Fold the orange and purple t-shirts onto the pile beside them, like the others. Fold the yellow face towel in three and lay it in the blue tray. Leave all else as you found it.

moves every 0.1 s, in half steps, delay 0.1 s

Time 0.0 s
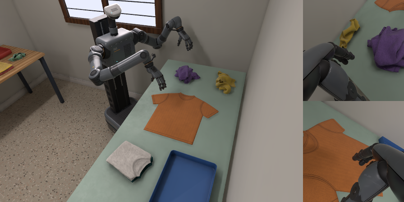C542 R500718535499600500569500428096t517487622i529606624m506607625r482607621e400692526 L561715658500600499431501572096t517513622i529394623m506393625r482393621e503733718

hold
B500500497
B500500491
B500500481
R498500498 B500500470
L499498496 B500500460
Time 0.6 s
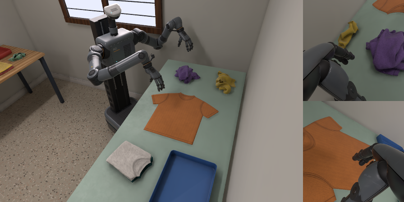C542 R496718532499600500567500425096t517487622i529606624m506607625r482607621e397692526 L561715653500600499434501575096t517513622i529394623m506393625r482393621e504733715

R497500497 B500500452
B500500446
B500500439
R498500500 L498500498 B500500433
B500500427
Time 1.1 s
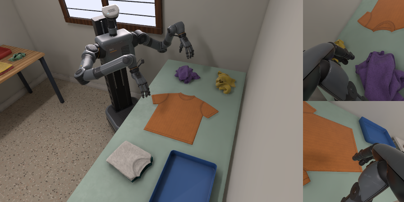C542 R471718517499600500551500414096t517487622i529606624m506607625r482607621e375692531 L558715622500600499450501586096t517513622i529394623m506393625r482393621e515733697

B500500423
B500500420
R498500500 L500500500 B500500417
B500500416
B500500417
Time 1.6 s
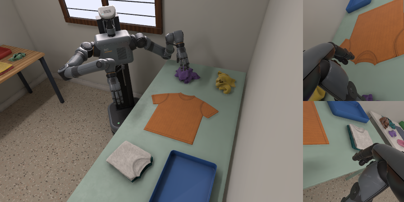C542 R429718504499600500523500403096t517487622i529606624m506607625r482607621e342692545 L544715580499600499477500597096t517513622i529394623m506393625r482393621e523733665

B500500419
B500500421
B500500425
B500500430
B500500436
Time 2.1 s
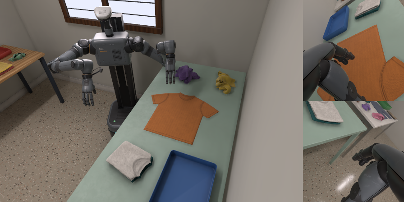C542 R386719505499600500494500400096t517487622i529606623m506607625r482607621e314692570 L517715544499600500506500600096t517513622i529394623m506393625r482393621e523733631

B500500443
R502498500 B500500451
L502500502 B500500459
B500500468
R502500502 L502500502 B500500477
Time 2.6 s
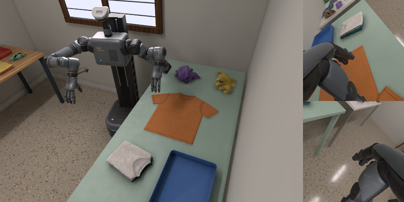C542 R359718512500600500476500403096t517487622i529606624m506607625r482607621e299692591 L495715526499600500525500597096t517513622i529394623m506393625r482393621e516733608

B500500486
R504500499 L502500502 B501500495
B507500500
B517500501
B527500501
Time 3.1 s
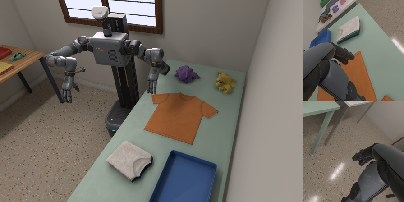C542 R354718513499600500472500404096t517487622i529606624m506607625r482607621e296692595 L491714522499600499528501596096t517513622i529394623m506393625r482393621e514733602

B537500500
B546500500
B554500500
B560500500
B564500500
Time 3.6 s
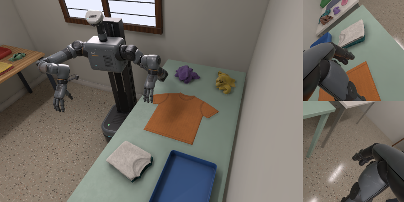C542 R347718490499600500472500404096t517487622i529606624m506607625r482607621e291692575 L484714499499600499528501596096t517513622i529394623m506393625r482393621e508733582

B566500500
B568500500
B568500500
B567500500
B562500501
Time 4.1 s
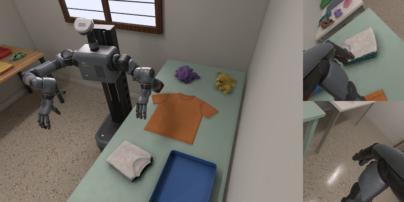C542 R337718455499600500472500404096t517487622i529606624m506607625r482607621e281692540 L474715464499600500528501596096t517513622i529394623m506393625r482393621e498733548

B556500501
B549500500
B541500500
B532500500
B522500500
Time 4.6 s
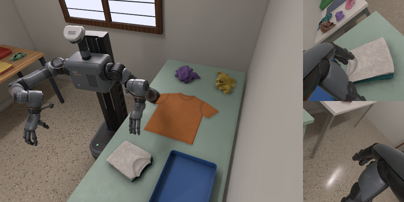C542 R329719428500600501472501404096t517487622i529606623m506607625r482607621e273692513 L466715438499600500528500596096t517513622i529394623m506393625r482393621e490733520

B511500500
B503500502
B500500507
B499500515
B499500524
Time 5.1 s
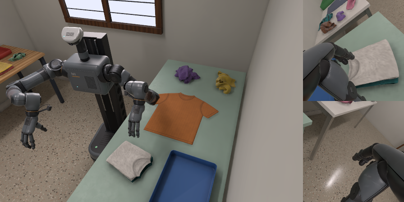C542 R330718424500600500473500404096t517487622i529606623m506607625r482607621e271692506 L467714435499600500527501596096t517513622i529394623m506393625r482393621e488733515

R502502498 L502502500 B500500531
B500500538
L502500502 B500500544
R502498502 B500500551
B500500556
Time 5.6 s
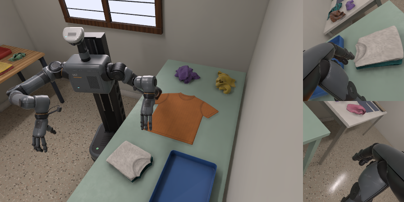C542 R349718418500600500487500401096t517487622i529606623m506607625r482607621e279692493 L483715448499600500514501599096t517513622i529394623m506393625r482393621e493733529

R502500500 L502500502 B500500561
B500500567
B500500572
B500500575
B500500578
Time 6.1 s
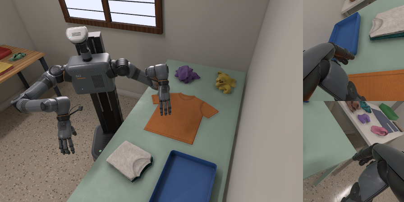C542 R385718414499600500511500401096t517487622i529606623m506607625r482607621e298692470 L508715476499600499489500599096t517513622i529394623m506393625r482393621e498733555

B500500581
B500500584
R502498502 B500500586
L500500502 B500500586
R500500500 B500500586
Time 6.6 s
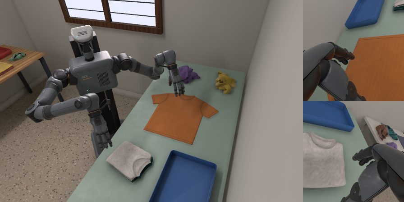C542 R430718422499600500541500409096t517487622i529606623m506607625r482607621e329691449 L528715518499600499460500591096t517513622i529394623m506393625r482393621e495733590

B500500585
R498500500 L498498500 B500500584
B500500581
B500500578
B500500575
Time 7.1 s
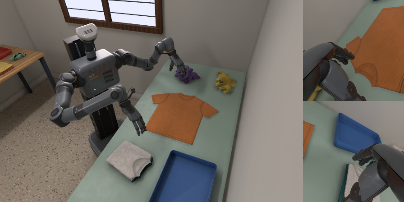C542 R471718443499600500567500425096t517487622i529606623m506607625r482607621e367691438 L535715564500600499434501575096t517513622i529394623m506393625r482393621e480734623

B500500572
B500500567
B500500561
R498500498 L500500498 B500500555
B500500549
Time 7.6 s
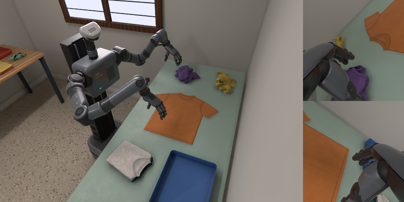C542 R498718469499600500583500444096t517487622i529606623m506607625r482607621e399691438 L530715602500600499417501556096t517513622i529394623m506393625r482393621e461734646

B500500543
R500500498 B500500537
B500500529
L500498498 B500500522
B500500514
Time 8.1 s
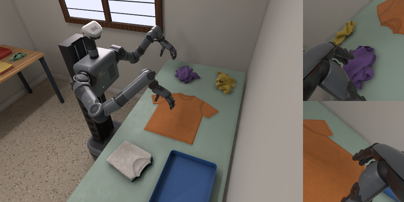C542 R510718486499600499590500457096t517487622i529606623m506607625r482607621e418691442 L523715622500600499410501543096t517513622i529394623m506393625r482393621e448734657

R497500497 L501500496 B500500507
hold
hold
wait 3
R498500502502500500500
R498504509508500500500
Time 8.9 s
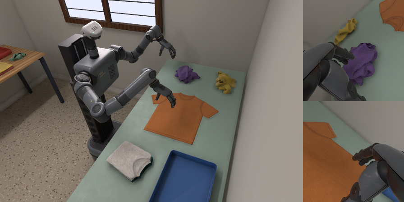C542 R511718488499600500591500458096t517487622i529606623m506607625r482607621e421692443 L522715624500600499409501542096t517513622i529394623m506393625r482393621e445733659

R498506519514500499500e495504497
R496508530522498499500e493502495
R494506538531498499500e488506492
R493506544537500500500e491510496
R491502551545502500500e486512493
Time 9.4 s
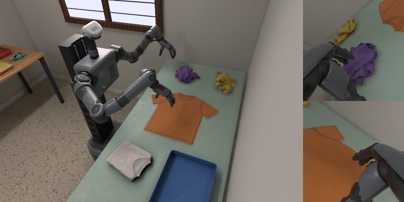C542 R510720494500599516591507460096t517487622i529606623m506607625r482607621e419693442 L522715624500600499409501542096t517513622i529394623m506393625r482393621e445733659

R488498558554504502500e481514490
R487488562562508503500e482516492
R490474564569512505500e479514490
R491462559575516508500e477518491
R493448551583520512500e473520490
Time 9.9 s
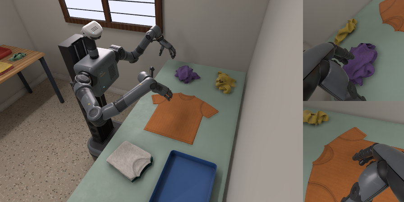C542 R507717512501578562589528463096t517487622i529606623m506607625r482607621e415696440 L522715624500600499409501542096t517513622i529394623m506393625r482393621e445733659

R500434537589526515500e471520490
R508424519595530520500e469518489 L498500500
R519418494600536525500e467520489
R529416465605542530500e463524490 L500500500
R541418436608546535500e465520491
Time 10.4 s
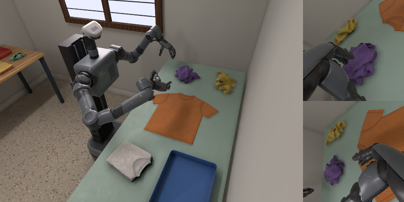C542 R509697521517509598573566482096t517487622i529606623m506607625r482607621e408701437 L521715624500600499409501542096t517513622i529394623m506393625r482393621e445734659

R553430406612548541500e468520493
R561448378616552544500e470518494
R566472354621556549500e472512494
R566500338627558554500
R563526330633560556500
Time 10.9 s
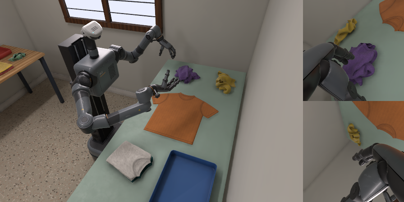C542 R525678492566441546547581536096t517487622i529606623m506607625r482607621e400704435 L521715624500600499409501542096t517513622i529394623m506393625r482393621e445733658

R553548341637558556500
R539564362636556550500
R527572392629554545500e519492504
R517576420621552539500e523484503
R510574443614552534500e526484505
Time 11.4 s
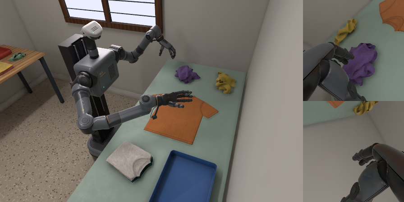C542 R538693449585488448553522582096t517487622i529606623m506607625r482607621e400705435 L522715624500600499409501542096t517513622i529394623m506393625r482393621e445733659

R502572463607552529500e526488507
R495566479600552525500e526486507
R490562492591552523500e524488507
R486554503581550523500e522488507
R483550508572548521500e520486506
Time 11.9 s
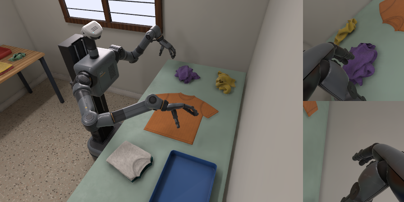C542 R537715439548566442587474542096t517487622i529606623m506607625r482607621e407702437 L521715624500600499409501542096t517513622i529394623m506393625r482393621e445733659

R482544512564546521500e520486506
R481538516555544518500e520486506
R482530518547542518500e520490508
R481526516541538518500e516492507
R483520516534532515500e509490504
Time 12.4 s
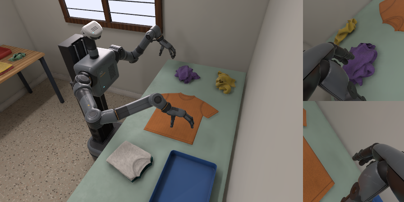C542 R531728444515596477597482486096t517487622i529606623m506607625r482607621e412699439 L521715624500600499409501542096t517513622i529394623m506393625r482393621e445733659

R485516514525526513500e509494504
R489512513519522510500e509494504
R492508510514518507500e507494503
R493506508510512506500
hold
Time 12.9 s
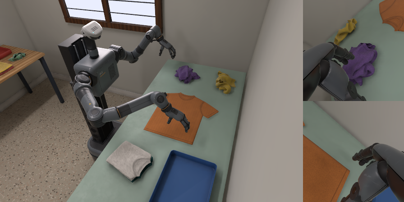C542 R527732449502600498592498461096t517487622i529606623m506607625r482607621e415697440 L521715624500600499409501542096t517513622i529394623m506393625r482393621e445733659

hold
R500498498500500500500
hold
hold
R500500500t500504501i500496501m500496500r500496500 L508500480t500496501i500504501m500504500r500505500e501484512
R502500500t500509502i499491501m500490500r501490500 L518500459t500491502i499509501m500510500r501510500e505468521
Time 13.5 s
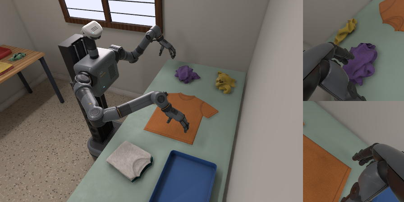C542 R526732449500600500591500458096t517487622i529606624m506607625r482607621e415697440 L522715624500600499409501542096t517513622i529394624m506393625r482393621e445734659

R504502499t500510501i499489501m500488500r501488500 L527502439t500490501i499511501m500512500r501512500e521466514
R504502499t500512501i499488500m500488500r501488500 L534506425t500488500i499512500m500512500r501512500
R505504497t500512500i499488500m500488500r501488500 L539508416t500489500i499512500m500512500r501512500
R505504497t500511500i499489500m500488500r501488500 L540508411t500488500i499511500m500512500r501512500
R506504499t500511500i500495500m500489500r501490500 L541510409t500497500i500501500m500501500r501506500
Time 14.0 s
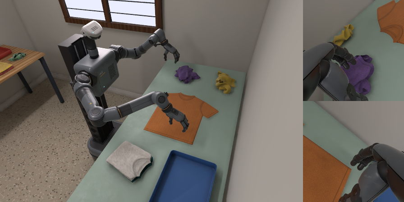C542 R527733449500600500591500458067t517504624i527587625m506589625r484588621e416697440 L530716605500600500409500542067t517496624i527413625m506411625r484412621e453725661

R504506499t500504500i500495500m500495500r500495500 L542514413t500488500i500505500m500502500r500505500
R506508499t500503500i500496500m500497500r500497500 L541516415t500498500i500502500m500503500r500502500
R506510499i500499500r500499500 L541516417t500496500i500504500m500505500r500503500
R504510499t500510499i500495499m500496499 L541518417i500503500m500505500
R503510497502500500500t499500500i500499500m500499500 L539520420t500487498i499507499
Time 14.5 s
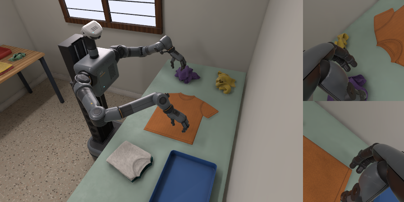C542 R529735448500600500591500458052t517512624i527581625m506580625r484580621e417698441 L541720582500600500409500542054t517488624i527418625m506417625r484419621e468718654

R503510497t500507500i500495500m500498500 L538522422500500498500t500499500i500501500e547508444
R503510497t500497500i500501500m500501500 L540524421i500499500e544518433
R503514497m500501500 L538526422
R505514497 L539526426
R504514499 L537528428
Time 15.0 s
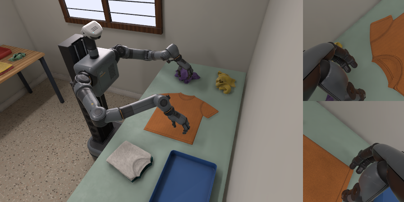C542 R530738447500600501591500458049t517514624i526579624m506580624r484580621e418699442 L552726561499600500409499542050t517486624i527420625m506420625r484420621e481719639

R504514499 L538528430
R504516499 L536532433
R505518497 L536536433
R505524497 L535546435
R503530497 L534556439
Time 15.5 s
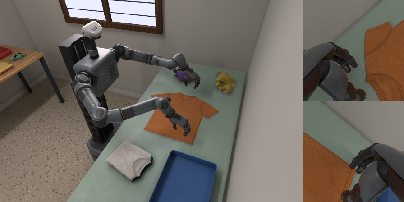C542 R531743447500600500591500458050t517513623i527579624m506580624r484580621e419701443 L562735543500600500409499542050t517486624i527420625m506420625r484420621e488720623

R504534499 L531564446
R504534499 L528562453
R504528501 L523552464
R502520502 L517538474
R500510502 L507522486
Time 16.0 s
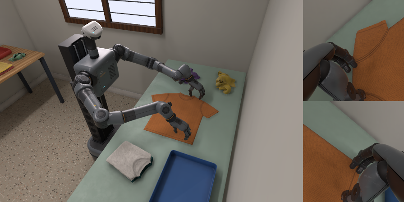C542 R532751447500600501591500458050t517513623i527579624m506580624r484580621e419704444 L569750531500600501409499542050t517486624i527420625m506420625r484420621e490722610

hold
R500500500 L500500498
L500498498
hold
R498502498 L500502498
R498504498 L500506498
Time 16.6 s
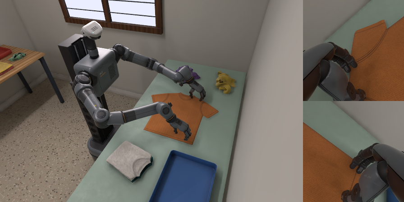C542 R532752447500600500591500458050t517513623i527579624m506580624r484580621e419705444 L570752530500600500409500542050t517486624i527420625m506420625r484420621e489723608

R500506500 L498506500
R500508500 L498506500
R500506500 L500506502
R500506500 L500508500
R500506500 L500506500
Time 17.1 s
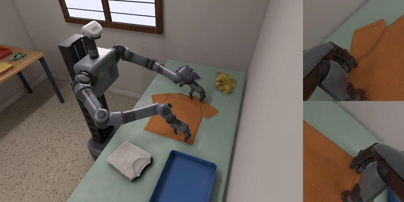C542 R532753446500600500591500458050t517513623i527579624m506580624r484580621e419706444 L570753529500600500409500542050t517486624i527420625m506420625r484420621e489723608

R498506500 L500506500
R500506500 L500506500
R500506500 L498506500
R500506500 L500506500
R500506500 L500508500
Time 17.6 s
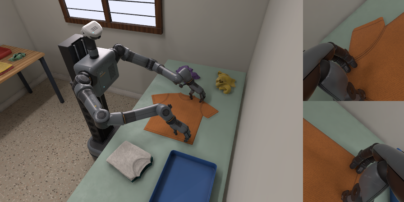C542 R532755446500600500591500458050t517513623i527579624m506580624r484580621e419707445 L570755529500600500409500542050t517486624i527420625m506420625r484420621e489724607

R500506500
R500508500 L500508500
hold
hold
hold
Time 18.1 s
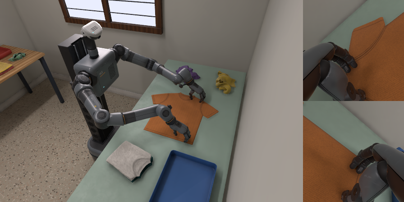C542 R532757447500600500591500458050t517513623i527580624m506580624r484580621e419707445 L570755529501600500409501542050t517487624i527420625m506420624r484420621e489724607

Rt500505500i500495500m500495500r500495500 L498510502t500495500i500505500m500505500r500505500
R502504500
R502508500t500505500m500495500r500495500 Lm500505500r500505500
R500510500t500504500i500496500m500495500r500495500 Lt500495500i500505500m500505500r500505500
R500510500t500504500i500496500r500495500 Li500505500m500505500r500505500
Rt500504500i500496500m500496500r500495500 L502510500t500495500i500505500m500505500r500505500
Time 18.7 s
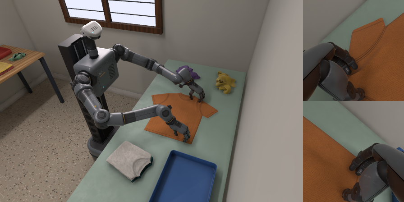C542 R532757447500600500591500459039t517518624i526574624m506573624r485573621e419708445 L570755529501600500409501542041t517483624i526426625m506427624r485427621e489724607

R502512500t500505500i500496500m500496500r500495500 L502510502t500495500i500505500m500505500r500505500
Ri500496500m500496500r500495500 Lt500495500i500505500m500505500r500505500
R502510500t500506500i500496500m500496500r500495500 Lt500494500i500505500m500505500r500505500
Ri500496500m500496500r500495500 Lt500494500i500505500m500505500r500505500
Rt501506499i500496500m500496500r500495500 Lt500494500i500505500m500505500r500505500
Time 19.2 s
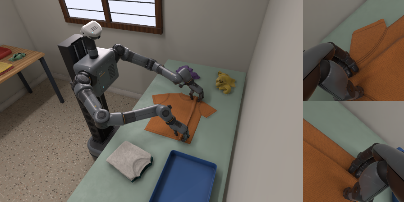C542 R532757447500600501591500458031t516521624i525568624m506567624r486566621e419708445 L570755529500600500409501542029t516479624i525433625m506434625r486434621e489724607

Rt501507499i500496500m500496500r500494500 Lt500493500i500505500m500505500r500505500
Rt501506500i500496500m500496500r500494500 Lt501493500i500505500m500505500r500505500
Ri500496500m500496500r501494500 Lt501492499i500505500m500505500r500505500
Rt500504500i500496500m500496500r501494500 Lt501492499i499505500m500505500r500505500
R502512500t500506500i500496500m500496500r501494500 Lt500493500i499506500m500505500r500506500
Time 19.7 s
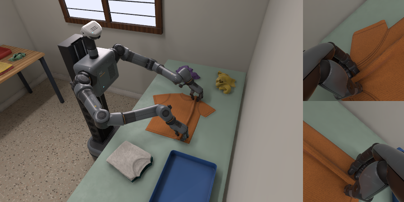C542 R532757447500600500591500459019t517526624i525562625m506561624r487557621e419708445 L570755530500600500409500542014t517471624i525440625m506442625r486442621e489724607

Rt500506500i500495500m500496500r501494500 Lt500495500i499506500m500505500r501506500
Rt500506500i500495500m500496500r501494499 Lt500494500i499506500m500505500r501506500
R502512498t500507500i500495500m500496501 Lt500493500i499507500m500506500r501506500
Rt500508500i499494500m500496501r500497500 Lt500493500i499507499m500506500
R502512498t500503499i499494500m500495500 Lt501489497i499507498m500503499
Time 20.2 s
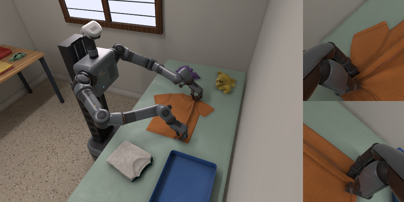C542 R532757447500600500591500459008t516531624i524556625m506556625r487549621e420708445 L570755529501600500409501542002t517466625i524447626m506448626r487451622e489724608

R499512496i499493499m500494499 L502514500t503473489i499516493m500509495
Ri499493498m500494499 Lt505460481i498523489m500513493
Rt502518495i499490496m500497498 L502512500t506457477i498525487m500515492
Rt504532488i499484492m500494496
Rt506542480i498479489m500492494
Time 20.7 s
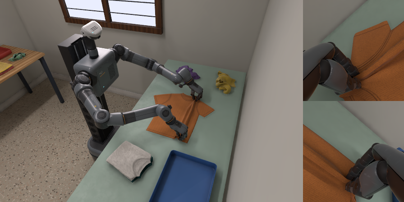C542 R532757447501600500591500459000t516533624i524550625m506550624r487547621e419708445 L570755529501600500409501542000t517465625i524449625m506449626r487453621e489724607

R502510498 L502510502t506458478
Rm500490494
hold
R502512498t506538480i498477488m500489494 L502512500
hold
hold
hold
hold
hold
hold
L502510500
hold
hold
L502512500
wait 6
R503500495498500498500 L504500499500498500500
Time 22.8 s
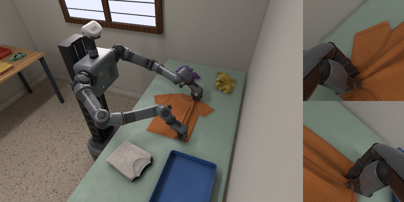C542 R532757447501600500591500459000t516537623i524551625m506551624r487547621e419708445 L570755529501600500409501542000t517464625i524448625m506449626r487453621e489724607

R505488495497500497500 L508488498498498498500
R509468494497500495500 L512468497496500493500
R511448493496500491500 L514448497496500491500
R513438495495500489500 L514440497495500489500
R513440493496500491500 L514440497495500489500
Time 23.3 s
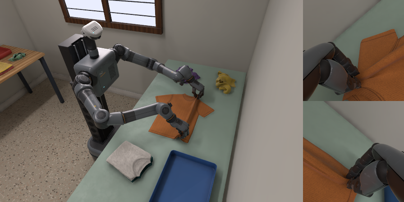C542 R534749445506600497591494459000t515537623i524551625m506552624r487547621e419706444 L572747528505600497409506541000t517464625i524448625m506449626r487453621e490723607

R515442493496500491500 L515444495496500491500
R513444493493500489500 L515446495496500491500
R513442493493500489500m500488494 L513444495496500491500
R511444493496500491500e501478496 L511444495496500491500
R509456494496500493500t507538480 L512454497496500491500
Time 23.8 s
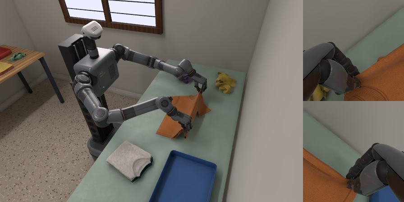C542 R539733444515599493590483459000t515537623i524551625m506552625r487548621e420702443 L576732527515599493410516541000t517464625i524448625m506449626r487453621e492718607

R507470496497500495500 L508470498
R503486497 L504486499
L502496500500500498500
hold
L500500500
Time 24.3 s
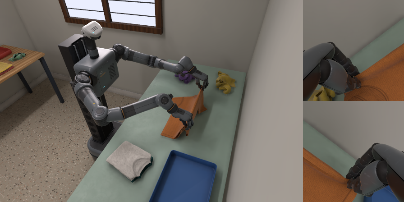C542 R540728443518598491589480460000t515538623i524551625m506552625r487548621e420699443 L578726526518598492411520540000t517464625i524448625m506449626r487453621e493716606

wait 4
R500498498 L500498500
R502486498499500496500 L504488499499500496500
R507472496496500493500 L507474496496500493500
R513460493495500489500 L513458495496500491500
R517448492495500487500 L517448492495500487500
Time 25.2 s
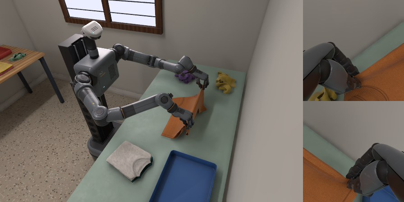C542 R541725442521597490589477460000t515538623i524551625m506552625r487548621e420699443 L579724526521597490411523540000t517464624i524448625m506449626r487453621e493716606

R519440492493500485500 L521442491493500485500
R521438491492500483500 L521438491492500483500e508478498
R520434489492500483500 L523434491492500483500
R520434489492500483500 L523434491492500481500
R520436489492500481500e509482502 L522436489492500481500
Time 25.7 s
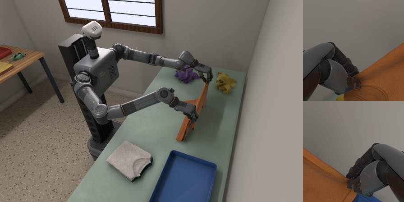C542 R547709440534593484584463462000t515538623i524551625m506552625r487548621e422695444 L585708523534593485415537538000t517464624i524448625m506449626r487453621e495710604

R520436489492500481500 L522436489492500483500
R520436489492500483500 L523436491492500483500
R523434491492500483500 L521434491492500481500
R522436489492500481500 L521434491492502481500
R521436491494500481500 L523438493492500483500
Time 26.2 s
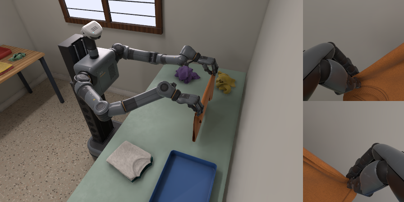C542 R553691437548585478577447465000t515538623i524551625m506552625r487547621e425691445 L591690520548585478423553535000t516464624i524448625m506448626r487453621e497705600

R521440493494500483500 L521440491494500483500
R519444492493500485500 L519446492495500485500
R512456491493500489500e508484507 L515456493495500487500
R509468494496500491500e507486503 L511468493496500491500
R503482495 L505482497
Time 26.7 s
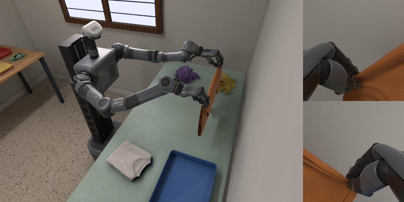C542 R559676434559576473569435469000t515538623i524551625m506552625r487547621e429687448 L597675517559576473431565532000t516464624i524448625m506448626r487453621e498699596

hold
R500498500
hold
hold
hold
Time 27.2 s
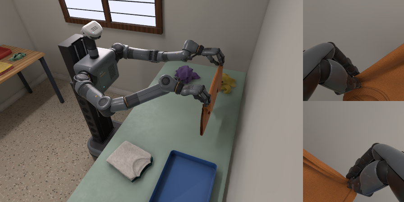C542 R559674434561574472568433469000t515538623i524551625m506552625r487548621e429686448 L598672517561575473432566531000t516464624i524448625m506448626r487453621e498698595

hold
hold
hold
hold
hold
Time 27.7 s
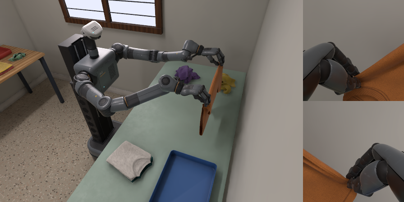C542 R559674434561574472568433469000t515538623i524551625m506552625r487548621e429686448 L598672517561575473432566531000t516464624i524448625m506448626r487453621e498698595

hold
hold
hold
hold
hold
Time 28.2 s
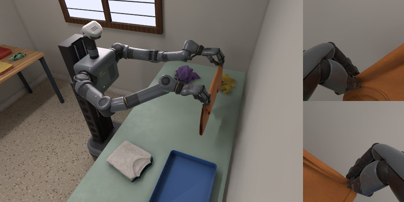C542 R559674434561574472568433469000t515538623i524551625m506552625r487547621e429686448 L598672517561575473432566531000t516464624i524448625m506448626r487453621e498698595

hold
hold
R489506505 L491506504
R479516509 L480516511
R468524513500502502500 L467526516
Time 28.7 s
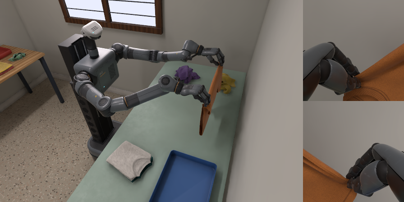C542 R559674434561574472568433469000t515538623i524551625m506552625r487548621e428687448 L597673517561575473432566531000t516464624i524448625m506448626r487453621e498699595

R461528517 L459532519500500502500e493534544
R455536520503500503500 L453536521501500504500
R451540521 L451540521501502504500
R451542521501500506500 L449544521501502506500
R453544521502500508500 L452544523503500505500
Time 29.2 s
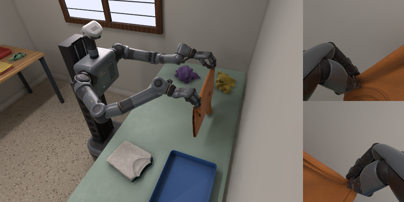C542 R548683439560576473569435468000t515538623i524551625m506552625r487548621e419693442 L586682522559576473431565531000t516464624i524448625m506448626r487453621e495709606

R454546523504500507500e461510480 L454544523503500505500
R453546521504500507500e461512482 L453546521504500507500
R455546520504500507500e464516485 L453548519504500507500
R455548520504500507500e464516487 L455548520504500507500
R457548520502500508500e462514488 L457548520504500507500
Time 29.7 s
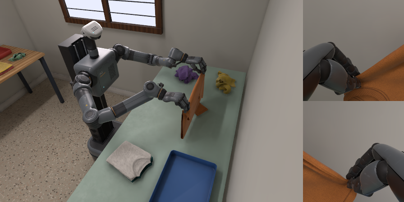C542 R536695445555580475572440466000t515538623i524551625m506552625r487547621e409698437 L574694528555579475428561533000t516464624i524448625m506448626r487453621e490718616

R457548518502500508500e465514489 L455550520504500507500
R457550520504500507500e467512491 L455550520504500507500
R457550520504500507500 L457548520504500507500
R457548520504500507500 L457548518504500507500
R457548518503500505500 L457550518504500507500
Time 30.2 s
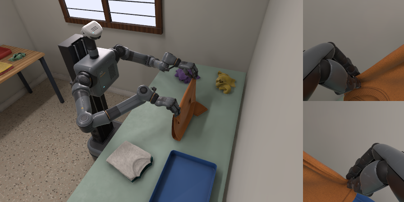C542 R524709450550584477576445465000t515538623i524551625m506552625r487547621e400702434 L562708534551583477424556534000t516464624i524448625m506448626r487453621e484726625

R457550520501500506500 L457550520504500507500
R457550520502500508500 L457550520502500508500
R457548520504500507500 L457548520502500508500
R457548520504500507500 L455548520504500507500e470512533
R455548520504500507500 L455548520504502507500
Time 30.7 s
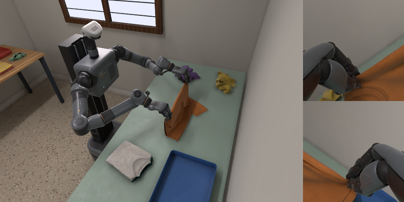C542 R512722456545587479579450464000t515538623i524551625m506552625r487547621e391706433 L550721539545587479421550535000t516464624i524448625m506448626r487453621e475732633

R455548520504500507500e469502497 L455546520504502507500
R455546520502500508500 L455544520504500507500
R455546520502500508500 L453544521504500507500
R453544521504500507500 L453544521503500505500
R451542521503500505500 L451542521503500505500
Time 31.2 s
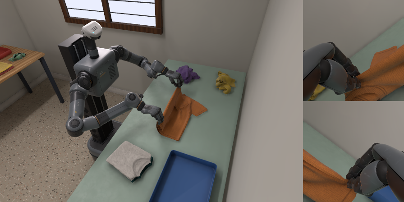C542 R500735461540590481582456462000t515538623i524551625m506552625r487547621e382708433 L538734545540590481418544537000t516464624i524448625m506448626r487453621e466736641

R451540521503500505500 L451540521504500507500
R451540521503500505500 L449540521
R450540523501500506500e471498500 L449540521503500505500
R450538523501500506500 L448538524503500505500
R451536521503500505500 L452534523501500506500e459496530
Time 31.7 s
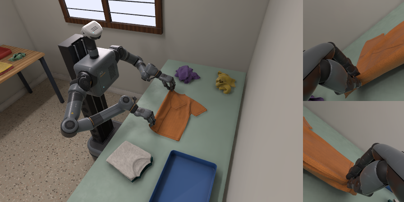C542 R486746468535592484584461461000t515538623i524551625m506552625r487547621e374709433 L524745550535592484416539538000t516464624i524448625m506448626r487453621e454739648

R455532520503500505500 L455530520501500506500
R465526516 L465524516
R474518512501500504500 L474518510503500503500
R485510507 L485510505
hold
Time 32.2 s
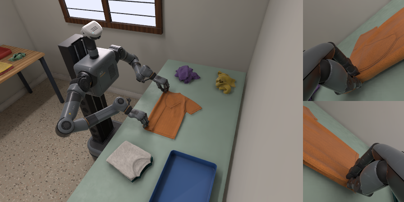C542 R475754473532594485585465461000t515538623i524551625m506552625r487547621e367710434 L514753555532594485415535539000t516464624i524448625m506448626r487453621e445738654

hold
hold
hold
Rt506533484i498480491m500490495r500502500 Lt505463481i498522489m500512493r500498500
R500498500t503514494i500496497m500502498r499508500 L500498500t502482492i500503498m500498497r499492500
R498498500t502491500i501515501m500512500r498518501 Lt501507499i501486500m500484500r498476502
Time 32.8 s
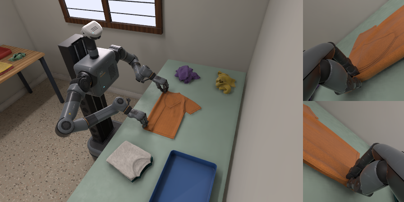C542 R475754473531594486585466461000t515538623i524551625m506553625r487549621e367710434 L513753556531594486415535539000t516464624i524448625m506448626r487452621e445738655

Rt501483500i502520500m500517500r498520500 L498498502t500517500i502481500m500482499r498477500
R498498500t501479501i502521499m500517500r499513500 L498496502t500521500i502480499m500484499r498483500
Rt500487501i501512499r499509499 Lt500513500i501488499m500491499r499494498
R498498500t500496500i500504500r499506500 L498498500t500504500i500496499m500496500r500498499
R498498500m500501500 L498498500t500499500
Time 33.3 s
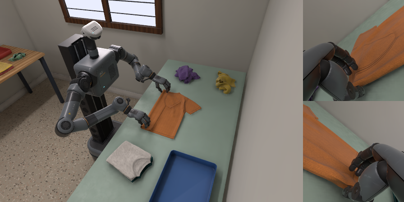C542 R475754473531594485585466461037t517520624i526574624m506573624r485570621e367709434 L513752556531594486415535539038t517481623i526426624m506427624r485427621e445738655

R498496500i500499500 Li500501500
L500498500t500499500
hold
hold
hold
R499490504e493522508 L496490501
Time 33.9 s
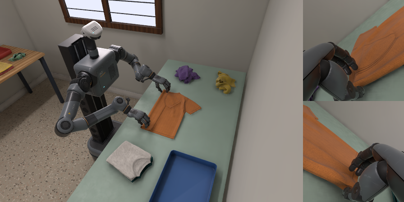C542 R474753473531594486585466461036t517520623i526573625m506573624r485573621e367709434 L512752556531594486415535539036t517479623i526427624m506427625r485427621e445738655

R497482505500500502500e484546518 L495482503500500502500
R501478514500496502500e479598546 L493476497500502502500e474540467
R500476510e472652588 L495476497e427598410
R494478491500502502500e475668626 L497478503500498502500e399618361
R490478484501506504500e494642639 L499476506503498503500e403596331
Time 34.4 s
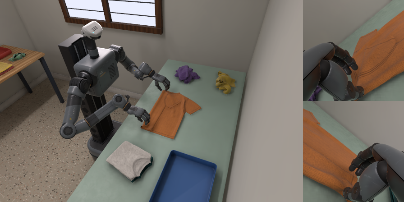C542 R474748475530594487587467462036t517520623i526573625m506573624r485573621e362729444 L511747556530594485414533540036t517479623i526427624m506427625r485427621e438747646

R494476491501504504500e521612639 L499474504e428562332
R498476498501502506500e539586631 L498474502503500503500e455532354
R498476500e550560614 L498474502503498505500e480512382
R504474499501500506500e558536585 L505472497505502505500e515502421
R511474495502500508500e567518543 L517472486506506507500e562498466
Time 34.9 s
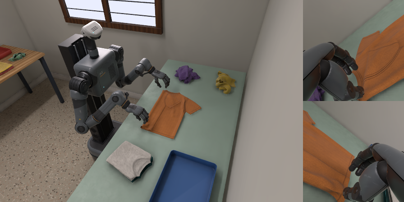C542 R473742474526596489587472460036t517520623i526573625m506573624r485573621e368758479 L510741557525596487413528540036t517479623i526427624m506427625r485427621e421762607

R528476490502500510500e577502503 L535472474506510509500e603492502
R547478481504500509500 L556476459506512509500e628480521
R557480473504500509500 L572478445504512507500e633466520
R562486468504500507500 L580482437504510507500e617460492
R564488467504500507500 L584486434504510507500
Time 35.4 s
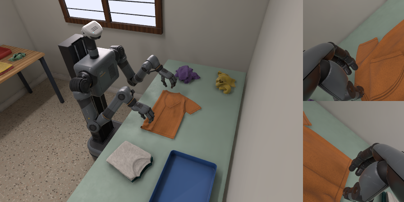C542 R483736469518598492589481459036t517520623i526573625m506573624r485573621e388758482 L523734547517598490416520550036t517479623i526427624m506427625r485427621e447758605

R562492468504500507500 L582490435504512507500
R557498471504500507500 L575498440504512507500
R554502474504500507500 L567504444503510505500
R550508477502500508500 L564512447503510505500
R548516477501500506500 L564520447503510505500
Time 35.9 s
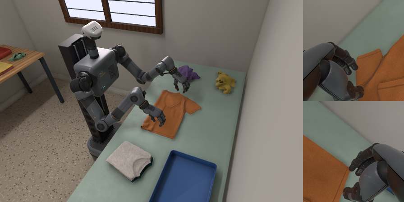C542 R499735461510599496590490459036t517520623i526573625m506573624r485574621e405751477 L543733530509599494420510559036t517479623i526427624m506427625r485427621e468746595

R548524477503500505500 L562528449503510505500
R548530475504500507500 L562534447503512503500
R546534475503500505500 L559540450505512503500
R544536478503500505500 L555544453505510503500
R537534484501500506500 L546540459503508503500
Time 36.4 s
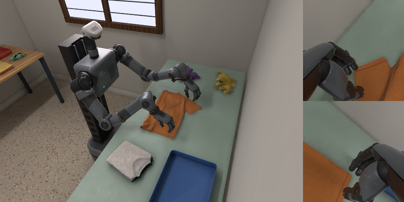C542 R511743454503600499591497458036t517520623i526573625m506573624r485574621e413746474 L559741517502600498426503567036t517479623i526427624m506427625r485427621e479735586

R528528488501500504500 L536534469500506502500
R517518492 L522524481500504500500
R506508499 L509512494
hold
hold
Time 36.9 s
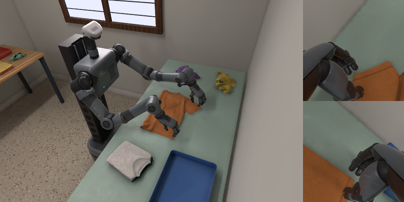C542 R517749452500600500591500458036t517520623i526573625m506573624r485574621e417743474 L566747511500600500429500571036t517479623i526427624m506427625r485427621e483727581

hold
R500500498 L500502498
Re496494499 L500502498e498494498
Re492488500 Le496488501
R498502500e490484502 Le495482503
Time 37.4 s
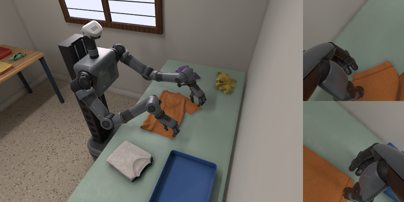C542 R517748452500600500591500458036t517520623i526573625m506573624r485574621e416743474 L566747511500600500429501570036t517479623i526427624m506427625r485427621e482727581

Re489480505 Le495480503
Re489476505 Le492476502
Re487472505 Le492474502
R500500500e487470507 Le492472502
Re489470507 Le492470502
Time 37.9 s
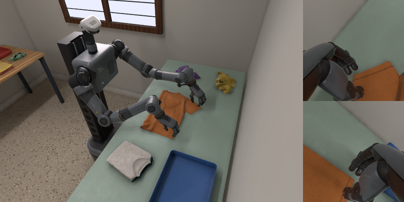C542 R516749452500600500591500458036t517520623i526573625m506573624r485574621e413737475 L566747511500600500429501570036t517479623i526427624m506427625r485427621e481721582

Re489472505 Le494472501
Re491474504 Le494474499
R500500500e493478504 Le496478499
Re495484503 L498498500e496484501
R500498500 Le498492500
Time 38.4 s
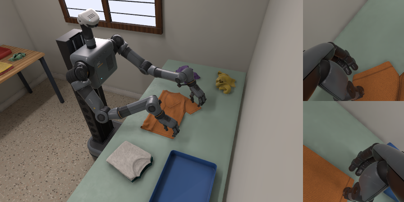C542 R516749452500600500591500458036t517520623i526573625m506573624r485574621e411730476 L566747511500600500429501570036t517479623i526427624m506427625r485427621e479714582

hold
hold
R500500500 L500500500
R500506500 L500506500
R498514502 L500514500e506498507
R498524502 L502524500500500502500e509494512
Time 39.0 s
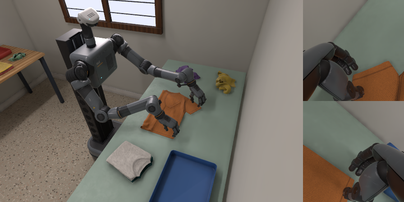C542 R516749452500600500591500458036t517520623i526573625m506573624r485574621e410729476 L566748511501600500429501570036t517479623i526427624m506427625r485427621e479713582

R498530502 L502528502e506496507
R498526502 L502526500e500502500
R498518502 L500520500e498502498
R500510502 L500510500
hold
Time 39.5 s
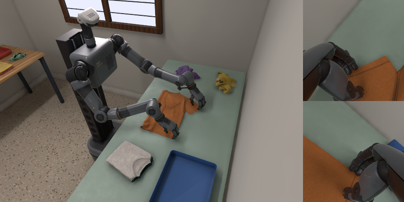C542 R516755452500600500591500458036t517520623i526573625m506573624r485574621e408730478 L566754510500600500429500570036t517479623i526427624m506427625r485427621e479713583

hold
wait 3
R500498502 L500498502
hold
hold
hold
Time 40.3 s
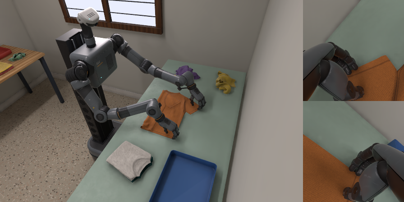C542 R516756453500600500591500458036t517520623i526573625m506573624r485574621e408730478 L566754511500600500429500570036t517479623i526427624m506427625r485427621e479713583

hold
R498502500 L500504500
R498506500 L500506500
R500508500 L498506500
R500508500 L498506500
R500506500 L500508500
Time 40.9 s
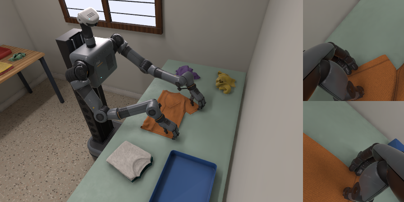C542 R516757453500600500591500458036t517520623i526573625m506573624r485574621e408730478 L566755511500600500429500570036t517479623i526427624m506427624r485427621e479713583

R500508500 L500510500
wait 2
R502510500 Li500500501
Rt500500501
hold
Rt501500501 Lm500501500
R500510498
hold
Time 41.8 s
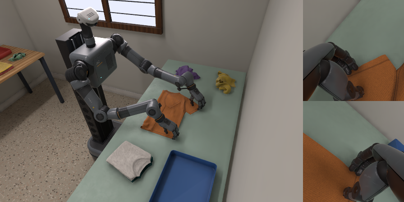C542 R516757453500600500591500459036t516521624i526573625m506573624r485574621e408730478 L566755511500600499429501570036t517479623i526427625m506427624r485427621e479713583

Rt501505500i500497500m500496500r500495500 Lt500497500i500505500m500504500r500504500
R498510500t500506499i500495500m500495500r501494500 L498512502t500495500i499506499m500505500r500505500
R496510501t500507499r501494500 L497512505i499507499
R496510501i500495500m500495500r501494500 L497510505t500496500i499506500m500505500r500505500
R498508502i500495500m500495500r501494500 L497510507502498502500t500496500m500504500r500505500
R498508500t500504500i500495500m500495500r501494500 L497510507t500496500i500504500m500504500r500505500
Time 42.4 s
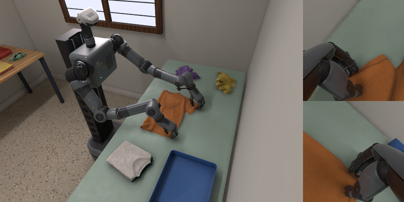C542 R515757453500600500591500458026t516525623i525568625m506568624r486566621e408730478 L566755511500600499429501570025t517475623i525434624m506433624r486432621e479713584

R496510501i500495500m500495500r501494499 L497512507t500496500i499506500m500505500r500505500
R496510501t501504500i500495500m500495500r501494499 L497512507t500496500r500505500
R496510501t501504500i500495500m500495500r501494500 L497512507t500496500i499506500m500504500r500505500
R496510501t500504500i500495500m500495500 L497512505t500495500i499506500m500505500r500505500
R496510501t500504500i500495500m500495500r500495500 L497512505t500495500i499506499r500505500
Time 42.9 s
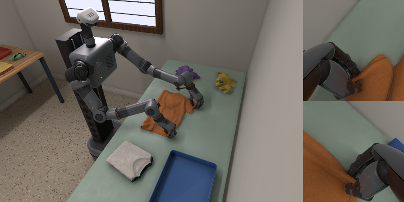C542 R514757454500600500591499458014t516530623i525560625m506560624r487557621e407731478 L565755512501600499428501570013t517470624i525440625m506439624r486440621e478715585

R496510501500500502500t500504500i499495500m500495500r501494500 L497512507t500495500i499507499m500505500r500505500
R496510501t501504500i499494500m500495500r501494500 L497512507t500495500i499506500m500505500r500505500
R496510501t501505500i499494500m500495500r500495500 L497512505t500495500i500505500m500505500r500505500
R494510501t501505500i499493499m500495500 L497512505t500494500i499506499m500505500r500505500
Rt500505500m500494500 L497512505t500493500m500505500r500505500
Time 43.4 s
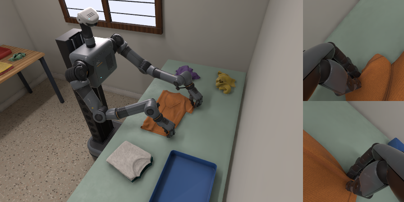C542 R513757454500600500591500459003t516534624i524554626m506553625r487549621e406731479 L564755513501600499428501570001t517464624i524448625m506447625r487448621e477716586

Rt500506500 Lt500494499i500504499
Rt501512496i499492497m500496497 Lt502479492i499513495m500506497
Rt503527489i499483493m500491495 Lt505465484i498521490m500511494
R497512497t506539480i498476488m500487492 L500514500t506458477i498526487m500513493
Rt506541479i498476488m500486493
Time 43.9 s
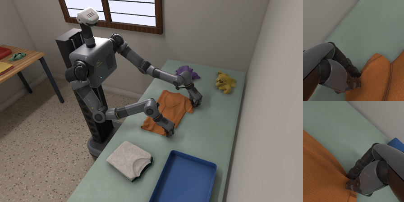C542 R513757455500600500591500459000t516536624i524550625m506551625r487547621e406732479 L564755513500600500428501570000t516463625i524449625m506449625r487453621e477716586

Ri498476487
R500512498
L498512502
R500508498500500500500 L497502503500500500500
R498502498499500496500 L495490503498496498500
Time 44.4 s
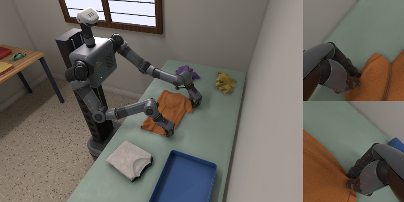C542 R513757455500600500591500459000t516537624i524551625m506550625r487547621e405732479 L563755513501600500428501570000t515462624i524449625m506449625r487453621e477716586

R495494497499502494500 L491472504497492497500m500513493
R493486497496502493500 L483458508494492493500
R492482500496500491500 L477452509494490491500
R490482502495500489500 L474454510494490491500
R492482502493500489500 L470458511492490493500
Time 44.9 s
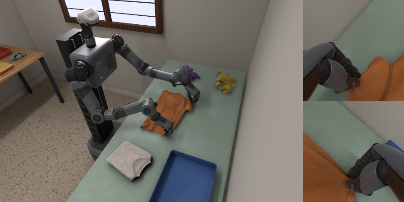C542 R512754455507600497591493458000t516537624i524551625m506550626r487547621e402733479 L560746515506600495423508564000t515461624i524450625m506449625r487453621e473721590

R492486502494500491500 L468466513492488493500
R492490502496500491500 L465470516494486491500
R489490505495500489500 L459474519496486491500
R487492505495500489500 L453476521496488491500e465528526
R486492503496500491500 L449478521494488491500e466526532
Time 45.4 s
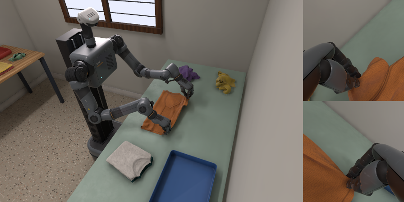C542 R510750455517598492589481459000t516538624i524551625m506551626r487547621e397735481 L550737520515598490418518554000t514461624i524450625m506449625r487453621e465729595

R488494503496500491500 L448484524494486491500e462526531
R487498505496500491500 L448490522496486491500e462522533
R487500505495500489500 L449498521496486493500e462520531
R487502505495500489500 L451506521496486493500
R485504505495500489500 L451514519498484490500
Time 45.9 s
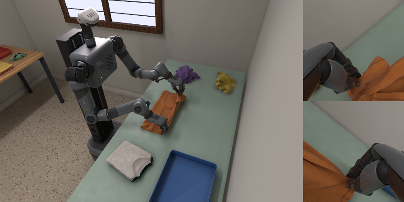C542 R507749456526596488587471460000t516538624i524551625m506551626r487547621e390738483 L537734526525596488413528541000t514461624i524450625m506449625r487453621e455735604

R485504505493500487500 L451522517498484490500
R483506506493500487500 L451526519496484493500
R483506506495500489500 L455528518496484493500
R485508507495500489500 L459532517498486492500
R487510507495500489500 L460536515498488492500
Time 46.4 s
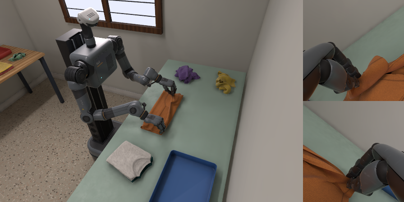C542 R503750458537592484583460462000t516538624i524551625m506551626r487547621e381740487 L525740531535593490411536527000t514461624i524450625m506449625r487453621e439740609

R489512505495500489500e470502513 L464536514499488494500
R489514505496500491500e472500504 L470536513499490496500
R491514504496500493500e475500497 L477532509499492496500
R493510504497500495500e481500496 L483524508500494498500
Re489498496 L491514504
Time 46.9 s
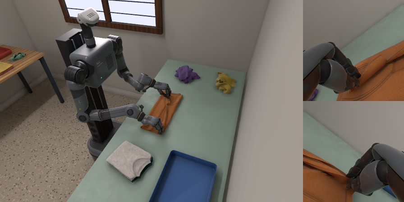C542 R500753459544587480579451463000t516538624i524551625m506551626r487547621e374741490 L517749535541591492411541518000t514461624i524450625m506449625r487453621e427742614

hold
hold
hold
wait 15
R500500500500500502500t506536481i498477488m500488493r500501500 Lt508463480i498522488m500512493r500499500
R498498500503500503500t504520491i499492496m500499497r499508501 L498498500500500502500t505480491i499508496m500501497r499491501
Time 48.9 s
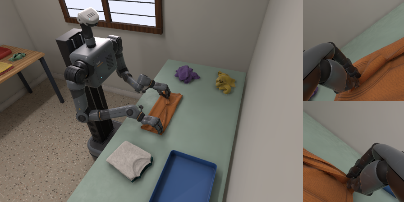C542 R500754459545587480579451464000t516538624i524551625m506551626r487547621e372741489 L516750535540591492410541518000t514461624i524450625m506449625r487453621e425741615

R498496502503500505500t501495499i501511500m500513500r498518501 L498496502501500504500t503506498i501488500m500484500r498481501e513500505
R498496502502500508500t501482500i502520500m500524501r498521501 L498496502501500504500t502519500i502481500m500481499r498479501e521498510
R500496500502500508500t501479501i502519500m500520499r499514499 L498498500501500504500t503523500i502478499m500482499r499487499
R500496500503500505500t500485501i501514500m500511499r499509499 L498498500501500504500t501516501i501485499m500491499r499491499
R498496500503500505500t500495500i500505499m500502499r499505499 L498496500501500504500t500505500i501494500m500497500
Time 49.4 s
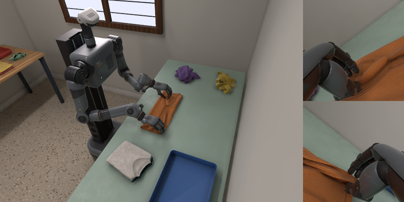C542 R500753459540590481582456463029t517525624i525568625m506571626r486568622e374740487 L516750535538592493409538518027t517475623i525432625m506430624r486432622e428741616

R498496500503500505500 L498496500501500504500i500500501
R498496500504500507500t500501500 L500496502501500504500
R498498500502500508500 L500498502501500504500i500501500
R500498500501500504500
hold
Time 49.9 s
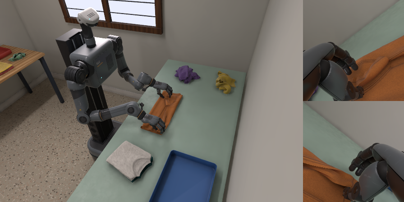C542 R499752460535592484584462461037t517520624i526573624m506573625r485573621e376740485 L515749536534594494408535518036t517480623i526427625m506427624r485427621e429741615

hold
hold
R493498504503500505500 L490500502501502506500
R481498508505500513500 L480498504503504512500
R472492512509500521500 L473492506504506520500
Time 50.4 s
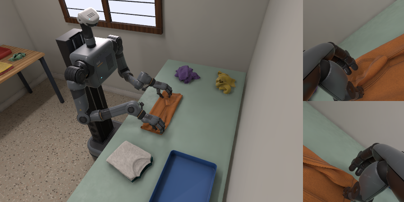C542 R498752460532594486585465461036t517521624i526573624m506573625r485573621e376740484 L514749536531595494407532519036t517480623i526427625m506427624r485427621e428741615

R465488516512500526500 L469488507506508525500e516498500
R465482516512498526500 L473486508506510525500e535494511
R469480515511498524500 L479482509505510521500e532496505
R470472515508500519500 L486472509506512517500
R472462510505500515500 L488462511505516515500
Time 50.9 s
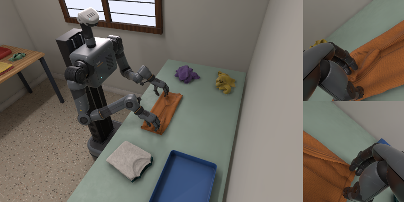C542 R488748465511599495590488459036t517521624i526573624m506573625r485573621e378739481 L506745538512599496405512528036t517480623i526427625m506427624r485427621e433741615

R473452508505500513500 L492452512505516513500
R479446507505500511500 L499448513505514511500
R485454505504500509500 L502456510504512509500
R490466502504500507500 L504468507502508508500
R496482501 L501482504501504504500
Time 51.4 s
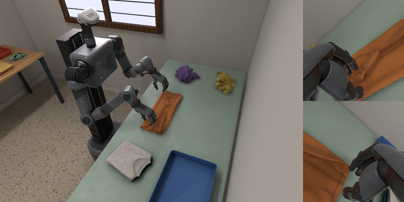C542 R482736467501600499591498459036t517521624i526573624m506573625r485573621e384738479 L505734541501600500409501541036t517480623i526427625m506427624r485427621e440740611

R500494500 L500494500
L500498500
hold
R500500500
hold
R495496495 L499500494500504500500t500504500i500496500m500495500r500495500
R488490482 L498498484500510500500
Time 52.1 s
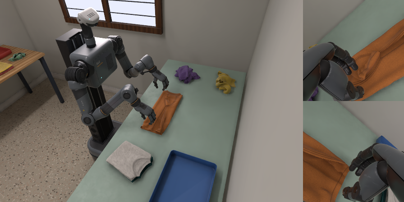C542 R482735467500600500591500459036t517521624i526573624m506573625r485573621e386737479 L505732541500600500409500542036t517480623i526427625m506427624r485427621e442740610

R479482470 L496496472500516500500
R470474457 L493494461500524500500m500499500
R464468449 L493494452500530500500
R461466445 L493494448500532500500
R461466445 L492494444500534500500
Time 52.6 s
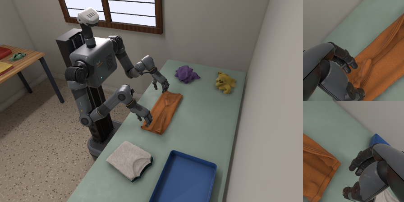C542 R475729458500600500591500459036t517521624i526573624m506573625r485573621e383736476 L504731533500600500418500557044t517483623i526423625m506422624r485422621e446739607

R459468446 L490496445498534500500e532488489
R461468445 L490498445498534500500e543482501
R462468447 L492498446500534500500e545480498
R462468449 L490498447498534500500e536484486
R462472449 L490500445498532500500e526488478
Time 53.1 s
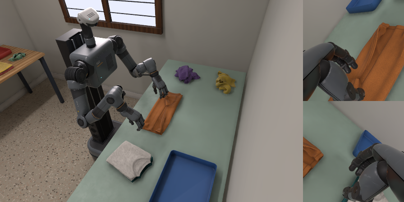C542 R465720443500600500591500459036t517521624i526573624m506573625r485573621e381734471 L501730518500600501441500580044t517483623i526423625m506422624r485422621e456734603

R462474449 L490500445498534500500e523486472
R460474449 L487498443498534500500
R461474451500502502500 L487500443500534500500
R463476453500504502500e476480464 L487500443500534500500e538472479
R463478455500506500500e453470455 L487502443498534500500e544468484
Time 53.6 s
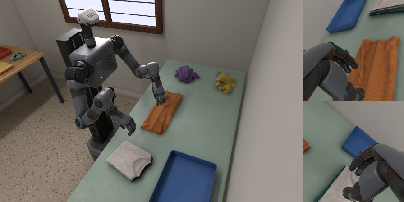C542 R454713430500600500591500458036t517521624i526573624m506573625r485573621e380732466 L498730503500600501469500595044t517483623i526423625m506422624r485422621e463730596

R461480455500506500500e441466458 L489506441498534500500
R460480458500506500500e440464462 L487512439498534500500
R460482460500508500500e439462466 L486516438498534500500e530468469
R463482461500508500500e452468476 L486520438498534500500e535462472
R465482463500508500500e466474483 L487522441500532500500e537456471
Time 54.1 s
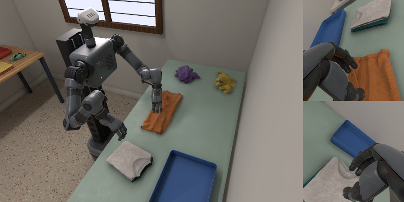C542 R444708418500600500588500453036t517521624i526573624m506573625r485573621e365723455 L494732486500600500501500600044t517483623i526423625m506422624r485422621e472722588

R469482462500508500500e468474485 L486528448498532500500e528458471
R470482459500508500500e474474483 L488532454498532500500e526460472
R475480461498508500500 L487538460498530500500e519466473
R479482462498508500500 L489546470498526500500e516470478
R484482467500506500500 L493550479498520500500e509480484
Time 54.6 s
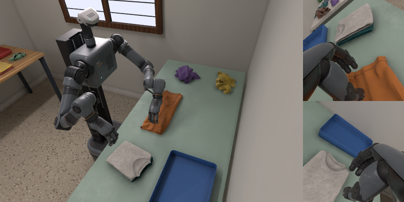C542 R435703407500600500585500447036t517521624i526573624m506573625r485573621e358716451 L490740472500600501531499595044t517483623i526423625m506422624r485422621e480711579

R489486476500504500500 L497550488500512500500e499492488
R493490485500504500500 L496538493500506500500
L498518498
R498498498 L498504500
hold
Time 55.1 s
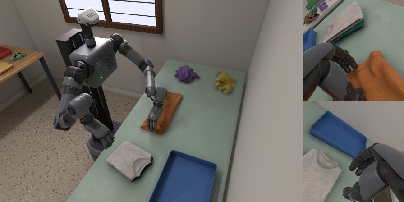C542 R433700401500600500582500443036t517521624i526573624m506573625r485573621e359714449 L489751469500600501541500591044t517483623i526423625m506422624r485422621e480708576

hold
hold
hold
R500502500
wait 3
L498508498
L496514499498502498500
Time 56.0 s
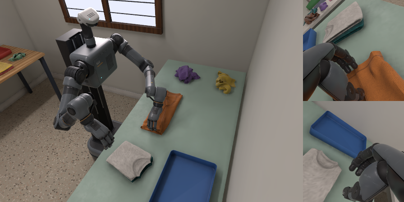C542 R433700401500600500582500443036t517521624i526573624m506573625r485573621e359714449 L489751469500600500541500591044t517483623i526423625m506422624r485422621e480708576

L494516499
L496514501
L498510500
hold
hold
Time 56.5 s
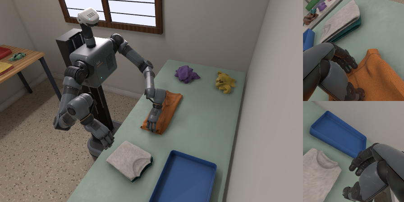C542 R433700401500600500582500443036t517521624i526573624m506573625r485573621e359714449 L488754468501600499542500591044t517483623i526423625m506422624r485422621e479710576

L500500500
Li500499500
L500502500
L500504500
hold
L500504500
L500506500
hold
R502500500 L500506502
Li500498500
L500508500
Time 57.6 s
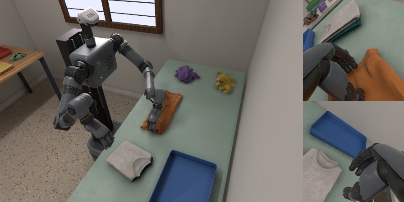C542 R433700401500600500582500443036t517521624i526573624m506573625r485573621e359714449 L488755468500600499542501591045t517484623i526423624m506422624r485422621e479710576

Lt500501500
Lt500501501
Lt500500501
Li500497501
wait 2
L500508502t500494499i500504500m500505500r500505500
L501508504i500505500
L503508505r500505500
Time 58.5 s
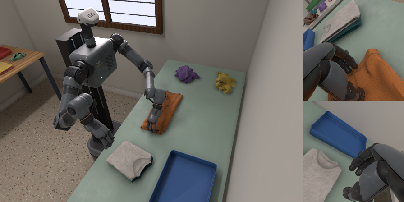C542 R433700401500600500582500443036t517521624i526573624m506573625r485573621e359714449 L488755468500600499542501591041t517482624i526424625m506425624r485425621e479710576

L504506507t500496500i500505500m500505500r500505500
L504508509i500505500r500505500
R502500502 L506508509t500497500i500505500m500504500r500505500
L506508509t500497500i499506500m500505500r500505500
Lt500496500r500505500
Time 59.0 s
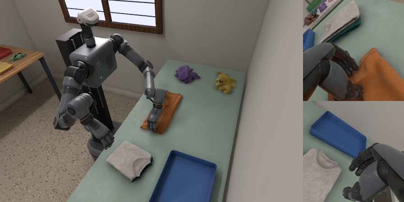C542 R433700401500600500582500443036t517521624i526573624m506573625r485573621e359714449 L488755469500600498542501591030t517476623i526429625m506431624r486432621e479710577

L504508507i499506499m500505500r500505500
L506508509t500496500i499506499m500505500r500505500
Lt500496500i499506500m500505500r500506500
L504508507t500496500m500505500r500506500
L504508507t500496500i500504500m500505500r501506500
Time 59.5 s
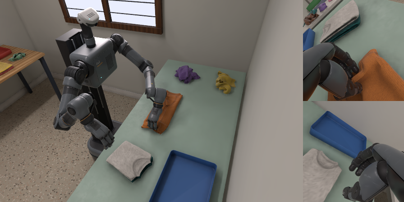C542 R433700401500600500582500443036t517521624i526573624m506573625r485573621e359714449 L489755470500600498542501591018t517471623i525435625m506439624r486440621e479710578

L506508507t500496500i499506500m500505500r501506500
L506508507t500496500m500505500r501506500
L504508509t500495500i499506500m500505500r501506499
L504510509t500494500i499507499m500506500r501506499
L504510507i500502499m500506499
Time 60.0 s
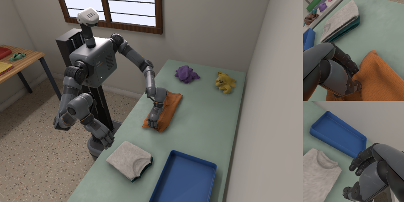C542 R433700401500600500582500443036t517521624i526573624m506573625r485573621e359714449 L489754472500600498542501591008t516467624i525441626m506445625r487450621e480711580

L504508507t501493499m500507499
R500500498 L503508503t501492499
hold
Lt501489497i500506499m500504498
Lt503475490i499514495m500509495
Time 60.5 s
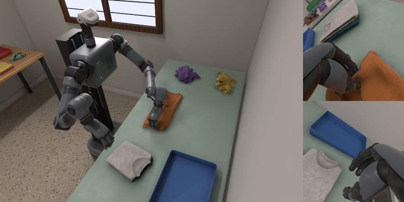C542 R433700401500600500582500443036t517521624i526573624m506573625r485573621e359714449 L489754472500600499542501591003t516464625i525441625m506449626r487453621e480711580

Lt506463481i498522491m500513492
Lt506460479i498522490m500515492
L500500500500500500500
L503496503
L506490507
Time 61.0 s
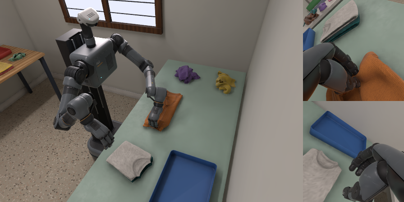C542 R433700401500600500582500443036t517521624i526573624m506573625r485573621e359714449 L489754472500600499542501591000t516462624i524444624m506448626r487453621e480711580

L507478511500500502500
L507466513498500502500i498521490m500516491
L507458515497500503500
L508456519497500503500
L511456522497500503500
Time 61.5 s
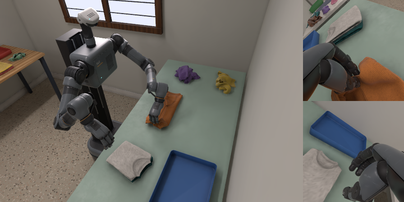C542 R433700401500600500582500443036t517521624i526573624m506573625r485573621e359714449 L491746475499600497542503591000t515462624i524445624m506448626r487453621e482710583

L511458524497500503500
L512462528497500503500
L513462530495500503500
L513464530495500503500
L515470530495500503500
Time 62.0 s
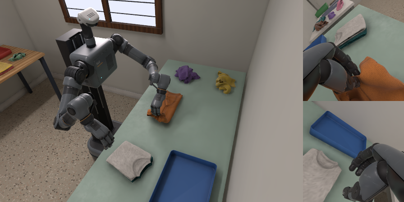C542 R433700401500600500582500443036t517521624i526573624m506573625r485573621e359714449 L494735482497600493541508591000t515462624i524445624m506448626r487453621e484709590

L512476526
L509484523498500502500
L505490513
hold
hold
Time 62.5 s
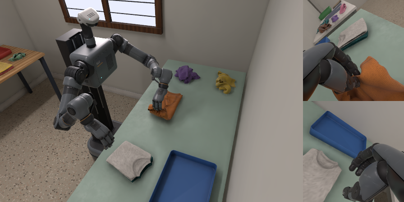C542 R433700401500600500582500443036t517521624i526573624m506573625r485573621e359714449 L497731488495599490541511591000t515462624i524445624m506448626r487453621e485709596

hold
hold
hold
L500500498
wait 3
L505492511498502500500
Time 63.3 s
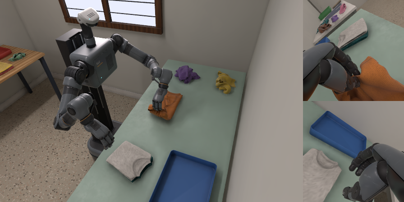C542 R433700401500600500582500443036t517521624i526573624m506573625r485573621e359714449 L497731487495599490541511591000t515462624i524445624m506448626r487453621e486708595

L509484523496502501500
L516476533494500501500
L520474543492500502500
L521474549493500504500
L522478552493500504500
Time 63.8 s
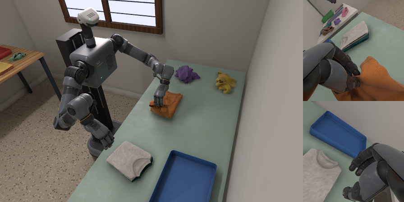C542 R433700401500600500582500443036t517521624i526573624m506573625r485573621e359714449 L500726494494599486541515590000t515462624i524445624m506448626r487453621e486709601

L524484554493500504500t507461479
L524490554493500504500
L524498554493500504500
L525504556493500504500
L525510556493500506500
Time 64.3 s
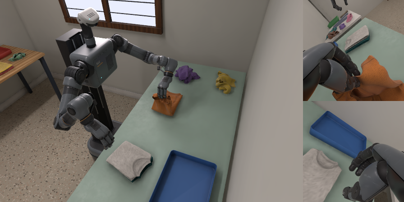C542 R433700401500600500582500443036t517521624i526573624m506573625r485573621e359714449 L506722508491597478541523588000t515461624i524444624m506448626r487453621e484710613

L525516556493502506500
L525522556493502504500
L527524556493500504500
L524526554493500504500
L521526551493500504500
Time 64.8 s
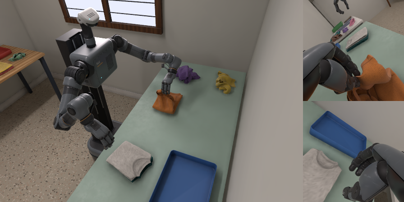C542 R433700401500600500582500443036t517521624i526573624m506573625r485573621e359714449 L513727523487595471540531586000t515461624i524444624m506448626r487453621e479713624

L521530547493500504500
L520534543493500504500
L519540541493500504500
L519544539493500504500
L516546535493500504500
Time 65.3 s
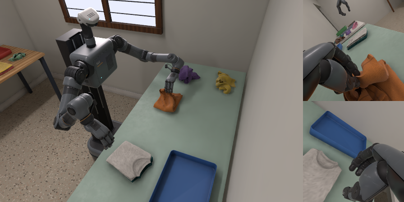C542 R433700401500600500582500443036t517521624i526573624m506573625r485573621e359714449 L519736535484592464539539584000t515461624i524444624m506448626r487453621e474716630

L513544532493500504500
L510538525495500503500
L508528517497500503500
L504514509
hold
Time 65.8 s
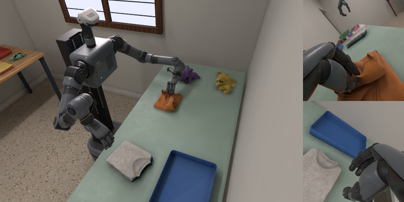C542 R433700401500600500582500443036t517521624i526573624m506573625r485573621e359714449 L522746542481589459537545581000t515461624i524444624m506448626r487453621e471718631

L500500500
hold
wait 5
L500500502503500497500t506467483i499517492m500512493r500497501
L500500502509500494500t503487493i500503497m500499497r499488501
L500500500513500493500t502509499i501489500m500484500r498477502
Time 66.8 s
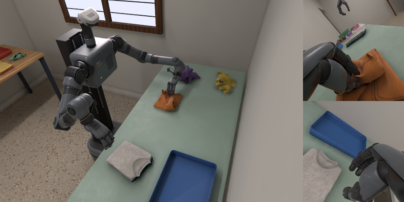C542 R433700401500600500582500443036t517521624i526573624m506573625r485573621e359714449 L522747543482590460538543582000t515461624i524444624m506447626r487451621e471718631

L500500500513500495500t501517500i501486500m500486499r499484500
L500502502513500495500t501520501i501486501m500484499r499492499
L500500502513500495500t500512501i501493501m500492499r500495499
L500500500513500493500t500503500m500496500
L500500500513500493500i500501500
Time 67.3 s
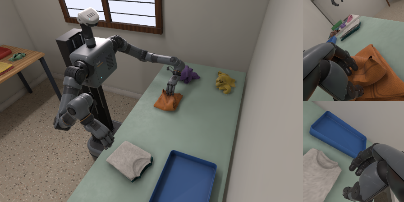C542 R433700401500600500582500443036t517521624i526573624m506573625r485573621e359714449 L523747543487595472540531586034t517479623i526428625m506429624r485431621e473716632

L500500500513500495500t500499500
L500502502511500495500
L500500502507500496500
hold
hold
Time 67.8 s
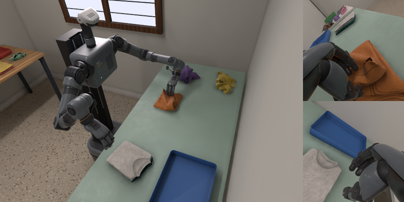C542 R433700401500600500582500443036t517521624i526573624m506573625r485573621e359714449 L523747544492598481541521589033t517478623i526429625m506429625r485429621e474714632

hold
L504502509502500500500
L506504519506500499500
L510504528511500495500
L514502534515500493500
L516500535517500492500
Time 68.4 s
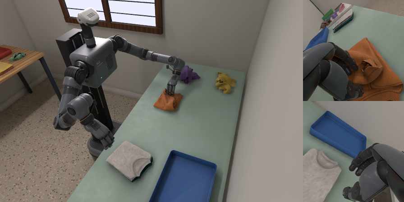C542 R433700401500600500582500443036t517521624i526573624m506573625r485573621e359714449 L524748547493599485541516590033t517478623i526429625m506429625r485429621e474713634

L515500531515500495500
L514496526511500495500
L511492520507500496500
L512482516
L513472513502500500500
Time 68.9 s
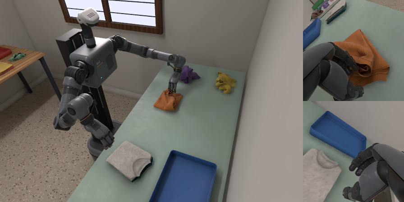C542 R433700401500600500582500443036t517521624i526573624m506573625r485573621e359714449 L528748556499600497541504591033t517478623i526429625m506429625r485429621e476709636

L517462511502500500500
L518454508504500499500
L517450504
L515450501
L510458500502500500500
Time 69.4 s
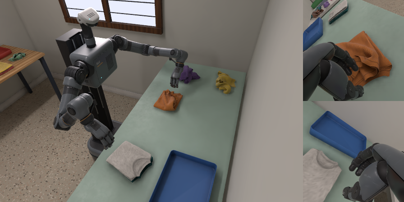C542 R433700401500600500582500443036t517521624i526573624m506573625r485573621e359714449 L533737558499600499541501591033t517478623i526429625m506429625r485429621e479705636

L508466498
L503482497
L502494500
hold
L500500500
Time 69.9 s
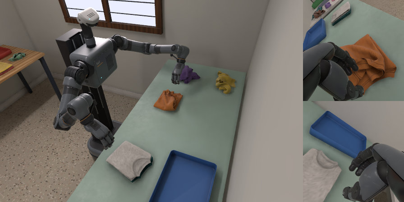C542 R433700401500600500582500443036t517521624i526573624m506573625r485573621e359714449 L534730558500600500541500591033t517478623i526429625m506429625r485429621e482702634

hold
L503502493500504500500
L508504488500506500500
L514506480500508500500
L519508475500510500500
L520508471500512500500
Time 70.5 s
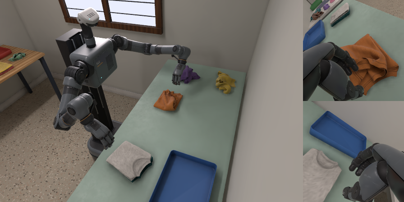C542 R433700401500600500582500443036t517521624i526573624m506573625r485573621e359714449 L536731556499600500545500589033t517478623i526429625m506429625r485429621e484701631

L520508471500512498500
L519508473500512498500
L519508473500510498500
L516506478500508498500
L511504485500506500500
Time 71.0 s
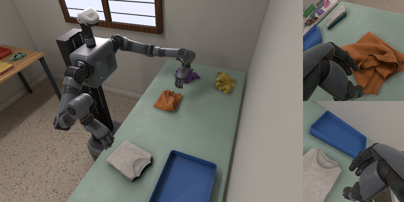C542 R433700401500600500582500443036t517521624i526573624m506573625r485573621e359714449 L541733548500600500554500584033t517478623i526429625m506429625r485429621e489700620

hold
hold
hold
hold
L494500491t500503500i500497500m500497500r500497500
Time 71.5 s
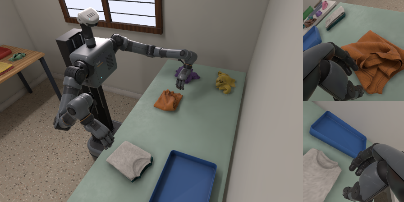C542 R433700401500600500582500443036t517521624i526573624m506573625r485573621e359714449 L543734546500600500557500582033t517478623i526429625m506429625r485429621e490699617

L488500484500498500500t500505500i500495500m500495500r500495500
L483502477500494500500m500496500
L480504474500492500500
L477506470500492500500
L477508470500492500500
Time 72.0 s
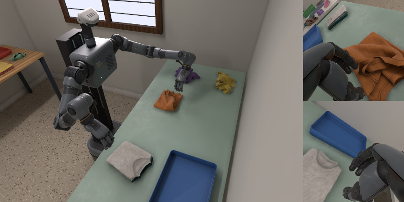C542 R433700401500600500582500443036t517521624i526573624m506573625r485573621e359714449 L539734542500600500554500584042t517482623i526424625m506424625r485424621e489701617

L480512474500492500500e495508505
L483514477500490498500
L486514483500490498500
L487514487500492500500
L490520490500494500500
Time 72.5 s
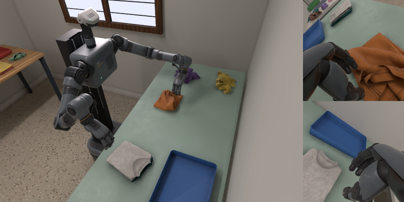C542 R433700401500600500582500443036t517521624i526573624m506573625r485573621e359714449 L534737535501600500546500589042t517483623i526424625m506424625r485424621e488703618

L490526492500496500500
L493530495
L495530497500498500500
L498528498500496500500
L498522500
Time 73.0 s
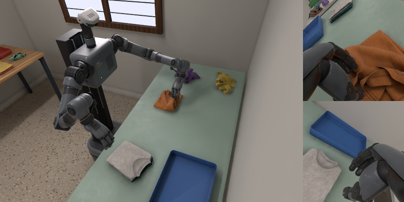C542 R433700401500600500582500443036t517521624i526573624m506573625r485573621e359714449 L532744533500600500543499590042t517483623i526424625m506424625r485424621e486707618

L498512500
hold
hold
hold
Lt500496500i500503500m500504500r500504500
Lt500494500i500505500m500505500r500505500
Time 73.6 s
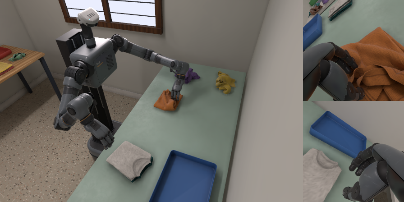C542 R433700401500600500582500443036t517521624i526573624m506573625r485573621e359714449 L532747533500600500542499591042t517483623i526424625m506424625r485424621e485708618

Li500505500m500505500r500505500
Lt500496500i500505500m500505500r500505500
Lt500497500i500505500m500505500r500506500
Lt500497500i500505500m500505500r500506500
Lt500496500i499505500m500505500r501506500
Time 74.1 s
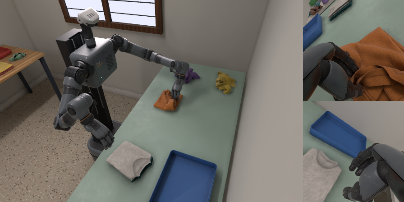C542 R433700401500600500582500443036t517521624i526573624m506573625r485573621e359714449 L532747533500600500542499591027t517476623i525432625m506433625r486433621e485708618

Lt500496500i499505500m500505500r501506500
Lt500496500i499506500m500505500r501506500
Lt500496500i499506500m500505500r501506500
Lt500496500i499506500m500505500r501506500
Lt500496500i499506500m500506500r501506500
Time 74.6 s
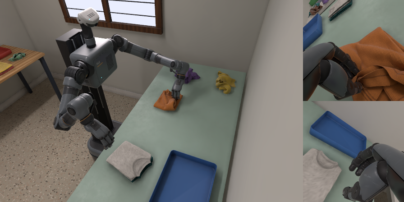C542 R433700401500600500582500443036t517521624i526573624m506573625r485573621e359714449 L532747533500600500542499591013t517470624i525440625m506440625r486442621e485708618

Lt500495500i499506500m500506500r501506500
Lt500495500i499507500m500506500r501506499
Lt500495500i499507499m500506500r500506499
Lt500495500i499506499m500506500
Lt500494500
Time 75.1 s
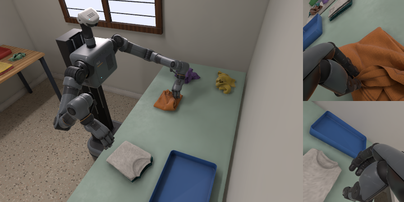C542 R433700401500600500582500443036t517521624i526573624m506573625r485573621e359714449 L532747533500600500542499591000t517465624i524448625m506449625r487452621e485708618

Lt500492499m500503499
Lt500496499i500502500
Lt502481493i499511496m500506497
Lt504468485i498519491m500510494
Lt506460478i498524488m500513492
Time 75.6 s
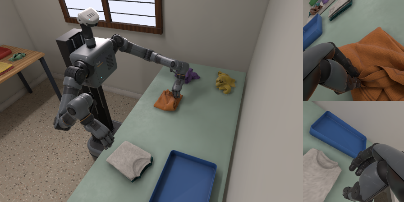C542 R433700401500600500582500443036t517521624i526573624m506573625r485573621e359714449 L532747533500600500542499591000t516463624i524450625m506452625r487453621e485708618

Lm500512493
hold
hold
hold
L503498505496500501500t508464480
L507498511493500504500
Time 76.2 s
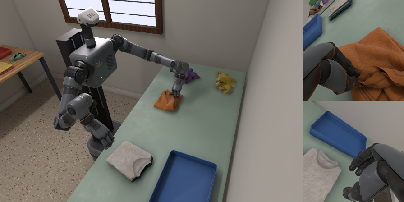C542 R433700401500600500582500443036t517521624i526573624m506573625r485573621e359714449 L532747533500600500542500591000t515459623i524452624m506452624r487453621e485708618

L510498518489500505500
L513498522487500505500
L516500525485500507500
L516500525483500508500
L516500525483498508500
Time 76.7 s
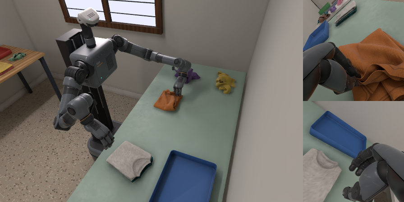C542 R433700401500600500582500443036t517521624i526573624m506573625r485573621e359714449 L535746538495599488542513590000t515459623i524452624m506452624r487453621e484709621

L516502527481498508500
L516502527481500508500
L516504527482500510500
L516508525482500510500
L513508522483500508500
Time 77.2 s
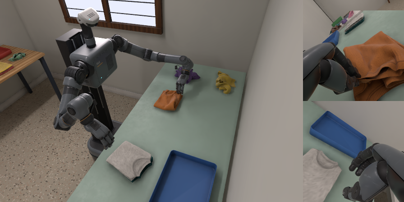C542 R433700401500600500582500443036t517521624i526573624m506573625r485573621e359714449 L539747544487595472539531587000t515459623i524452624m506452625r487453621e482710622

L510506518487500505500
L507506513491500504500
hold
L500500502
L500498502500500500500
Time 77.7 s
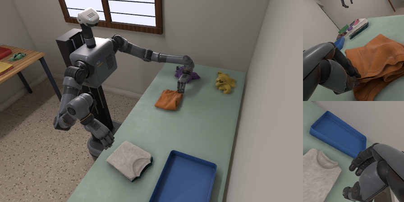C542 R433700401500600500582500443036t517521624i526573624m506573625r485573621e359714449 L541748547483591463538541583000t515459623i524452624m506452625r487453621e482710621

hold
L500500500
hold
R503500505500498500500t500504500i500497500m500496500r500496500
R512502518500494500500t500505500i500496500m500495500r500495500
R523506532500490500500t500505500m500495500r500495500
R535510548500484500500t500505500i500496500m500495500r500495500
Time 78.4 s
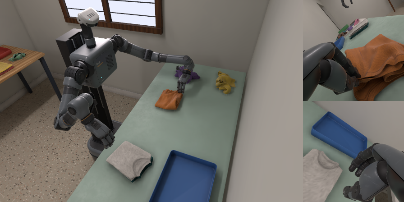C542 R434700403500600500583500445031t517524624i526571624m506570625r485570621e359714449 L541748547483591463538541583000t515459623i524452624m506452625r487453621e482710621

R544512560500480500500t500504500i500496500m500495500r500495500
R550512567500476500500t500504500m500495500r500495500
R553512570500476500500t500504500i500496500m500495500r500495500
R553514572500474500500t500504500m500495500r500495500
R553514572500474498500t500505500i500496501m500495500r500495500
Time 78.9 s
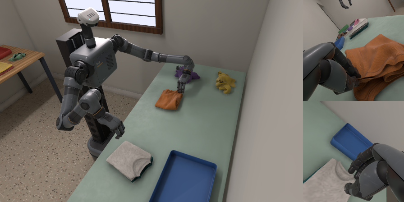C542 R446703418499600500592501461018t517530624i525566624m506563625r486562621e362716449 L541748547483591463538541583000t515459623i524452624m506452625r487453621e482710621

R553514572500474498500t500505500i500496500m500494500r500495500
R555514572502476500500t500505500i500495500m500494500r500495500
R555514572502476500500t500505500i499494500m500494500r500495500
R554514570500474498500t500505500m500495500r500495500
R553514570500474498500t500505500i499494500
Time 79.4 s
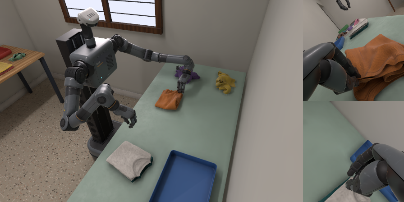C542 R460707438499600500599501484003t517537624i525559625m506554625r487555621e369717448 L541748547483591463538541583000t515459623i524452624m506452625r487453621e482710621

R553516572502476500500i500495499
R553516572502476500500t501511496i499493497m500497498
R554514570500474500500t502522491i499488495m500494497
R554514570500474498500t503524489i499487494m500493496e551504507
R554516570502476498500t502514494i499491497m500496498
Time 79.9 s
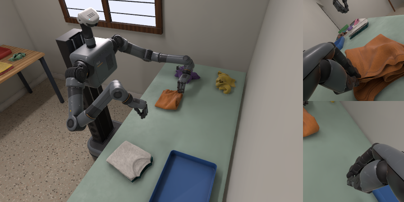C542 R475711457499600499600501508000t517544623i524553624m506551624r487551621e380716447 L541748547483591463538541583000t515459623i524452624m506452625r487453621e482710621

R553516572502476500500t501505498i500496499m500498499
R555514572500474500500t500499500i500499500m500500499
R557514571500474498500m500500499
R557514573502476498500t500501499m500499500
R559512573502476500500m500499500
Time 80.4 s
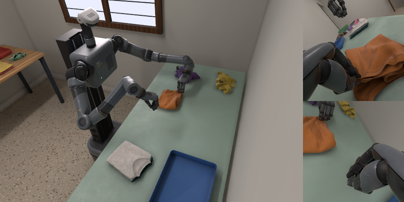C542 R490716476499600499595501531000t516543623i524554625m506551624r487551621e395716450 L541748547483591463538541583000t515459623i524452624m506452625r487453621e482710621

R564512574500476500500
R566512575500476498500
R564512576502476498500
R564512574502476498500
R561514572500476498500
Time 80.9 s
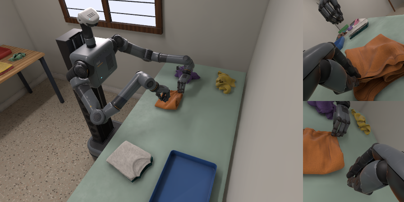C542 R507719496499600500586501552000t516542623i524554625m506551624r487551621e413713456 L541748547483591463538541583000t515459623i524452624m506452625r487453621e482710621

R557516571500476498500
R554518570502476500500
R550520567502476500500
R543524562502478498500i500498500
R533530558500480498500i500498499
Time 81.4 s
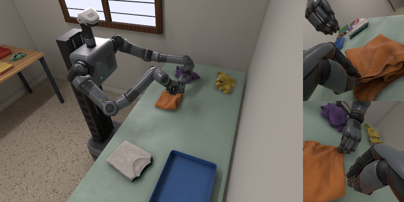C542 R523724515499600500572501570000t516542623i524554625m506551624r487551621e430707467 L541748547483591463538541583000t515459623i524452624m506452625r487453621e482710621

R526538552500482498500
R522550544502488498500i500498499
R516560535502492500500t500503500e510502525
R512556526500494500500e507496511
R508540517e503498505
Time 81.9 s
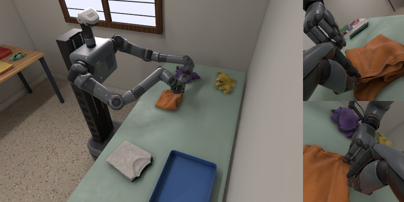C542 R530736528499600500561501579000t516542623i524553625m506551624r487551621e436705477 L541748547483591463538541583000t515459623i524452624m506452625r487453621e482710621

R504520507
hold
hold
hold
R500500500
R500504500
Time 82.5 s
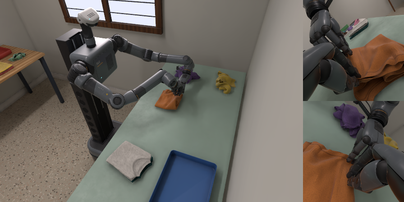C542 R531741530500600499560501580000t516542623i524554625m506551624r487551621e437705478 L541748547483591463538541583000t515459623i524452624m506452625r487453621e482710621

R500510500
R500518500502498500500
R498526498e497502495
R497532497e494504493
R499530494t500504498i500497499m500496499r500496500
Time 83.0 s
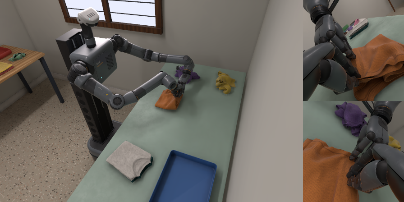C542 R531746530500600500559500581000t516542623i524554625m506551624r487551621e436706477 L541748547483591463538541583000t515459623i524452624m506452625r487453621e482710621

R496526493t503518492i499489495m500492497
R493520485t505531484i499482491m500489495
R489518476t506534480i498479489m500488493
R487514468t506533481i498480490
R484508465
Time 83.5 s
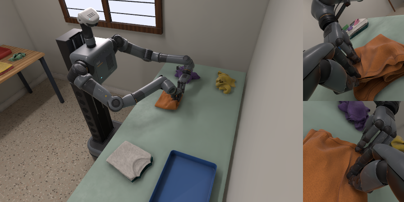C542 R529752526500600500559500581000t516546622i524552624m506549625r487548621e434708476 L541748547483591463538541583000t515459623i524452624m506452625r487453621e482710621

R484506465500502500500
R484506463 L500500502
R485504462t506530482
R486502464500502500500
R484502465
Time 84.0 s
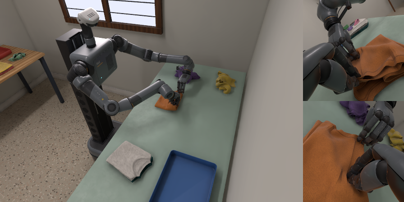C542 R525753518501600501560499580000t516547622i524553624m506550625r487547621e429710470 L541748547483591463538541583000t515459623i524452624m506452625r487453621e482710621

R484506463
R486502464
R484502467500502500500
R485502469
R487500468500502500500
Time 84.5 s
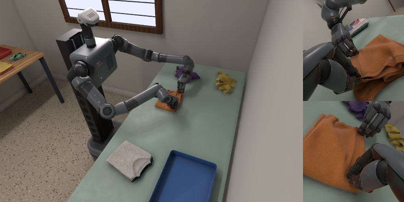C542 R521754508501600500561499579000t516547621i524553624m506550625r487547621e423712464 L541748547483591463538541583000t515459623i524452624m506452625r487453621e482710621

R487500470500502502500
R488500472500502502500
R488494472500504500500
R488486474500506500500
R488480474500506500500
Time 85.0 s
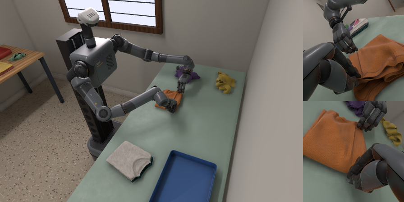C542 R517753500501600501563499577000t516547621i524553624m506550625r487547621e418712460 L541748547483591463538541583000t515459623i524452624m506452625r487453621e482710621

R489474478500504500500
R491472479500504500500t505525486i499483492m500492495r500504500
R492474481500504500500t504519490i499487494m500494496
R493480485t502513493i499491496m500496497
R496484491500502500500t501507496i499494498m500498499
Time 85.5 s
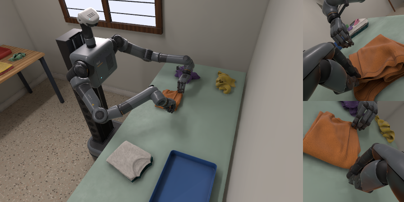C542 R515747494501600501567499575000t516547622i524553624m506551625r487551621e415711456 L541748547483591463538541583000t515459623i524452624m506452625r487453621e482710621

R497492495t500499499i500498500m500500501
Rt500497500i500500501m500501501
R500500500t500497500
hold
R498498498500502502500t500499500i500501499m500502500r500501500 Lt507466482i498520490m500510494r500499501
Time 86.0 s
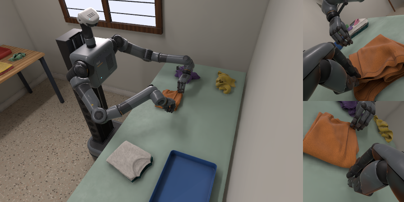C542 R514745493501600501567499574000t516543622i524554626m506551625r487551621e414710455 L541748547483591463538541583000t515459623i524452624m506452625r487453621e482710621

R490490490500506502500t500491501i501510501m500510501r499509501 L500500502505500497500t505480491i499508496m500500498r499492501
R483484479498510500500t499479502i502519501m500516502r498520501 L501500504509500496500t503504499i501490500m500488500r498482502
R480482476498512500500t500474501i502521500m500524500r498522500 L501498504511500495500t502518501i502480501m500480501r498481500
R481480478500512500500i501516499m500517499 L501498504511500495500t502520501i502480500m500484500r499488499
R483480477500512500500i501508499m500511499r499509499 L503498503509500496500i501485500m500487500r499492499
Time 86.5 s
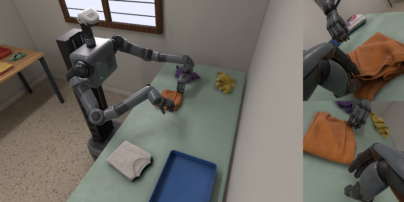C542 R511742489500600500573500569036t516521623i526573626m506572626r485572622e410710452 L541748548486594469539534586014t517468623i525438625m506438625r486435622e482710622

R481482478500512502500t500497500m500504499 L503498503509500496500t500505500i501495500m500494500
R481482478500512502500m500501499 L501500504511500493500m500497500
R483484479498510500500 L500500502509500496500t500499500i500501500
R491490488500506500500i500499500 L500500502505500497500
R497496497500502500500t501501501m500499500
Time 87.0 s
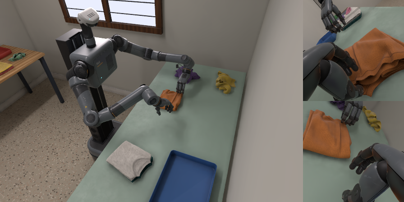C542 R506737483500600499579501561047t516515623i526579625m506578625r485578621e404710449 L542748549490597478540525588031t517477623i526429625m506430624r485429621e483708623

L500500500500500500500
Rt501501500
R498498498500502500500 L500498502
R492490490500506500500 L501498506502500500500
R484482481500512500500 L505498511504500499500
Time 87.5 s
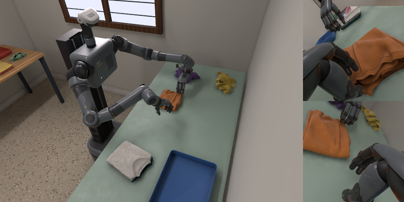C542 R506737483500600500580501560045t517516623i526578625m506577625r485578621e404710448 L542748550490597478540524588031t517477623i526430625m506430624r485429621e483708623

R474474473500518500500 L506496517505500497500
R466470467500522500500 L506494519507500496500
R461468462500524500500e454488477 L505490515509500496500
R460468458500526500500 L504486509509500496500
R461472455500526500500 L502484508509500496500
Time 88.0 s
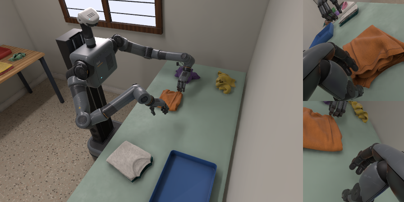C542 R497729474500600500590500543045t517516623i526578625m506577625r485578621e395708444 L544747554493599484541517590031t517477623i526430625m506430624r485429621e483706625

R459478454502528500500 L499482504509500496500
R459482454500528502500 L496480501509500496500
R459486452500530502500 L489478496509500496500
R460490449500532500500 L481472490508502498500
R460492449500530500500 L474468485508502498500
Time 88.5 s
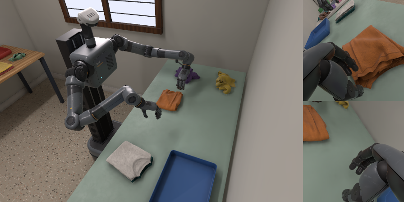C542 R486724462500600500598500517045t517516623i526578625m506577625r485578621e381706441 L543741554497600493541508591031t517477623i526430625m506430624r485429621e484704627

R461492451500528502500 L469464482509500496500
R466494458500526502500 L467466481507500496500
R474498467498522500500 L473472481506500499500
R482500475498514500500 L480480486504500499500
R491500488500508500500
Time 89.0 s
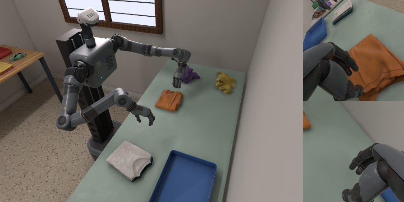C542 R477722451500600500600500494045t517516623i526578625m506577625r485578621e370706441 L535733550499600500542500591031t517477623i526430625m506430624r485429621e484703629

hold
hold
hold
R500500500 L495498495t500504500i500496500m500496500r500496500
L489498488t500510500i501490500m500490500r499490500
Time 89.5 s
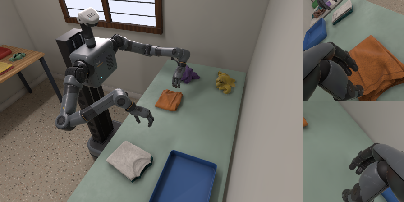C542 R477722450500600500600500492045t517516623i526578625m506577625r485578621e368705441 L535732550500600500542500591031t517477623i526430625m506429624r485429621e484703629

L484502483t500515500i501486500m500486500r499487500
L483502479t500517500i502483500m500483500r499485500
L480504476t500518500i502483500m500483500r498483500e500500498
L478504476t500518500i502483500m500482500r498482500
L478506476m500488500
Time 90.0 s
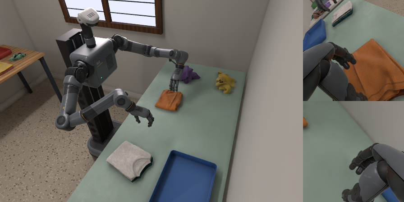C542 R477722450500600500600500492045t517516623i526578625m506577625r485578621e369705441 L530733544500600500542500591077t517500624i528406625m506406625r483407622e484704628

L479506478
L479508480
L481510480
L481510480
L482510482
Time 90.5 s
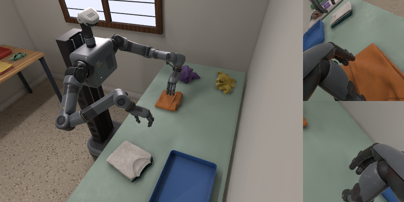C542 R477722450500600500600500492045t517516623i526578625m506577625r485578621e368705441 L525735538500600500542500591095t517509623i529398625m506397625r482398621e483705627

L482510484
L484512483
L484514485
L485518487
L485522489
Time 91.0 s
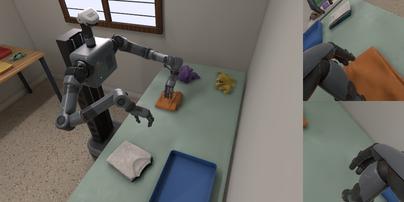C542 R477722450500600500600500492045t517516623i526578625m506577625r485578621e368705441 L520738534500600500542500591095t517509623i529398625m506397625r482398621e482708625

L488522490
L490518494
L493514495
hold
hold
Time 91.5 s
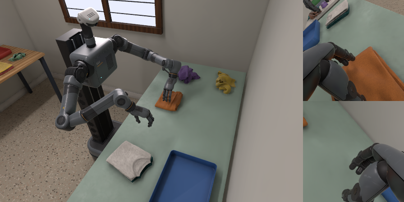C542 R477722450500600500600500492045t517516623i526578625m506577625r485578621e368705441 L518743532500600500542500591095t517509623i529398625m506397625r482398621e481710625

hold
L500506502
L500512502
L500518502
L501524504
L503528503
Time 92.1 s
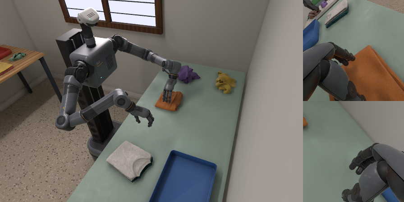C542 R477722450500600500600500492045t517516623i526578625m506577625r485578621e368705441 L518745532500600500542500591095t517509623i529398625m506397625r482398621e480711625

L503526503
L501520504500500498500
L500514502
hold
hold
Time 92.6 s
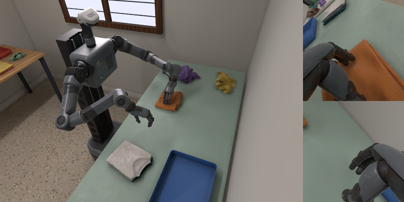C542 R477722450500600500600500492045t517516623i526578625m506577625r485578621e368705441 L518752533500600500542500591095t517509623i529398625m506397625r482398621e479712625

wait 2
L500502502
L500504502
L500504500
L498504500
L498504500
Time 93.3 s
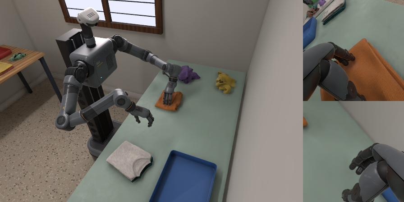C542 R477722450500600500600500492045t517516623i526578625m506577625r485578621e368705441 L518752533500600500542500591095t517509623i529398625m506397625r482398621e479713625

L500504500
L500504500
L500504500
hold
hold
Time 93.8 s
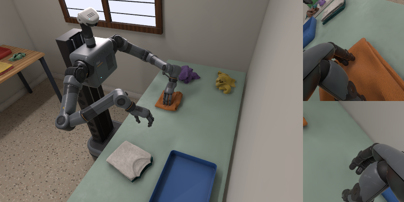C542 R477722450500600500600500492045t517516623i526578625m506577625r485578621e368705441 L518753533500600500542500591095t517509623i529398625m506397625r482398621e478713625

hold
L500502498500496500500
L499502496500492500500
L496502493500486500500r500499499
L496502491500480500500
L495502487500476500500
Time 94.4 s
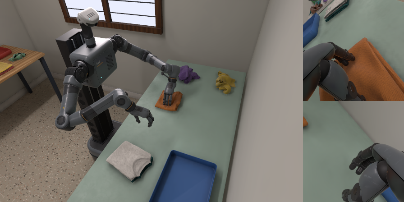C542 R477722450500600500600500492045t517516623i526578625m506577625r485578621e368705441 L518753532500600500535500594095t517509623i529398625m506397625r482398621e478714626

L495502485500474500500t501500500
L493502485500472500500i500499499r500500501
L493502485500472500500t501499500
L495502485500472500500
L495502485500472500500m500500499
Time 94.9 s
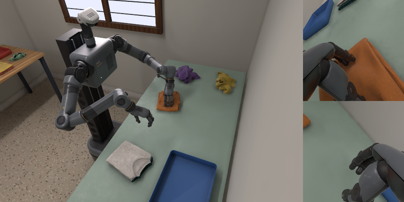C542 R477722450500600500600500492045t517516623i526578625m506577625r485578621e368705441 L516753529500600500511500599094t517509623i528401626m506397625r482397621e474716627

L493504485500472500500
L493504485500472500500i501495498
L495502485500472500500t501499500i501494497r500500499
L494502483500472500500i501494497m500500501
L495504485500472500500i501493497
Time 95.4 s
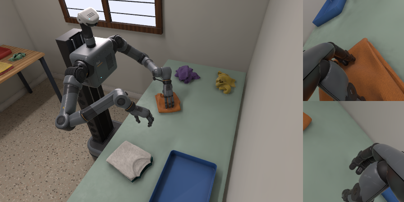C542 R477722450500600500600500492045t517516623i526578625m506577625r485578621e368705441 L515754525500600500485500599094t517509623i528400625m506398624r482398621e471720627

L493504485502472500500t501498500i501493497
L493502485502472500500t501497500i501492496
L495502485500472500500t501495501i501492496
L495504485500472500500i501493496
L493504485500472500500i501493496
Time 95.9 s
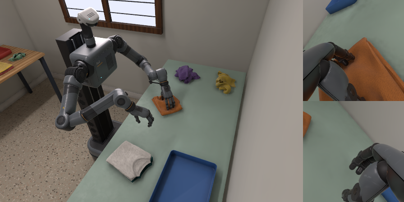C542 R477722450500600500600500492045t517516623i526578625m506577625r485578621e368705441 L513754521500600500460500592094t517506623i529395624m506397625r482397621e467724623

L493502485500472500500
L495504485502472500500i501495497
L495504485502472500500i501495497
L495502485500472500500i500496497
L495504485500472500500i500496497
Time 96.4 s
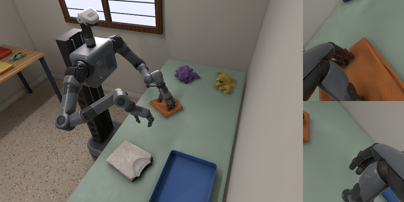C542 R477722450500600500600500492045t517516623i526578625m506577625r485578621e368705441 L512754517500600500438500578094t517505623i529393623m506397625r482397620e463729618

L495504487500474500500i500496497
L495504489500478500500i500496497
L496504491502482500500i500497497
L496504493502488500500
Li500499498
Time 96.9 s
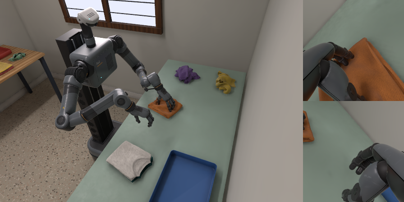C542 R477722450500600500600500492045t517516623i526578625m506577625r485578621e368705441 L510754514500600500423500564094t517505623i529392622m506397625r482397620e460732612

Li500500501
Li499507504
hold
Li499507503
Li500504502
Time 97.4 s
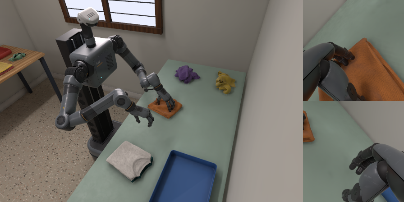C542 R477722450500600500600500492045t517516623i526578625m506577625r485578621e368705441 L510754514500600500423500564092t517505623i529396624m506397625r482397620e460732611

Li500504501
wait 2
Lm500499500
Li500498499
Li500497499
Li500496499
L500504502500500502500i500495498
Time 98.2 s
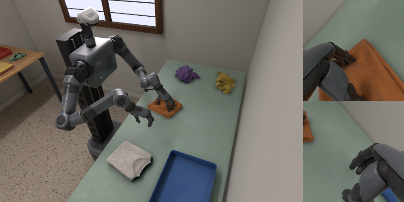C542 R477722450500600500600500492045t517516623i526578625m506577625r485578621e368705441 L510754514500600500423500564089t517505623i528402626m506397625r482397620e460732611

hold
hold
Li500496498
L500496500
L500488500i500495498
L502474500i501495498m500501500
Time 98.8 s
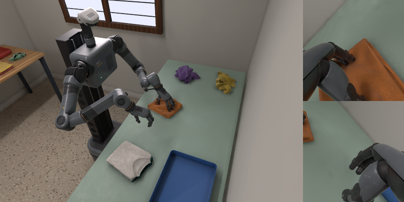C542 R477722450500600500600500492045t517516623i526578625m506577625r485578621e368705441 L510753514500600500423500564090t517504623i528400625m506397625r482397620e460732611

L502458500t500502500i500496498
L500454500t499504500i500498499
L500462500t499504500
L500478500
L500490500
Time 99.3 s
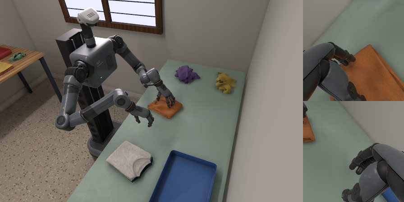C542 R477722450500600500600500492045t517516623i526578625m506577625r485578621e368705441 L510744514500600500423500564093t517508623i528401626m506398625r482397620e463730609

hold
L500500500
hold
R505500505t500505500i499493499m500495500r500495500 L509498502t500494500i500501499m500506500r501507501
R518500515502502502500 L526494508500504502500t500488500i499507499m500511500r501513501
R530502526502506502500m500495500r500495500 L546490512498508502500t500488500i499507499m500512500r501513500
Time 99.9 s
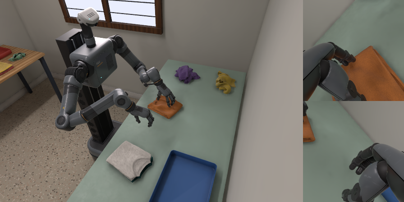C542 R477722450500600500600500492043t517517623i526576625m506576625r485577621e369705441 L511743514500600500423500564090t517507624i528403626m506399625r483399621e464730609

R541504538504508501500t500500501i500501500m500499500r500497500 L563488517499510504500t500489500m500512500r501511500
R547508545506510501500t500505500i500497500m500498500 L569486517499512506500t500488500i500505499m500512500r501511500
R552510548507510503500t500501500i500499500m500499500 L567484514497512507500t500487500i499509499m500512500r501512500
R552514548507510503500t500505499i500498500m500498500 L562486511497514505500t500489500i499510500m500512500r501512500
R550518548506510501500t499500500i500501500m500500499 L557488508497514505500t500490500i499511500m500510500r500505500
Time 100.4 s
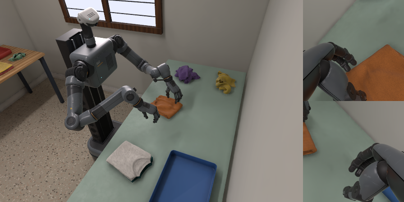C542 R488724460498600505599502484032t517523624i526570624m506571625r485571621e382708442 L526740518495600500430496571055t517487624i527414625m506419625r484419621e471725609

R547522547506512501500t500499500m500501500 L550492505497514507500t500498500i499511500m500505500r500505500
R545522545506512501500t500499500m500501500 L542494503499514506500t500498500i500505500m500503500r500504500
R544524543506512501500 L533494501499514504500t500501500i500501500m500501500
R542528542506510501500 L528496498499514504500t500493499i500503499m500503499
R540528542506510501500 L522498497499514506500t500498500i500503500m500501500
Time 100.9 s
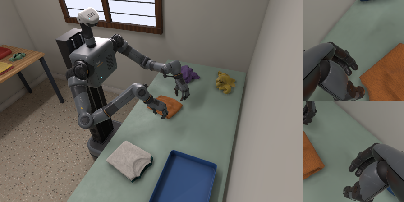C542 R501730473498599511596505474032t517523623i526571624m506571624r485571621e397712448 L539737519489599499440494580037t517480624i526426625m506428625r485429621e478718606

R540530540506512501500 L516498497497512507500t500495500i500503500m500502500
R537532539507510503500 L510500498497512507500t501490498i500506499m500503499
R535532539507508503500 L505502497499512506500t500501500i500500499m500499500
R533534538507506505500 L495512489504508507500i500498500
R530540532508504507500 L483530479506502509500i500497501
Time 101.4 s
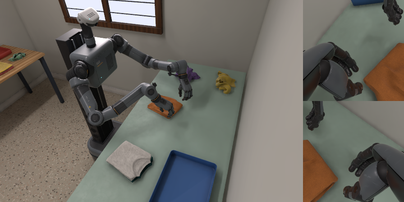C542 R512738484496598517593509465032t517523623i526571624m506571624r485571621e408715456 L542737518483599500451491587023t518471623i525432624m506431624r485429621e482714603

R524540525506500507500 L477538472506500507500
R518532518505500505500 L478536474505500505500
R509522512505500503500 L484526483505500503500
R503508505 L492512492502500502500
R500500502500500500500
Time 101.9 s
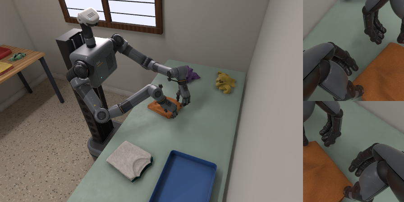C542 R517747490491597523592517465032t517523623i526571624m506571624r485571621e414717461 L538746512477597506453484587032t517477624i526429625m506429624r485429621e481714598

hold
hold
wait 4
R500502500 L500502500
R500508500 L500508500
R502514502 L500514500
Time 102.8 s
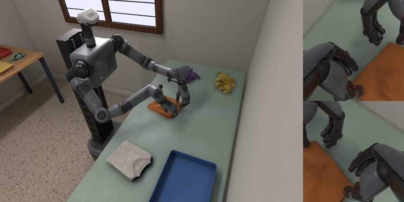C542 R518748490491597523592517465032t517523623i526571624m506571624r485571621e414717462 L537746512477597506453484587032t517477624i526429625m506429624r485429621e481714598

R502520502 L500520500
R502522502 L500520498
R504520501 L500520498
R502516502500502498500 L500516498
R502512502 L500510500498500502500
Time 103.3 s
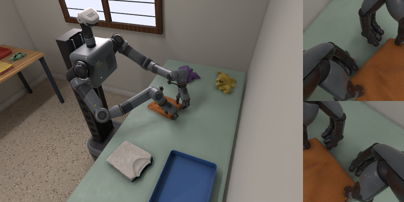C542 R519753491491597523592517465032t517523623i526571624m506571624r485571621e414718463 L537751512477597506453484587032t517478624i526429625m506429624r485429621e480715598

R500506502500500500500 L500504500
L500502500500500500500
hold
hold
hold
R500502500
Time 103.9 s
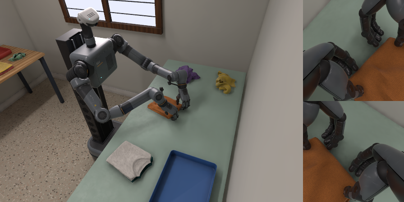C542 R519754491492597523592516464032t517523623i526571624m506571624r485571621e414718463 L537752512476597505453484587032t517478624i526429625m506429624r485429621e480716597

R500504500 L498502500
R500506500 L498504500
R498504502
R498504502 Lt499499500
R498506502 L498502500
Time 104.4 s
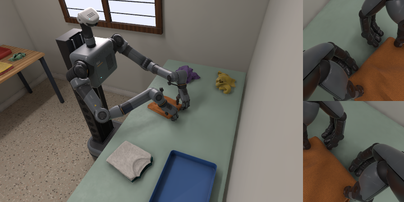C542 R519755491492597523592516464032t517523623i526571624m506571624r485571621e414719463 L537753512476597505453484587032t517478624i526429625m506429624r485429621e480716597

R500506502 L498504500
R500506502
R500506502 L500504500
R498506502 Lt501500500
R498506502
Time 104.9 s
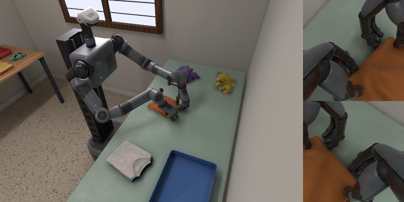C542 R519756491492597522592516464032t517523623i526571624m506571624r485571621e414719464 L537754512476597505453484587031t516477624i526429625m506429624r485429621e480716597

R498508500 L500504500t501501500
hold
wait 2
Rt500504500i500496500m500496500r500496500 L500502500t500495500i500505500m500505500r500505500
R497506503 L498502502
R495506503t500504500i500496500m500496500r500496500 L497504505i499505500m500505500r500506500
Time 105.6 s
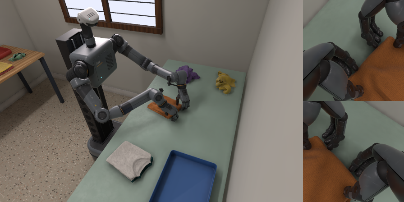C542 R519756491492597522592515464030t517524623i526570624m506570624r485570621e413719464 L537754512476597505453484587030t517477623i526430625m506430624r485430621e480716597

R493504504t500504500i500496500m500496500r500496501 L497502505t500495500i499506500m500505500r500506500
R492504502i500496500m500496500r500496501 L497502505i499506500m500505500r500506500
R494504501t500503500i500496500m500496500r500496500 L497504505t500496500i499506500m500505500r501506500
R494506501t500503500i500495500m500496500r500495500 L497504507t500495500i499507500m500505500r501506500
R494506501t500504500i500495500m500496500r500495500 L497504507t500495500i499507500m500505500r501506500
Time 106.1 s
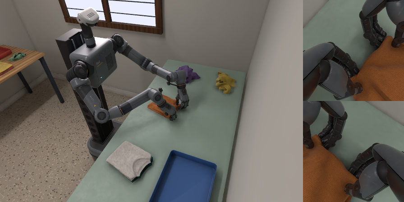C542 R517756492492597522592516464018t517529623i525564625m506564624r486563621e412720464 L536754513476597505453484587017t516472624i525438625m506438625r486440621e479717599

R494504501i500495500m500496500r500495500 L497504507t500494500i499507499m500505500r501506500
R494504501t500504500i499494500m500495500r500495500 L497504507t500494500i499509499m500505500r501506500
R494506501t500504500i499494500m500495500r500495500 L497504507t501493500i499508499m500506500r501506499
R494506501t500504500i499493499m500495500r500495500 L500504508t501492499i499508498m500506499r500505499
R494506501t500505500i499492499m500495500r500495500 L499504506t501496499m500507499
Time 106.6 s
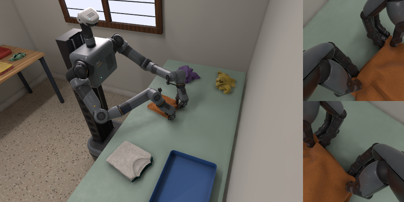C542 R516756493492597523592516464009t517533624i525559626m506558625r487555621e411720464 L535754514476597505453484587006t516467625i524446626m506444625r487449621e479718600

Rt500504500i499492499m500494500r500495500 L499506504i500504499m500507499r500502500
Rt500501499m500493499r500495500 Lt500493498m500503499
Ri500497498m500492499 Lt502479494i499510496m500504497
Rt500510498i499492498m500496498 Lt504465486i499518492m500508494
R498506498t502525492i499485494m500494496 Lt506456478i498524488m500512493
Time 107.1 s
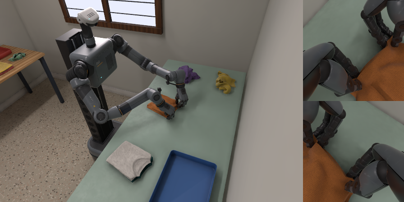C542 R515756493492597523592516464006t517531624i524554626m506553626r487548621e411720464 L535754514476597505453484587003t516467625i524448625m506447626r487452621e478718601

Rt504538483i498478490m500491493
Rt505541479i498475488m500488493
Lm500513493
L502504502i498525487
R496496499498500500500i498474487m500487493 L501494504500500498500
R494482501498500498500 L497482505
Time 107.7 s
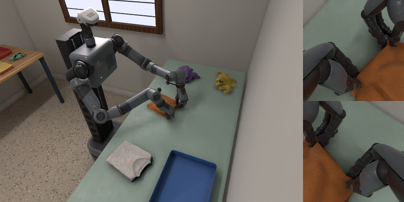C542 R515756493492597523592516464001t517536624i524553626m506553625r487548621e411720464 L535754515476597505453484587001t516465624i524447626m506446625r487451622e478718601

R492464502497500497500 L495466505497500497500
R490450502495500495500 L493452506495500495500
R491442504495500495500 L491444506494500493500
R493438504495500495500 L493442504497500495500
R496436501495500495500 L497440503497500495500
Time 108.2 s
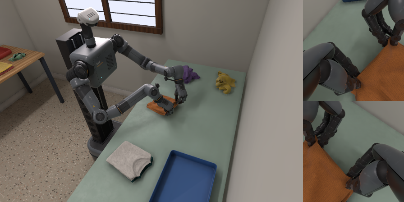C542 R513746494495598520592512464001t517536624i524553626m506553625r487548621e411719462 L533744516480598502453489587001t516464624i524448625m506446625r487451622e478718604

R498436500495500495500 L498438500495500495500
R500436498495498495500 L498438500494498493500
R502434498492496493500 L500434500494496493500
R503432495492494493500 L502432498494496493500
R506430490494492493500e517470484 L505430495494494491500
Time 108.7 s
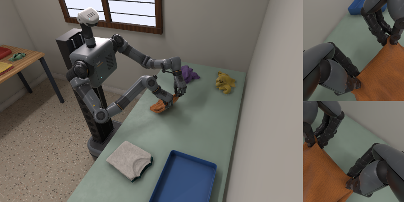C542 R513729494501599514593505464001t517536624i524553626m506553625r487548621e414715460 L533727516486599497451495587001t516464624i524447625m506446626r487451622e480716605

R510430488494492493500 L507430492494492491500
R513430485494494491500 L508430490494494493500
R513436483494494491500 L510436488494494493500
R514442480494492493500 L510442488494492491500
R516452478494492493500 L509452486494492491500
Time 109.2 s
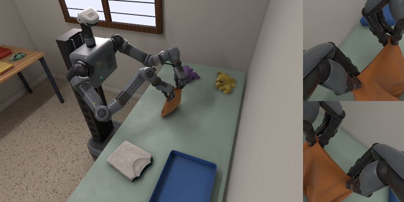C542 R517711490507599509595496470001t517536624i524553626m506553625r487548621e419708457 L535709513493599491446504584001t516464624i524447625m506446626r487450622e484711602

R518462478494490491500 L511462485494492493500
R519472473496488493500 L513472483496488493500
R520476471497484495500 L512478479497484495500
R523480466497484495500 L513480475499484494500
R527482463499482494500 L514482470499482494500
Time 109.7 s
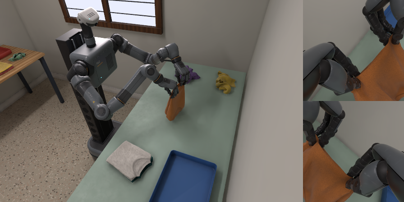C542 R522701484513599506598489481001t518536624i524553626m506553625r487548621e421703454 L538699509501599486438511577001t515464624i524447625m506446626r487450622e486707598

R528482459499482494500 L515482466498482492500
R531484454499482494500 L515484464499482494500
R534486449499482494500 L516484460497482495500
R535486447498482492500 L519488455497484495500
R537488445498484492500 L520488452498484492500
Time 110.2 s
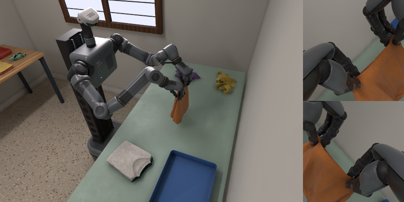C542 R530696472516598507599484498001t518536624i524553626m506553625r487548621e422697452 L542694499508599485426516566001t515464624i524447625m506446626r487450622e488703590

R538490442497484495500 L520490451498482492500
R541492438497482495500 L521490446499482494500
R543492435499482494500 L522492444497482495500
R543496435499484494500 L520494444497484495500
R540498440499486494500 L519498447499484494500
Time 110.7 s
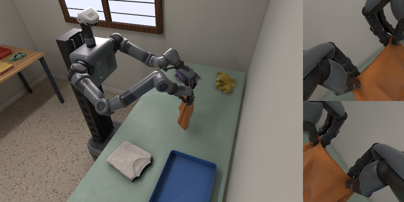C542 R540693457520598508597479514000t518536624i524553626m506553625r487548621e427689452 L548692485515598486418520553001t515464624i524448625m506446626r487450622e488695577

R534500451499488494500 L517498457499488494500e498466466
R525500464497492497500 L513498468499492496500e504466483
R514500480497496497500 L509500484497494497500e505480495
R505498495
L498500502500500500500
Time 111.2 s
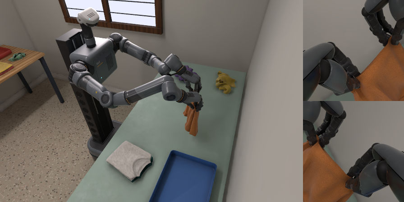C542 R548693445522597509594476524000t518536624i524553626m506553625r487548621e434680455 L552691474520597487414524544001t514464624i524448625m506446626r487450622e488687569

hold
hold
L500500500
hold
hold
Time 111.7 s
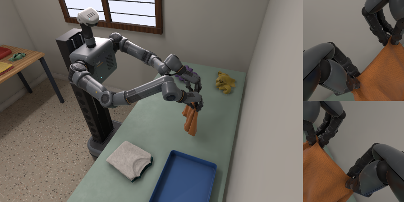C542 R548693445523597509594476524000t518536624i524553626m506553625r487548621e434680455 L552691474520597487413524544001t514464624i524448625m506445626r487450622e488687569

hold
hold
hold
hold
hold
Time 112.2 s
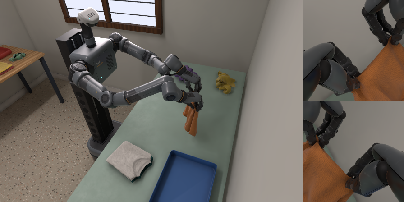C542 R548693445523597509594476524000t518536624i524553626m506553625r487548621e434680455 L552691474520597486413524544001t514464624i524448625m506445626r487450622e488687569

hold
hold
hold
hold
hold
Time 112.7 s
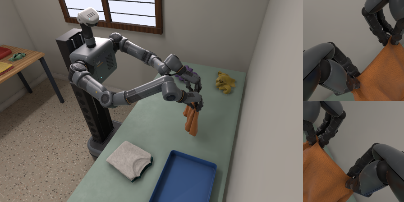C542 R548693445523597509594476524000t518536624i524553626m506553625r487548621e434680455 L552691474520597486413524544001t514464624i524448625m506445626r487450622e488687569

hold
hold
hold
B500500498
B500500489
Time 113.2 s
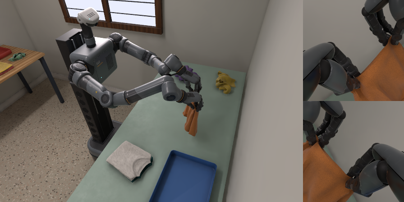C542 R548693445523597509594476524000t518536624i524553626m506553625r487548621e434680455 L552691474520597486413524544001t514464624i524448625m506445626r487450622e488687569

B500500474
R497500495 L497500497 B500500458
R494500491 B500500445
L494498493 B500500436
R495498497 B500500430
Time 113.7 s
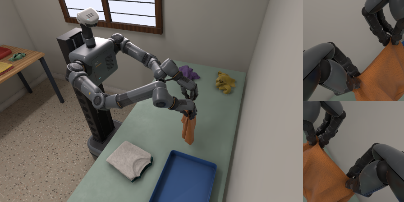C542 R535693428523597506596476513000t518536624i524553626m506553625r487548621e422680450 L542692457518597484419524553001t515464624i524448625m506445626r487450622e488687558

B500500427
R498498500 B500500426
B500500429
B500500435
B500500445
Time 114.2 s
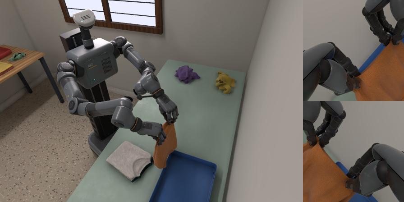C542 R493693392524597500596476488000t518536624i524553626m506554625r487548621e391680444 L508691418514597480436524573001t515464624i524448625m506446626r487450622e483686530

B500500458
R505498505 L505498505 B500500472
B500500487
R507500505 L508500507
hold
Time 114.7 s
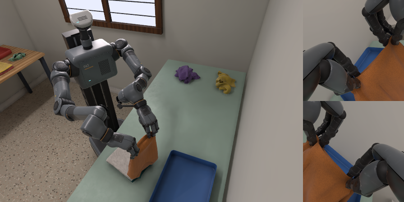C542 R468693378524597496593475474001t518536624i524553626m506554625r487548621e374680444 L486691402511597478447524581001t515464624i524448625m506446626r487450622e477686516

L502500502
R498498498
hold
hold
hold
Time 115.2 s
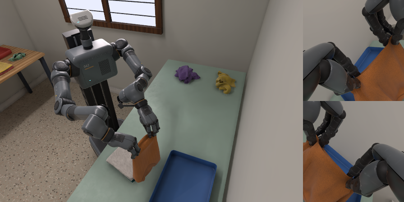C542 R469693379524597496594476474000t518536624i524553626m506554625r487548621e375680444 L487691402511597478446524581001t515464624i524448625m506446626r487450622e478687517

hold
hold
hold
hold
hold
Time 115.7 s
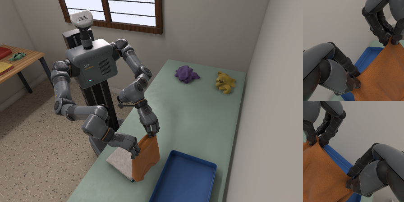C542 R469693379524597496594476474000t518536624i524553626m506554625r487548621e375680444 L487691402511597478446524581001t515464624i524448625m506446626r487450622e478687517

hold
hold
hold
hold
hold
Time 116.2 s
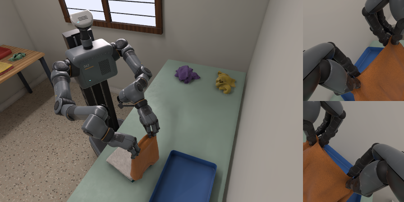C542 R469693379524597496594476474000t518536624i524553626m506554625r487548621e375680444 L487691402511597478446524581001t515464624i524448625m506446626r487450622e478687517

hold
hold
hold
R509508494498500498500 L509508494498500498500
R517518486497500495500 L518518488497500495500
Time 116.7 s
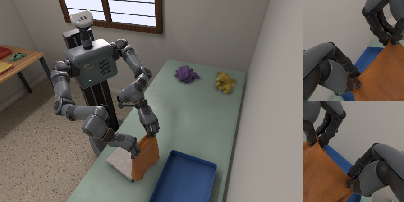C542 R469693379524597496594476474000t518536624i524553626m506554625r487548621e375680444 L487691402511597478446524581001t515464624i524448625m506446626r487450622e478687517

R524526480496500493500 L523528483496500493500
R524530480494500491500 L523534483494500491500
R517530484492500490500 L518534488492500490500
R507528492492500490500 L509530494492502490500
R493522504494500493500 L493522506494502493500
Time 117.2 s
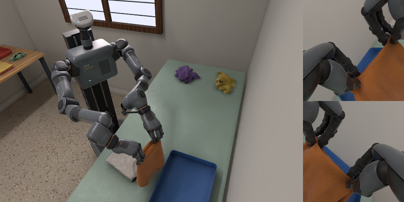C542 R475700374531595492592468476000t518536624i524553626m506554625r487548621e379681446 L492698398517595474448532580001t515464624i524447625m506446626r487450622e477689517

R477518515 L479518517
R462512525 L465514526
R454510531 L456514532
R452512533 L452514535
R454516533 L456514532
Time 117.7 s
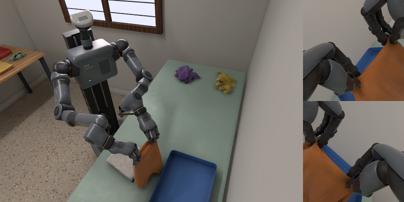C542 R469705379533594489591465477000t518536624i524553626m506554625r487548621e368692446 L486703403520594471450535579001t515464624i524447625m506446626r487450622e478697522

R457520528 L461518529
R461522525 L463524527e502522516
R464524524 L465526526
R464528524 L469528525
R466530524 L468530523
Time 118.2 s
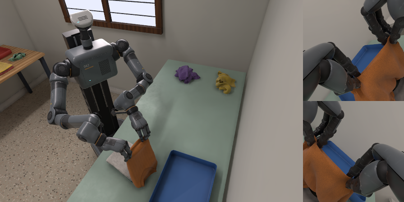C542 R458710386533594489591465477000t518536624i524553626m506554625r487548621e354702449 L475709410520593471450536579001t515464624i524447625m506446626r487450622e478704526

R466530522 L468532523
R466532522 L468532523
R468532521 L468532523
R470532521 L470532523
R470532521 L470534523
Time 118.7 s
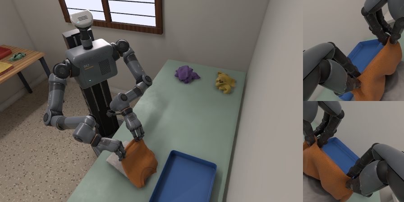C542 R449719392533594490591465477000t518536624i524553626m506554625r487548621e344709453 L467717416520594471450535579001t515464624i524447625m506446626r487450622e476711531

R468534521 L470534521
R468536521 L470534521
R469536519 L472536521e497516515
R471536519 L472534521
R473536518500502500500 L474536522
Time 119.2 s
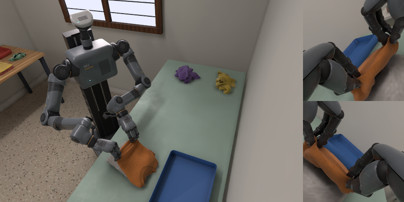C542 R441728398534594490591465477000t518536624i524553626m506554625r487548621e335715459 L459727422520593471450535579001t515464624i524447625m506446626r487450622e474717535

R471536519 L472536523
R472534521500500500500 L472536521
R472534521 L472534521
R473534518 L474534520
R477532515 L477532517
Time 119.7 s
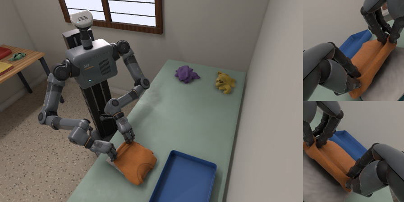C542 R434738404534594489591465476000t518536624i524553626m506554625r487548621e327719466 L451736428520593471450535579001t515464624i524447625m506446626r487450622e472722539

R480524513 L483524514
R486518509 L486518511
L493510506
R498504500
hold
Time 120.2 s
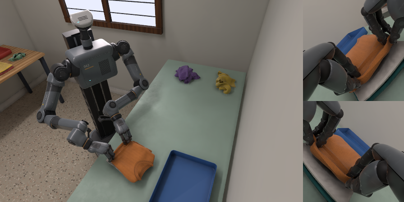C542 R430744407534594489591465476000t518536624i524553626m506554625r487548621e322721470 L447742431520593471450536579001t515464624i524447625m506446626r487450622e470725542

hold
hold
R497500503 L498502502
R493502504 L495504505
R489502507500500498500 L490504508500500498500
R486502509497500497500 L488504511
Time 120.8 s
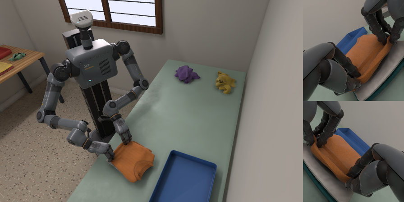C542 R429744407534594490591465476000t518536624i524553626m506554625r487548621e322721471 L447742431520593471450536579001t515464624i524447625m506445626r487450622e470725542

R484502510 L486506511500500498500e503500503
R485504507498500498500 L486506511500500498500
R489504507 L490506508
R491504504 L493506508
L495506505m500515492
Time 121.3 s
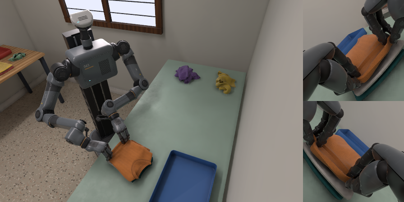C542 R426744410536593488590462477000t518536624i524553626m506554625r487548621e318721474 L443743433522593469450538578001t515463624i524447626m506445626r487450622e469725543

L498506502
hold
R500502498500500500500
L500500500500500500500
hold
hold
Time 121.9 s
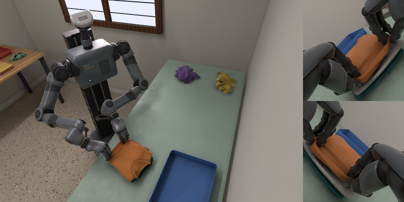C542 R425745410536592488590462477000t518536624i524553626m506554625r487548621e317721474 L443743434523592469451538578001t515463624i524447626m506445626r487450622e469725543

hold
L500500500500500500500
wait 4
R498500500503500503500t504533484i498478490m500490494r500503500 L500504502505500503500t506465483i498521490m500511494r500500499
R498500498506500507500t501515494i500494497m500501498r499511501 L500508502508500508500t503484493i500505497m500500497r499492500
R498500498508500508500t499494499i501511500m500512499r499516501 L500506502508500510500t502506499i501489499m500488499r498480502
R500502498508500510500t499488500i501515499m500513499r498517500 L500506502508502508500t501513500i501484500m500488499r499486500
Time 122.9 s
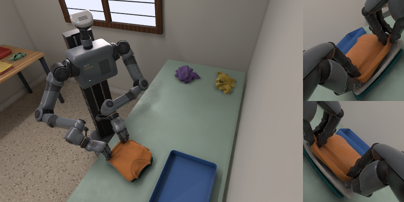C542 R425745410534593489590464476002t518537623i524554626m506555625r487551621e318721473 L443743434520594471449535579002t515463624i524446626m506444626r487448621e469725543

R500500498507500511500t499484501i502517499m500513500r499510499 L500504502508500508500t501516501i501485499m500488500r499492499e505496497
R500498500506500509500t500490501i501510499m500507501r499507499 L500500502507500511500i501488499m500492500r500495498
R500500502506500509500t500497500i500502499m500502500 L502498500506500509500t500503500i501494499m500494500e513488493
R500498500506498509500i500498500 L502500500506500509500i500501500m500497499
Ri500498500m500499500 Lr500499500e509490494
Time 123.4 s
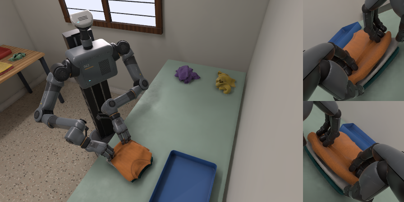C542 R424745410526597496593474474031t517524624i526571625m506570625r485569621e319719470 L442744435512597477447525581033t517477624i526427624m506429624r485431621e470724542

R500500500502500502500 L498500500t500499500
Li500502500m500501500
Lm500501501
Lm500503501
hold
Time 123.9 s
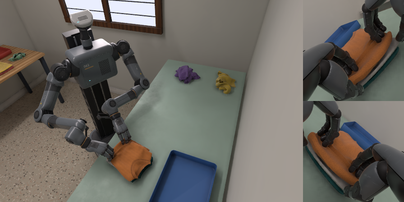C542 R424745410523597498594477474029t517524623i526570625m506569625r485569621e320718468 L442744435510597479447523581030t517476624i526430625m506429625r485430621e471723541

Lm500503500
R502502502
Lm500502500
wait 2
R493498504503500503500 L493500506503500503500
R484498510504500509500 L485498514506500507500
R474494514507500513500 L478494519509500512500e503496495
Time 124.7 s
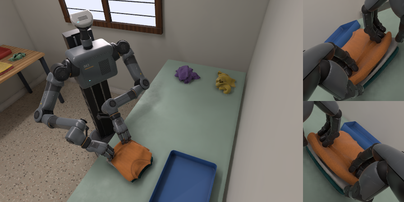C542 R424745410523597499594478474029t517524623i526570625m506569625r485570621e320717468 L442744435509598480447522582029t517476624i526431625m506431625r485430621e471723541

R473492516509500514500 L476490520511498514500e512488491
R478488511509502512500 L485486518511498512500e510490492
R485484505508502510500 L497482515508498510500
R488478501506502509500 L505478513506496509500
R489474498504504507500 L507474513504496507500m500499500
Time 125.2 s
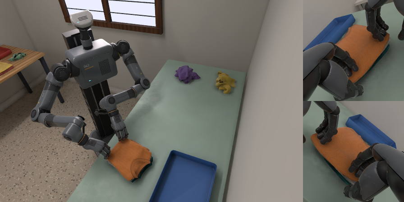C542 R418742414512599506595490472029t517524623i526570625m506569625r485570621e317714466 L437741440498599488444509582028t517476624i526431624m506432625r485430621e472722540

R491470496503504505500 L507470513503496505500
R490464492505504503500 L509464512503496503500
R489458488505504503500 L509458512503496503500
R488456484503502505500 L507454513503496503500
R490454482503502505500 L509454512503496503500
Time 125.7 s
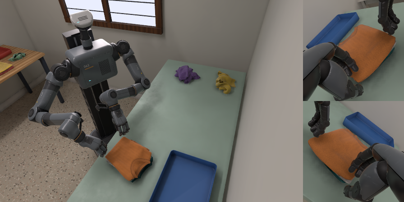C542 R415733412507599509595496468029t517524623i526570625m506569625r485570621e317710463 L439732444493599491441504580029t517476624i526431624m506431625r485430621e473722540

R492454481503504503500 L509456512505498503500
R493462485503504503500 L507462511503498503500
R495472489 L506470509e504490491
R496484493 L503484505e505492495
L502494502502500500500e502494498
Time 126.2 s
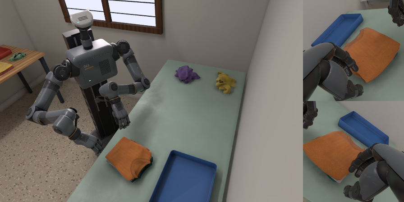C542 R412723408504599511594500466029t517524623i526570625m506569625r485570621e319705458 L441721447490599492439500579029t517476624i526431624m506431625r485430621e473720537

Le500498498
hold
B500500501
B500500508
B500500521
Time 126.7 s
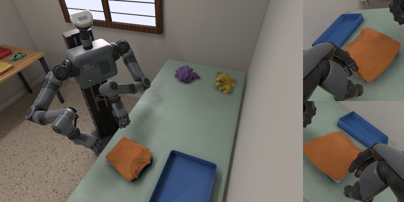C542 R412722407504599511594500466029t517524623i526570625m506569625r485570621e319704458 L441721447491599493439500579029t517476624i526431624m506431625r485430621e473719537

R502498502 B500500537
R507500503 L504500501 B500500551
R507500503 B500500561
L503500503 B500500569
B500500572
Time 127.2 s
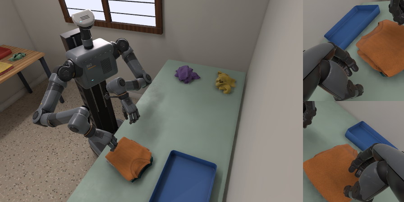C542 R435722413503599512598500479029t517524623i526570625m506569625r485570621e335704450 L457721456492599492428500569029t517476624i526431624m506431625r485430621e476719550

L500500502500498500500 B500500574
B500500573
L500500500 B500500568
B500500559
B500500546
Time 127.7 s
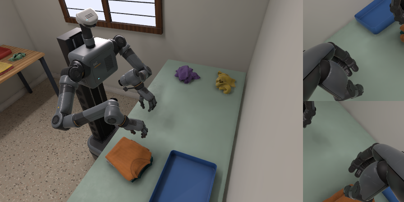C542 R472722432499599512600500506029t517524623i526570625m506569625r485570621e366704441 L483721480494599490412499547029t517476624i526431624m506431625r485430621e476719575

B500500533
L497500497 B500500518
R497500497 L497500497500502500500
R495500497
hold
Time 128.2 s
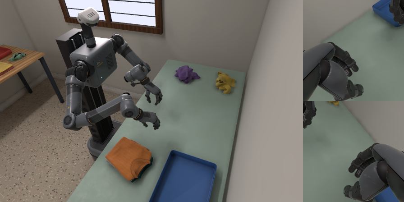C542 R486722443498599512599500517029t517524623i526570625m506569625r485570621e379704440 L491721491495599489407499538029t517476624i526431624m506431625r485430621e474719585

hold
hold
R498496502498502500500 L504494518t500502500i500498500m500498500r500498500
R497494503498504500500 L506490538502498500500t500503500i500497500m500497500r500497500
R495492507498508498500 L507486560504496499500t500503500
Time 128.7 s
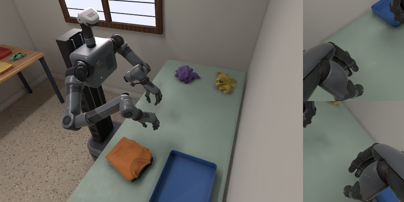C542 R485722442498599511599500516029t517524623i526570625m506569625r485570621e378704440 L491720492495599489408499538029t517476624i526430625m506430625r485430621e474719586

R496488509496510499500 L511482575506494499500
R495486513494510499500 L515480585506494499500
R495486515494510499500 L516480589506494499500
R497488515494512501500 L518482592505494497500
R498488517494512501500 L520484592505494497500e510492572
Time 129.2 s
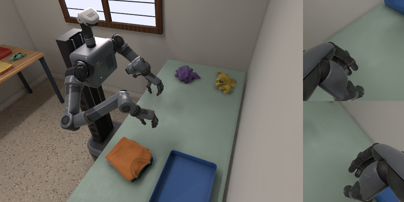C542 R484719445500600507600500507029t517524623i526570625m506569625r485570621e376704439 L494716512497600493406499534035t517479624i526428625m506428625r485428621e474722597

R498488521496510499500 L523488593508492498500e521478584
R499488523496510499500 L524490591508492498500e514476583
R501488522494512499500 L526492589506494499500e497486579
R501488522494512499500 L529494586506494499500
R499490525 L534498587506494499500
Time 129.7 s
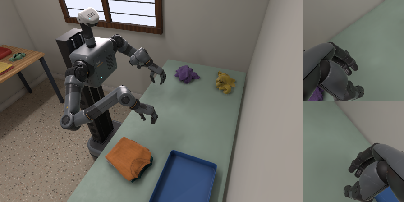C542 R483716450500600502600500496029t517524623i526570625m506569625r485570621e377703439 L501713537500600497404500528035t517479624i526428625m506428625r485427621e475719619

R501490524498502500500 L536498586504492499500
R504492526 L538500586502492500500
R504492528500498500500 L537504584502492500500
R505490532500496500500 L539506584502492500500
R506490536500496500500 L539506585500492500500
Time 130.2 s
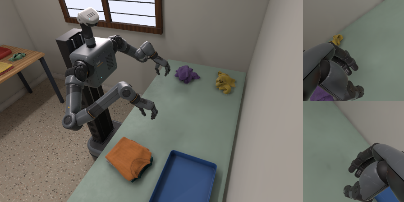C542 R484713456500600500600500494029t517524623i526570625m506569625r485570621e380703439 L511713560500600500402500521035t517479624i526428625m506428625r485427621e467719636

R509492539500496500500 L538508586500492500500
R509492541500496500500 L538512586502492500500
R510492543500496500500 L539514585502492498500
R512492544500496500500 L539516584500492498500
R512494544500496500500 L536516580500492500500
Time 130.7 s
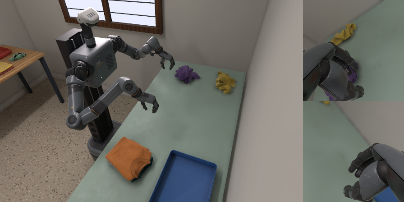C542 R486711467500600500600500497029t517524623i526570625m506569625r485570621e386703440 L521716583500600500401500514035t517479624i526428625m506428625r485427621e454719648

R511494541500496500500 L533516573502492500500
R509496533 L526514560502494500500
R508498525500498500500 L518510543e481494515
R503498514 L509506523500498500500
L504502507
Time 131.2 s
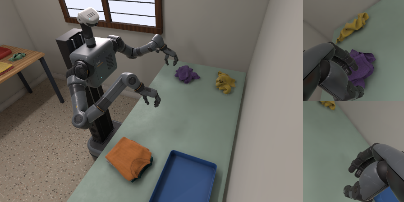C542 R489710477500600499600500500029t517524623i526570625m506569625r485570621e393704441 L529719601500600500400500509035t517479624i526428625m506428625r485427621e446719653

hold
hold
hold
hold
L510506498
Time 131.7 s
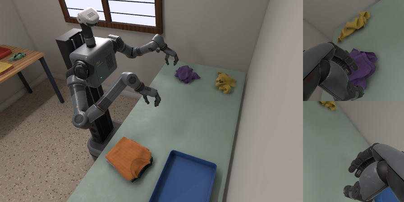C542 R489710477500600499600500500029t517524623i526570625m506569625r485570621e393703441 L530720602500600500400500508035t517479624i526428625m506428625r485427621e445719653

L521512495500502498500
L531520493500504498500
L537528492500506500500
L541534491500506500500
L541538491502506500500
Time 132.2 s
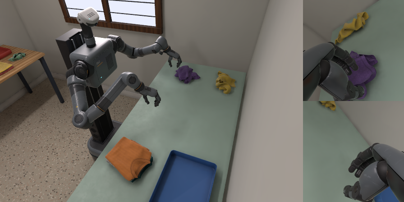C542 R489710477500600499600500500029t517524623i526570625m506569625r485570621e393703441 L537725600500600500401500512035t517479624i526428625m506428625r485427621e448719652

L535538492500506498500
L531540493500506498500
L523544495500506498500
L520546496500506498500
L514548497500506500500
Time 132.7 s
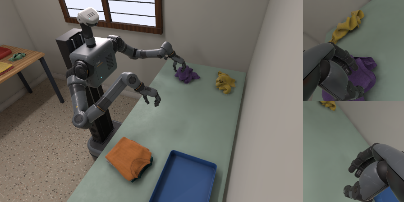C542 R489710477500600499600500500029t517524623i526570625m506569625r485570621e393703441 L546736598500600500402500517035t517479624i526428625m506428625r485427621e451719649

L512548497
L508548500500502500500
L506546501500504498500
L504538499
L500530500
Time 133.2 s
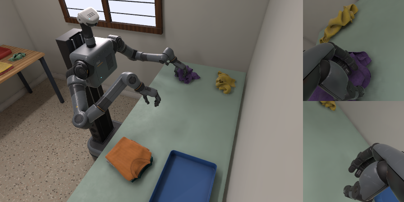C542 R489710477500600499600500500029t517524623i526570625m506569625r485570621e393703441 L549749597501600500402501521035t517479624i526428625m506428625r485428621e449722648

L498516500
hold
L500500500
hold
Lt500496500i500502500m500503500r500502500
Lt500494500i500504500m500505500r500504500
Li500504500m500505500r500504500
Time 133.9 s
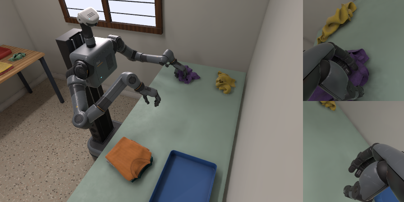C542 R489710477500600499600500500029t517524623i526570625m506569625r485570621e393703441 L548751597501600500402501521034t517478624i526428625m506428625r485428621e448723648

Lt500495500i500504500m500505500r500504500
Lt500496500i500504500m500505500r500504500
Lt500496500i500504500m500506500r500504500
Lt500496500i500505500m500506500r500504500
Lt500496500i500505500m500506500r500504500
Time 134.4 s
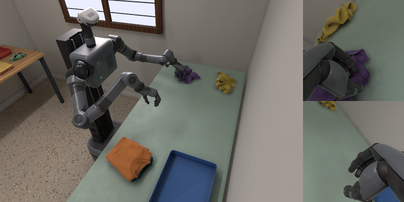C542 R489710477500600499600500500029t517524623i526570625m506569625r485570621e393703441 L549751597501600500402501521019t517470624i525435625m506436625r486434621e448723648

Lt500496500i500505500m500506500r500504500
Lt500496500i500505500m500506500r500504500
Lt500495500i500505500m500506499r500504500
Lt500495500i500505500m500506499r500504500
Lt500495500i499505500m500506500r500504500
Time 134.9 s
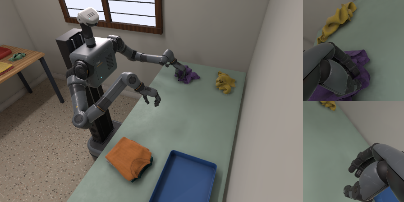C542 R489710477500600499600500500029t517524623i526570625m506569625r485570621e393703441 L549751597501600500402501521005t517465624i524442625m506445625r486440621e448723648

Lt500494500i499506500m500506500r500504500
Lt500493499i499507499r500504500
Lt500493499i499507498r500504500
Lt502481493i499511496m500508496r501508500
Lt504467485i499518492m500512493
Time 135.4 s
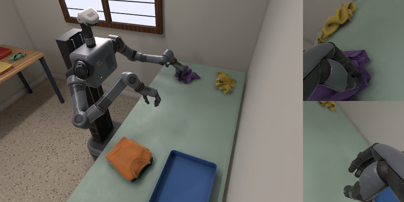C542 R489710477500600499600500500029t517524623i526570625m506569625r485570621e393703441 L549751597501600500402501521000t517463625i524447625m506449627r487446621e448723648

Lt506457477i498524488m500516491
hold
hold
L500488500
L500472498500502502500
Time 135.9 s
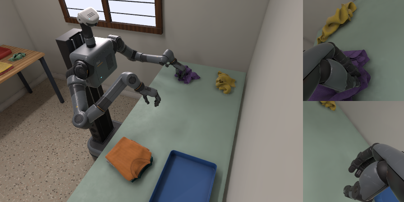C542 R489710477500600499600500500029t517524623i526570625m506569625r485570621e393703441 L548751597501600500402501521000t517462625i524447625m506449626r487453621e448723648

L501456496
L501446494500504500500
L498438492
L498434490500504500500
L497434488498504500500
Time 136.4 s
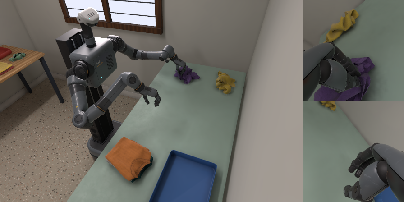C542 R489710477500600499600500500029t517524623i526570625m506569625r485570621e393703441 L548740596501600500403501523000t517462625i524447625m506449626r487453621e452720649

L497436486498504498500
L497438484499506496500
L496438480498508492500
L493440477496508491500
L492440475496506491500
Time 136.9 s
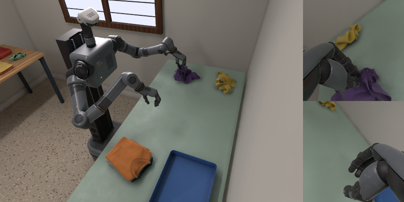C542 R489710477500600499600500500029t517524623i526570625m506569625r485570621e393703441 L548723592504600499404504528000t517462625i524447625m506449626r487453621e457716648

L492442471496506491500
L493442467496508491500e522486497
L492444463496508491500
L489444461496506491500
L489446457496506491500
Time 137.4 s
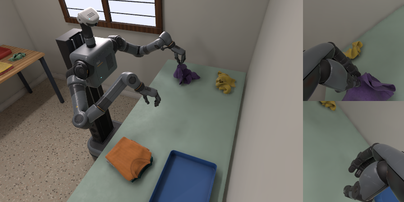C542 R489710477500600499600500500029t517524623i526570625m506569625r485570621e393704441 L546707584513599494407514534000t517461625i524447625m506449626r487453621e462713647

L488448456496508491500
L488452456496508491500
L490456457498506490500
L492464465498504492500
L492474473497504495500
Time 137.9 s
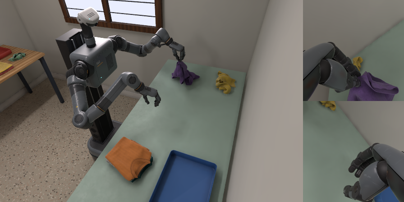C542 R489710477500600499600500500029t517524623i526570625m506569625r485570621e393704441 L543693572521597490411523539000t517461625i524447625m506449626r487453621e470710643

L495488485
Li498525488
hold
hold
hold
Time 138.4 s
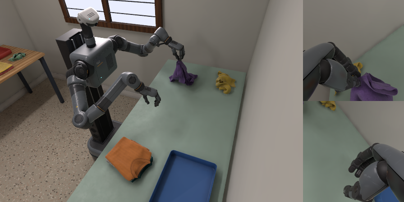C542 R489710477500600499600500500029t517524623i526570625m506569625r485570621e393704441 L542690568523597489412526540000t517461625i524447626m506450626r487453621e472710641

hold
hold
hold
hold
hold
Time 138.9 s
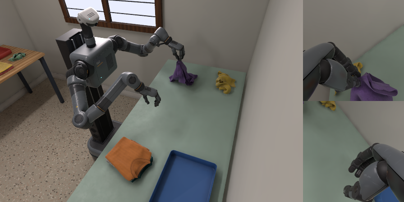C542 R489710477500600499600500500029t517524623i526570625m506569625r485570621e393704441 L542690568523597489412526540000t517461625i524447626m506450626r487453621e472710641

hold
hold
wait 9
R501496494506500499500t500496500i500504500m500504500r500504500 L499488496500504498500
R500492490510502498500t500491500i501509500m500510500r499509500 L498474492499508496500
R500486484516504497500t500490500i501510500m500510500r499510500 L497460486497512495500
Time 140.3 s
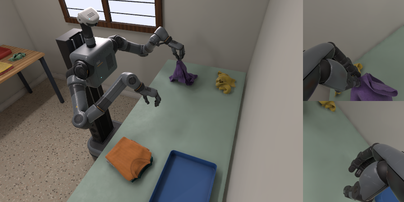C542 R489709476501600502600499500033t517522623i526572625m506571625r485572621e393704441 L542688568524596488413527542000t517461625i524447626m506450626r487453621e472709641

R500482482520506496500m500507500 L496450480495514495500
R502480481521506495500 L495444477494516493500
R502478481523508495500 L494442475494518493500
R502474483525508494500 L492442471494520493500
R503474485525508494500 L490442472494520491500
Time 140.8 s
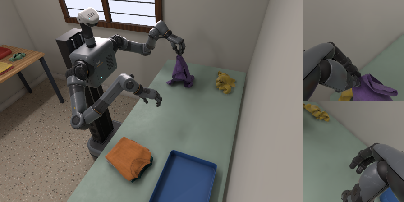C542 R490704472506598521600496493050t517514623i527580625m506580625r484580621e389706442 L541674562527594480422533553000t517461625i524447626m506450626r487453621e478705638

R503474487525506492500 L489444470494520491500
R503474487523506493500 L489446470494520491500
R504472489523508495500 L487448468494518491500
R504470491525508494500 L487448468494518493500
R505470495525508494500 L486452466492524493500
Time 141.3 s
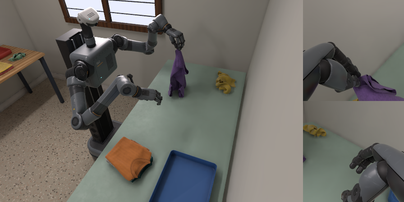C542 R491696470514590542599492485050t517514623i527580625m506580625r484580621e388709444 L537660553530591470436542564000t517461625i524447626m506450626r487453621e484700633

R505470497527508494500 L484452467490528494500
R506470499527508492500 L484454465491530496500
R506468501529508492500 L484456463491530496500
R507466503529508493500 L481458459491530496500
R507466505527508494500 L480458457491530496500
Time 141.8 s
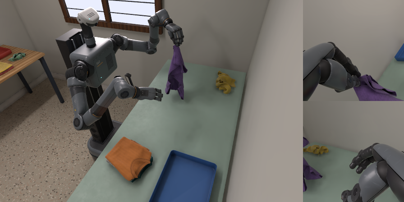C542 R493687470523575562597490476050t517514623i527580625m506580625r484580621e389713447 L533647543524587456456550575000t517461625i524447626m506450626r487453621e489695625

R508466508525508494500 L483462459491528496500m500514492
R506466509525506492500 L483466461491526496500
R504472509519506494500 L487474468493520495500
R504482507514504497500 L491480477495514497500
R503490503508502498500 L493490487498508498500
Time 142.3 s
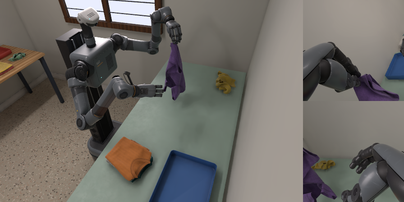C542 R496679473531559575594491468050t517514623i527580625m506580625r484580621e392716450 L528638532516583446476556579000t517461625i524447626m506450626r487453621e493691617

hold
hold
hold
hold
hold
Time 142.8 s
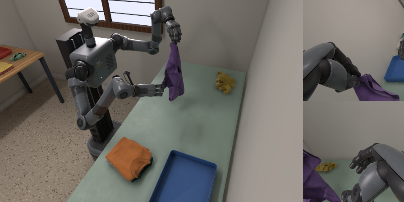C542 R496678473532557576594492467050t517514623i527580625m506580625r484580621e392717450 L528637531515582445478557579000t517461625i524447626m506450626r487453621e494690615

hold
hold
hold
hold
hold
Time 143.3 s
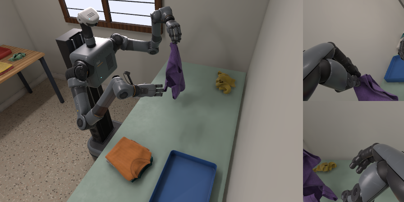C542 R496678473532557576594492467050t517514623i527580625m506580625r484580621e392717450 L528638531515582445478557579000t517461625i524447626m506450626r487453621e494690615

hold
hold
hold
hold
hold
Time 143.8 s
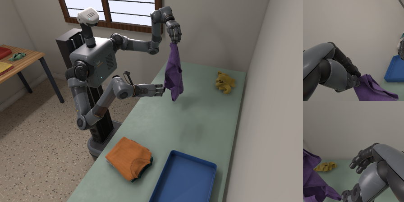C542 R496678473532557576594492467050t517514623i527580625m506580625r484580621e392717450 L528638531515582445478557579000t517461625i524447626m506450626r487453621e494690615

hold
hold
hold
hold
hold
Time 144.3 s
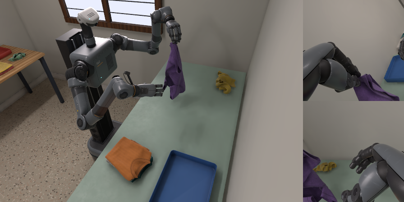C542 R496678473532557576594492467050t517514623i527580625m506580625r484580621e392717450 L528638531515582445478557579000t517461625i524447626m506450626r487453621e494690615

hold
hold
hold
hold
hold
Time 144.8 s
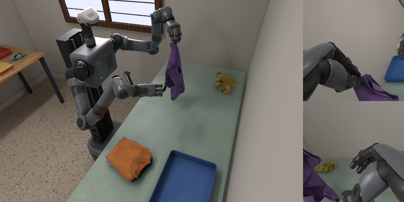C542 R496678473532557576594492467050t517514623i527580625m506580625r484580621e392717450 L528638531515582445478557579000t517461625i524447626m506450626r487453621e494690615

hold
hold
hold
hold
hold
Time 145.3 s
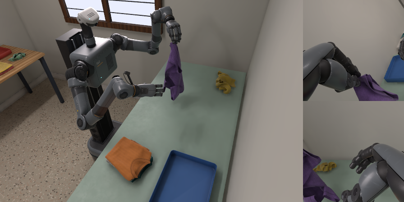C542 R496678473532557576594492467050t517514623i527580625m506580625r484580621e392717450 L528638531515582445478557579000t517461625i524447626m506450626r487453621e494690615

hold
hold
hold
hold
hold
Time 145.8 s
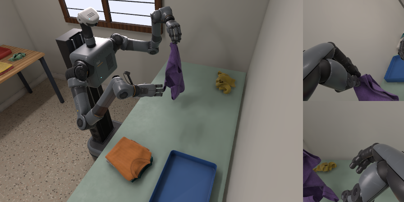C542 R496678473532557576594492467050t517514623i527580625m506580625r484580621e392717450 L528638531515582445478557579000t517461625i524447626m506450626r487453621e494690615

hold
hold
hold
hold
hold
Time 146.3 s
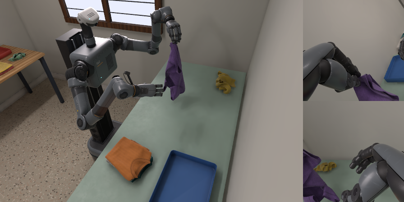C542 R496678473532557576594492467050t517514623i527580625m506580625r484580621e392717450 L528638531515582445478557579000t517461625i524447626m506450626r487453621e494690615

hold
hold
hold
hold
hold
hold
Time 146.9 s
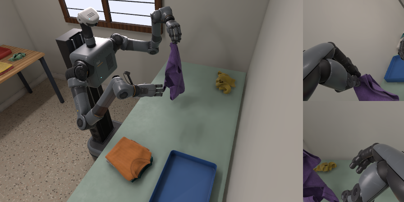C542 R496678473532557576594492467050t517514623i527580625m506580625r484580621e392717450 L528638531515582445478557579000t517461625i524447626m506450626r487453621e494690615

hold
hold
hold
hold
hold
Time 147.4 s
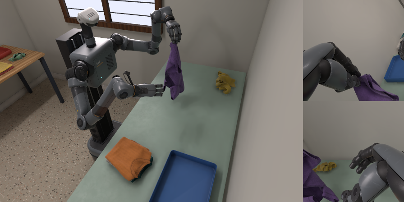C542 R496678473532557576594492467050t517514623i527580625m506580625r484580621e392717450 L528638531515582445478557579000t517461625i524447626m506450626r487453621e494690615

hold
hold
hold
hold
hold
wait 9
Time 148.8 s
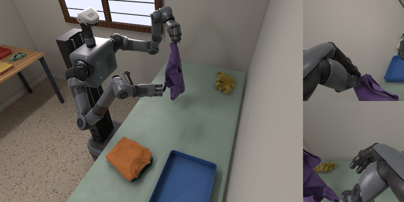C542 R496678473532557576594492467050t517514623i527580625m506580625r484580621e392717450 L528638531515582445478557579000t517461625i524447626m506450626r487453621e494690615

R511494504500498500500
R526490507500496500500
R539486512500492502500
R549484516500490502500
R553482517500490502500
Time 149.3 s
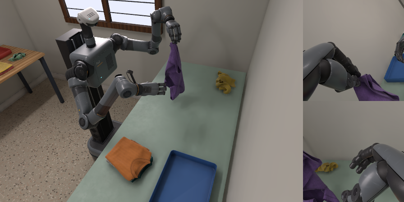C542 R501676474529557577595492470050t517514623i527580625m506580625r484580621e398714450 L527637531515582445478557579000t517461625i524447626m506450626r487453621e494690615

R553482519500488502500
R552484521500488502500
R550486522500488502500
R546488523500488502500
R542488523500488500500
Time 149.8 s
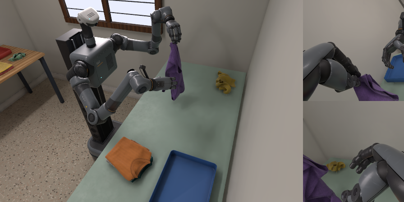C542 R515672480518557580598495482050t517514623i527580625m506580625r484580621e413705450 L528638531515582445478557579000t517461625i524447626m506450626r487453621e494690615

R538490524500490500500
R536492525498490502500
R535494527498488502500
R533496528500488502500
R528496526500490502500
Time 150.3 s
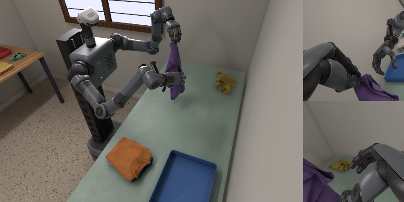C542 R525669486508558581600497493050t517514623i527580625m506580625r484580621e424698454 L528637531516582445478557579000t517461625i524447626m506450626r487453621e494690615

R526496527500488502500
R525496527500488502500
R523498530500488502500
R521500530500488502500
R519500531500488500500
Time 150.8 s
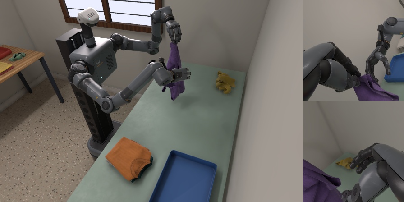C542 R532669494497557582600499505050t517514623i527580625m506580625r484580621e433691459 L528638531515582445478557579000t517461625i524447626m506450626r487453621e494690615

R517498529500490500500
R515500530498492502500
R509506531
R503514534500500500500
R498522535
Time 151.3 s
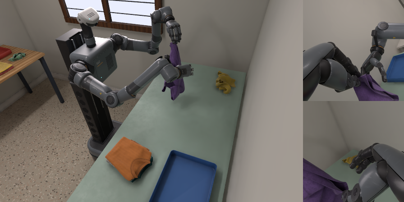C542 R536669502489558581599500513050t517514623i527580625m506580625r484580621e438687464 L528638531515582445478557579000t517461625i524447626m506450626r487453621e494690615

R494526536
R491530535
R491528533
R490522527
R492518518
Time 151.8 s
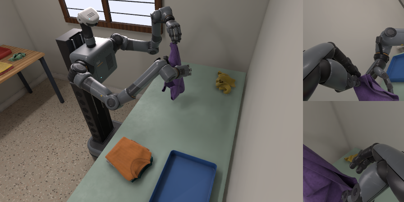C542 R535676511490557581599500513050t517514623i527580625m506580625r484580621e437694466 L528638531515582445478557579000t517461625i524447626m506450626r487453621e494690615

R494508510
hold
hold
R500500500
Rt500504500i500497500m500497500r500497500
Rt500506500i500495500m500495500r500495500
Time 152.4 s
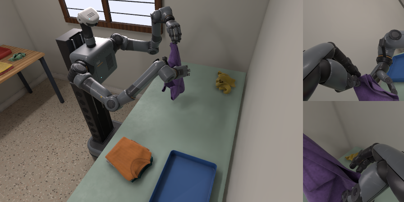C542 R534679514490557581599500513050t517514623i527580625m506580625r484580621e436696466 L528638531515582445478557579000t517461625i524447626m506450626r487453621e494690615

Rm500495500
Rt500504500i500495500m500495500r500495500
Rt500503500i500495500m500495500r500495500
Rt500503500i500495500m500495500r500495500
Rt500503500i500495500m500495500r500495500
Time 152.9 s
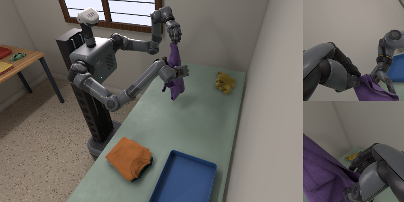C542 R534679514489557581599500513035t517521623i526572625m506572625r485572621e436696466 L528638531515582445478557579000t517461625i524447626m506450626r487453621e494690615

Rt500503500i500496500m500495500r500495500
Rt500504500i500496500m500495500r500495500
Rt500504500i500495500m500495500r500495500
Rt500504500m500495500r500495500
Rt500504500i500495500m500495500r500495500
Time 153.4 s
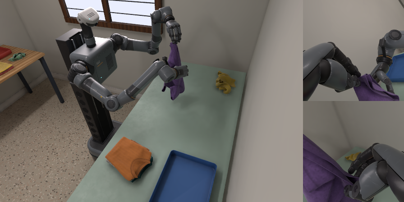C542 R534679514489557581599500513023t517526623i525565625m506564625r486565621e436696466 L528638531515582445478557579000t517461625i524447626m506450626r487453621e494690615

Rt500504500i500495500m500495500r500495500
Rt500504500i500495500m500495500r500495500
Rt500504500i500495500m500495500r500495500
Rt500504500i500495500m500494500r500495500
Rt500504500i500495500m500494500r500495500
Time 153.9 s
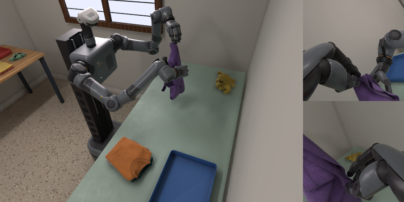C542 R534679514489557581599500513010t517531623i524558625m506556625r487557621e436696466 L528638531515582445478557579000t517461625i524447626m506450626r487453621e494690615

Rt500505500i499495500m500494500r500495500
Rt500505500i499494500m500494500r500495500
Rt500505500i499494499r500495500
Rt500505500i499494499m500497499r500496500
hold
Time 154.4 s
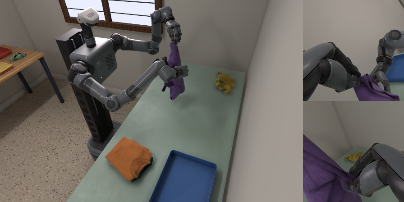C542 R534679514489557581599500513000t517535624i524551625m506550626r487549621e436696466 L528638531515582445478557579000t517461625i524447626m506450626r487453621e494690615

Rt502517494i499490496m500493496
Rt504531486i499482492m500489494
Rt506542478i498477488m500486492
hold
Rt507540479
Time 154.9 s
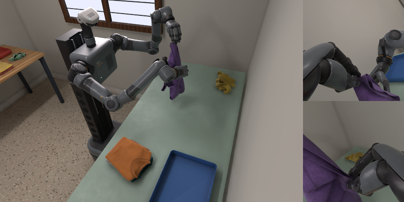C542 R534679514489557581599500513000t515537624i524548624m506550626r487548621e436696466 L528638531515582445478557579000t517461625i524447626m506450626r487453621e494690615

hold
hold
R494494491498502498500 L500498500499498504500
R489488480493504495500 L502498502499496506500
R483480469488506492500 L502498502498494511500
R477474462486508491500 L502498502499492513500
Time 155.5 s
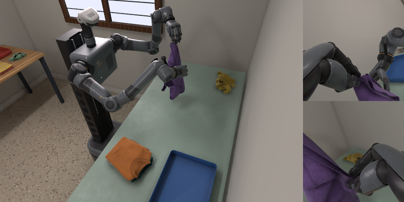C542 R532677511492560579599498511000t515537624i524549624m506550626r487548621e435696465 L528637531514582445475557578000t517461625i524447626m506450626r487453621e494690615

R474468459485510489500 L502498502497490515500
R474464459483510487500 L502498502498488517500
R473462463483510487500 L504500501498488517500
R474462467483510489500 L505498503498490517500
R475460469481510490500 L505498503498490517500
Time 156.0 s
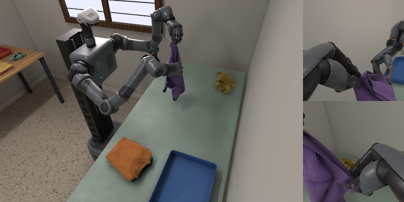C542 R526669500507572569599488502000t515538624i524549624m506550626r487548621e429695457 L529637532506583444459553574000t517461625i524447626m506450626r487453621e494690615

R476458475481510488500 L505498503498488517500
R475456479479512486500 L503500503493488516500
R475454481477516487500 L503500503491488516500
R474452485475520487500 L503500503491488516500
R473452488475520487500 L505500503489488517500
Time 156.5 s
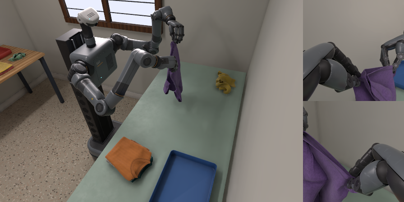C542 R520657493523582552597477493000t515538624i524549624m506550626r487548621e426690451 L530637532499580440443549566000t517461624i524447626m506450626r487453621e494690615

R471448490475520487500 L505500503489488517500
R474448492475520487500 L505500503491490516500
R474448495477518489500 L503500503491490516500
R475454499479516490500 L503500503491490514500
R480462500484514491500 L503500503492492512500
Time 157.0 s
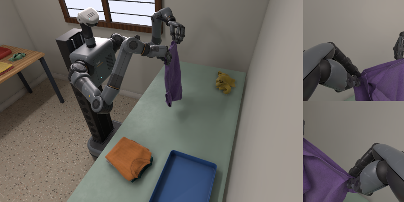C542 R514644490540588526591463483000t515538624i524549624m506550626r487548621e424681447 L531637532493574433430544556000t516461624i524447626m506450626r487453621e493693615

R486470501488510492500 L502500502495494507500
R494484499493506495500 L502500502499496504500
hold
L500500502500500500500
hold
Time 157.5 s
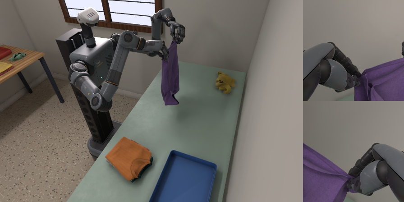C542 R512639490546587516588457480000t515538624i524549624m506550626r487548621e425677446 L531637533492571430425542552000t516460624i524447626m506451626r487453621e492694615

R498498500
hold
hold
hold
R500500498
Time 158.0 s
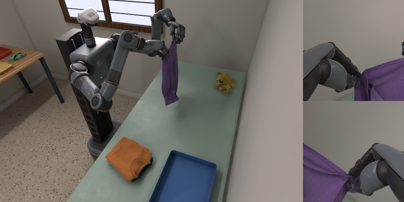C542 R511639490546587516588458480000t515538624i524549624m506550626r487548621e425676446 L531637533492571430425542552000t516460624i524447626m506451626r487453621e492694615

hold
hold
hold
hold
hold
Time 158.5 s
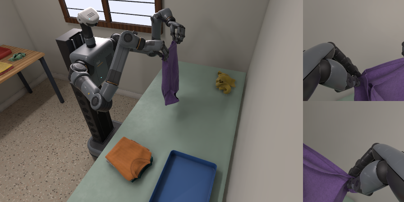C542 R511639490546587516588458480000t515538624i524549624m506550626r487548621e425676446 L531637533492571430425542552000t516460624i524447626m506451626r487453621e492694615

hold
hold
hold
hold
hold
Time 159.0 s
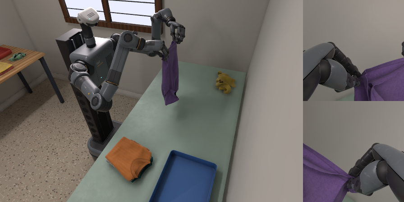C542 R511639490546587516588458480000t515538624i524549624m506550626r487548621e425676446 L531637533492571430425542552000t516460624i524447626m506451626r487453621e492694615

hold
hold
hold
hold
hold
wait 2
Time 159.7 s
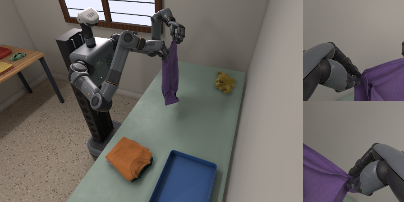C542 R511639490546587516588458480000t515538624i524549624m506550626r487548621e425676446 L531637533492571430425542552000t516460624i524447626m506451626r487453621e492694615

R500498500 L499506496500500502500
R502494502498500500500 L496516493
R505490503496500499500 L495530489499502504500
R505488505496502499500 L493538485498502509500
R506488507496502499500 L492542481498502511500
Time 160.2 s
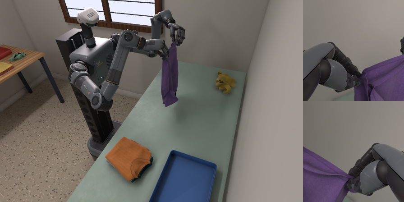C542 R512638490546588515588457481000t515538624i524549624m506550626r487548621e425675446 L530641531490571430425541552000t516460624i524447626m506451626r487453621e491697615

R506488507495502497500 L492542481500502508500
R505486505495502497500 L491542479500504508500
R505486505496502499500 L492544481498504509500
R505488505496502499500 L492544481498502509500
R506488507495502497500 L492542481500502508500e484528491
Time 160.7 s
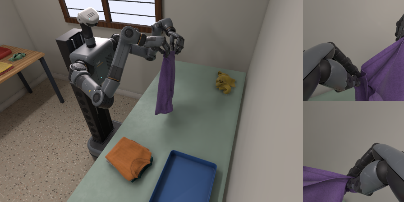C542 R514634491547588510587455481000t515538624i524549624m506550626r487548621e428672448 L528652526483569429423535553000t516460624i524447626m506451626r487453621e487704614

R505490505 L493532487499502506500
R502492502498500498500 L494522491499502504500
L497512495
L500504498
hold
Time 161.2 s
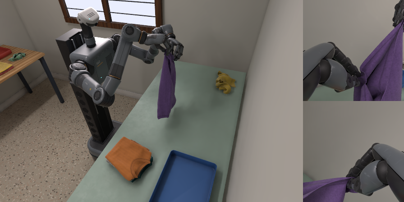C542 R515632492549587507586453481000t515538624i524549624m506550626r487548621e429670448 L526660523478567429422532554000t516460624i524447626m506451626r487453621e484709613

R500498500
hold
Lt506462480i498523489m500511493r500498501
L499500504t503482491i500505497m500497497r499488502
L499500506t501512500i501485500m500481500r498477502
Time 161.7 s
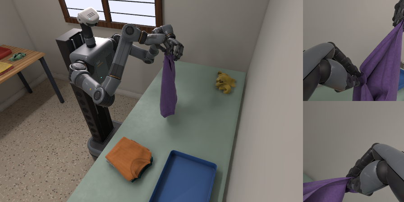C542 R515632492549587507586453481000t515538624i524549624m506550626r487548621e429670448 L527660522478567429422532554000t516460624i524447626m506451626r487452621e484709613

L500500508t500528500i502477500m500474500r497471499
L500500508t500532500i502478499m500479499r498478499
L497500507t500519499i502484498m500485499r499489498
L497500507t500506499i501494499r500496499
L499498506m500497500
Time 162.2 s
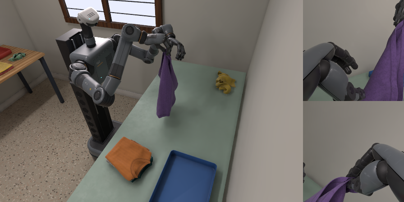C542 R515632492549587507586453481000t515538624i524549624m506550626r487548621e429670448 L526660524478567429422532554048t517487623i526422625m506423624r485421621e484710614

L499498506t500499500
hold
hold
hold
L500502502500500502500
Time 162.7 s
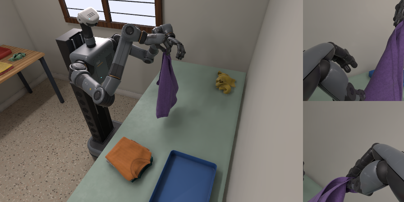C542 R515632492549587507586453481000t515538624i524549624m506550626r487548621e429670448 L526660525478567429422532554050t517487623i527420625m506420624r484420621e484710615

L501504514501500504500
L503510530501500506500
L503516549500500508500
L503522559500502510500
L501528561501502512500
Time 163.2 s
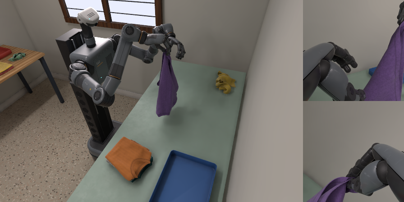C542 R515632492549587507586453481000t515538624i524549624m506550626r487548621e429670448 L527662531475566429421528554050t517487623i527420625m506420624r484420621e482711618

L500534557501502512500
L498538548503502512500
L495542534503502514500
L490546521503502514500
L488548509501500512500
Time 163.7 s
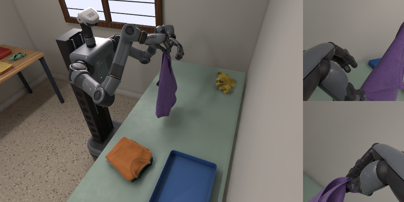C542 R515632492549587507586453481000t515538624i524549624m506550626r487548621e429670448 L526672545467564430419518555050t517487623i527420625m506420624r484420621e475717625

L489554505501500512500
L489558505503502512500
L489564505503502512500e466528503
L489566505503500512500e464528502
L493566504503500512500
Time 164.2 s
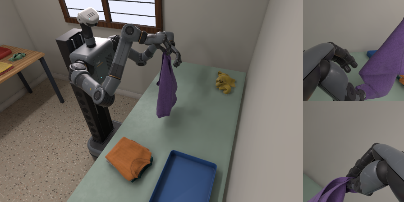C542 R515632492549587507586453481000t515538624i524549624m506550626r487548621e429670448 L523687547459560432418508556050t517487623i527420625m506420624r484420621e466724627

L495564503502500510500
L497554503500500508500
L496540501501500506500
L498522500
L500506500500500502500
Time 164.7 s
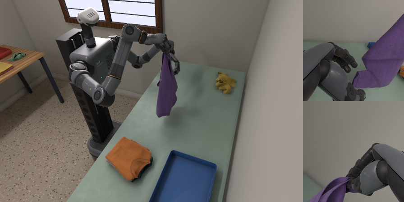C542 R515632492549587507586453481000t515538624i524549624m506550626r487548621e429670448 L522702548454557432417500556050t517487623i527420625m506420624r484420621e458729628

hold
hold
hold
hold
hold
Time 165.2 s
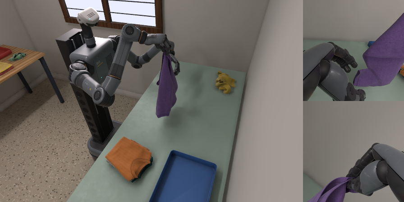C542 R515632492549587507586453481000t515538624i524549624m506550626r487548621e429670448 L522703548454557432417499556050t517487623i527420625m506420624r484420621e458729628

hold
hold
hold
hold
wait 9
R504500499500506500500 L502498498500498500500
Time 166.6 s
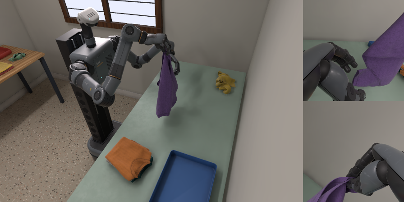C542 R515632492549587507586453481000t515538624i524549624m506550626r487548621e429670448 L522703548454557432417499556050t517487623i527420625m506420624r484420621e458729628

R508500498500510500500 L503494495500494500500
R514500499500514500500 L507492492500490500500
R518500498500518500500 L510490490500486500500
R520500498500522500500 L511488487500484500500
R521502495500524500500 L511486485500482498500
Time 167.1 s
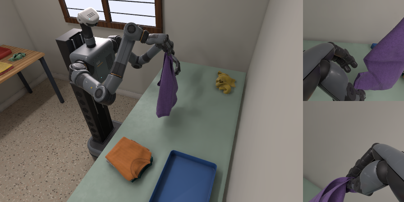C542 R518632492549587502584453473000t515538624i524549624m506550626r487548621e431668450 L523701546458557429414499550050t517487623i527420625m506420624r484420621e458729628

R523500495500524500500 L511486485500482498500
R523502495500524500500 L511486487500482500500
R522502497500524500500 L511486487500482500500
R522502497500524500500 L511488487500482500500
R524502497500524500500 L511488485500482500500
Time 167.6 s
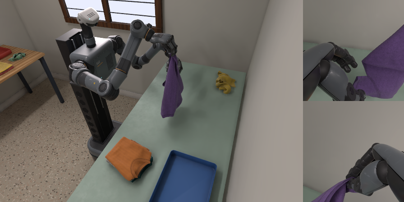C542 R524633490548587491576454455000t515538624i524549624m506550626r487548621e436663455 L527697542471557423406500535050t517487623i527420625m506420624r484420621e459729626

R523500495500524500500 L511486485500482500500
R523500495500524500500 L511486485500484498500
R524502497500524500500 L511486485500484498500
R524502497500524498500 L511486485500482500500
R524502497500524498500 L511486485500482500500
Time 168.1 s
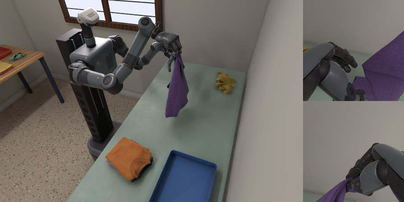C542 R530633488545587481564454439000t515538624i524549624m506550626r487548621e441658462 L531694538484557420402500520050t517487623i527420625m506420624r484420621e460729623

R523502495500524500500 L511486485500482500500
R523500495500524500500 L511488485500482500500
R524502497500524500500 L511488487500482500500
R524502497500524500500 L511486487500482500500
R523502495500524500500 L511486485500482500500
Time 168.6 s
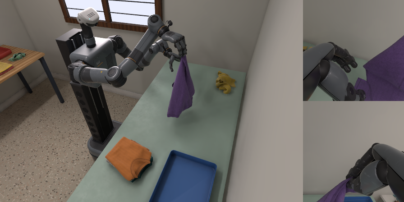C542 R537634486539587471548454426000t515538624i524549624m506550626r487548621e446654472 L534690535497557418400500503050t517487623i527420625m506420624r484420621e463729618

R525502494500524500500 L511486485500482498500
R525502494498524500500 L511488483500484498500
R524502497498522500500 L511486485500484500500
R522502497500522498500 L511488487500484500500
R520502496500520498500 L510488488500484500500
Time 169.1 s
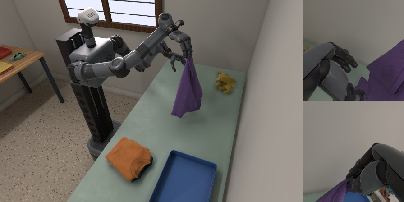C542 R543635485531587463531454417000t515538624i524549624m506550626r487548621e450648486 L538687531511557419401500487050t517487623i527420625m506420624r484420621e467727612

R516500497500516500500 L506490490500488500500
R512500497500512500500 L504492491500492498500
hold
L500498498500498500500
hold
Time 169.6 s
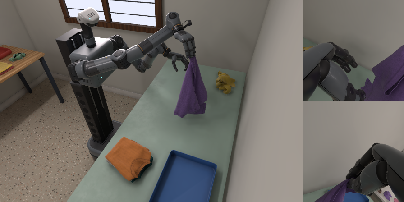C542 R547635484526587459520454414000t515538624i524549624m506550626r487548621e451645499 L540685528519557420403500478050t517487623i527420625m506420624r484420621e469726608

hold
hold
hold
hold
R498498500
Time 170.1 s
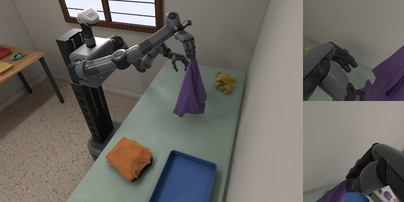C542 R547635484527587459520453414000t515538624i524549624m506550626r487548621e451645498 L540684528519557420403500477050t517487623i527420625m506420624r484420621e469726608

hold
hold
hold
hold
R500498500
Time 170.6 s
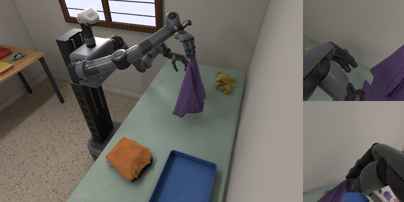C542 R547635484527587459520454414000t515538624i524549624m506550626r487548621e451645498 L540684528519557420403500477050t517487623i527420625m506420624r484420621e469726608

hold
hold
hold
hold
hold
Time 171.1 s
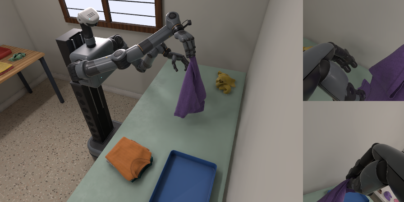C542 R547635484527587459520453414000t515538624i524549624m506550626r487548621e451645499 L540684528519557420403500477050t517487623i527420625m506420624r484420621e469726608

hold
hold
hold
hold
hold
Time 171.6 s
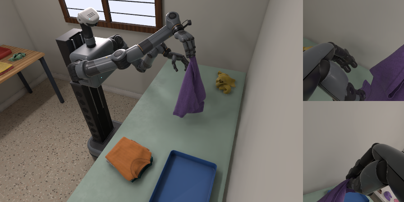C542 R547635484527587459520453414000t515538624i524549624m506550626r487548621e451645499 L540684528519557420403500477050t517487623i527420625m506420624r484420621e469726608

hold
hold
hold
hold
hold
hold
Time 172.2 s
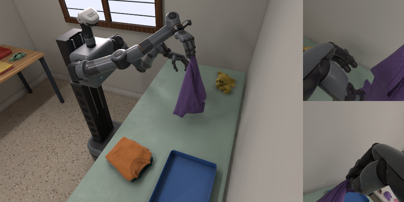C542 R547635484527587459520453414000t515538624i524549624m506550626r487548621e451645499 L540684528519557420403500477050t517487623i527420625m506420624r484420621e469726608

hold
L497500495500498500500t500502500i500498500m500497500r500498500
L495502487500494500500
L491504477500490500500i500498500
L488504472500488500500
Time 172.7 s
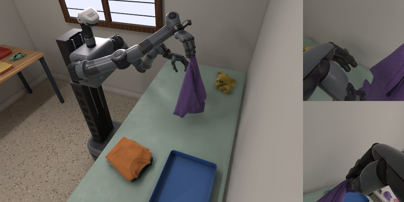C542 R547635484527587459520453414000t515538624i524549624m506550626r487548621e451645499 L540685526521557421403500474054t517488623i527419625m506418624r484418621e469726607

L487504470500488500500
L487506468500486500500
L486506466500486500500
L486506466500486500500
L486506466500486500500e505494474
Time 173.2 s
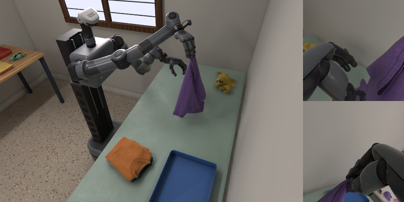C542 R547635484527587459520453414000t515538624i524549624m506550626r487548621e451645499 L536686518531557424407500462054t517488623i527418625m506417624r484418621e469726600

L486506466500486500500
L489506468500486500500
L489504470500488500500
L490502475500492500500
L492502483500494500500
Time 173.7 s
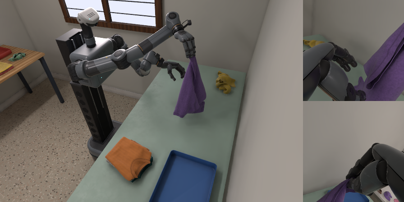C542 R547635484527587459520453414000t515538624i524549624m506550626r487548621e451645499 L533688510540557428413500451054t517488623i527418625m506417624r484418621e469725592

L496502493
hold
hold
hold
L501502496500496500500t500496500i500503500m500503500r500503500e509494502
L502504489500492500500t500494500i499508500m500508500r501508500e515488501
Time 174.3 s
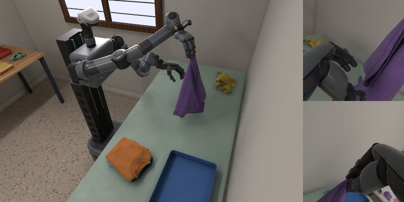C542 R547635484527587459520453414000t515538624i524549624m506550626r487548621e451645499 L533688508541557429414500450054t517488623i527418625m506417624r484418621e469725590

L505506485500490500500i499510500m500511500r501507500e518486496
L508508482500488500500t500496500i500505500m500505500e516484490
L510512481500484500500t500497500i500504500m500504500r500504500e515484484
L510512479500484500500t500497500e515482482
L510512479500486500500t500497500e513482483
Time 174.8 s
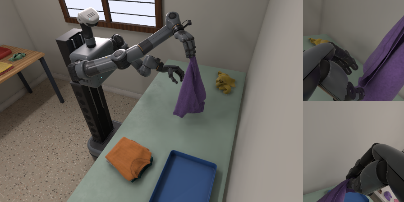C542 R547635484527587459520453414000t515538624i524549624m506550626r487548621e451645499 L535690504549557434419500441039t517482623i526427625m506427624r485426621e473721588

L510512479500488500500t500499500i500501500e513482483
L510514481500492500500t500493499i500505499m500502500e508488488
L513514485t500500501i500501500m500499500
L513512485t500494500i500502500m500502500
L513514485t500501500i500497500m500499500
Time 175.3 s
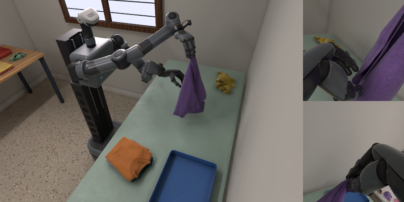C542 R547635484527587459520453414000t515538624i524549624m506550626r487548621e451645499 L538694499555557439425500433030t517477623i525432624m506429624r485428621e476717585

L513514485t500501500
L511514487
L510510490
L507508494
L503504497
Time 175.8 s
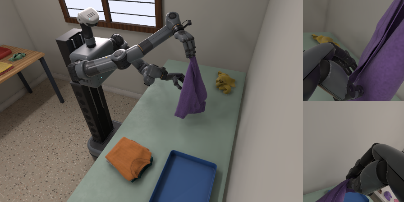C542 R547635484527587459520454414000t515538624i524549624m506550626r487548621e451645499 L542697495554557439425500434033t517478623i526429624m506428624r485428621e476717583

hold
hold
hold
hold
hold
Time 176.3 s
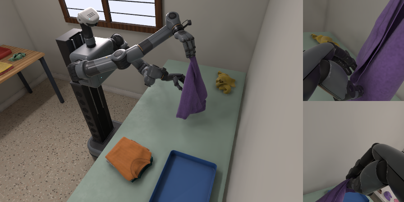C542 R547635484527587459520453414000t515538624i524549624m506550626r487548621e451645499 L542698495554557439425500434033t517478623i526429624m506428624r485428621e475717583

hold
hold
hold
hold
hold
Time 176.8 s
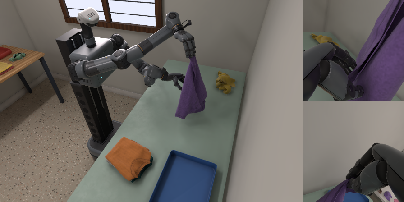C542 R547635484527587459520453414000t515538624i524549624m506550626r487548621e451645499 L542698495554557439425500434033t517478623i526429624m506428624r485428621e475717583

hold
hold
hold
hold
hold
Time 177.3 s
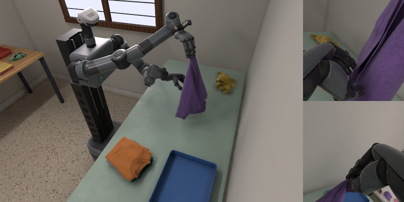C542 R547635484527587459520453414000t515538624i524549624m506550626r487548621e451645499 L542698495554557439425500434033t517478623i526429624m506428624r485428621e475717583

hold
hold
hold
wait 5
Lt500495500i500503500m500504500r500504500
hold
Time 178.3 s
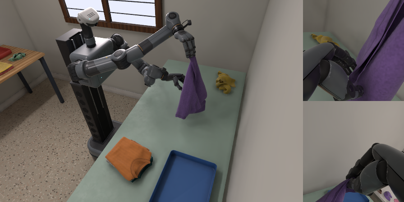C542 R547635484527587459520453414000t515538624i524549624m506550626r487548621e451645499 L542698495554557439425500434033t517478623i526429624m506428624r485428621e475717583

Li500503500m500504500r500504500
Lt500496500i500503500m500505500r500504500
Li500503500r500504500
Lt500497500i500503500m500505500r500504500
Lt500496500i500503500m500505500r500504500
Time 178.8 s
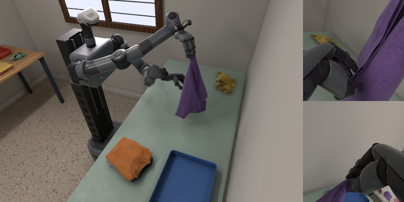C542 R547635484527587459520454414000t515538624i524549624m506550626r487548621e451645499 L542698495554557439425500434020t517471624i525434624m506436624r486435621e475717583

Lt500496500i500503500m500505500r500504500
Lt500496500i500503500m500505500r500504500
Lt500496500i500503500m500505500r500504500
Lt500496500i500503500m500505500r500504500
Lt500496500i500504500m500505500r500504500
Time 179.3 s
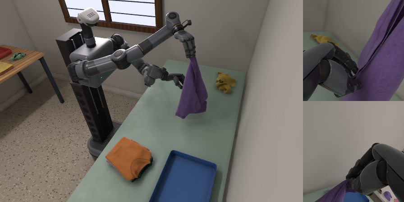C542 R547635484527587459520453414000t515538624i524549624m506550626r487548621e451645499 L542698495554557439425500434008t517465624i525438624m506443625r486441621e475717583

Lt500496500m500505500r500505500
Lt500496500i500504500m500505500r500505500
Lt500495500i500504500m500505500r500505500
Lt500495500i500504500m500504500r500505500
Lt500495500i500504500r500505500
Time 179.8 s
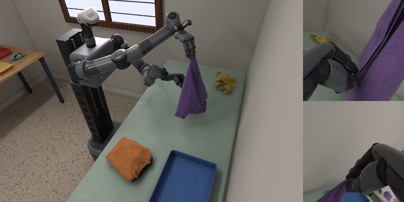C542 R547635484527587459520453414000t515538624i524549624m506550626r487548621e451645499 L542698495554557439425500434000t517460624i524443625m506450625r487448621e475717583

Lt500494499i500505500
Lt500494499i499506500
Li499507499
Lt501491497m500503498
Lt503476491i499515494m500507496
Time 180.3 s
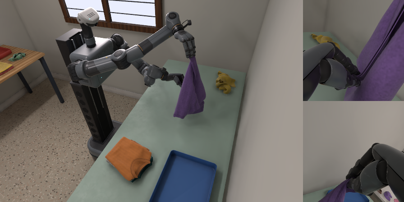C542 R547635484527587459520453414000t515538624i524549624m506550626r487548621e451645499 L542698495554557439425500434000t516460625i524445626m506451625r487452621e475717583

Lt505463482i498522490m500511494
Lt507458477i498525487m500511494
hold
hold
L500498502t507461478
R495500497500496500500 L503496512502506500500
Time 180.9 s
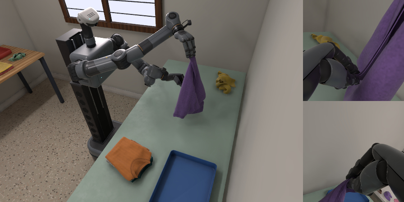C542 R547635484527587459520453414000t515538624i524549624m506550626r487548621e451645499 L542698495554557439425500434000t516456624i524444626m506453624r487452621e475717583

R490500494500490500500 L506492527504512499500
R485498487500482500500e491514424 L509486541508518498500
R480498484500478500500 L511480551510524500500
R477500480500474500500 L512474555510528500500e514500564
R475500481500472500500 L512470553510528500500e516494564
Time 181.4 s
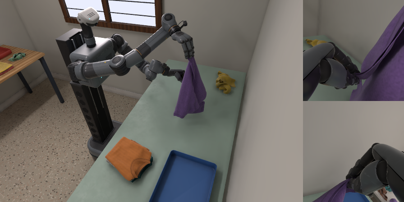C542 R544635482531587462530453417000t515538624i524549624m506550626r487548621e450648485 L544695503547560435417504444000t516456624i524444626m506453624r487452621e477718592

R475498481498474500500 L510466547512528497500
R475498481500476502500 L509462541514528497500
R475498479500476502500 L508456535517526494500
R474498477500478502500 L509450533519526494500
R472498477500480502500 L508444529519526494500
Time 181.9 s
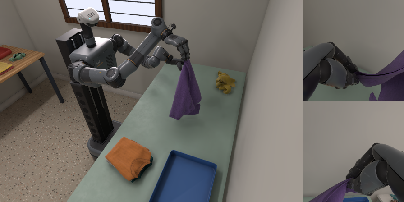C542 R538635477539587470550453427000t515538624i524548624m506550626r487548621e443655467 L546686515531567433406512468000t516455624i524444626m506453624r487452621e481714606

R472498477500480502500 L506442527519526492500
R475498479500478502500e468512456 L505438523519524492500
R475498481500478502500 L506438519519524494500
R475500481500480502500 L505436513519524492500e529446510
R478500482500480502500 L504438507518524490500
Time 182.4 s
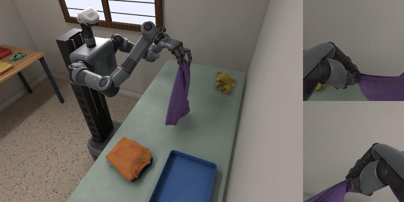C542 R531635471543588478564454438000t515538624i524548624m506550626r487548621e435659455 L548671522521577440403522494000t516455624i524444626m506453625r487452621e489703611

R480500484500480502500 L503438505518522488500
R482500484500480502500 L503438503517520486500
R482498485502480502500 L500438502517518484500
R482498485502480502500 L500438502517518484500
R482498485500482502500 L500436502517518484500
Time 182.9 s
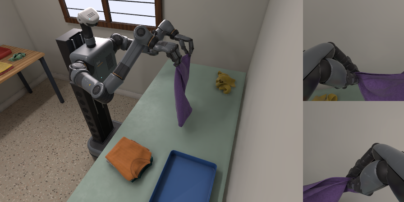C542 R526635467545589487575455451000t515538624i524548624m506550626r487548621e428663448 L549654524520584450407532518000t516454623i524444626m506453625r487452621e495690611

R483500487500482502500 L500434500517518484500
R486500491500482502500 L500438500517516484500
R488500490500484502500 L500444500515516484500
R490498492502486502500 L500454500512512489500
R493498495502490502500 L500466500507510492500
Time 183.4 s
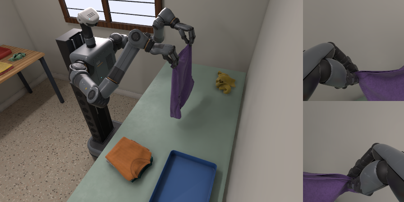C542 R522635465545589495583457464000t515538624i524548624m506550626r487548621e423666444 L549638524525588460417541538000t516454623i524444626m506453625r487452621e498676609

L500482500503506495500
hold
R500500502
hold
hold
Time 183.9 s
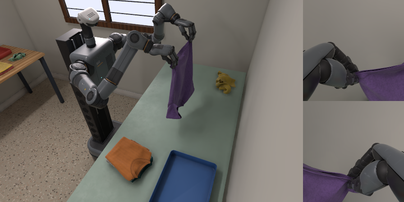C542 R521635464544590498585458467000t515538624i524548624m506550626r487548621e422667443 L549633524527589462421543543000t516454623i524444626m506453624r487452621e499673608

hold
hold
hold
hold
hold
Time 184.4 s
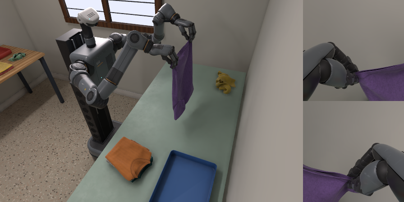C542 R521635464544590498585458467000t515538624i524548624m506550626r487548621e422667443 L549633524527588462421543543000t516454623i524444626m506453624r487452621e499673608

hold
hold
hold
hold
hold
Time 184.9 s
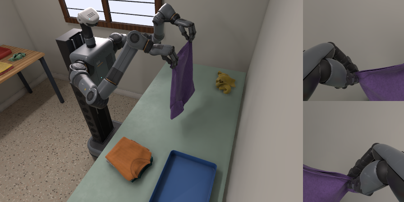C542 R521635464544590498585458467000t515538624i524548624m506550626r487548621e422667443 L549633524527588462421543543000t516454623i524444626m506453624r487452621e499673608

hold
hold
hold
hold
hold
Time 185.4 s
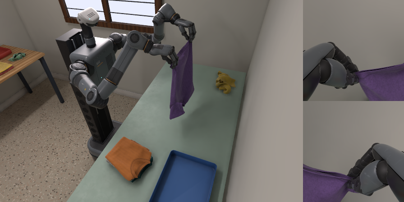C542 R521635464544590498585458467000t515538624i524548624m506550626r487548621e422667443 L549633524527588462421543543000t516454623i524444626m506453624r487452621e499673608

hold
hold
hold
hold
hold
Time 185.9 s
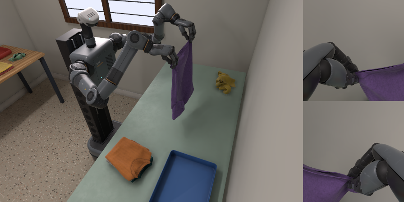C542 R521635464544590498585458467000t515538624i524548624m506550626r487548621e422667443 L549633524527588462421543543000t516454623i524444626m506453624r487452621e499673608

hold
hold
hold
hold
hold
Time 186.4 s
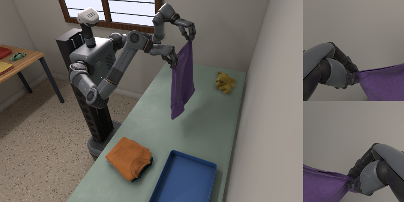C542 R521635464544590498585458467000t515538624i524548624m506550626r487548621e422667443 L549633524527588462421543543000t516454623i524444626m506453624r487452621e499673608

hold
hold
hold
hold
hold
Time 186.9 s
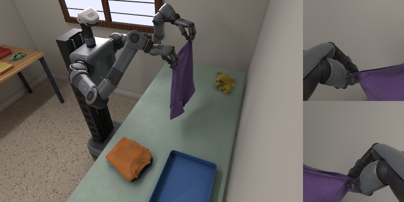C542 R521635464544590498585458467000t515538624i524548624m506550626r487548621e422667443 L549633524527588462421543543000t516454623i524444626m506453624r487452621e499673608

hold
hold
hold
hold
hold
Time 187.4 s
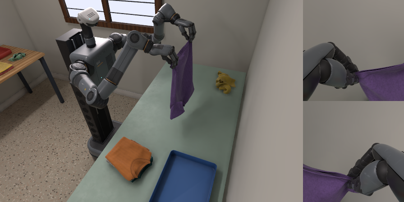C542 R521635464544590498585458467000t515538624i524548624m506550626r487548621e422667443 L549633524527588462421543543000t516454623i524444626m506453624r487452621e499673608

hold
hold
hold
hold
hold
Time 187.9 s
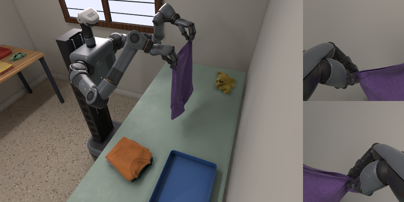C542 R521635464544590498585458467000t515538624i524548624m506550626r487548621e422667443 L549633524527588462421543543000t516454623i524444626m506453624r487452621e499673608

hold
hold
hold
hold
hold
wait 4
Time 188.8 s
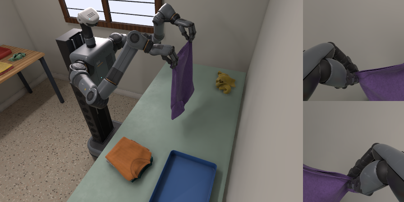C542 R521635464544590498585458467000t515538624i524548624m506550626r487548621e422667443 L549633524527588462421543543000t516454623i524444626m506453624r487452621e499673608

hold
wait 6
R492500512 L505498503502502502500
R487500523500502502500 L511498506502504502500
R482500537501504504500 L517498511502506502500
R476498550501504504500 L520500514502508502500
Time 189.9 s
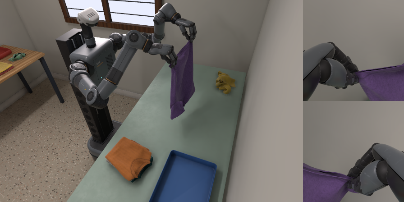C542 R520635466544590498584458467000t515538624i524548624m506550626r487548621e422667443 L550633524525589462421542545000t516454623i524444626m506453624r487452621e499672608

R474500557501504506500 L522500518502508502500
R472500559501504506500 L522500518502508502500
R472500559501506506500 L522500518502510502500
R473502561501506506500 L520502518505510503500
R475502561501506506500 L518502518505508503500
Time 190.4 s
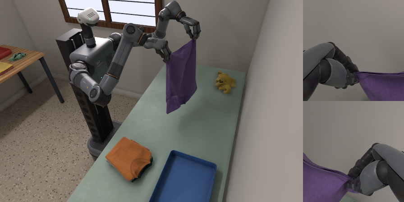C542 R513635481540592497585462462000t515538624i524548624m506550626r487548621e426664446 L556634528521590463424539552000t516454623i524444626m506454624r487452621e499671609

R475502563501504506500e518478516 L518502518502508502500
R475502563501504506500e508462510 L516502519502510502500
R475502563501506506500e502448508 L515502519504510501500
R477502562501506506500e497442507 L512502518505510503500
R479504562503506505500e499440513 L512502518505510503500
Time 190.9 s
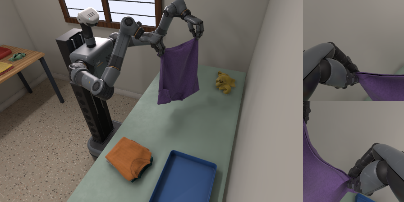C542 R506636498535593496584466458000t515538624i524548624m506550626r487548621e430656450 L561635533516592465428535560000t516453623i524444626m506454624r487452621e499669610

R481504562503504505500e500440516 L513502520502510502500
R481504562501504506500e500442520 L511504520502508502500
R481502564501504506500e499438525 L511504520505508503500
R481504564503506505500e499436531 L509504521505510503500
R483504561503506505500e497436533 L506504519505512503500
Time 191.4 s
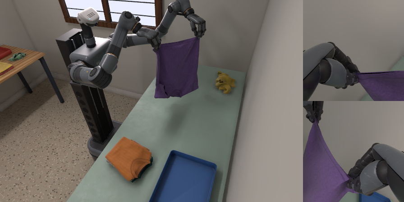C542 R501637515531595496583471453000t515538624i524548624m506550626r487548621e430640455 L564636538510594467433531568000t516453623i524444626m506454624r487452621e499666610

R483506563503506505500e496438538 L506504519507512503500
R486504565503506505500e495440542 L505504521506510501500
R486506565501504506500e494442546 L501506522506510501500
R486506565501504506500e492442549 L499506523507510503500
R486508565503506505500e491444553 L498506521507512503500
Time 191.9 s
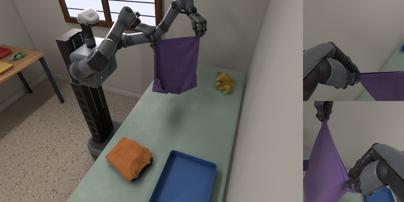C542 R497639532526596496581476447000t515538624i524548624m506550626r487548621e429624466 L565637544506596471440526576000t516453623i524444626m506454624r487452621e499664611

R487508562503506503500e488446558 L497508521507512503500
R490510564503506503500e489450562 L495508524507510503500
R490508566503506503500e499466562 L491508525507510503500
R490508566503506503500e512484561 L491508525506512501500
R492512565503506505500e510488563 L489510525507512503500
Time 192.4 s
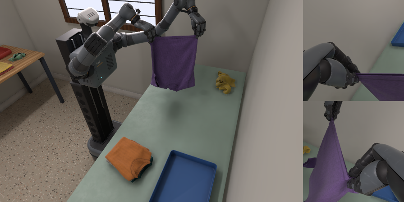C542 R494641549522597497579480442000t515538624i524548624m506551626r487548621e427610481 L564640550501597477448520583000t516453623i524444626m506454624r487452621e498662613

R494512565503506505500e498480566 L489510523505510503500
R495510561503506503500e498484564 L488510521505510503500
R494508555503504503500e504494556 L486508521506510501500
R495508544501504504500 L487508517504508501500
R499506531 L492506512502506502500
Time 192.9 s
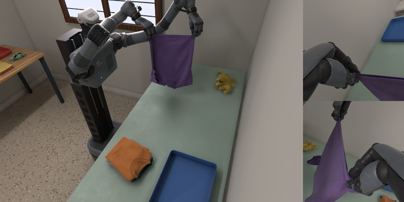C542 R493644566518598498576485437000t515538624i524549624m506551626r487548621e428607498 L560642557497598482456515589000t516453623i524444626m506454624r487452621e498663615

R500504516 L497502505502504502500
R499500504502500500500
hold
hold
hold
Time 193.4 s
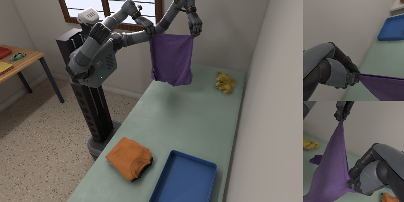C542 R493645570517599499576486436000t515538624i524549624m506551626r487548621e429607503 L560643558496599484459513590000t516453623i524444626m506454624r487452621e498663616

hold
hold
hold
hold
hold
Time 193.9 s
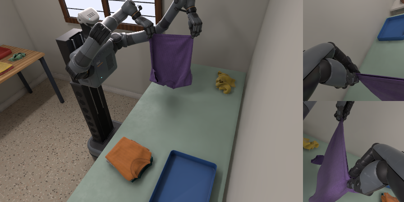C542 R493645570517599499576486436000t515538624i524549624m506551626r487548621e429607503 L560643558496599484459513590000t516453623i524444626m506454624r487452621e498663616

hold
hold
hold
hold
hold
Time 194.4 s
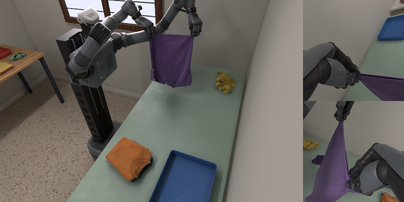C542 R493645570517599499576486436000t515538624i524549624m506551626r487548621e429607503 L560643558496599484459513590000t516453623i524444626m506454624r487452621e498663616

hold
hold
hold
hold
hold
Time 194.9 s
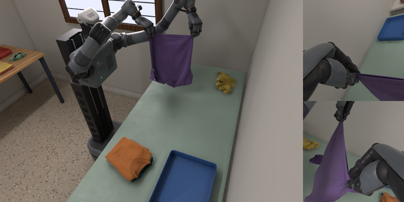C542 R493645570517599499576486436000t515538624i524549624m506551626r487548621e429607503 L559643558496599484459513590000t516453623i524444626m506454624r487452621e498663616

hold
hold
hold
hold
hold
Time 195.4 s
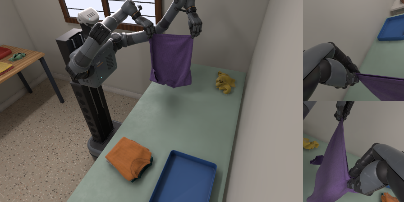C542 R493645570517599499576486436000t515538624i524549624m506551626r487548621e429607503 L559643558496599484459513590000t516453623i524444626m506454624r487452621e498663616

hold
hold
hold
hold
hold
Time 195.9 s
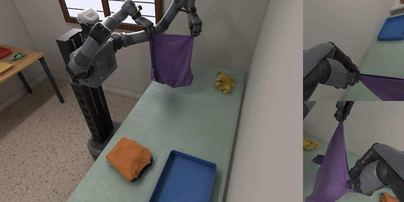C542 R493645570517599499576486436000t515538624i524549624m506551626r487548621e429607503 L559643558496599484459513590000t516453623i524444626m506454624r487452621e498663616

hold
hold
hold
hold
hold
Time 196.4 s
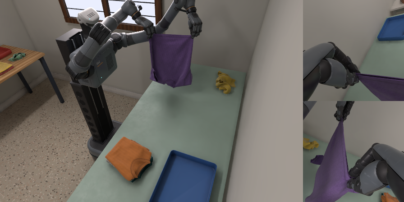C542 R493645570517599499576486436000t515538624i524549624m506551626r487548621e429607503 L559643558496599484459513590000t516453623i524444626m506454624r487452621e498663616

hold
hold
hold
hold
hold
hold
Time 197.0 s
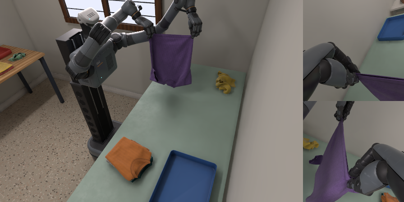C542 R493645570517599499576486436000t515538624i524549624m506551626r487548621e429607503 L559643558496599484459513590000t516453623i524444626m506454624r487452621e498663616

hold
hold
hold
hold
hold
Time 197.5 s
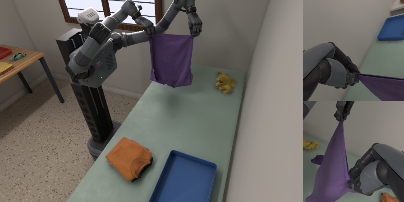C542 R493645570517599499576486436000t515538624i524549624m506551626r487548621e429607503 L559643558496599484459513590000t516453623i524444626m506454624r487452621e498663616

hold
hold
hold
hold
hold
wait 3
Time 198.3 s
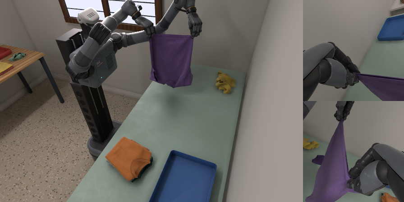C542 R493645570517599499576486436000t515538624i524549624m506551626r487548621e429607503 L559643558496599484459513590000t516453623i524444626m506454624r487452621e498663616

hold
hold
hold
hold
hold
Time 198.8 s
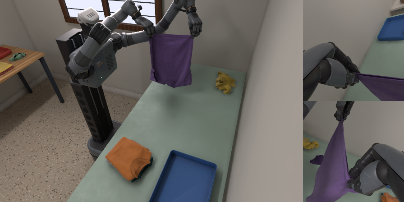C542 R493645570517599499576486436000t515538624i524549624m506551626r487548621e429607503 L559643558496599484459513590000t516453623i524444626m506454624r487452621e498663616

hold
hold
hold
R497500486500502500500 L497500486498500500500
R495500470500504500500 L495500470498500498500
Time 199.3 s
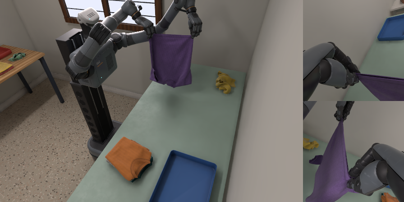C542 R493645570517599499576486436000t515538624i524549624m506551626r487548621e429607503 L559643558496599484459513590000t516453623i524444626m506454624r487452621e498663616

R492500453500506500500e485490462 L492502453495498497500
R490500439500506500500e470478457 L490500439495498497500
R489500431500508500500e467480452 L489502431495498497500
R488500427500508500500e474492446 L486500427493498495500
R487500425500508500500e477500444 L488502427491498496500
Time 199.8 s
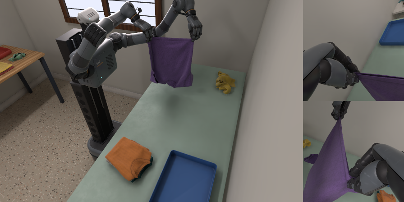C542 R491645558517598498572486432000t515538624i524549624m506551626r487548621e424604493 L558644546498598480458517589000t516453623i524444626m506454624r487452621e499665612

R490500426500510502500e477502444 L490502426493500495500
R490500426500510502500e476502446 L488502427493500497500
R488500427498508500500 L488502427493498497500
R488500427498508500500 L488504427493498495500
R487502425500510500500 L486502427491498496500
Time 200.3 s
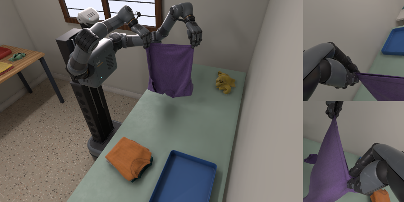C542 R487646538517598497567486427000t515538624i524549624m506551626r487548621e417605478 L554644526501597474457524587000t516453623i524444626m506454624r487452621e499667603

R487502425500510500500 L488502427491498496500
R490500426498510500500 L490500426493498495500
R490500426498508500500 L488500427493498495500
R488500427500508500500e460512458 L488502427493498495500
R488500427500510500500e459512462 L488504427493498495500
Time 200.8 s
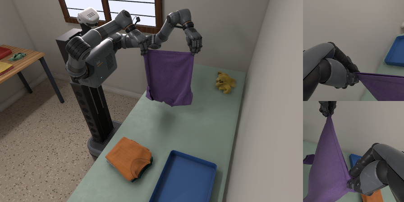C542 R484646517517598495560486422000t515538624i524549624m506551626r487548621e409608464 L551644505505594467457532585000t516453623i524444626m506454624r487452621e499668593

R488500429500510500500e463516463 L488502427493498495500
R488500427500508500500e463518463 L488502429491498498500
R490500426498508500500 L488502427491500496500
R490502426498510500500 L488502427493498495500
R488502427500510500500 L488502427493498495500
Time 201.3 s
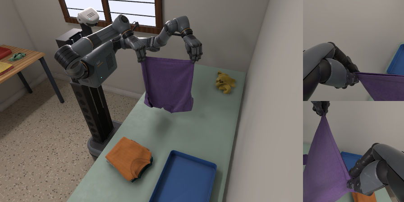C542 R481646497517598494554486417000t515538624i524549624m506551626r487548621e398613453 L548645485509592461457538582000t516453623i524444626m506455624r487452621e496668583

R488500427500508500500 L488500427493498495500
R488500427500508500500 L488502427493498495500
R490500426500510500500 L488502427491498496500
R490500426500510500500e461518482 L488502429491498496500
R491500430498508500500 L489502433493498495500
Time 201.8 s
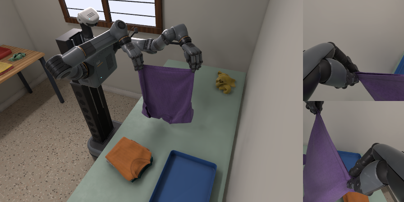C542 R478647477516598493547486413000t515538624i524549624m506551626r487548621e388620445 L545646465512589456457545578000t516453623i524444626m506455624r487452621e492665570

R490500439498508500500 L490500439493498495500
R491502451500506500500 L491500451
R494500464500504500500 L494500464496498499500
R496500482 L498500482
L499500496498500498500
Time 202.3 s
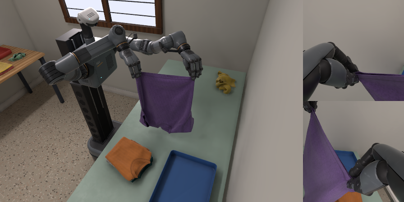C542 R475647462515599492542487410000t515538624i524549624m506551626r487548621e381624442 L542646450515587452457549576000t516453623i524444626m506455624r487452621e486660560

hold
L501498504
hold
hold
R502508510 L502508508
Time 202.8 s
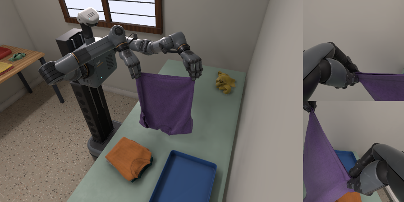C542 R475647461515599492541486410000t515538624i524549624m506551626r487548621e381624442 L542646449515586451457550575000t516453623i524444626m506455624r487452621e486660560

R505518521 L502518520502500502500
R507528533500498500500 L505530534502502502500e521534532
R509534541500496500500 L509536541e528538543
R508542547500496500500 L508544547502502502500e524546544
R509546549502496500500 L507546550505504503500e518546543
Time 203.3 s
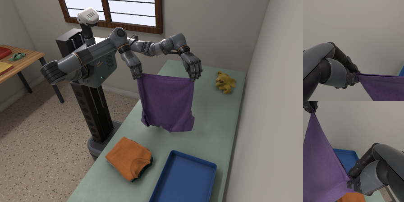C542 R477653468515599492543486411000t515538624i524549624m506551626r487548621e384624442 L544652455515587452457549576000t516453623i524444626m506455624r487452621e490667566

R507546550502496500500 L507548550e516546544
R509544549502494500500 L509546549502502502500e513544548
R509546549 L509546551502502502500
R507548552500496502500 L509546551505504503500
R509546551500496500500e538492514 L507546550505504503500
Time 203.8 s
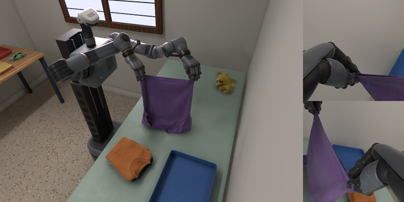C542 R479665481516599493546487412000t515538624i524549624m506551626r487548621e392623444 L546664469513588454458547578000t516453623i524444626m506455624r487452621e494680579

R509546549502494500500 L507546550505504503500
R508546547 L509546549
R509546549502496500500 L508546547502502502500
R509546549502494500500 L509548549504502501500
R509548549 L507546550505504503500
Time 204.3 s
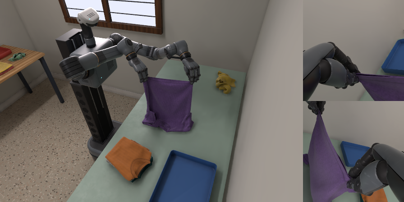C542 R482678494516599495550487414000t515538624i524548624m506551626r487548621e404622448 L548677482510590457460543581000t516453623i524444626m506455624r487452621e494689590

R507546550500496502500 L507546550
R509546549500494500500e549502528 L509546549502502502500
R509546549502494500500 L509546549502502502500
R509546549502496500500 L509546549504504501500
R507548550502496500500 L508548547505504503500
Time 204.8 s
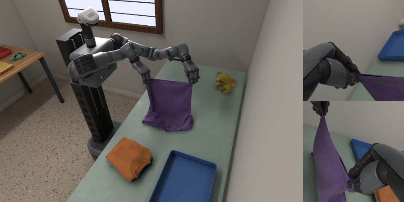C542 R485691508516599496554488417000t515538624i524548624m506551626r487548621e418623455 L551690496508591459461541583000t516453623i524444626m506454624r487452621e492697602

R509548549500496500500 L508546547
R508546547500496502500 L507546548502502502500
R507546550502494502500 L509548551504502501500
R507546550502494500500e542518540 L509546549505502503500
R508548547e543518544 L508546547505502503500
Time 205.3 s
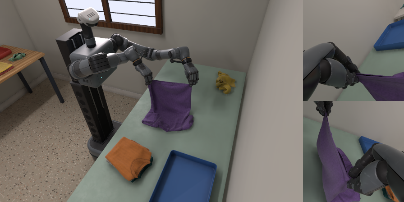C542 R487704521515599497557489419000t515538624i524548624m506551626r487548621e432628464 L553703509506592462462538585000t516453623i524444626m506454624r487452621e489702612

R508546547500496500500e540522542 L507546548502504502500
R509546549502494500500e536526541 L509548549502504502500
R509548549502494500500 L509548549504502501500
R507548548 L509548549504502501500
R507546548502496500500 L508546547503502503500
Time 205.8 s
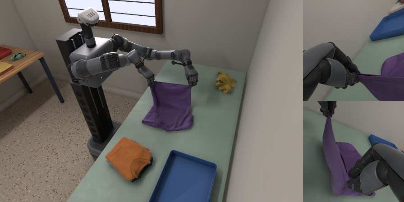C542 R490717534515599498561489421000t515538624i524548624m506551626r487548621e442635476 L556716522504593465464534587000t516453623i524444626m506454624r487452621e485706620

R507548548502494500500 L508548547503502503500
R508548547 L508546547504502501500
R508546547500496500500 L508548547504502501500
R508546547500494502500e519532547 L507548550504502501500
R509548549e515528550 L507546548504502501500
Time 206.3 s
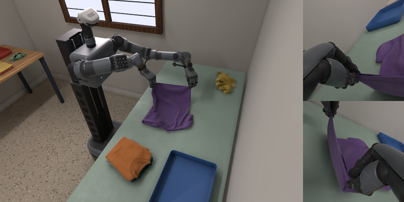C542 R492730547515599499563490423000t515538624i524548624m506551626r487548621e450644489 L558729535502595467465531588000t516453623i524444626m506454624r487452621e481709626

R509548549502496500500 L508546547504502501500
R507548548502494500500 L509548549502504502500
R507548548502494500500 L509548549502504502500
R508548547502496500500 L508548547504502501500
R508544543502496500500 L508544543
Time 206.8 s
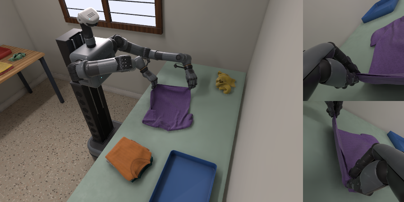C542 R495743560514599500567491426000t515538624i524548624m506551626r487548621e453654502 L561742548500595470467528590000t516453623i524444626m506454624r487452621e478710630

R507540539500496500500e504558526 L507540539502502502500
R505532532500496500500e501564512 L505532532502502502500
R503524524e497552505 L503524522
R503512512e498530502 L503512512e498498502
L501502504502500500500
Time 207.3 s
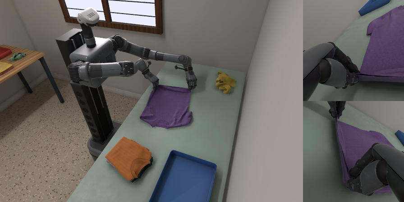C542 R496753570514599501569491428000t515538624i524548624m506551626r487548621e454668509 L562752558498596472468526591000t516453623i524444626m506455624r487452621e477711631

L498502500
hold
hold
hold
hold
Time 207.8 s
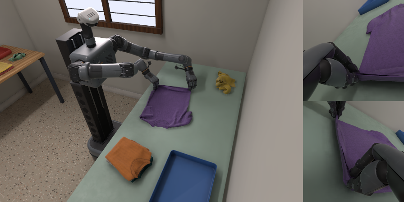C542 R497753570514599501569491428000t515538624i524548624m506551626r487548621e453669509 L563752558499596473468525591000t516453623i524444626m506455624r487452621e477711632

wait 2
R501500504t507538480e499510496 L501500504t506465480
R501500506t505527487i499488494m500493495r500505501e499518496 L502500508t504478488i499518492m500501498r500494501
R502500508t503504497i501507500m500510500r499511500e498518498 L502498510t501503498i500500498m500485503r499489500
R502500508t502487500i502520500m500521501r498520500e497516497 L504498507t500522501i501488498m500480501r498477502
R502500508t502483501i502519501m500517499r499515500e497516503 L502500508t501523501i501486498m500477501r499484500
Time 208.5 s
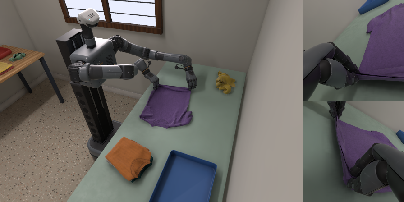C542 R497753571514599501569491428000t515539623i524551625m506553625r487552621e453672508 L563752560499596473468525591000t516453622i524442626m506453623r487447621e477711632

R501500506t501482501i502517499m500511498r499509500e498516500 L502500508t500525501i501488499m500482500r499489499
R501498506t500493501i501506500m500503499r500505500e498516498 L504498507t500510500i500495500m500492500
R499500506t500499500e498520498 L502502508t500503500m500498500
Re498510498 Lt500498500m500501500
Ri500499500
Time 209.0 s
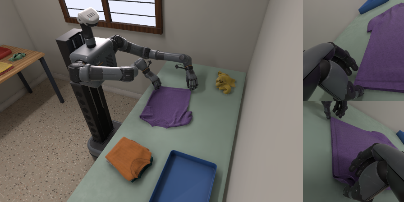C542 R497753573514599501569491429032t517522624i526571625m506571625r485569621e453677508 L564752562499596473468525591033t517478623i526429624m506429625r485430621e477710632

R500500500 L500498500i500501500
hold
hold
hold
R502482502500496502500t500494500i501505500m500505500r499506500 L503488514502496500500t500507500i501494500m500494500r499494500
R505462505501494504500t500490500i501510500m500509500r499510500 L508476527506490501500t500510500i501490500m500490500r499490500
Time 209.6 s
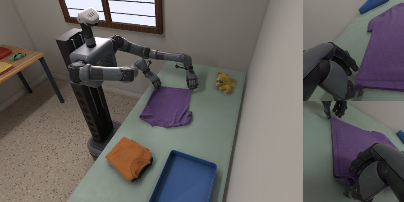C542 R497753573514599501569491429031t517523624i526570625m506571625r485570621e453677509 L564752562499596473468525591030t517476623i526430624m506430624r485430621e477710632

R509448504503492503500 L510466535512486499500
R510442498503492505500 L507462533514482499500
R511448485501490506500 L498462519510482500500
R510458471499490504500e502468463 L491468506506482501500
R510464455497490505500 L487472499506482501500
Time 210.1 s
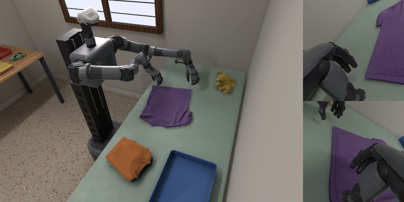C542 R499741573509599503575495434050t517514624i527580625m506580625r484580621e454671503 L566744570502598481456517588050t517486623i527420624m506420625r484420621e476706639

R511468440497492505500 L485474497506482501500
R510472424498492502500 L485476495504482501500
R507472412498490502500 L485476495504482501500
R507476404499490504500e476468411 L484478493506482501500e496498509
R508480400499490504500 L482480494506482501500e494504511
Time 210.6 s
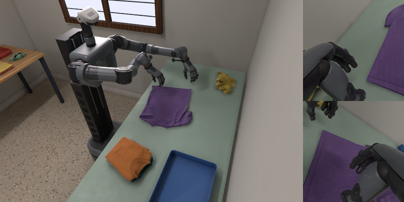C542 R502732556506600502581496441050t517513624i527580625m506580625r484580621e452664485 L562737570504599487441513580050t517486623i527420624m506420625r484420621e472705644

R510482397497492505500 L482486494504482501500e492506510
R510484397497492505500 L482488494504482501500
R513488401497492505500 L482490494506482499500
R514494407497490505500e456482438 L480494492506482499500
R518498414498490502500e455482444 L480498492504480501500
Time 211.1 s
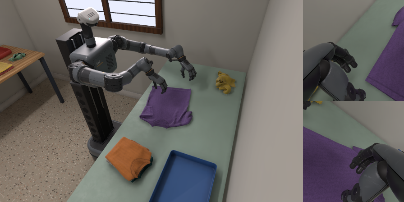C542 R504728528502600501585499448050t517513624i527580625m506580625r484580621e441658462 L557733568506600493428509569050t517486623i527420624m506420625r484420621e471705647

R521500420500488500500 L482500494503480503500
R522504423500488500500 L482502494503478503500
R523508421500488500500 L482502492503478503500
R526512423500488500500 L479506490503478503500
R528516424500488500500 L479506490503478503500
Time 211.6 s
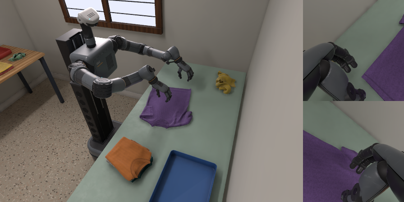C542 R509728506500600500591500458050t517513624i527580625m506580625r484580621e429656449 L552733567504600497415505553050t517486623i527420624m506420625r484420621e469708646

R530518424500488500500e472504477 L478508493501478504500
R533520425500488498500e475502481 L477510491501480504500
R531524429500488498500e485506489 L480514492503480503500
R529526436500488500500 L479514490503482503500
R525520447500492500500 L484512493502486502500
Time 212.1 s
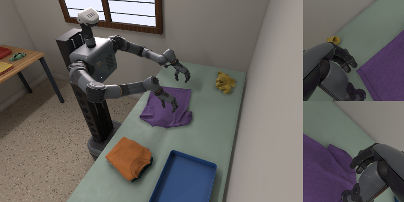C542 R517734486500600500595500469050t517513624i527580625m506580625r484580621e422657444 L546735565501600499406502535050t517486623i527420624m506420625r484420621e468712643

R518516463500494498500 L489510496500490502500
R510508481 L493506497500494502500
hold
hold
hold
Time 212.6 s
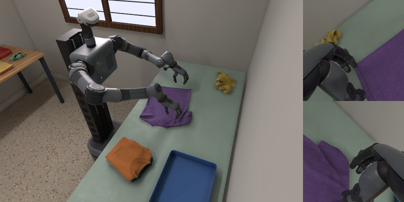C542 R521737478500600500597500474050t517513624i527580625m506580625r484580621e421659443 L544737563500600500404500527050t517486623i527420624m506420625r484420621e468714641

R500508500 L502506500
R500518500 L502516498
R502530500 L503528495
R504538499 L505536495
R504542499 L507540494
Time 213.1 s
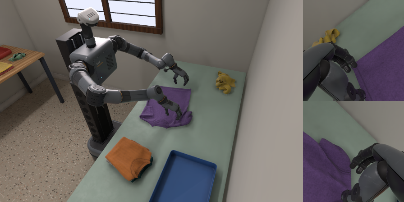C542 R522742477500600500596500474050t517513624i527580625m506580625r484580621e422662443 L544742563500600500404500527050t517486623i527420624m506420625r484420621e467715641

R503542497 L507540494
R502544498500502502500e510522508 L505540495
R502542498e512518510 L505538493
R504532499 L505530495
R502524498 L503522497
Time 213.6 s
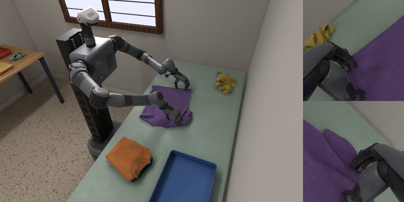C542 R523753477499600500596501473050t517513624i527580625m506580625r484580621e425668445 L546752561500600500404500527050t517486623i527420624m506420625r484420621e466717639

hold
hold
hold
L500500500
R500500500
R500502500 L500502500
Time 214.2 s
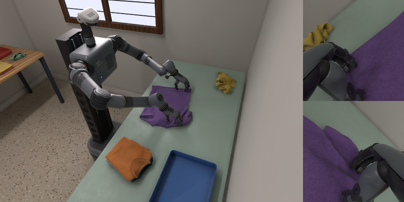C542 R523755477500600500596501473050t517513624i527580625m506580625r484580621e425670445 L547754561500600500404500527050t517486623i527420624m506420625r484420621e466718638

R500504500 L500504500
R500506500 L498506500
R500506500 L498506500
R500506500 L500508500
R500508500 L500508500
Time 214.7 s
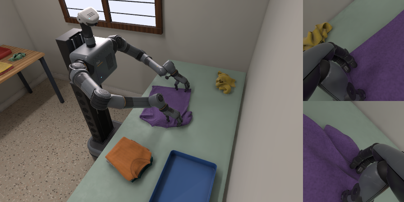C542 R523757477500600500596500473050t517513624i527580625m506580625r484580621e425671446 L547755561500600500404500527050t517486623i527420624m506420624r484420621e465718638

Rm500501500 L500508500502500500500
Rm500501500 L500510500i500500501
R500508500
Rt499500500 Li500499501
Rm500501500 Lt499500501
R500508500
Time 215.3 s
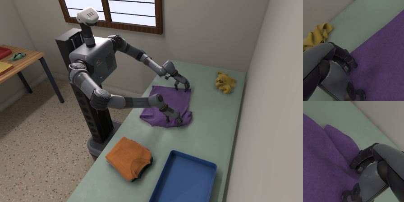C542 R523757477500600500596500473051t517513624i527580625m506580624r484580621e425671446 L547755561501600500404501527050t517486624i526421625m506420624r484420621e465718638

L500510500m500500501
hold
Rt500502500i500499500r500499500 L500510500500500502500t500499500i500501500r500501500
Rt500505500i500495500m500496500r500495500 Lt500495500i499506500m500505500r500505500
hold
R500510500t500505500i500495500m500496500r500495500 Li499506500m500506500r500505500
Rt500505500i500495500m500496500r500494500 Lt500495500i499507500m500506500r500505500
Ri500495500m500496501r501494500 Lt500495500i499507500m500506500r500505500
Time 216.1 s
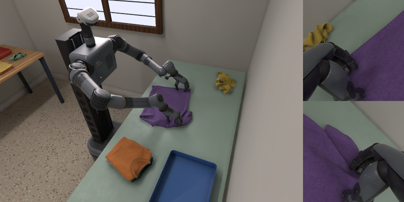C542 R523757477500600500596500473044t516516624i526576625m506576624r485574621e425671446 L547755561501600500404501527041t516483624i526426625m506426625r485425621e465718638

R500508500t500505500i500495500m500496501r501494500 L500508500t500494499i499507499m500506499r500504500
Rt500505500i500495500m500496500r501494500 Lt500494499i499508499m500506499r500504500
Rt500505500i500495500m500495500r501494500 L500510500t501494500m500505500r500504500
R498510498t501505500i500495500m500495500r501494500 Li500505500m500504500r500504500
Rt501506500i500495500m500495500r501494500 Lt500495500i500504500m500504500r500504500
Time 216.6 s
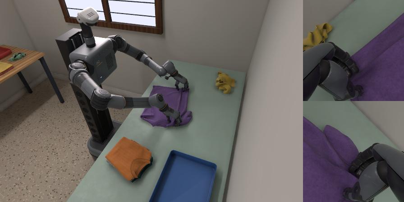C542 R523757477500600500596500473032t516521624i526569625m506569624r486564621e426671446 L546755561501600500404501527025t516476624i525435625m506434624r486432621e465718638

Rt501506500i500495500m500495500r501494500 Lt500494499i500505500m500505500r500504500
Rt500507500i499495500m500495500r501494499 Lt500493499i500505500r500504500
Rt500507500i499494500m500495501r501494499 Li500505500m500504500r500504500
R500508498t500507499i499494499m500495500r501494500 Lt501496500i500505500m500505500r500504500
Rt500508499i499494500m500495500 Lt500496500i499506500r500504500
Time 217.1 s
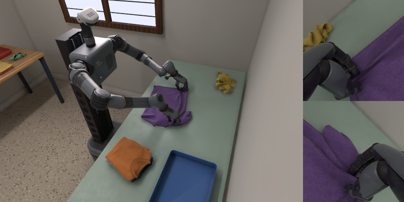C542 R523757477500600500596500473018t516527624i525562625m506561625r487555621e425671446 L546755561501600500404501527012t516470623i525441625m506441624r486438621e465718638

Rt500507500i499495500m500495500r500495500 Lt500496500i499506500m500505500r500504500
R500508500i500495500m500495500r500495500 Lt500495500i499506500m500505500r500504500
Rt500506500i499494500m500495500 Lt500495500i499507499m500505500r500504500
Rt501507500i499494500m500495500 Lt500494500i499507498m500506500r500504500
R500510498t501508499i499493499m500495500 Lt500497500i500504499m500506500r500505500
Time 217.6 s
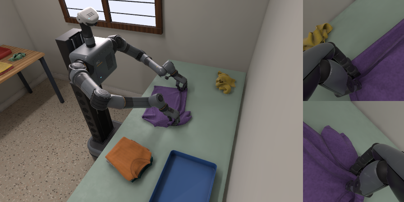C542 R523757477500600500596500473004t516534624i524555626m506554625r487548621e425671446 L547755560501600500404501527004t516467624i524447626m506446625r487445621e465718638

Rt501504499i499493498m500494500 Lt501493498i500505498m500502498r501506500
Rt502515495i499491497m500496498 Lt503477492i499514494m500506496r501506500
Rt504530488i499484493m500492495 Lt505464484i498522490m500510494
Rt506543479i498477489m500489493 Lt506458479i498526487m500513493
Rt507544478i498476488
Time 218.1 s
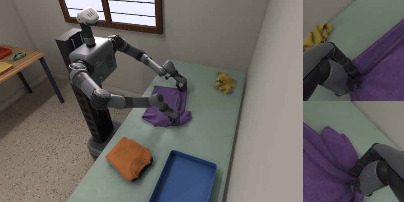C542 R523757477500600500596500473001t516534625i524551625m506552625r487548621e425671446 L546755561501600500404501527001t516465624i524448625m506448625r487452621e465718638

hold
Lt506460479
Rm500487493
R500510498
hold
hold
R500508498
hold
R500510498 L500508502
hold
L502510502
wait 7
R502500498500500498500 L504498499500500500500
R505486495499500496500 L507486496500500498500
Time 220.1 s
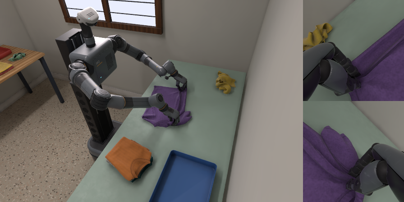C542 R523757477500600500596500473000t516535625i524551625m506553625r487548622e425671446 L546755561501600500404501527000t516465624i524448625m506447625r487452621e465718638

R508470492499500494500 L513470493499502494500
R508456492496502493500 L512456491498502492500
R508448492496502493500 L514448491498502490500
R510442492498502490500 L516444490498502490500
R512442491498500490500 L518444490498502490500
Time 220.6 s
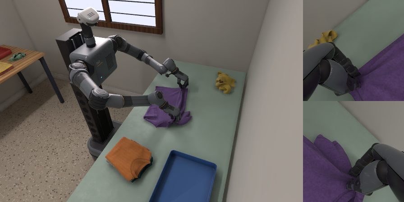C542 R525748475505600498596494472000t516535625i524551625m506553625r487548622e423668444 L549747559506600499404506528000t516465624i524448625m506447625r487452621e467717637

R512446489498502490500e490474494 L516446490496500491500m500514493
R512444489496502491500 L516444490496500491500
R510444492496502491500 L516444490498502492500
R510446492498500492500 L516446490498502492500
R510454492498500492500 L514452491498502492500t506460479
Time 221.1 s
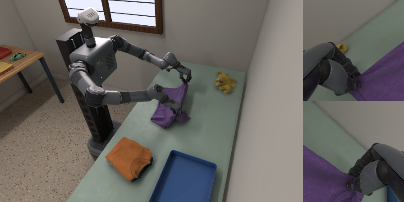C542 R529733472515599495594485471000t516536625i524551625m506553626r487548622e421662442 L554731556514599496405515529000t516464624i524448625m506447626r487452621e472714635

R508462492 L511462493498502492500
R505472497499502494500 L507472496
R504484499 L505486497
L502496500500500498500
hold
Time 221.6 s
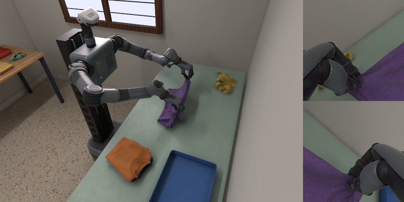C542 R531724471520598494593479470000t516536625i524551625m506553626r487548622e419660441 L557722554519598494407520530000t516464624i524448625m506447626r487452621e475712634

hold
hold
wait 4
R505490495498500498500 L507490492498500498500
R510480488497500495500e500486502 L515478486497502495500
R518468482498502490500e498486500 L524468480496502491500e520486487
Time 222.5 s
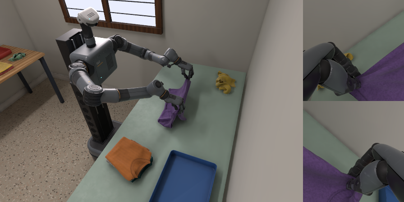C542 R531723470520598493593479470000t516536625i524551625m506553626r487548622e419659441 L558722554520598494407521529000t516464624i524448625m506447626r487452621e475712633

R521460477498502490500 L529460475495502489500
R525452474495502489500 L535454472495502487500
R526452472495504487500 L536452467495504487500
R528452471495504485500 L538450467495504487500
R530450471495504485500 L540448467495504485500
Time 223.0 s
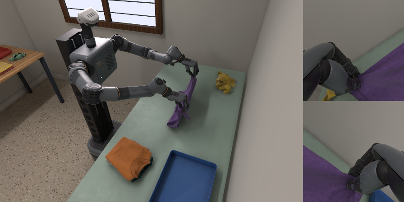C542 R538712464529595489590469469000t516536625i524551625m506553626r487548622e419657442 L566711547529595489410531531000t516464624i524448625m506447626r487452621e481708628

R528450471495504487500 L538450469495504485500
R528450471495502487500 L538450469495504485500
R528450471495502485500e505488505 L538450469493502485500
R528450471495504485500e505490505 L538450467493502485500
R528448471495504485500 L538450469495504485500i498527486
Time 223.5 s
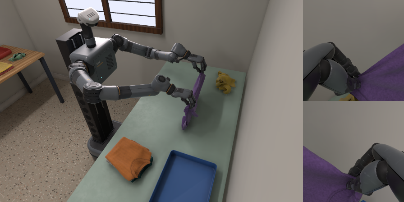C542 R546699456541590484584456469000t515536625i524551625m506554626r487549622e420655442 L577697537541590483416544532000t516464624i524448626m506447626r487452621e487703619

R528452471495504487500 L538450469495504485500
R528452471495502487500 L538450469495502485500
R528450471495502487500 L538450467495502485500
R528450469495504485500 L538450467495504485500
R526452472495504485500 L538450469495504485500
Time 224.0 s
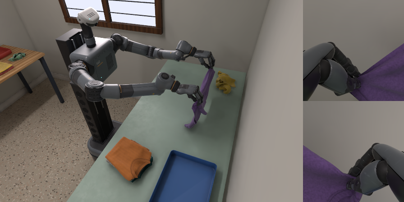C542 R554685448551583478577444469000t515536625i524551625m506554626r487549622e423655444 L588683528551583478423556531000t516464624i524447626m506447626r487452621e492697609

R527454474495504487500 L537452471493504487500
R525458476495502489500e515492513 L533458474493502487500
R518466482496502491500e515494511 L526466478495502489500
R513472485496502493500 L517476486498502492500
R507486492 L508486492
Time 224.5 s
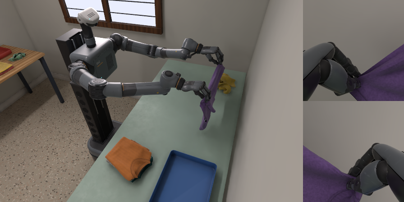C542 R561673441559576473570435469000t515536625i524551625m506554626r487549622e426654447 L598672520559576473431565531000t516464624i524447626m506447626r487452621e495690600

R502496500499500496500
L500498500498500498500
R498500500
hold
hold
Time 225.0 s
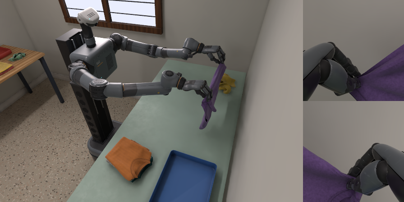C542 R562671440561574472568433470000t515536625i524551625m506554626r487549622e427655447 L599670519561574472432567530000t516464624i524447626m506447626r487452621e495689598

hold
L498498502
hold
hold
hold
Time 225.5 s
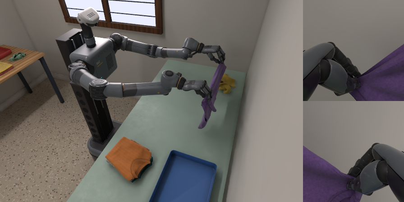C542 R562671440561574472568433470000t515536625i524551625m506554626r487549622e427655447 L599670519561574472432567530000t516464624i524447626m506447626r487452621e495689599

hold
hold
hold
hold
hold
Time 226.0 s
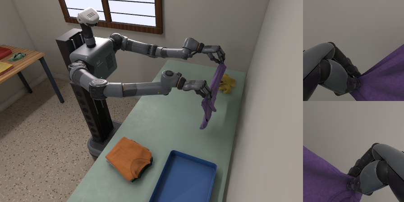C542 R562671440561574472568433470000t515536625i524551625m506554626r487549622e427655447 L599670519561574472432567530000t516464624i524447626m506447626r487452621e495689599

hold
hold
hold
hold
hold
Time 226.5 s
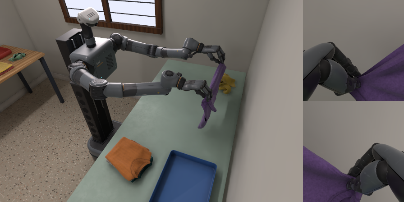C542 R562671440561574472568433470000t515536625i524551625m506554626r487549622e427655447 L599670519561574472432567530000t516464624i524447626m506447626r487452621e495689599

hold
hold
hold
hold
hold
R457440520 L455442520e505490534
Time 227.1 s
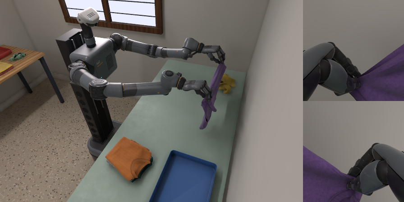C542 R562671440561574472568433470000t515536625i524551625m506554626r487549622e427655447 L599670519561574472432567530000t516464624i524447626m506447626r487452621e495689599

R412382538 L412382538e506478556
R384350550 L386352550e507466552
R388360549 L390360547e508460537
R433416529 L435416529
R493490504 L493490504502500502500
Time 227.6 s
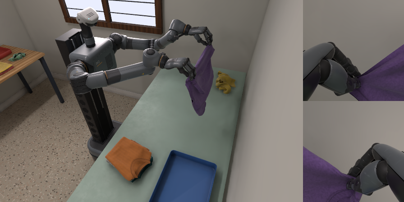C542 R540641450562573472567432470000t515536625i524551625m506554626r487549622e411640441 L576640530562573471433568530000t516464624i524447626m506447626r487452621e497684609

R573596469e545538508 L571598470
R627680443e593588522 L625680446
R607662454e577580524 L607660454
R545576480e531540511 L545574480
R455438518e468472487 L455438518
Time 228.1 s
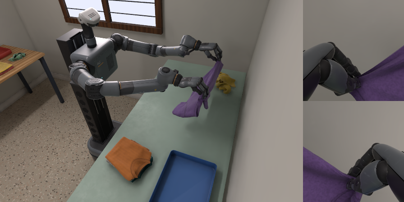C542 R559670441560575472569434469000t515536625i524551625m506554626r487549622e422651445 L596669521560575472431566531000t516464624i524447626m506447626r487452621e495690604

R379324554e421416475 L380326551
R366310561e416412482 L366312559
R416396539498500500500 L416394537
R509514496 L509512496
R606626452 L608626453
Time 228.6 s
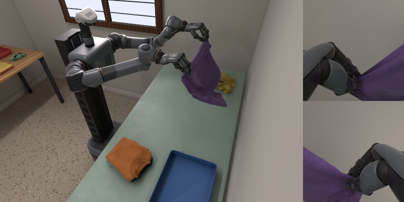C542 R536639452562573472566432470000t515536625i524551625m506554626r487549622e408638441 L572637531563573471434569530000t516464624i524447626m506447626r487452621e497682610

R655690431e597590530 L655692433
R611650449e581576531 L612650451
R535554484 L533554484
L485490505
hold
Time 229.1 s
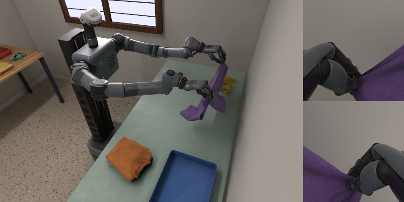C542 R563671439560575472569434469000t515536625i524551625m506554626r487549622e425653446 L599669519560575472432566531000t516464624i524447626m506447626r487452621e495689601

R479488509
hold
hold
hold
hold
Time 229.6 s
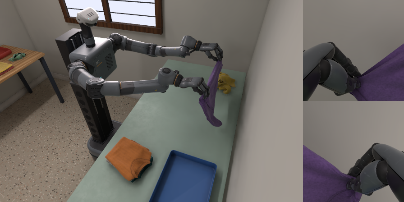C542 R560669441561574472568433470000t515536625i524551625m506554626r487549622e425653446 L596667520561574472432567531000t516464624i524447626m506447626r487452621e495689601

hold
hold
hold
hold
hold
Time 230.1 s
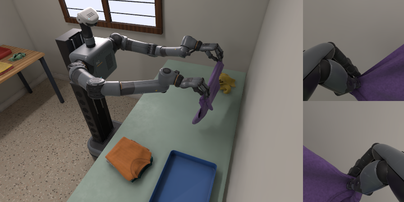C542 R560668441561574472568433470000t515536625i524551625m506554626r487549622e425653446 L596667521561574472433567530000t516464624i524447626m506447626r487452621e495689601

hold
hold
hold
hold
hold
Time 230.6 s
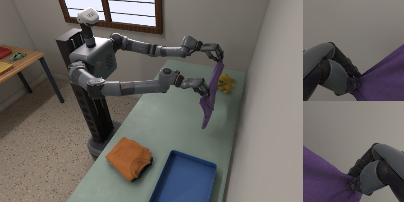C542 R560669441561574472568433470000t515536625i524551625m506554626r487549622e425653446 L596667521561574472432567530000t516464624i524447626m506447626r487452621e495689601

hold
hold
hold
hold
hold
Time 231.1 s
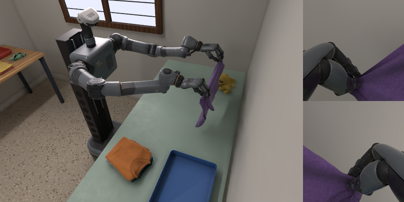C542 R560669441561574472568433470000t515536625i524551625m506554626r487549622e425653446 L596667521561574472432567530000t516464624i524447626m506447626r487452621e495689601

hold
hold
hold
hold
hold
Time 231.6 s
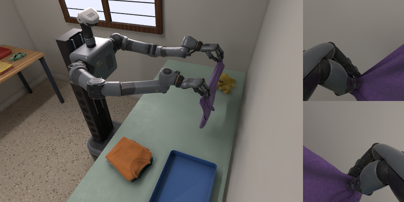C542 R560669441561574472568433470000t515536625i524551625m506554626r487549622e425653446 L596667520561574472432567530000t516464624i524447626m506447626r487452621e495689601

hold
hold
hold
hold
hold
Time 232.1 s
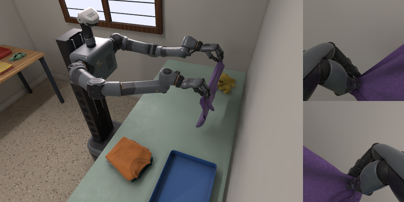C542 R560669441561574472568433470000t515536625i524551625m506554626r487549622e425653446 L596667520561574472432567530000t516464624i524447626m506447626r487452621e495689601

hold
hold
hold
hold
hold
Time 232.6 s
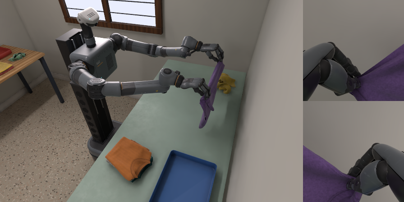C542 R560669441561574472568433470000t515536625i524551625m506554626r487549622e425653446 L596667520561574472432567530000t516464624i524447626m506447626r487452621e495689601

hold
hold
hold
hold
hold
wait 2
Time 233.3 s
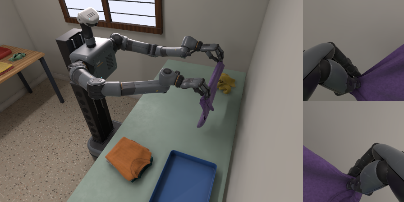C542 R560669441561574472568433470000t515536625i524551625m506554626r487549622e425653446 L596667520561574472432567530000t516464624i524447626m506447626r487452621e495689601

hold
hold
hold
hold
R513508493 L513510495
R528518486500500498500 L528520488500500498500
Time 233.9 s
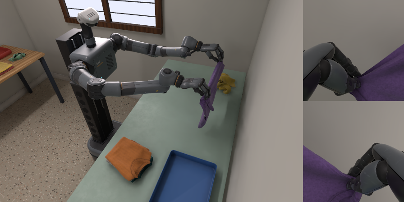C542 R560669441561574472568433470000t515536625i524551625m506554626r487549622e425653446 L596667520561574472432567530000t516464624i524447626m506447626r487452621e495689601

R539530481499500494500 L539530483499500494500
R539536481499500494500 L539536481499500494500
R522534489499500496500 L522536489499500496500
R500526500 L500528500
R472520512502500500500 L474520514500500500500
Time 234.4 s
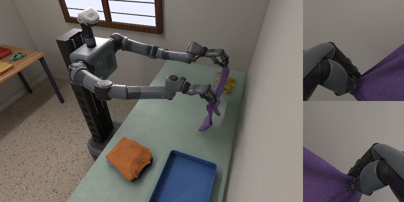C542 R568676436563572471566431470000t515536625i524551625m506554626r487549622e432661451 L605675516563572472434569530000t516464624i524447626m506447626r487452621e495689594

R451514521503500503500e462486467 L451516521501500504500
R435514529501500506500 L435514529501500506500
R425514531501500506500 L425514533504500507500e484534567
R425518533503500505500 L425516533504500507500
R431520532504500507500 L429520530504500507500
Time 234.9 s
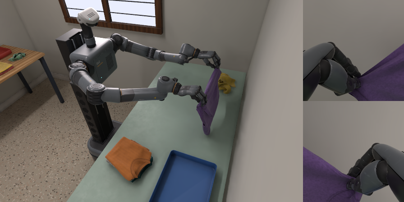C542 R555681442561574472568433469000t515536625i524551625m506554626r487549622e421659443 L592680523561574472432567531000t516464624i524447626m506447626r487452621e492698606

R439524528504500509500 L439526528504500507500
R446530524504500509500e466492483 L446530524504500507500
R449536521504500507500e468490487 L450534523504500507500
R451538521502500508500e471494488 L449538521504500509500
R451540521502500510500e473504488 L449542521504500509500
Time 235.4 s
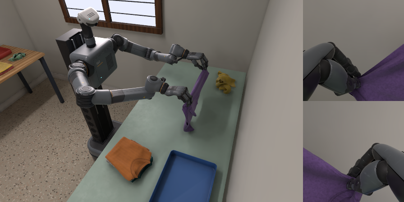C542 R539689450556579475571438467000t515536625i524551625m506554626r487549622e410658437 L576687530557578475428562532000t516464624i524447626m506447626r487452621e486706618

R451544521504500509500e475508489 L451542521504502507500
R454546523504500507500e477506491 L453546521504502507500
R453548521504500507500 L453548521504500509500
R455546520504500507500 L455546520504500509500
R455548518504500507500 L455548520504500507500
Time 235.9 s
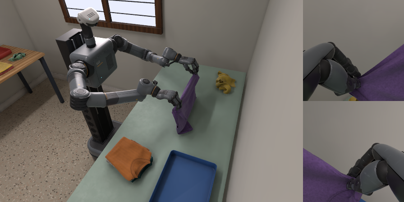C542 R526701456551583477575444465000t515536625i524551625m506554626r487549622e404659434 L563700536550583477424555535000t516464624i524447626m506447626r487452621e478712627

R457546520502498508500 L455546520504500507500
R457546520502500508500 L457546518504500507500
R457548520504500507500 L457548518503500505500e468512530
R459550519503500505500 L459550519503500505500
R461552517503500505500e489508496 L459550519501500506500
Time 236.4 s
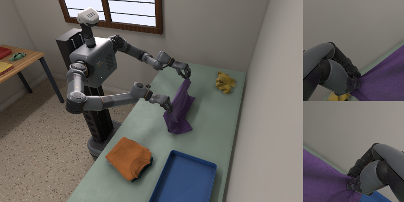C542 R514714461545587480579450464000t515536625i524551625m506554626r487549622e398663432 L551713541545587480421550536000t516464624i524448626m506447626r487452621e469717635

R461552517504500507500e492510500 L459550517501500506500
R461550517501500506500 L459552517504500507500
R459552519501500506500 L461552517504500507500
R459550517503500505500 L459550517503500505500
R459550519504500507500 L457550518503500505500
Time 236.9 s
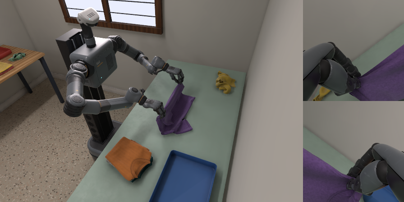C542 R503728466541589481581455463000t515536625i524551625m506554626r487549622e395667432 L540727546541589482418545537000t516464624i524448625m506447626r487452621e459721641

R457548520502500508500 L457546520501500506500
R455546520501500506500e489514498 L457546520501500506500
R455544520503500505500e492512500 L455544520503500505500
R455544520503500505500e492514500 L453542521503502505500
R453542521503500505500 L451542521503502505500
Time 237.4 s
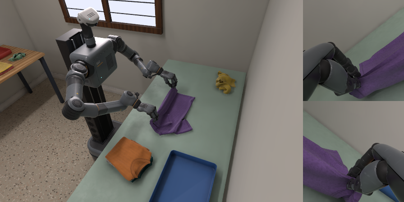C542 R491741472536592484584461462000t515536625i524551625m506554626r487549622e393672431 L528740552536592484416540538000t516464624i524448625m506447626r487452621e447723647

R451540521 L451540521501500506500
R453536521501500504500 L453536521501500506500e460494523
R457534520501500506500 L455534518503500505500e464492522
R465526516 L465526516e469494515
R474518512503500503500 L476518511e476496511
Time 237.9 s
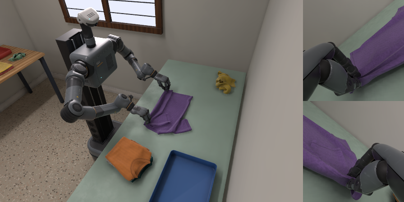C542 R479751477532594485585465461000t515536625i524551625m506554626r487549622e389677431 L515750557532594485415535539000t516464624i524448625m506447626r487452621e436722653

R487512505 L487510507500500502500
hold
R500500500 L500500500
hold
hold
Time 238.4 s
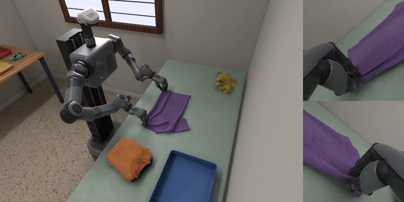C542 R475754479531594487586466461000t515536625i524551625m506554626r487549622e388678431 L512753559531594486414534539000t516464624i524448625m506447626r487452621e432722655

R500500500
hold
R502500500
hold
R500500500
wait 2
R500500500500500502500t507538481i498479490m500488493r500501500 L500500500500500502500t505464483i498523489m500511494r500498500
R498500500501500504500t504520491i500494496m500499496r499508500 L498498500503500505500t502482493i499508496m500500497r499492501
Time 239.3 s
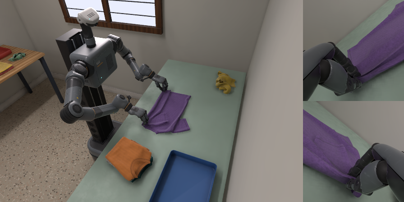C542 R475754479531594486586466461000t515536625i524551625m506554626r487549622e388678431 L512753559531594486414534539000t516464624i524448625m506447626r487452621e432722655

R498498500501500506500t502497498i501512500m500512499r498517500 L498498500504500507500t501504499i501490499m500487500r498479502
R498498500503500505500t502488499i502516500m500514499r499514500 L498498500504500507500t500512500i502484500m500485500r499484500
R500498500503500505500t502484500i502518499m500514500r499508499 L500498502503500505500t500514500i502483499m500486499
R498498500501500506500t500488501i501510499m500507500r499507499 L500498502503500505500i501489499m500493499r499495499
R498498500502500508500t500496500i500503499m500502500 L498498500501500506500t500503500i500497499m500498499
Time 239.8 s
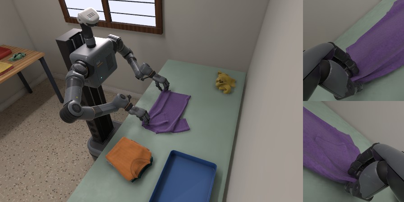C542 R475754479527596488587471460023t517528623i525566625m506568624r486564621e388677431 L511752559526596488413528540024t517473624i525433625m506433625r486434621e435721655

R498498500501500506500i500499500 L498498500501500506500i500501500
R500498500501500504500t500501500 Lm500501500
L500498500502500502500
hold
hold
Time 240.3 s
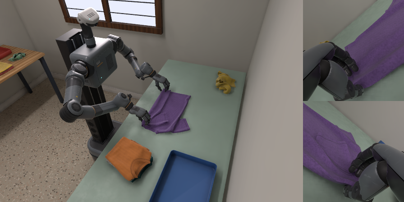C542 R475753479522597489588475460029t517524623i526569624m506570624r485570621e389676431 L511752559522597490412524540029t517476624i526431624m506431624r485431621e437721655

hold
hold
R489494507503500505500 L489494505501500506500
R480486511507498511500 L481486508505500511500
R484470510507498515500 L486470509505500513500
R495454505507496515500e495454497 L495456503505500515500
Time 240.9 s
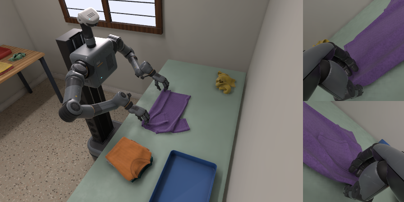C542 R472752480518598492589480460029t517524623i526569624m506570624r485570621e388674431 L509751560518598492411520541029t517476624i526431624m506431624r485431621e438720656

R520436498505492513500 L509442496507500513500
R541428491505490511500 L525436490507500511500
R557444487502488508500 L536454486504500509500
R567470487501484506500 L541476481503500505500
R579484487501482506500 L552488476503500503500
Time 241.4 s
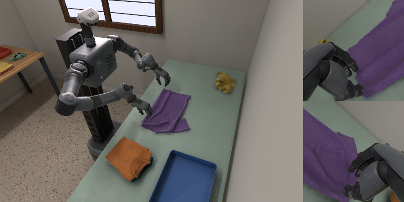C542 R479737479508600497593492466029t517524623i526569624m506570624r485570621e388662431 L512737559507600496409508542029t517476624i526431624m506431624r485431621e451717651

R589488484501480506500e551486509 L560492474503500503500
R597490485501480504500e561488515 L568494473501500506500
R599492484501482504500e566492520 L570496472501500506500
R598494482501482504500e566494522 L569496470501500504500e552488458
R597496483501482504500e567498526 L567498471501500504500
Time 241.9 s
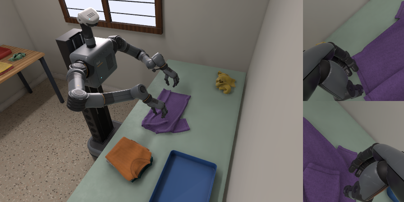C542 R503734475502600500598498483029t517524623i526569624m506570624r485570621e403659434 L528735552502600499409502542029t517476624i526431624m506431624r485431621e465717640

R588502482501482504500e566498530 L563502472503500503500
R584512481498482502500 L560510474503498503500
R582524480498480502500 L558520475503498505500
R580536480498480502500 L558528475501500506500
R573544480498482502500 L554534476501500506500
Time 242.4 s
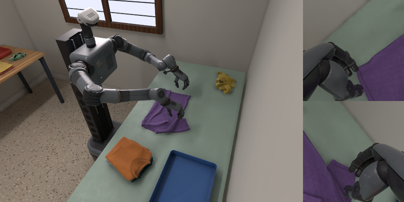C542 R527736471498600500600502501029t517524623i526569624m506570624r485570621e421660443 L545737544497600501409496541029t517476624i526431624m506431624r485431621e477714628

R566548481498484502500 L549538479503500503500
R552544484498488502500 L537532484501500504500
R537534490498492502500 L526524488500500502500
R517520494 L513514495
R503506497500498500500
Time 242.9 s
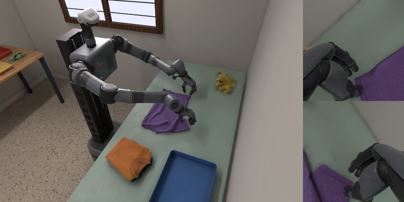C542 R542746466495600500599505514029t517524623i526569624m506570624r485570621e436670455 L556745539491600503409491541029t517476624i526431624m506431624r485431621e482712618

hold
hold
R500506500 L500504500
R500514500 L502512500
R500522500 L500520500
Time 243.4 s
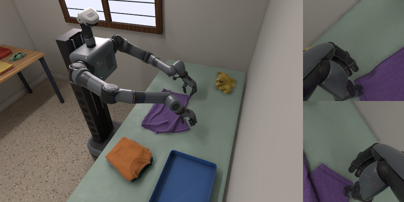C542 R543747466495600500599505515029t517524623i526569624m506570624r485570621e436671456 L557746539492600503409492541029t517476624i526431624m506431624r485431621e481712618

R500526500498500498500 L498524500
R500526498 L498526498
R500526498e508510508 L498526498
R500522498 L500522500
R500516500 L500514500
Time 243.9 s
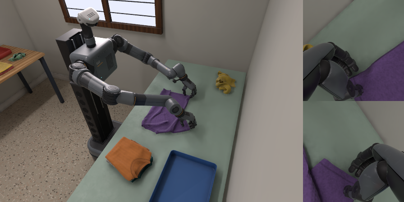C542 R543754466495600499599505515029t517524623i526569624m506570624r485570621e437674458 L556752538492600503409492541029t517476624i526431624m506431624r485431621e480714617

L500506500
hold
Ri500501500r500498500
Rt500505499i500499500m500499500r500495500
R500500500t500509499i500497500m500498500 L500500500
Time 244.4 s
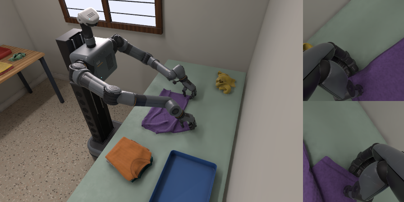C542 R543756466495600499599505515029t517524623i526569624m506570624r485569621e438676459 L557754538492600503409492541029t517476624i526431624m506431624r485431621e480715617

R500502500t500501500i500501500m500501500r500499500 L500502500
R500504500t500496501i500501501m500500501r500504500 L498504500
R500504500 L498506500
R500504500 L500506500
R498506500 L500506500
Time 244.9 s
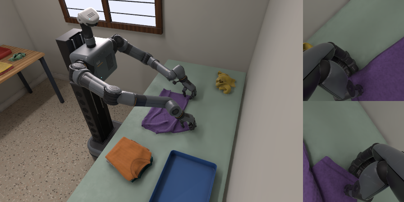C542 R543757466495600499599505515027t517525624i526569625m506569625r485569621e438676459 L556755538492600503409492541029t517476624i526431624m506431624r485431621e480715617

L498506500
R500508500i500500499m500500499
L500508500i500499501
L500508500
L498508500502500502500
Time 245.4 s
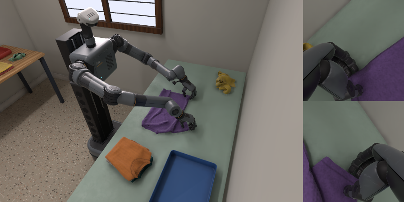C542 R543757466496600499599504515028t517524624i526569624m506569624r485570621e438676459 L557755538493600503409493541028t517476624i525432624m506431624r485431621e479715617

hold
Rt499500500
Ri500500501
hold
Rt500503500i500499501m500498501r500498500 Lt500497500i500503500m500502500r500503500
R498508500t500505500i500495500m500496500r500495500 L498508500t500495500i499506500m500505500r501506500
R496508499i499494500m500495500 L497508503t500495500
R494508499t500505500i499493500m500495500r500495500 L495508503t500495500i499507500m500505500r501506500
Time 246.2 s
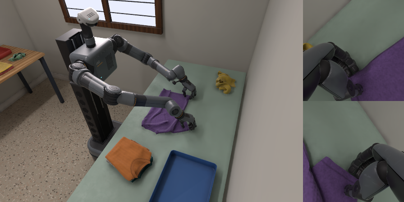C542 R543757466496600499599504515025t517527624i525568625m506567625r486568621e438676459 L556755538493600503409493541024t517474624i525433625m506433624r486434621e479715617

R493508497t500504500i499493500m500495500r500495500 Lt500496500i499507500m500505500r501506500
R493508497t500504500i499493499m500495500 L497506503t500496500i499507499m500505500r501506500
R493508497t500505500i499492499m500495500r500495500 L495508503t500496500i499508499m500505500r501506500
R494508499t500505500i499493500m500495500r500495500 Lt500495500i499507499m500505500r501506500
R494506499t500505500i500495500m500495500r500495500 L497504503t500495500m500505500r501506499
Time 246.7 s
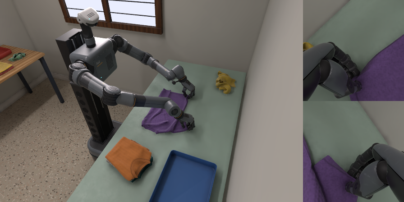C542 R542757466496600499599504515010t517533624i524558625m506559625r486560621e437676458 L555755539493600503409492541009t517467624i524443625m506441625r487443621e479715618

Rt500505500i499494500m500495500r500495500 L497506503t500495500i500505500m500505500r501506499
R496508499t500505500i499493499m500495500r500495500 L497506503t500495500i500504500m500505500r501506500
R496508499t500506500i499494499m500494500r500495500 L497506503t500494500i500505500m500505500
R495508497t500507499m500494499r500495500 L497508503t500492499i500506498m500506499
Rt501509497i499493497m500497498r500495500 Lt501489497m500504498
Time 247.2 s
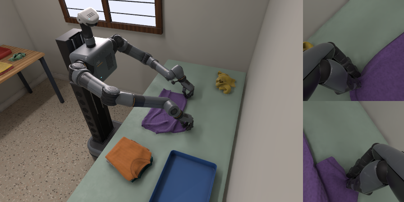C542 R541757466496600499599504515000t516538624i524552626m506553626r487552621e436675457 L554755539493600503409492541000t516464625i524447626m506447625r487452621e478716618

R498508498t503524490i499483493m500492495 Lt503473490i499515494m500509496
Rt506536481i498476488m500488493 Lt506460481i498522490m500513494
Rt507540478i498473487m500487493 Lt507456477i498525488m500514493
hold
Rt507538479
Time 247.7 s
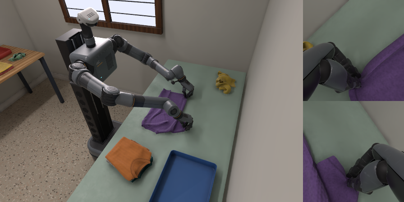C542 R540757466496600499599505515000t516540624i524551625m506552625r487548621e436675456 L554755539493600503409492541000t516464625i524450625m506449625r487453621e478716618

R500506498
R500502498500502500500 L498506502
R498490498500506498500 L498502502500500498500
R494476501501508496500 L497496503497500495500
R489462505502510491500 L495488503496500493500
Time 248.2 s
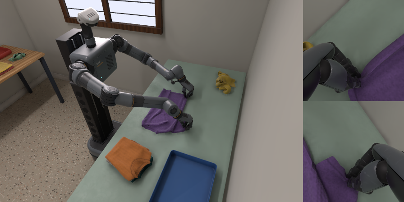C542 R540755465496600499599504512000t515540624i524550625m506552625r487548621e435674455 L554755540493600503409493541000t516463625i524450625m506449625r487453621e478716619

R483452508502514489500 L493482504496500491500
R477450509501516487500 L490480502495500489500
R474452510501516487500e464474465 L490482502495500489500
R472460512502516489500e462486469 L491486504495500489500e492504510
R470464515502518489500e461498472 L491486504495500487500e484506522
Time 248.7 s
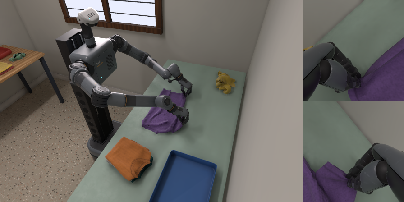C542 R535743468507600499600493499000t515540624i524550625m506552625r487548621e426667446 L552751540503600499409503541000t516463625i524449625m506449625r487453621e475717623

R467470516500520490500 L487488507493500487500
R463470516499520488500 L485490505493500489500
R457472518500522490500 L485490505495500489500
R453476519498522490500 L485492507495500487500
R453482519498520490500 L485494507495500489500
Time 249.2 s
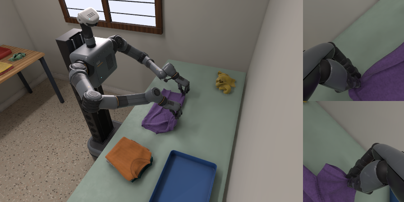C542 R526734472517598496596482480000t515540624i524550625m506552625r487548621e416668439 L549748542514599494410516541000t516463625i524449625m506449625r487453621e471719629

R455488520498516492500 L485496507496500491500
R465492516499512494500e486498493 L489496505496500493500
R475494510499510496500 L492498502497500495500
R489498505
hold
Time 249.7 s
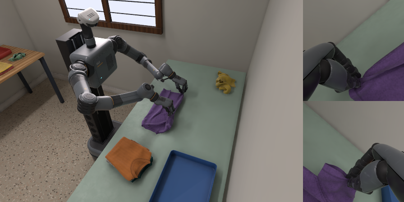C542 R516731476523597492592476469000t515540624i524550625m506552625r487548621e410669436 L546747543521597490411524540000t516463625i524449625m506449625r487453621e466722633

hold
hold
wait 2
L500502500
hold
L500500500
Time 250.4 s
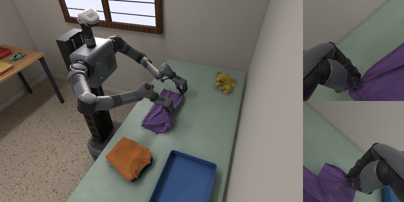C542 R516732476523597492592476469000t515540624i524550625m506552625r487548621e410669436 L547747543521597490411524540000t516463625i524449625m506449625r487453621e466722633

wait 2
R490496502500504500500 L497498503500500498500
R479490507500508498500 L493496504499500496500
R468488513499512496500 L487496507497500495500
R462490515499514494500 L485496507496502493500
R459494517497516495500 L484496510496502493500
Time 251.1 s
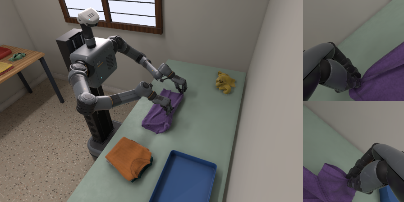C542 R513730478524597491590475464000t515540624i524550625m506552625r487548621e409669436 L545746544524597489412526540000t516463625i524449625m506449625r487453621e464722634

R459498519497518495500 L484498510496500493500
R459508519497518495500 L485500507496500493500
R459518519497516495500e507516505 L485504507498500492500
R459526519497516495500 L483508508498500492500
R463530518497516495500 L485508507497500495500
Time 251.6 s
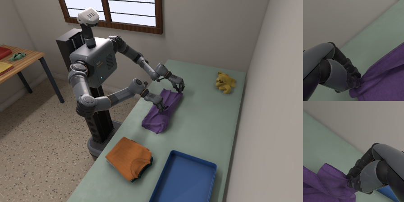C542 R502731482527595484582469452000t515541624i524550625m506552625r487548621e408673436 L541746546530594486414533540000t516463625i524449625m506449625r487453621e458724638

R465536518497514497500 L487510507497500495500
R469536515497514495500 L487510507497500495500
R470540515495514497500 L487510505497500495500
R472540514495512497500 L489510505
R476538513497510497500e514528515 L491512504499500496500
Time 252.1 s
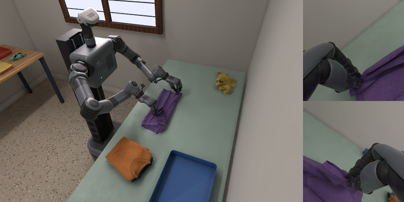C542 R492740487529593477573463443000t515541624i524550625m506552625r487548621e411682439 L538748548535592484416539539000t516463625i524449625m506449625r487453621e452726641

R480536513497508497500 L493512504499500494500
R486532509498508498500 L493510504
R491526506500506498500 L495508503498500498500
R497514503
L500502500
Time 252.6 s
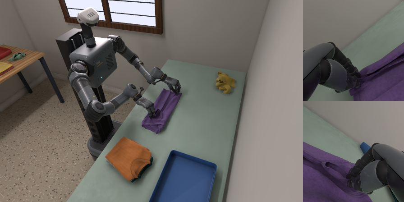C542 R488749489530592473568460438000t515541624i524550625m506552625r487548621e414689442 L536751549538591482418542538000t516462625i524449625m506449625r487453621e447727642

hold
hold
hold
R498500500503500503500t507537480i498477488 L498500500503500503500t506458478i498524488r500499500
R497502503506500509500t505524488i499487494m500496496r499506501 L498502500504500507500t504471487i499514494m500504496r499493500
R495504503511500514500t502501498i501506500m500509499r499514501 L496502501505500511500t501496496i501494500m500491499r498482502
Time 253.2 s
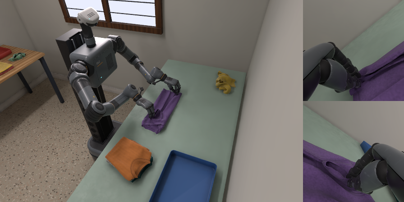C542 R487750490528592474568462438000t515541624i524551625m506552625r487548621e414689442 L536751549537591483417540538000t516462625i524449625m506449625r487452621e448727642

R493506506516500517500t501485500i502516500m500516500r499516500 L495502503507498515500t500512499i502483500m500486500r498481501
R493506506517500521500t502482500i502518500m500515500e494486491 L493502504510500518500t500516500i502482499m500486500r499489499
R491504506517500521500t501482501i502516499m500510500r499509499e496484493 L493502504510500518500t500516501m500488500r499493498
R491502506516500519500t500493500i501506499r499506500 L495502503508500519500t500507500i500495500m500494500
R492502508516500517500t500499500m500501500 L493500504508500517500t500501500m500498500
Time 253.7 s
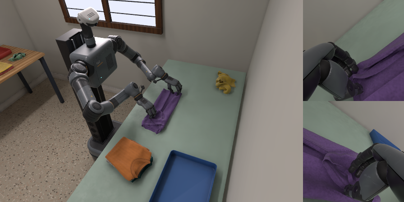C542 R485751491512599488573483433030t517524623i526570624m506569624r486566621e412687441 L534753550523597490412525540029t517476624i526430625m506431625r486433621e453724642

R492504508516500517500i500498500r500502500 L493498504508500517500i500501500e524486499
R489504507514500517500 L493498504508500517500e524488499
R491502506514500515500t500504500i500501500r500497500 L493500504507498515500e520490496
R492502508513500513500t500508499i500499500m500499500 L493500504505498513500
R493500506510500510500t500501500i500500501m500500501r500498500 L494500501505500511500
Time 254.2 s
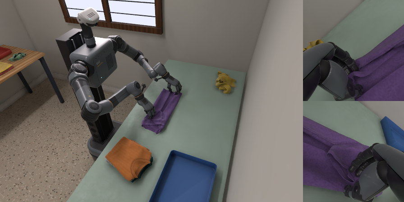C542 R482752494497600502574504432027t517526623i526570624m506570624r486568621e410685439 L531753551508600497409509541029t517476624i526431625m506431625r485431621e459721641

R493500504506500509500t500497500r500503500 L496498501504500509500
Rr500503500
Rt500497501 L498500500
Rm500500499 L498500500
hold
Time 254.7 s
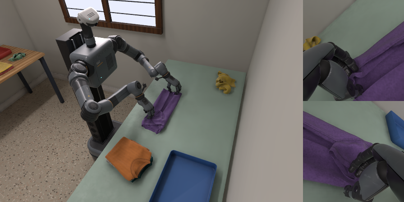C542 R481752495492599506573510433029t517524623i526569625m506570625r485569621e410685439 L530753551503600499409503541029t517476624i526431625m506431625r485431621e461720640

R498496502t500498500i500502500m500502500r500502500 L500496502500502500500t500502500i500498500m500498500r500498500
R495482507500494498500t500495499i501506499m500506500r499506500 L501484504500508502500t500506500i501494500m500494500r499494500
R493464514499486496500m500505500 L501468506500514502500
R495452522499480496500t500496500 L502456510503520503500
R496448530499474496500i500501500 L502454510503526505500i500499500
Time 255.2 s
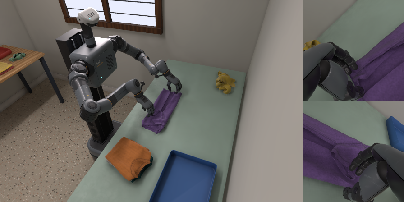C542 R480747497493600505578509438038t517520623i526575624m506574624r485575621e409683438 L530748552502600499412502548039t517481624i526425625m506425625r485425621e462718641

R503456532499468496500e503472495 L506460509501530504500
R512468534499464496500e508474498 L508470508498530502500
R514474536499462496500 L512478508498530502500
R515476540499462496500 L514480507498530502500
R517480541499464496500 L515482505498530502500
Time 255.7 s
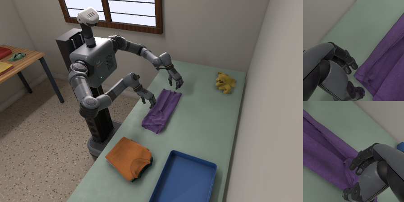C542 R482737506496600503594505465040t517518624i526575624m506575624r485575621e410677437 L532739554499600500429500570040t517482624i526425625m506425625r485425621e467711646

R518482543499464496500 L515486503498532502500
R518484545501462496500 L517488502498532502500
R520486545501462496500 L515488503498530502500
R520490545499464496500 L515490501498530502500
R518492545499464496500e525486513 L515492501498530502500
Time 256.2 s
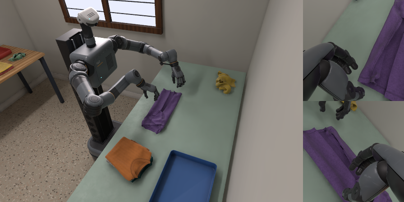C542 R487733518498600501600502499040t517518624i526575624m506575624r485575621e415675439 L536736555497600499452499588040t517482624i526425625m506425625r485425621e471705646

R521494547502464498500e523488511 L512496499498530502500
R521496547502464498500e526494517 L510496500498530502500
R521498547500464498500 L508498498498530502500
R520500545500462498500 L508500498498530502500
R523500548502462498500 L505500497500530502500
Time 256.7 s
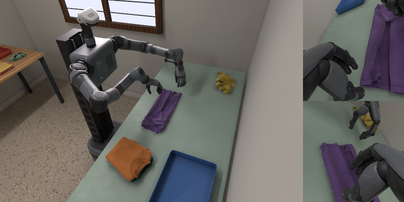C542 R493732531500600500594500533040t517518624i526575624m506575624r485575621e423673444 L539735555495600499479500598040t517482624i526425625m506425625r485425621e476702643

R525500548502464500500 L505500497500528502500
R527502547500464500500 L505500497500528502500
R529504547500464498500 L506500499500530502500
R531504548500464500500 L504500499500530502500
R531504548502464500500 L504502499500528502500
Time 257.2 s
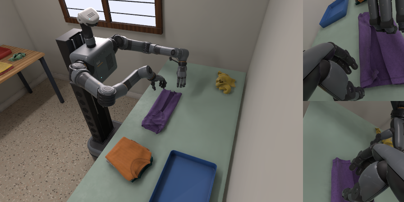C542 R501733543500600500577500563040t517518624i526575624m506575624r485575621e432671452 L540735554493600501507500600040t517482624i526425625m506425625r485425621e482701636

R532508550502462500500e539482547 L504502499500528502500
R533510548500462498500 L504502499500530502500
R533510546500466498500 L503502497500528502500
R530510543500470500500 L504502499500524502500
R524508536500476500500 L502500498500520500500
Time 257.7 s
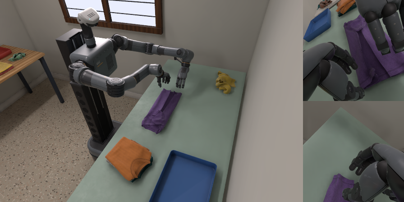C542 R510736556500600500552500586040t517518624i526575624m506575624r485575621e443668465 L541735554492600503534500594040t517482624i526425625m506425625r485425621e486699629

R518506527502482498500 L500500500500514500500
R507504513502490498500 L498500500500508500500
hold
hold
R500500500500500500500
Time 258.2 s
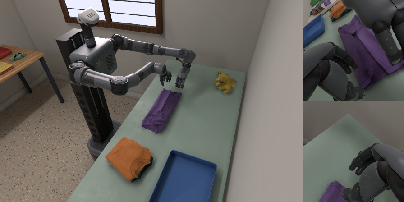C542 R513737561500600501542499591040t517518624i526575624m506575624r485575621e447670472 L541736554492600503542500591040t517482624i526425625m506425625r485425621e488698625

hold
hold
R499506496t500503500i500498500m500497500r500497500 L494506493t500496500i500503500m500503500r500502500
R500514492t500505500i500496500m500495500r500495500 L488514484i500502500m500501500r500505500
R499526488498500500500m500496500 L485524477t501485497i499508499m500504499
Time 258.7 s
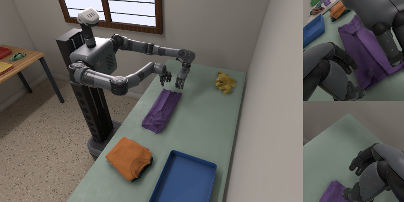C542 R513738561500600501542499591038t517520624i526574624m506573624r485574621e447671472 L541737553492600503542500591037t517480624i526426625m506426625r485426621e488698625

R499534486t500503500i500499500m500499500 L482532473t500498500i500501500m500501500
R500540490t501511498i500495499m500498499 L483540479t501490498i500506499m500504499
R501540494t500501500i500500501m500499500e498512502 L489542486500498502500t500505501i500499500m500501500
R500544498t500506499i500496500m500497500 L494542493m500501500
R500544500t499495501i500501501m500501501 L498542498500500500500
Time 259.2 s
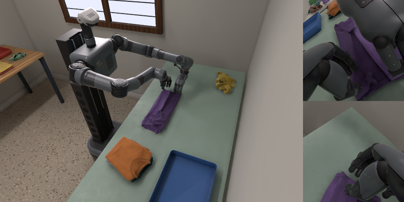C542 R513747558500600500542500591026t517527623i526570625m506569624r485570621e446675472 L537746547491600504541500591026t517472623i526431624m506429624r485429621e486702623

R498536500 L498538500
R500524498 L500526500
R500514500t500498500 L500512500
hold
L500500500
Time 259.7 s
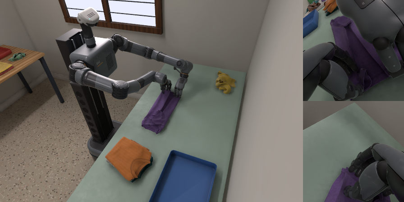C542 R513755558500600500541500591030t516523624i526570625m506570625r485570621e446679474 L537753547491600504541500591031t517476624i526430624m506429624r485430621e485705622

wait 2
L500500500
R498502500 L500502500
R498504500 L498504500
R500506500
R500506500 L500502500
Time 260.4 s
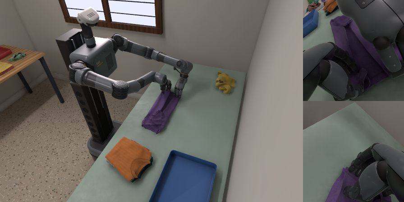C542 R513755558500600500542500591031t516523623i526570625m506570625r485570621e446679474 L537754547492600504541500591031t517476624i526430624m506429624r485430621e485705622

R500506498 L500504500
R500506498
Ri500500499 Li500500501
L500504500
Lm500501501
L500504500
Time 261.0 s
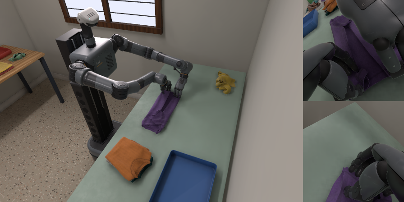C542 R513756558500600500542500591030t517523623i526570624m506570625r485570621e446680474 L537754547492600504541500591031t517477624i526430625m506429624r485430621e485705622

Rt501500500
Rm500500499
hold
Ri500502501m500499500r500499500 Li500502500m500502500
R500504498t500504500i500497500m500496500r500495500 Lt500495500i499506500m500506500r500504500
R499506496 L500504498
R499506494t500504500i500496500m500495500r500495500 L497506497t500495500i499507500m500506500r500504500
R499504494t500504500i500497500m500496500r500495500 L497506497t500496500i499507500m500506500r500504500
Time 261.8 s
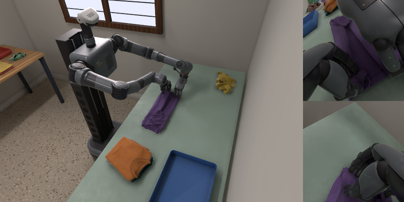C542 R512756558500600500542500591025t517526623i525568624m506567624r486566621e446680474 L536754547492600503541500591021t517473624i525435625m506435625r486433621e485705622

R499506494t500504500i500497500m500496500r500495500 L499506496t500496500i499507499m500506499r500504500
R499506494t500504500i500496500m500496500r500495500 L499506496t500496500i499508499m500506499r500504500
R498506492t500504500m500496500r500494500 L500506498t500495500i499507499m500506500r500504500
R496506493t500504500i500496500m500496500r500494500 L500506498t500495500i499506500r500504500
R497506495t500504500i500495500m500496500r501494500 L499506496t500495500i499506500m500505500r500504500
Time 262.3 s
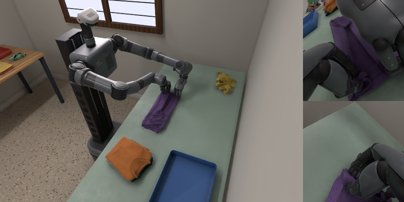C542 R512756556500600500542500591015t517531624i525565625m506561624r486558621e445680473 L536754545492600503541500591007t517468624i524444625m506444625r486439621e485706621

R499506494t500504500m500496500r501494500 L499506496t500494500i499506500m500506500r500504500
R498508492t500505500i499495500m500495500r501494500 L500506498t500494500i499506499m500505500r500504500
R498508492t500505500i499494500m500495500r501494499 L499506496t500492500m500506500r500504500
R499506494t500506500i499494500m500495500 Lt501487496i499507497m500503498r501507500
Rt500506500i499492499m500494500 Lt503471489i499516494m500508496r501508500
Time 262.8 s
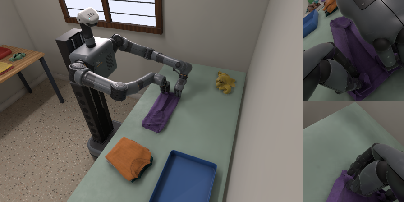C542 R511756555500600501542499591006t517536624i525560626m506555625r487549621e445680471 L535754544492600503541500591000t517466626i524450625m506450625r487445621e485706621

Rt500507500m500494500 Lt506458479i498522489m500513493
R499508496t500503499i500497499m500493499r500499500 Lt506456477i498524488
Rt502520493i499488496m500493496
Rt505534484i498480492m500489493
Rt507543477i498475489m500486492
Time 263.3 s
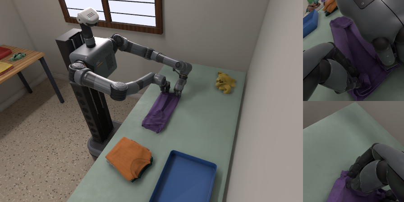C542 R511756555500600500542500591000t516537625i524555625m506552626r487548621e445680471 L535754544492600504541500591000t516464625i524451625m506451625r487452621e485706620

Ri498476488
R500500498496500501500t507541478 L502498502498500500500
R500488498493500504500 L502488500496500501500
R500472498491500506500 L502472498491500504500
R498458498487500507500 L501456496487500505500m500513493
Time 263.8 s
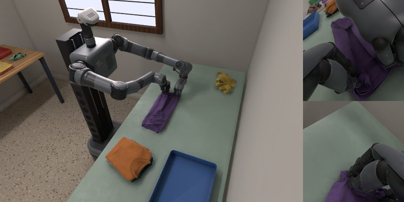C542 R511754554498600497542503591000t514541624i524553625m506553626r487548621e445678471 L535753544491600502541502591000t516464625i524451624m506451625r487452621e485706621

R494452493487498505500 L498450492489500505500
R494452491489498505500 L493452489491500504500
R493452485491500504500 L493454485491500504500
R492454481491500504500 L494456481491500504500
R492464483493500504500e499468494 L492464483493500504500
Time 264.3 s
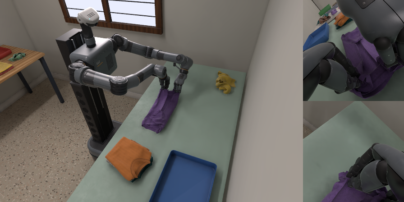C542 R510742551494599487541515590000t514541624i524553625m506553626r487548621e446670471 L534740541487599491541513590000t516464625i524451624m506451625r487452621e486704622

R495476489495500503500 L493476487495500503500
R497488495 L496488493
R500496498
hold
hold
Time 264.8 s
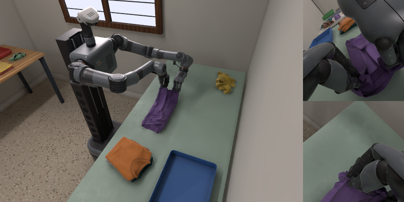C542 R509737549492598484541518590000t514541624i524553625m506553626r487548621e446665470 L533735538485598488541517590000t516464625i524451624m506451625r487452621e486703621

R498500500
hold
hold
hold
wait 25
R496488493 L496488493
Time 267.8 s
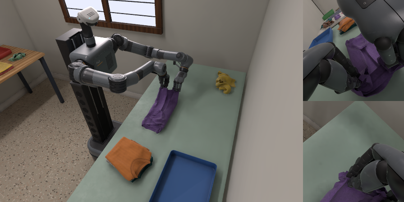C542 R509737549492598484541518590000t514541624i524553625m506553626r487548621e446665470 L533735538485598488541517590000t516463625i524451625m506451625r487452621e486703621

R493474485502500500500 L493474485502500500500
R489460476 L486460474
R484452467503500497500 L482452467502500500500
R481450459 L481450459502500500500
R478452456504500499500 L480454455504500499500
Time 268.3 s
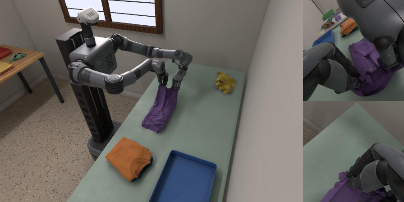C542 R506728543494599486541516590000t514541624i524553625m506553626r487548621e442662464 L530726533485598490541516590000t516463625i524451625m506451625r487452621e488701619

R477458452506500499500e458478450 L479458451505500497500
R476464446510502498500e454484449 L478462446507500496500
R475466442511500495500e447492446 L474468440511500495500
R472470439513500495500e441498446 L472470439513500493500
R471478435513500495500e435502447 L469476435513500493500
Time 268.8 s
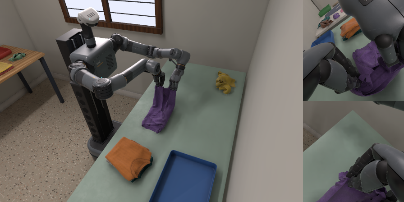C542 R500717530498600493541507591000t514541624i524553625m506553626r487548621e430657450 L524716518489599497542507591000t516463625i524451625m506451625r487452621e492697610

R471482433513500495500e429502450 L469480435513500493500
R471490433513500495500 L471488435513500493500
R471498435513500495500 L471496435513500493500
R471506435513500495500 L471506435513500493500
R471514435513500495500 L471514435513500493500e497478441
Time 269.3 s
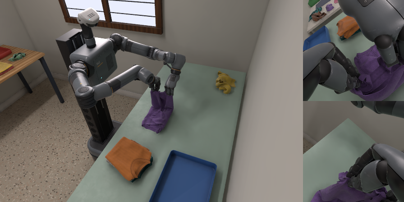C542 R492715512503600506542493591000t514541624i524553625m506553626r487548621e411659437 L516713501495599510542493591000t516463625i524451625m506451625r487452621e494692595

R471520435513500495500 L471520435513500493500
R472524437513500495500 L472524437513500493500
R472530439513500495500 L472528439513500493500
R475532442513500495500 L473530443511500493500
R478538446513500495500e457516493 L476538448511500493500
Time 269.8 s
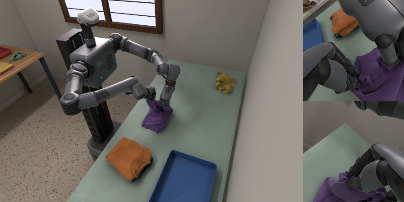C542 R484721496509598519541479589000t514541624i524553625m506553626r487548621e393663431 L508719485501597523541479589000t516463625i524451625m506450625r487452621e492687578

R479546449513500495500e464516496 L477546452513500493500
R479552453513500495500 L479552453513500493500
R480556455513500495500 L480554455513500493500
R483556461511500495500 L484552463511500493500
R487552470509500496500 L485550470509500494500
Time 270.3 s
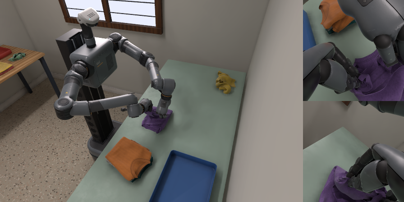C542 R478734483514594531540466585000t514541624i524553625m506553626r487548621e383669430 L502733472506594535539466585000t516463625i524451625m506450625r487452621e483684561

R492542481505500497500 L491542479505500497500
R493532487504500499500 L493530485503500497500e475488469
R496518493 L496516493
L500504498
R500500502500500500500
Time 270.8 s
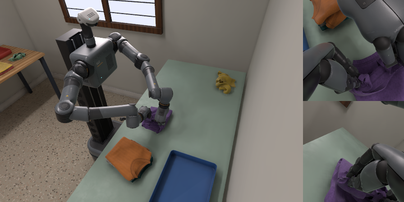C542 R476743479516592535539461584000t514541624i524553625m506553626r487548621e382675430 L500741468508592539538461584000t516463625i524451625m506450625r487452621e475682550

hold
hold
hold
hold
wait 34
R500504498 L497506497
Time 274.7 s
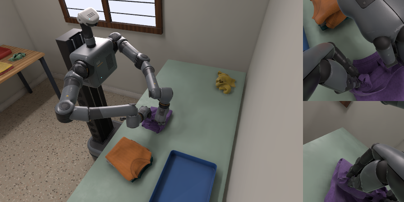C542 R476743479516592535539461584000t514541624i524553625m506553626r487548621e382675430 L501741468508592539538461584000t516463625i524451625m506450625r487452621e475682551

R500510498498500500500 L496512491498502500500
R497520497496500501500 L495518485497502503500e484488485
R497524497494498501500e506502501 L492522483495500503500e484488483
R499520496494498501500 L497520484494500501500e480490484
R502512498496500501500 L495514489494500501500e484496485
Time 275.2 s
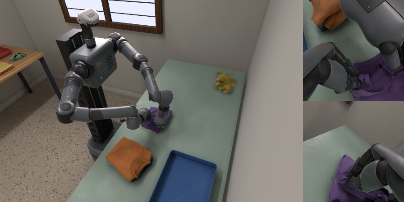C542 R476747478515593533538464585000t514541624i524553625m506553626r487548621e382676431 L499745465507593536539464585000t516463625i524451625m506450625r487452621e472681547

R498508500 Le494502493
L500502500
R500500500 L500502500
hold
hold
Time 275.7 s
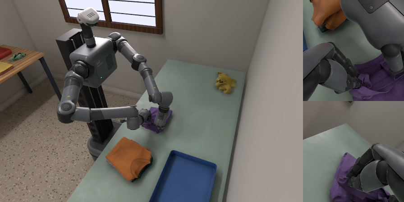C542 R476748478515594532539465585000t514541624i524553625m506553626r487548621e383676431 L499747464506594535539466585000t516463625i524451625m506450625r487452621e470680546

hold
hold
R500500498495500503500t508538479i498479489m500486492 L500500498496500501500t507459478i498523488m500513493
R499502496491500504500t506525488i499488494m500494495r499506501 L497502497491500504500t504472487i499511495m500504496r499494501e525504519
R497504495485500505500t503500497i501506499m500507498r499514501 L497504497487500507500t502496496i501494499m500489500r499489500
R496506493481500508500t503484500i502517501m500514499r498519501 L497504495483500508500t501512499i502483500m500484499r498480500
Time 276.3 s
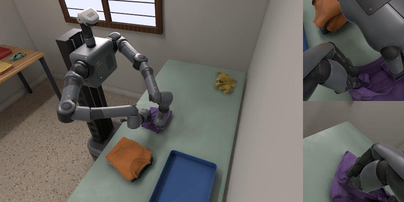C542 R476749477513595527539470587000t514541623i524554625m506555626r487551621e384675431 L498747463505595530540470587000t516462624i524449625m506449625r487449621e472681548

R496504491480500511500t503481500i502516500m500514499r499512500 L494504493479500509500t501516500i502481499e534516535
R494504491480500511500t501483501i501512500m500511500r499509499 L496504491478498511500t500516501m500489500e528514535
R493504489479500509500t500493500i500503499m500504500 L496506491480498511500t500506500i501494500r500496500
R493504489481500508500t500499500 L495504489483500508500t500501500
R493504489485500507500i500499500 L493504487485500507500i500501500
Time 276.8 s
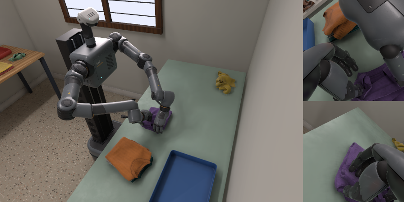C542 R474750474504600509541490591030t517523623i526570624m506570624r485568621e385670430 L497749460496599513541490590030t517476623i526430624m506431625r485431621e479685556

R495502489485500505500 L493504487485500507500i500501500
R495502487485500505500 L495502489485500505500
R495500489487500505500 L498500490487500505500
R496500493489500505500 L496502493489500505500
R497500495493500504500 L496502493493500504500
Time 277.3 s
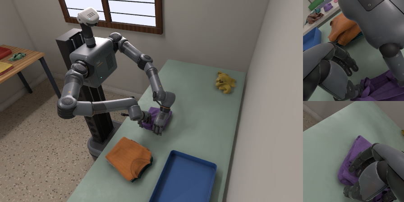C542 R472751470498600496541504591029t517524623i526570624m506569624r485569621e387668430 L495749456491600500542504591029t517476623i526431624m506430625r485431621e480688558

R497500497 L497500497
hold
R500500500
hold
R500496500t500496500i500504500m500504500r500505500 L500498500t500501500i500498500m500499500r500498500
R499480496t500491500i501509500m500509500r499510500 L497482495498500500500
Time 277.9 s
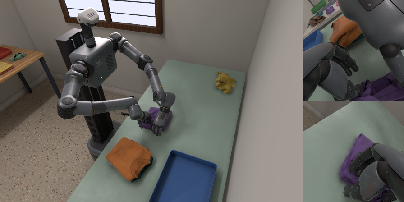C542 R472751469497600494541507591029t517524623i526570624m506570624r485569621e387668430 L495749455489599498542506591029t517476623i526431624m506430625r485431621e479689558

R496460493t500486500i501514500m500514500r499513500 L496464491m500499500
R494452491t500488500i501511500m500512500r499511500 L496450493500498500500t500501500
R494452493m500507500 L500442498500494500500
R500462498502500500500 L512444516502488500500
R503476503504502499500 L527448539504484499500e543484556
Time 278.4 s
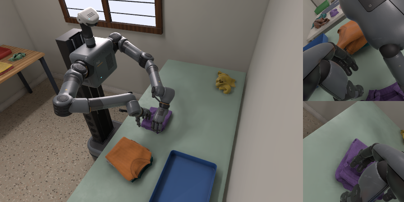C542 R471740468498600494541506591059t517509623i527584624m506585625r484584621e384663430 L494738454490599497539507592032t517477623i526429624m506429625r485429621e482686560

R504484507503500497500e500490500 L542456560504482499500e549482573
R504488509503500497500 L551460575504482499500
R504490509504500499500 L556468584506482501500
R505492511504500499500 L556472586506482501500
R507494511504500499500 L552480577504478499500
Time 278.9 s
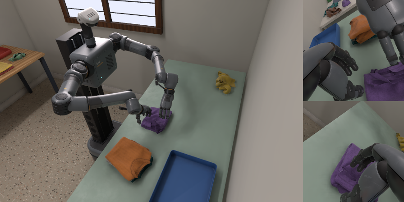C542 R472737470499600498542502591060t517508623i527584624m506585625r484585621e383661430 L507727473491600500523502597032t517477623i526429624m506429625r485429621e493682579

R507494513504500499500 L548486569504474499500
R511494514 L545490566502470502500e512488571
R516496515 L543492564500466502500
R518496516 L543492562500466500500
R522496518 L542494560502466500500
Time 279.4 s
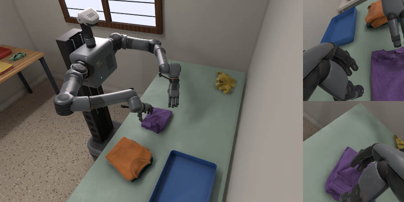C542 R475735473500600500542500591060t517508623i527584624m506585625r484585621e385662430 L520723491491600498495501600032t517477623i526429624m506429625r485429621e498680600

R525498519 L538496559502464502500
R524498517 L535498558500464500500
R522498518 L531500557500466500500
R523500520 L525500556500466500500
R523502520 L522504554500464500500
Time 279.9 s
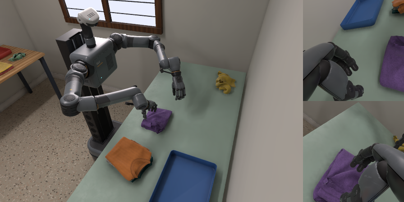C542 R482735478500600500542501591060t517508623i527584624m506585625r484585621e392665431 L530723506492600496463501593032t517477623i526429624m506429625r485429621e497679616

R522504518 L522508552502464500500
R522504518 L523510550502464500500
R522506518e526502507 L521512549500466500500e488494538
R522506518 L518514545500468502500e489496531
R520506516 L515514540500470502500
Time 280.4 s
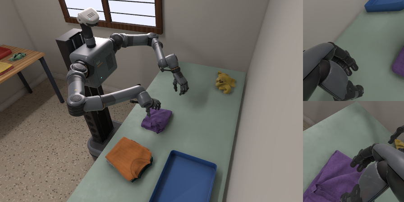C542 R488736483500600500542501591060t517508623i527584624m506585625r484585621e399667432 L536725520494600493434501576032t517477623i526429624m506429625r485429621e493679627

R516506515 L510514528500476500500
R510506510 L509510521502482500500
R507502503 L505506511
R502500502 L501502504500498500500
hold
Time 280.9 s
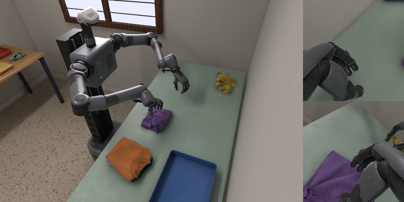C542 R492737486500600500542501591060t517508623i527584624m506585625r484585621e403668434 L539728526494600493423500563032t517477623i526429624m506429625r485429621e491680632

hold
R496500499 L490500494500506498500t500498500i500502500m500503500r500503500
R493500495498500500500 L479500486497514495500t500496500i500504500m500505500r500505500
R490500492496500501500 L467502481492522493500t500496500m500505500
R490500492496500501500 L460504476490526494500t500496500i500504500m500505500r500505500
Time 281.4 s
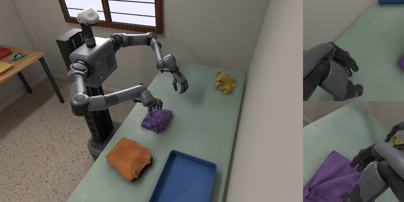C542 R491737485500600499542502591060t517508623i527584624m506585625r484585621e403668434 L536728524496600491427503569026t517475623i525431624m506433625r486432621e491681632

R488502492497500503500 L457508475490530492500t500497500i500504500m500505500r500505500
R488504490495500503500 L457510473488534490500t500497500i500504500m500505500r500505500
R486504491495500503500 L457514473488534490500t500497500i500504500m500505500r500505500
R486504493494500501500 L457514473488534490500t500496500i500504500m500505500r500505500
R488506492494500501500 L459516472488534492500t500496500i500504500m500505500r500505500
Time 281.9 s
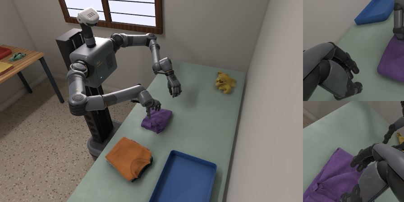C542 R487738483497600494542506591060t517508623i527584624m506585625r484585621e401666433 L525730517501598482452516586015t517470623i525437624m506440625r486440621e489684634

R489506494497500503500 L461518472488534492500t500496500i500504500m500505500r500505500
R489506494497500503500 L463522471488534490500t500496500i500504500m500506500r500505500
R489508494495500503500 L465524473488534490500t500496500i500504500r500505500
R489508494495500503500 L468524474490534490500t500496500i500504500
R489508496494500501500 L468524474490534492500t500496500i500505500
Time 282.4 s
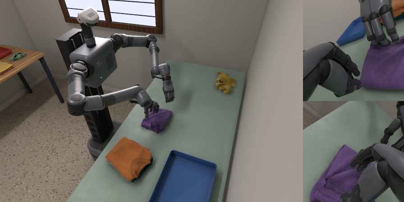C542 R484740481495599490541511590060t517508623i527584624m506585625r484585621e399666433 L515736509502596471483529594002t517464623i524443625m506448625r487447621e489686633

R489510496494500501500 L470530474489534494500t500496500i500505500e519476473
R489512496493500504500 L476536475487534497500t500496500e521476465
R491516498493500504500 L481542480488532501500t500497499i500502499m500501499
R492516500493500504500 L481544480488530501500t502485494i499509496m500505497
R494514499 L482538484490524502500t504473488i499516493m500508496
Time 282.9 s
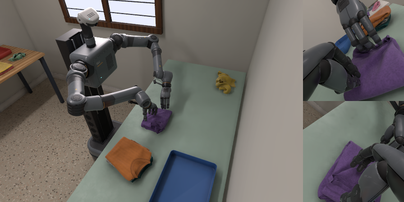C542 R481743480493598484541518589060t517508623i527584624m506585625r484585621e399666432 L508745502495592461513539591000t517460623i524448624m506449624r487448621e493683626

R496510501496500501500 L487526489492518502500t503480491i499512495m500506497
R496508501 L493514495t505472485i499518491m500510495r500504500
L498506498498504500500t506469481i498521489m500511494
L500500500t506469482
hold
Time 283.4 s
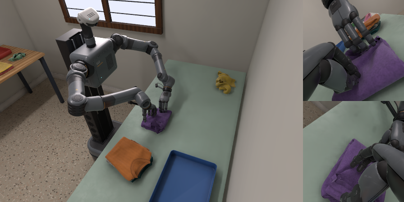C542 R480745480492598481541520589060t517508623i527584624m506585625r484585621e399666433 L505750500489590457523544587000t516454621i524448624m506451624r487451621e491694622

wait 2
L500500500
L500502500
L500504500
hold
L500502500
L500504500
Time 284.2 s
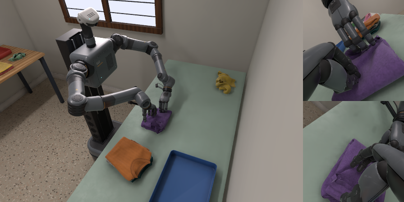C542 R480745480492598481541520589060t517508623i527584624m506585625r484585621e399666433 L505751500489590458523544587000t516454621i524449624m506451624r487452621e491695622

hold
L498504500
hold
L500504500
hold
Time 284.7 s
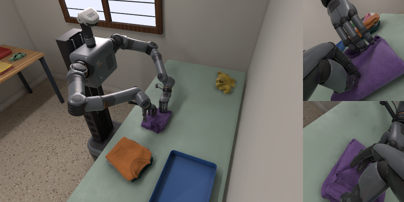C542 R480745480492598481541520589060t517508623i527584624m506585625r484585621e399666433 L505752500489590458523544587000t516454621i524449624m506451624r487452621e490695622

hold
hold
R500508500
R500518500 L500502500
R498524498 L500504500
R497524497500500502500
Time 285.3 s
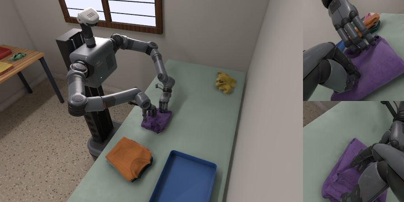C542 R480747480492598481541521589060t517508623i527584624m506585625r484585621e400667433 L505752499489590458523544587000t516454621i524448624m506451624r487452621e490696621

R494516493
R491508488
R487502478e485488495 L498502500
R483500469
R480500464 L500502500
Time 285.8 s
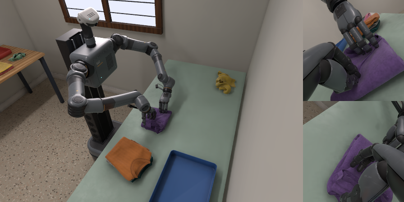C542 R478751477491598481541521589060t517508623i527584624m506585625r484585621e398668432 L505752499489590457523544587000t516454621i524448624m506451624r487452621e490696621

R477500462
R479500462 L500502500
R480502464498500500500
R480502466 L500504500
R480502464
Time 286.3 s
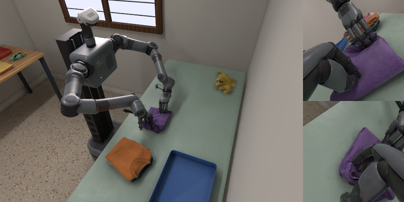C542 R473751467491598481541521589060t517508623i527584624m506585625r484585621e391666431 L505753499489590457523544587000t516454621i524448624m506451624r487452621e490696621

R481502461
R481502461
R482504465
R485504469
R489502478 L500502502
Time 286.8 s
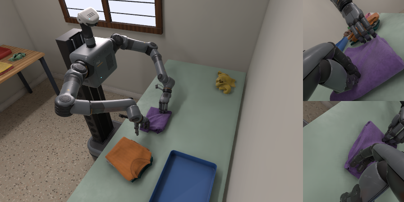C542 R467752457491598481541521589060t517508623i527585624m506585625r484585621e385664430 L505753499489590457523544587000t516454621i524448624m506451624r487452621e490696621

R493498485
R496488491 L500502500
R498476492
R501468494 L500502500
R503464495
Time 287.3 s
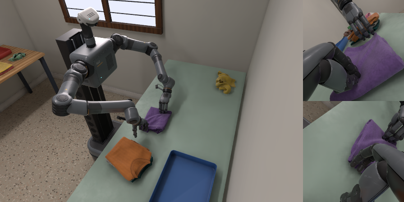C542 R465749453491598481541521589060t517508623i527585624m506585625r484585621e382662430 L505753499489590457523544587000t516454621i524448624m506451624r487452621e490696621

R503468497e500480502 L500504500
R502476500e502486502
R502486500
L500500500
L500502500
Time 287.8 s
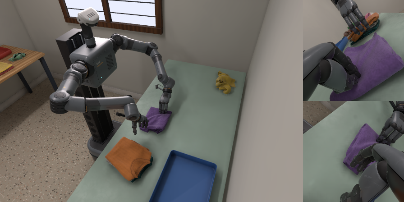C542 R466742452491598481541521589060t517508623i527585624m506585625r484585621e381659430 L505753500489590457523544587000t516454621i524448624m506451624r487452621e490696621

hold
Rt500501500m500499500 Lt506471483
R505498505502500500500t500495500i500505500m500505500r500505500 L501492504502496500500t505476487i499516492m500507496r500498500
R511494514504498499500t500489500i501511500m500511500r499511500 L501476506506492499500t503495497i500500499m500494500r499489501
R520490524505498497500t500484500i501515500m500516500r499513500 L505458511508488498500t501517501i501486500m500481502r498480500
R527488531507500496500t500487500i501512500m500513500r499511500 L508444519510486500500t500523503m500484501r499484500
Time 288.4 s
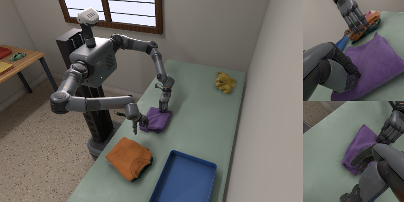C542 R467741453491598482540520589070t517504623i527590625m506590625r484590621e382659430 L505751500491591459521542588000t516454621i524447625m506449624r487448621e491693622

R531492536507500496500m500507500r499508500 L516440527515480501500i501486500m500486500r499492499
R533496538507500496500i500502500 L527444531517472502500i501491500m500493499r499494499e509416523
R533498538507500496500 L536448533515468505500t500504500e500436527
R531498536507500496500 L545454535516466507500r500496500e495458524
R528500535505500497500 L551462538516466507500m500499501
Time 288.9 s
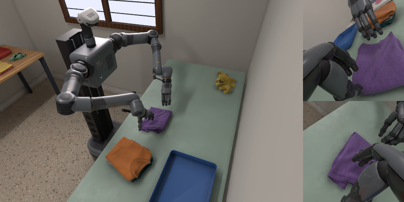C542 R475740463494599489541512590095t517491623i529602625m506602625r482602621e388662431 L511737508497595470501530595030t516477624i526430624m506430624r485430621e494674629

R526500533505500497500 L553470537515466505500
R526500533505500497500 L550478532515466505500
R523502532505500497500 L545486529513466505500
R523504532505500497500 L541494526512466508500
R523506532505500497500 L538496524510466508500
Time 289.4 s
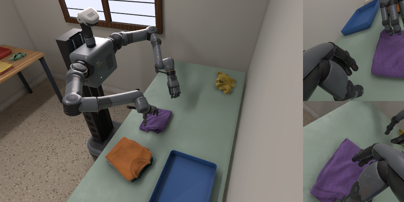C542 R483740472497600494541507591095t517491623i529602625m506602625r482603621e395665432 L525730517500599483469516594032t516477624i526429624m506429625r485429621e492669633

R521510532505500497500e524506505 L538496522510466508500
R521514530505500497500 L538496522510466508500
R518516525 L537496520510466508500
R515518521503500497500 L539498520510464508500
R510524518504500499500 L539500518510466508500e507494484
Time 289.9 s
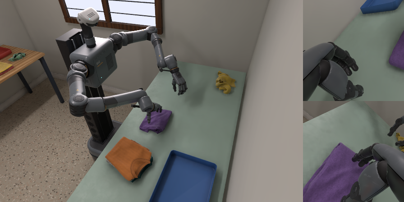C542 R489743480499600498541502591095t517491623i529602625m506602625r482603621e401668433 L535729524495600492439504579032t516477624i526429624m506429625r485429621e492669633

R507534513 L539504518508470508500e508496482
R504538509 L534506513506474509500e507498484
R503534505 L527508510504480507500e505502487
R503520503 L517502504503488503500
L507502503
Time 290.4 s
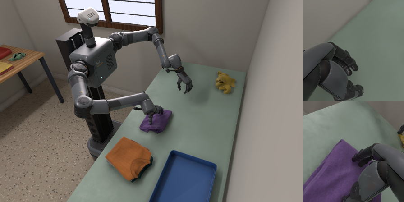C542 R491752484499600500541500591095t517491623i529602625m506602625r482603621e405673435 L545730528489599496421494561032t516477624i526429624m506429625r485429621e494669629

hold
hold
hold
R500500500
R500502500
hold
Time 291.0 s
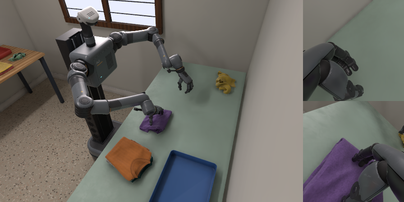C542 R491753484500600500541500591095t517491623i529602625m506602625r482603621e405673435 L546730528488599496420493559032t516477624i526429624m506429625r485429621e494669628

R500504500
R500504500
R500504500
hold
R500502500
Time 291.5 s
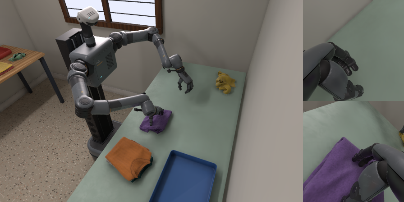C542 R491754484500600500541500591095t517491623i529602625m506602625r482603621e406673435 L546730528488599496420493559032t516477624i526429624m506429625r485429621e494669628

R500504500
hold
hold
hold
R500500500500502500500
R500500502500506500500
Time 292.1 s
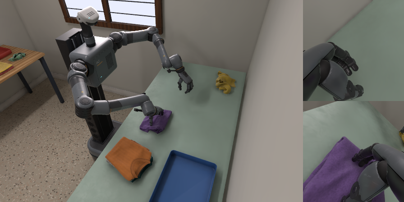C542 R491754484500600500541500591095t517491623i529602625m506602625r482603621e406674435 L546730528488599496420493559032t516477624i526429624m506429625r485429621e494669628

R503502503500510500500
R506502507500516500500
R508502508500520500500m500500499
R508502510500524500500
R508502510500526500500
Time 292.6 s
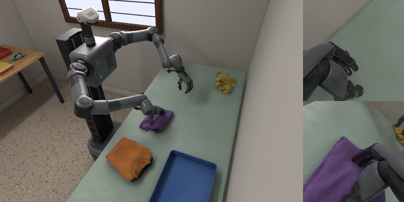C542 R492754485500600500553500585095t517491623i529602625m506602624r482603621e405673435 L546730528488599496420493559032t516477624i526429624m506429625r485429621e494669628

R508500510500526498500m500501500
R508502510500526500500
R508502510500528500500
R508502510500528500500
R508504510500526500500
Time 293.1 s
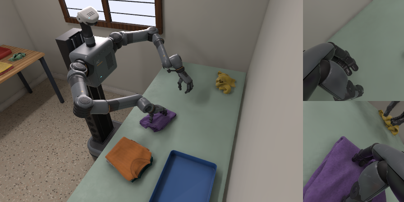C542 R495755488500600500573500569095t517491623i529602625m506603624r482603621e404672435 L546730528488599496420493559032t516477624i526429624m506429625r485429621e494669628

R510502510500526500500m500500501
R509502512500528500500
R509502512500528500500
R508504510500526500500
R510504510500526500500
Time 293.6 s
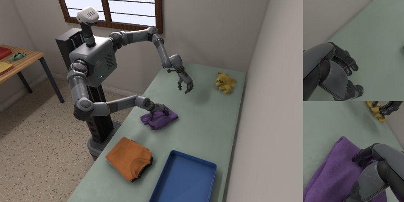C542 R497755491500600500587500549095t517491623i529602625m506603625r482603621e403677435 L546730528488599496420493559032t516477624i526429624m506429625r485429621e494669628

R510504510500528500500i500499500
R510502510500528500500 L500500500
R508504508500528500500i500499500
R508504508500526500500i500499500
R508504510500526502500i500498501m500501499
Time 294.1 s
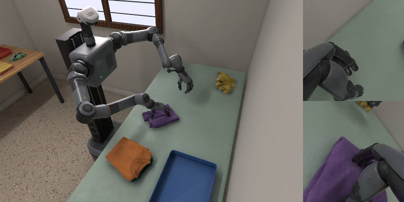C542 R500755494501600500597499525094t517491623i528600625m506602625r482603621e403686437 L546730528488599496420493559032t516477624i526429624m506429625r485429621e494669628

R510504510500528502500i500498501
R510504508498528502500i500497501
R510504508498528502500
R508504510500528502500
R508506508500526500500
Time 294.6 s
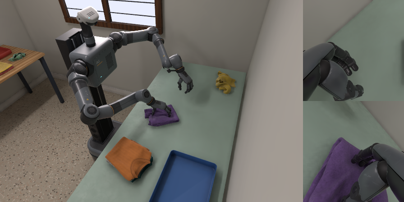C542 R502755496501600500600499500093t517491623i528597626m506603624r482603621e406692440 L545730528488599496420493559032t516477624i526429624m506429625r485429621e494668628

R508506508500526500500
R508504508498524502500
R507504505498518502500r500499500
R505504503500514502500i500501500m500500501
hold
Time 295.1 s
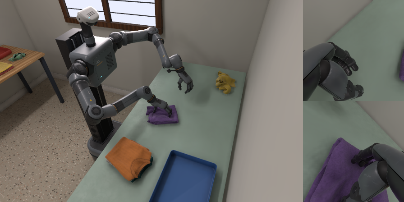C542 R505755499502600500598498480093t517491623i528597626m506603624r482602621e410698445 L546730528488599496420493559032t516477624i526429624m506429625r485429621e494668628

hold
R500506498i500501499
Ri500502499
hold
R500498498 L500500498500498500500
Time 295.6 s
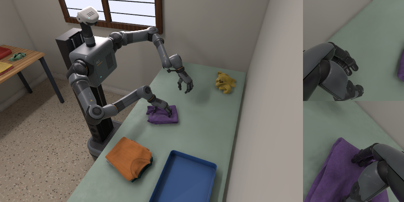C542 R505755499502600500598498478093t517491623i528599625m506602625r482602621e411699445 L545730528488599496420493559032t516477624i526429624m506429625r485429621e494669628

R499486496499498504500t500501500 L497502495500496502500
R501470494499496506500i500500501m500501499 L493504489501492504500
R505456493499494506500m500500499r500501500 L491504488501488504500
R505456493499494504500t500499500i500502500 L491502488502488502500
R501466496498494502500 L492502490502490502500
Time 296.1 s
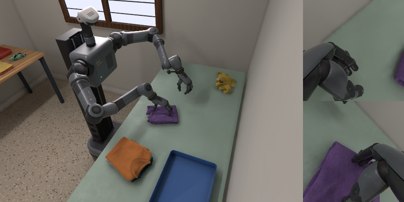C542 R505748498498600500598502481093t517492623i528599626m506603624r482603621e411695444 L544731526486599496416491553032t516477624i526429624m506429625r485429621e495669626

R500480498500496502500i500502499 L495502495
hold
R500498500
hold
Rt500502501m500498501r500499500 Lt500501500i500499501m500499500r500499500
R503498495500498502500t500507501i500498499m500492501r501494500 L498500498500498502500
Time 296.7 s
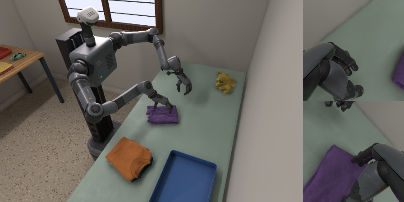C542 R505744497497600500599503484093t517491623i528598626m506603624r482603621e412692443 L543731525486599496414490550032t516477624i526429624m506429625r485429621e495670625

R508494488502494502500t500511500i499493498m500487500r501488500 L493500497498496502500i500499500
R514488479505488503500t500510500i500494498r501488500 L491500496498496502500
R516486472505484505500m500489500r501489500 L487502495498494502500
R520486469505480505500t500506499i500495499m500488500r501488500 L483502489498492502500
R520488469508478507500t500510500i499490500m500488500r501488500 L481504488499492504500
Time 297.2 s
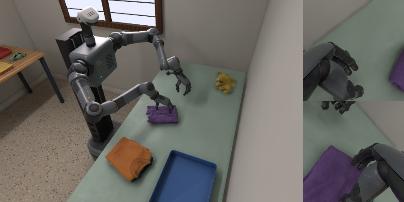C542 R508742493494600502599506492070t517503624i528590625m506589625r484589621e411689442 L541731524484599495413489548033t516478624i526428625m506428625r485428621e495670625

R524488470508478507500t500511500i499487500m500488500r501488500 L480506486499492504500
R524492470508480507500t500510500i499488500m500495500r500495500 L482508485499492504500
R525494474508480507500t500510500i500495500m500495500r500495500 L482508485497492503500
R525494476508478507500t500504500i500495500 L484510483497492503500
R526494478507478505500t500503500 L484512481499492504500
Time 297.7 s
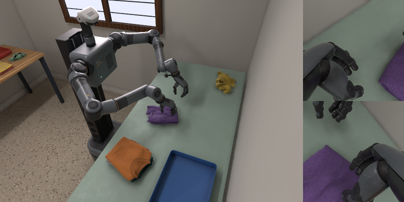C542 R514740485487599508598512512041t517517624i526575625m506574625r485575621e414684441 L536733521481598492410486541034t516478624i526428625m506428625r485428621e496672623

R526498480507478505500i500499500 L485512481499490504500
R527500482508480507500t500508499i500497500m500498500 L485514479499490504500
R527500484506480507500t500502500i500499500m500501500 L487514476499492504500
R528506488503486503500t500501500m500501500 L488518474498496502500
R528514490m500501500 L488524474
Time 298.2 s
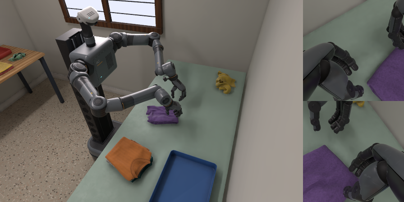C542 R521739480479597511593516533032t517523623i526571625m506571625r485573621e421682445 L532736515478597489407483534034t516478624i526428625m506428625r485428621e497676618

R527522492 L486530472
R523528495 L488532472
R520528496500500500500 L489528476
R516522497 L492522483
R510514500 L494514491
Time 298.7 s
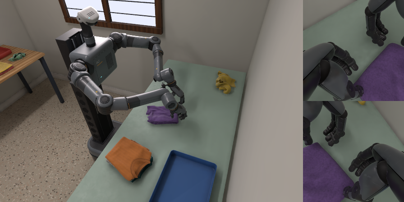C542 R527745478478597511592517535034t517522624i526572625m506572625r485573621e428685451 L529744508478597488407483533034t516478624i526428625m506428625r485428621e497681611

L497506497
hold
hold
R500506498e495510497 L500504500
R500512500 L500510500
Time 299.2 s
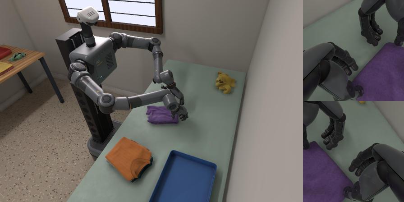C542 R529747478478597511592516535034t517522624i526572625m506572625r485573621e429685453 L528746506478597488407483533034t516478624i526428625m506428625r485428621e497682610

R500518502 L500516500
R500520502 L500520498
R498526502 L500528500
R500526502 L500526498500500498500
R500522500 L502520500
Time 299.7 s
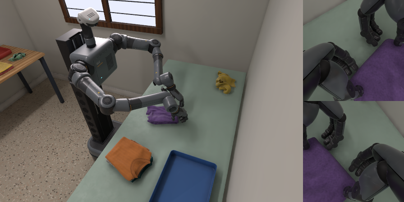C542 R529752478478597511592516535034t517522624i526572625m506572625r485573621e429689454 L528751506478597488407483533034t516478624i526428625m506428625r485428621e496685609

R500514500 L500514500
hold
R500502500
L500502500t501501500
hold
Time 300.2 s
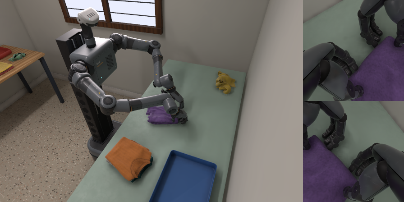C542 R529755478478597511592516535034t517522624i526572625m506572625r485573621e430690455 L528754506479597488407484533033t516478624i526428625m506428625r485428621e496687609

hold
R500502500t499500500
R500504500 L500504500m500499500
hold
R498504500 Lt500501500
L498504498m500499500
R500506500
Lt499500500
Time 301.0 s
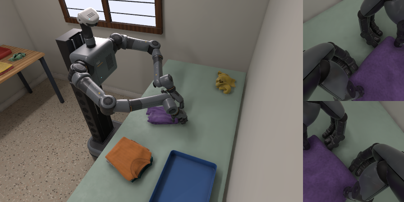C542 R529756479479597511592516535034t516522624i526572625m506572625r485572621e430690455 L528754506479597488407484533035t517479624i526428625m506428624r485428621e496687609

L500506500
Rt500500499
R498506500
Lr500499501
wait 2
Rt500503501i500496500m500496500r500496500 Lt500496500i500504500m500503500r500503500
R496504499t500504501i500495500m500495500r500495500 L498506500t500495500i500505500m500504500r500505500
Rm500495500 L494504501m500504500
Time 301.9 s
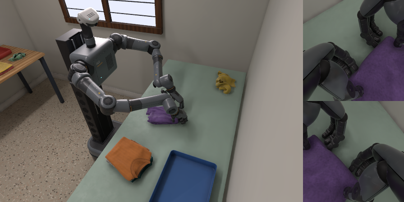C542 R529756479479597511592516535031t517522623i526570625m506570624r485570621e430690455 L528754506480597488407484533032t517477624i526430625m506429624r485429621e496687609

R495504497t500505500i500495500m500495500r500496500 Lt500495500i500505500m500504500r500504500
R493502497t500506500i500495500m500495500r500496500 L495504503i500505500m500504500r500504500
R493502497i500495500m500495500r500496500 Lt500496500i500505500m500504500r500504500
R495504497t500506500i499494500m500495500r500496500 L494502501t500495500i499506500m500504500r500504500
R496504499t500506500i499494500m500495500r500496500 L494504501t500495500i499506500m500505500r500504500
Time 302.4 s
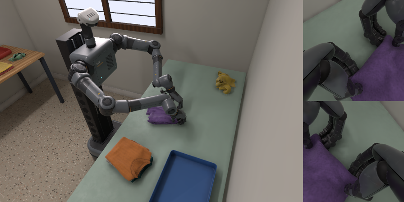C542 R527756478479597511592516535018t517528624i525563625m506562624r486563621e428691454 L527754506479597488407484533021t517473624i525435625m506435624r486437621e496687609

R496502499t500506500i499494500m500495500r500496500 L495504503t500494499i499507499m500505500r500505500
R496502499t500507499i499493499m500495500r500496500 L497504503t500494499i499508499m500505500r500505500
R495504497t500508499i499492499m500495500r500496500 L497504503t500494500i499507499m500505500r500505500
R495504497t500504499i499492499m500494500r500496500 L495504503i499507500m500505500r500505500
R495504497i500497499m500493499r500496500 L495506503t500499499i499508499m500506499r500505500
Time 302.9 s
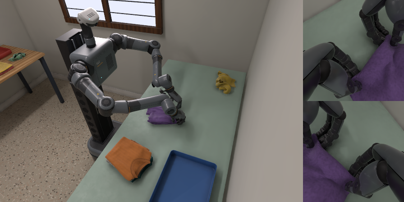C542 R526756478479597511592516535009t517532625i524558626m506556626r487557621e428691453 L526754506479597488407484533011t517468624i524442626m506441625r487444621e496688610

R495506495m500493499r500495500 L495506503t500499499i500503499m500507499r500505500
R495504495t500506498i499494498m500497498r501494500 L495506503m500507499r500505500
Rt501521493i499485495m500494496r501493500 Lm500506499r500505500
R497506497t503534486i498478491m500490494 Lm500507499
Rt505540480i498475488m500487493 Lt500488497i499508498m500505498
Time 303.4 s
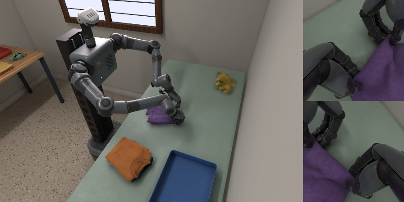C542 R525756478479597511592516535004t517534624i524555625m506554625r487549621e427691452 L525754507479597488407484533009t517470624i524443625m506446626r487451621e495688610

Rm500487493 Lt502473491i499516494m500508495
Lt504461482i498523489m500512492
Ri498475488 Lt505462481i498523488m500513492
Rm500486493 Lt505463481m500514493
R497498497500500498500 L500500502502498498500i498524489
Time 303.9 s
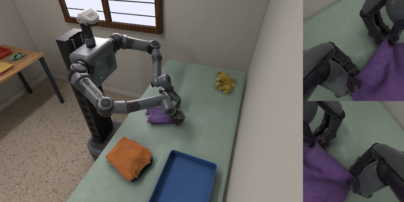C542 R525756478479597511592516535003t517535623i524555626m506554625r487547621e427691452 L525754507479597488407484533003t517465623i524446625m506447625r487452621e495688610

R495488497501500496500i498474488 L498490502501498496500t505463481i498524488
R495472497500500492500 L497476503501500494500i498525488m500515492
R495454495499500488500t505538480 L495460503502500489500t505463481
R495444495501500485500m500485492 L495450503503500485500m500515492
R495440495501500485500 L497446503501500485500
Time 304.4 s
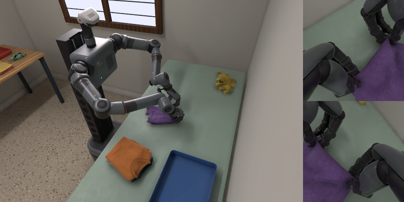C542 R524749478486598511593510535003t517536623i524554626m506554626r487547621e423690448 L524748507486598488406490532002t517465623i524445626m506447626r487452621e496686611

R497442495499500486500 L498446502501500485500t505463481
R499442496500500484500 L500448502501500485500i498526488e505474505
R499444496500500484500i498474487 L500446502503500485500m500516492e505472505
R499442496500500484500 L500444502502500483500e505474503
R501448496501500485500 L500452502501500485500t505463481i498526487
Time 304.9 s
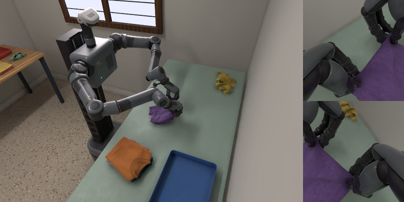C542 R524735478500599512593496535002t517536623i524555626m506554626r487547621e416686442 L524733507500599489405503532002t517464623i524446626m506447626r487452621e497680613

R501462494500500490500 L502466502502500491500t505462481
R501478496499500494500 L505480503501500496500
R501490496 L502492502i498526487
Li498527487m500517491
hold
hold
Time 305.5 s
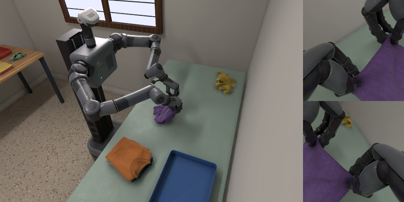C542 R525728477506599512593490535002t517536623i524555626m506555626r487547621e413685440 L525726507506599489406509532002t517464623i524445626m506446627r487452621e497677613

hold
Lt505462480
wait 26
R501484496499500496500e499488496 L502488502501502496500
R503470495501502494500 L504474501501502494500
R505454493500502492500 L506458499500502492500
R505444493500502490500 L507450496502502489500
R508438490499502488500 L512442491501502487500
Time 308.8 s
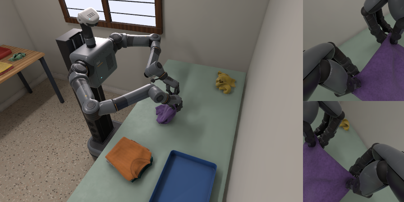C542 R525723477510599512593487535002t517536623i524555626m506555626r487547621e412683439 L525721507510599489407513534002t517464623i524446626m506446627r487452621e498675613

R512438489499504488500 L514442489501504487500
R514440489499504486500 L517444486501504485500e504474489
R515444486499502486500 L519450485499504486500e504472489
R517450484499502488500 L520452481500504490500e503478485
R518452482500504492500 L522456479500504492500e501484485
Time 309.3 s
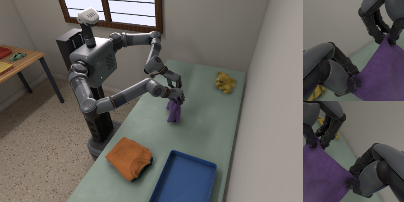C542 R529708475521597511592476532002t517536623i524555626m506555626r487547621e411679438 L529707503521597488410524536002t517464623i524445626m506446627r487452621e499669610

R521454477500504492500 L523458474500504492500e503484477
R523458472500504492500 L524460470498504492500e503486475
R524460468500504492500e502490502 L530460467498504492500e502484471
R525464464499504494500e511484504 L531462462500504492500
R528464459499504494500 L532464458500504492500
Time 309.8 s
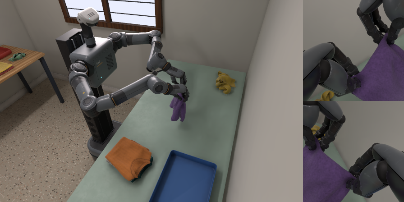C542 R535696468529595510591469529002t517536623i524555626m506555626r487547621e413676438 L536695496527595487413530539002t517464623i524445626m506446627r487452621e499665604

R529466455500504492500 L533466456498504492500
R530470450500504492500 L537470453498504492500
R531472448498504492500 L538472449498504492500
R533476446498504492500 L536476449498504492500
R529480448500502492500 L535482453498504492500
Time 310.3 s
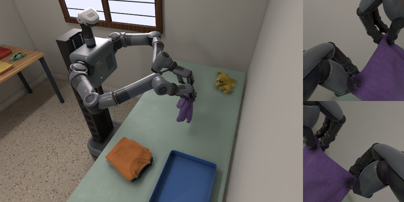C542 R543688456535593508589464526002t517536623i524555626m506555626r487547621e418672441 L545687483533593486417536542001t517463623i524445626m506446627r487452621e498662592

R524484460499502494500 L530486461499502494500
R518492469499502496500 L522490470499502496500
R511494483 L511494485499502496500
hold
R498498500
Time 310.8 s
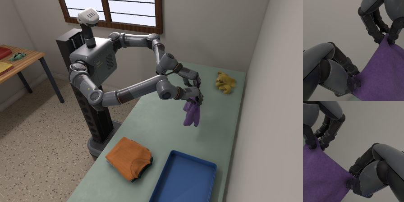C542 R549685446539592508588460525002t517536623i524555626m506555626r487547621e423671444 L552683474537592485419539544001t517463623i524445626m506446627r487452621e496661582

L500500502
hold
R500500498
hold
hold
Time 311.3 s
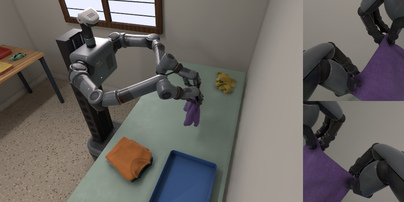C542 R549684446539592508588460525002t517536623i524555626m506555626r487547621e423671444 L552683474537592484420540544001t517463623i524445626m506446627r487452621e496662582

hold
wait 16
B500500497
B500500487
B500500471
R497498495 L497500497 B500500455
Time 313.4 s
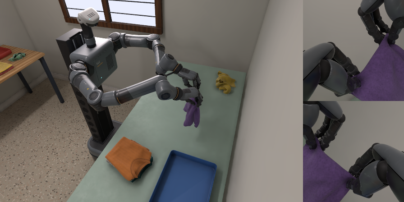C542 R547684443539592507589460523002t517536623i524555626m506555626r487547621e422671444 L550683471537592483420540545001t517463623i524445626m506446627r487452621e497662581

R494498491 L494500493 B500500443
R492498492 L494498493 B500500434
R495500497500502500500 B500500429
R498498500 L498498502e500494502 B500500426
Le500492500 B500500427
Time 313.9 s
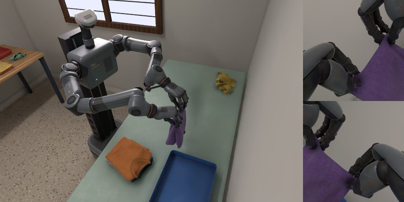C542 R515685408540592497592460501002t516537623i524555626m506555626r487547621e396671438 L525684434532592476433540563001t518463623i524445626m506446627r487452621e498662556

Lm500518491 B500500431
B500500438
Li498528487 B500500448
B500500461
R503498503 L505498505t504462480 B500500475
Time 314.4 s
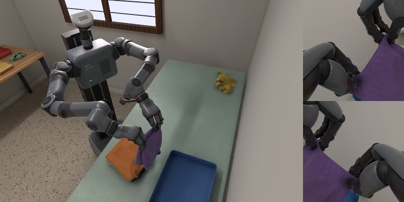C542 R475684381538592488590460480002t516537623i524555626m506555626r487547621e365670439 L491684405526592469449540576000t518463623i524446626m506447627r487452621e493661529

R505498505
R507500505500498500500 L508500507
hold
hold
L500500500
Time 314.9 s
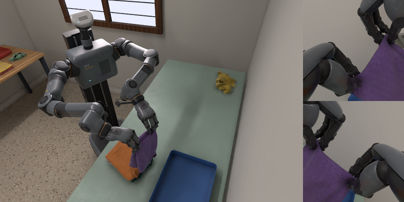C542 R471684380538592487589460479002t515537623i524554626m506556626r487547621e360671440 L487683403525592468451540578000t518463623i524446626m506447627r487452621e492661524

hold
hold
hold
hold
hold
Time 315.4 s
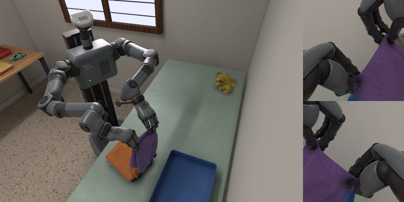C542 R471684380538592487589460479002t515537623i524554626m506556626r487547621e361671440 L487684403525592468451540578000t518463623i524446626m506447627r487452621e492661524

hold
hold
hold
hold
hold
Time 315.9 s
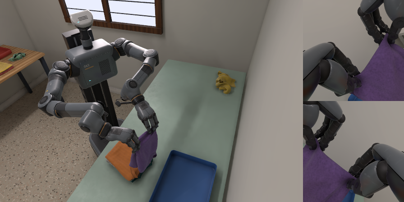C542 R471684379538592487589460478002t515537623i524554626m506556626r487547621e361671440 L487684403525592468451540578000t518463623i524446626m506447627r487452621e492661524

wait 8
R507500492 L508500492
R517500484 L517500484
R526504478498500498500 L525504476498500498500
R529508475497502497500 L531508473
R529512473 L533512472497500497500
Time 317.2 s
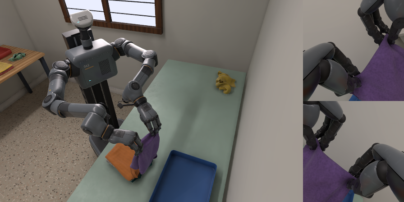C542 R475685376539591487589459479002t515537623i524554626m506556626r487547621e366670440 L491684399525591468451541577000t518463623i524446626m506447627r487452621e490661523

R529514473498502498500 L531512473
R526522478498502498500 L528518477
R523528483497500497500 L525526482497502497500
R519536485497500497500 L521538485
R516544488 L516546490497500497500
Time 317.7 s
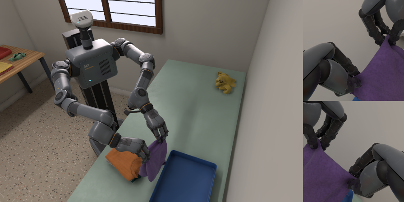C542 R482691370541590485588457479002t515537623i524554626m506556626r487547621e380668445 L498690392527590466453543577000t518463623i524446626m506447627r487452621e486664519

R505548495 L505548497e498520502
R495546503498500498500 L495548505e505518505
R482542510 L484542512e510518508
R474534514 L477536515
R471524519 L474526520
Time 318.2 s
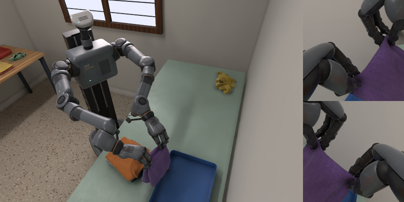C542 R482703370541590484587456479002t515537623i524554626m506556626r487547621e380674445 L498702393528589465453544576000t518463623i524446626m506447627r487452621e486670519

R470514521 L472514523500500502500
R467506526502500502500e435512486 L469508525
R463504527 L465506526502500502500
R459504528 L461504527
R459504528 L461502527
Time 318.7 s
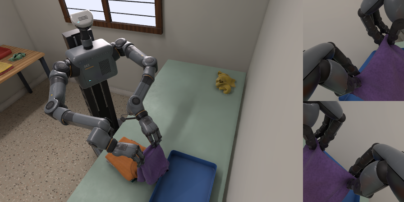C542 R473707376541590484588457479002t515537623i524554626m506556626r487547621e364680441 L489705399527590466452543576000t518463623i524446626m506447627r487452621e490672522

R466502524500500502500 L470502523
R474500520 L478500519
R487500513 L488500511e505490505
Le502490502
hold
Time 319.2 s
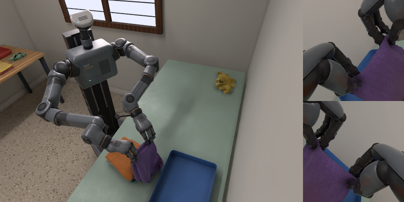C542 R467707381540590484588457478002t515537623i524554626m506556626r487547621e352683441 L483706403527590466453544577000t518463623i524446626m506447627r487452621e492673525

hold
R498498500
hold
hold
hold
hold
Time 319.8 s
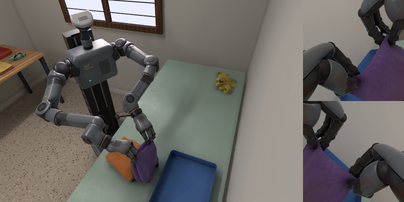C542 R467707381540590485588457478002t515537623i524554626m506556626r487547621e352683441 L483706403527590466452543577000t518463623i524446626m506447627r487452621e492672525

hold
R493502504 L493502506
R486504509 L486506511502500502500
R477508515502500502500 L479510517
R472512521 L472512521502500502500
R468516521502500502500 L468516523502500502500
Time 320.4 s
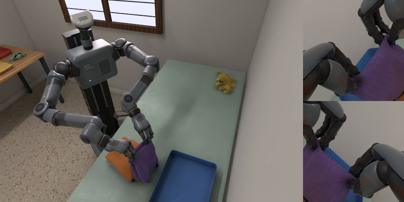C542 R463709383539591485588458478002t515537623i524554626m506556626r487547621e348683441 L480708406526591467452542577000t518463623i524446626m506447627r487452621e492673525

R466518522e456500506 L466518524
R466518524502498502500 L468520523503500503500
R466520524503498503500 L469522525
R468524521 L470522523
R468524521502500502500 L470524523502500502500
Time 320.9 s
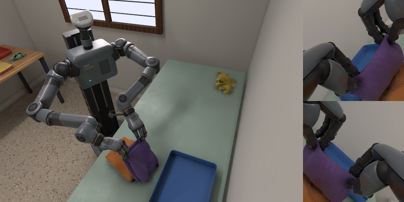C542 R455714390538592487589460478002t515537623i524554626m506556626r487547621e337684443 L471713412524592468451540578000t518463623i524446626m506447627r487452621e493676527

R470524521502500502500 L470526521
R470526521 L472526521502500502500e501506504
R472528521500500502500 L472528521503502503500
R471530519501500504500 L472528523
R472530521503500503500 L472530523502500502500
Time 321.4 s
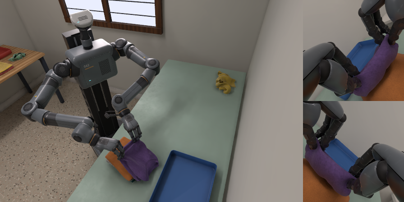C542 R447722395537592488589462477002t515537623i524554626m506556626r487547621e328685445 L463720418522593470451538579000t518463623i524446626m506447627r487452621e493679527

R472530521 L472530521
R471530519 L472528521502500502500
R471530519502500502500 L472528521
R472528521 L472528521500500502500
R472528521 L472528523502500502500e496510499
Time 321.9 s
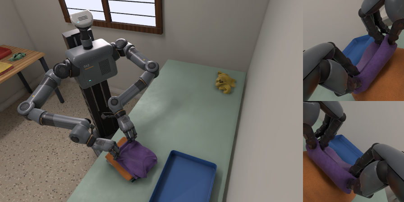C542 R439730401535593489590463476002t515537623i524554626m506556626r487547621e321687449 L456728423521593471450536579000t518463623i524446626m506447627r487452621e492684528

R471526519500500502500 L474526522502500502500m500517490
R475522518 L475522518
R479518515 L481520515
R484514512 L486514511
R493508506500498502500 L492508508
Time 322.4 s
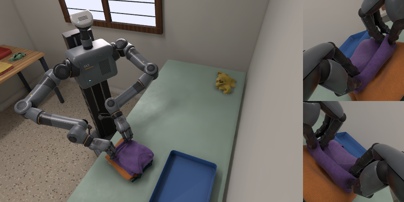C542 R433736405534593490590464476002t515537623i524554626m506556626r487547621e314687452 L449734428520594471450535579000t518463623i524446626m506447627r487452621e490688528

R498502500
hold
L502500500500500502500
hold
hold
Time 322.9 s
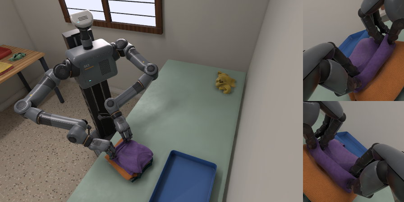C542 R432736406534594490591465477002t515537623i524554626m506556626r487547621e314687452 L449735429520594471450535579000t518463623i524446626m506447627r487452621e490688528

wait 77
R497500503 L497502503500500498500
R493502506500502498500 L493502506
R488506509497502497500 L488504511499500496500
R484506510497500497500 L486506511497500497500
R486506509497500497500 L488508509497500497500
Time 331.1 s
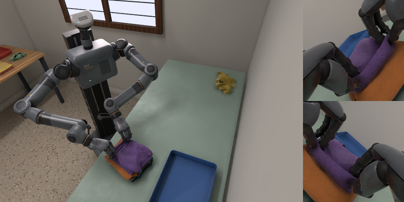C542 R431737407535593489590464476002t515537623i524554626m506556626r487547621e312687454 L448735429521593471450536579000t518464623i524446626m506447627r487452621e490689528

R491504506 L491506506
R497502503 L495504505
hold
hold
hold
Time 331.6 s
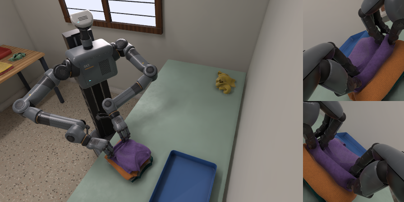C542 R429738408536592488589462477002t515537623i524554626m506556626r487547621e310688455 L446736431523592470450538578000t518464623i524446626m506447627r487452621e489690527

R498498500500500502500t506537481 L498500502
R497498503503500503500t505530487i498481491m500489494r500504501 L497498503503502503500t503469486i498521491m500511493r500497500
R493498506506500507500t503510496i500497497m500501497r499511501 L493498504506502507500t500490496i500504497m500498496r499489501
R491498506507498511500t502492500i501512499m500512499r498522502 L493498506506500509500t499508500i501488500m500485500r499485501
R491498506507498511500t501487501i502516500m500513499r499515500 L492498508506500509500t499513500i501486498m500484499r498483500
R492498508506500509500t500485501i501513499m500512499r499508499 L492498508506500509500t499515500i501486498m500487498e502494500
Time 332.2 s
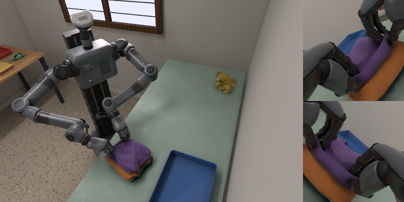C542 R428738409532594491591467476007t517537622i525559625m506560625r486558622e310685454 L444736432519594472450534579006t518464623i524442626m506441626r487443622e489690528

R492498508506500507500t500491500i501506499m500505499r500504499 L489498507506500509500t500509500i501492499m500495498r499493499
R492496508505500505500t500498500i500500499m500501500 L491496506506500507500t500502500i500498500m500500499
R492498508505500505500m500499500 L491498506505500505500
R491498506504500507500 L491498506503500505500
R493498506503500505500m500499500 L491498506503500505500i500501500
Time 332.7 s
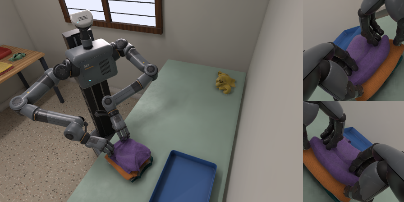C542 R425737411526597496593474474030t517524623i526570624m506570625r485569621e310681454 L442736434512597477447526581030t517477623i526430624m506430624r485431621e490690528

R495498505503500503500 L495498505503500503500
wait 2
R500500500
hold
R498500500 L498498500
R490498508 L489496507
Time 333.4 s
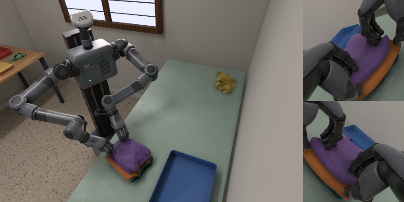C542 R424737412523597498594477474029t517524623i526570624m506569625r485569621e309680454 L440736435510597479447523582029t517476623i526431624m506431624r485430621e490690528

R481494515 L480494513
R475490516e478466511 L478488519
R474482514e480462511 L480480521
R479468507500498500500 L490466519
R483456498 L498456517e511480502
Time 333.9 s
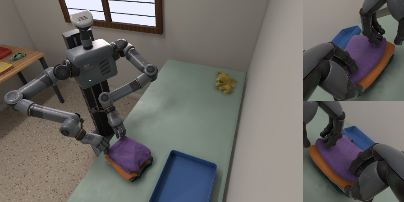C542 R418734415523597497594477474029t517524623i526570624m506569625r485569621e305674456 L436732439510597479447523582029t517476623i526431624m506431624r485430621e489690528

R486448491 L504448518500498502500e515474505
R489446486500500502500 L508448517
R490450484 L512448516
R493452479500500502500 L516452515502500502500
R492454475 L520454514
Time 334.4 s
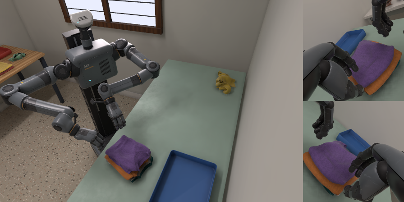C542 R415721412522597498594478474029t517524623i526570624m506569625r485569621e303664458 L437719443509597479446522581029t517476623i526431624m506431624r485430621e493685529

R494454473503500503500 L523454513
R496456472 L527458512502500502500
R498462474 L527462510
R499470476500500502500 L524470507500500502500e516482515
R498478482 L518478506
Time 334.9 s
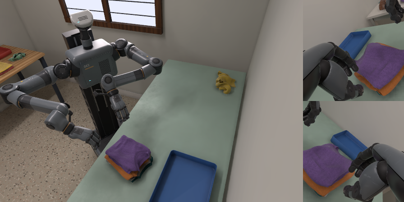C542 R414709405521598499594480474029t517524623i526570624m506569625r485569621e304662457 L444708447507598481446520582029t517476623i526431624m506431624r485430621e498681533

R500490490 L509488504
hold
R500500500
hold
B500500501
B500500508
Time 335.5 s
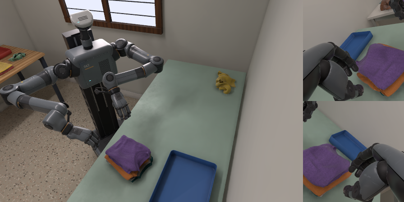C542 R413707403520598499595480474029t517524623i526570624m506569625r485569621e305663456 L446706447507598481446520582029t517476623i526431624m506431624r485430621e499679535

B500500521
R502498502 L502500502 B500500537
B500500551
R507500503 L507500503 B500500561
B500500567
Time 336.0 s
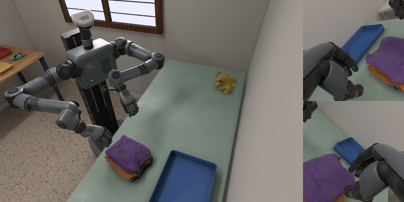C542 R432707408520598502597480485029t517524623i526570624m506569625r485569621e316663449 L459706456509598482436520575029t517476623i526431624m506431624r485430621e501679546

B500500572
R500498500 B500500574
B500500573
B500500568
B500500560
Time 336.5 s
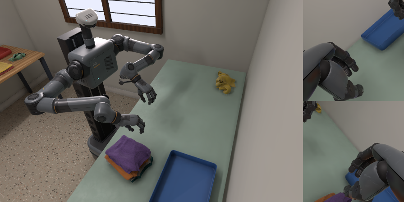C542 R472707426519598507597480512029t517524623i526570624m506569625r485569621e348663435 L485706479514598485419520555029t517476623i526431624m506431624r485430621e501679578

B500500548
R496500499 B500500535
R495500497 B500500521
L497500497 B502500508
R497500497 L497500497 B512500500
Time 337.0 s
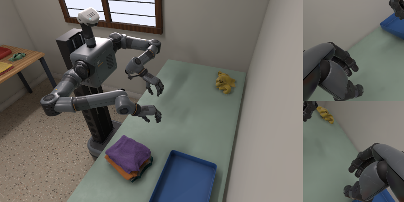C542 R490707440518598509595481525029t517524623i526570624m506569625r485569621e369663431 L495706495516598486412520543029t517476623i526431624m506431624r485430621e497679597

B527500498
B538500499
B539500500
B529500500
B514500500
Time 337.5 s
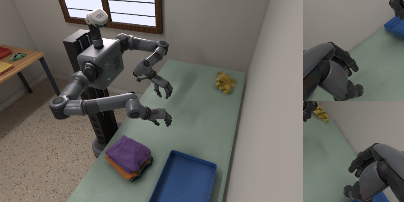C542 R505708432517598510595481525029t517524623i526570624m506569625r485569621e382663425 L510707487515598487412519543029t517476623i526431624m506431624r485430621e510679591

hold
R479488509
hold
hold
hold
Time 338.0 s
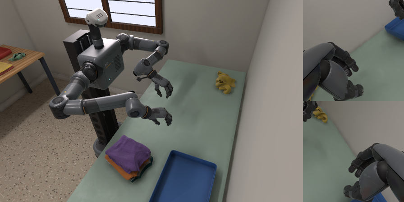C542 R503706433518598509595480525029t517524623i526570624m506569625r485569621e385663424 L509705487516598486412521543029t517476623i526431624m506431624r485430621e513679590

hold
hold
hold
hold
L514502515500498500500t500503500i500496500m500496500r500496500
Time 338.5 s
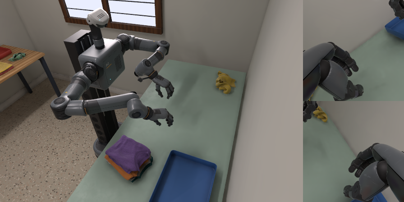C542 R505707432518598509595480525029t517524623i526570624m506569625r485569621e385663424 L510705487516598486412520543029t517476623i526431624m506431624r485430621e513679590

L528502535500496498500t500508500i501492500m500492500r499492500
L539500557501494496500
L545500574501492496500
L553500582499492496500e493488588
L560502587501492496500
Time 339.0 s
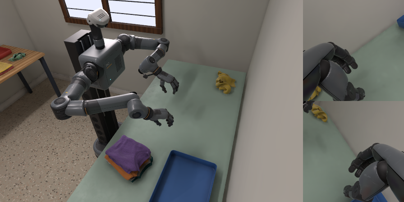C542 R505707432518598509595480525029t517524623i526570624m506569625r485569621e385663424 L520706500519597487411522539044t517484623i526423624m506423624r485423621e513680602

L563504589501490496500
L563502589501490494500
L563502589501490494500e468478587
L562502587501490494500e464474580
L564504586501490496500e461472574
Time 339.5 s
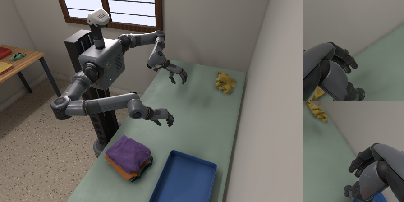C542 R505707432518598509595480525029t517524623i526570624m506569625r485569621e385663424 L538706524525596489409527531045t517484623i526423624m506423624r485422621e507675627

L564506586501490496500e458470569
L564506586501490494500
L564504586501490494500
L564506584501490496500
L564508584499488496500
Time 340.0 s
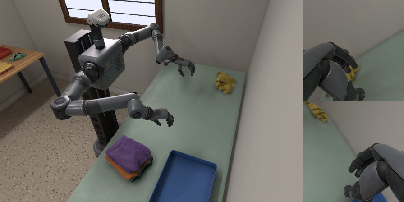C542 R505707432518598509595480525029t517524623i526570624m506569625r485569621e385663424 L555708547530595493408531523045t517484623i526423624m506423624r485422621e496668645

L566512584499488494500
L566516584501488494500
L565518582501488496500
L565522580499490496500e484486510
L567524581499490496500
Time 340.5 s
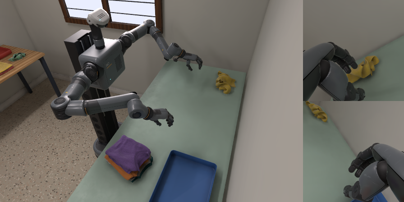C542 R505707432518598509595480525029t517524623i526570624m506569625r485569621e385663424 L574712570535594496407535513045t517484623i526423624m506423624r485422621e487663652

L567524581499488494500
L567528581499488494500
L567532581501488496500
L567532579501490496500
L566532577499490494500
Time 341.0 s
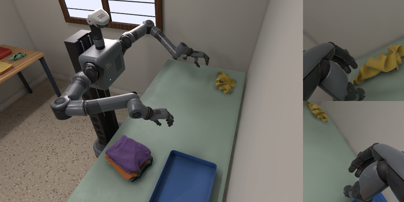C542 R505707432518598509595480525029t517524623i526570624m506569625r485569621e385663424 L592719591538592499408538503045t517484623i526423624m506423624r485422621e486664654

L564532574499490494500
L558530567501490496500e518528488
L547524553501492496500e517518486
L534516535499494496500e512516489
L518508518e503514495
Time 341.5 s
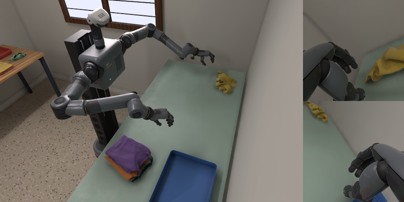C542 R505707432518598509595480525029t517524623i526570624m506569625r485569621e385662424 L608727609542591502409542496045t517484623i526423624m506423624r485422621e489670651

L505504505
L500496502
hold
hold
hold
L507506505500498500500
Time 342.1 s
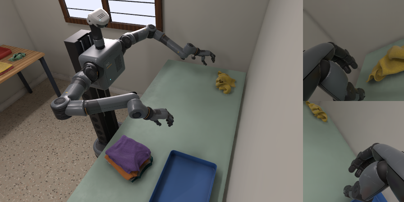C542 R505707432518598509595480525029t517524623i526570624m506569625r485569621e385663424 L609728610542591502409542495045t517484623i526423624m506423624r485422621e490672651

L516512509500496500500
L525520513500494498500
L532526515502494498500
L536532516502492498500
L538534514501492496500
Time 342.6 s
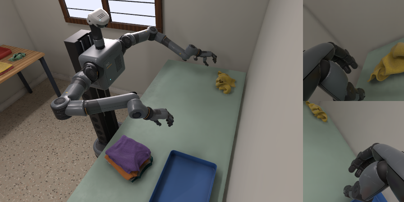C542 R505707432518598509595480525029t517524623i526570624m506569625r485569621e385663424 L614732613543590504410543491045t517484623i526423624m506423624r485422621e492677647

L538536512499492496500
L536536513499492496500
L535538509502492498500
L532540505502494498500
L529540502502496498500
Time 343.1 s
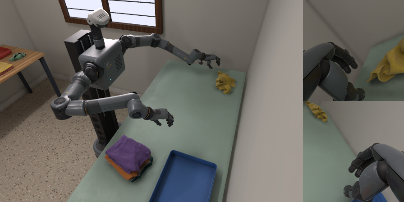C542 R505707432518598509595480525029t517524623i526570624m506569625r485569621e385663424 L624742617544590507412545485045t517484623i526423624m506423624r485422621e498688637

L525538503
L520530500
L514522499
L506512499
hold
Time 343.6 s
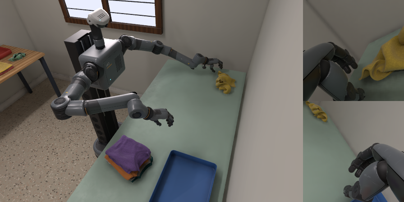C542 R505707432518598509595480525029t517524623i526570624m506569625r485569621e385663424 L631751617544589509412545484045t517484623i526423624m506423624r485422621e502696624

hold
hold
hold
R500506500 L500498500
R500514500e500514500 Le501498512
R500524500e500526500 L500498500e502502518
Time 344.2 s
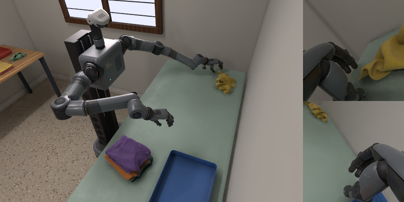C542 R505708432518598509595480525029t517524623i526570624m506569625r485569621e385663424 L631751617545589509412546484045t517484623i526423624m506423624r485422621e502696624

R500530500e500532500 Le500510520
R500532500e500534500 Le498512521
R500532500e500534500 L500500500e500514518
R500530500e500532500 L500500500e499512515
R500526500e500526500 Le501510512
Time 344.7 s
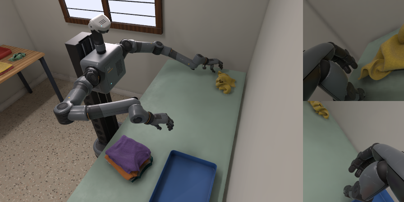C542 R505717432518598509595480525029t517524623i526570624m506569625r485569621e385671424 L631751617545589509413546484045t517484623i526423624m506423624r485422621e502699629

R498518500e500518500 L500500500
hold
R500502500
hold
hold
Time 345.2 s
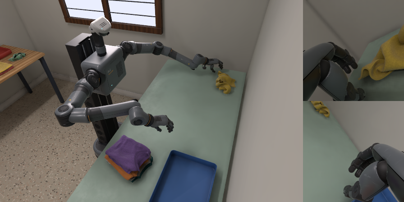C542 R505720432518598509595480525029t517524623i526570624m506569625r485569621e385675424 L631751617545589509413546484045t517484623i526423624m506423624r485422621e502700630

hold
L503500497
L507500494
L515500493
L519498492
L520498489
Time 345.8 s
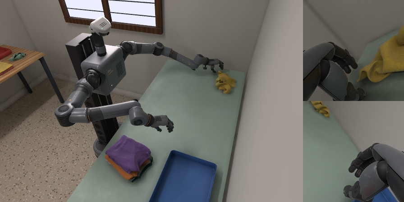C542 R505720432518598509595480525029t517524623i526570624m506569625r485569621e385675424 L633751616545589509412545484045t517484623i526423624m506423624r485422621e504701628

L520498489
L520498489498500500500
L518498490
L515498493
L511498493
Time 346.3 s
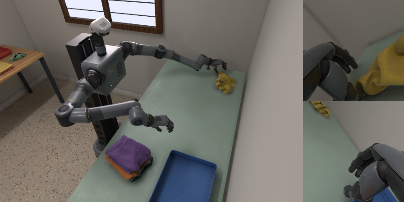C542 R505720432518598509595480525029t517524623i526570624m506569625r485569621e385675424 L638751613544589508412545483045t517484623i526423624m506423624r485422621e507702617

L505500497
hold
L500500500
hold
Lt500497500i500502500m500502500r500503500
L498500500t500495500i500504500m500504500r500505500
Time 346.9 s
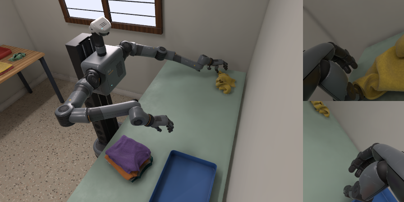C542 R505720432518598509595480525029t517524623i526570624m506569625r485569621e385675424 L639751612544589508412545483045t517484623i526423624m506423624r485423621e508703613

L496500499t500495500i500504500m500504500
Lt500496500i500504500m500504500r500505500
L496500501t500496500i500504500m500504500r500505500
L496500501i500504500m500504500r500505500
L496500501t500497500i500504500m500504500r500505500
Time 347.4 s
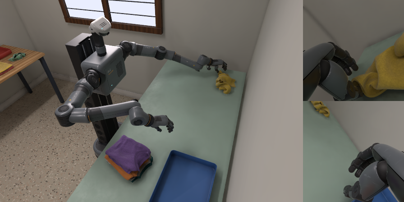C542 R505720432518598509595480525029t517524623i526570624m506569625r485569621e385675424 L639751612544589508412545484032t517477623i526429624m506429624r485430621e508702615

L496500499t500497500i500504500m500504500r500505500
Lt500496500i500504500m500504500r500505500
L496500499t500496500i500504500m500504500r500505500
L496500499t500496500i500504500m500504500r500505500
L496500501t500496500i500504500m500504500r500505500
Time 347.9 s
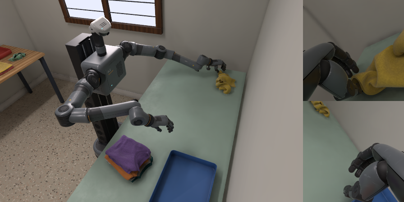C542 R505720432518598509595480525029t517524623i526570624m506569625r485569621e385675424 L638751612544589508412545484021t517473623i525435624m506435624r486438621e507702617

L496500501t500496500i500504500m500504500r500505500
L496502499t500496500i500504500m500504500r500505500
Lt500496500i500504500m500504500r500505500
L496500499t500496500i500504500m500504500r500505500
L496500499t500496500i500505500m500504500r500505500
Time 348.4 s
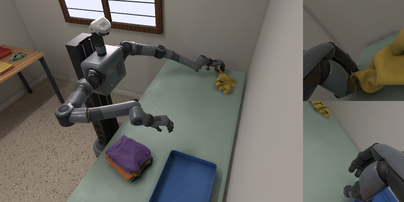C542 R505720432518598509595480525029t517524623i526570624m506569625r485569621e385675424 L637751612544589508412545483009t517467623i525441625m506441624r487446621e507702619

L496500499t500496500i500505500m500505500r500505500
Lt500496500i500505500m500505500r500505500
L498500500t500495500i500505500m500505500
Lt500495500i499506499m500505500
Lt500493500i499507499m500505500
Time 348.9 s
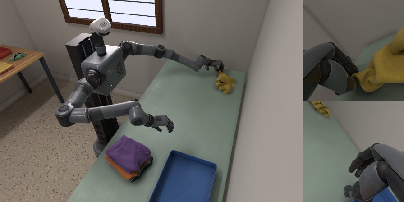C542 R505720432518598509595480525029t517524623i526570624m506569625r485569621e385675424 L636751612544589508412545483000t517463624i524446626m506448625r487453621e506702621

Lt501490497m500503499
Lt503474490i499516494m500508496
L500496498t505461481i498524489m500513493
L497488497t506457477i498526487m500514492
L493476497
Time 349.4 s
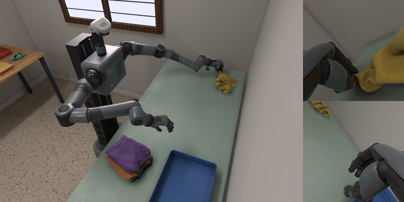C542 R505720432518598509595480525029t517524623i526570624m506569625r485569621e385675424 L636751611544589508412545483000t516462625i524449625m506450625r487453621e506702621

L489466496
L486458493
L484454491
L483450489500502500500
L483450487500504500500e489464533
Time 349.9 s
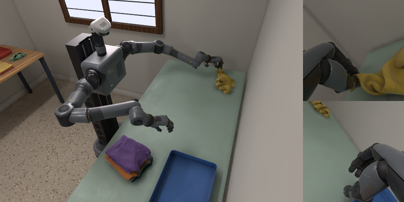C542 R505720432518598509595480525029t517524623i526570624m506569625r485569621e385675424 L633740610545589508412545483000t516462625i524449625m506450625r487453621e504697629

L484450485500506500500
L484452483500508500500
L484452481500508500500
L485456481500506500500
L488460482500506500500
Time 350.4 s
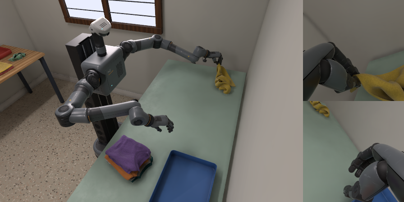C542 R505720432518598509595480525029t517524623i526570624m506569625r485569621e385676424 L628727605546589505412546489000t516462624i524449625m506450625r487453621e502688636

L489470486
L492478490500504500500
hold
L500496498
hold
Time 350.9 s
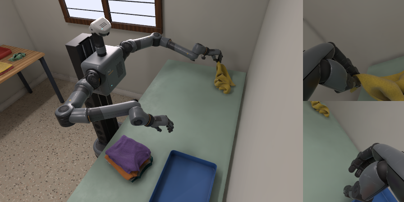C542 R505720432518598509595480525029t517524623i526570624m506569625r485569621e385676424 L626721602546589504412546492000t516462624i524449625m506450625r487453621e500685639

hold
hold
L495484495
L489466488500502500500
L484444483502506498500
L478432476502508498500e489464517
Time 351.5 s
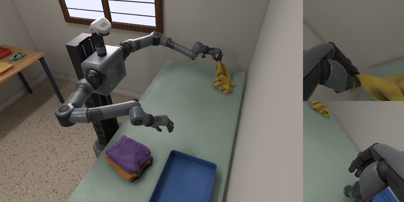C542 R505720432518598509595480525029t517524623i526570624m506569625r485569621e385676424 L625717601546589504411546493000t516462624i524449625m506450625r487453621e500683639

L475422469500508498500e487458515
L472420465500508498500
L471422463500508498500
L471424461500508498500
L469426460500508498500
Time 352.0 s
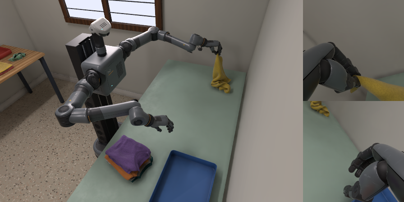C542 R505720432518598509595480525029t517524623i526570624m506569625r485569621e385676424 L617696592549587500413549500000t516462624i524449625m506450625r487453621e497674643

L468428456502508498500
L469430454501510496500
L468432450499512496500
L466434446499510496500
L463432445499510496500
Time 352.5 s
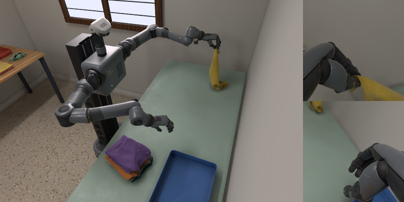C542 R505720432518598509595480525029t517524623i526570624m506569625r485569621e385676424 L609677579551586496415552508000t516461624i524449625m506450625r487453621e496669643

L462434441499512496500e504480491
L461436437499512496500e509482486
L461442435499510496500m500512493e511484483
L463448436499510496500
L462452433499512496500
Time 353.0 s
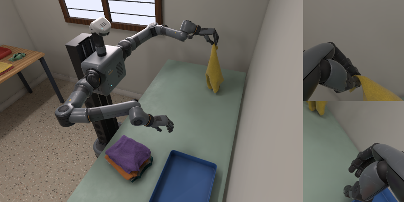C542 R505720432518598509595480525029t517524623i526570624m506569625r485569621e385676424 L598660563554584490418555515000t516461624i524449625m506451625r487453621e498664640

L461456433499512496500
L460462431499512496500
L460466429499510496500
L462470429497510497500
L461472425497512497500e517488466
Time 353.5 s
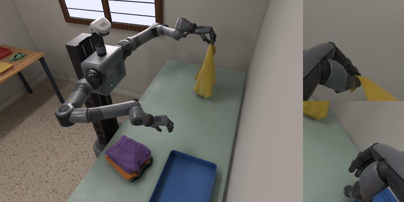C542 R505720432518598509595480525029t517524623i526570624m506569625r485569621e385676424 L588650544556582484422558523000t516461624i524449625m506451625r487453621e502663633

L458474423499512496500
L458478423499512496500
L460482423497512497500
L464486430498510498500
L471490443500508498500
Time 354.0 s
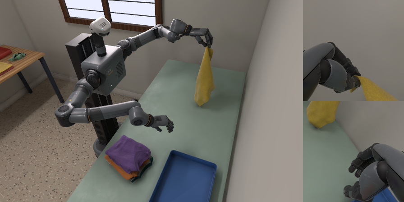C542 R505720432518598509595480525029t517524623i526570624m506569625r485569621e385676424 L577644523556580477426561530000t515461624i524449625m506451625r487453621e507661622

L478494458500506498500
L489498480e502494489
L497498495
hold
hold
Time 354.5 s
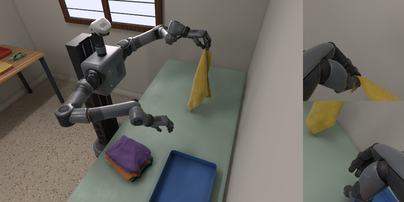C542 R505720432518598509595480525029t517524623i526570624m506569625r485569621e385676424 L573643515556579475428561533000t515461624i524449625m506451625r487453621e509660617

hold
hold
hold
hold
hold
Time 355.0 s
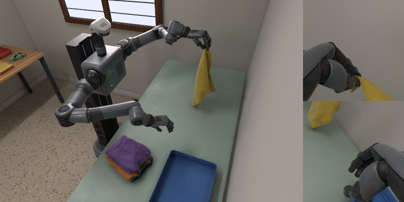C542 R505720432518598509595480525029t517524623i526570624m506569625r485569621e385676424 L573643515556579475428561533000t515461624i524449625m506451625r487453621e509660617

hold
hold
hold
hold
hold
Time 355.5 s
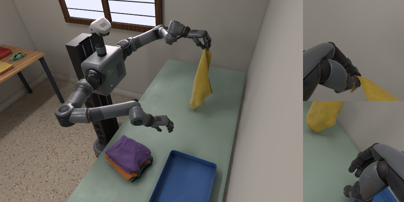C542 R505720432518598509595480525029t517524623i526570624m506569625r485569621e385676424 L573643515556579475428561533000t515461624i524449625m506451625r487453621e509660617

hold
hold
hold
hold
hold
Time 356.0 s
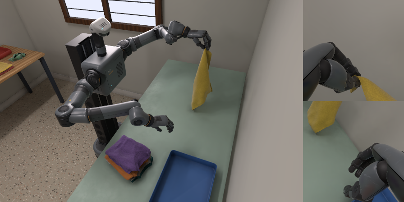C542 R505720432518598509595480525029t517524623i526570624m506569625r485569621e385676424 L573643515556579475428561533000t515461624i524449625m506451625r487453621e509660617

hold
hold
hold
hold
hold
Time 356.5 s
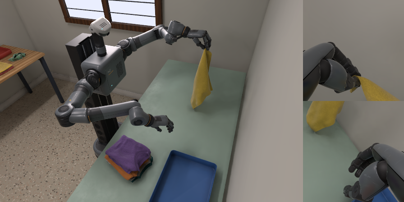C542 R505720432518598509595480525029t517524623i526570624m506569625r485569621e385676424 L573643515556579475428561533000t515461624i524449625m506451625r487453621e509660617

hold
hold
hold
hold
hold
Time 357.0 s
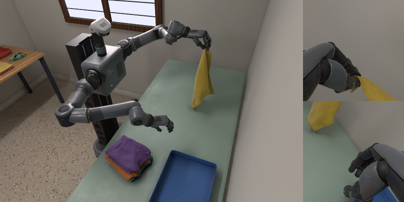C542 R505720432518598509595480525029t517524623i526570624m506569625r485569621e385676424 L573643515556579475428561533000t515461624i524449625m506451625r487453621e509660617

hold
hold
hold
hold
hold
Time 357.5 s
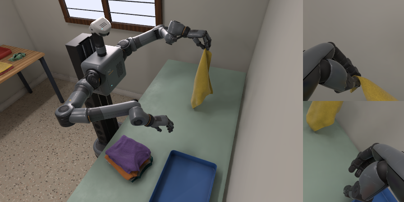C542 R505720432518598509595480525029t517524623i526570624m506569625r485569621e385676424 L573643515556579475428561533000t515461624i524449625m506451625r487453621e509660617

hold
hold
hold
hold
hold
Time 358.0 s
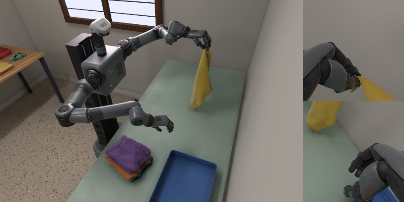C542 R505720432518598509595480525029t517524623i526570624m506569625r485569621e385676424 L573643515556579475428561533000t515461624i524449625m506451625r487453621e509660617

hold
hold
hold
hold
hold
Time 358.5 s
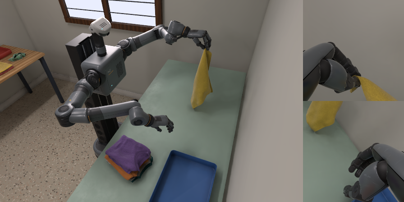C542 R505720432518598509595480525029t517524623i526570624m506569625r485569621e385676424 L573643515556579475428561533000t515461624i524449625m506451625r487453621e509660617

hold
hold
hold
hold
hold
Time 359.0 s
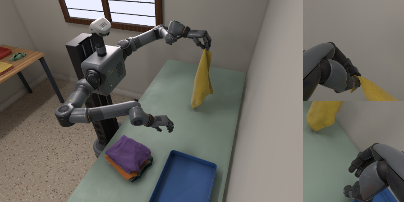C542 R505720432518598509595480525029t517524623i526570624m506569625r485569621e385676424 L573643515556579475428561533000t515461624i524449625m506451625r487453621e509660617

hold
hold
hold
hold
hold
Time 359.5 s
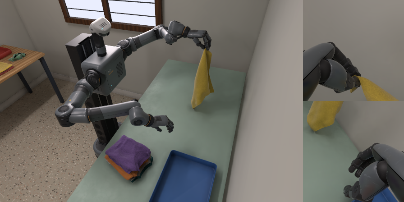C542 R505720432518598509595480525029t517524623i526570624m506569625r485569621e385676424 L573643515556579475428561533000t515461624i524449625m506451625r487453621e509660617

hold
hold
hold
hold
hold
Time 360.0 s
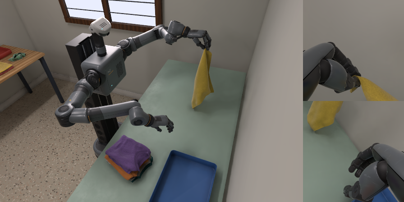C542 R505720432518598509595480525029t517524623i526570624m506569625r485569621e385676424 L573643515556579475428561533000t515461624i524449625m506451625r487453621e509660617

hold
hold
hold
hold
hold
hold
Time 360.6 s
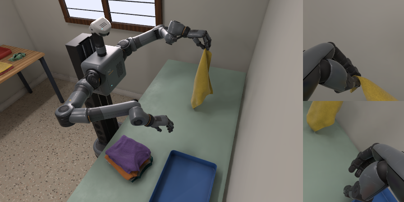C542 R505720432518598509595480525029t517524623i526570624m506569625r485569621e385676424 L573643515556579475428561533000t515461624i524449625m506451625r487453621e509660617

hold
hold
hold
hold
hold
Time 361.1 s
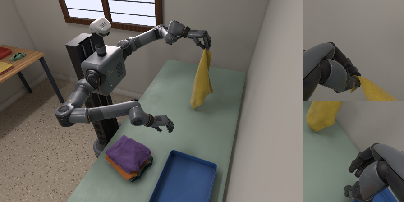C542 R505720432518598509595480525029t517524623i526570624m506569625r485569621e385676424 L573643515556579475428561533000t515461624i524449625m506451625r487453621e509660617

hold
hold
hold
hold
R503498516506502501500t500496500i500504500m500504500r500504499 L499498504500496500500
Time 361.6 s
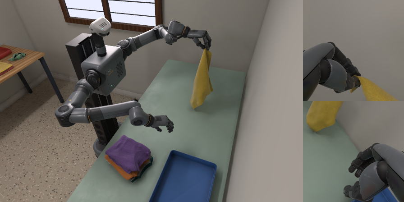C542 R505720432518598509595480525029t517524623i526570624m506569625r485569621e385676424 L573643515556579475428561533000t515461624i524449625m506451625r487453621e509660617

R511496530511506502500t500490500i501509500m500510500r499510499 L498498509500490500500
R516496546516508500500t500490500i501510500m500510500r499510500 L496496511500484502500
R521496557521510502500 L497496515500480502500
R523496565525512503500 L498494517500476502500
R523494567527514502500r500501500 L497496515500474502500
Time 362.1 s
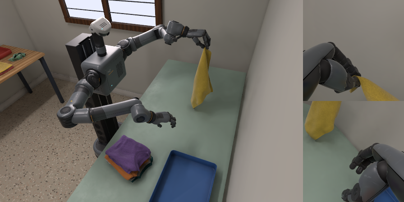C542 R508719442518596520596479517048t517515624i527579624m506579625r485579621e388678424 L573642518558580481424561525000t515461624i524449625m506451625r487453621e509659615

R523494565529514500500 L500496516501474504500
R520496563529514500500 L499496515503474503500
R518498555527514502500e514512499 L497496513502474502500
R516498552527514502500 L497494513500476502500
R514498546524518499500 L499496513500478502500
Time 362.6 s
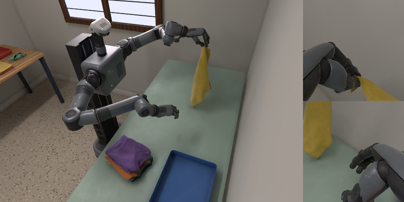C542 R515718459520589541598479499050t517514623i527580624m506580625r484580621e393683423 L572641523558581495419558506000t515461624i524449625m506451625r487453621e510656609

R511500543520522500500 L500496510500482502500
R508500537516524498500 L500496508500484502500
R506498536516526498500 L498498509500486502500
R505498534516526498500 L498498509500486502500
R505498532516526497500 L500498508500486500500e498488490
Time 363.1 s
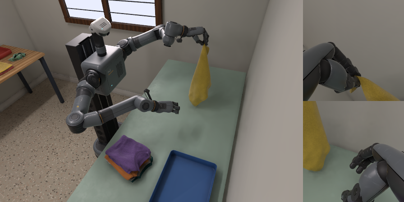C542 R518717471530580551595480475050t517514623i527580624m506580625r484580621e394690424 L572641526556582505418557493000t515461624i524449625m506451625r487453621e510655604

R507500529516528497500 L500498508500486500500
R506498527516528498500 L500498508500488502500
R504500526516528498500 L499498506500488502500
R504500526516528497500 L501496506498486502500
R504500526514526497500 L499496506498486502500
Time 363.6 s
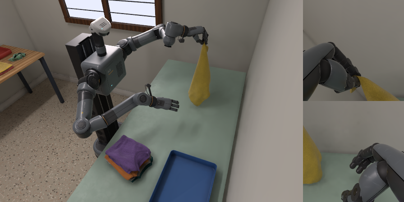C542 R520717478545572553585484449050t517514623i527580624m506580625r484580621e397705427 L572640528555583512419556483000t515461624i524449625m506451625r487453621e510653601

R504500528514526499500 L499498506500488502500
R504500528516526498500e528544526 L499498506500488500500
R505500530516526498500 L500498508500486500500
R505500532514528499500 L500498508500486502500
R505502532514528499500 L500498508500486502500
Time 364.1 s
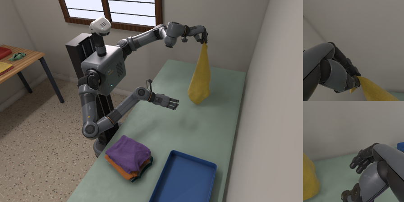C542 R522716486559564549569491428050t517514623i527580624m506580625r484580621e404719435 L572640530552584518421554472000t515461624i524449625m506451625r487453621e510652597

R507502533516526498500 L500498508500486500500
R508502537516524497500 L500500508498486500500
R507502539516516488500e524532536 L500500510498484502500e492478490
R509504541516506480500e505530530 L500498510500480502500e480454494
R510504543515500474500e492532530 L498498511500478502500e474442493
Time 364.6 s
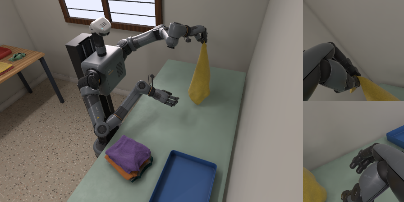C542 R524716495572554543551500414050t517514623i527580624m506580625r484580621e413730445 L572640533547585524424553462000t515461624i524449625m506451625r487453621e509649593

R508502545514500472500e492534537 L499498513498478500500e473444490
R508504547517500474500e493536541 L499498515498478500500e472452486
R511506551517500474500e495536544 L502498516498478502500e473458481
R514506552517500474500 L501498514498478502500e472462477
R514506554517500474500e493542563 L501498512498478502500e474466477
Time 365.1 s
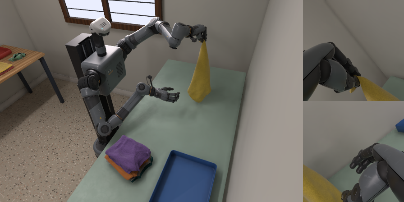C542 R527717508583529548550500414050t517514623i527580624m506580625r484580621e412739455 L572640536540585532433552446000t515461624i524449625m506451625r487453621e502636590

R512504553515500474500e486546577 L499498515498480500500e476472477
R511504549513500477500e485540579 L499498515498482500500e481478478
R509504539510500481500e486530567 L499498513500486500500t508460478e484484481
R506502527507498486500e490518547 L500498508500488500500e488490484
R505502513505498493500
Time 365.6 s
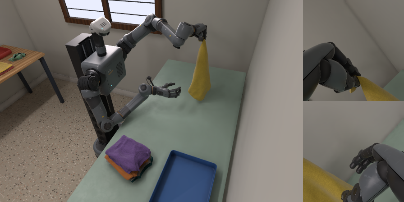C542 R531717521586504550550500414050t517514623i527580624m506580625r484580621e410749474 L572640540533586538444551435000t514461624i524449625m506451625r487453621e496629584

hold
hold
hold
hold
hold
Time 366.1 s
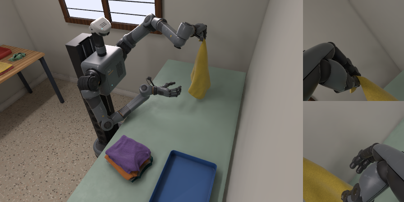C542 R532717523586500551551500414050t517514623i527580624m506580625r484580621e409750477 L572640541532586539445550433000t514461624i524449625m506451625r487453621e496628582

hold
hold
hold
hold
hold
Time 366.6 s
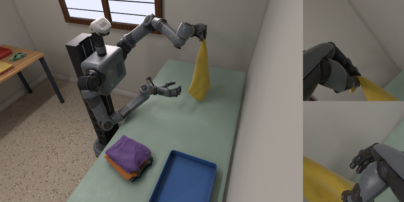C542 R532717523586500551551500414050t517514623i527580624m506580625r484580621e409750477 L572640541532586539445550433000t514461624i524449625m506451625r487453621e496628582

hold
hold
hold
hold
hold
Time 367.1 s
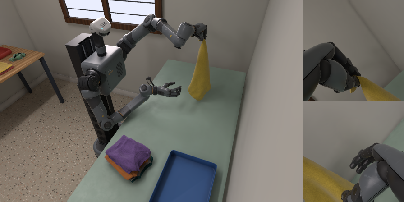C542 R532717523586500551551500414050t517514623i527580624m506580625r484580621e409750477 L572640541532586539445550433000t514461624i524449625m506451625r487453621e496628582

hold
hold
hold
hold
hold
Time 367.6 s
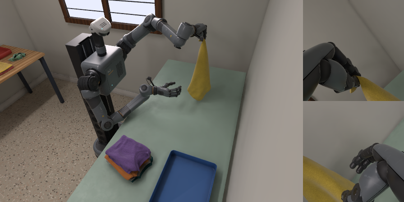C542 R532717523586500551551500414050t517514623i527580624m506580625r484580621e409750477 L572640541532586539445550433000t514461624i524449625m506451625r487453621e496628582

hold
hold
hold
hold
hold
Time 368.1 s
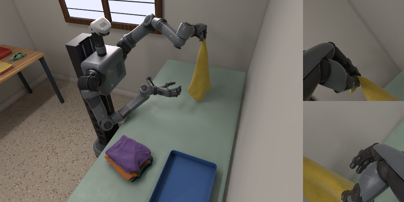C542 R532717523586500551551500414050t517514623i527580624m506580625r484580621e409750477 L572640541532586539445550433000t514461624i524449625m506451625r487453621e496628582

hold
hold
hold
hold
hold
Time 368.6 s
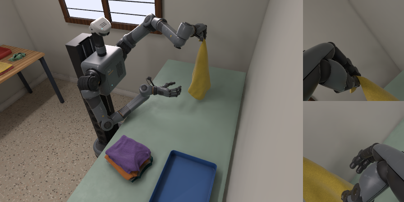C542 R532717523586500551551500414050t517514623i527580624m506580625r484580621e409750477 L572640541532586539445550433000t514461624i524449625m506451625r487453621e496628582

hold
hold
hold
hold
hold
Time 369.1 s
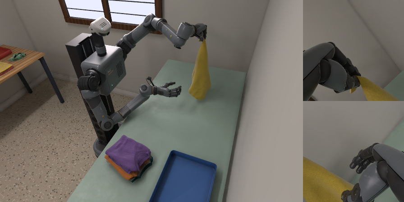C542 R532717523586500551551500414050t517514623i527580624m506580625r484580621e409750477 L572640541532586539445550433000t514461624i524449625m506451625r487453621e496628582

hold
hold
hold
hold
hold
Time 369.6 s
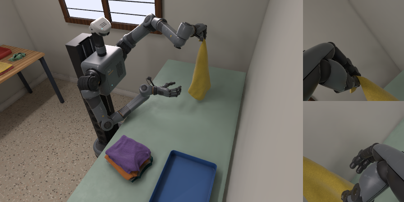C542 R532717523586500551551500414050t517514623i527580624m506580625r484580621e409750477 L572640541532586539445550433000t514461624i524449625m506451625r487453621e496628582

hold
hold
hold
hold
hold
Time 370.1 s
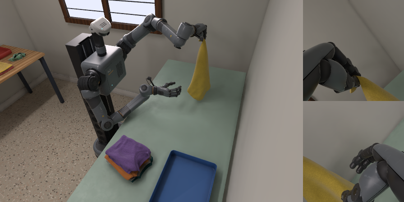C542 R532717523586500551551500414050t517514623i527580624m506580625r484580621e409750477 L572640541532586539445550433000t514461624i524449625m506451625r487453621e496628582

hold
hold
hold
L498500500500506500500
L498500500500514500500e489484525
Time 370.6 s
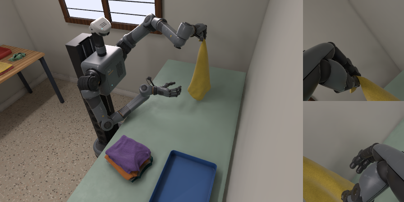C542 R532717523586500551551500414050t517514623i527580624m506580625r484580621e409750477 L572640541532586539445550433000t514461624i524449625m506451625r487453621e496628582

L497498503498522500500e484474536
L497498505498528500500
L497500505500532500500
L498502502500534502500
L498500502498536502500
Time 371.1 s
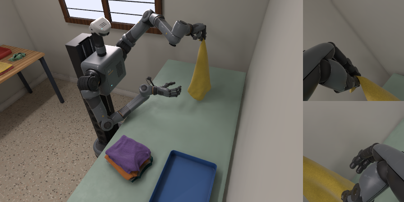C542 R532717523586500551551500414050t517514623i527580624m506580625r484580621e409750477 L572640541540586531432551447000t515461624i524449625m506451625r487453621e493624594

L498498502498536500500e489496562
L497498503498536500500
L496500501500536500500
L498500502500536500500
L500500502498536500500
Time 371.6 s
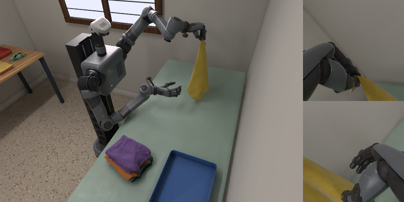C542 R532717523586500551551500414050t517514623i527580624m506580625r484580621e409750477 L571640541547587516418550472000t514461624i524449625m506451625r487453621e492625610

L499500504498534500500
L499500504500534500500
L498500502500536500500
L498500502498536500500
L499500504498536500500
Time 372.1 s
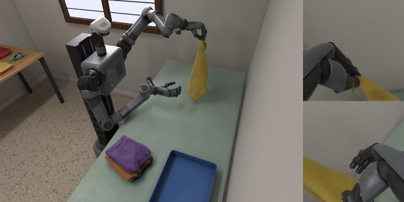C542 R532717523586500551551500414050t517514623i527580624m506580625r484580621e409750477 L572640541550587501413550500000t514461624i524449625m506451625r487453621e490630624

L500498502498536500500
L500498502498536500500
L498500502500536500500
L499500504500536500500
L501500504498536500500
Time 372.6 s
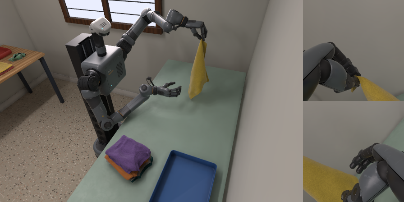C542 R532717523586500551551500414050t517514623i527580624m506580625r484580621e409750477 L571640541547587484418550528000t514460624i524449625m506451625r487453621e488636635

L503498503498536500500
L502498502500536500500
L500500502500536500500
L501498504498536500500
L503500503498536502500
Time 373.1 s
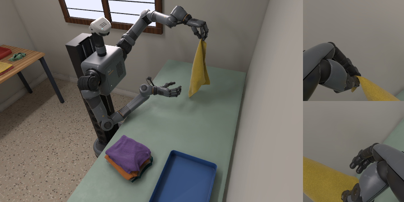C542 R532717523586500551551500414050t517514623i527580624m506580625r484580621e409750477 L572640541539587469432550554000t514460624i524449625m506450625r487453621e486639640

L503498503500534500500
L502500502500536500500
L502500502500536500500
L502500502500536500500e516500482
L500500502500536500500
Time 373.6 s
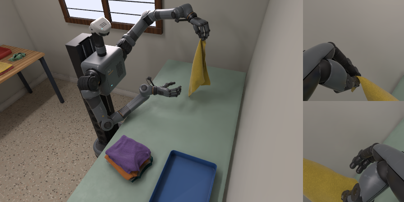C542 R532717523586500551551500414050t517514623i527580624m506580625r484580621e409750477 L572640541527587458453550573000t514460624i524449625m506450625r487453621e488641639

L500498500500536500500
L502500500500536500500
L502498500500536500500
L502498500500536500500
L502498500500536500500
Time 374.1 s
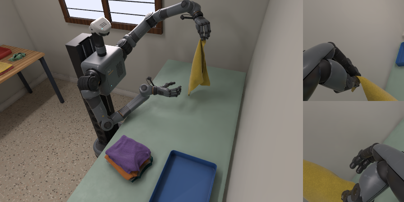C542 R532717523586500551551500414050t517514623i527580624m506580625r484580621e409750477 L572640541512587451480550584000t514460624i524449625m506450625r487453621e495642631

L502500500500536500500e541518444
L504500499500534500500
L504502501500530502500e534516433
L502498500500524500500
L500500500502518500500
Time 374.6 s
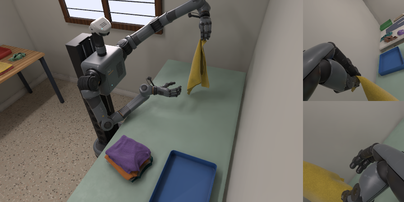C542 R532717523586500551551500414050t517514623i527580624m506580625r484580621e409750477 L572640541496586450507551586000t514460624i524449625m506450625r487453621e505646616

R498498500
L498500498
hold
hold
L500498500500502500500
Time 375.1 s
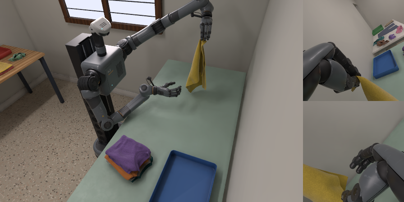C542 R532717523586500551551500414050t517514623i527580624m506580625r484580621e409750477 L572640541492587451514550586000t514460624i524449625m506450625r487453621e506646609

hold
hold
L498500500
hold
hold
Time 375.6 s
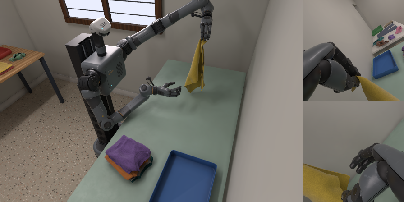C542 R532717523586500551551500414050t517514623i527580624m506580625r484580621e409750477 L572640541492587451515550585000t514460624i524449625m506450625r487453621e506646608

hold
hold
hold
hold
hold
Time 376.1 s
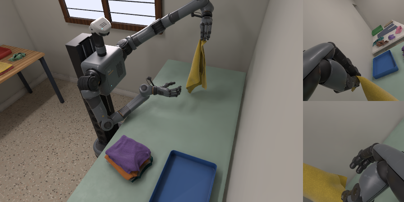C542 R532717523586500551551500414050t517514623i527580624m506580625r484580621e409750477 L572640541492587451515550585000t514460624i524449625m506450625r487453621e506646609

hold
hold
hold
hold
hold
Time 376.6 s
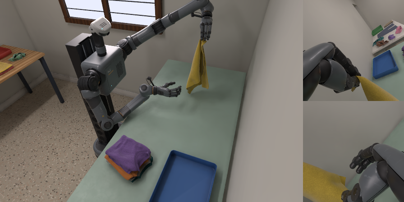C542 R532717523586500551551500414050t517514623i527580624m506580625r484580621e409750477 L572640541492587451515550585000t514460624i524449625m506450625r487453621e506646609

hold
hold
hold
hold
hold
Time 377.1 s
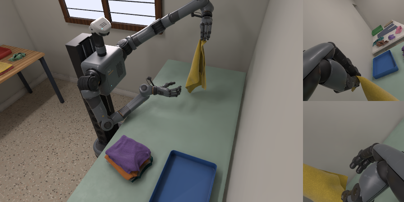C542 R532717523586500551551500414050t517514623i527580624m506580625r484580621e409750477 L572640541492587451515550585000t514460624i524449625m506450625r487453621e506646609

hold
hold
hold
hold
hold
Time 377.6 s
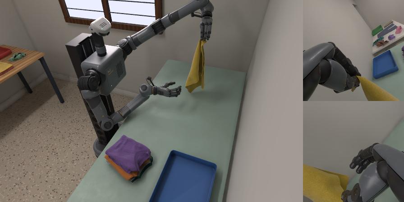C542 R532717523586500551551500414050t517514623i527580624m506580625r484580621e409750477 L572640541492587451515550585000t514460624i524449625m506450625r487453621e506646609

hold
hold
hold
hold
hold
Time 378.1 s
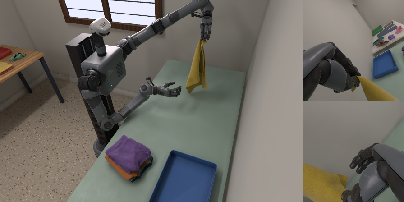C542 R532717523586500551551500414050t517514623i527580624m506580625r484580621e409750477 L572640541492587451515550585000t514460624i524449625m506450625r487453621e506646609

hold
hold
hold
R497498488500496500500t500503500i500498500m500497500r500497500e486504503
R494494473500492500500t500509500i499492500m500492500r501492500e472506502 L496498499500502500500e504508499
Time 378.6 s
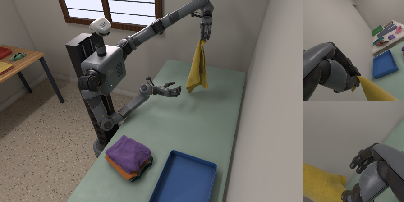C542 R532717523586500551551500414050t517514623i527580624m506580625r484580621e409750477 L572640541492587451515550585000t514460624i524449625m506450625r487453621e506646609

R493492459500486500500t500511500i499488500m500489500r501489500e467502489 L493498497500504500500e506512499
R493492448500482500500t500505499i500498500m500499499r500495500e469496472 L491498496500504500500e503508497
R496488444500480498500t501516497i499493499m500496499r500496500e476490456 L489498494500506502500e502506500
R498486447500478498500t500501500i500497500m500497500r500498500e485482444 L487498495500506502500e502508502
R504484452500478498500t500500501m500496501 L486500493500508500500
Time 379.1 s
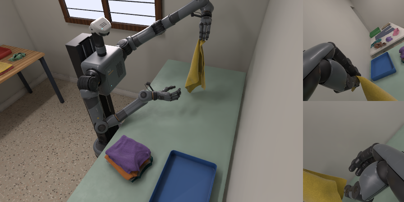C542 R530714511577500564564500423026t517529622i526570624m506571624r485570621e402750471 L570640541489587451518550585000t514460624i524449625m506450625r487453621e507648609

R511486457500478500500t500502500i500498500m500499500 L484500493500508500500
R516486460500476500500t502518495i499491498m500496498 L479498490498508500500
R520484459500476500500t500503500i500499500m500498500 L475500487500508500500
R522484462500478500500t499493502i500503501m500500501 L472500486500510500500
R526484468500478500500 L472500486500510500500e503514505
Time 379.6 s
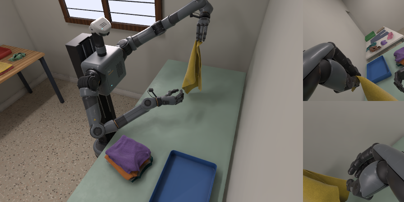C542 R533710500561499579579500439014t518535622i525564624m506567624r485569621e404738451 L564640538486587452524550583000t514460624i524449625m506450625r487453621e508650610

R529486475500476500500 L473500488500510500500e503516505
R531486481498476500500 L474498492500510500500e503512505
R532488489498478500500 L474498493498510500500
R532488495500478500500 L474498493498510502500
R533488501500478502500 L476500493500510502500
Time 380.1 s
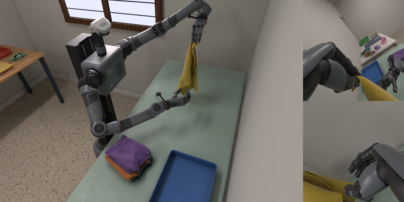C542 R541707495543499590590500457026t516526624i525568625m506568625r485569621e413721438 L557640535482586453531550581000t514460624i524449625m506450625r487453621e508653612

R531488503498480500500 L478500495500510500500
R526492507498486500500 L483500496500508500500
R520494506498490500500 L487498499
R510496506 L492498500500502500500
R502498502500498500500
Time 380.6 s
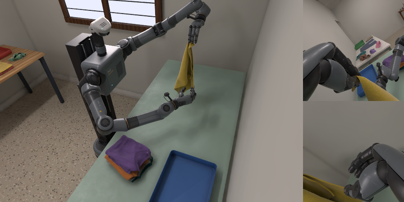C542 R548704496529500596596499471026t516526624i525568625m506568625r485569621e424710435 L552640534479586454536550579000t514460624i524449625m506450625r487453621e509654613

hold
hold
hold
hold
hold
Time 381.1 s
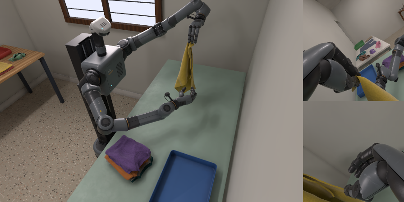C542 R548704496529500596596500471026t516526624i525568625m506568625r485569621e425709435 L552640534479586454536550579000t514460624i524449625m506450625r487453621e509654613

hold
hold
hold
hold
hold
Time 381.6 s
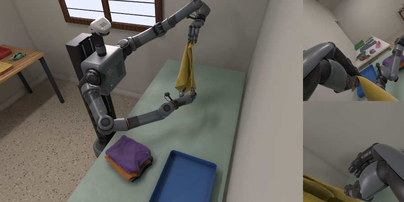C542 R548704496529500596596500471026t516526624i525568625m506568625r485569621e425709435 L552640534479586454536550579000t514460624i524449625m506450625r487453621e509654613

hold
hold
hold
hold
hold
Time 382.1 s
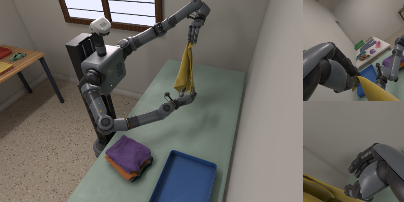C542 R548704496529500596596500471026t516526624i525568625m506568625r485569621e425709435 L552640534479586454536550579000t514460624i524449625m506450625r487453621e509654613

hold
hold
hold
hold
hold
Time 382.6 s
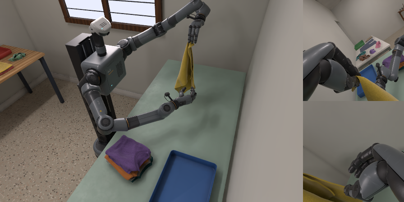C542 R548704496529500596596500471026t516526624i525568625m506568625r485569621e425709435 L552640534479586454536550579000t514460624i524449625m506450625r487453621e509654613

hold
hold
hold
hold
hold
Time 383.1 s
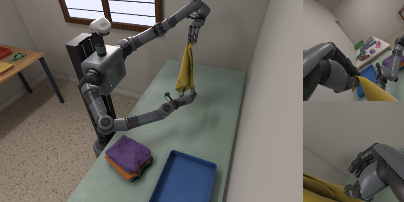C542 R548704496529500596596500471026t516526624i525568625m506568625r485569621e425709435 L552640534479586454536550579000t514460624i524449625m506450625r487453621e509654613

hold
hold
hold
hold
hold
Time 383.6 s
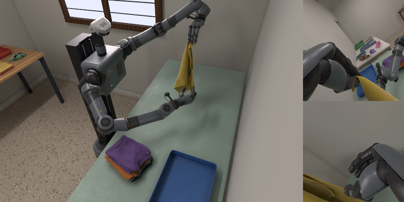C542 R548704496529500596596500471026t516526624i525568625m506568625r485569621e425709435 L552640534479586454536550579000t514460624i524449625m506450625r487453621e509654613

hold
hold
hold
hold
hold
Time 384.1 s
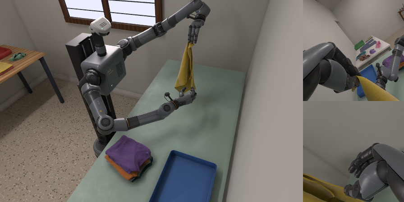C542 R548704496529500596596500471026t516526624i525568625m506568625r485569621e425709435 L552640534479586454536550579000t514460624i524449625m506450625r487453621e509654613

hold
hold
hold
hold
hold
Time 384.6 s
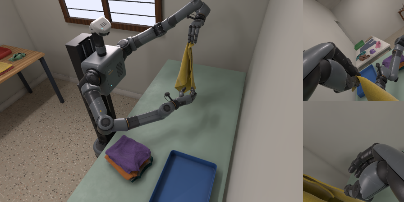C542 R548704496529500596596500471026t516526624i525568625m506568625r485569621e425709435 L552640534479586454536550579000t514460624i524449625m506450625r487453621e509654613

R497504503t500502500i500498500m500499500r500496500
R493508508500502500500t501508498i500497499m500498499
R490512512t500504500i500498500m500498500r500498500
R489514515500502500500t500504499i500498500m500499500r500498500
R487516517500502500500t501510497i500494499m500497499r500499500
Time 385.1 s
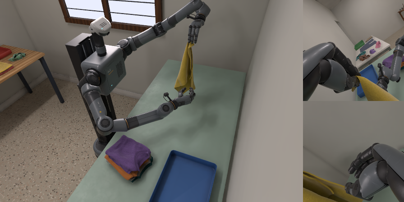C542 R546706498530500595595500470019t517531623i525566624m506566624r486565621e423711436 L552640534479586454536550579000t514460624i524449625m506450625r487453621e509654613

R488518519500504500500t501500500i500499500m500499500
R490516521t501505499i500497499m500498499
R492514520500504500500t499493502i500502501m500499501
R495514522
R497512521500502500500m500500501
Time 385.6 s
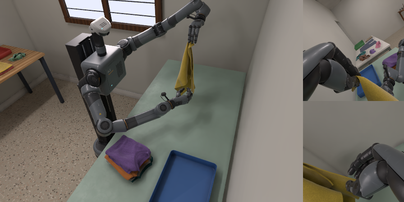C542 R544711503533500595595500467014t517533623i525563624m506564624r486564621e421718438 L552640534479586454536550579000t514460624i524449625m506450625r487453621e509654613

R498512521500502500500
R501512522
R503510524
R506508525
R508506525
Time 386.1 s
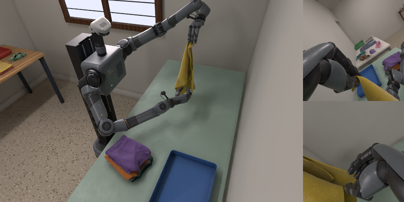C542 R544714509534500594594500466018t517529624i525564625m506564625r486564621e422723442 L552640534479586454536550579000t514460624i524449625m506450625r487453621e509654613

R508504525
R510502525
R510500525
R510500525
R511500524
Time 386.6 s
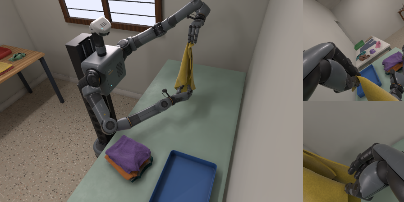C542 R547715516533500594594500467018t517529624i525564625m506564625r486564621e425725446 L552640534479586454536550579000t514460624i524449625m506450625r487453621e509654613

R511500524
R510498525
R510500525
R510500525
R509500523
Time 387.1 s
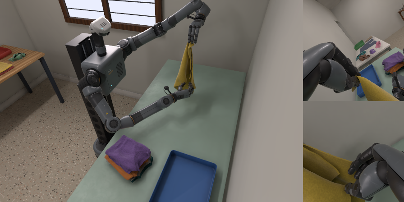C542 R550715523533500594594500467018t517529624i525564625m506564625r486564621e429727451 L552640534479586454536550579000t514460624i524449625m506450625r487453621e509654613

R509500521
R508500517
R507500513
hold
R500498502
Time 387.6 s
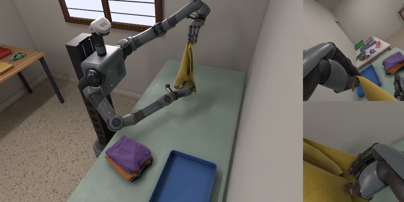C542 R552715527533500594594500467018t517529624i525564625m506564625r486564621e432728454 L552640534479586454536550579000t514460624i524449625m506450625r487453621e509654613

hold
hold
hold
hold
hold
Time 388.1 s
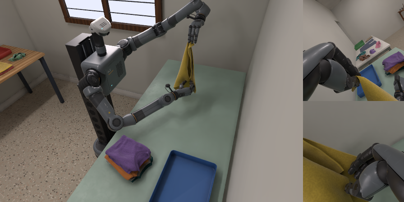C542 R552715527534500594594500466018t517529624i525564625m506564625r486564621e433728455 L552640534479586454536550579000t514460624i524449625m506450625r487453621e509654613

hold
hold
hold
hold
hold
hold
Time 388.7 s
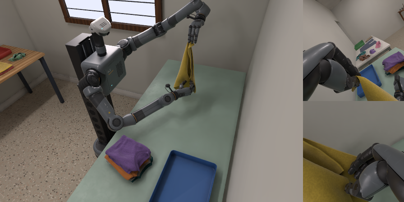C542 R552715527533500594594500467018t517529624i525564625m506564625r486564621e433728455 L552640534479586454536550579000t514460624i524449625m506450625r487453621e509654613

hold
hold
hold
hold
R499498494
R500498490
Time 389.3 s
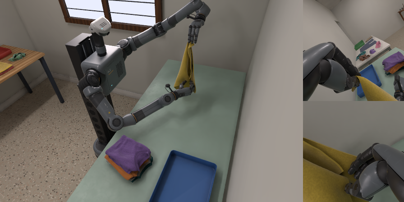C542 R552715527533500594594500467018t517529624i525564625m506564625r486564621e433728455 L552640534479586454536550579000t514460624i524449625m506450625r487453621e509654613

R502496483
R502494481
R502490483
R504488489
R505484493
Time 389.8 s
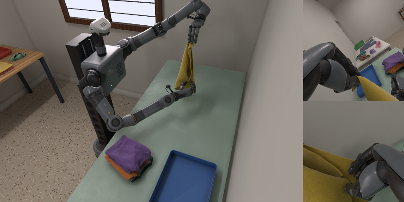C542 R553713523534500594594500466018t517529624i525564625m506564625r486564621e432726452 L552640534479586454536550579000t514460624i524449625m506450625r487453621e509654613

R505478497
R504474499
R502474500
R502478500
R502484500
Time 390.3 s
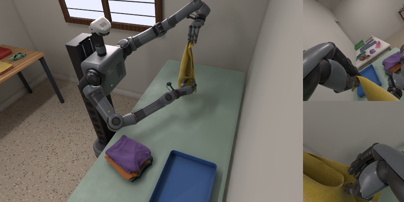C542 R554707522534500594594500466018t517529624i525564625m506564625r486564621e434722450 L552640534479586454536550579000t514460624i524449625m506450625r487453621e509654613

R503490505
R505492513
R507494521
R509496523
R508498519
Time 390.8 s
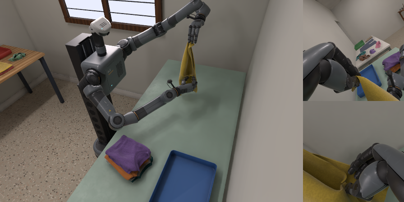C542 R555705525533500594594500467018t517529624i525564625m506564625r486564621e437720450 L552640534479586454536550579000t514460624i524449625m506450625r487453621e509654613

R505498513
R502498508
hold
R500500500
hold
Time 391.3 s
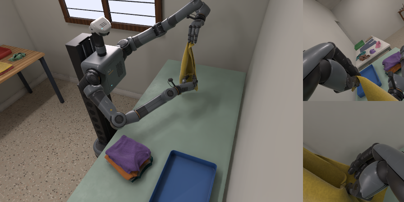C542 R556704528534500594594500466018t517529624i525564625m506564625r486564621e438721453 L552640534479586454536550579000t514460624i524449625m506450625r487453621e509654613

hold
hold
R499500496
R496500491
R494498483
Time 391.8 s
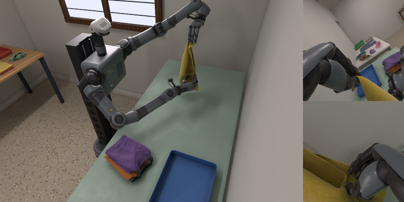C542 R556705527534500594594500466018t517529624i525564625m506564625r486564621e438721453 L552640534479586454536550579000t514460624i524449625m506450625r487453621e509654613

R493498477
R492498475
R492500475500500502500
R493500477
R493500477
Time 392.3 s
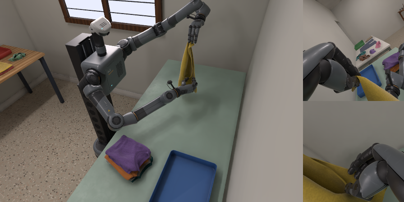C542 R554704521534500594594501466019t517529624i525564625m506564625r486564621e436719448 L552640534479586454536550579000t514460624i524449625m506450625r487453621e509654613

R494500481
R497500486
R499500494
R500500498
hold
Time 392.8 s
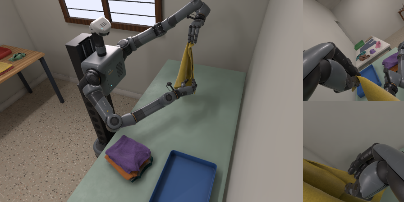C542 R553704517534500594594501466019t517529624i525564625m506564625r486564621e434718446 L552640534479586454536550579000t514460624i524449625m506450625r487453621e509654613

hold
hold
hold
hold
hold
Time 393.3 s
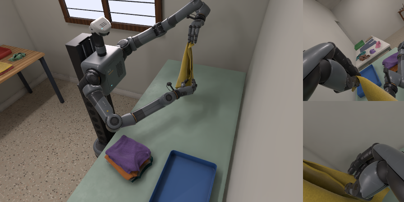C542 R553704517534500594594501466019t517529624i525564625m506564625r486564621e434718446 L552640534479586454536550579000t514460624i524449625m506450625r487453621e509654613

hold
hold
hold
hold
hold
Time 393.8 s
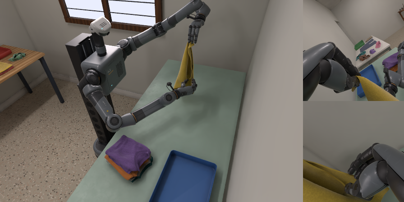C542 R553704517534500594594501466019t517529624i525564625m506564625r486564621e434718446 L552640534479586454536550579000t514460624i524449625m506450625r487453621e509654613

hold
hold
hold
hold
hold
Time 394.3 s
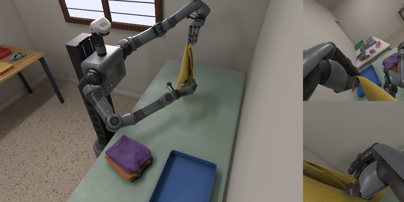C542 R553704517534500594594501466019t517529624i525564625m506564625r486564621e434718446 L552640534479586454536550579000t514460624i524449625m506450625r487453621e509654613

hold
hold
hold
hold
hold
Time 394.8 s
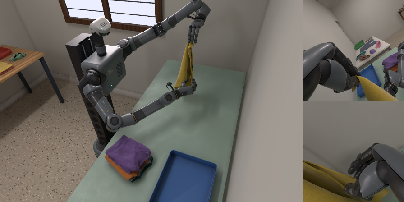C542 R553704517534500594594501466019t517529624i525564625m506564625r486564621e434718446 L552640534479586454536550579000t514460624i524449625m506450625r487453621e509654613

hold
hold
hold
hold
hold
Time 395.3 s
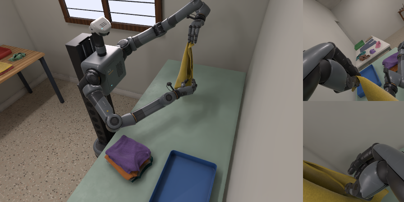C542 R553704517534500594594501466019t517529624i525564625m506564625r486564621e434718446 L552640534479586454536550579000t514460624i524449625m506450625r487453621e509654613

hold
hold
hold
hold
hold
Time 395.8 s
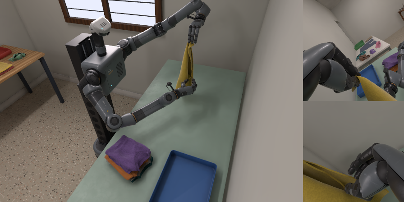C542 R553704517534500594594501466019t517529624i525564625m506564625r486564621e434718446 L552640534479586454536550579000t514460624i524449625m506450625r487453621e509654613

hold
hold
hold
hold
hold
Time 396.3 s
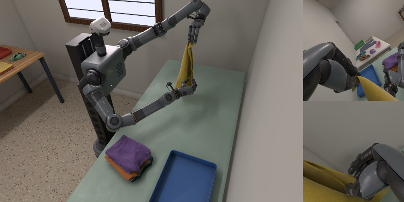C542 R553704517534500594594501466019t517529624i525564625m506564625r486564621e434718446 L552640534479586454536550579000t514460624i524449625m506450625r487453621e509654613

hold
hold
R494498499
R488496501
R484496502500498498500
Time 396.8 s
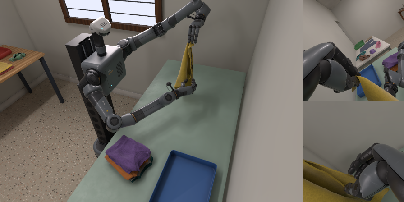C542 R553704517534500594594501466019t517529624i525564625m506564625r486564621e433718445 L552640534479586454536550579000t514460624i524449625m506450625r487453621e509654613

R484494503
R491496504
R497498507
R503500514
R508500519
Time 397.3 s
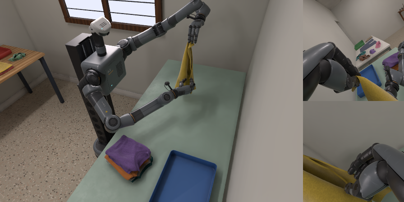C542 R550704519533500594594500467019t517529624i525564625m506564625r486564621e432718445 L552640534479586454536550579000t514460624i524449625m506450625r487453621e509654613

R509498523
R509498523
R512500518
R515500513
R515500513
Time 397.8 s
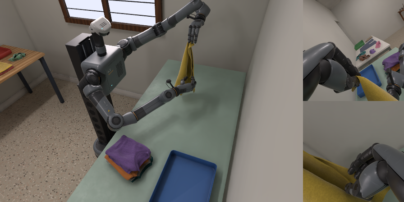C542 R553703524533500594594500467019t517529624i525564625m506564625r486564621e435719448 L552640534479586454536550579000t514460624i524449625m506450625r487453621e509654613

R513500513
R507500515
R505500515
R505500511
R504498509
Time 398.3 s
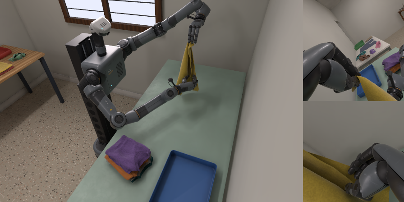C542 R556704528533500595595500467019t517529624i525564625m506564625r486564621e439720452 L552640534479586454536550579000t514460624i524449625m506450625r487453621e509654613

hold
hold
hold
hold
hold
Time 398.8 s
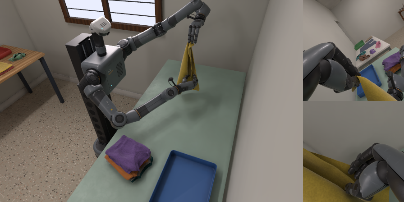C542 R557703528533500594594500467019t517529624i525564625m506564625r486564621e439720453 L552640534479586454536550579000t514460624i524449625m506450625r487453621e509654613

hold
hold
hold
hold
hold
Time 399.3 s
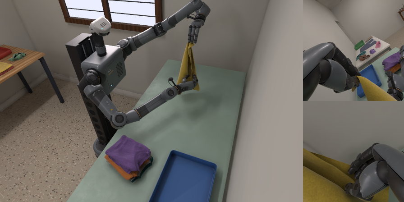C542 R557704528533500594594500467018t517529624i525564625m506564625r486564621e439720453 L552640534479586454536550579000t514460624i524449625m506450625r487453621e509654613

hold
hold
hold
hold
hold
hold
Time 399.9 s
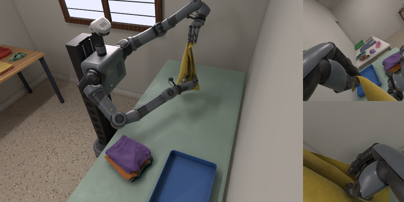C542 R557704528533500594594500467018t517529624i525564625m506564625r486564621e439720453 L552640534479586454536550579000t514460624i524449625m506450625r487453621e509654613

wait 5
R500500502
R501500504
R501498506500502500500
R501498506
hold
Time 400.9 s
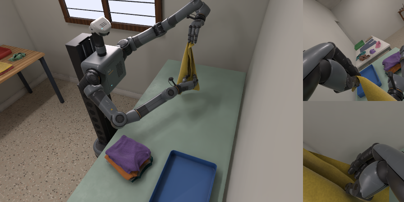C542 R557703529533500594594500467018t517529624i525564625m506564625r486564621e440721453 L552640534479586454536550579000t514460624i524449625m506450625r487453621e509654613

R501500504
hold
hold
hold
Rt500504500i500496500m500496500r500496500
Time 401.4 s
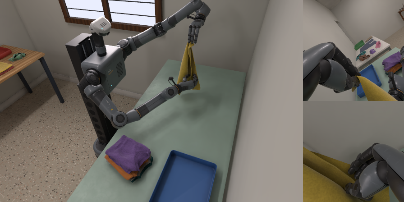C542 R557703530534500594594500466018t517529624i525564625m506564625r486564621e440721454 L552640534479586454536550579000t514460624i524449625m506450625r487453621e509654613

Rt500505500i499495500m500494500r500495500
Rt500505500i499494500r500495500
Rt500505500i499494500m500494500r500494500
Rt500505500i499494500m500494500r500494500
Rt500505500i499494500m500494500r501494500
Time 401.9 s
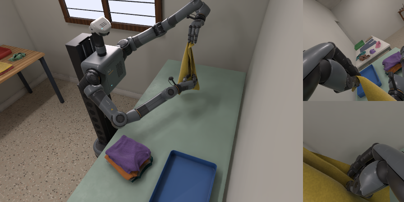C542 R557704530534500594594500466007t517535624i524558625m506558625r486558621e440721454 L552640534479586454536550579000t514460624i524449625m506450625r487453621e509654613

Rt500505500i499493500m500494500r501494500
Rt500507499i499493498m500493499r501494500
Rt501506498i500495498m500497498r500495499
Rt503523492i499487495m500492496
Rt505538484i498480491m500488494
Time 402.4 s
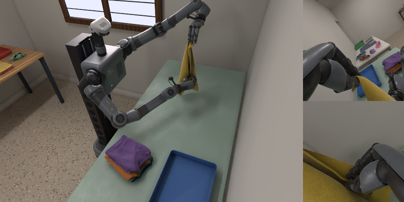C542 R557703530534500594594500466001t516534625i524551625m506552626r487549621e440721454 L552640534479586454536550579000t514460624i524449625m506450625r487453621e509654613

Rt507545477i498476488m500485492r500499500
hold
hold
hold
hold
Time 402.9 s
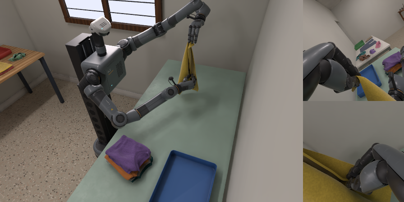C542 R557703530534500594594500466000t516537625i524552625m506552626r487547621e440721454 L552640534479586454536550579000t514460624i524449625m506450625r487453621e509654613

hold
hold
hold
hold
hold
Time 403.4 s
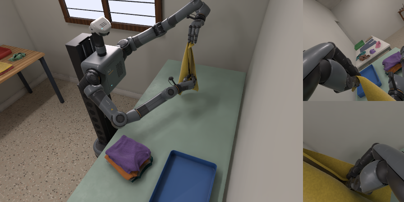C542 R557703530534500594594500466000t516537625i524552625m506552626r487547621e440721454 L552640534479586454536550579000t514460624i524449625m506450625r487453621e509654613

hold
hold
hold
hold
hold
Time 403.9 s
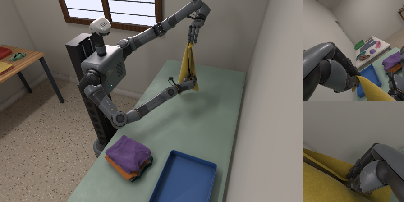C542 R557703530534500594594500466000t516537625i524552625m506552626r487547621e440721454 L552640534479586454536550579000t514460624i524449625m506450625r487453621e509654613

R497498495
R495498489
R493496485
R492496481
R491496477
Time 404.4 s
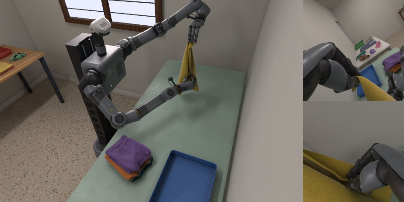C542 R556703528534500594594500466000t516537625i524552625m506552626r487547621e439720453 L552640534479586454536550579000t514460624i524449625m506450625r487453621e509654613

R490496475
R489494476
R489496476
R490496475
R490496475
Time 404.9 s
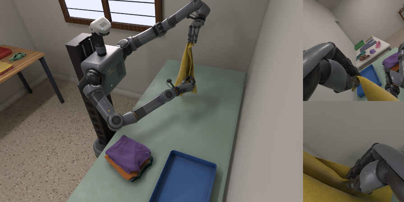C542 R554702521534500594594500466000t516537625i524552625m506552626r487547621e435718447 L552640534479586454536550578000t514460624i524449625m506450625r487453621e509654613

R491496477
R491496479
R492496483
R495498487
hold
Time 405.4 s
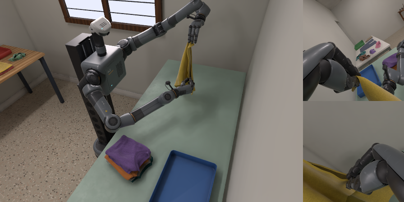C542 R551701516534500594594500466000t516537625i524552625m506552626r487547621e432716443 L552640534479586454536550579000t514460624i524449625m506450625r487453621e509654613

hold
hold
hold
hold
hold
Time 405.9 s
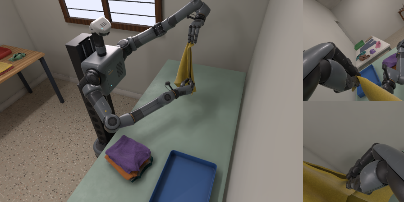C542 R551701515534500594594500466000t516537625i524552625m506552626r487547621e432716443 L552640534479586454536550579000t514460624i524449625m506450625r487453621e509654613

hold
hold
hold
hold
hold
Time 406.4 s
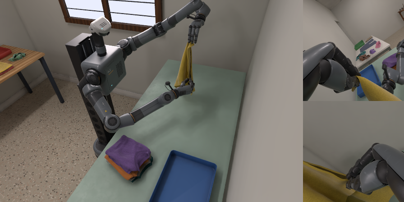C542 R551701515534500594594500466000t516537625i524552625m506552626r487547621e432716443 L552640534479586454536550579000t514460624i524449625m506450625r487453621e509654613

hold
hold
hold
hold
hold
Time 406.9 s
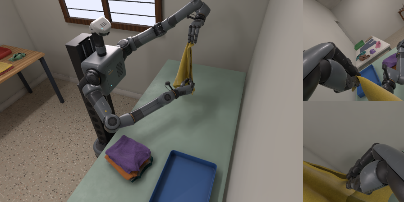C542 R551701515534500594594500466000t516537625i524552625m506552626r487547621e432716443 L552640534479586454536550579000t514460624i524449625m506450625r487453621e509654613

hold
hold
hold
hold
hold
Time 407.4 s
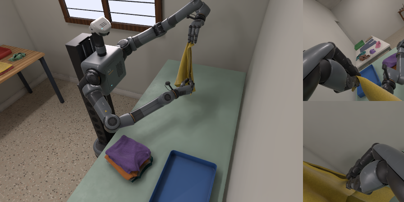C542 R551701515534500594594500466000t516537625i524552625m506552626r487547621e432716443 L552640534479586454536550579000t514460624i524449625m506450625r487453621e509654613

hold
hold
hold
hold
hold
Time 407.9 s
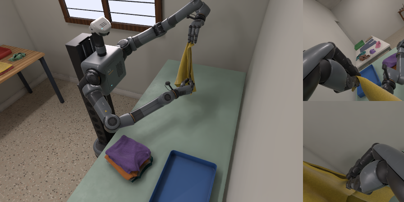C542 R551701515534500594594500466000t516537625i524552625m506552626r487547621e432716443 L552640534479586454536550579000t514460624i524449625m506450625r487453621e509654613

hold
hold
hold
hold
hold
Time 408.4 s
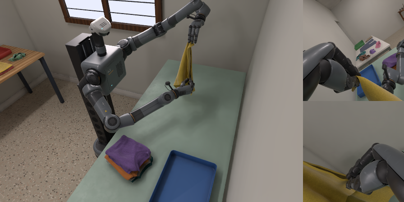C542 R551701515534500594594500466000t516537625i524552625m506552626r487547621e432716443 L552640534479586454536550579000t514460624i524449625m506450625r487453621e509654613

hold
hold
hold
Re495514505
R500498498
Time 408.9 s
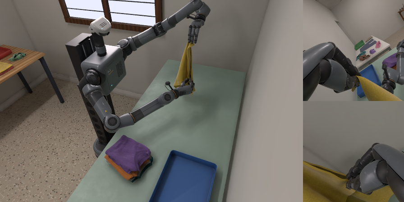C542 R551701515534500594594500466000t516537625i524552625m506552626r487547621e432716443 L552640534479586454536550579000t514460624i524449625m506450625r487453621e509654613

Re495522513
Re494530520
Re493536526
Re495540532
R500500500500502500500e495546540
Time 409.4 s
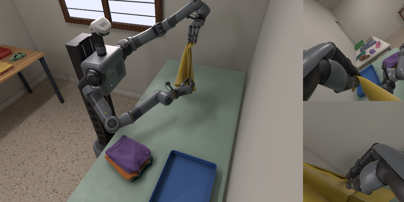C542 R551701515533500594594500467000t516537625i524552625m506552626r487547621e430722447 L552640534479586454536550579000t514460624i524449625m506450625r487453621e509654613

R499500496498502500500e496540538
R496494491494500501500e497516515 L500500498500500498500
R494488483488500501500 L501500496497500497500
R492482475480500502500 L501500496497498495500
R491480469476500503500 L501498496496498493500
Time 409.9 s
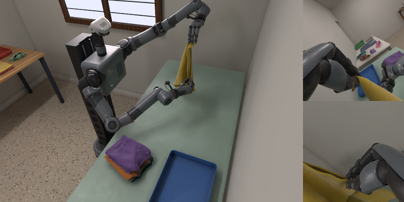C542 R551700513534504594594499466000t516537625i524552625m506552626r487547621e429728452 L553640534480586454536551578000t514460624i524449625m506450625r487453621e509654613

R489476468474500504500 L503498493494498493500
R488474464472500504500 L503500493494498493500
R489472461472500504500 L504502491494498493500e503516503
R491470461472500504500 L504500491494498491500e506518501
R491470461472500504500 L506500490494498491500e502512502
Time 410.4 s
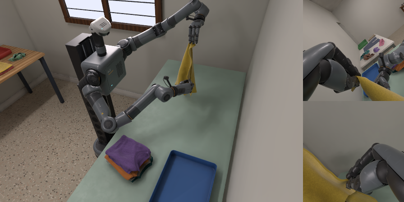C542 R548695504533528590594495467000t516537625i524552625m506552626r487547621e429716441 L554640532486585449538552577000t514460624i524449625m506450625r487453621e509656614

R489468459472500502500 L504502489494498493500
R489468457472500502500 L504504489494498491500
R490468455472500504500 L505504487492500490500
R492468453472500504500 L507506484492500490500
R491466451472502504500 L507510484493498489500
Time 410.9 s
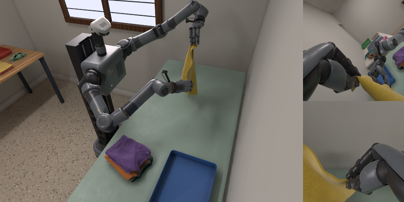C542 R545687492532551580594489469000t516537625i524552625m506552626r487547621e427702434 L555640528494582444541553574000t514460624i524449625m506450625r487453621e509658615

R491464451472502504500 L506512482493498489500
R491462451472502502500 L504512483492498490500
R492462455472502502500 L506514482492498490500
R494460456472502504500 L508512482493498489500
R495458460474502504500 L509512484493500489500
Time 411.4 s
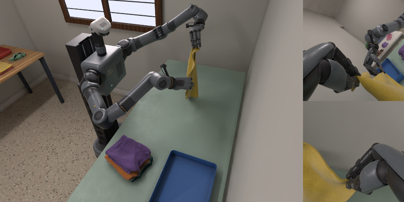C542 R543678478532571563594484471000t516537625i524552625m506552626r487547621e427690430 L558643523503579438545554571000t514460624i524449625m506450625r487453621e510662616

R496456464474502502500 L509514484492500490500
R495454466472504502500 L509512484491500488500
R495450468472504504500 L511512483493500487500
R495446470472504504500 L511512483493500487500
R496444472474504502500 L511512483493498487500e500504502
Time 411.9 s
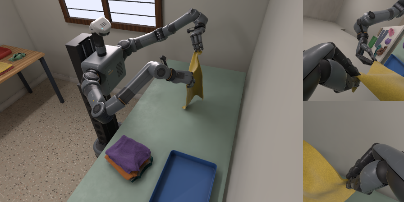C542 R542666467530585543594480473000t516537625i524552625m506552626r487547621e429678430 L560647519511573433551554567000t514460624i524449625m506450624r487453621e511665615

R496442472474504502500 L511512483493498485500
R496440474472504502500 L511512483493500485500
R497442478474504502500e511450514 L511512485493500487500
R498448482478504501500 L511512485494500491500
R497458486482504502500 L508508488496500493500
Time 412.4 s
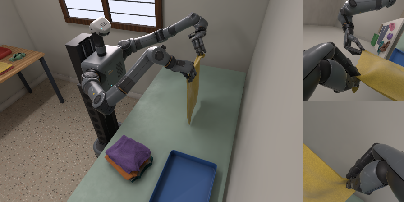C542 R541651459529594520594476475000t516537625i524552625m506552626r487547621e433666433 L564650514520567428557552564000t514460624i524449625m506450624r487453621e511667615

R498472492488502501500 L505506493497500495500
R499484496
L500500500500500498500
hold
hold
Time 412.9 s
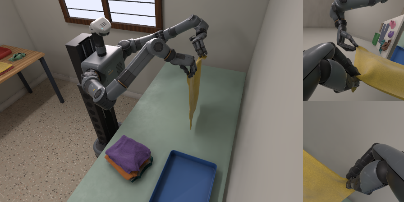C542 R540645457529595511594474476000t516537625i524552625m506552626r487547621e435661435 L565651512523564427559551563000t514460624i524449625m506450624r487453621e512669614

hold
hold
hold
hold
hold
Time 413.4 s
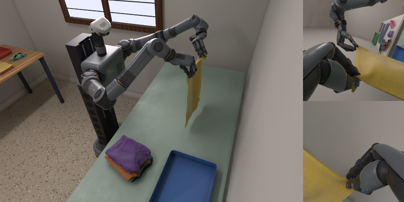C542 R540645457529595511594474476000t516537625i524552625m506552626r487547621e434661435 L565651512523564427559551563000t514460624i524449625m506450624r487453621e512669614

hold
hold
hold
hold
hold
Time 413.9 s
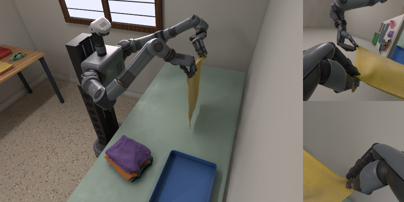C542 R540645457529595511594474476000t516537625i524552625m506552626r487547621e434661435 L565651512523564427559551563000t514460624i524449625m506450624r487453621e512669614

hold
hold
hold
hold
hold
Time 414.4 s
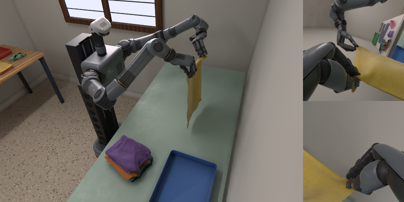C542 R540645457529595511594474476000t516537625i524552625m506552626r487547621e434661435 L565651512523564427559551563000t514460624i524449625m506450624r487453621e512669614

hold
hold
hold
hold
hold
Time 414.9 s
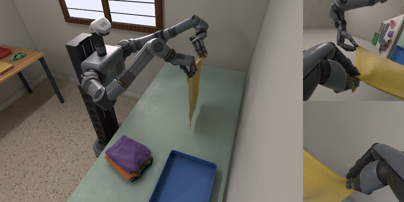C542 R540645457529595511594474476000t516537625i524552625m506552626r487547621e434661435 L565651512523564427559551563000t514460624i524449625m506450624r487453621e512669614

hold
hold
hold
hold
hold
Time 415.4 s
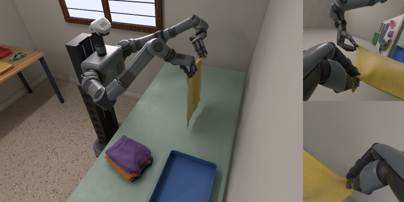C542 R540645457529595511594474476000t516537625i524552625m506552626r487547621e434661435 L565651512523564427559551563000t514460624i524449625m506450624r487453621e512669614

hold
hold
hold
hold
hold
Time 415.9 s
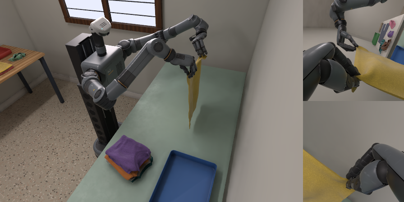C542 R540645457529595511594474476000t516537625i524552625m506552626r487547621e434661435 L565651512523564427559551563000t514460624i524449625m506450624r487453621e512669614

hold
hold
hold
hold
hold
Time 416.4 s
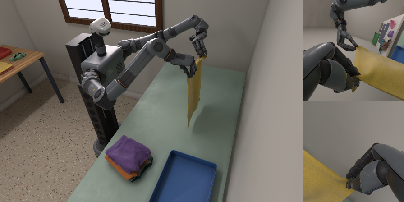C542 R540645457529595511594474476000t516537625i524552625m506552626r487547621e434661435 L565651512523564427559551563000t514460624i524449625m506450624r487453621e512669614

hold
hold
hold
hold
R515504493498502498500 L515504495500500498500
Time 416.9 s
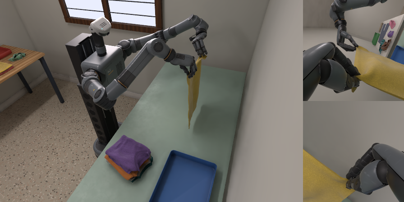C542 R540645457529595511594474476000t516537625i524552625m506552626r487547621e434661435 L565651512523564427559551563000t514460624i524449625m506450624r487453621e512669614

R530510485497502495500 L530510487501500494500
R541522481494504491500 L541522481500498490500
R538534479492506490500 L539532481501498487500
R520548489493506489500 L523544491500498490500
R500558500496504491500 L502554502e498524521
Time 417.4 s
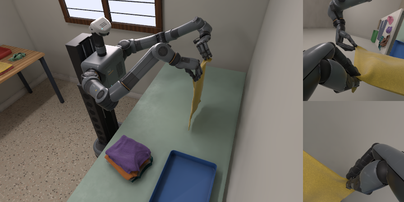C542 R548649453534594506591468474000t516537625i524552625m506552626r487547621e437663436 L573656508527563427561547563000t514460624i524449625m506450624r487453621e513670607

R483554508496502493500 L486556509502500500500
R470546513499500494500 L470548515502500502500
R453540519 L453538521503500505500
R440534526 L442532525504500507500
R439532528e448506479 L437530528504500507500
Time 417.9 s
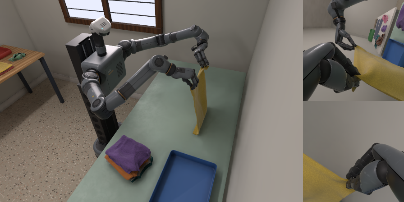C542 R543663455540592503589462473000t516537625i524552625m506552626r487547621e428673430 L568669511528564428561546564000t514460624i524449625m506450624r487453621e511676617

R442536525501500504500 L441536528504500507500
R448542522 L448540524504502507500e476506550
R451544521501500506500 L451544521502502508500e476502548
R453546521 L453546521504500507500
R453546521501498506500 L451546521504500507500
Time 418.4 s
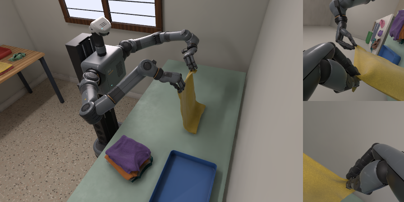C542 R528673462539592503589464473000t516537625i524552625m506552626r487547621e415675425 L553679517524567430558548566000t514460624i524449625m506450624r487453621e505679632

R453546521501498506500 L452544523504502509500
R453548521501500506500 L454546523504502509500
R455548520502500508500 L455546520504500509500
R455548518502500508500 L455546518504500509500
R455548520502500508500 L453548521504502509500
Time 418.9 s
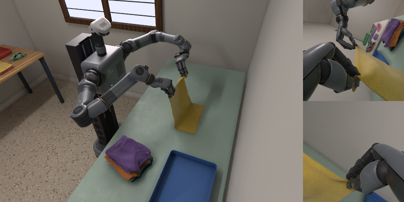C542 R516686468534594504591468473000t515537625i524552625m506552626r487547621e404677423 L541692523519571432554550568000t514460624i524449625m506450625r487453621e497680643

R457546520502500508500 L455546520504502509500e475528526
R465538516502500508500 L465538516504500509500e480532519
R474530512502500508500 L474530512504500507500e485520514
R481528516501498506500e506550501 L477526509503500505500e488512509
R481526515501498506500e538646514 L477528509503502505500e488514511
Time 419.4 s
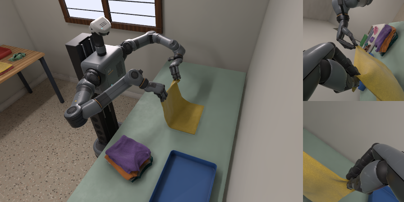C542 R505697473528596506593474472000t515537625i524551625m506553626r487547621e396677423 L530703528513575435550552569000t514460624i524449625m506450625r487453621e491684649

R480522504e557704545 L479524509503502505500e488508511
R481522498501502506500e562702576 L481522508503500505500
R482522502501502506500e561670601 L483520508
R481522506501502506500t508542478e556638615 L482522510501500504500e490508508
R477528509499502506500e551622636 L478526513501500506500e486520509
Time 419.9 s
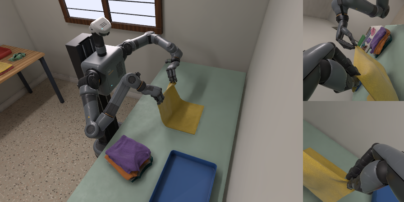C542 R500704475524597508594479473000t514537624i524551625m506554626r487547621e409722437 L525710530509577436548552570000t514460624i524449625m506450625r487453621e488686652

R474536512500502508500e546608662 L472532512504500507500e482518512
R472536512500502508500e533580659 L472534512504500507500e484506512
R476532511500500508500e520548627 L476530511503500505500
R483522508499500506500e510524582 L483520508
Re506508536 L493510504500502502500
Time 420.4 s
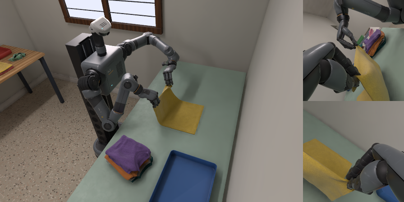C542 R493712478519598510595485472000t514537624i524551625m506554626r487547621e418747475 L519718533505578438545553572000t514460624i524449625m506450625r487453621e484688655

hold
hold
hold
hold
hold
hold
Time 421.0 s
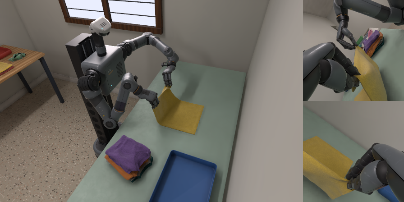C542 R493714478517598509595486472000t514537624i524551625m506554626r487547621e419748480 L518719534504579438545554571000t514460624i524449625m506450625r487453621e484689655

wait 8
R500502500e485494505 Le500490500
Re473488508 L500502500e500486500
Re467482507 Le498484498
Re465480508 Le498484498
Re461476509 Le498482498
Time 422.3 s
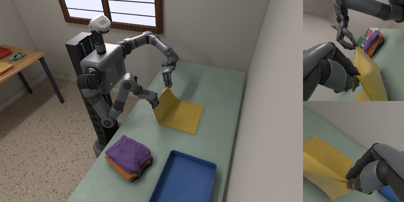C542 R493714478517598509595486472000t514537624i524551625m506554626r487547621e414746481 L518720534504578438545554571000t514460624i524449625m506450625r487453621e484687655

Re459472509 Le498480498
Re457470510 L498500502e498478498
R500500498e457468510 Le498478498
Re459466509 Le497480497
Re461466509 L500500500e497480497
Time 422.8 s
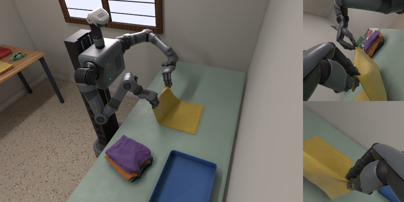C542 R493714478517598509595486472000t514537624i524551625m506554626r487547621e404738483 L517720534504578438545554571000t514460624i524449625m506450625r487453621e483681654

Re467470507 Le497482497
Re473472506 Le498484498
R498498498e479476507 L500498500e498486498
Re485482505 Le498488498
R500498500 L500498502
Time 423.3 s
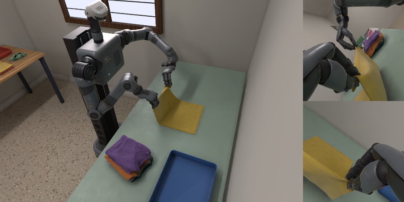C542 R492714478517598509595486472000t514537624i524551625m506554626r487547621e395730485 L518720534504578438545554571000t514460624i524449625m506450625r487453621e483677653

hold
hold
L500498500
hold
hold
Re495494495
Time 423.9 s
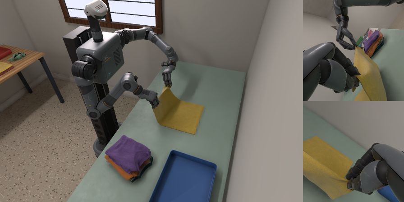C542 R492714478517598510595486472000t514537624i524551625m506554626r487547621e395729486 L518719534504579438545554571000t514460624i524449625m506450625r487453621e483677653

Re486490466
Re482484436
Re481480422
Re482474420
R500498500e483468422
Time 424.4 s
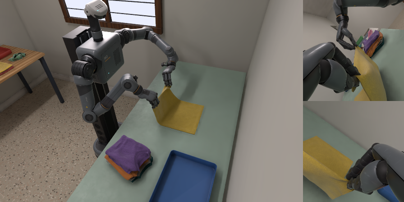C542 R492714478517598509595486471000t514537624i524551625m506554626r487547621e391726475 L518719534504579438545554571000t514460624i524449625m506450625r487453621e483676653

Re485464423
Re485458425
Re487458433
hold
hold
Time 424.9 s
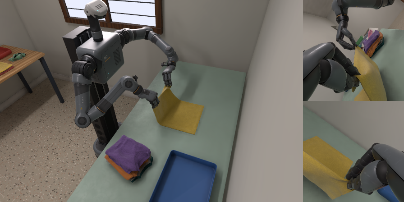C542 R492714478517598509595486471000t514537624i524551625m506554626r487547621e388716455 L518719534504579438545554571000t514460624i524449625m506450625r487453621e483676653

hold
R500500502500498500500
hold
hold
hold
hold
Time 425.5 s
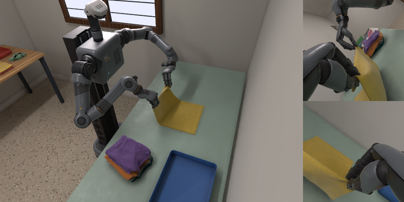C542 R493714478517598510595486472000t514537624i524551625m506554626r487547621e387715454 L518719534504579438545554571000t514460624i524449625m506450625r487453621e483676653

hold
R500506502501502504500 L500508502503500503500
R503514503502502510500 L503520503503500505500
R509524504505502515500 L505530505504500507500
R513530505506502519500 L508538507505498511500
R517536504507502521500 L509540504507498513500
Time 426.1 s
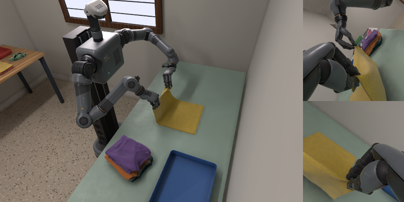C542 R493718479509599512595495470000t514537625i524551625m506554626r487547621e390716454 L518724535501580440543554573000t514460624i524449625m506450625r487453621e483678652

R519538502507502523500 L509540504507500513500
R520538500507502523500 L513536503505500511500
R524536497507502521500 L513534501504500509500
R528534496506500519500 L516532498504500507500
R531536493506500519500 L518530498504500507500
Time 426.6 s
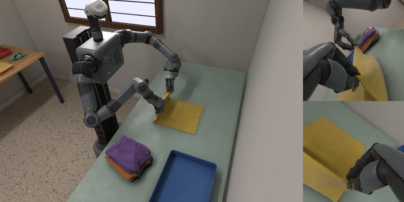C542 R498728479489598518594516469000t514537625i524551625m506554626r487547621e401716455 L521734535492582444537555575000t514460624i524449625m506450625r487453621e485684648

R533536491506500519500 L518528498504500507500
R532536489506500519500 L520524496506500507500e516508478
R532534487506500517500 L519524494508502507500e521506475
R530534487505500513500 L521524491507504505500e522508470
R530534487503500512500 L520524489509504504500
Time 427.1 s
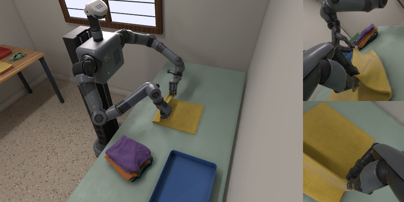C542 R506737477472593524589534471000t514537625i524550625m506553626r487547621e413714456 L526742534486584448534553577000t514460624i524449625m506450625r487453621e488688641

R530534487503500512500 L520520489509504504500
R530532485505500511500 L521518491509504504500
R526528488505500511500 L521516491507504503500
R521522491502500508500 L517512492505504503500
R515516493501500506500 L511508495504502501500
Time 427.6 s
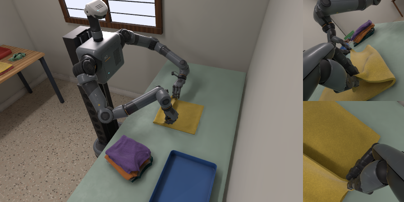C542 R514746474462588528585545472000t514537624i524550625m506554626r487547621e422711457 L531747531481587454536549579000t514459624i524449625m506450625r487453621e494690633

R507508496 L506504499
L502502500502500500500
L500498500
R500498500
hold
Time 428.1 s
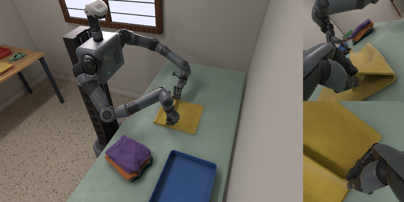C542 R515747473460587528584547472000t514537625i524550625m506554626r487547621e425710457 L532748531481588456536548580000t514459624i524449625m506450625r487453621e495691630

hold
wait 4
R502504500 L502504500
R506510499498498500500 L506508499502502500500
R510516498496498501500 L509512496504502499500
R511518495496498501500 L513514495506500499500
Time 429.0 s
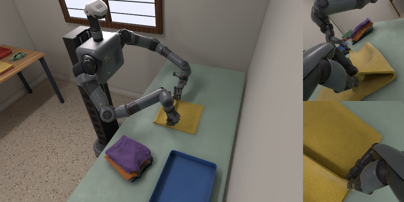C542 R516749473460588527584547473000t514537625i524550625m506554626r487547621e425710458 L533749531481588457537547580000t514459624i524449625m506450625r487453621e495691629

R509516496496498501500 L512512497506500499500
R506512499 L508508498
R502506500
hold
L500500500502500500500
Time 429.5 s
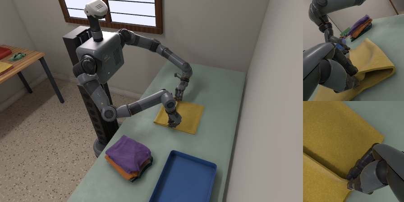C542 R518752472459588525584547472000t514537625i524550625m506554626r487547621e427709458 L535752530481589460537545581000t514459624i524449625m506450625r487453621e497692626

hold
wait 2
R502500500t509540479i498478489m500485492r500501500 L500500502t508463480i498523488m500512493r500499500
Rt506527488i499489495m500492495r499506501 L501500504t506476489i499512494m500504496r499494500
R503498497t504505497i501506500m500504498r499511501 L503498503t504498497i501495500m500492499r499490500
R503498497t503493499i501509499m500511499r499514500 L503498505502500498500t503511500i501486501m500488500r499487500
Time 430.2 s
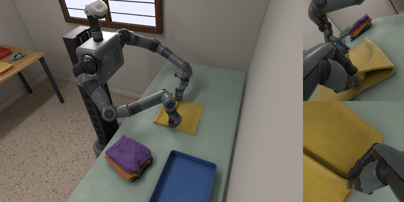C542 R518752472459588525584547472000t514537624i524550625m506554626r487549621e428709458 L535752530481590460537544582000t514459624i524448625m506449625r487451621e497691626

R505498497t504491499i501514499m500510499r499509500 L503498505t503514500i501487499m500487500r499492499
R506498499500500498500t502489500i501514499m500508499r499508500 L501498504504500499500t502514501i501489498m500490500r499492500
R506498499t500495501i501507501m500502500 L503496503t500505501i500497499m500496500
R504500499t500499500i500501500 L503496503502500500500m500500501
R503500497i500498500 Lm500501500
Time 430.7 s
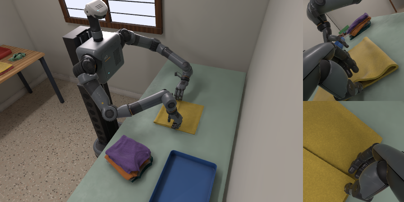C542 R519752471460588524584546472022t517528623i525567624m506566624r486564621e428709458 L536751531482591462538542583023t517473623i525433624m506434624r486437621e497690627

Rt500501500i500498500 L500500502i500501500m500501500r500499500
Lt500499500
Li500501500
hold
R500500500
hold
R504498499498502498500 L503498505502500498500
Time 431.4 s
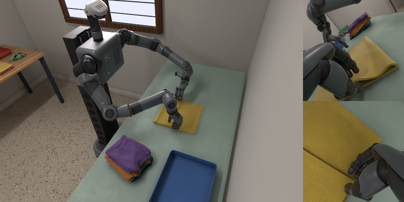C542 R520752471460588524584546472020t517529624i525564624m506565625r486565621e429709458 L537751532483591462538541583020t517471624i525435624m506435625r486435621e497690627

R509496496497502497500 L507498511
R513494493499500494500 L512496518504498499500
R517492492498500492500 L515496523504496499500
R520490489496500491500 L518494525503496497500e503484512
R520490489496500493500 L516496525
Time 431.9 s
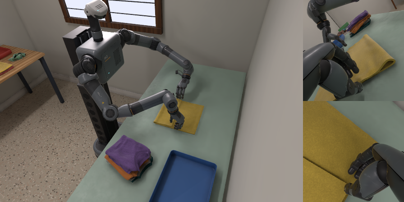C542 R523750469464591523586541471020t517529624i525564624m506565625r486565621e430708458 L540750536485592464537539585020t517471624i525435624m506435625r486435621e497689629

R515494493499500494500 L513496522502498500500
R511496495499500494500 L509498512502498500500
L506498507
hold
hold
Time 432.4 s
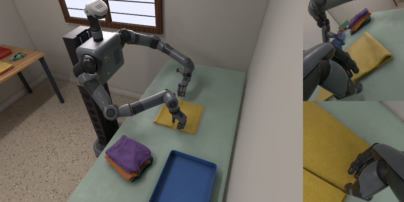C542 R527749468468592521588537470020t517529624i525564624m506565625r486565621e431707458 L542750540486593465536537586020t517471624i525436624m506435625r486435621e497687631

hold
R505496497500500498500t500495500i501506500m500505500r500505500 L504494499502494500500t500505500i501495500m500495500r500495500
R509492494499500496500 L512488497504486499500
R515486493498500492500 L518480496506478499500
R519482492496500491500 L521476493508474500500i500498500r500498500
R520480489495498489500 L527474492510470500500
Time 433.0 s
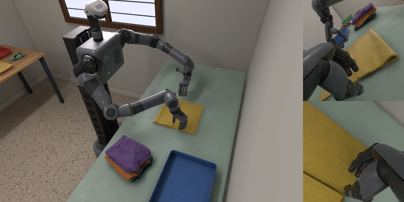C542 R529748467471594521589534470029t517524624i526570624m506569625r485570621e431707458 L545747540490594467528535590029t517476624i526431624m506430625r485430621e497685633

R520482489497498488500 L528476490512466497500t500501500
R522482489497498488500 L528476490512464497500e507462515
R522486489495500489500e502492491 L528480488510466498500e510462508
R520490489495500489500 L528484486510466498500
R519494492497498488500 L528490486510464500500
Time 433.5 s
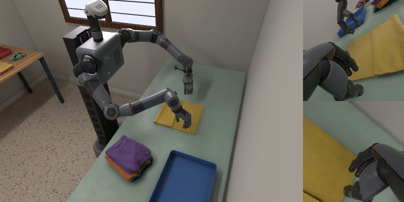C542 R535743464481597517592524470030t517524624i526570624m506570625r485570621e432705457 L553741537499597475499525597030t517476624i526430624m506430625r485429621e498676636

R517496492497498488500 L527494484509466502500
R517498492496500491500 L529498483505466505500
R517500492496500493500 L528500479506466507500
R517502494498500492500 L526502478506464507500
R515502495498498492500 L525502472506464507500
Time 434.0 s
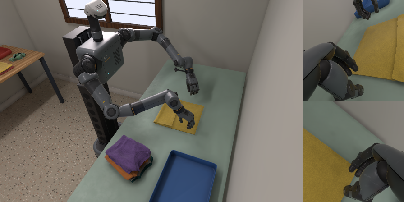C542 R540742461489599514594514470030t517524624i526570624m506570625r485570621e433704456 L561740533502599483467517593030t517477624i526430624m506430625r485429621e502672633

R515500495496498493500 L524502470506466507500
R515500495496500493500 L524502468506466507500
R515502495496500493500 L523504466506464507500
R514504497496500493500 L523506464506464507500
R514506497498500492500 L520508463506464507500
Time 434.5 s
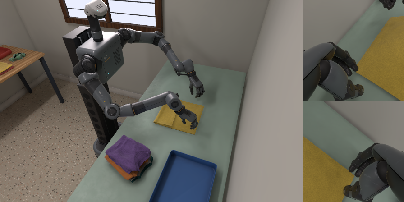C542 R545743460496599511595507471030t517524624i526570624m506570625r485570621e434704457 L567741525499599489438508578030t517477624i526430624m506430625r485429621e504678625

R511508495499500494500 L518510463506466507500
R509506496497498495500 L517510466505470505500e509514449
R508504498497498495500 L514508470505476503500
R504506499499500496500 L508506480503482503500
L504504489
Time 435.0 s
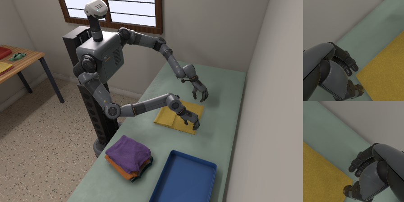C542 R548744459501600508596501472030t517524624i526570624m506570625r485570621e434704458 L572743516496600493418501557030t517477624i526430624m506430625r485429621e507683611

hold
R500498502
hold
R500500500 L498502500
R502506500 L500508498500498500500
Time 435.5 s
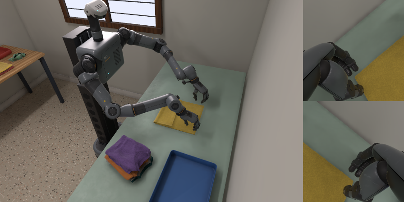C542 R548745459502600509596500471030t517524624i526570624m506570625r485570621e434705458 L572743514495600493416500554030t517477624i526430624m506430625r485429621e507684609

R504514499 L501514496
R506524499 L503524493500498500500
R508532498500502500500 L505532493500496500500
R508534498 L502536491500494500500
R506534499 L502534491
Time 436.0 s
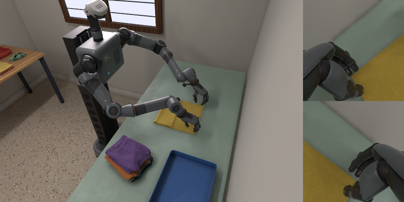C542 R549750458502600509596501471030t517524624i526570624m506570625r485570621e435705460 L573748513495600493415500552030t517477624i526430624m506430625r485429621e506686606

R504528501500500498500 L500528492500496498500
R504518499 L501520496
R502508498 L500510498
hold
hold
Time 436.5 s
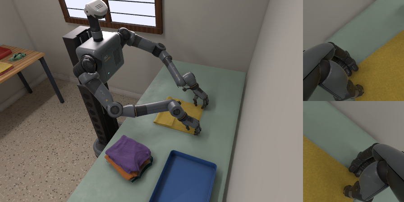C542 R551756458503600508596500470030t517524624i526570624m506570625r485570621e436705461 L573754511496600492413500550030t517477624i526430624m506431624r485429621e505689603

Lm500499500
hold
R500502500 L500504500t500500499
R500506502
R500508502 L500506500m500498501
R500508500
R500508500 Lt500498500i500501500m500499501r500505500
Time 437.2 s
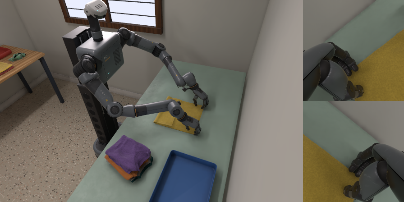C542 R551756458503600508596500470030t517524624i526570624m506570624r485570621e436706462 L573755511496600492413501550031t517477623i526430624m506430624r485429621e505690602

Rm500501500 L500506500t500494499i500503499m500501500
R500510500 L500508500t501490498i500505499m500502499
Rt500499500 Lt501492499m500502500r500502500
R500508500500502502500 Lt500496500i500502500
Rm500501501 L500508500t500500501r500502500
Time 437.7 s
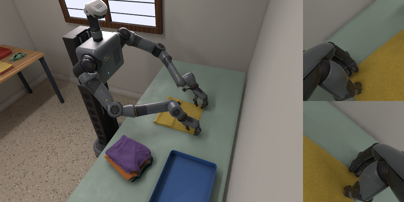C542 R551757458503600508596499471030t517524624i526570624m506570624r485570621e436706462 L573755511497600492413501550020t518470622i525434623m506432623r486434621e505690602

Lt500501501r500502500
L500508500t500502501i500500501m500501501r500502500
Lr500502500
Lr500502500
Rt500503500i500498500m500499501r500496500 Lt500499500i500502500m500502500r500502500
R498510500t500505500i500496500m500496500r501494500 L498508500t501487496i499508498m500505499
R496510501 L494508501t502474490i499515495m500509498r500501500
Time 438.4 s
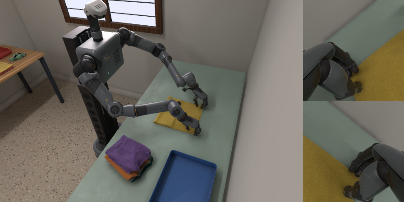C542 R551757458503600508595499470030t517524624i526570624m506569624r485569621e436706462 L573755511497600492413501550019t518469623i525435624m506433624r486438621e505690602

R494510501t500505500i500496500m500495500r501494500 L495508503t504468485i498519493m500511497r500502500
R494510501t500505500i500496500m500496500r501494500 L497508503t503476488m500509497r500502500
R494510501t500505500i500496500m500496501r501494500 L497506503t503476488i499516494r500503500
R494510501t500505500i500495500m500496501r501494499 L495508503t503476487i499517493m500507498r500503500
R494510501t500505500i500495500m500496501r501494499 L495508505t503475487i498518493m500508498r500503500
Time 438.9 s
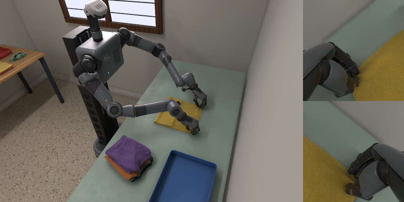C542 R550757459503600508595499470017t516530624i525564625m506563624r486560622e435706462 L572755512497600492413501550000t518457620i525441623m506441622r486441621e504690603

R494510499t500505500i500495500m500495500r501494500 L495510505i498519493m500509498
R492510500t501506500i500495500m500495500 L495510505i498520492m500509497r500502500
R492510500t501506500i500495500m500495500r500495500 L495510505t504474486m500509497r500502500
R494510499t500506500i499495500m500496501r500495500 L495510505t504473486i498520492r500502500
R494510499t500506499i499494499m500495500 L495510505
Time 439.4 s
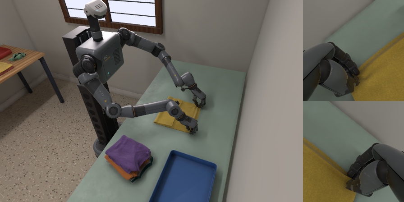C542 R548757459503600508595499470004t517536624i524557625m506556624r487552621e434707461 L571755512497600492413501550000t518458620i525441624m506443623r487445621e504690605

Rt500508499i499493499m500499500 Li498521491m500509496r500501500
Rt500504499m500500499 L497512503t504472485m500510496r500502500
Rt502519494i499489496m500494498 Li498522491
Rt504533486i498481492m500489496 L498512502
Rt507543477i498475488m500486494 Lm500510496
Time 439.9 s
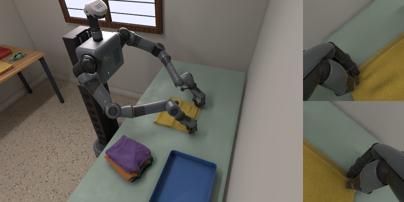C542 R548756459503600508595499470001t516537625i524555626m506555625r487548621e433708461 L570755513497600492413502550000t518458621i525441624m506443623r487448621e504691605

Lt504471484i498522490m500510496
R498510498i498475487m500486493 L498510502503500503500
R498500498501500504500 L498502502503500505500
R498488498502500508500 L500490502506498507500m500511495r500501500
R498470500502500510500 L498472502507498511500t504470484
R496454501503500512500 L495456503507500511500i498522490
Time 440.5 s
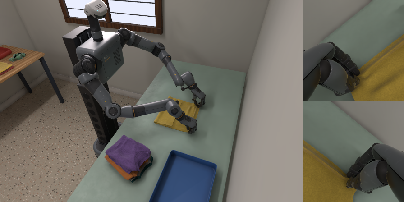C542 R547756459501600509595502470000t516539625i524556626m506554625r487548621e433707461 L570754513494600494413498549000t518458621i524442625m506444624r487448621e505690605

R487448505501500506500 L487448507
R477446509500500500500 L480446511500500500500
R470450511499500496500 L472450512499500496500i498523490
R466454514499500494500 L468454513499500494500
R463460516496500493500 L465460516496500493500t504469483m500511495r500501500
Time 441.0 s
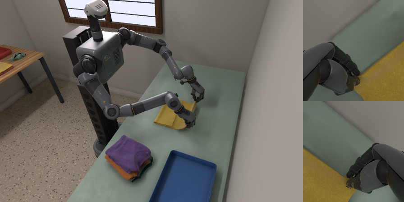C542 R543742461498600510595505470000t516539625i524555626m506554625r487548621e431706458 L566741515491599496413494549000t518458622i524442625m506444624r487449621e506684610

R458464515495500489500 L461462519493500489500
R457468518497500486500 L457468520493500489500e487492550
R457474518497500488500 L457472518493500489500t505469483i498523489m500512495
R465482516496498491500 L464482514496500491500
R474488512496500493500 L474490512497502495500
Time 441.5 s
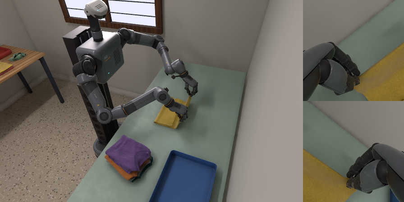C542 R533733466509599506595494470000t516539624i524556626m506554625r487548621e420711456 L555731519501600490413506549000t517458622i524442625m506444624r487450621e503683623

R487494505 L487496507r500501500
R496500501
L502500500500500500500
hold
hold
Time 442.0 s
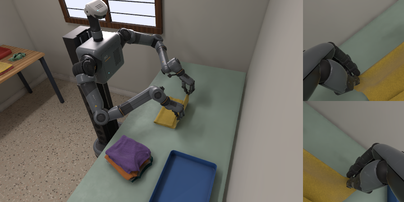C542 R529731468512599505595490470000t516539624i524556626m506554625r487548621e416713456 L552730521503599488413509549000t517457622i524442625m506444625r487450621e501683626

hold
hold
R491500506500498498500 L491500504499500496500
R480500511499498494500 L481500508497500495500
R469500515498500490500 L469500515494500493500
R462500521497500488500e455514500 L463498518493500489500
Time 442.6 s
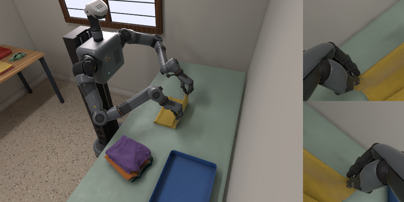C542 R527732469515599504595487470000t516539624i524556626m506554625r487548621e413714456 L550730522506599487414512549000t517457622i524442625m506444625r487450621e500684628

R460502523497500488500 L460500521493500487500
R458502522497500488500 L457502520493500487500
R458504522497500486500 L457506520493500487500e470506533
R457508520495500487500 L457508520493500487500t505469483
R457518518495500487500 L457516518493500489500
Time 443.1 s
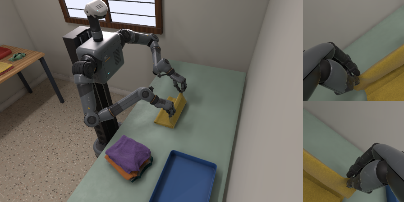C542 R516732475527596501592475471000t516539624i524556626m506554625r487548621e399718458 L539731527518596480416525548000t517457622i524442625m506444625r487450621e493686638

R459526517497500486500 L459526517493500489500
R463534516497500486500 L463532516493500489500
R464536514495500487500 L463536516493502489500
R466538514495500489500 L467538516493502489500
R470538513498500490500 L470538513493500489500
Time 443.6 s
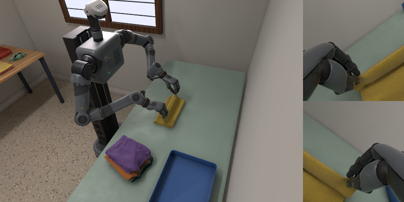C542 R506739479538592497588463472000t516539624i524556626m506554625r487548621e382721464 L529738532528593474419537546000t517457622i524443625m506444625r487451621e482692644

R476540511498500490500 L474538512494500491500e471518508
R479538509496500491500 L477538509496500493500
R485532505 L485532507497500495500i498523489
R489524505499500496500 L491524504497500497500t505475485m500512494
L495514503
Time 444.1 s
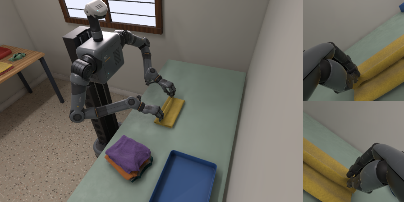C542 R501749482545589495586456473000t516540624i524556626m506554625r487548621e371722473 L524747534535589471422545544000t517452620i524446624m506445625r487451621e474697647

R498504500
hold
hold
R503502497 L504500499
R505502497 L508502498
R507504496500500502500e510498488 L510502498500500502500
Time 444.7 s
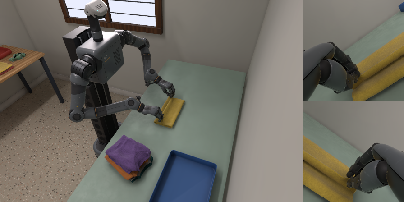C542 R500750482545589495585455473000t516540624i524556626m506554625r487548621e370722474 L523748535535589470422545544000t517452620i524446624m506445625r487451621e473698647

R507504496 L508502498
L506500499502500502500
L502500500
hold
hold
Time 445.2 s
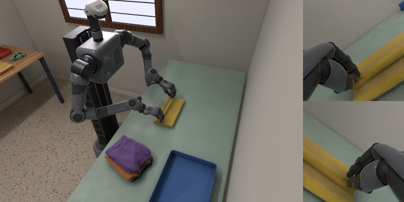C542 R502751481545589495586456473000t516540624i524556626m506554625r487548621e372722473 L525749534534590471422544544000t517452620i524446624m506445625r487451621e474698646

R500500500500500502500t507540478i498474488m500487493 L500500500500500502500t505475486i498520491
R500500500501500504500t504528487i499484493m500494496r499506500 L498500500t503487493i499511495m500505496r500494501
R498498500501500506500t502502497i500502498m500508499r499513501 L498500500503500503500t500510502i501495499m500492499r499489500
R496498501501500506500t501483500i502517500m500516500r498525502 L497500503503500505500t500527504i501488500m500484500r498479500
R496498501502500508500t501479499i502518499m500514499r498517500 L496498501504500507500t500528504i502482501m500483501
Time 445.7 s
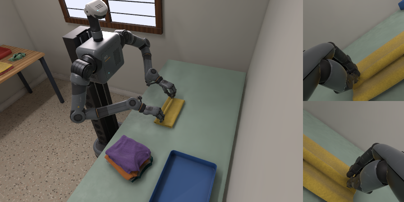C542 R501750482542591496587458473001t516539624i524557625m506557625r487554621e373722471 L525749534532590472421542545000t516453620i524445624m506444624r487445621e475698646

R497498503502500508500t500480500m500513500r499509498 L496498501504500507500t500519502r499488500
R497498503502500508500t500492500i500504499m500506500r500504498 L496498501504500507500
R497498503502500508500t500499500 L496500501504500507500i500498500
R497498503502500508500 L494498501506500507500r500499500
R497498503504500507500 L494498501504500507500
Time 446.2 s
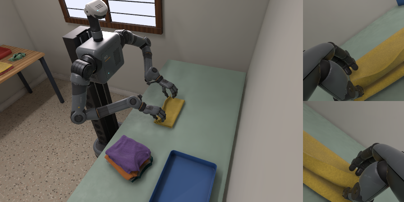C542 R500750482536593497589465472038t517520624i526574624m506573625r485572621e374721469 L524749535526593475419535546036t517479624i526427625m506427625r485427621e477696646

R498498500504500507500 L496498501504500507500
R498498500502500508500 L498498500504500507500
R498498500501500506500 L498498500503500505500
R498500500501500504500
R500498500500500502500
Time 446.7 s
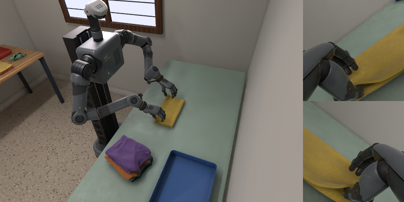C542 R499750483530595500591471471037t517520623i526573624m506573625r485573621e376721467 L522748535520596478417528547036t517479624i526427625m506427625r485427621e479694646

hold
R500500500
hold
R498500500 L498500500
R492496502 L492496502500500502500
R484492503498502502500 L486494503502500502500
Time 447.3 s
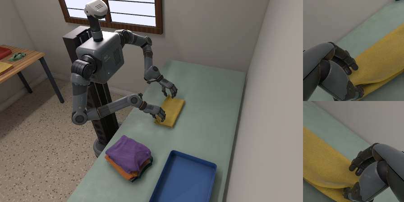C542 R499750483529596500592472471037t517520623i526573624m506573625r485573621e377721467 L522748535520596478416528547036t517479624i526427625m506427625r485427621e479694646

R477490505499502504500 L480492504502500502500
R473490506499502504500 L476490503503500503500
R477490505499504504500 L478492503505500503500
R483494506497504505500 L481494496505500503500
R491500514499502504500 L483500487503500503500e510506488
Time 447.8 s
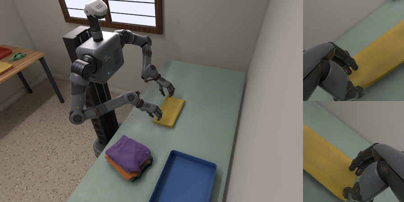C542 R493747484526597498592475469037t517520623i526573624m506573625r485573621e373720467 L517746536518597481416525548036t517479624i526427625m506427625r485427621e478693647

R498504521501500504500 L486506483503500503500
R502508520 L490512484
R501516514 L494518491500500502500
R500518508 L497518497
R501516504 L500516500
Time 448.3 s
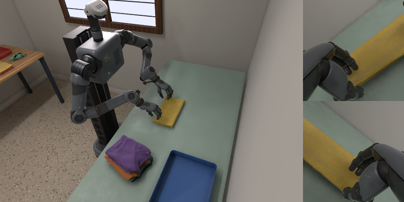C542 R492750488523597498592477469037t517520623i526573624m506573625r485573621e374722470 L514749533515597483415522548036t517479624i526427625m506427625r485427621e479697644

L500510500
R500504500 L500504500
hold
R500500500
hold
hold
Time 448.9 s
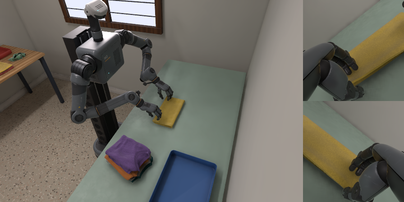C542 R493751488524597498592477469037t517520623i526573624m506573625r485573621e373722471 L514751533515597483415522548036t517479624i526427625m506427625r485427621e479698643

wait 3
R502502500 L502502500
R504506499500500502500 L502504500
R506510501e509502496 L504506499
R508512500502502500500e508502498 L504508499
R508510500 L504506499
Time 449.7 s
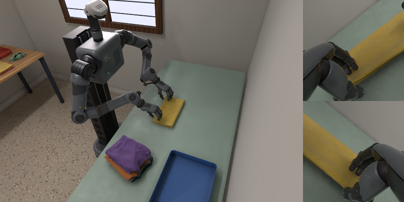C542 R494753489523597498592478469037t517520623i526573624m506573625r485573621e375722470 L514752533515597483415522548036t517479624i526427625m506427625r485427621e479698643

R506508501 L502504498500500498500
hold
hold
hold
L500502500
R500504500 L500504500
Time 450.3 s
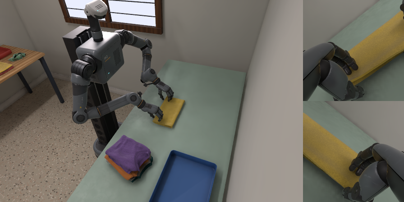C542 R495754489523597499592478468037t517520623i526573624m506573625r485573621e376722471 L515753532516597483415523548036t517479624i526427625m506427625r485427621e479698643

R502506500 L500506500
R502506500 L502506500
R502504500 L502506500
R502506500 L502506498
R502506500 L500508498
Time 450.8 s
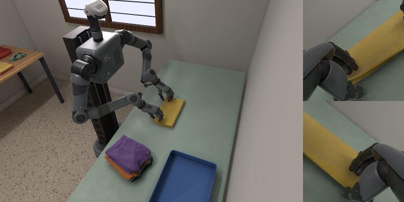C542 R495756489523597499592478468037t517520623i526573624m506573625r485573621e376723471 L515754532516597483415523548036t516479624i526427625m506427625r485427621e478699642

R502506500
Rm500499500 Lt501500500
R502506500 L502506500
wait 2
Rt500504500i500496500m500495500r500496500 L502506500t501495500i499506500m500505500r500505500
R504506499 L504506499
R506506499t500504500i500496500m500495500r500496500 L505506497i499506500m500505500r500505500
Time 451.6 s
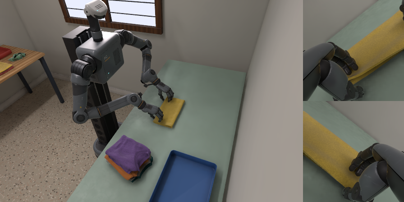C542 R495756489523597499592478468035t517521623i526572624m506572625r485572621e376723471 L515754532516597483415523548035t516479623i526428625m506428625r485428621e478699642

R505504497t500504500i500496500m500495500r500496500 L505504497t500496500i499506500m500505500r500505500
R505504497i500496500m500495500r500496500 L506502499t500497500i499506500m500505500r500505500
R505504497t500504500i500496500m500494500r500496500 Lt500496500i499507499m500505500r500505500
R506504499t500504500i500496500m500494499r500496500 L504502499t500496500i499507499m500505500r500506500
R504504499t500504500i500496500m500494499r500496500 L503502497t500496500i499507499m500505500r500506500
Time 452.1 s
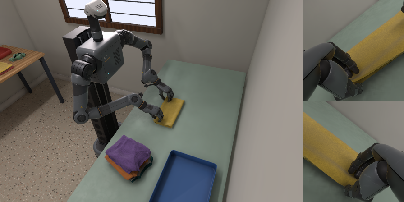C542 R497756488523597499592477468023t517526623i525566624m506565625r486565621e377723471 L516754531516597483415523548020t517472623i525437625m506436625r486436621e479699641

R503504497t500504500i500496500m500494500r500496500 L503502497t500496500m500505500r501506500
R503504497t499505500i500496500r500496500 L506504499t500496500i500505500m500505500r501506500
R503504497t499505500i500495500m500494500r500496500 L506504499t500496500i500505500m500505500r501506500
R505506497t499506500i500495500m500494499r500496500 L505504497t500495500i500505500m500505500r501506499
R505506497t500507499i499495500m500498499r500496500 Lt500494500i499506500m500506500r501507499
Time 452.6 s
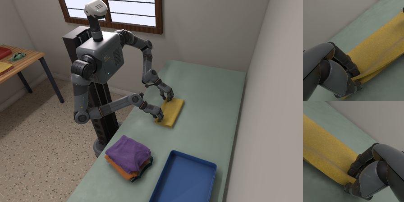C542 R498756488524597499592477468014t517529624i525561625m506559625r486560621e378723471 L517754531516597482415523548008t517468624i524444625m506442625r487444622e479700641

R506506499t500503499i499494500r500496500 L506506499t500493499i499507499m500506499r501506499
Ri499493500r500496500 Lt500497499m500507499r500505500
R502506498i499492499r500495500 Lt501488497i499507498m500504498
Ri499491498r500495500 Lt503473490i499514494m500507496
Rt501518495i499489496m500496499r500495500 Lt505460482i498521490m500510494
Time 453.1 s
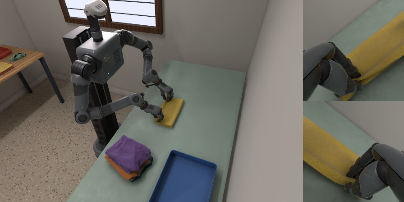C542 R499756488524597499592477468011t517529624i524555626m506558624r487554621e379723471 L518754530517597482416523548004t516469625i524449625m506447626r487451621e480700640

Rt503532488i499482492m500492497 Lt506458479i498523488m500512493
Rt505541480i498477487m500489495
Rt505539481r500498499 Li498524488
Ri498476488r500498499
R500500498 L502500500m500513493
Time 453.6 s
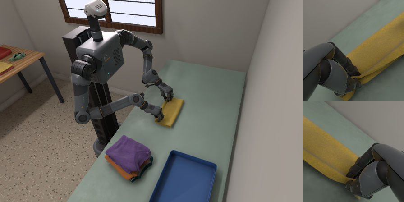C542 R499756487524597499592477468004t517534623i524553625m506556624r487550621e379723471 L518754530517597482416523548000t516464624i524448625m506447625r487451622e480700640

R502490498500500500500t505537481i498475488m500489495r500498500 L504492499500498498500
R503478497499500496500t505538481i498474488 L508480498t506460479
R505466497499502494500r500498500 L507470496497500497500
R507460496499502494500m500488495 L509462496496500493500
R509456496498500492500t505538481i498473487 L511458495496500493500i498525487
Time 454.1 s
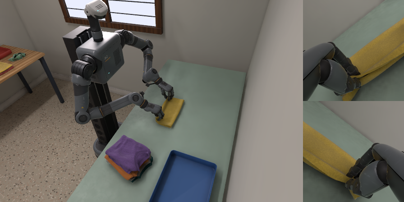C542 R500751487526597498591475467003t518535623i524553626m506555624r487548621e379723470 L519750530518597482416525547000t516464624i524448625m506447625r487452621e480699641

R513456493498500492500 L515458495497500495500
R516458490497500495500t505539480m500488494 L517458492497500495500e516484498
R519458492497500497500 L521458491499500494500
R521460491499500496500 L523460491499500494500
R522462489499500494500 L523464491497500495500
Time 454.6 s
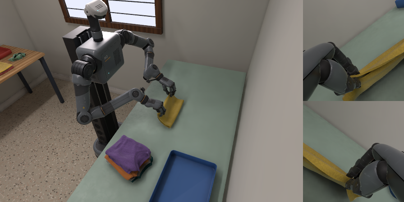C542 R504740485531595496590469468002t518535624i524553626m506555624r487548621e383723469 L523738528524595479417531547000t516464624i524448625m506446625r487452621e483696640

R520466489499500494500e524496487 L520466489
R519472492 L519472492497500497500
R515480493500500498500 L515478493
R509488496500500498500 L509488496500500498500
hold
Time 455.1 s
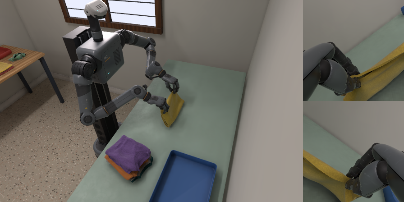C542 R509731483535594496588466468002t518535624i524553626m506555624r487548621e389723466 L529730525527594477418535546000t516464624i524448625m506446625r487452621e486694639

hold
hold
hold
R500498500
R503488497 L504490499
R507476496498500498500 L509476496
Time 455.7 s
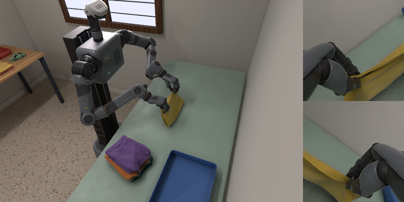C542 R510731482535594495588465468002t518535624i524553626m506555624r487548621e390723466 L529729525527593477418535546000t516464624i524448625m506446625r487452621e487694639

R513462493 L515462495500500498500
R519454492 L519454492
R524446489500500498500 L524446489500500498500e526474490
R526444488 L528442488
R528442488500498498500 L528444488500500498500
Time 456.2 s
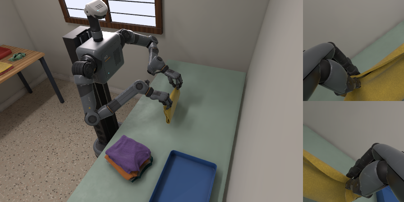C542 R515719480536593494588464468002t518535624i524553626m506555624r487548621e397722464 L534717523528593476419536546000t516464624i524448625m506446625r487452621e491690637

R530444487497498497500 L530446487
R531444485 L532446487497500497500
R533446484 L534446486
R535448484499500496500 L535448484
R535450484e546478486 L537450484499500496500e524476480
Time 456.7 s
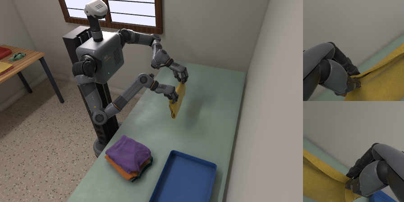C542 R523704476538592494587462470002t518535623i524553626m506555624r487548621e411718461 L543703519530592475419538545000t516464624i524448625m506446625r487452621e497685633

R535452484499500496500e544476486 L537452484
R533458484 L536458486
R528468488 L528468488498500498500m500514493
R521476491500500498500 L521476491
R509486496 L511488495500500498500
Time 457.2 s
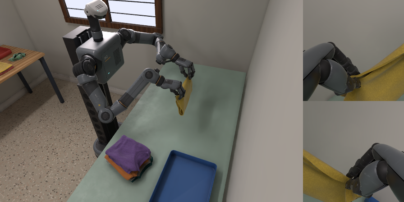C542 R532693472540592493587460470002t518535623i524553626m506555624r487548621e422712459 L552692515531591474420540545000t516464624i524448625m506446626r487452621e502679627

R502494498
L498498500
hold
hold
hold
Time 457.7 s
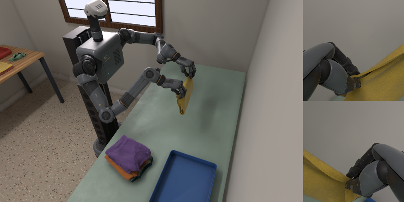C542 R533692472540591493586459470002t518535623i524553626m506555625r487548621e424712459 L553691515532591474420541545000t516464624i524448625m506446626r487452621e503679626

B499500500
L500500500 B489500500
B474500500
B459500500
B452500499
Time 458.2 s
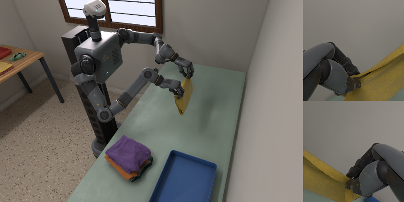C542 R528693474540592493587460470002t518535623i524553626m506555624r487548621e419712461 L548692517531592475420540545000t516464624i524448625m506446626r487452621e498679628

B451500499
B458500499
B473500499
hold
B499500495
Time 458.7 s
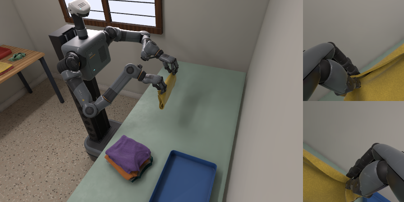C542 R506691483541591493586459470002t518535623i524553626m506555625r487548621e398712470 L526690526532591474421541545000t516464624i524448625m506446626r487452621e478679637

B501500489
B501500480
B500500473
L496496499 B500500466
R499500496 L499500496 B500500459
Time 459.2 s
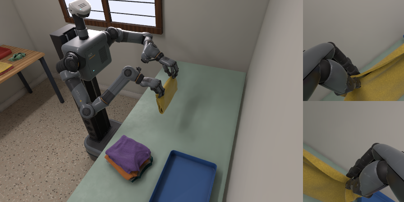C542 R502692475540591490584459464002t517535623i524553626m506555625r487548621e393712469 L524691516530591472424541550000t516464624i524448625m506446626r487452621e482679632

B500500452
B500500447
R496500499 B500500442
B500500437
B500500431
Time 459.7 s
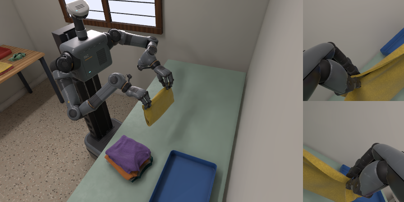C542 R482692451537591483576459449002t517535623i524553626m506555625r487548621e375712467 L512691487524591467435541564000t517464624i524448625m506446626r487452621e492679611

L500500498500502500500 B500500427
R498500498500502500500 B500500423
B500500420
B500500418
B500500416
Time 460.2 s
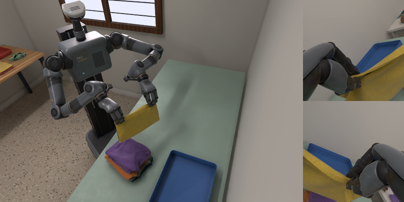C542 R445692425531591473558460429002t516536623i524553626m506555625r487548621e348712470 L484691452514591461456541580000t517464624i524448625m506447626r487452621e500679577

B500500415
B500500414
B500500414
R498498500 B500500415
B500500416
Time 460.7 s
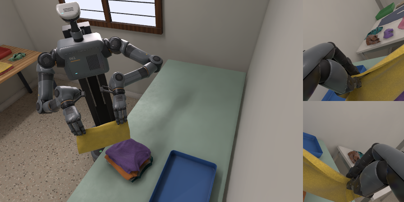C542 R398692410521591465533459415002t515536623i524552626m506555625r487548621e319712483 L443691423501591459483541590000t518464624i524448625m506447625r487452621e497679538

B500500418
B500500421
B500500426
B500500429
Rt508538481i498474487 B500500434
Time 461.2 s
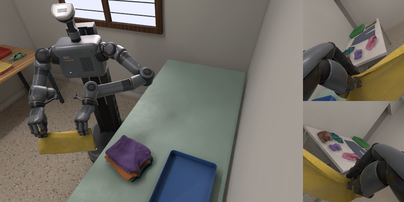C542 R352692410510591460507459409002t514536623i524552625m506556625r487548621e297712503 L399691409489591460510541591000t518464624i524448625m506447625r487452621e483679502

B500500438
R502500500 B500500444
Rm500486493 L502500502 B500500450
Lt504460479 B500500457
R502498502 B500500464
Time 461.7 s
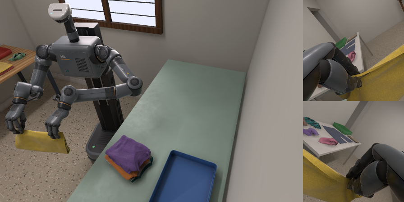C542 R319692418501591459487459410001t514536623i524552625m506556625r487548621e285712521 L365691407481591464529541587000t519464624i524448625m506448625r487452621e466679480

B500500470
L504498501i498526487 B500500477
B500500484
R502500500 L504500499 B500500492
L502500500500498500500 B502500498
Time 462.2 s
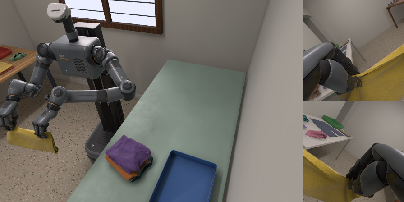C542 R306692424497591459479459411001t513537623i524552625m506556626r487548621e281712531 L351691409478591466537541584000t519463624i524448626m506448625r487452621e457679471

R502498500 B509500501
L500500498500500500500 B519500501
R497504495500500500500 L499504494 B529500501
R496506493 B539500500
B547500500
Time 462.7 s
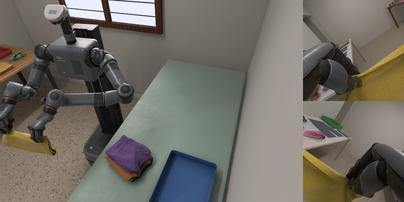C542 R304692415497591458479459411001t513537623i524552625m506556626r487548621e279712524 L348691401478591465536541584000t519463624i524448626m506448625r487452621e454679464

B554500500
B560500500
B564500500
B566500500
B567500500
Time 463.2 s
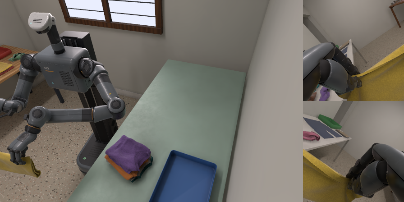C542 R294692385497591459479459411001t513537623i524552625m506556626r487548621e270712496 L339691370478591465536541584000t519463624i524448626m506448625r487452621e445679435

B566500500
B564500500
B560500500
B555500500
B548500500
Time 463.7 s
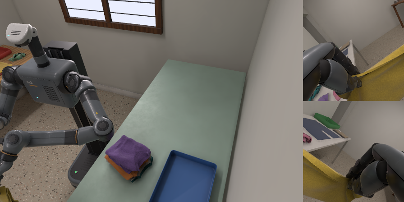C542 R284693352497591459479459411001t513537623i524552625m506556626r487548621e259712463 L328691337478591466536540584000t519463624i524448626m506448625r487452621e435679402

B540500499
B530500499
B521500500
B511500500
B503500502
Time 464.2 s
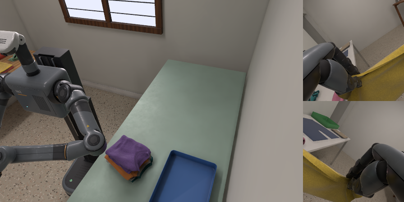C542 R278693336497591459479459411001t513537623i524552625m506556626r487548621e253712444 L322691321478591466536540584000t519463624i524448626m506448625r487452621e429679383

B499500507
B499500516
B500500525
R501502496 L503500497 B500500532
B500500539
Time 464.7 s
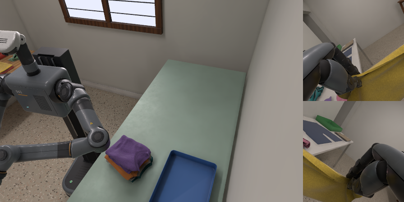C542 R285692333499591459483459410001t513537623i524552625m506556626r487548621e255712440 L331691320480591464532541586000t519463624i524448626m506448625r487452621e432679386

R502498502 B500500545
R503496503 L503498503 B500500552
R502498502500498500500 L502500502 B500500558
B500500563
L502500500 B500500567
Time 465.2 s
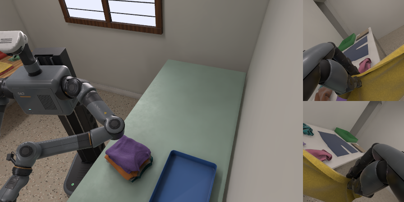C542 R314692324507591459501459409001t514537623i524552625m506556626r487548621e263712424 L361691320487591461515541590000t518463624i524448625m506448625r487452621e447679403

B500500572
R500498502 L502498502 B500500577
B500500581
B500500582
B500500583
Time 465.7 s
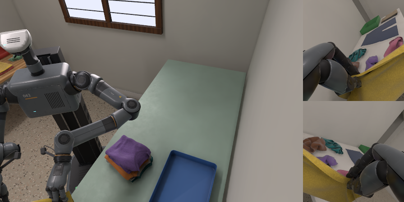C542 R358692321518591463527459413001t515536623i524552626m506556625r487547621e281712404 L404691330498591459490541591000t518463624i524448625m506447625r487452621e464679433

B500500585
B500500586
B500500585
B500500584
B500500582
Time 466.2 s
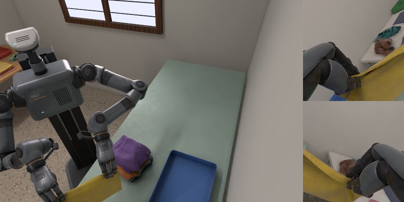C542 R406692332529591471552459425001t515537623i524553626m506555625r487547621e307712387 L447691356510591460462541583000t517463624i524448625m506447626r487452621e472679472

B500500580
B500500575
B500500571
B500500567
B500500562
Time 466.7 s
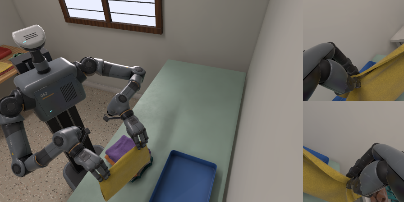C542 R445692355536591480571459443001t516537623i524553626m506555625r487547621e335712380 L478691389521591465440541569000t516463624i524448625m506446626r487452621e469679508

B500500556
Ri498473486 B500500549
R498500498 L498500498 B500500543
B500500535
B500500528
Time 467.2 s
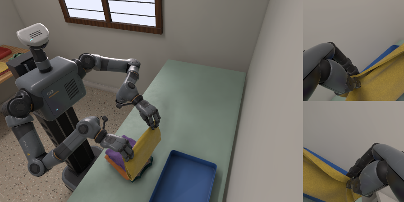C542 R466692376539591487581459457001t517537623i524553626m506555625r487547621e355712379 L492691416528591469428541556000t516463624i524448625m506446626r487452621e460679532

B500500521
R497500497 L500498498 B500500513
L497498497 B500500506
B508500501
B520500499
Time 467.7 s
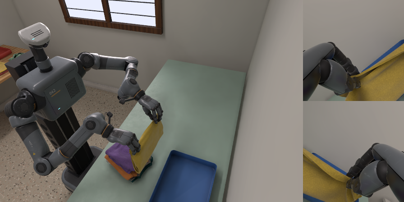C542 R472692383540591489583459462001t517537623i524554626m506555625r487547621e361712380 L495691424529591471425541552000t516463624i524449625m506446626r487452621e456679539

B529500499
B528500499
B517500499
L495496503
hold
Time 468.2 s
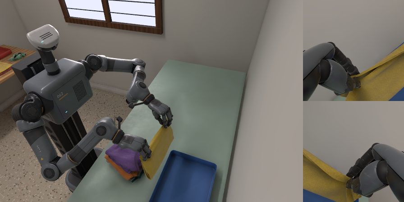C542 R484694376539592490583460462001t517537623i524554626m506555625r487547621e371712374 L507692416528592472425540553000t516463624i524449625m506446626r487452621e466679533

R481488508
hold
hold
hold
hold
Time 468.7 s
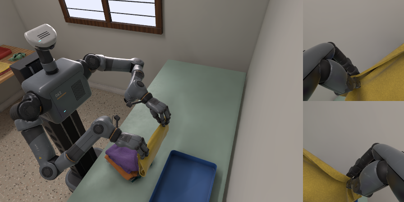C542 R482693377540591489583459462001t517537623i524554626m506555625r487547621e371712374 L505691417529591471425540552000t516463624i524449625m506446626r487452621e466679534

hold
hold
hold
hold
hold
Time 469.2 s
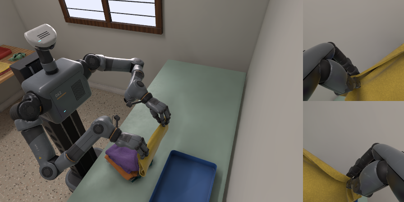C542 R481692377540591489583459462001t517537623i524554626m506555625r487547621e371712374 L505691417529591471425541552000t516463624i524449625m506446626r487452621e466679534

hold
hold
hold
hold
hold
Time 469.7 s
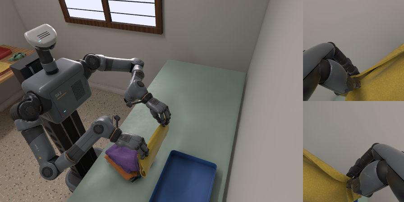C542 R481692377540591489583459462001t517537623i524554626m506555625r487547621e371712374 L505691417529591471425541552000t516463624i524449625m506446626r487452621e466679534

L500500500
hold
hold
hold
R500500500
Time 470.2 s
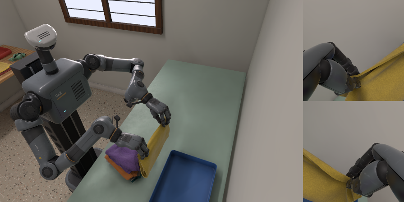C542 R481692377540591489583459462001t517537623i524554626m506555625r487547621e371712374 L505691417529591471425541552000t516463624i524449625m506446626r487452621e466679533

hold
hold
hold
hold
hold
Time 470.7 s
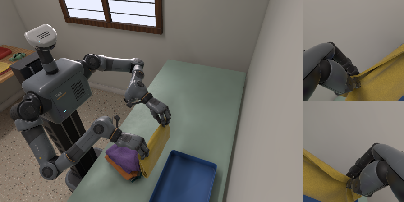C542 R481692377540591489583459462001t517537623i524554626m506555625r487547621e371712374 L505691417529591471425541552000t516463624i524449625m506446626r487452621e466679533

hold
hold
hold
hold
hold
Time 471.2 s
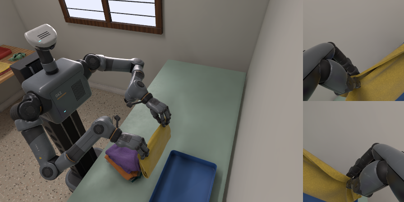C542 R481692377540591489583459462001t517537623i524554626m506555625r487547621e371712374 L505691417529591471425541552000t516463624i524449625m506446626r487452621e466679533

hold
hold
hold
hold
hold
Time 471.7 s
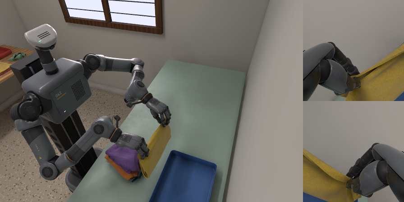C542 R481692377540591489583459462001t517537623i524554626m506555625r487547621e371712374 L505691417529591471425541552000t516463624i524449625m506446626r487452621e466679533

hold
hold
hold
hold
hold
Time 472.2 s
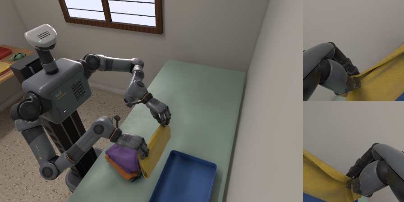C542 R481692377540591489583459462001t517537623i524554626m506555625r487547621e371712374 L505691417529591471425541552000t516463624i524449625m506446626r487452621e466679533

hold
hold
hold
hold
hold
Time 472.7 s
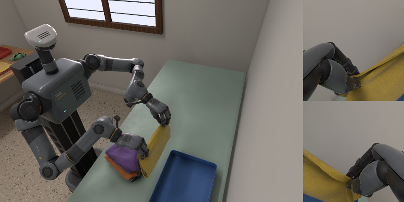C542 R481692377540591489583459462001t517537623i524554626m506555625r487547621e371712374 L505691417529591471425541552000t516463624i524449625m506446626r487452621e466679533

hold
hold
hold
hold
hold
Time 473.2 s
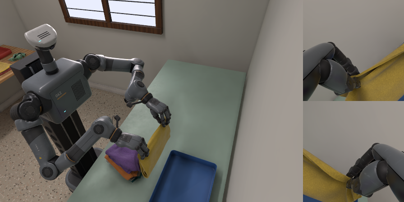C542 R481692377540591489583459462001t517537623i524554626m506555625r487547621e371712374 L505691417529591471425541552000t516463624i524449625m506446626r487452621e466679533

hold
R507500492 L505500495
R517500484500498498500 L511500487500498498500
R525502474 L520502477
R531504466500496498500 L526506472500496498500
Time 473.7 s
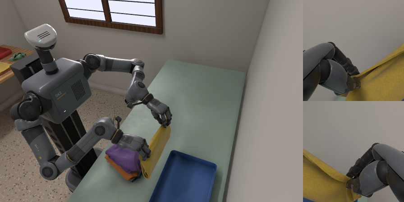C542 R484692375541591489583459462001t517537623i524554626m506555625r487547621e372711374 L506691416530591471425541552000t516463624i524449625m506446626r487452621e467680532

R537506463500496498500 L530506469498496498500
R539508463500496498500 L531508466498496498500
R539510463497496497500 L531510466500496498500
R536512461497496497500 L531512466499496496500
R536512461500496498500 L531512466497496497500m500515492
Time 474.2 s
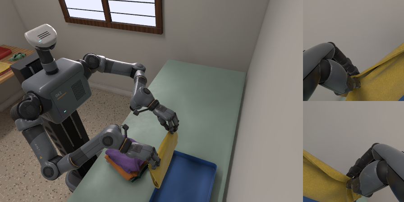C542 R494695365542590490583457466001t517537623i524554626m506555625r487547621e375708372 L515693406532590472424542549000t516463624i524449625m506446626r487452621e468682522

R537514463500496498500 L532514468497494497500e504500464
R539514465499496496500 L534516468
R537516465499496496500 L534516468500496498500
R535516466497496497500 L534516468498496498500
R535518464497496497500 L534516468497496497500
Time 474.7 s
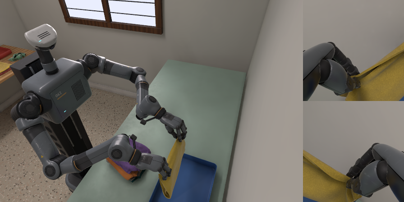C542 R504699355544589491584456469001t517537623i524554626m506555625r487547621e380704370 L524698397535589472423544545000t515463624i524449625m506446626r487452621e469682511

R537518463499498496500 L535520466497498497500
R539522463499500496500 L537522465497500497500
R541524462 L539524465499500496500
R539528463499500496500 L539526465499500496500
R537530465 L537528465497500497500
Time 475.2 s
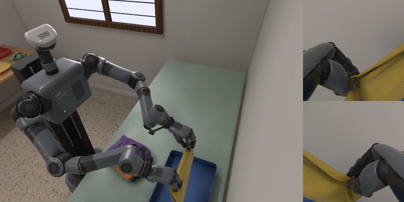C542 R515705345546588491583453470001t517537623i524554626m506555625r487547621e386699371 L534703387537588471423547544000t515463624i524449625m506446626r487452621e468684500

R534534468497500497500 L536534467497500497500
R531534473497500497500 L533534472e489498457
R526538480497500497500 L528536479497500497500e490500463
R524540487 L524540487e487506468
R518544490500500498500 L519546492
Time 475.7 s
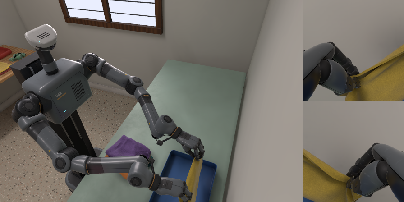C542 R523714337549587490582451471001t517537623i524554626m506555625r487547621e394694373 L542713379539587470424549543000t515463624i524449625m506446626r487452621e465683487

R515550495 L515552495
R511556495 L512556497
R506554499500500500500 L506554499500500500500
R496548501500500502500 L497548503500500502500
R481542508501500506500 L482542510503500503500
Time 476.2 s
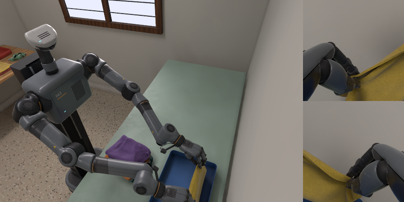C542 R526728335549587490582451471001t517537623i524554626m506555625r487547621e400691378 L546727378539587470424549543000t515463624i524449625m506446626r487452621e460687479

R466538514502500508500 L467538516503500505500
R458538515502500508500 L459536519504500507500
R459538517502500508500 L459536517504500509500e503516534
R463538516505500511500 L463538518507500511500
R467538516505500513500 L465540516507500513500
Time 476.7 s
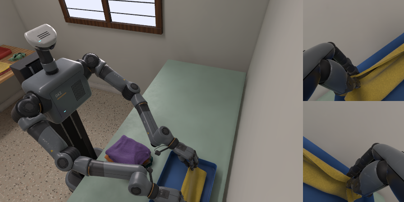C542 R517739340542590492585457470001t517537623i524554626m506555625r487547621e392700378 L536737382534590473421543545000t515463624i524449625m506446626r487452621e459692485

R469536515505500513500 L469536515507500513500
R470532513505500513500 L470532515507500511500
R475524510505498511500 L476524511506500509500
R481518508502498508500 L481518508506500507500
R491508504501500504500 L491508504
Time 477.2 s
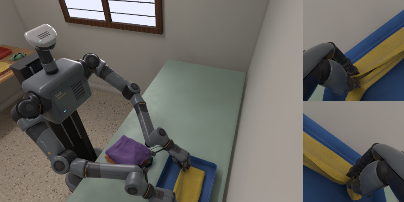C542 R509747343532595496589468468001t517537623i524554626m506555625r487547621e386704377 L528746386525594478418532547000t515463624i524449625m506446626r487452621e459696490

hold
R500500500
hold
L500500500500500502500
R498502500500500502500 L498504502
R498508500501500504500 L498506502501500504500
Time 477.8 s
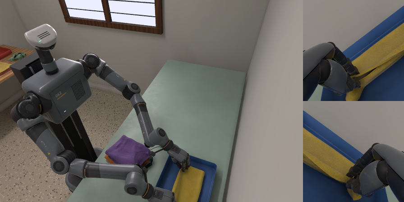C542 R508748344531595496590469468001t517537623i524554626m506555625r487547621e386705377 L528747386523595479417531547000t515463624i524449625m506446626r487452621e459696490

R496512501501500506500 L497512503504500507500
R495514503502500508500 L497514503504498507500
R495512503502498508500 L497514503504498507500
R496510501501498506500 L497510503503500505500
hold
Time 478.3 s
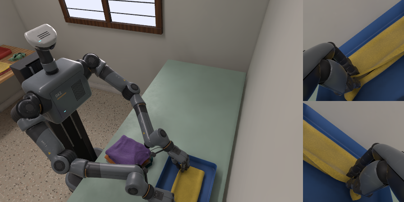C542 R507751344526597498591475468001t517537623i524554626m506555625r487547621e386704377 L527750387518597481415525547000t515463624i524449625m506446626r487452621e458696489

R500502500
hold
hold
R498500500500500502500i498473487m500488494 L498500502500500502500i498524488
Rt503526488i499482492m500494496r500505500 Lt505471487i499515493m500507495r500495500
R496498501503500503500t501505497i500501498m500506499r499511500 L498500502503500503500t502494497i500497499m500494498r499489500
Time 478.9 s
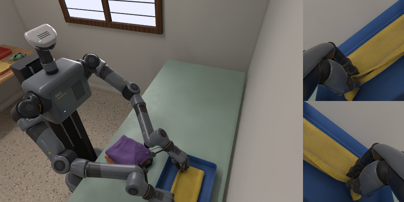C542 R507752344525597498592476468001t517537623i524554626m506555625r487548621e387704377 L526750387517597482415523548000t515464624i524449625m506446626r487452621e459695489

R494498501503500505500t500489500i501514499m500513500r498522502 L497500503505500505500t501511500i502484500m500485500r498481500
R494498501501500506500t500486501m500513500r499516501 L494498501t501514500i502482500m500486500r499486500
R496498501501500506500t500485501i501514499m500511500r499510499 L494498501503500503500t501515500i502484499m500490500r499491500
R497498503503500505500t500493500i501507499m500504500 L494498501503500505500t500506500i501494499m500497499r500495500
R497498503503500505500t500499500i500502500m500499500r500502499 L494496501503500505500t500501500
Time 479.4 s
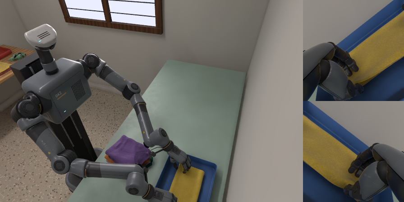C542 R505752345520598500593481467030t517523624i526569624m506571624r486568621e387703377 L525751388513598485414519548030t517476623i526430625m506430625r486433621e459695489

R495498503503502505500t500502500m500498500 L494498501503500505500i500502500
R495496503501500506500e500494492 L495498503t500499500
R497498503501500504500i500499500 L497498503501500504500
R498498500501500504500
hold
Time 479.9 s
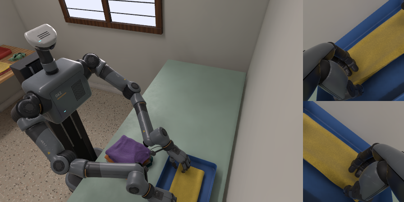C542 R504752345516599502593486467029t517524624i526569625m506569625r485570621e387702375 L524750388509599487414514548029t517476624i526431624m506431624r485431621e460694489

L498500500
hold
hold
R489492507501500504500t500497500i500503500m500503500r500503500 L490492502503500505500t500503500i500496500m500497500r500496500
R482482510501500506500t500492500i501508500m500508500r499508500 L483482506506502509500t500508500i501492500m500492500r499492500
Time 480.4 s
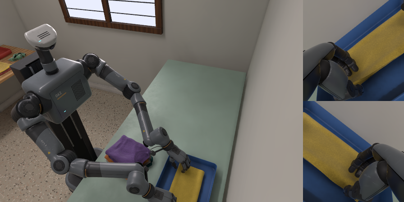C542 R504751346514599502593487467029t517524624i526569625m506569625r485570621e388702375 L523750389508599487414514549029t517476624i526431624m506430624r485431621e460694489

R481468508501500504500m500508500 L483464506
R485454505 L487452505e516484519
R489440505 L491442504e517480521
R491432504500500498500 L491434504500500498500e516480519
R489432505499500496500 L487432505499500496500
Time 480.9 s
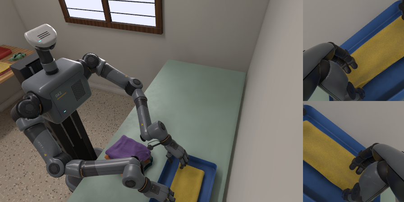C542 R500740348512599503594489466044t517517624i526577625m506578625r485577621e383703372 L519738390505599489414510550044t517484624i526423624m506423624r485423621e463691493

R481436508499500496500 L483434508497500497500
R475436510499500494500 L477436509497500495500
R474438512499500494500 L474438512497500495500
R472438512499500494500 L474438512497500497500
R470440513499500496500 L472440512499500496500
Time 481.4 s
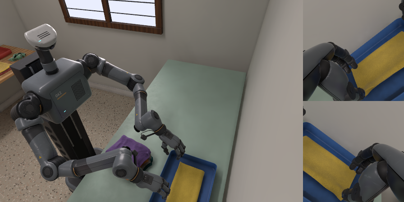C542 R494722350518598501593484466044t517517624i526577625m506578625r485578621e378703369 L514721392510599486414516549045t517484624i526423624m506423624r485423621e466688500

R470442513499500496500 L470442513499500496500e510484518
R468442513 L468444513499500496500
R469446515500500498500 L468446513
R470452513497500497500 L470452513498500498500
R474464512 L474462510
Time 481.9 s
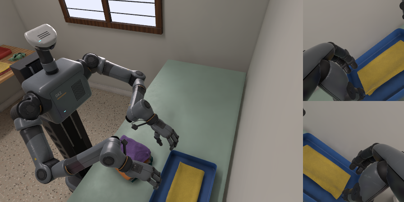C542 R486707354521598500592480466044t517517624i526577625m506578625r485578621e373704366 L506705396513598485415519549045t517484624i526423624m506423624r485423621e468685505

R479474509 L481474508500500498500
R491486504 L491486504
R498494500
hold
R500500500
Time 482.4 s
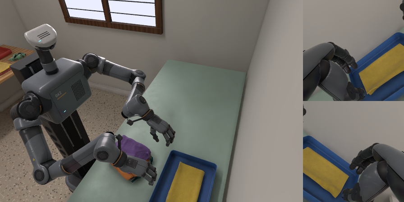C542 R483702355522598499592479467044t517517624i526577625m506578625r485578621e371704365 L502701398515598484415521548045t517484624i526423624m506423624r485423621e469684506

R498500500t500498500i500502500m500502500r500502500 L498500502t500502500i500498500m500498500r500498500
R489498498t500492500i501507500m500507500r499508500 L499498513t500508500i501492500m500492500r499492500
R478496495t500487500i501513500m500513500r499513500e479500490 L497496525500502500500t500513500i501487500m500487500r499487500
R466494493t500483500i502516500m500516500r499516500 L494494538t500517500i502484500m500484500r499484500
R455492492502502500500t500483500i502517500m500517500r499516500 L495492550500502502500t500517499i501484500m500483500r498483500
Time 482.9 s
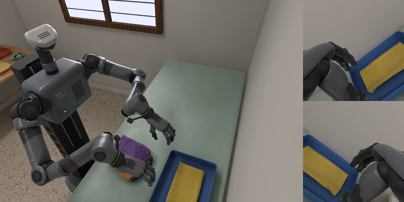C542 R480702354522598499592479467064t517507624i527587625m506587625r484588621e369704364 L502700401514598484415521549064t517493624i527413624m506413624r484412621e469684509

R448490487t500483498i501513499m500517500r499514500 L495492559t500517498i501487500m500483500r499486500e498494556
R446492487500502502500i501508499 L493490561500502502500
R444492486i501505499r499506500 L493492563i501495499r499494499
R444490486500502502500 L493492563502502502500
R444490486500504502500r500502500 L493492561502504502500
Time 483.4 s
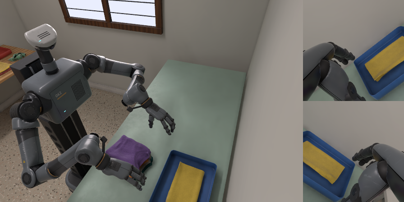C542 R465699351522598499591480465096t517488622i529605624m506607625r482606621e358706362 L501698417513598484416520550096t516513622i529395624m506393624r482395621e467683524

R446490485 L493490561r500499500
R444490486500502502500 L493490563
R444490488 L493492563500502502500
R444490488500502502500 L493492563500504502500e476474567
R444490486 L493492563
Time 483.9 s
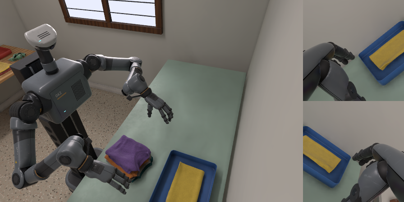C542 R450697348521598499591480463096t517487622i529606624m506607625r482607621e346707362 L499696434512598484417519553096t517513622i529394624m506393624r482393621e463681541

R446492485500502502500 L493492561502502502500
R446492485500504502500 L495492561502502502500
R444492486 L495492562
R444490486500502502500 L493492563500502502500
R448490489500502502500 L493492559500504502500
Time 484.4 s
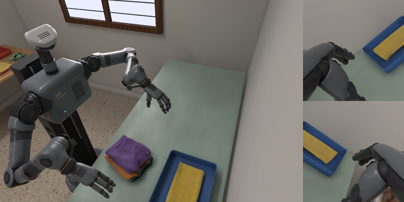C542 R435694344520598499590481461096t517487622i529606624m506607625r482607621e335708364 L498694451511598484418518554096t517513622i529394624m506393624r482393621e454672558

R453492490 L495492552
R461496490500502502500 L497494542
R474496492 L496496530
R487498495 L500498516
L501500506502502500500
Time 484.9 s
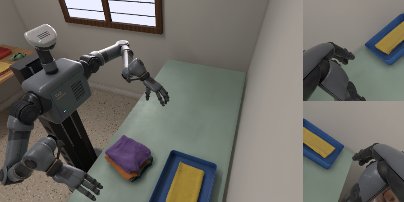C542 R425692341519598499590482459096t517487622i529606624m506607625r482607621e328709367 L496692463510598484419518555096t517513622i529394624m506393624r482393621e443664570

hold
hold
hold
hold
hold
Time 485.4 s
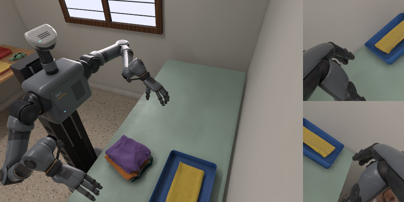C542 R424693341519598499590482459096t517487622i529606624m506607625r482607621e327709367 L497692463511598485419517556096t517513622i529394624m506393624r482393621e442663570

hold
hold
hold
hold
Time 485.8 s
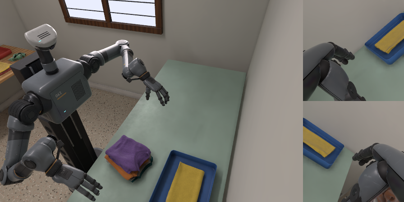C542 R425693341519598499590482459096t517487622i529606624m506607625r482607621e327709367 L497692463511598485419517556096t517513622i529394624m506393624r482393621e442663570

hold
hold
hold
hold
hold
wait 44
done
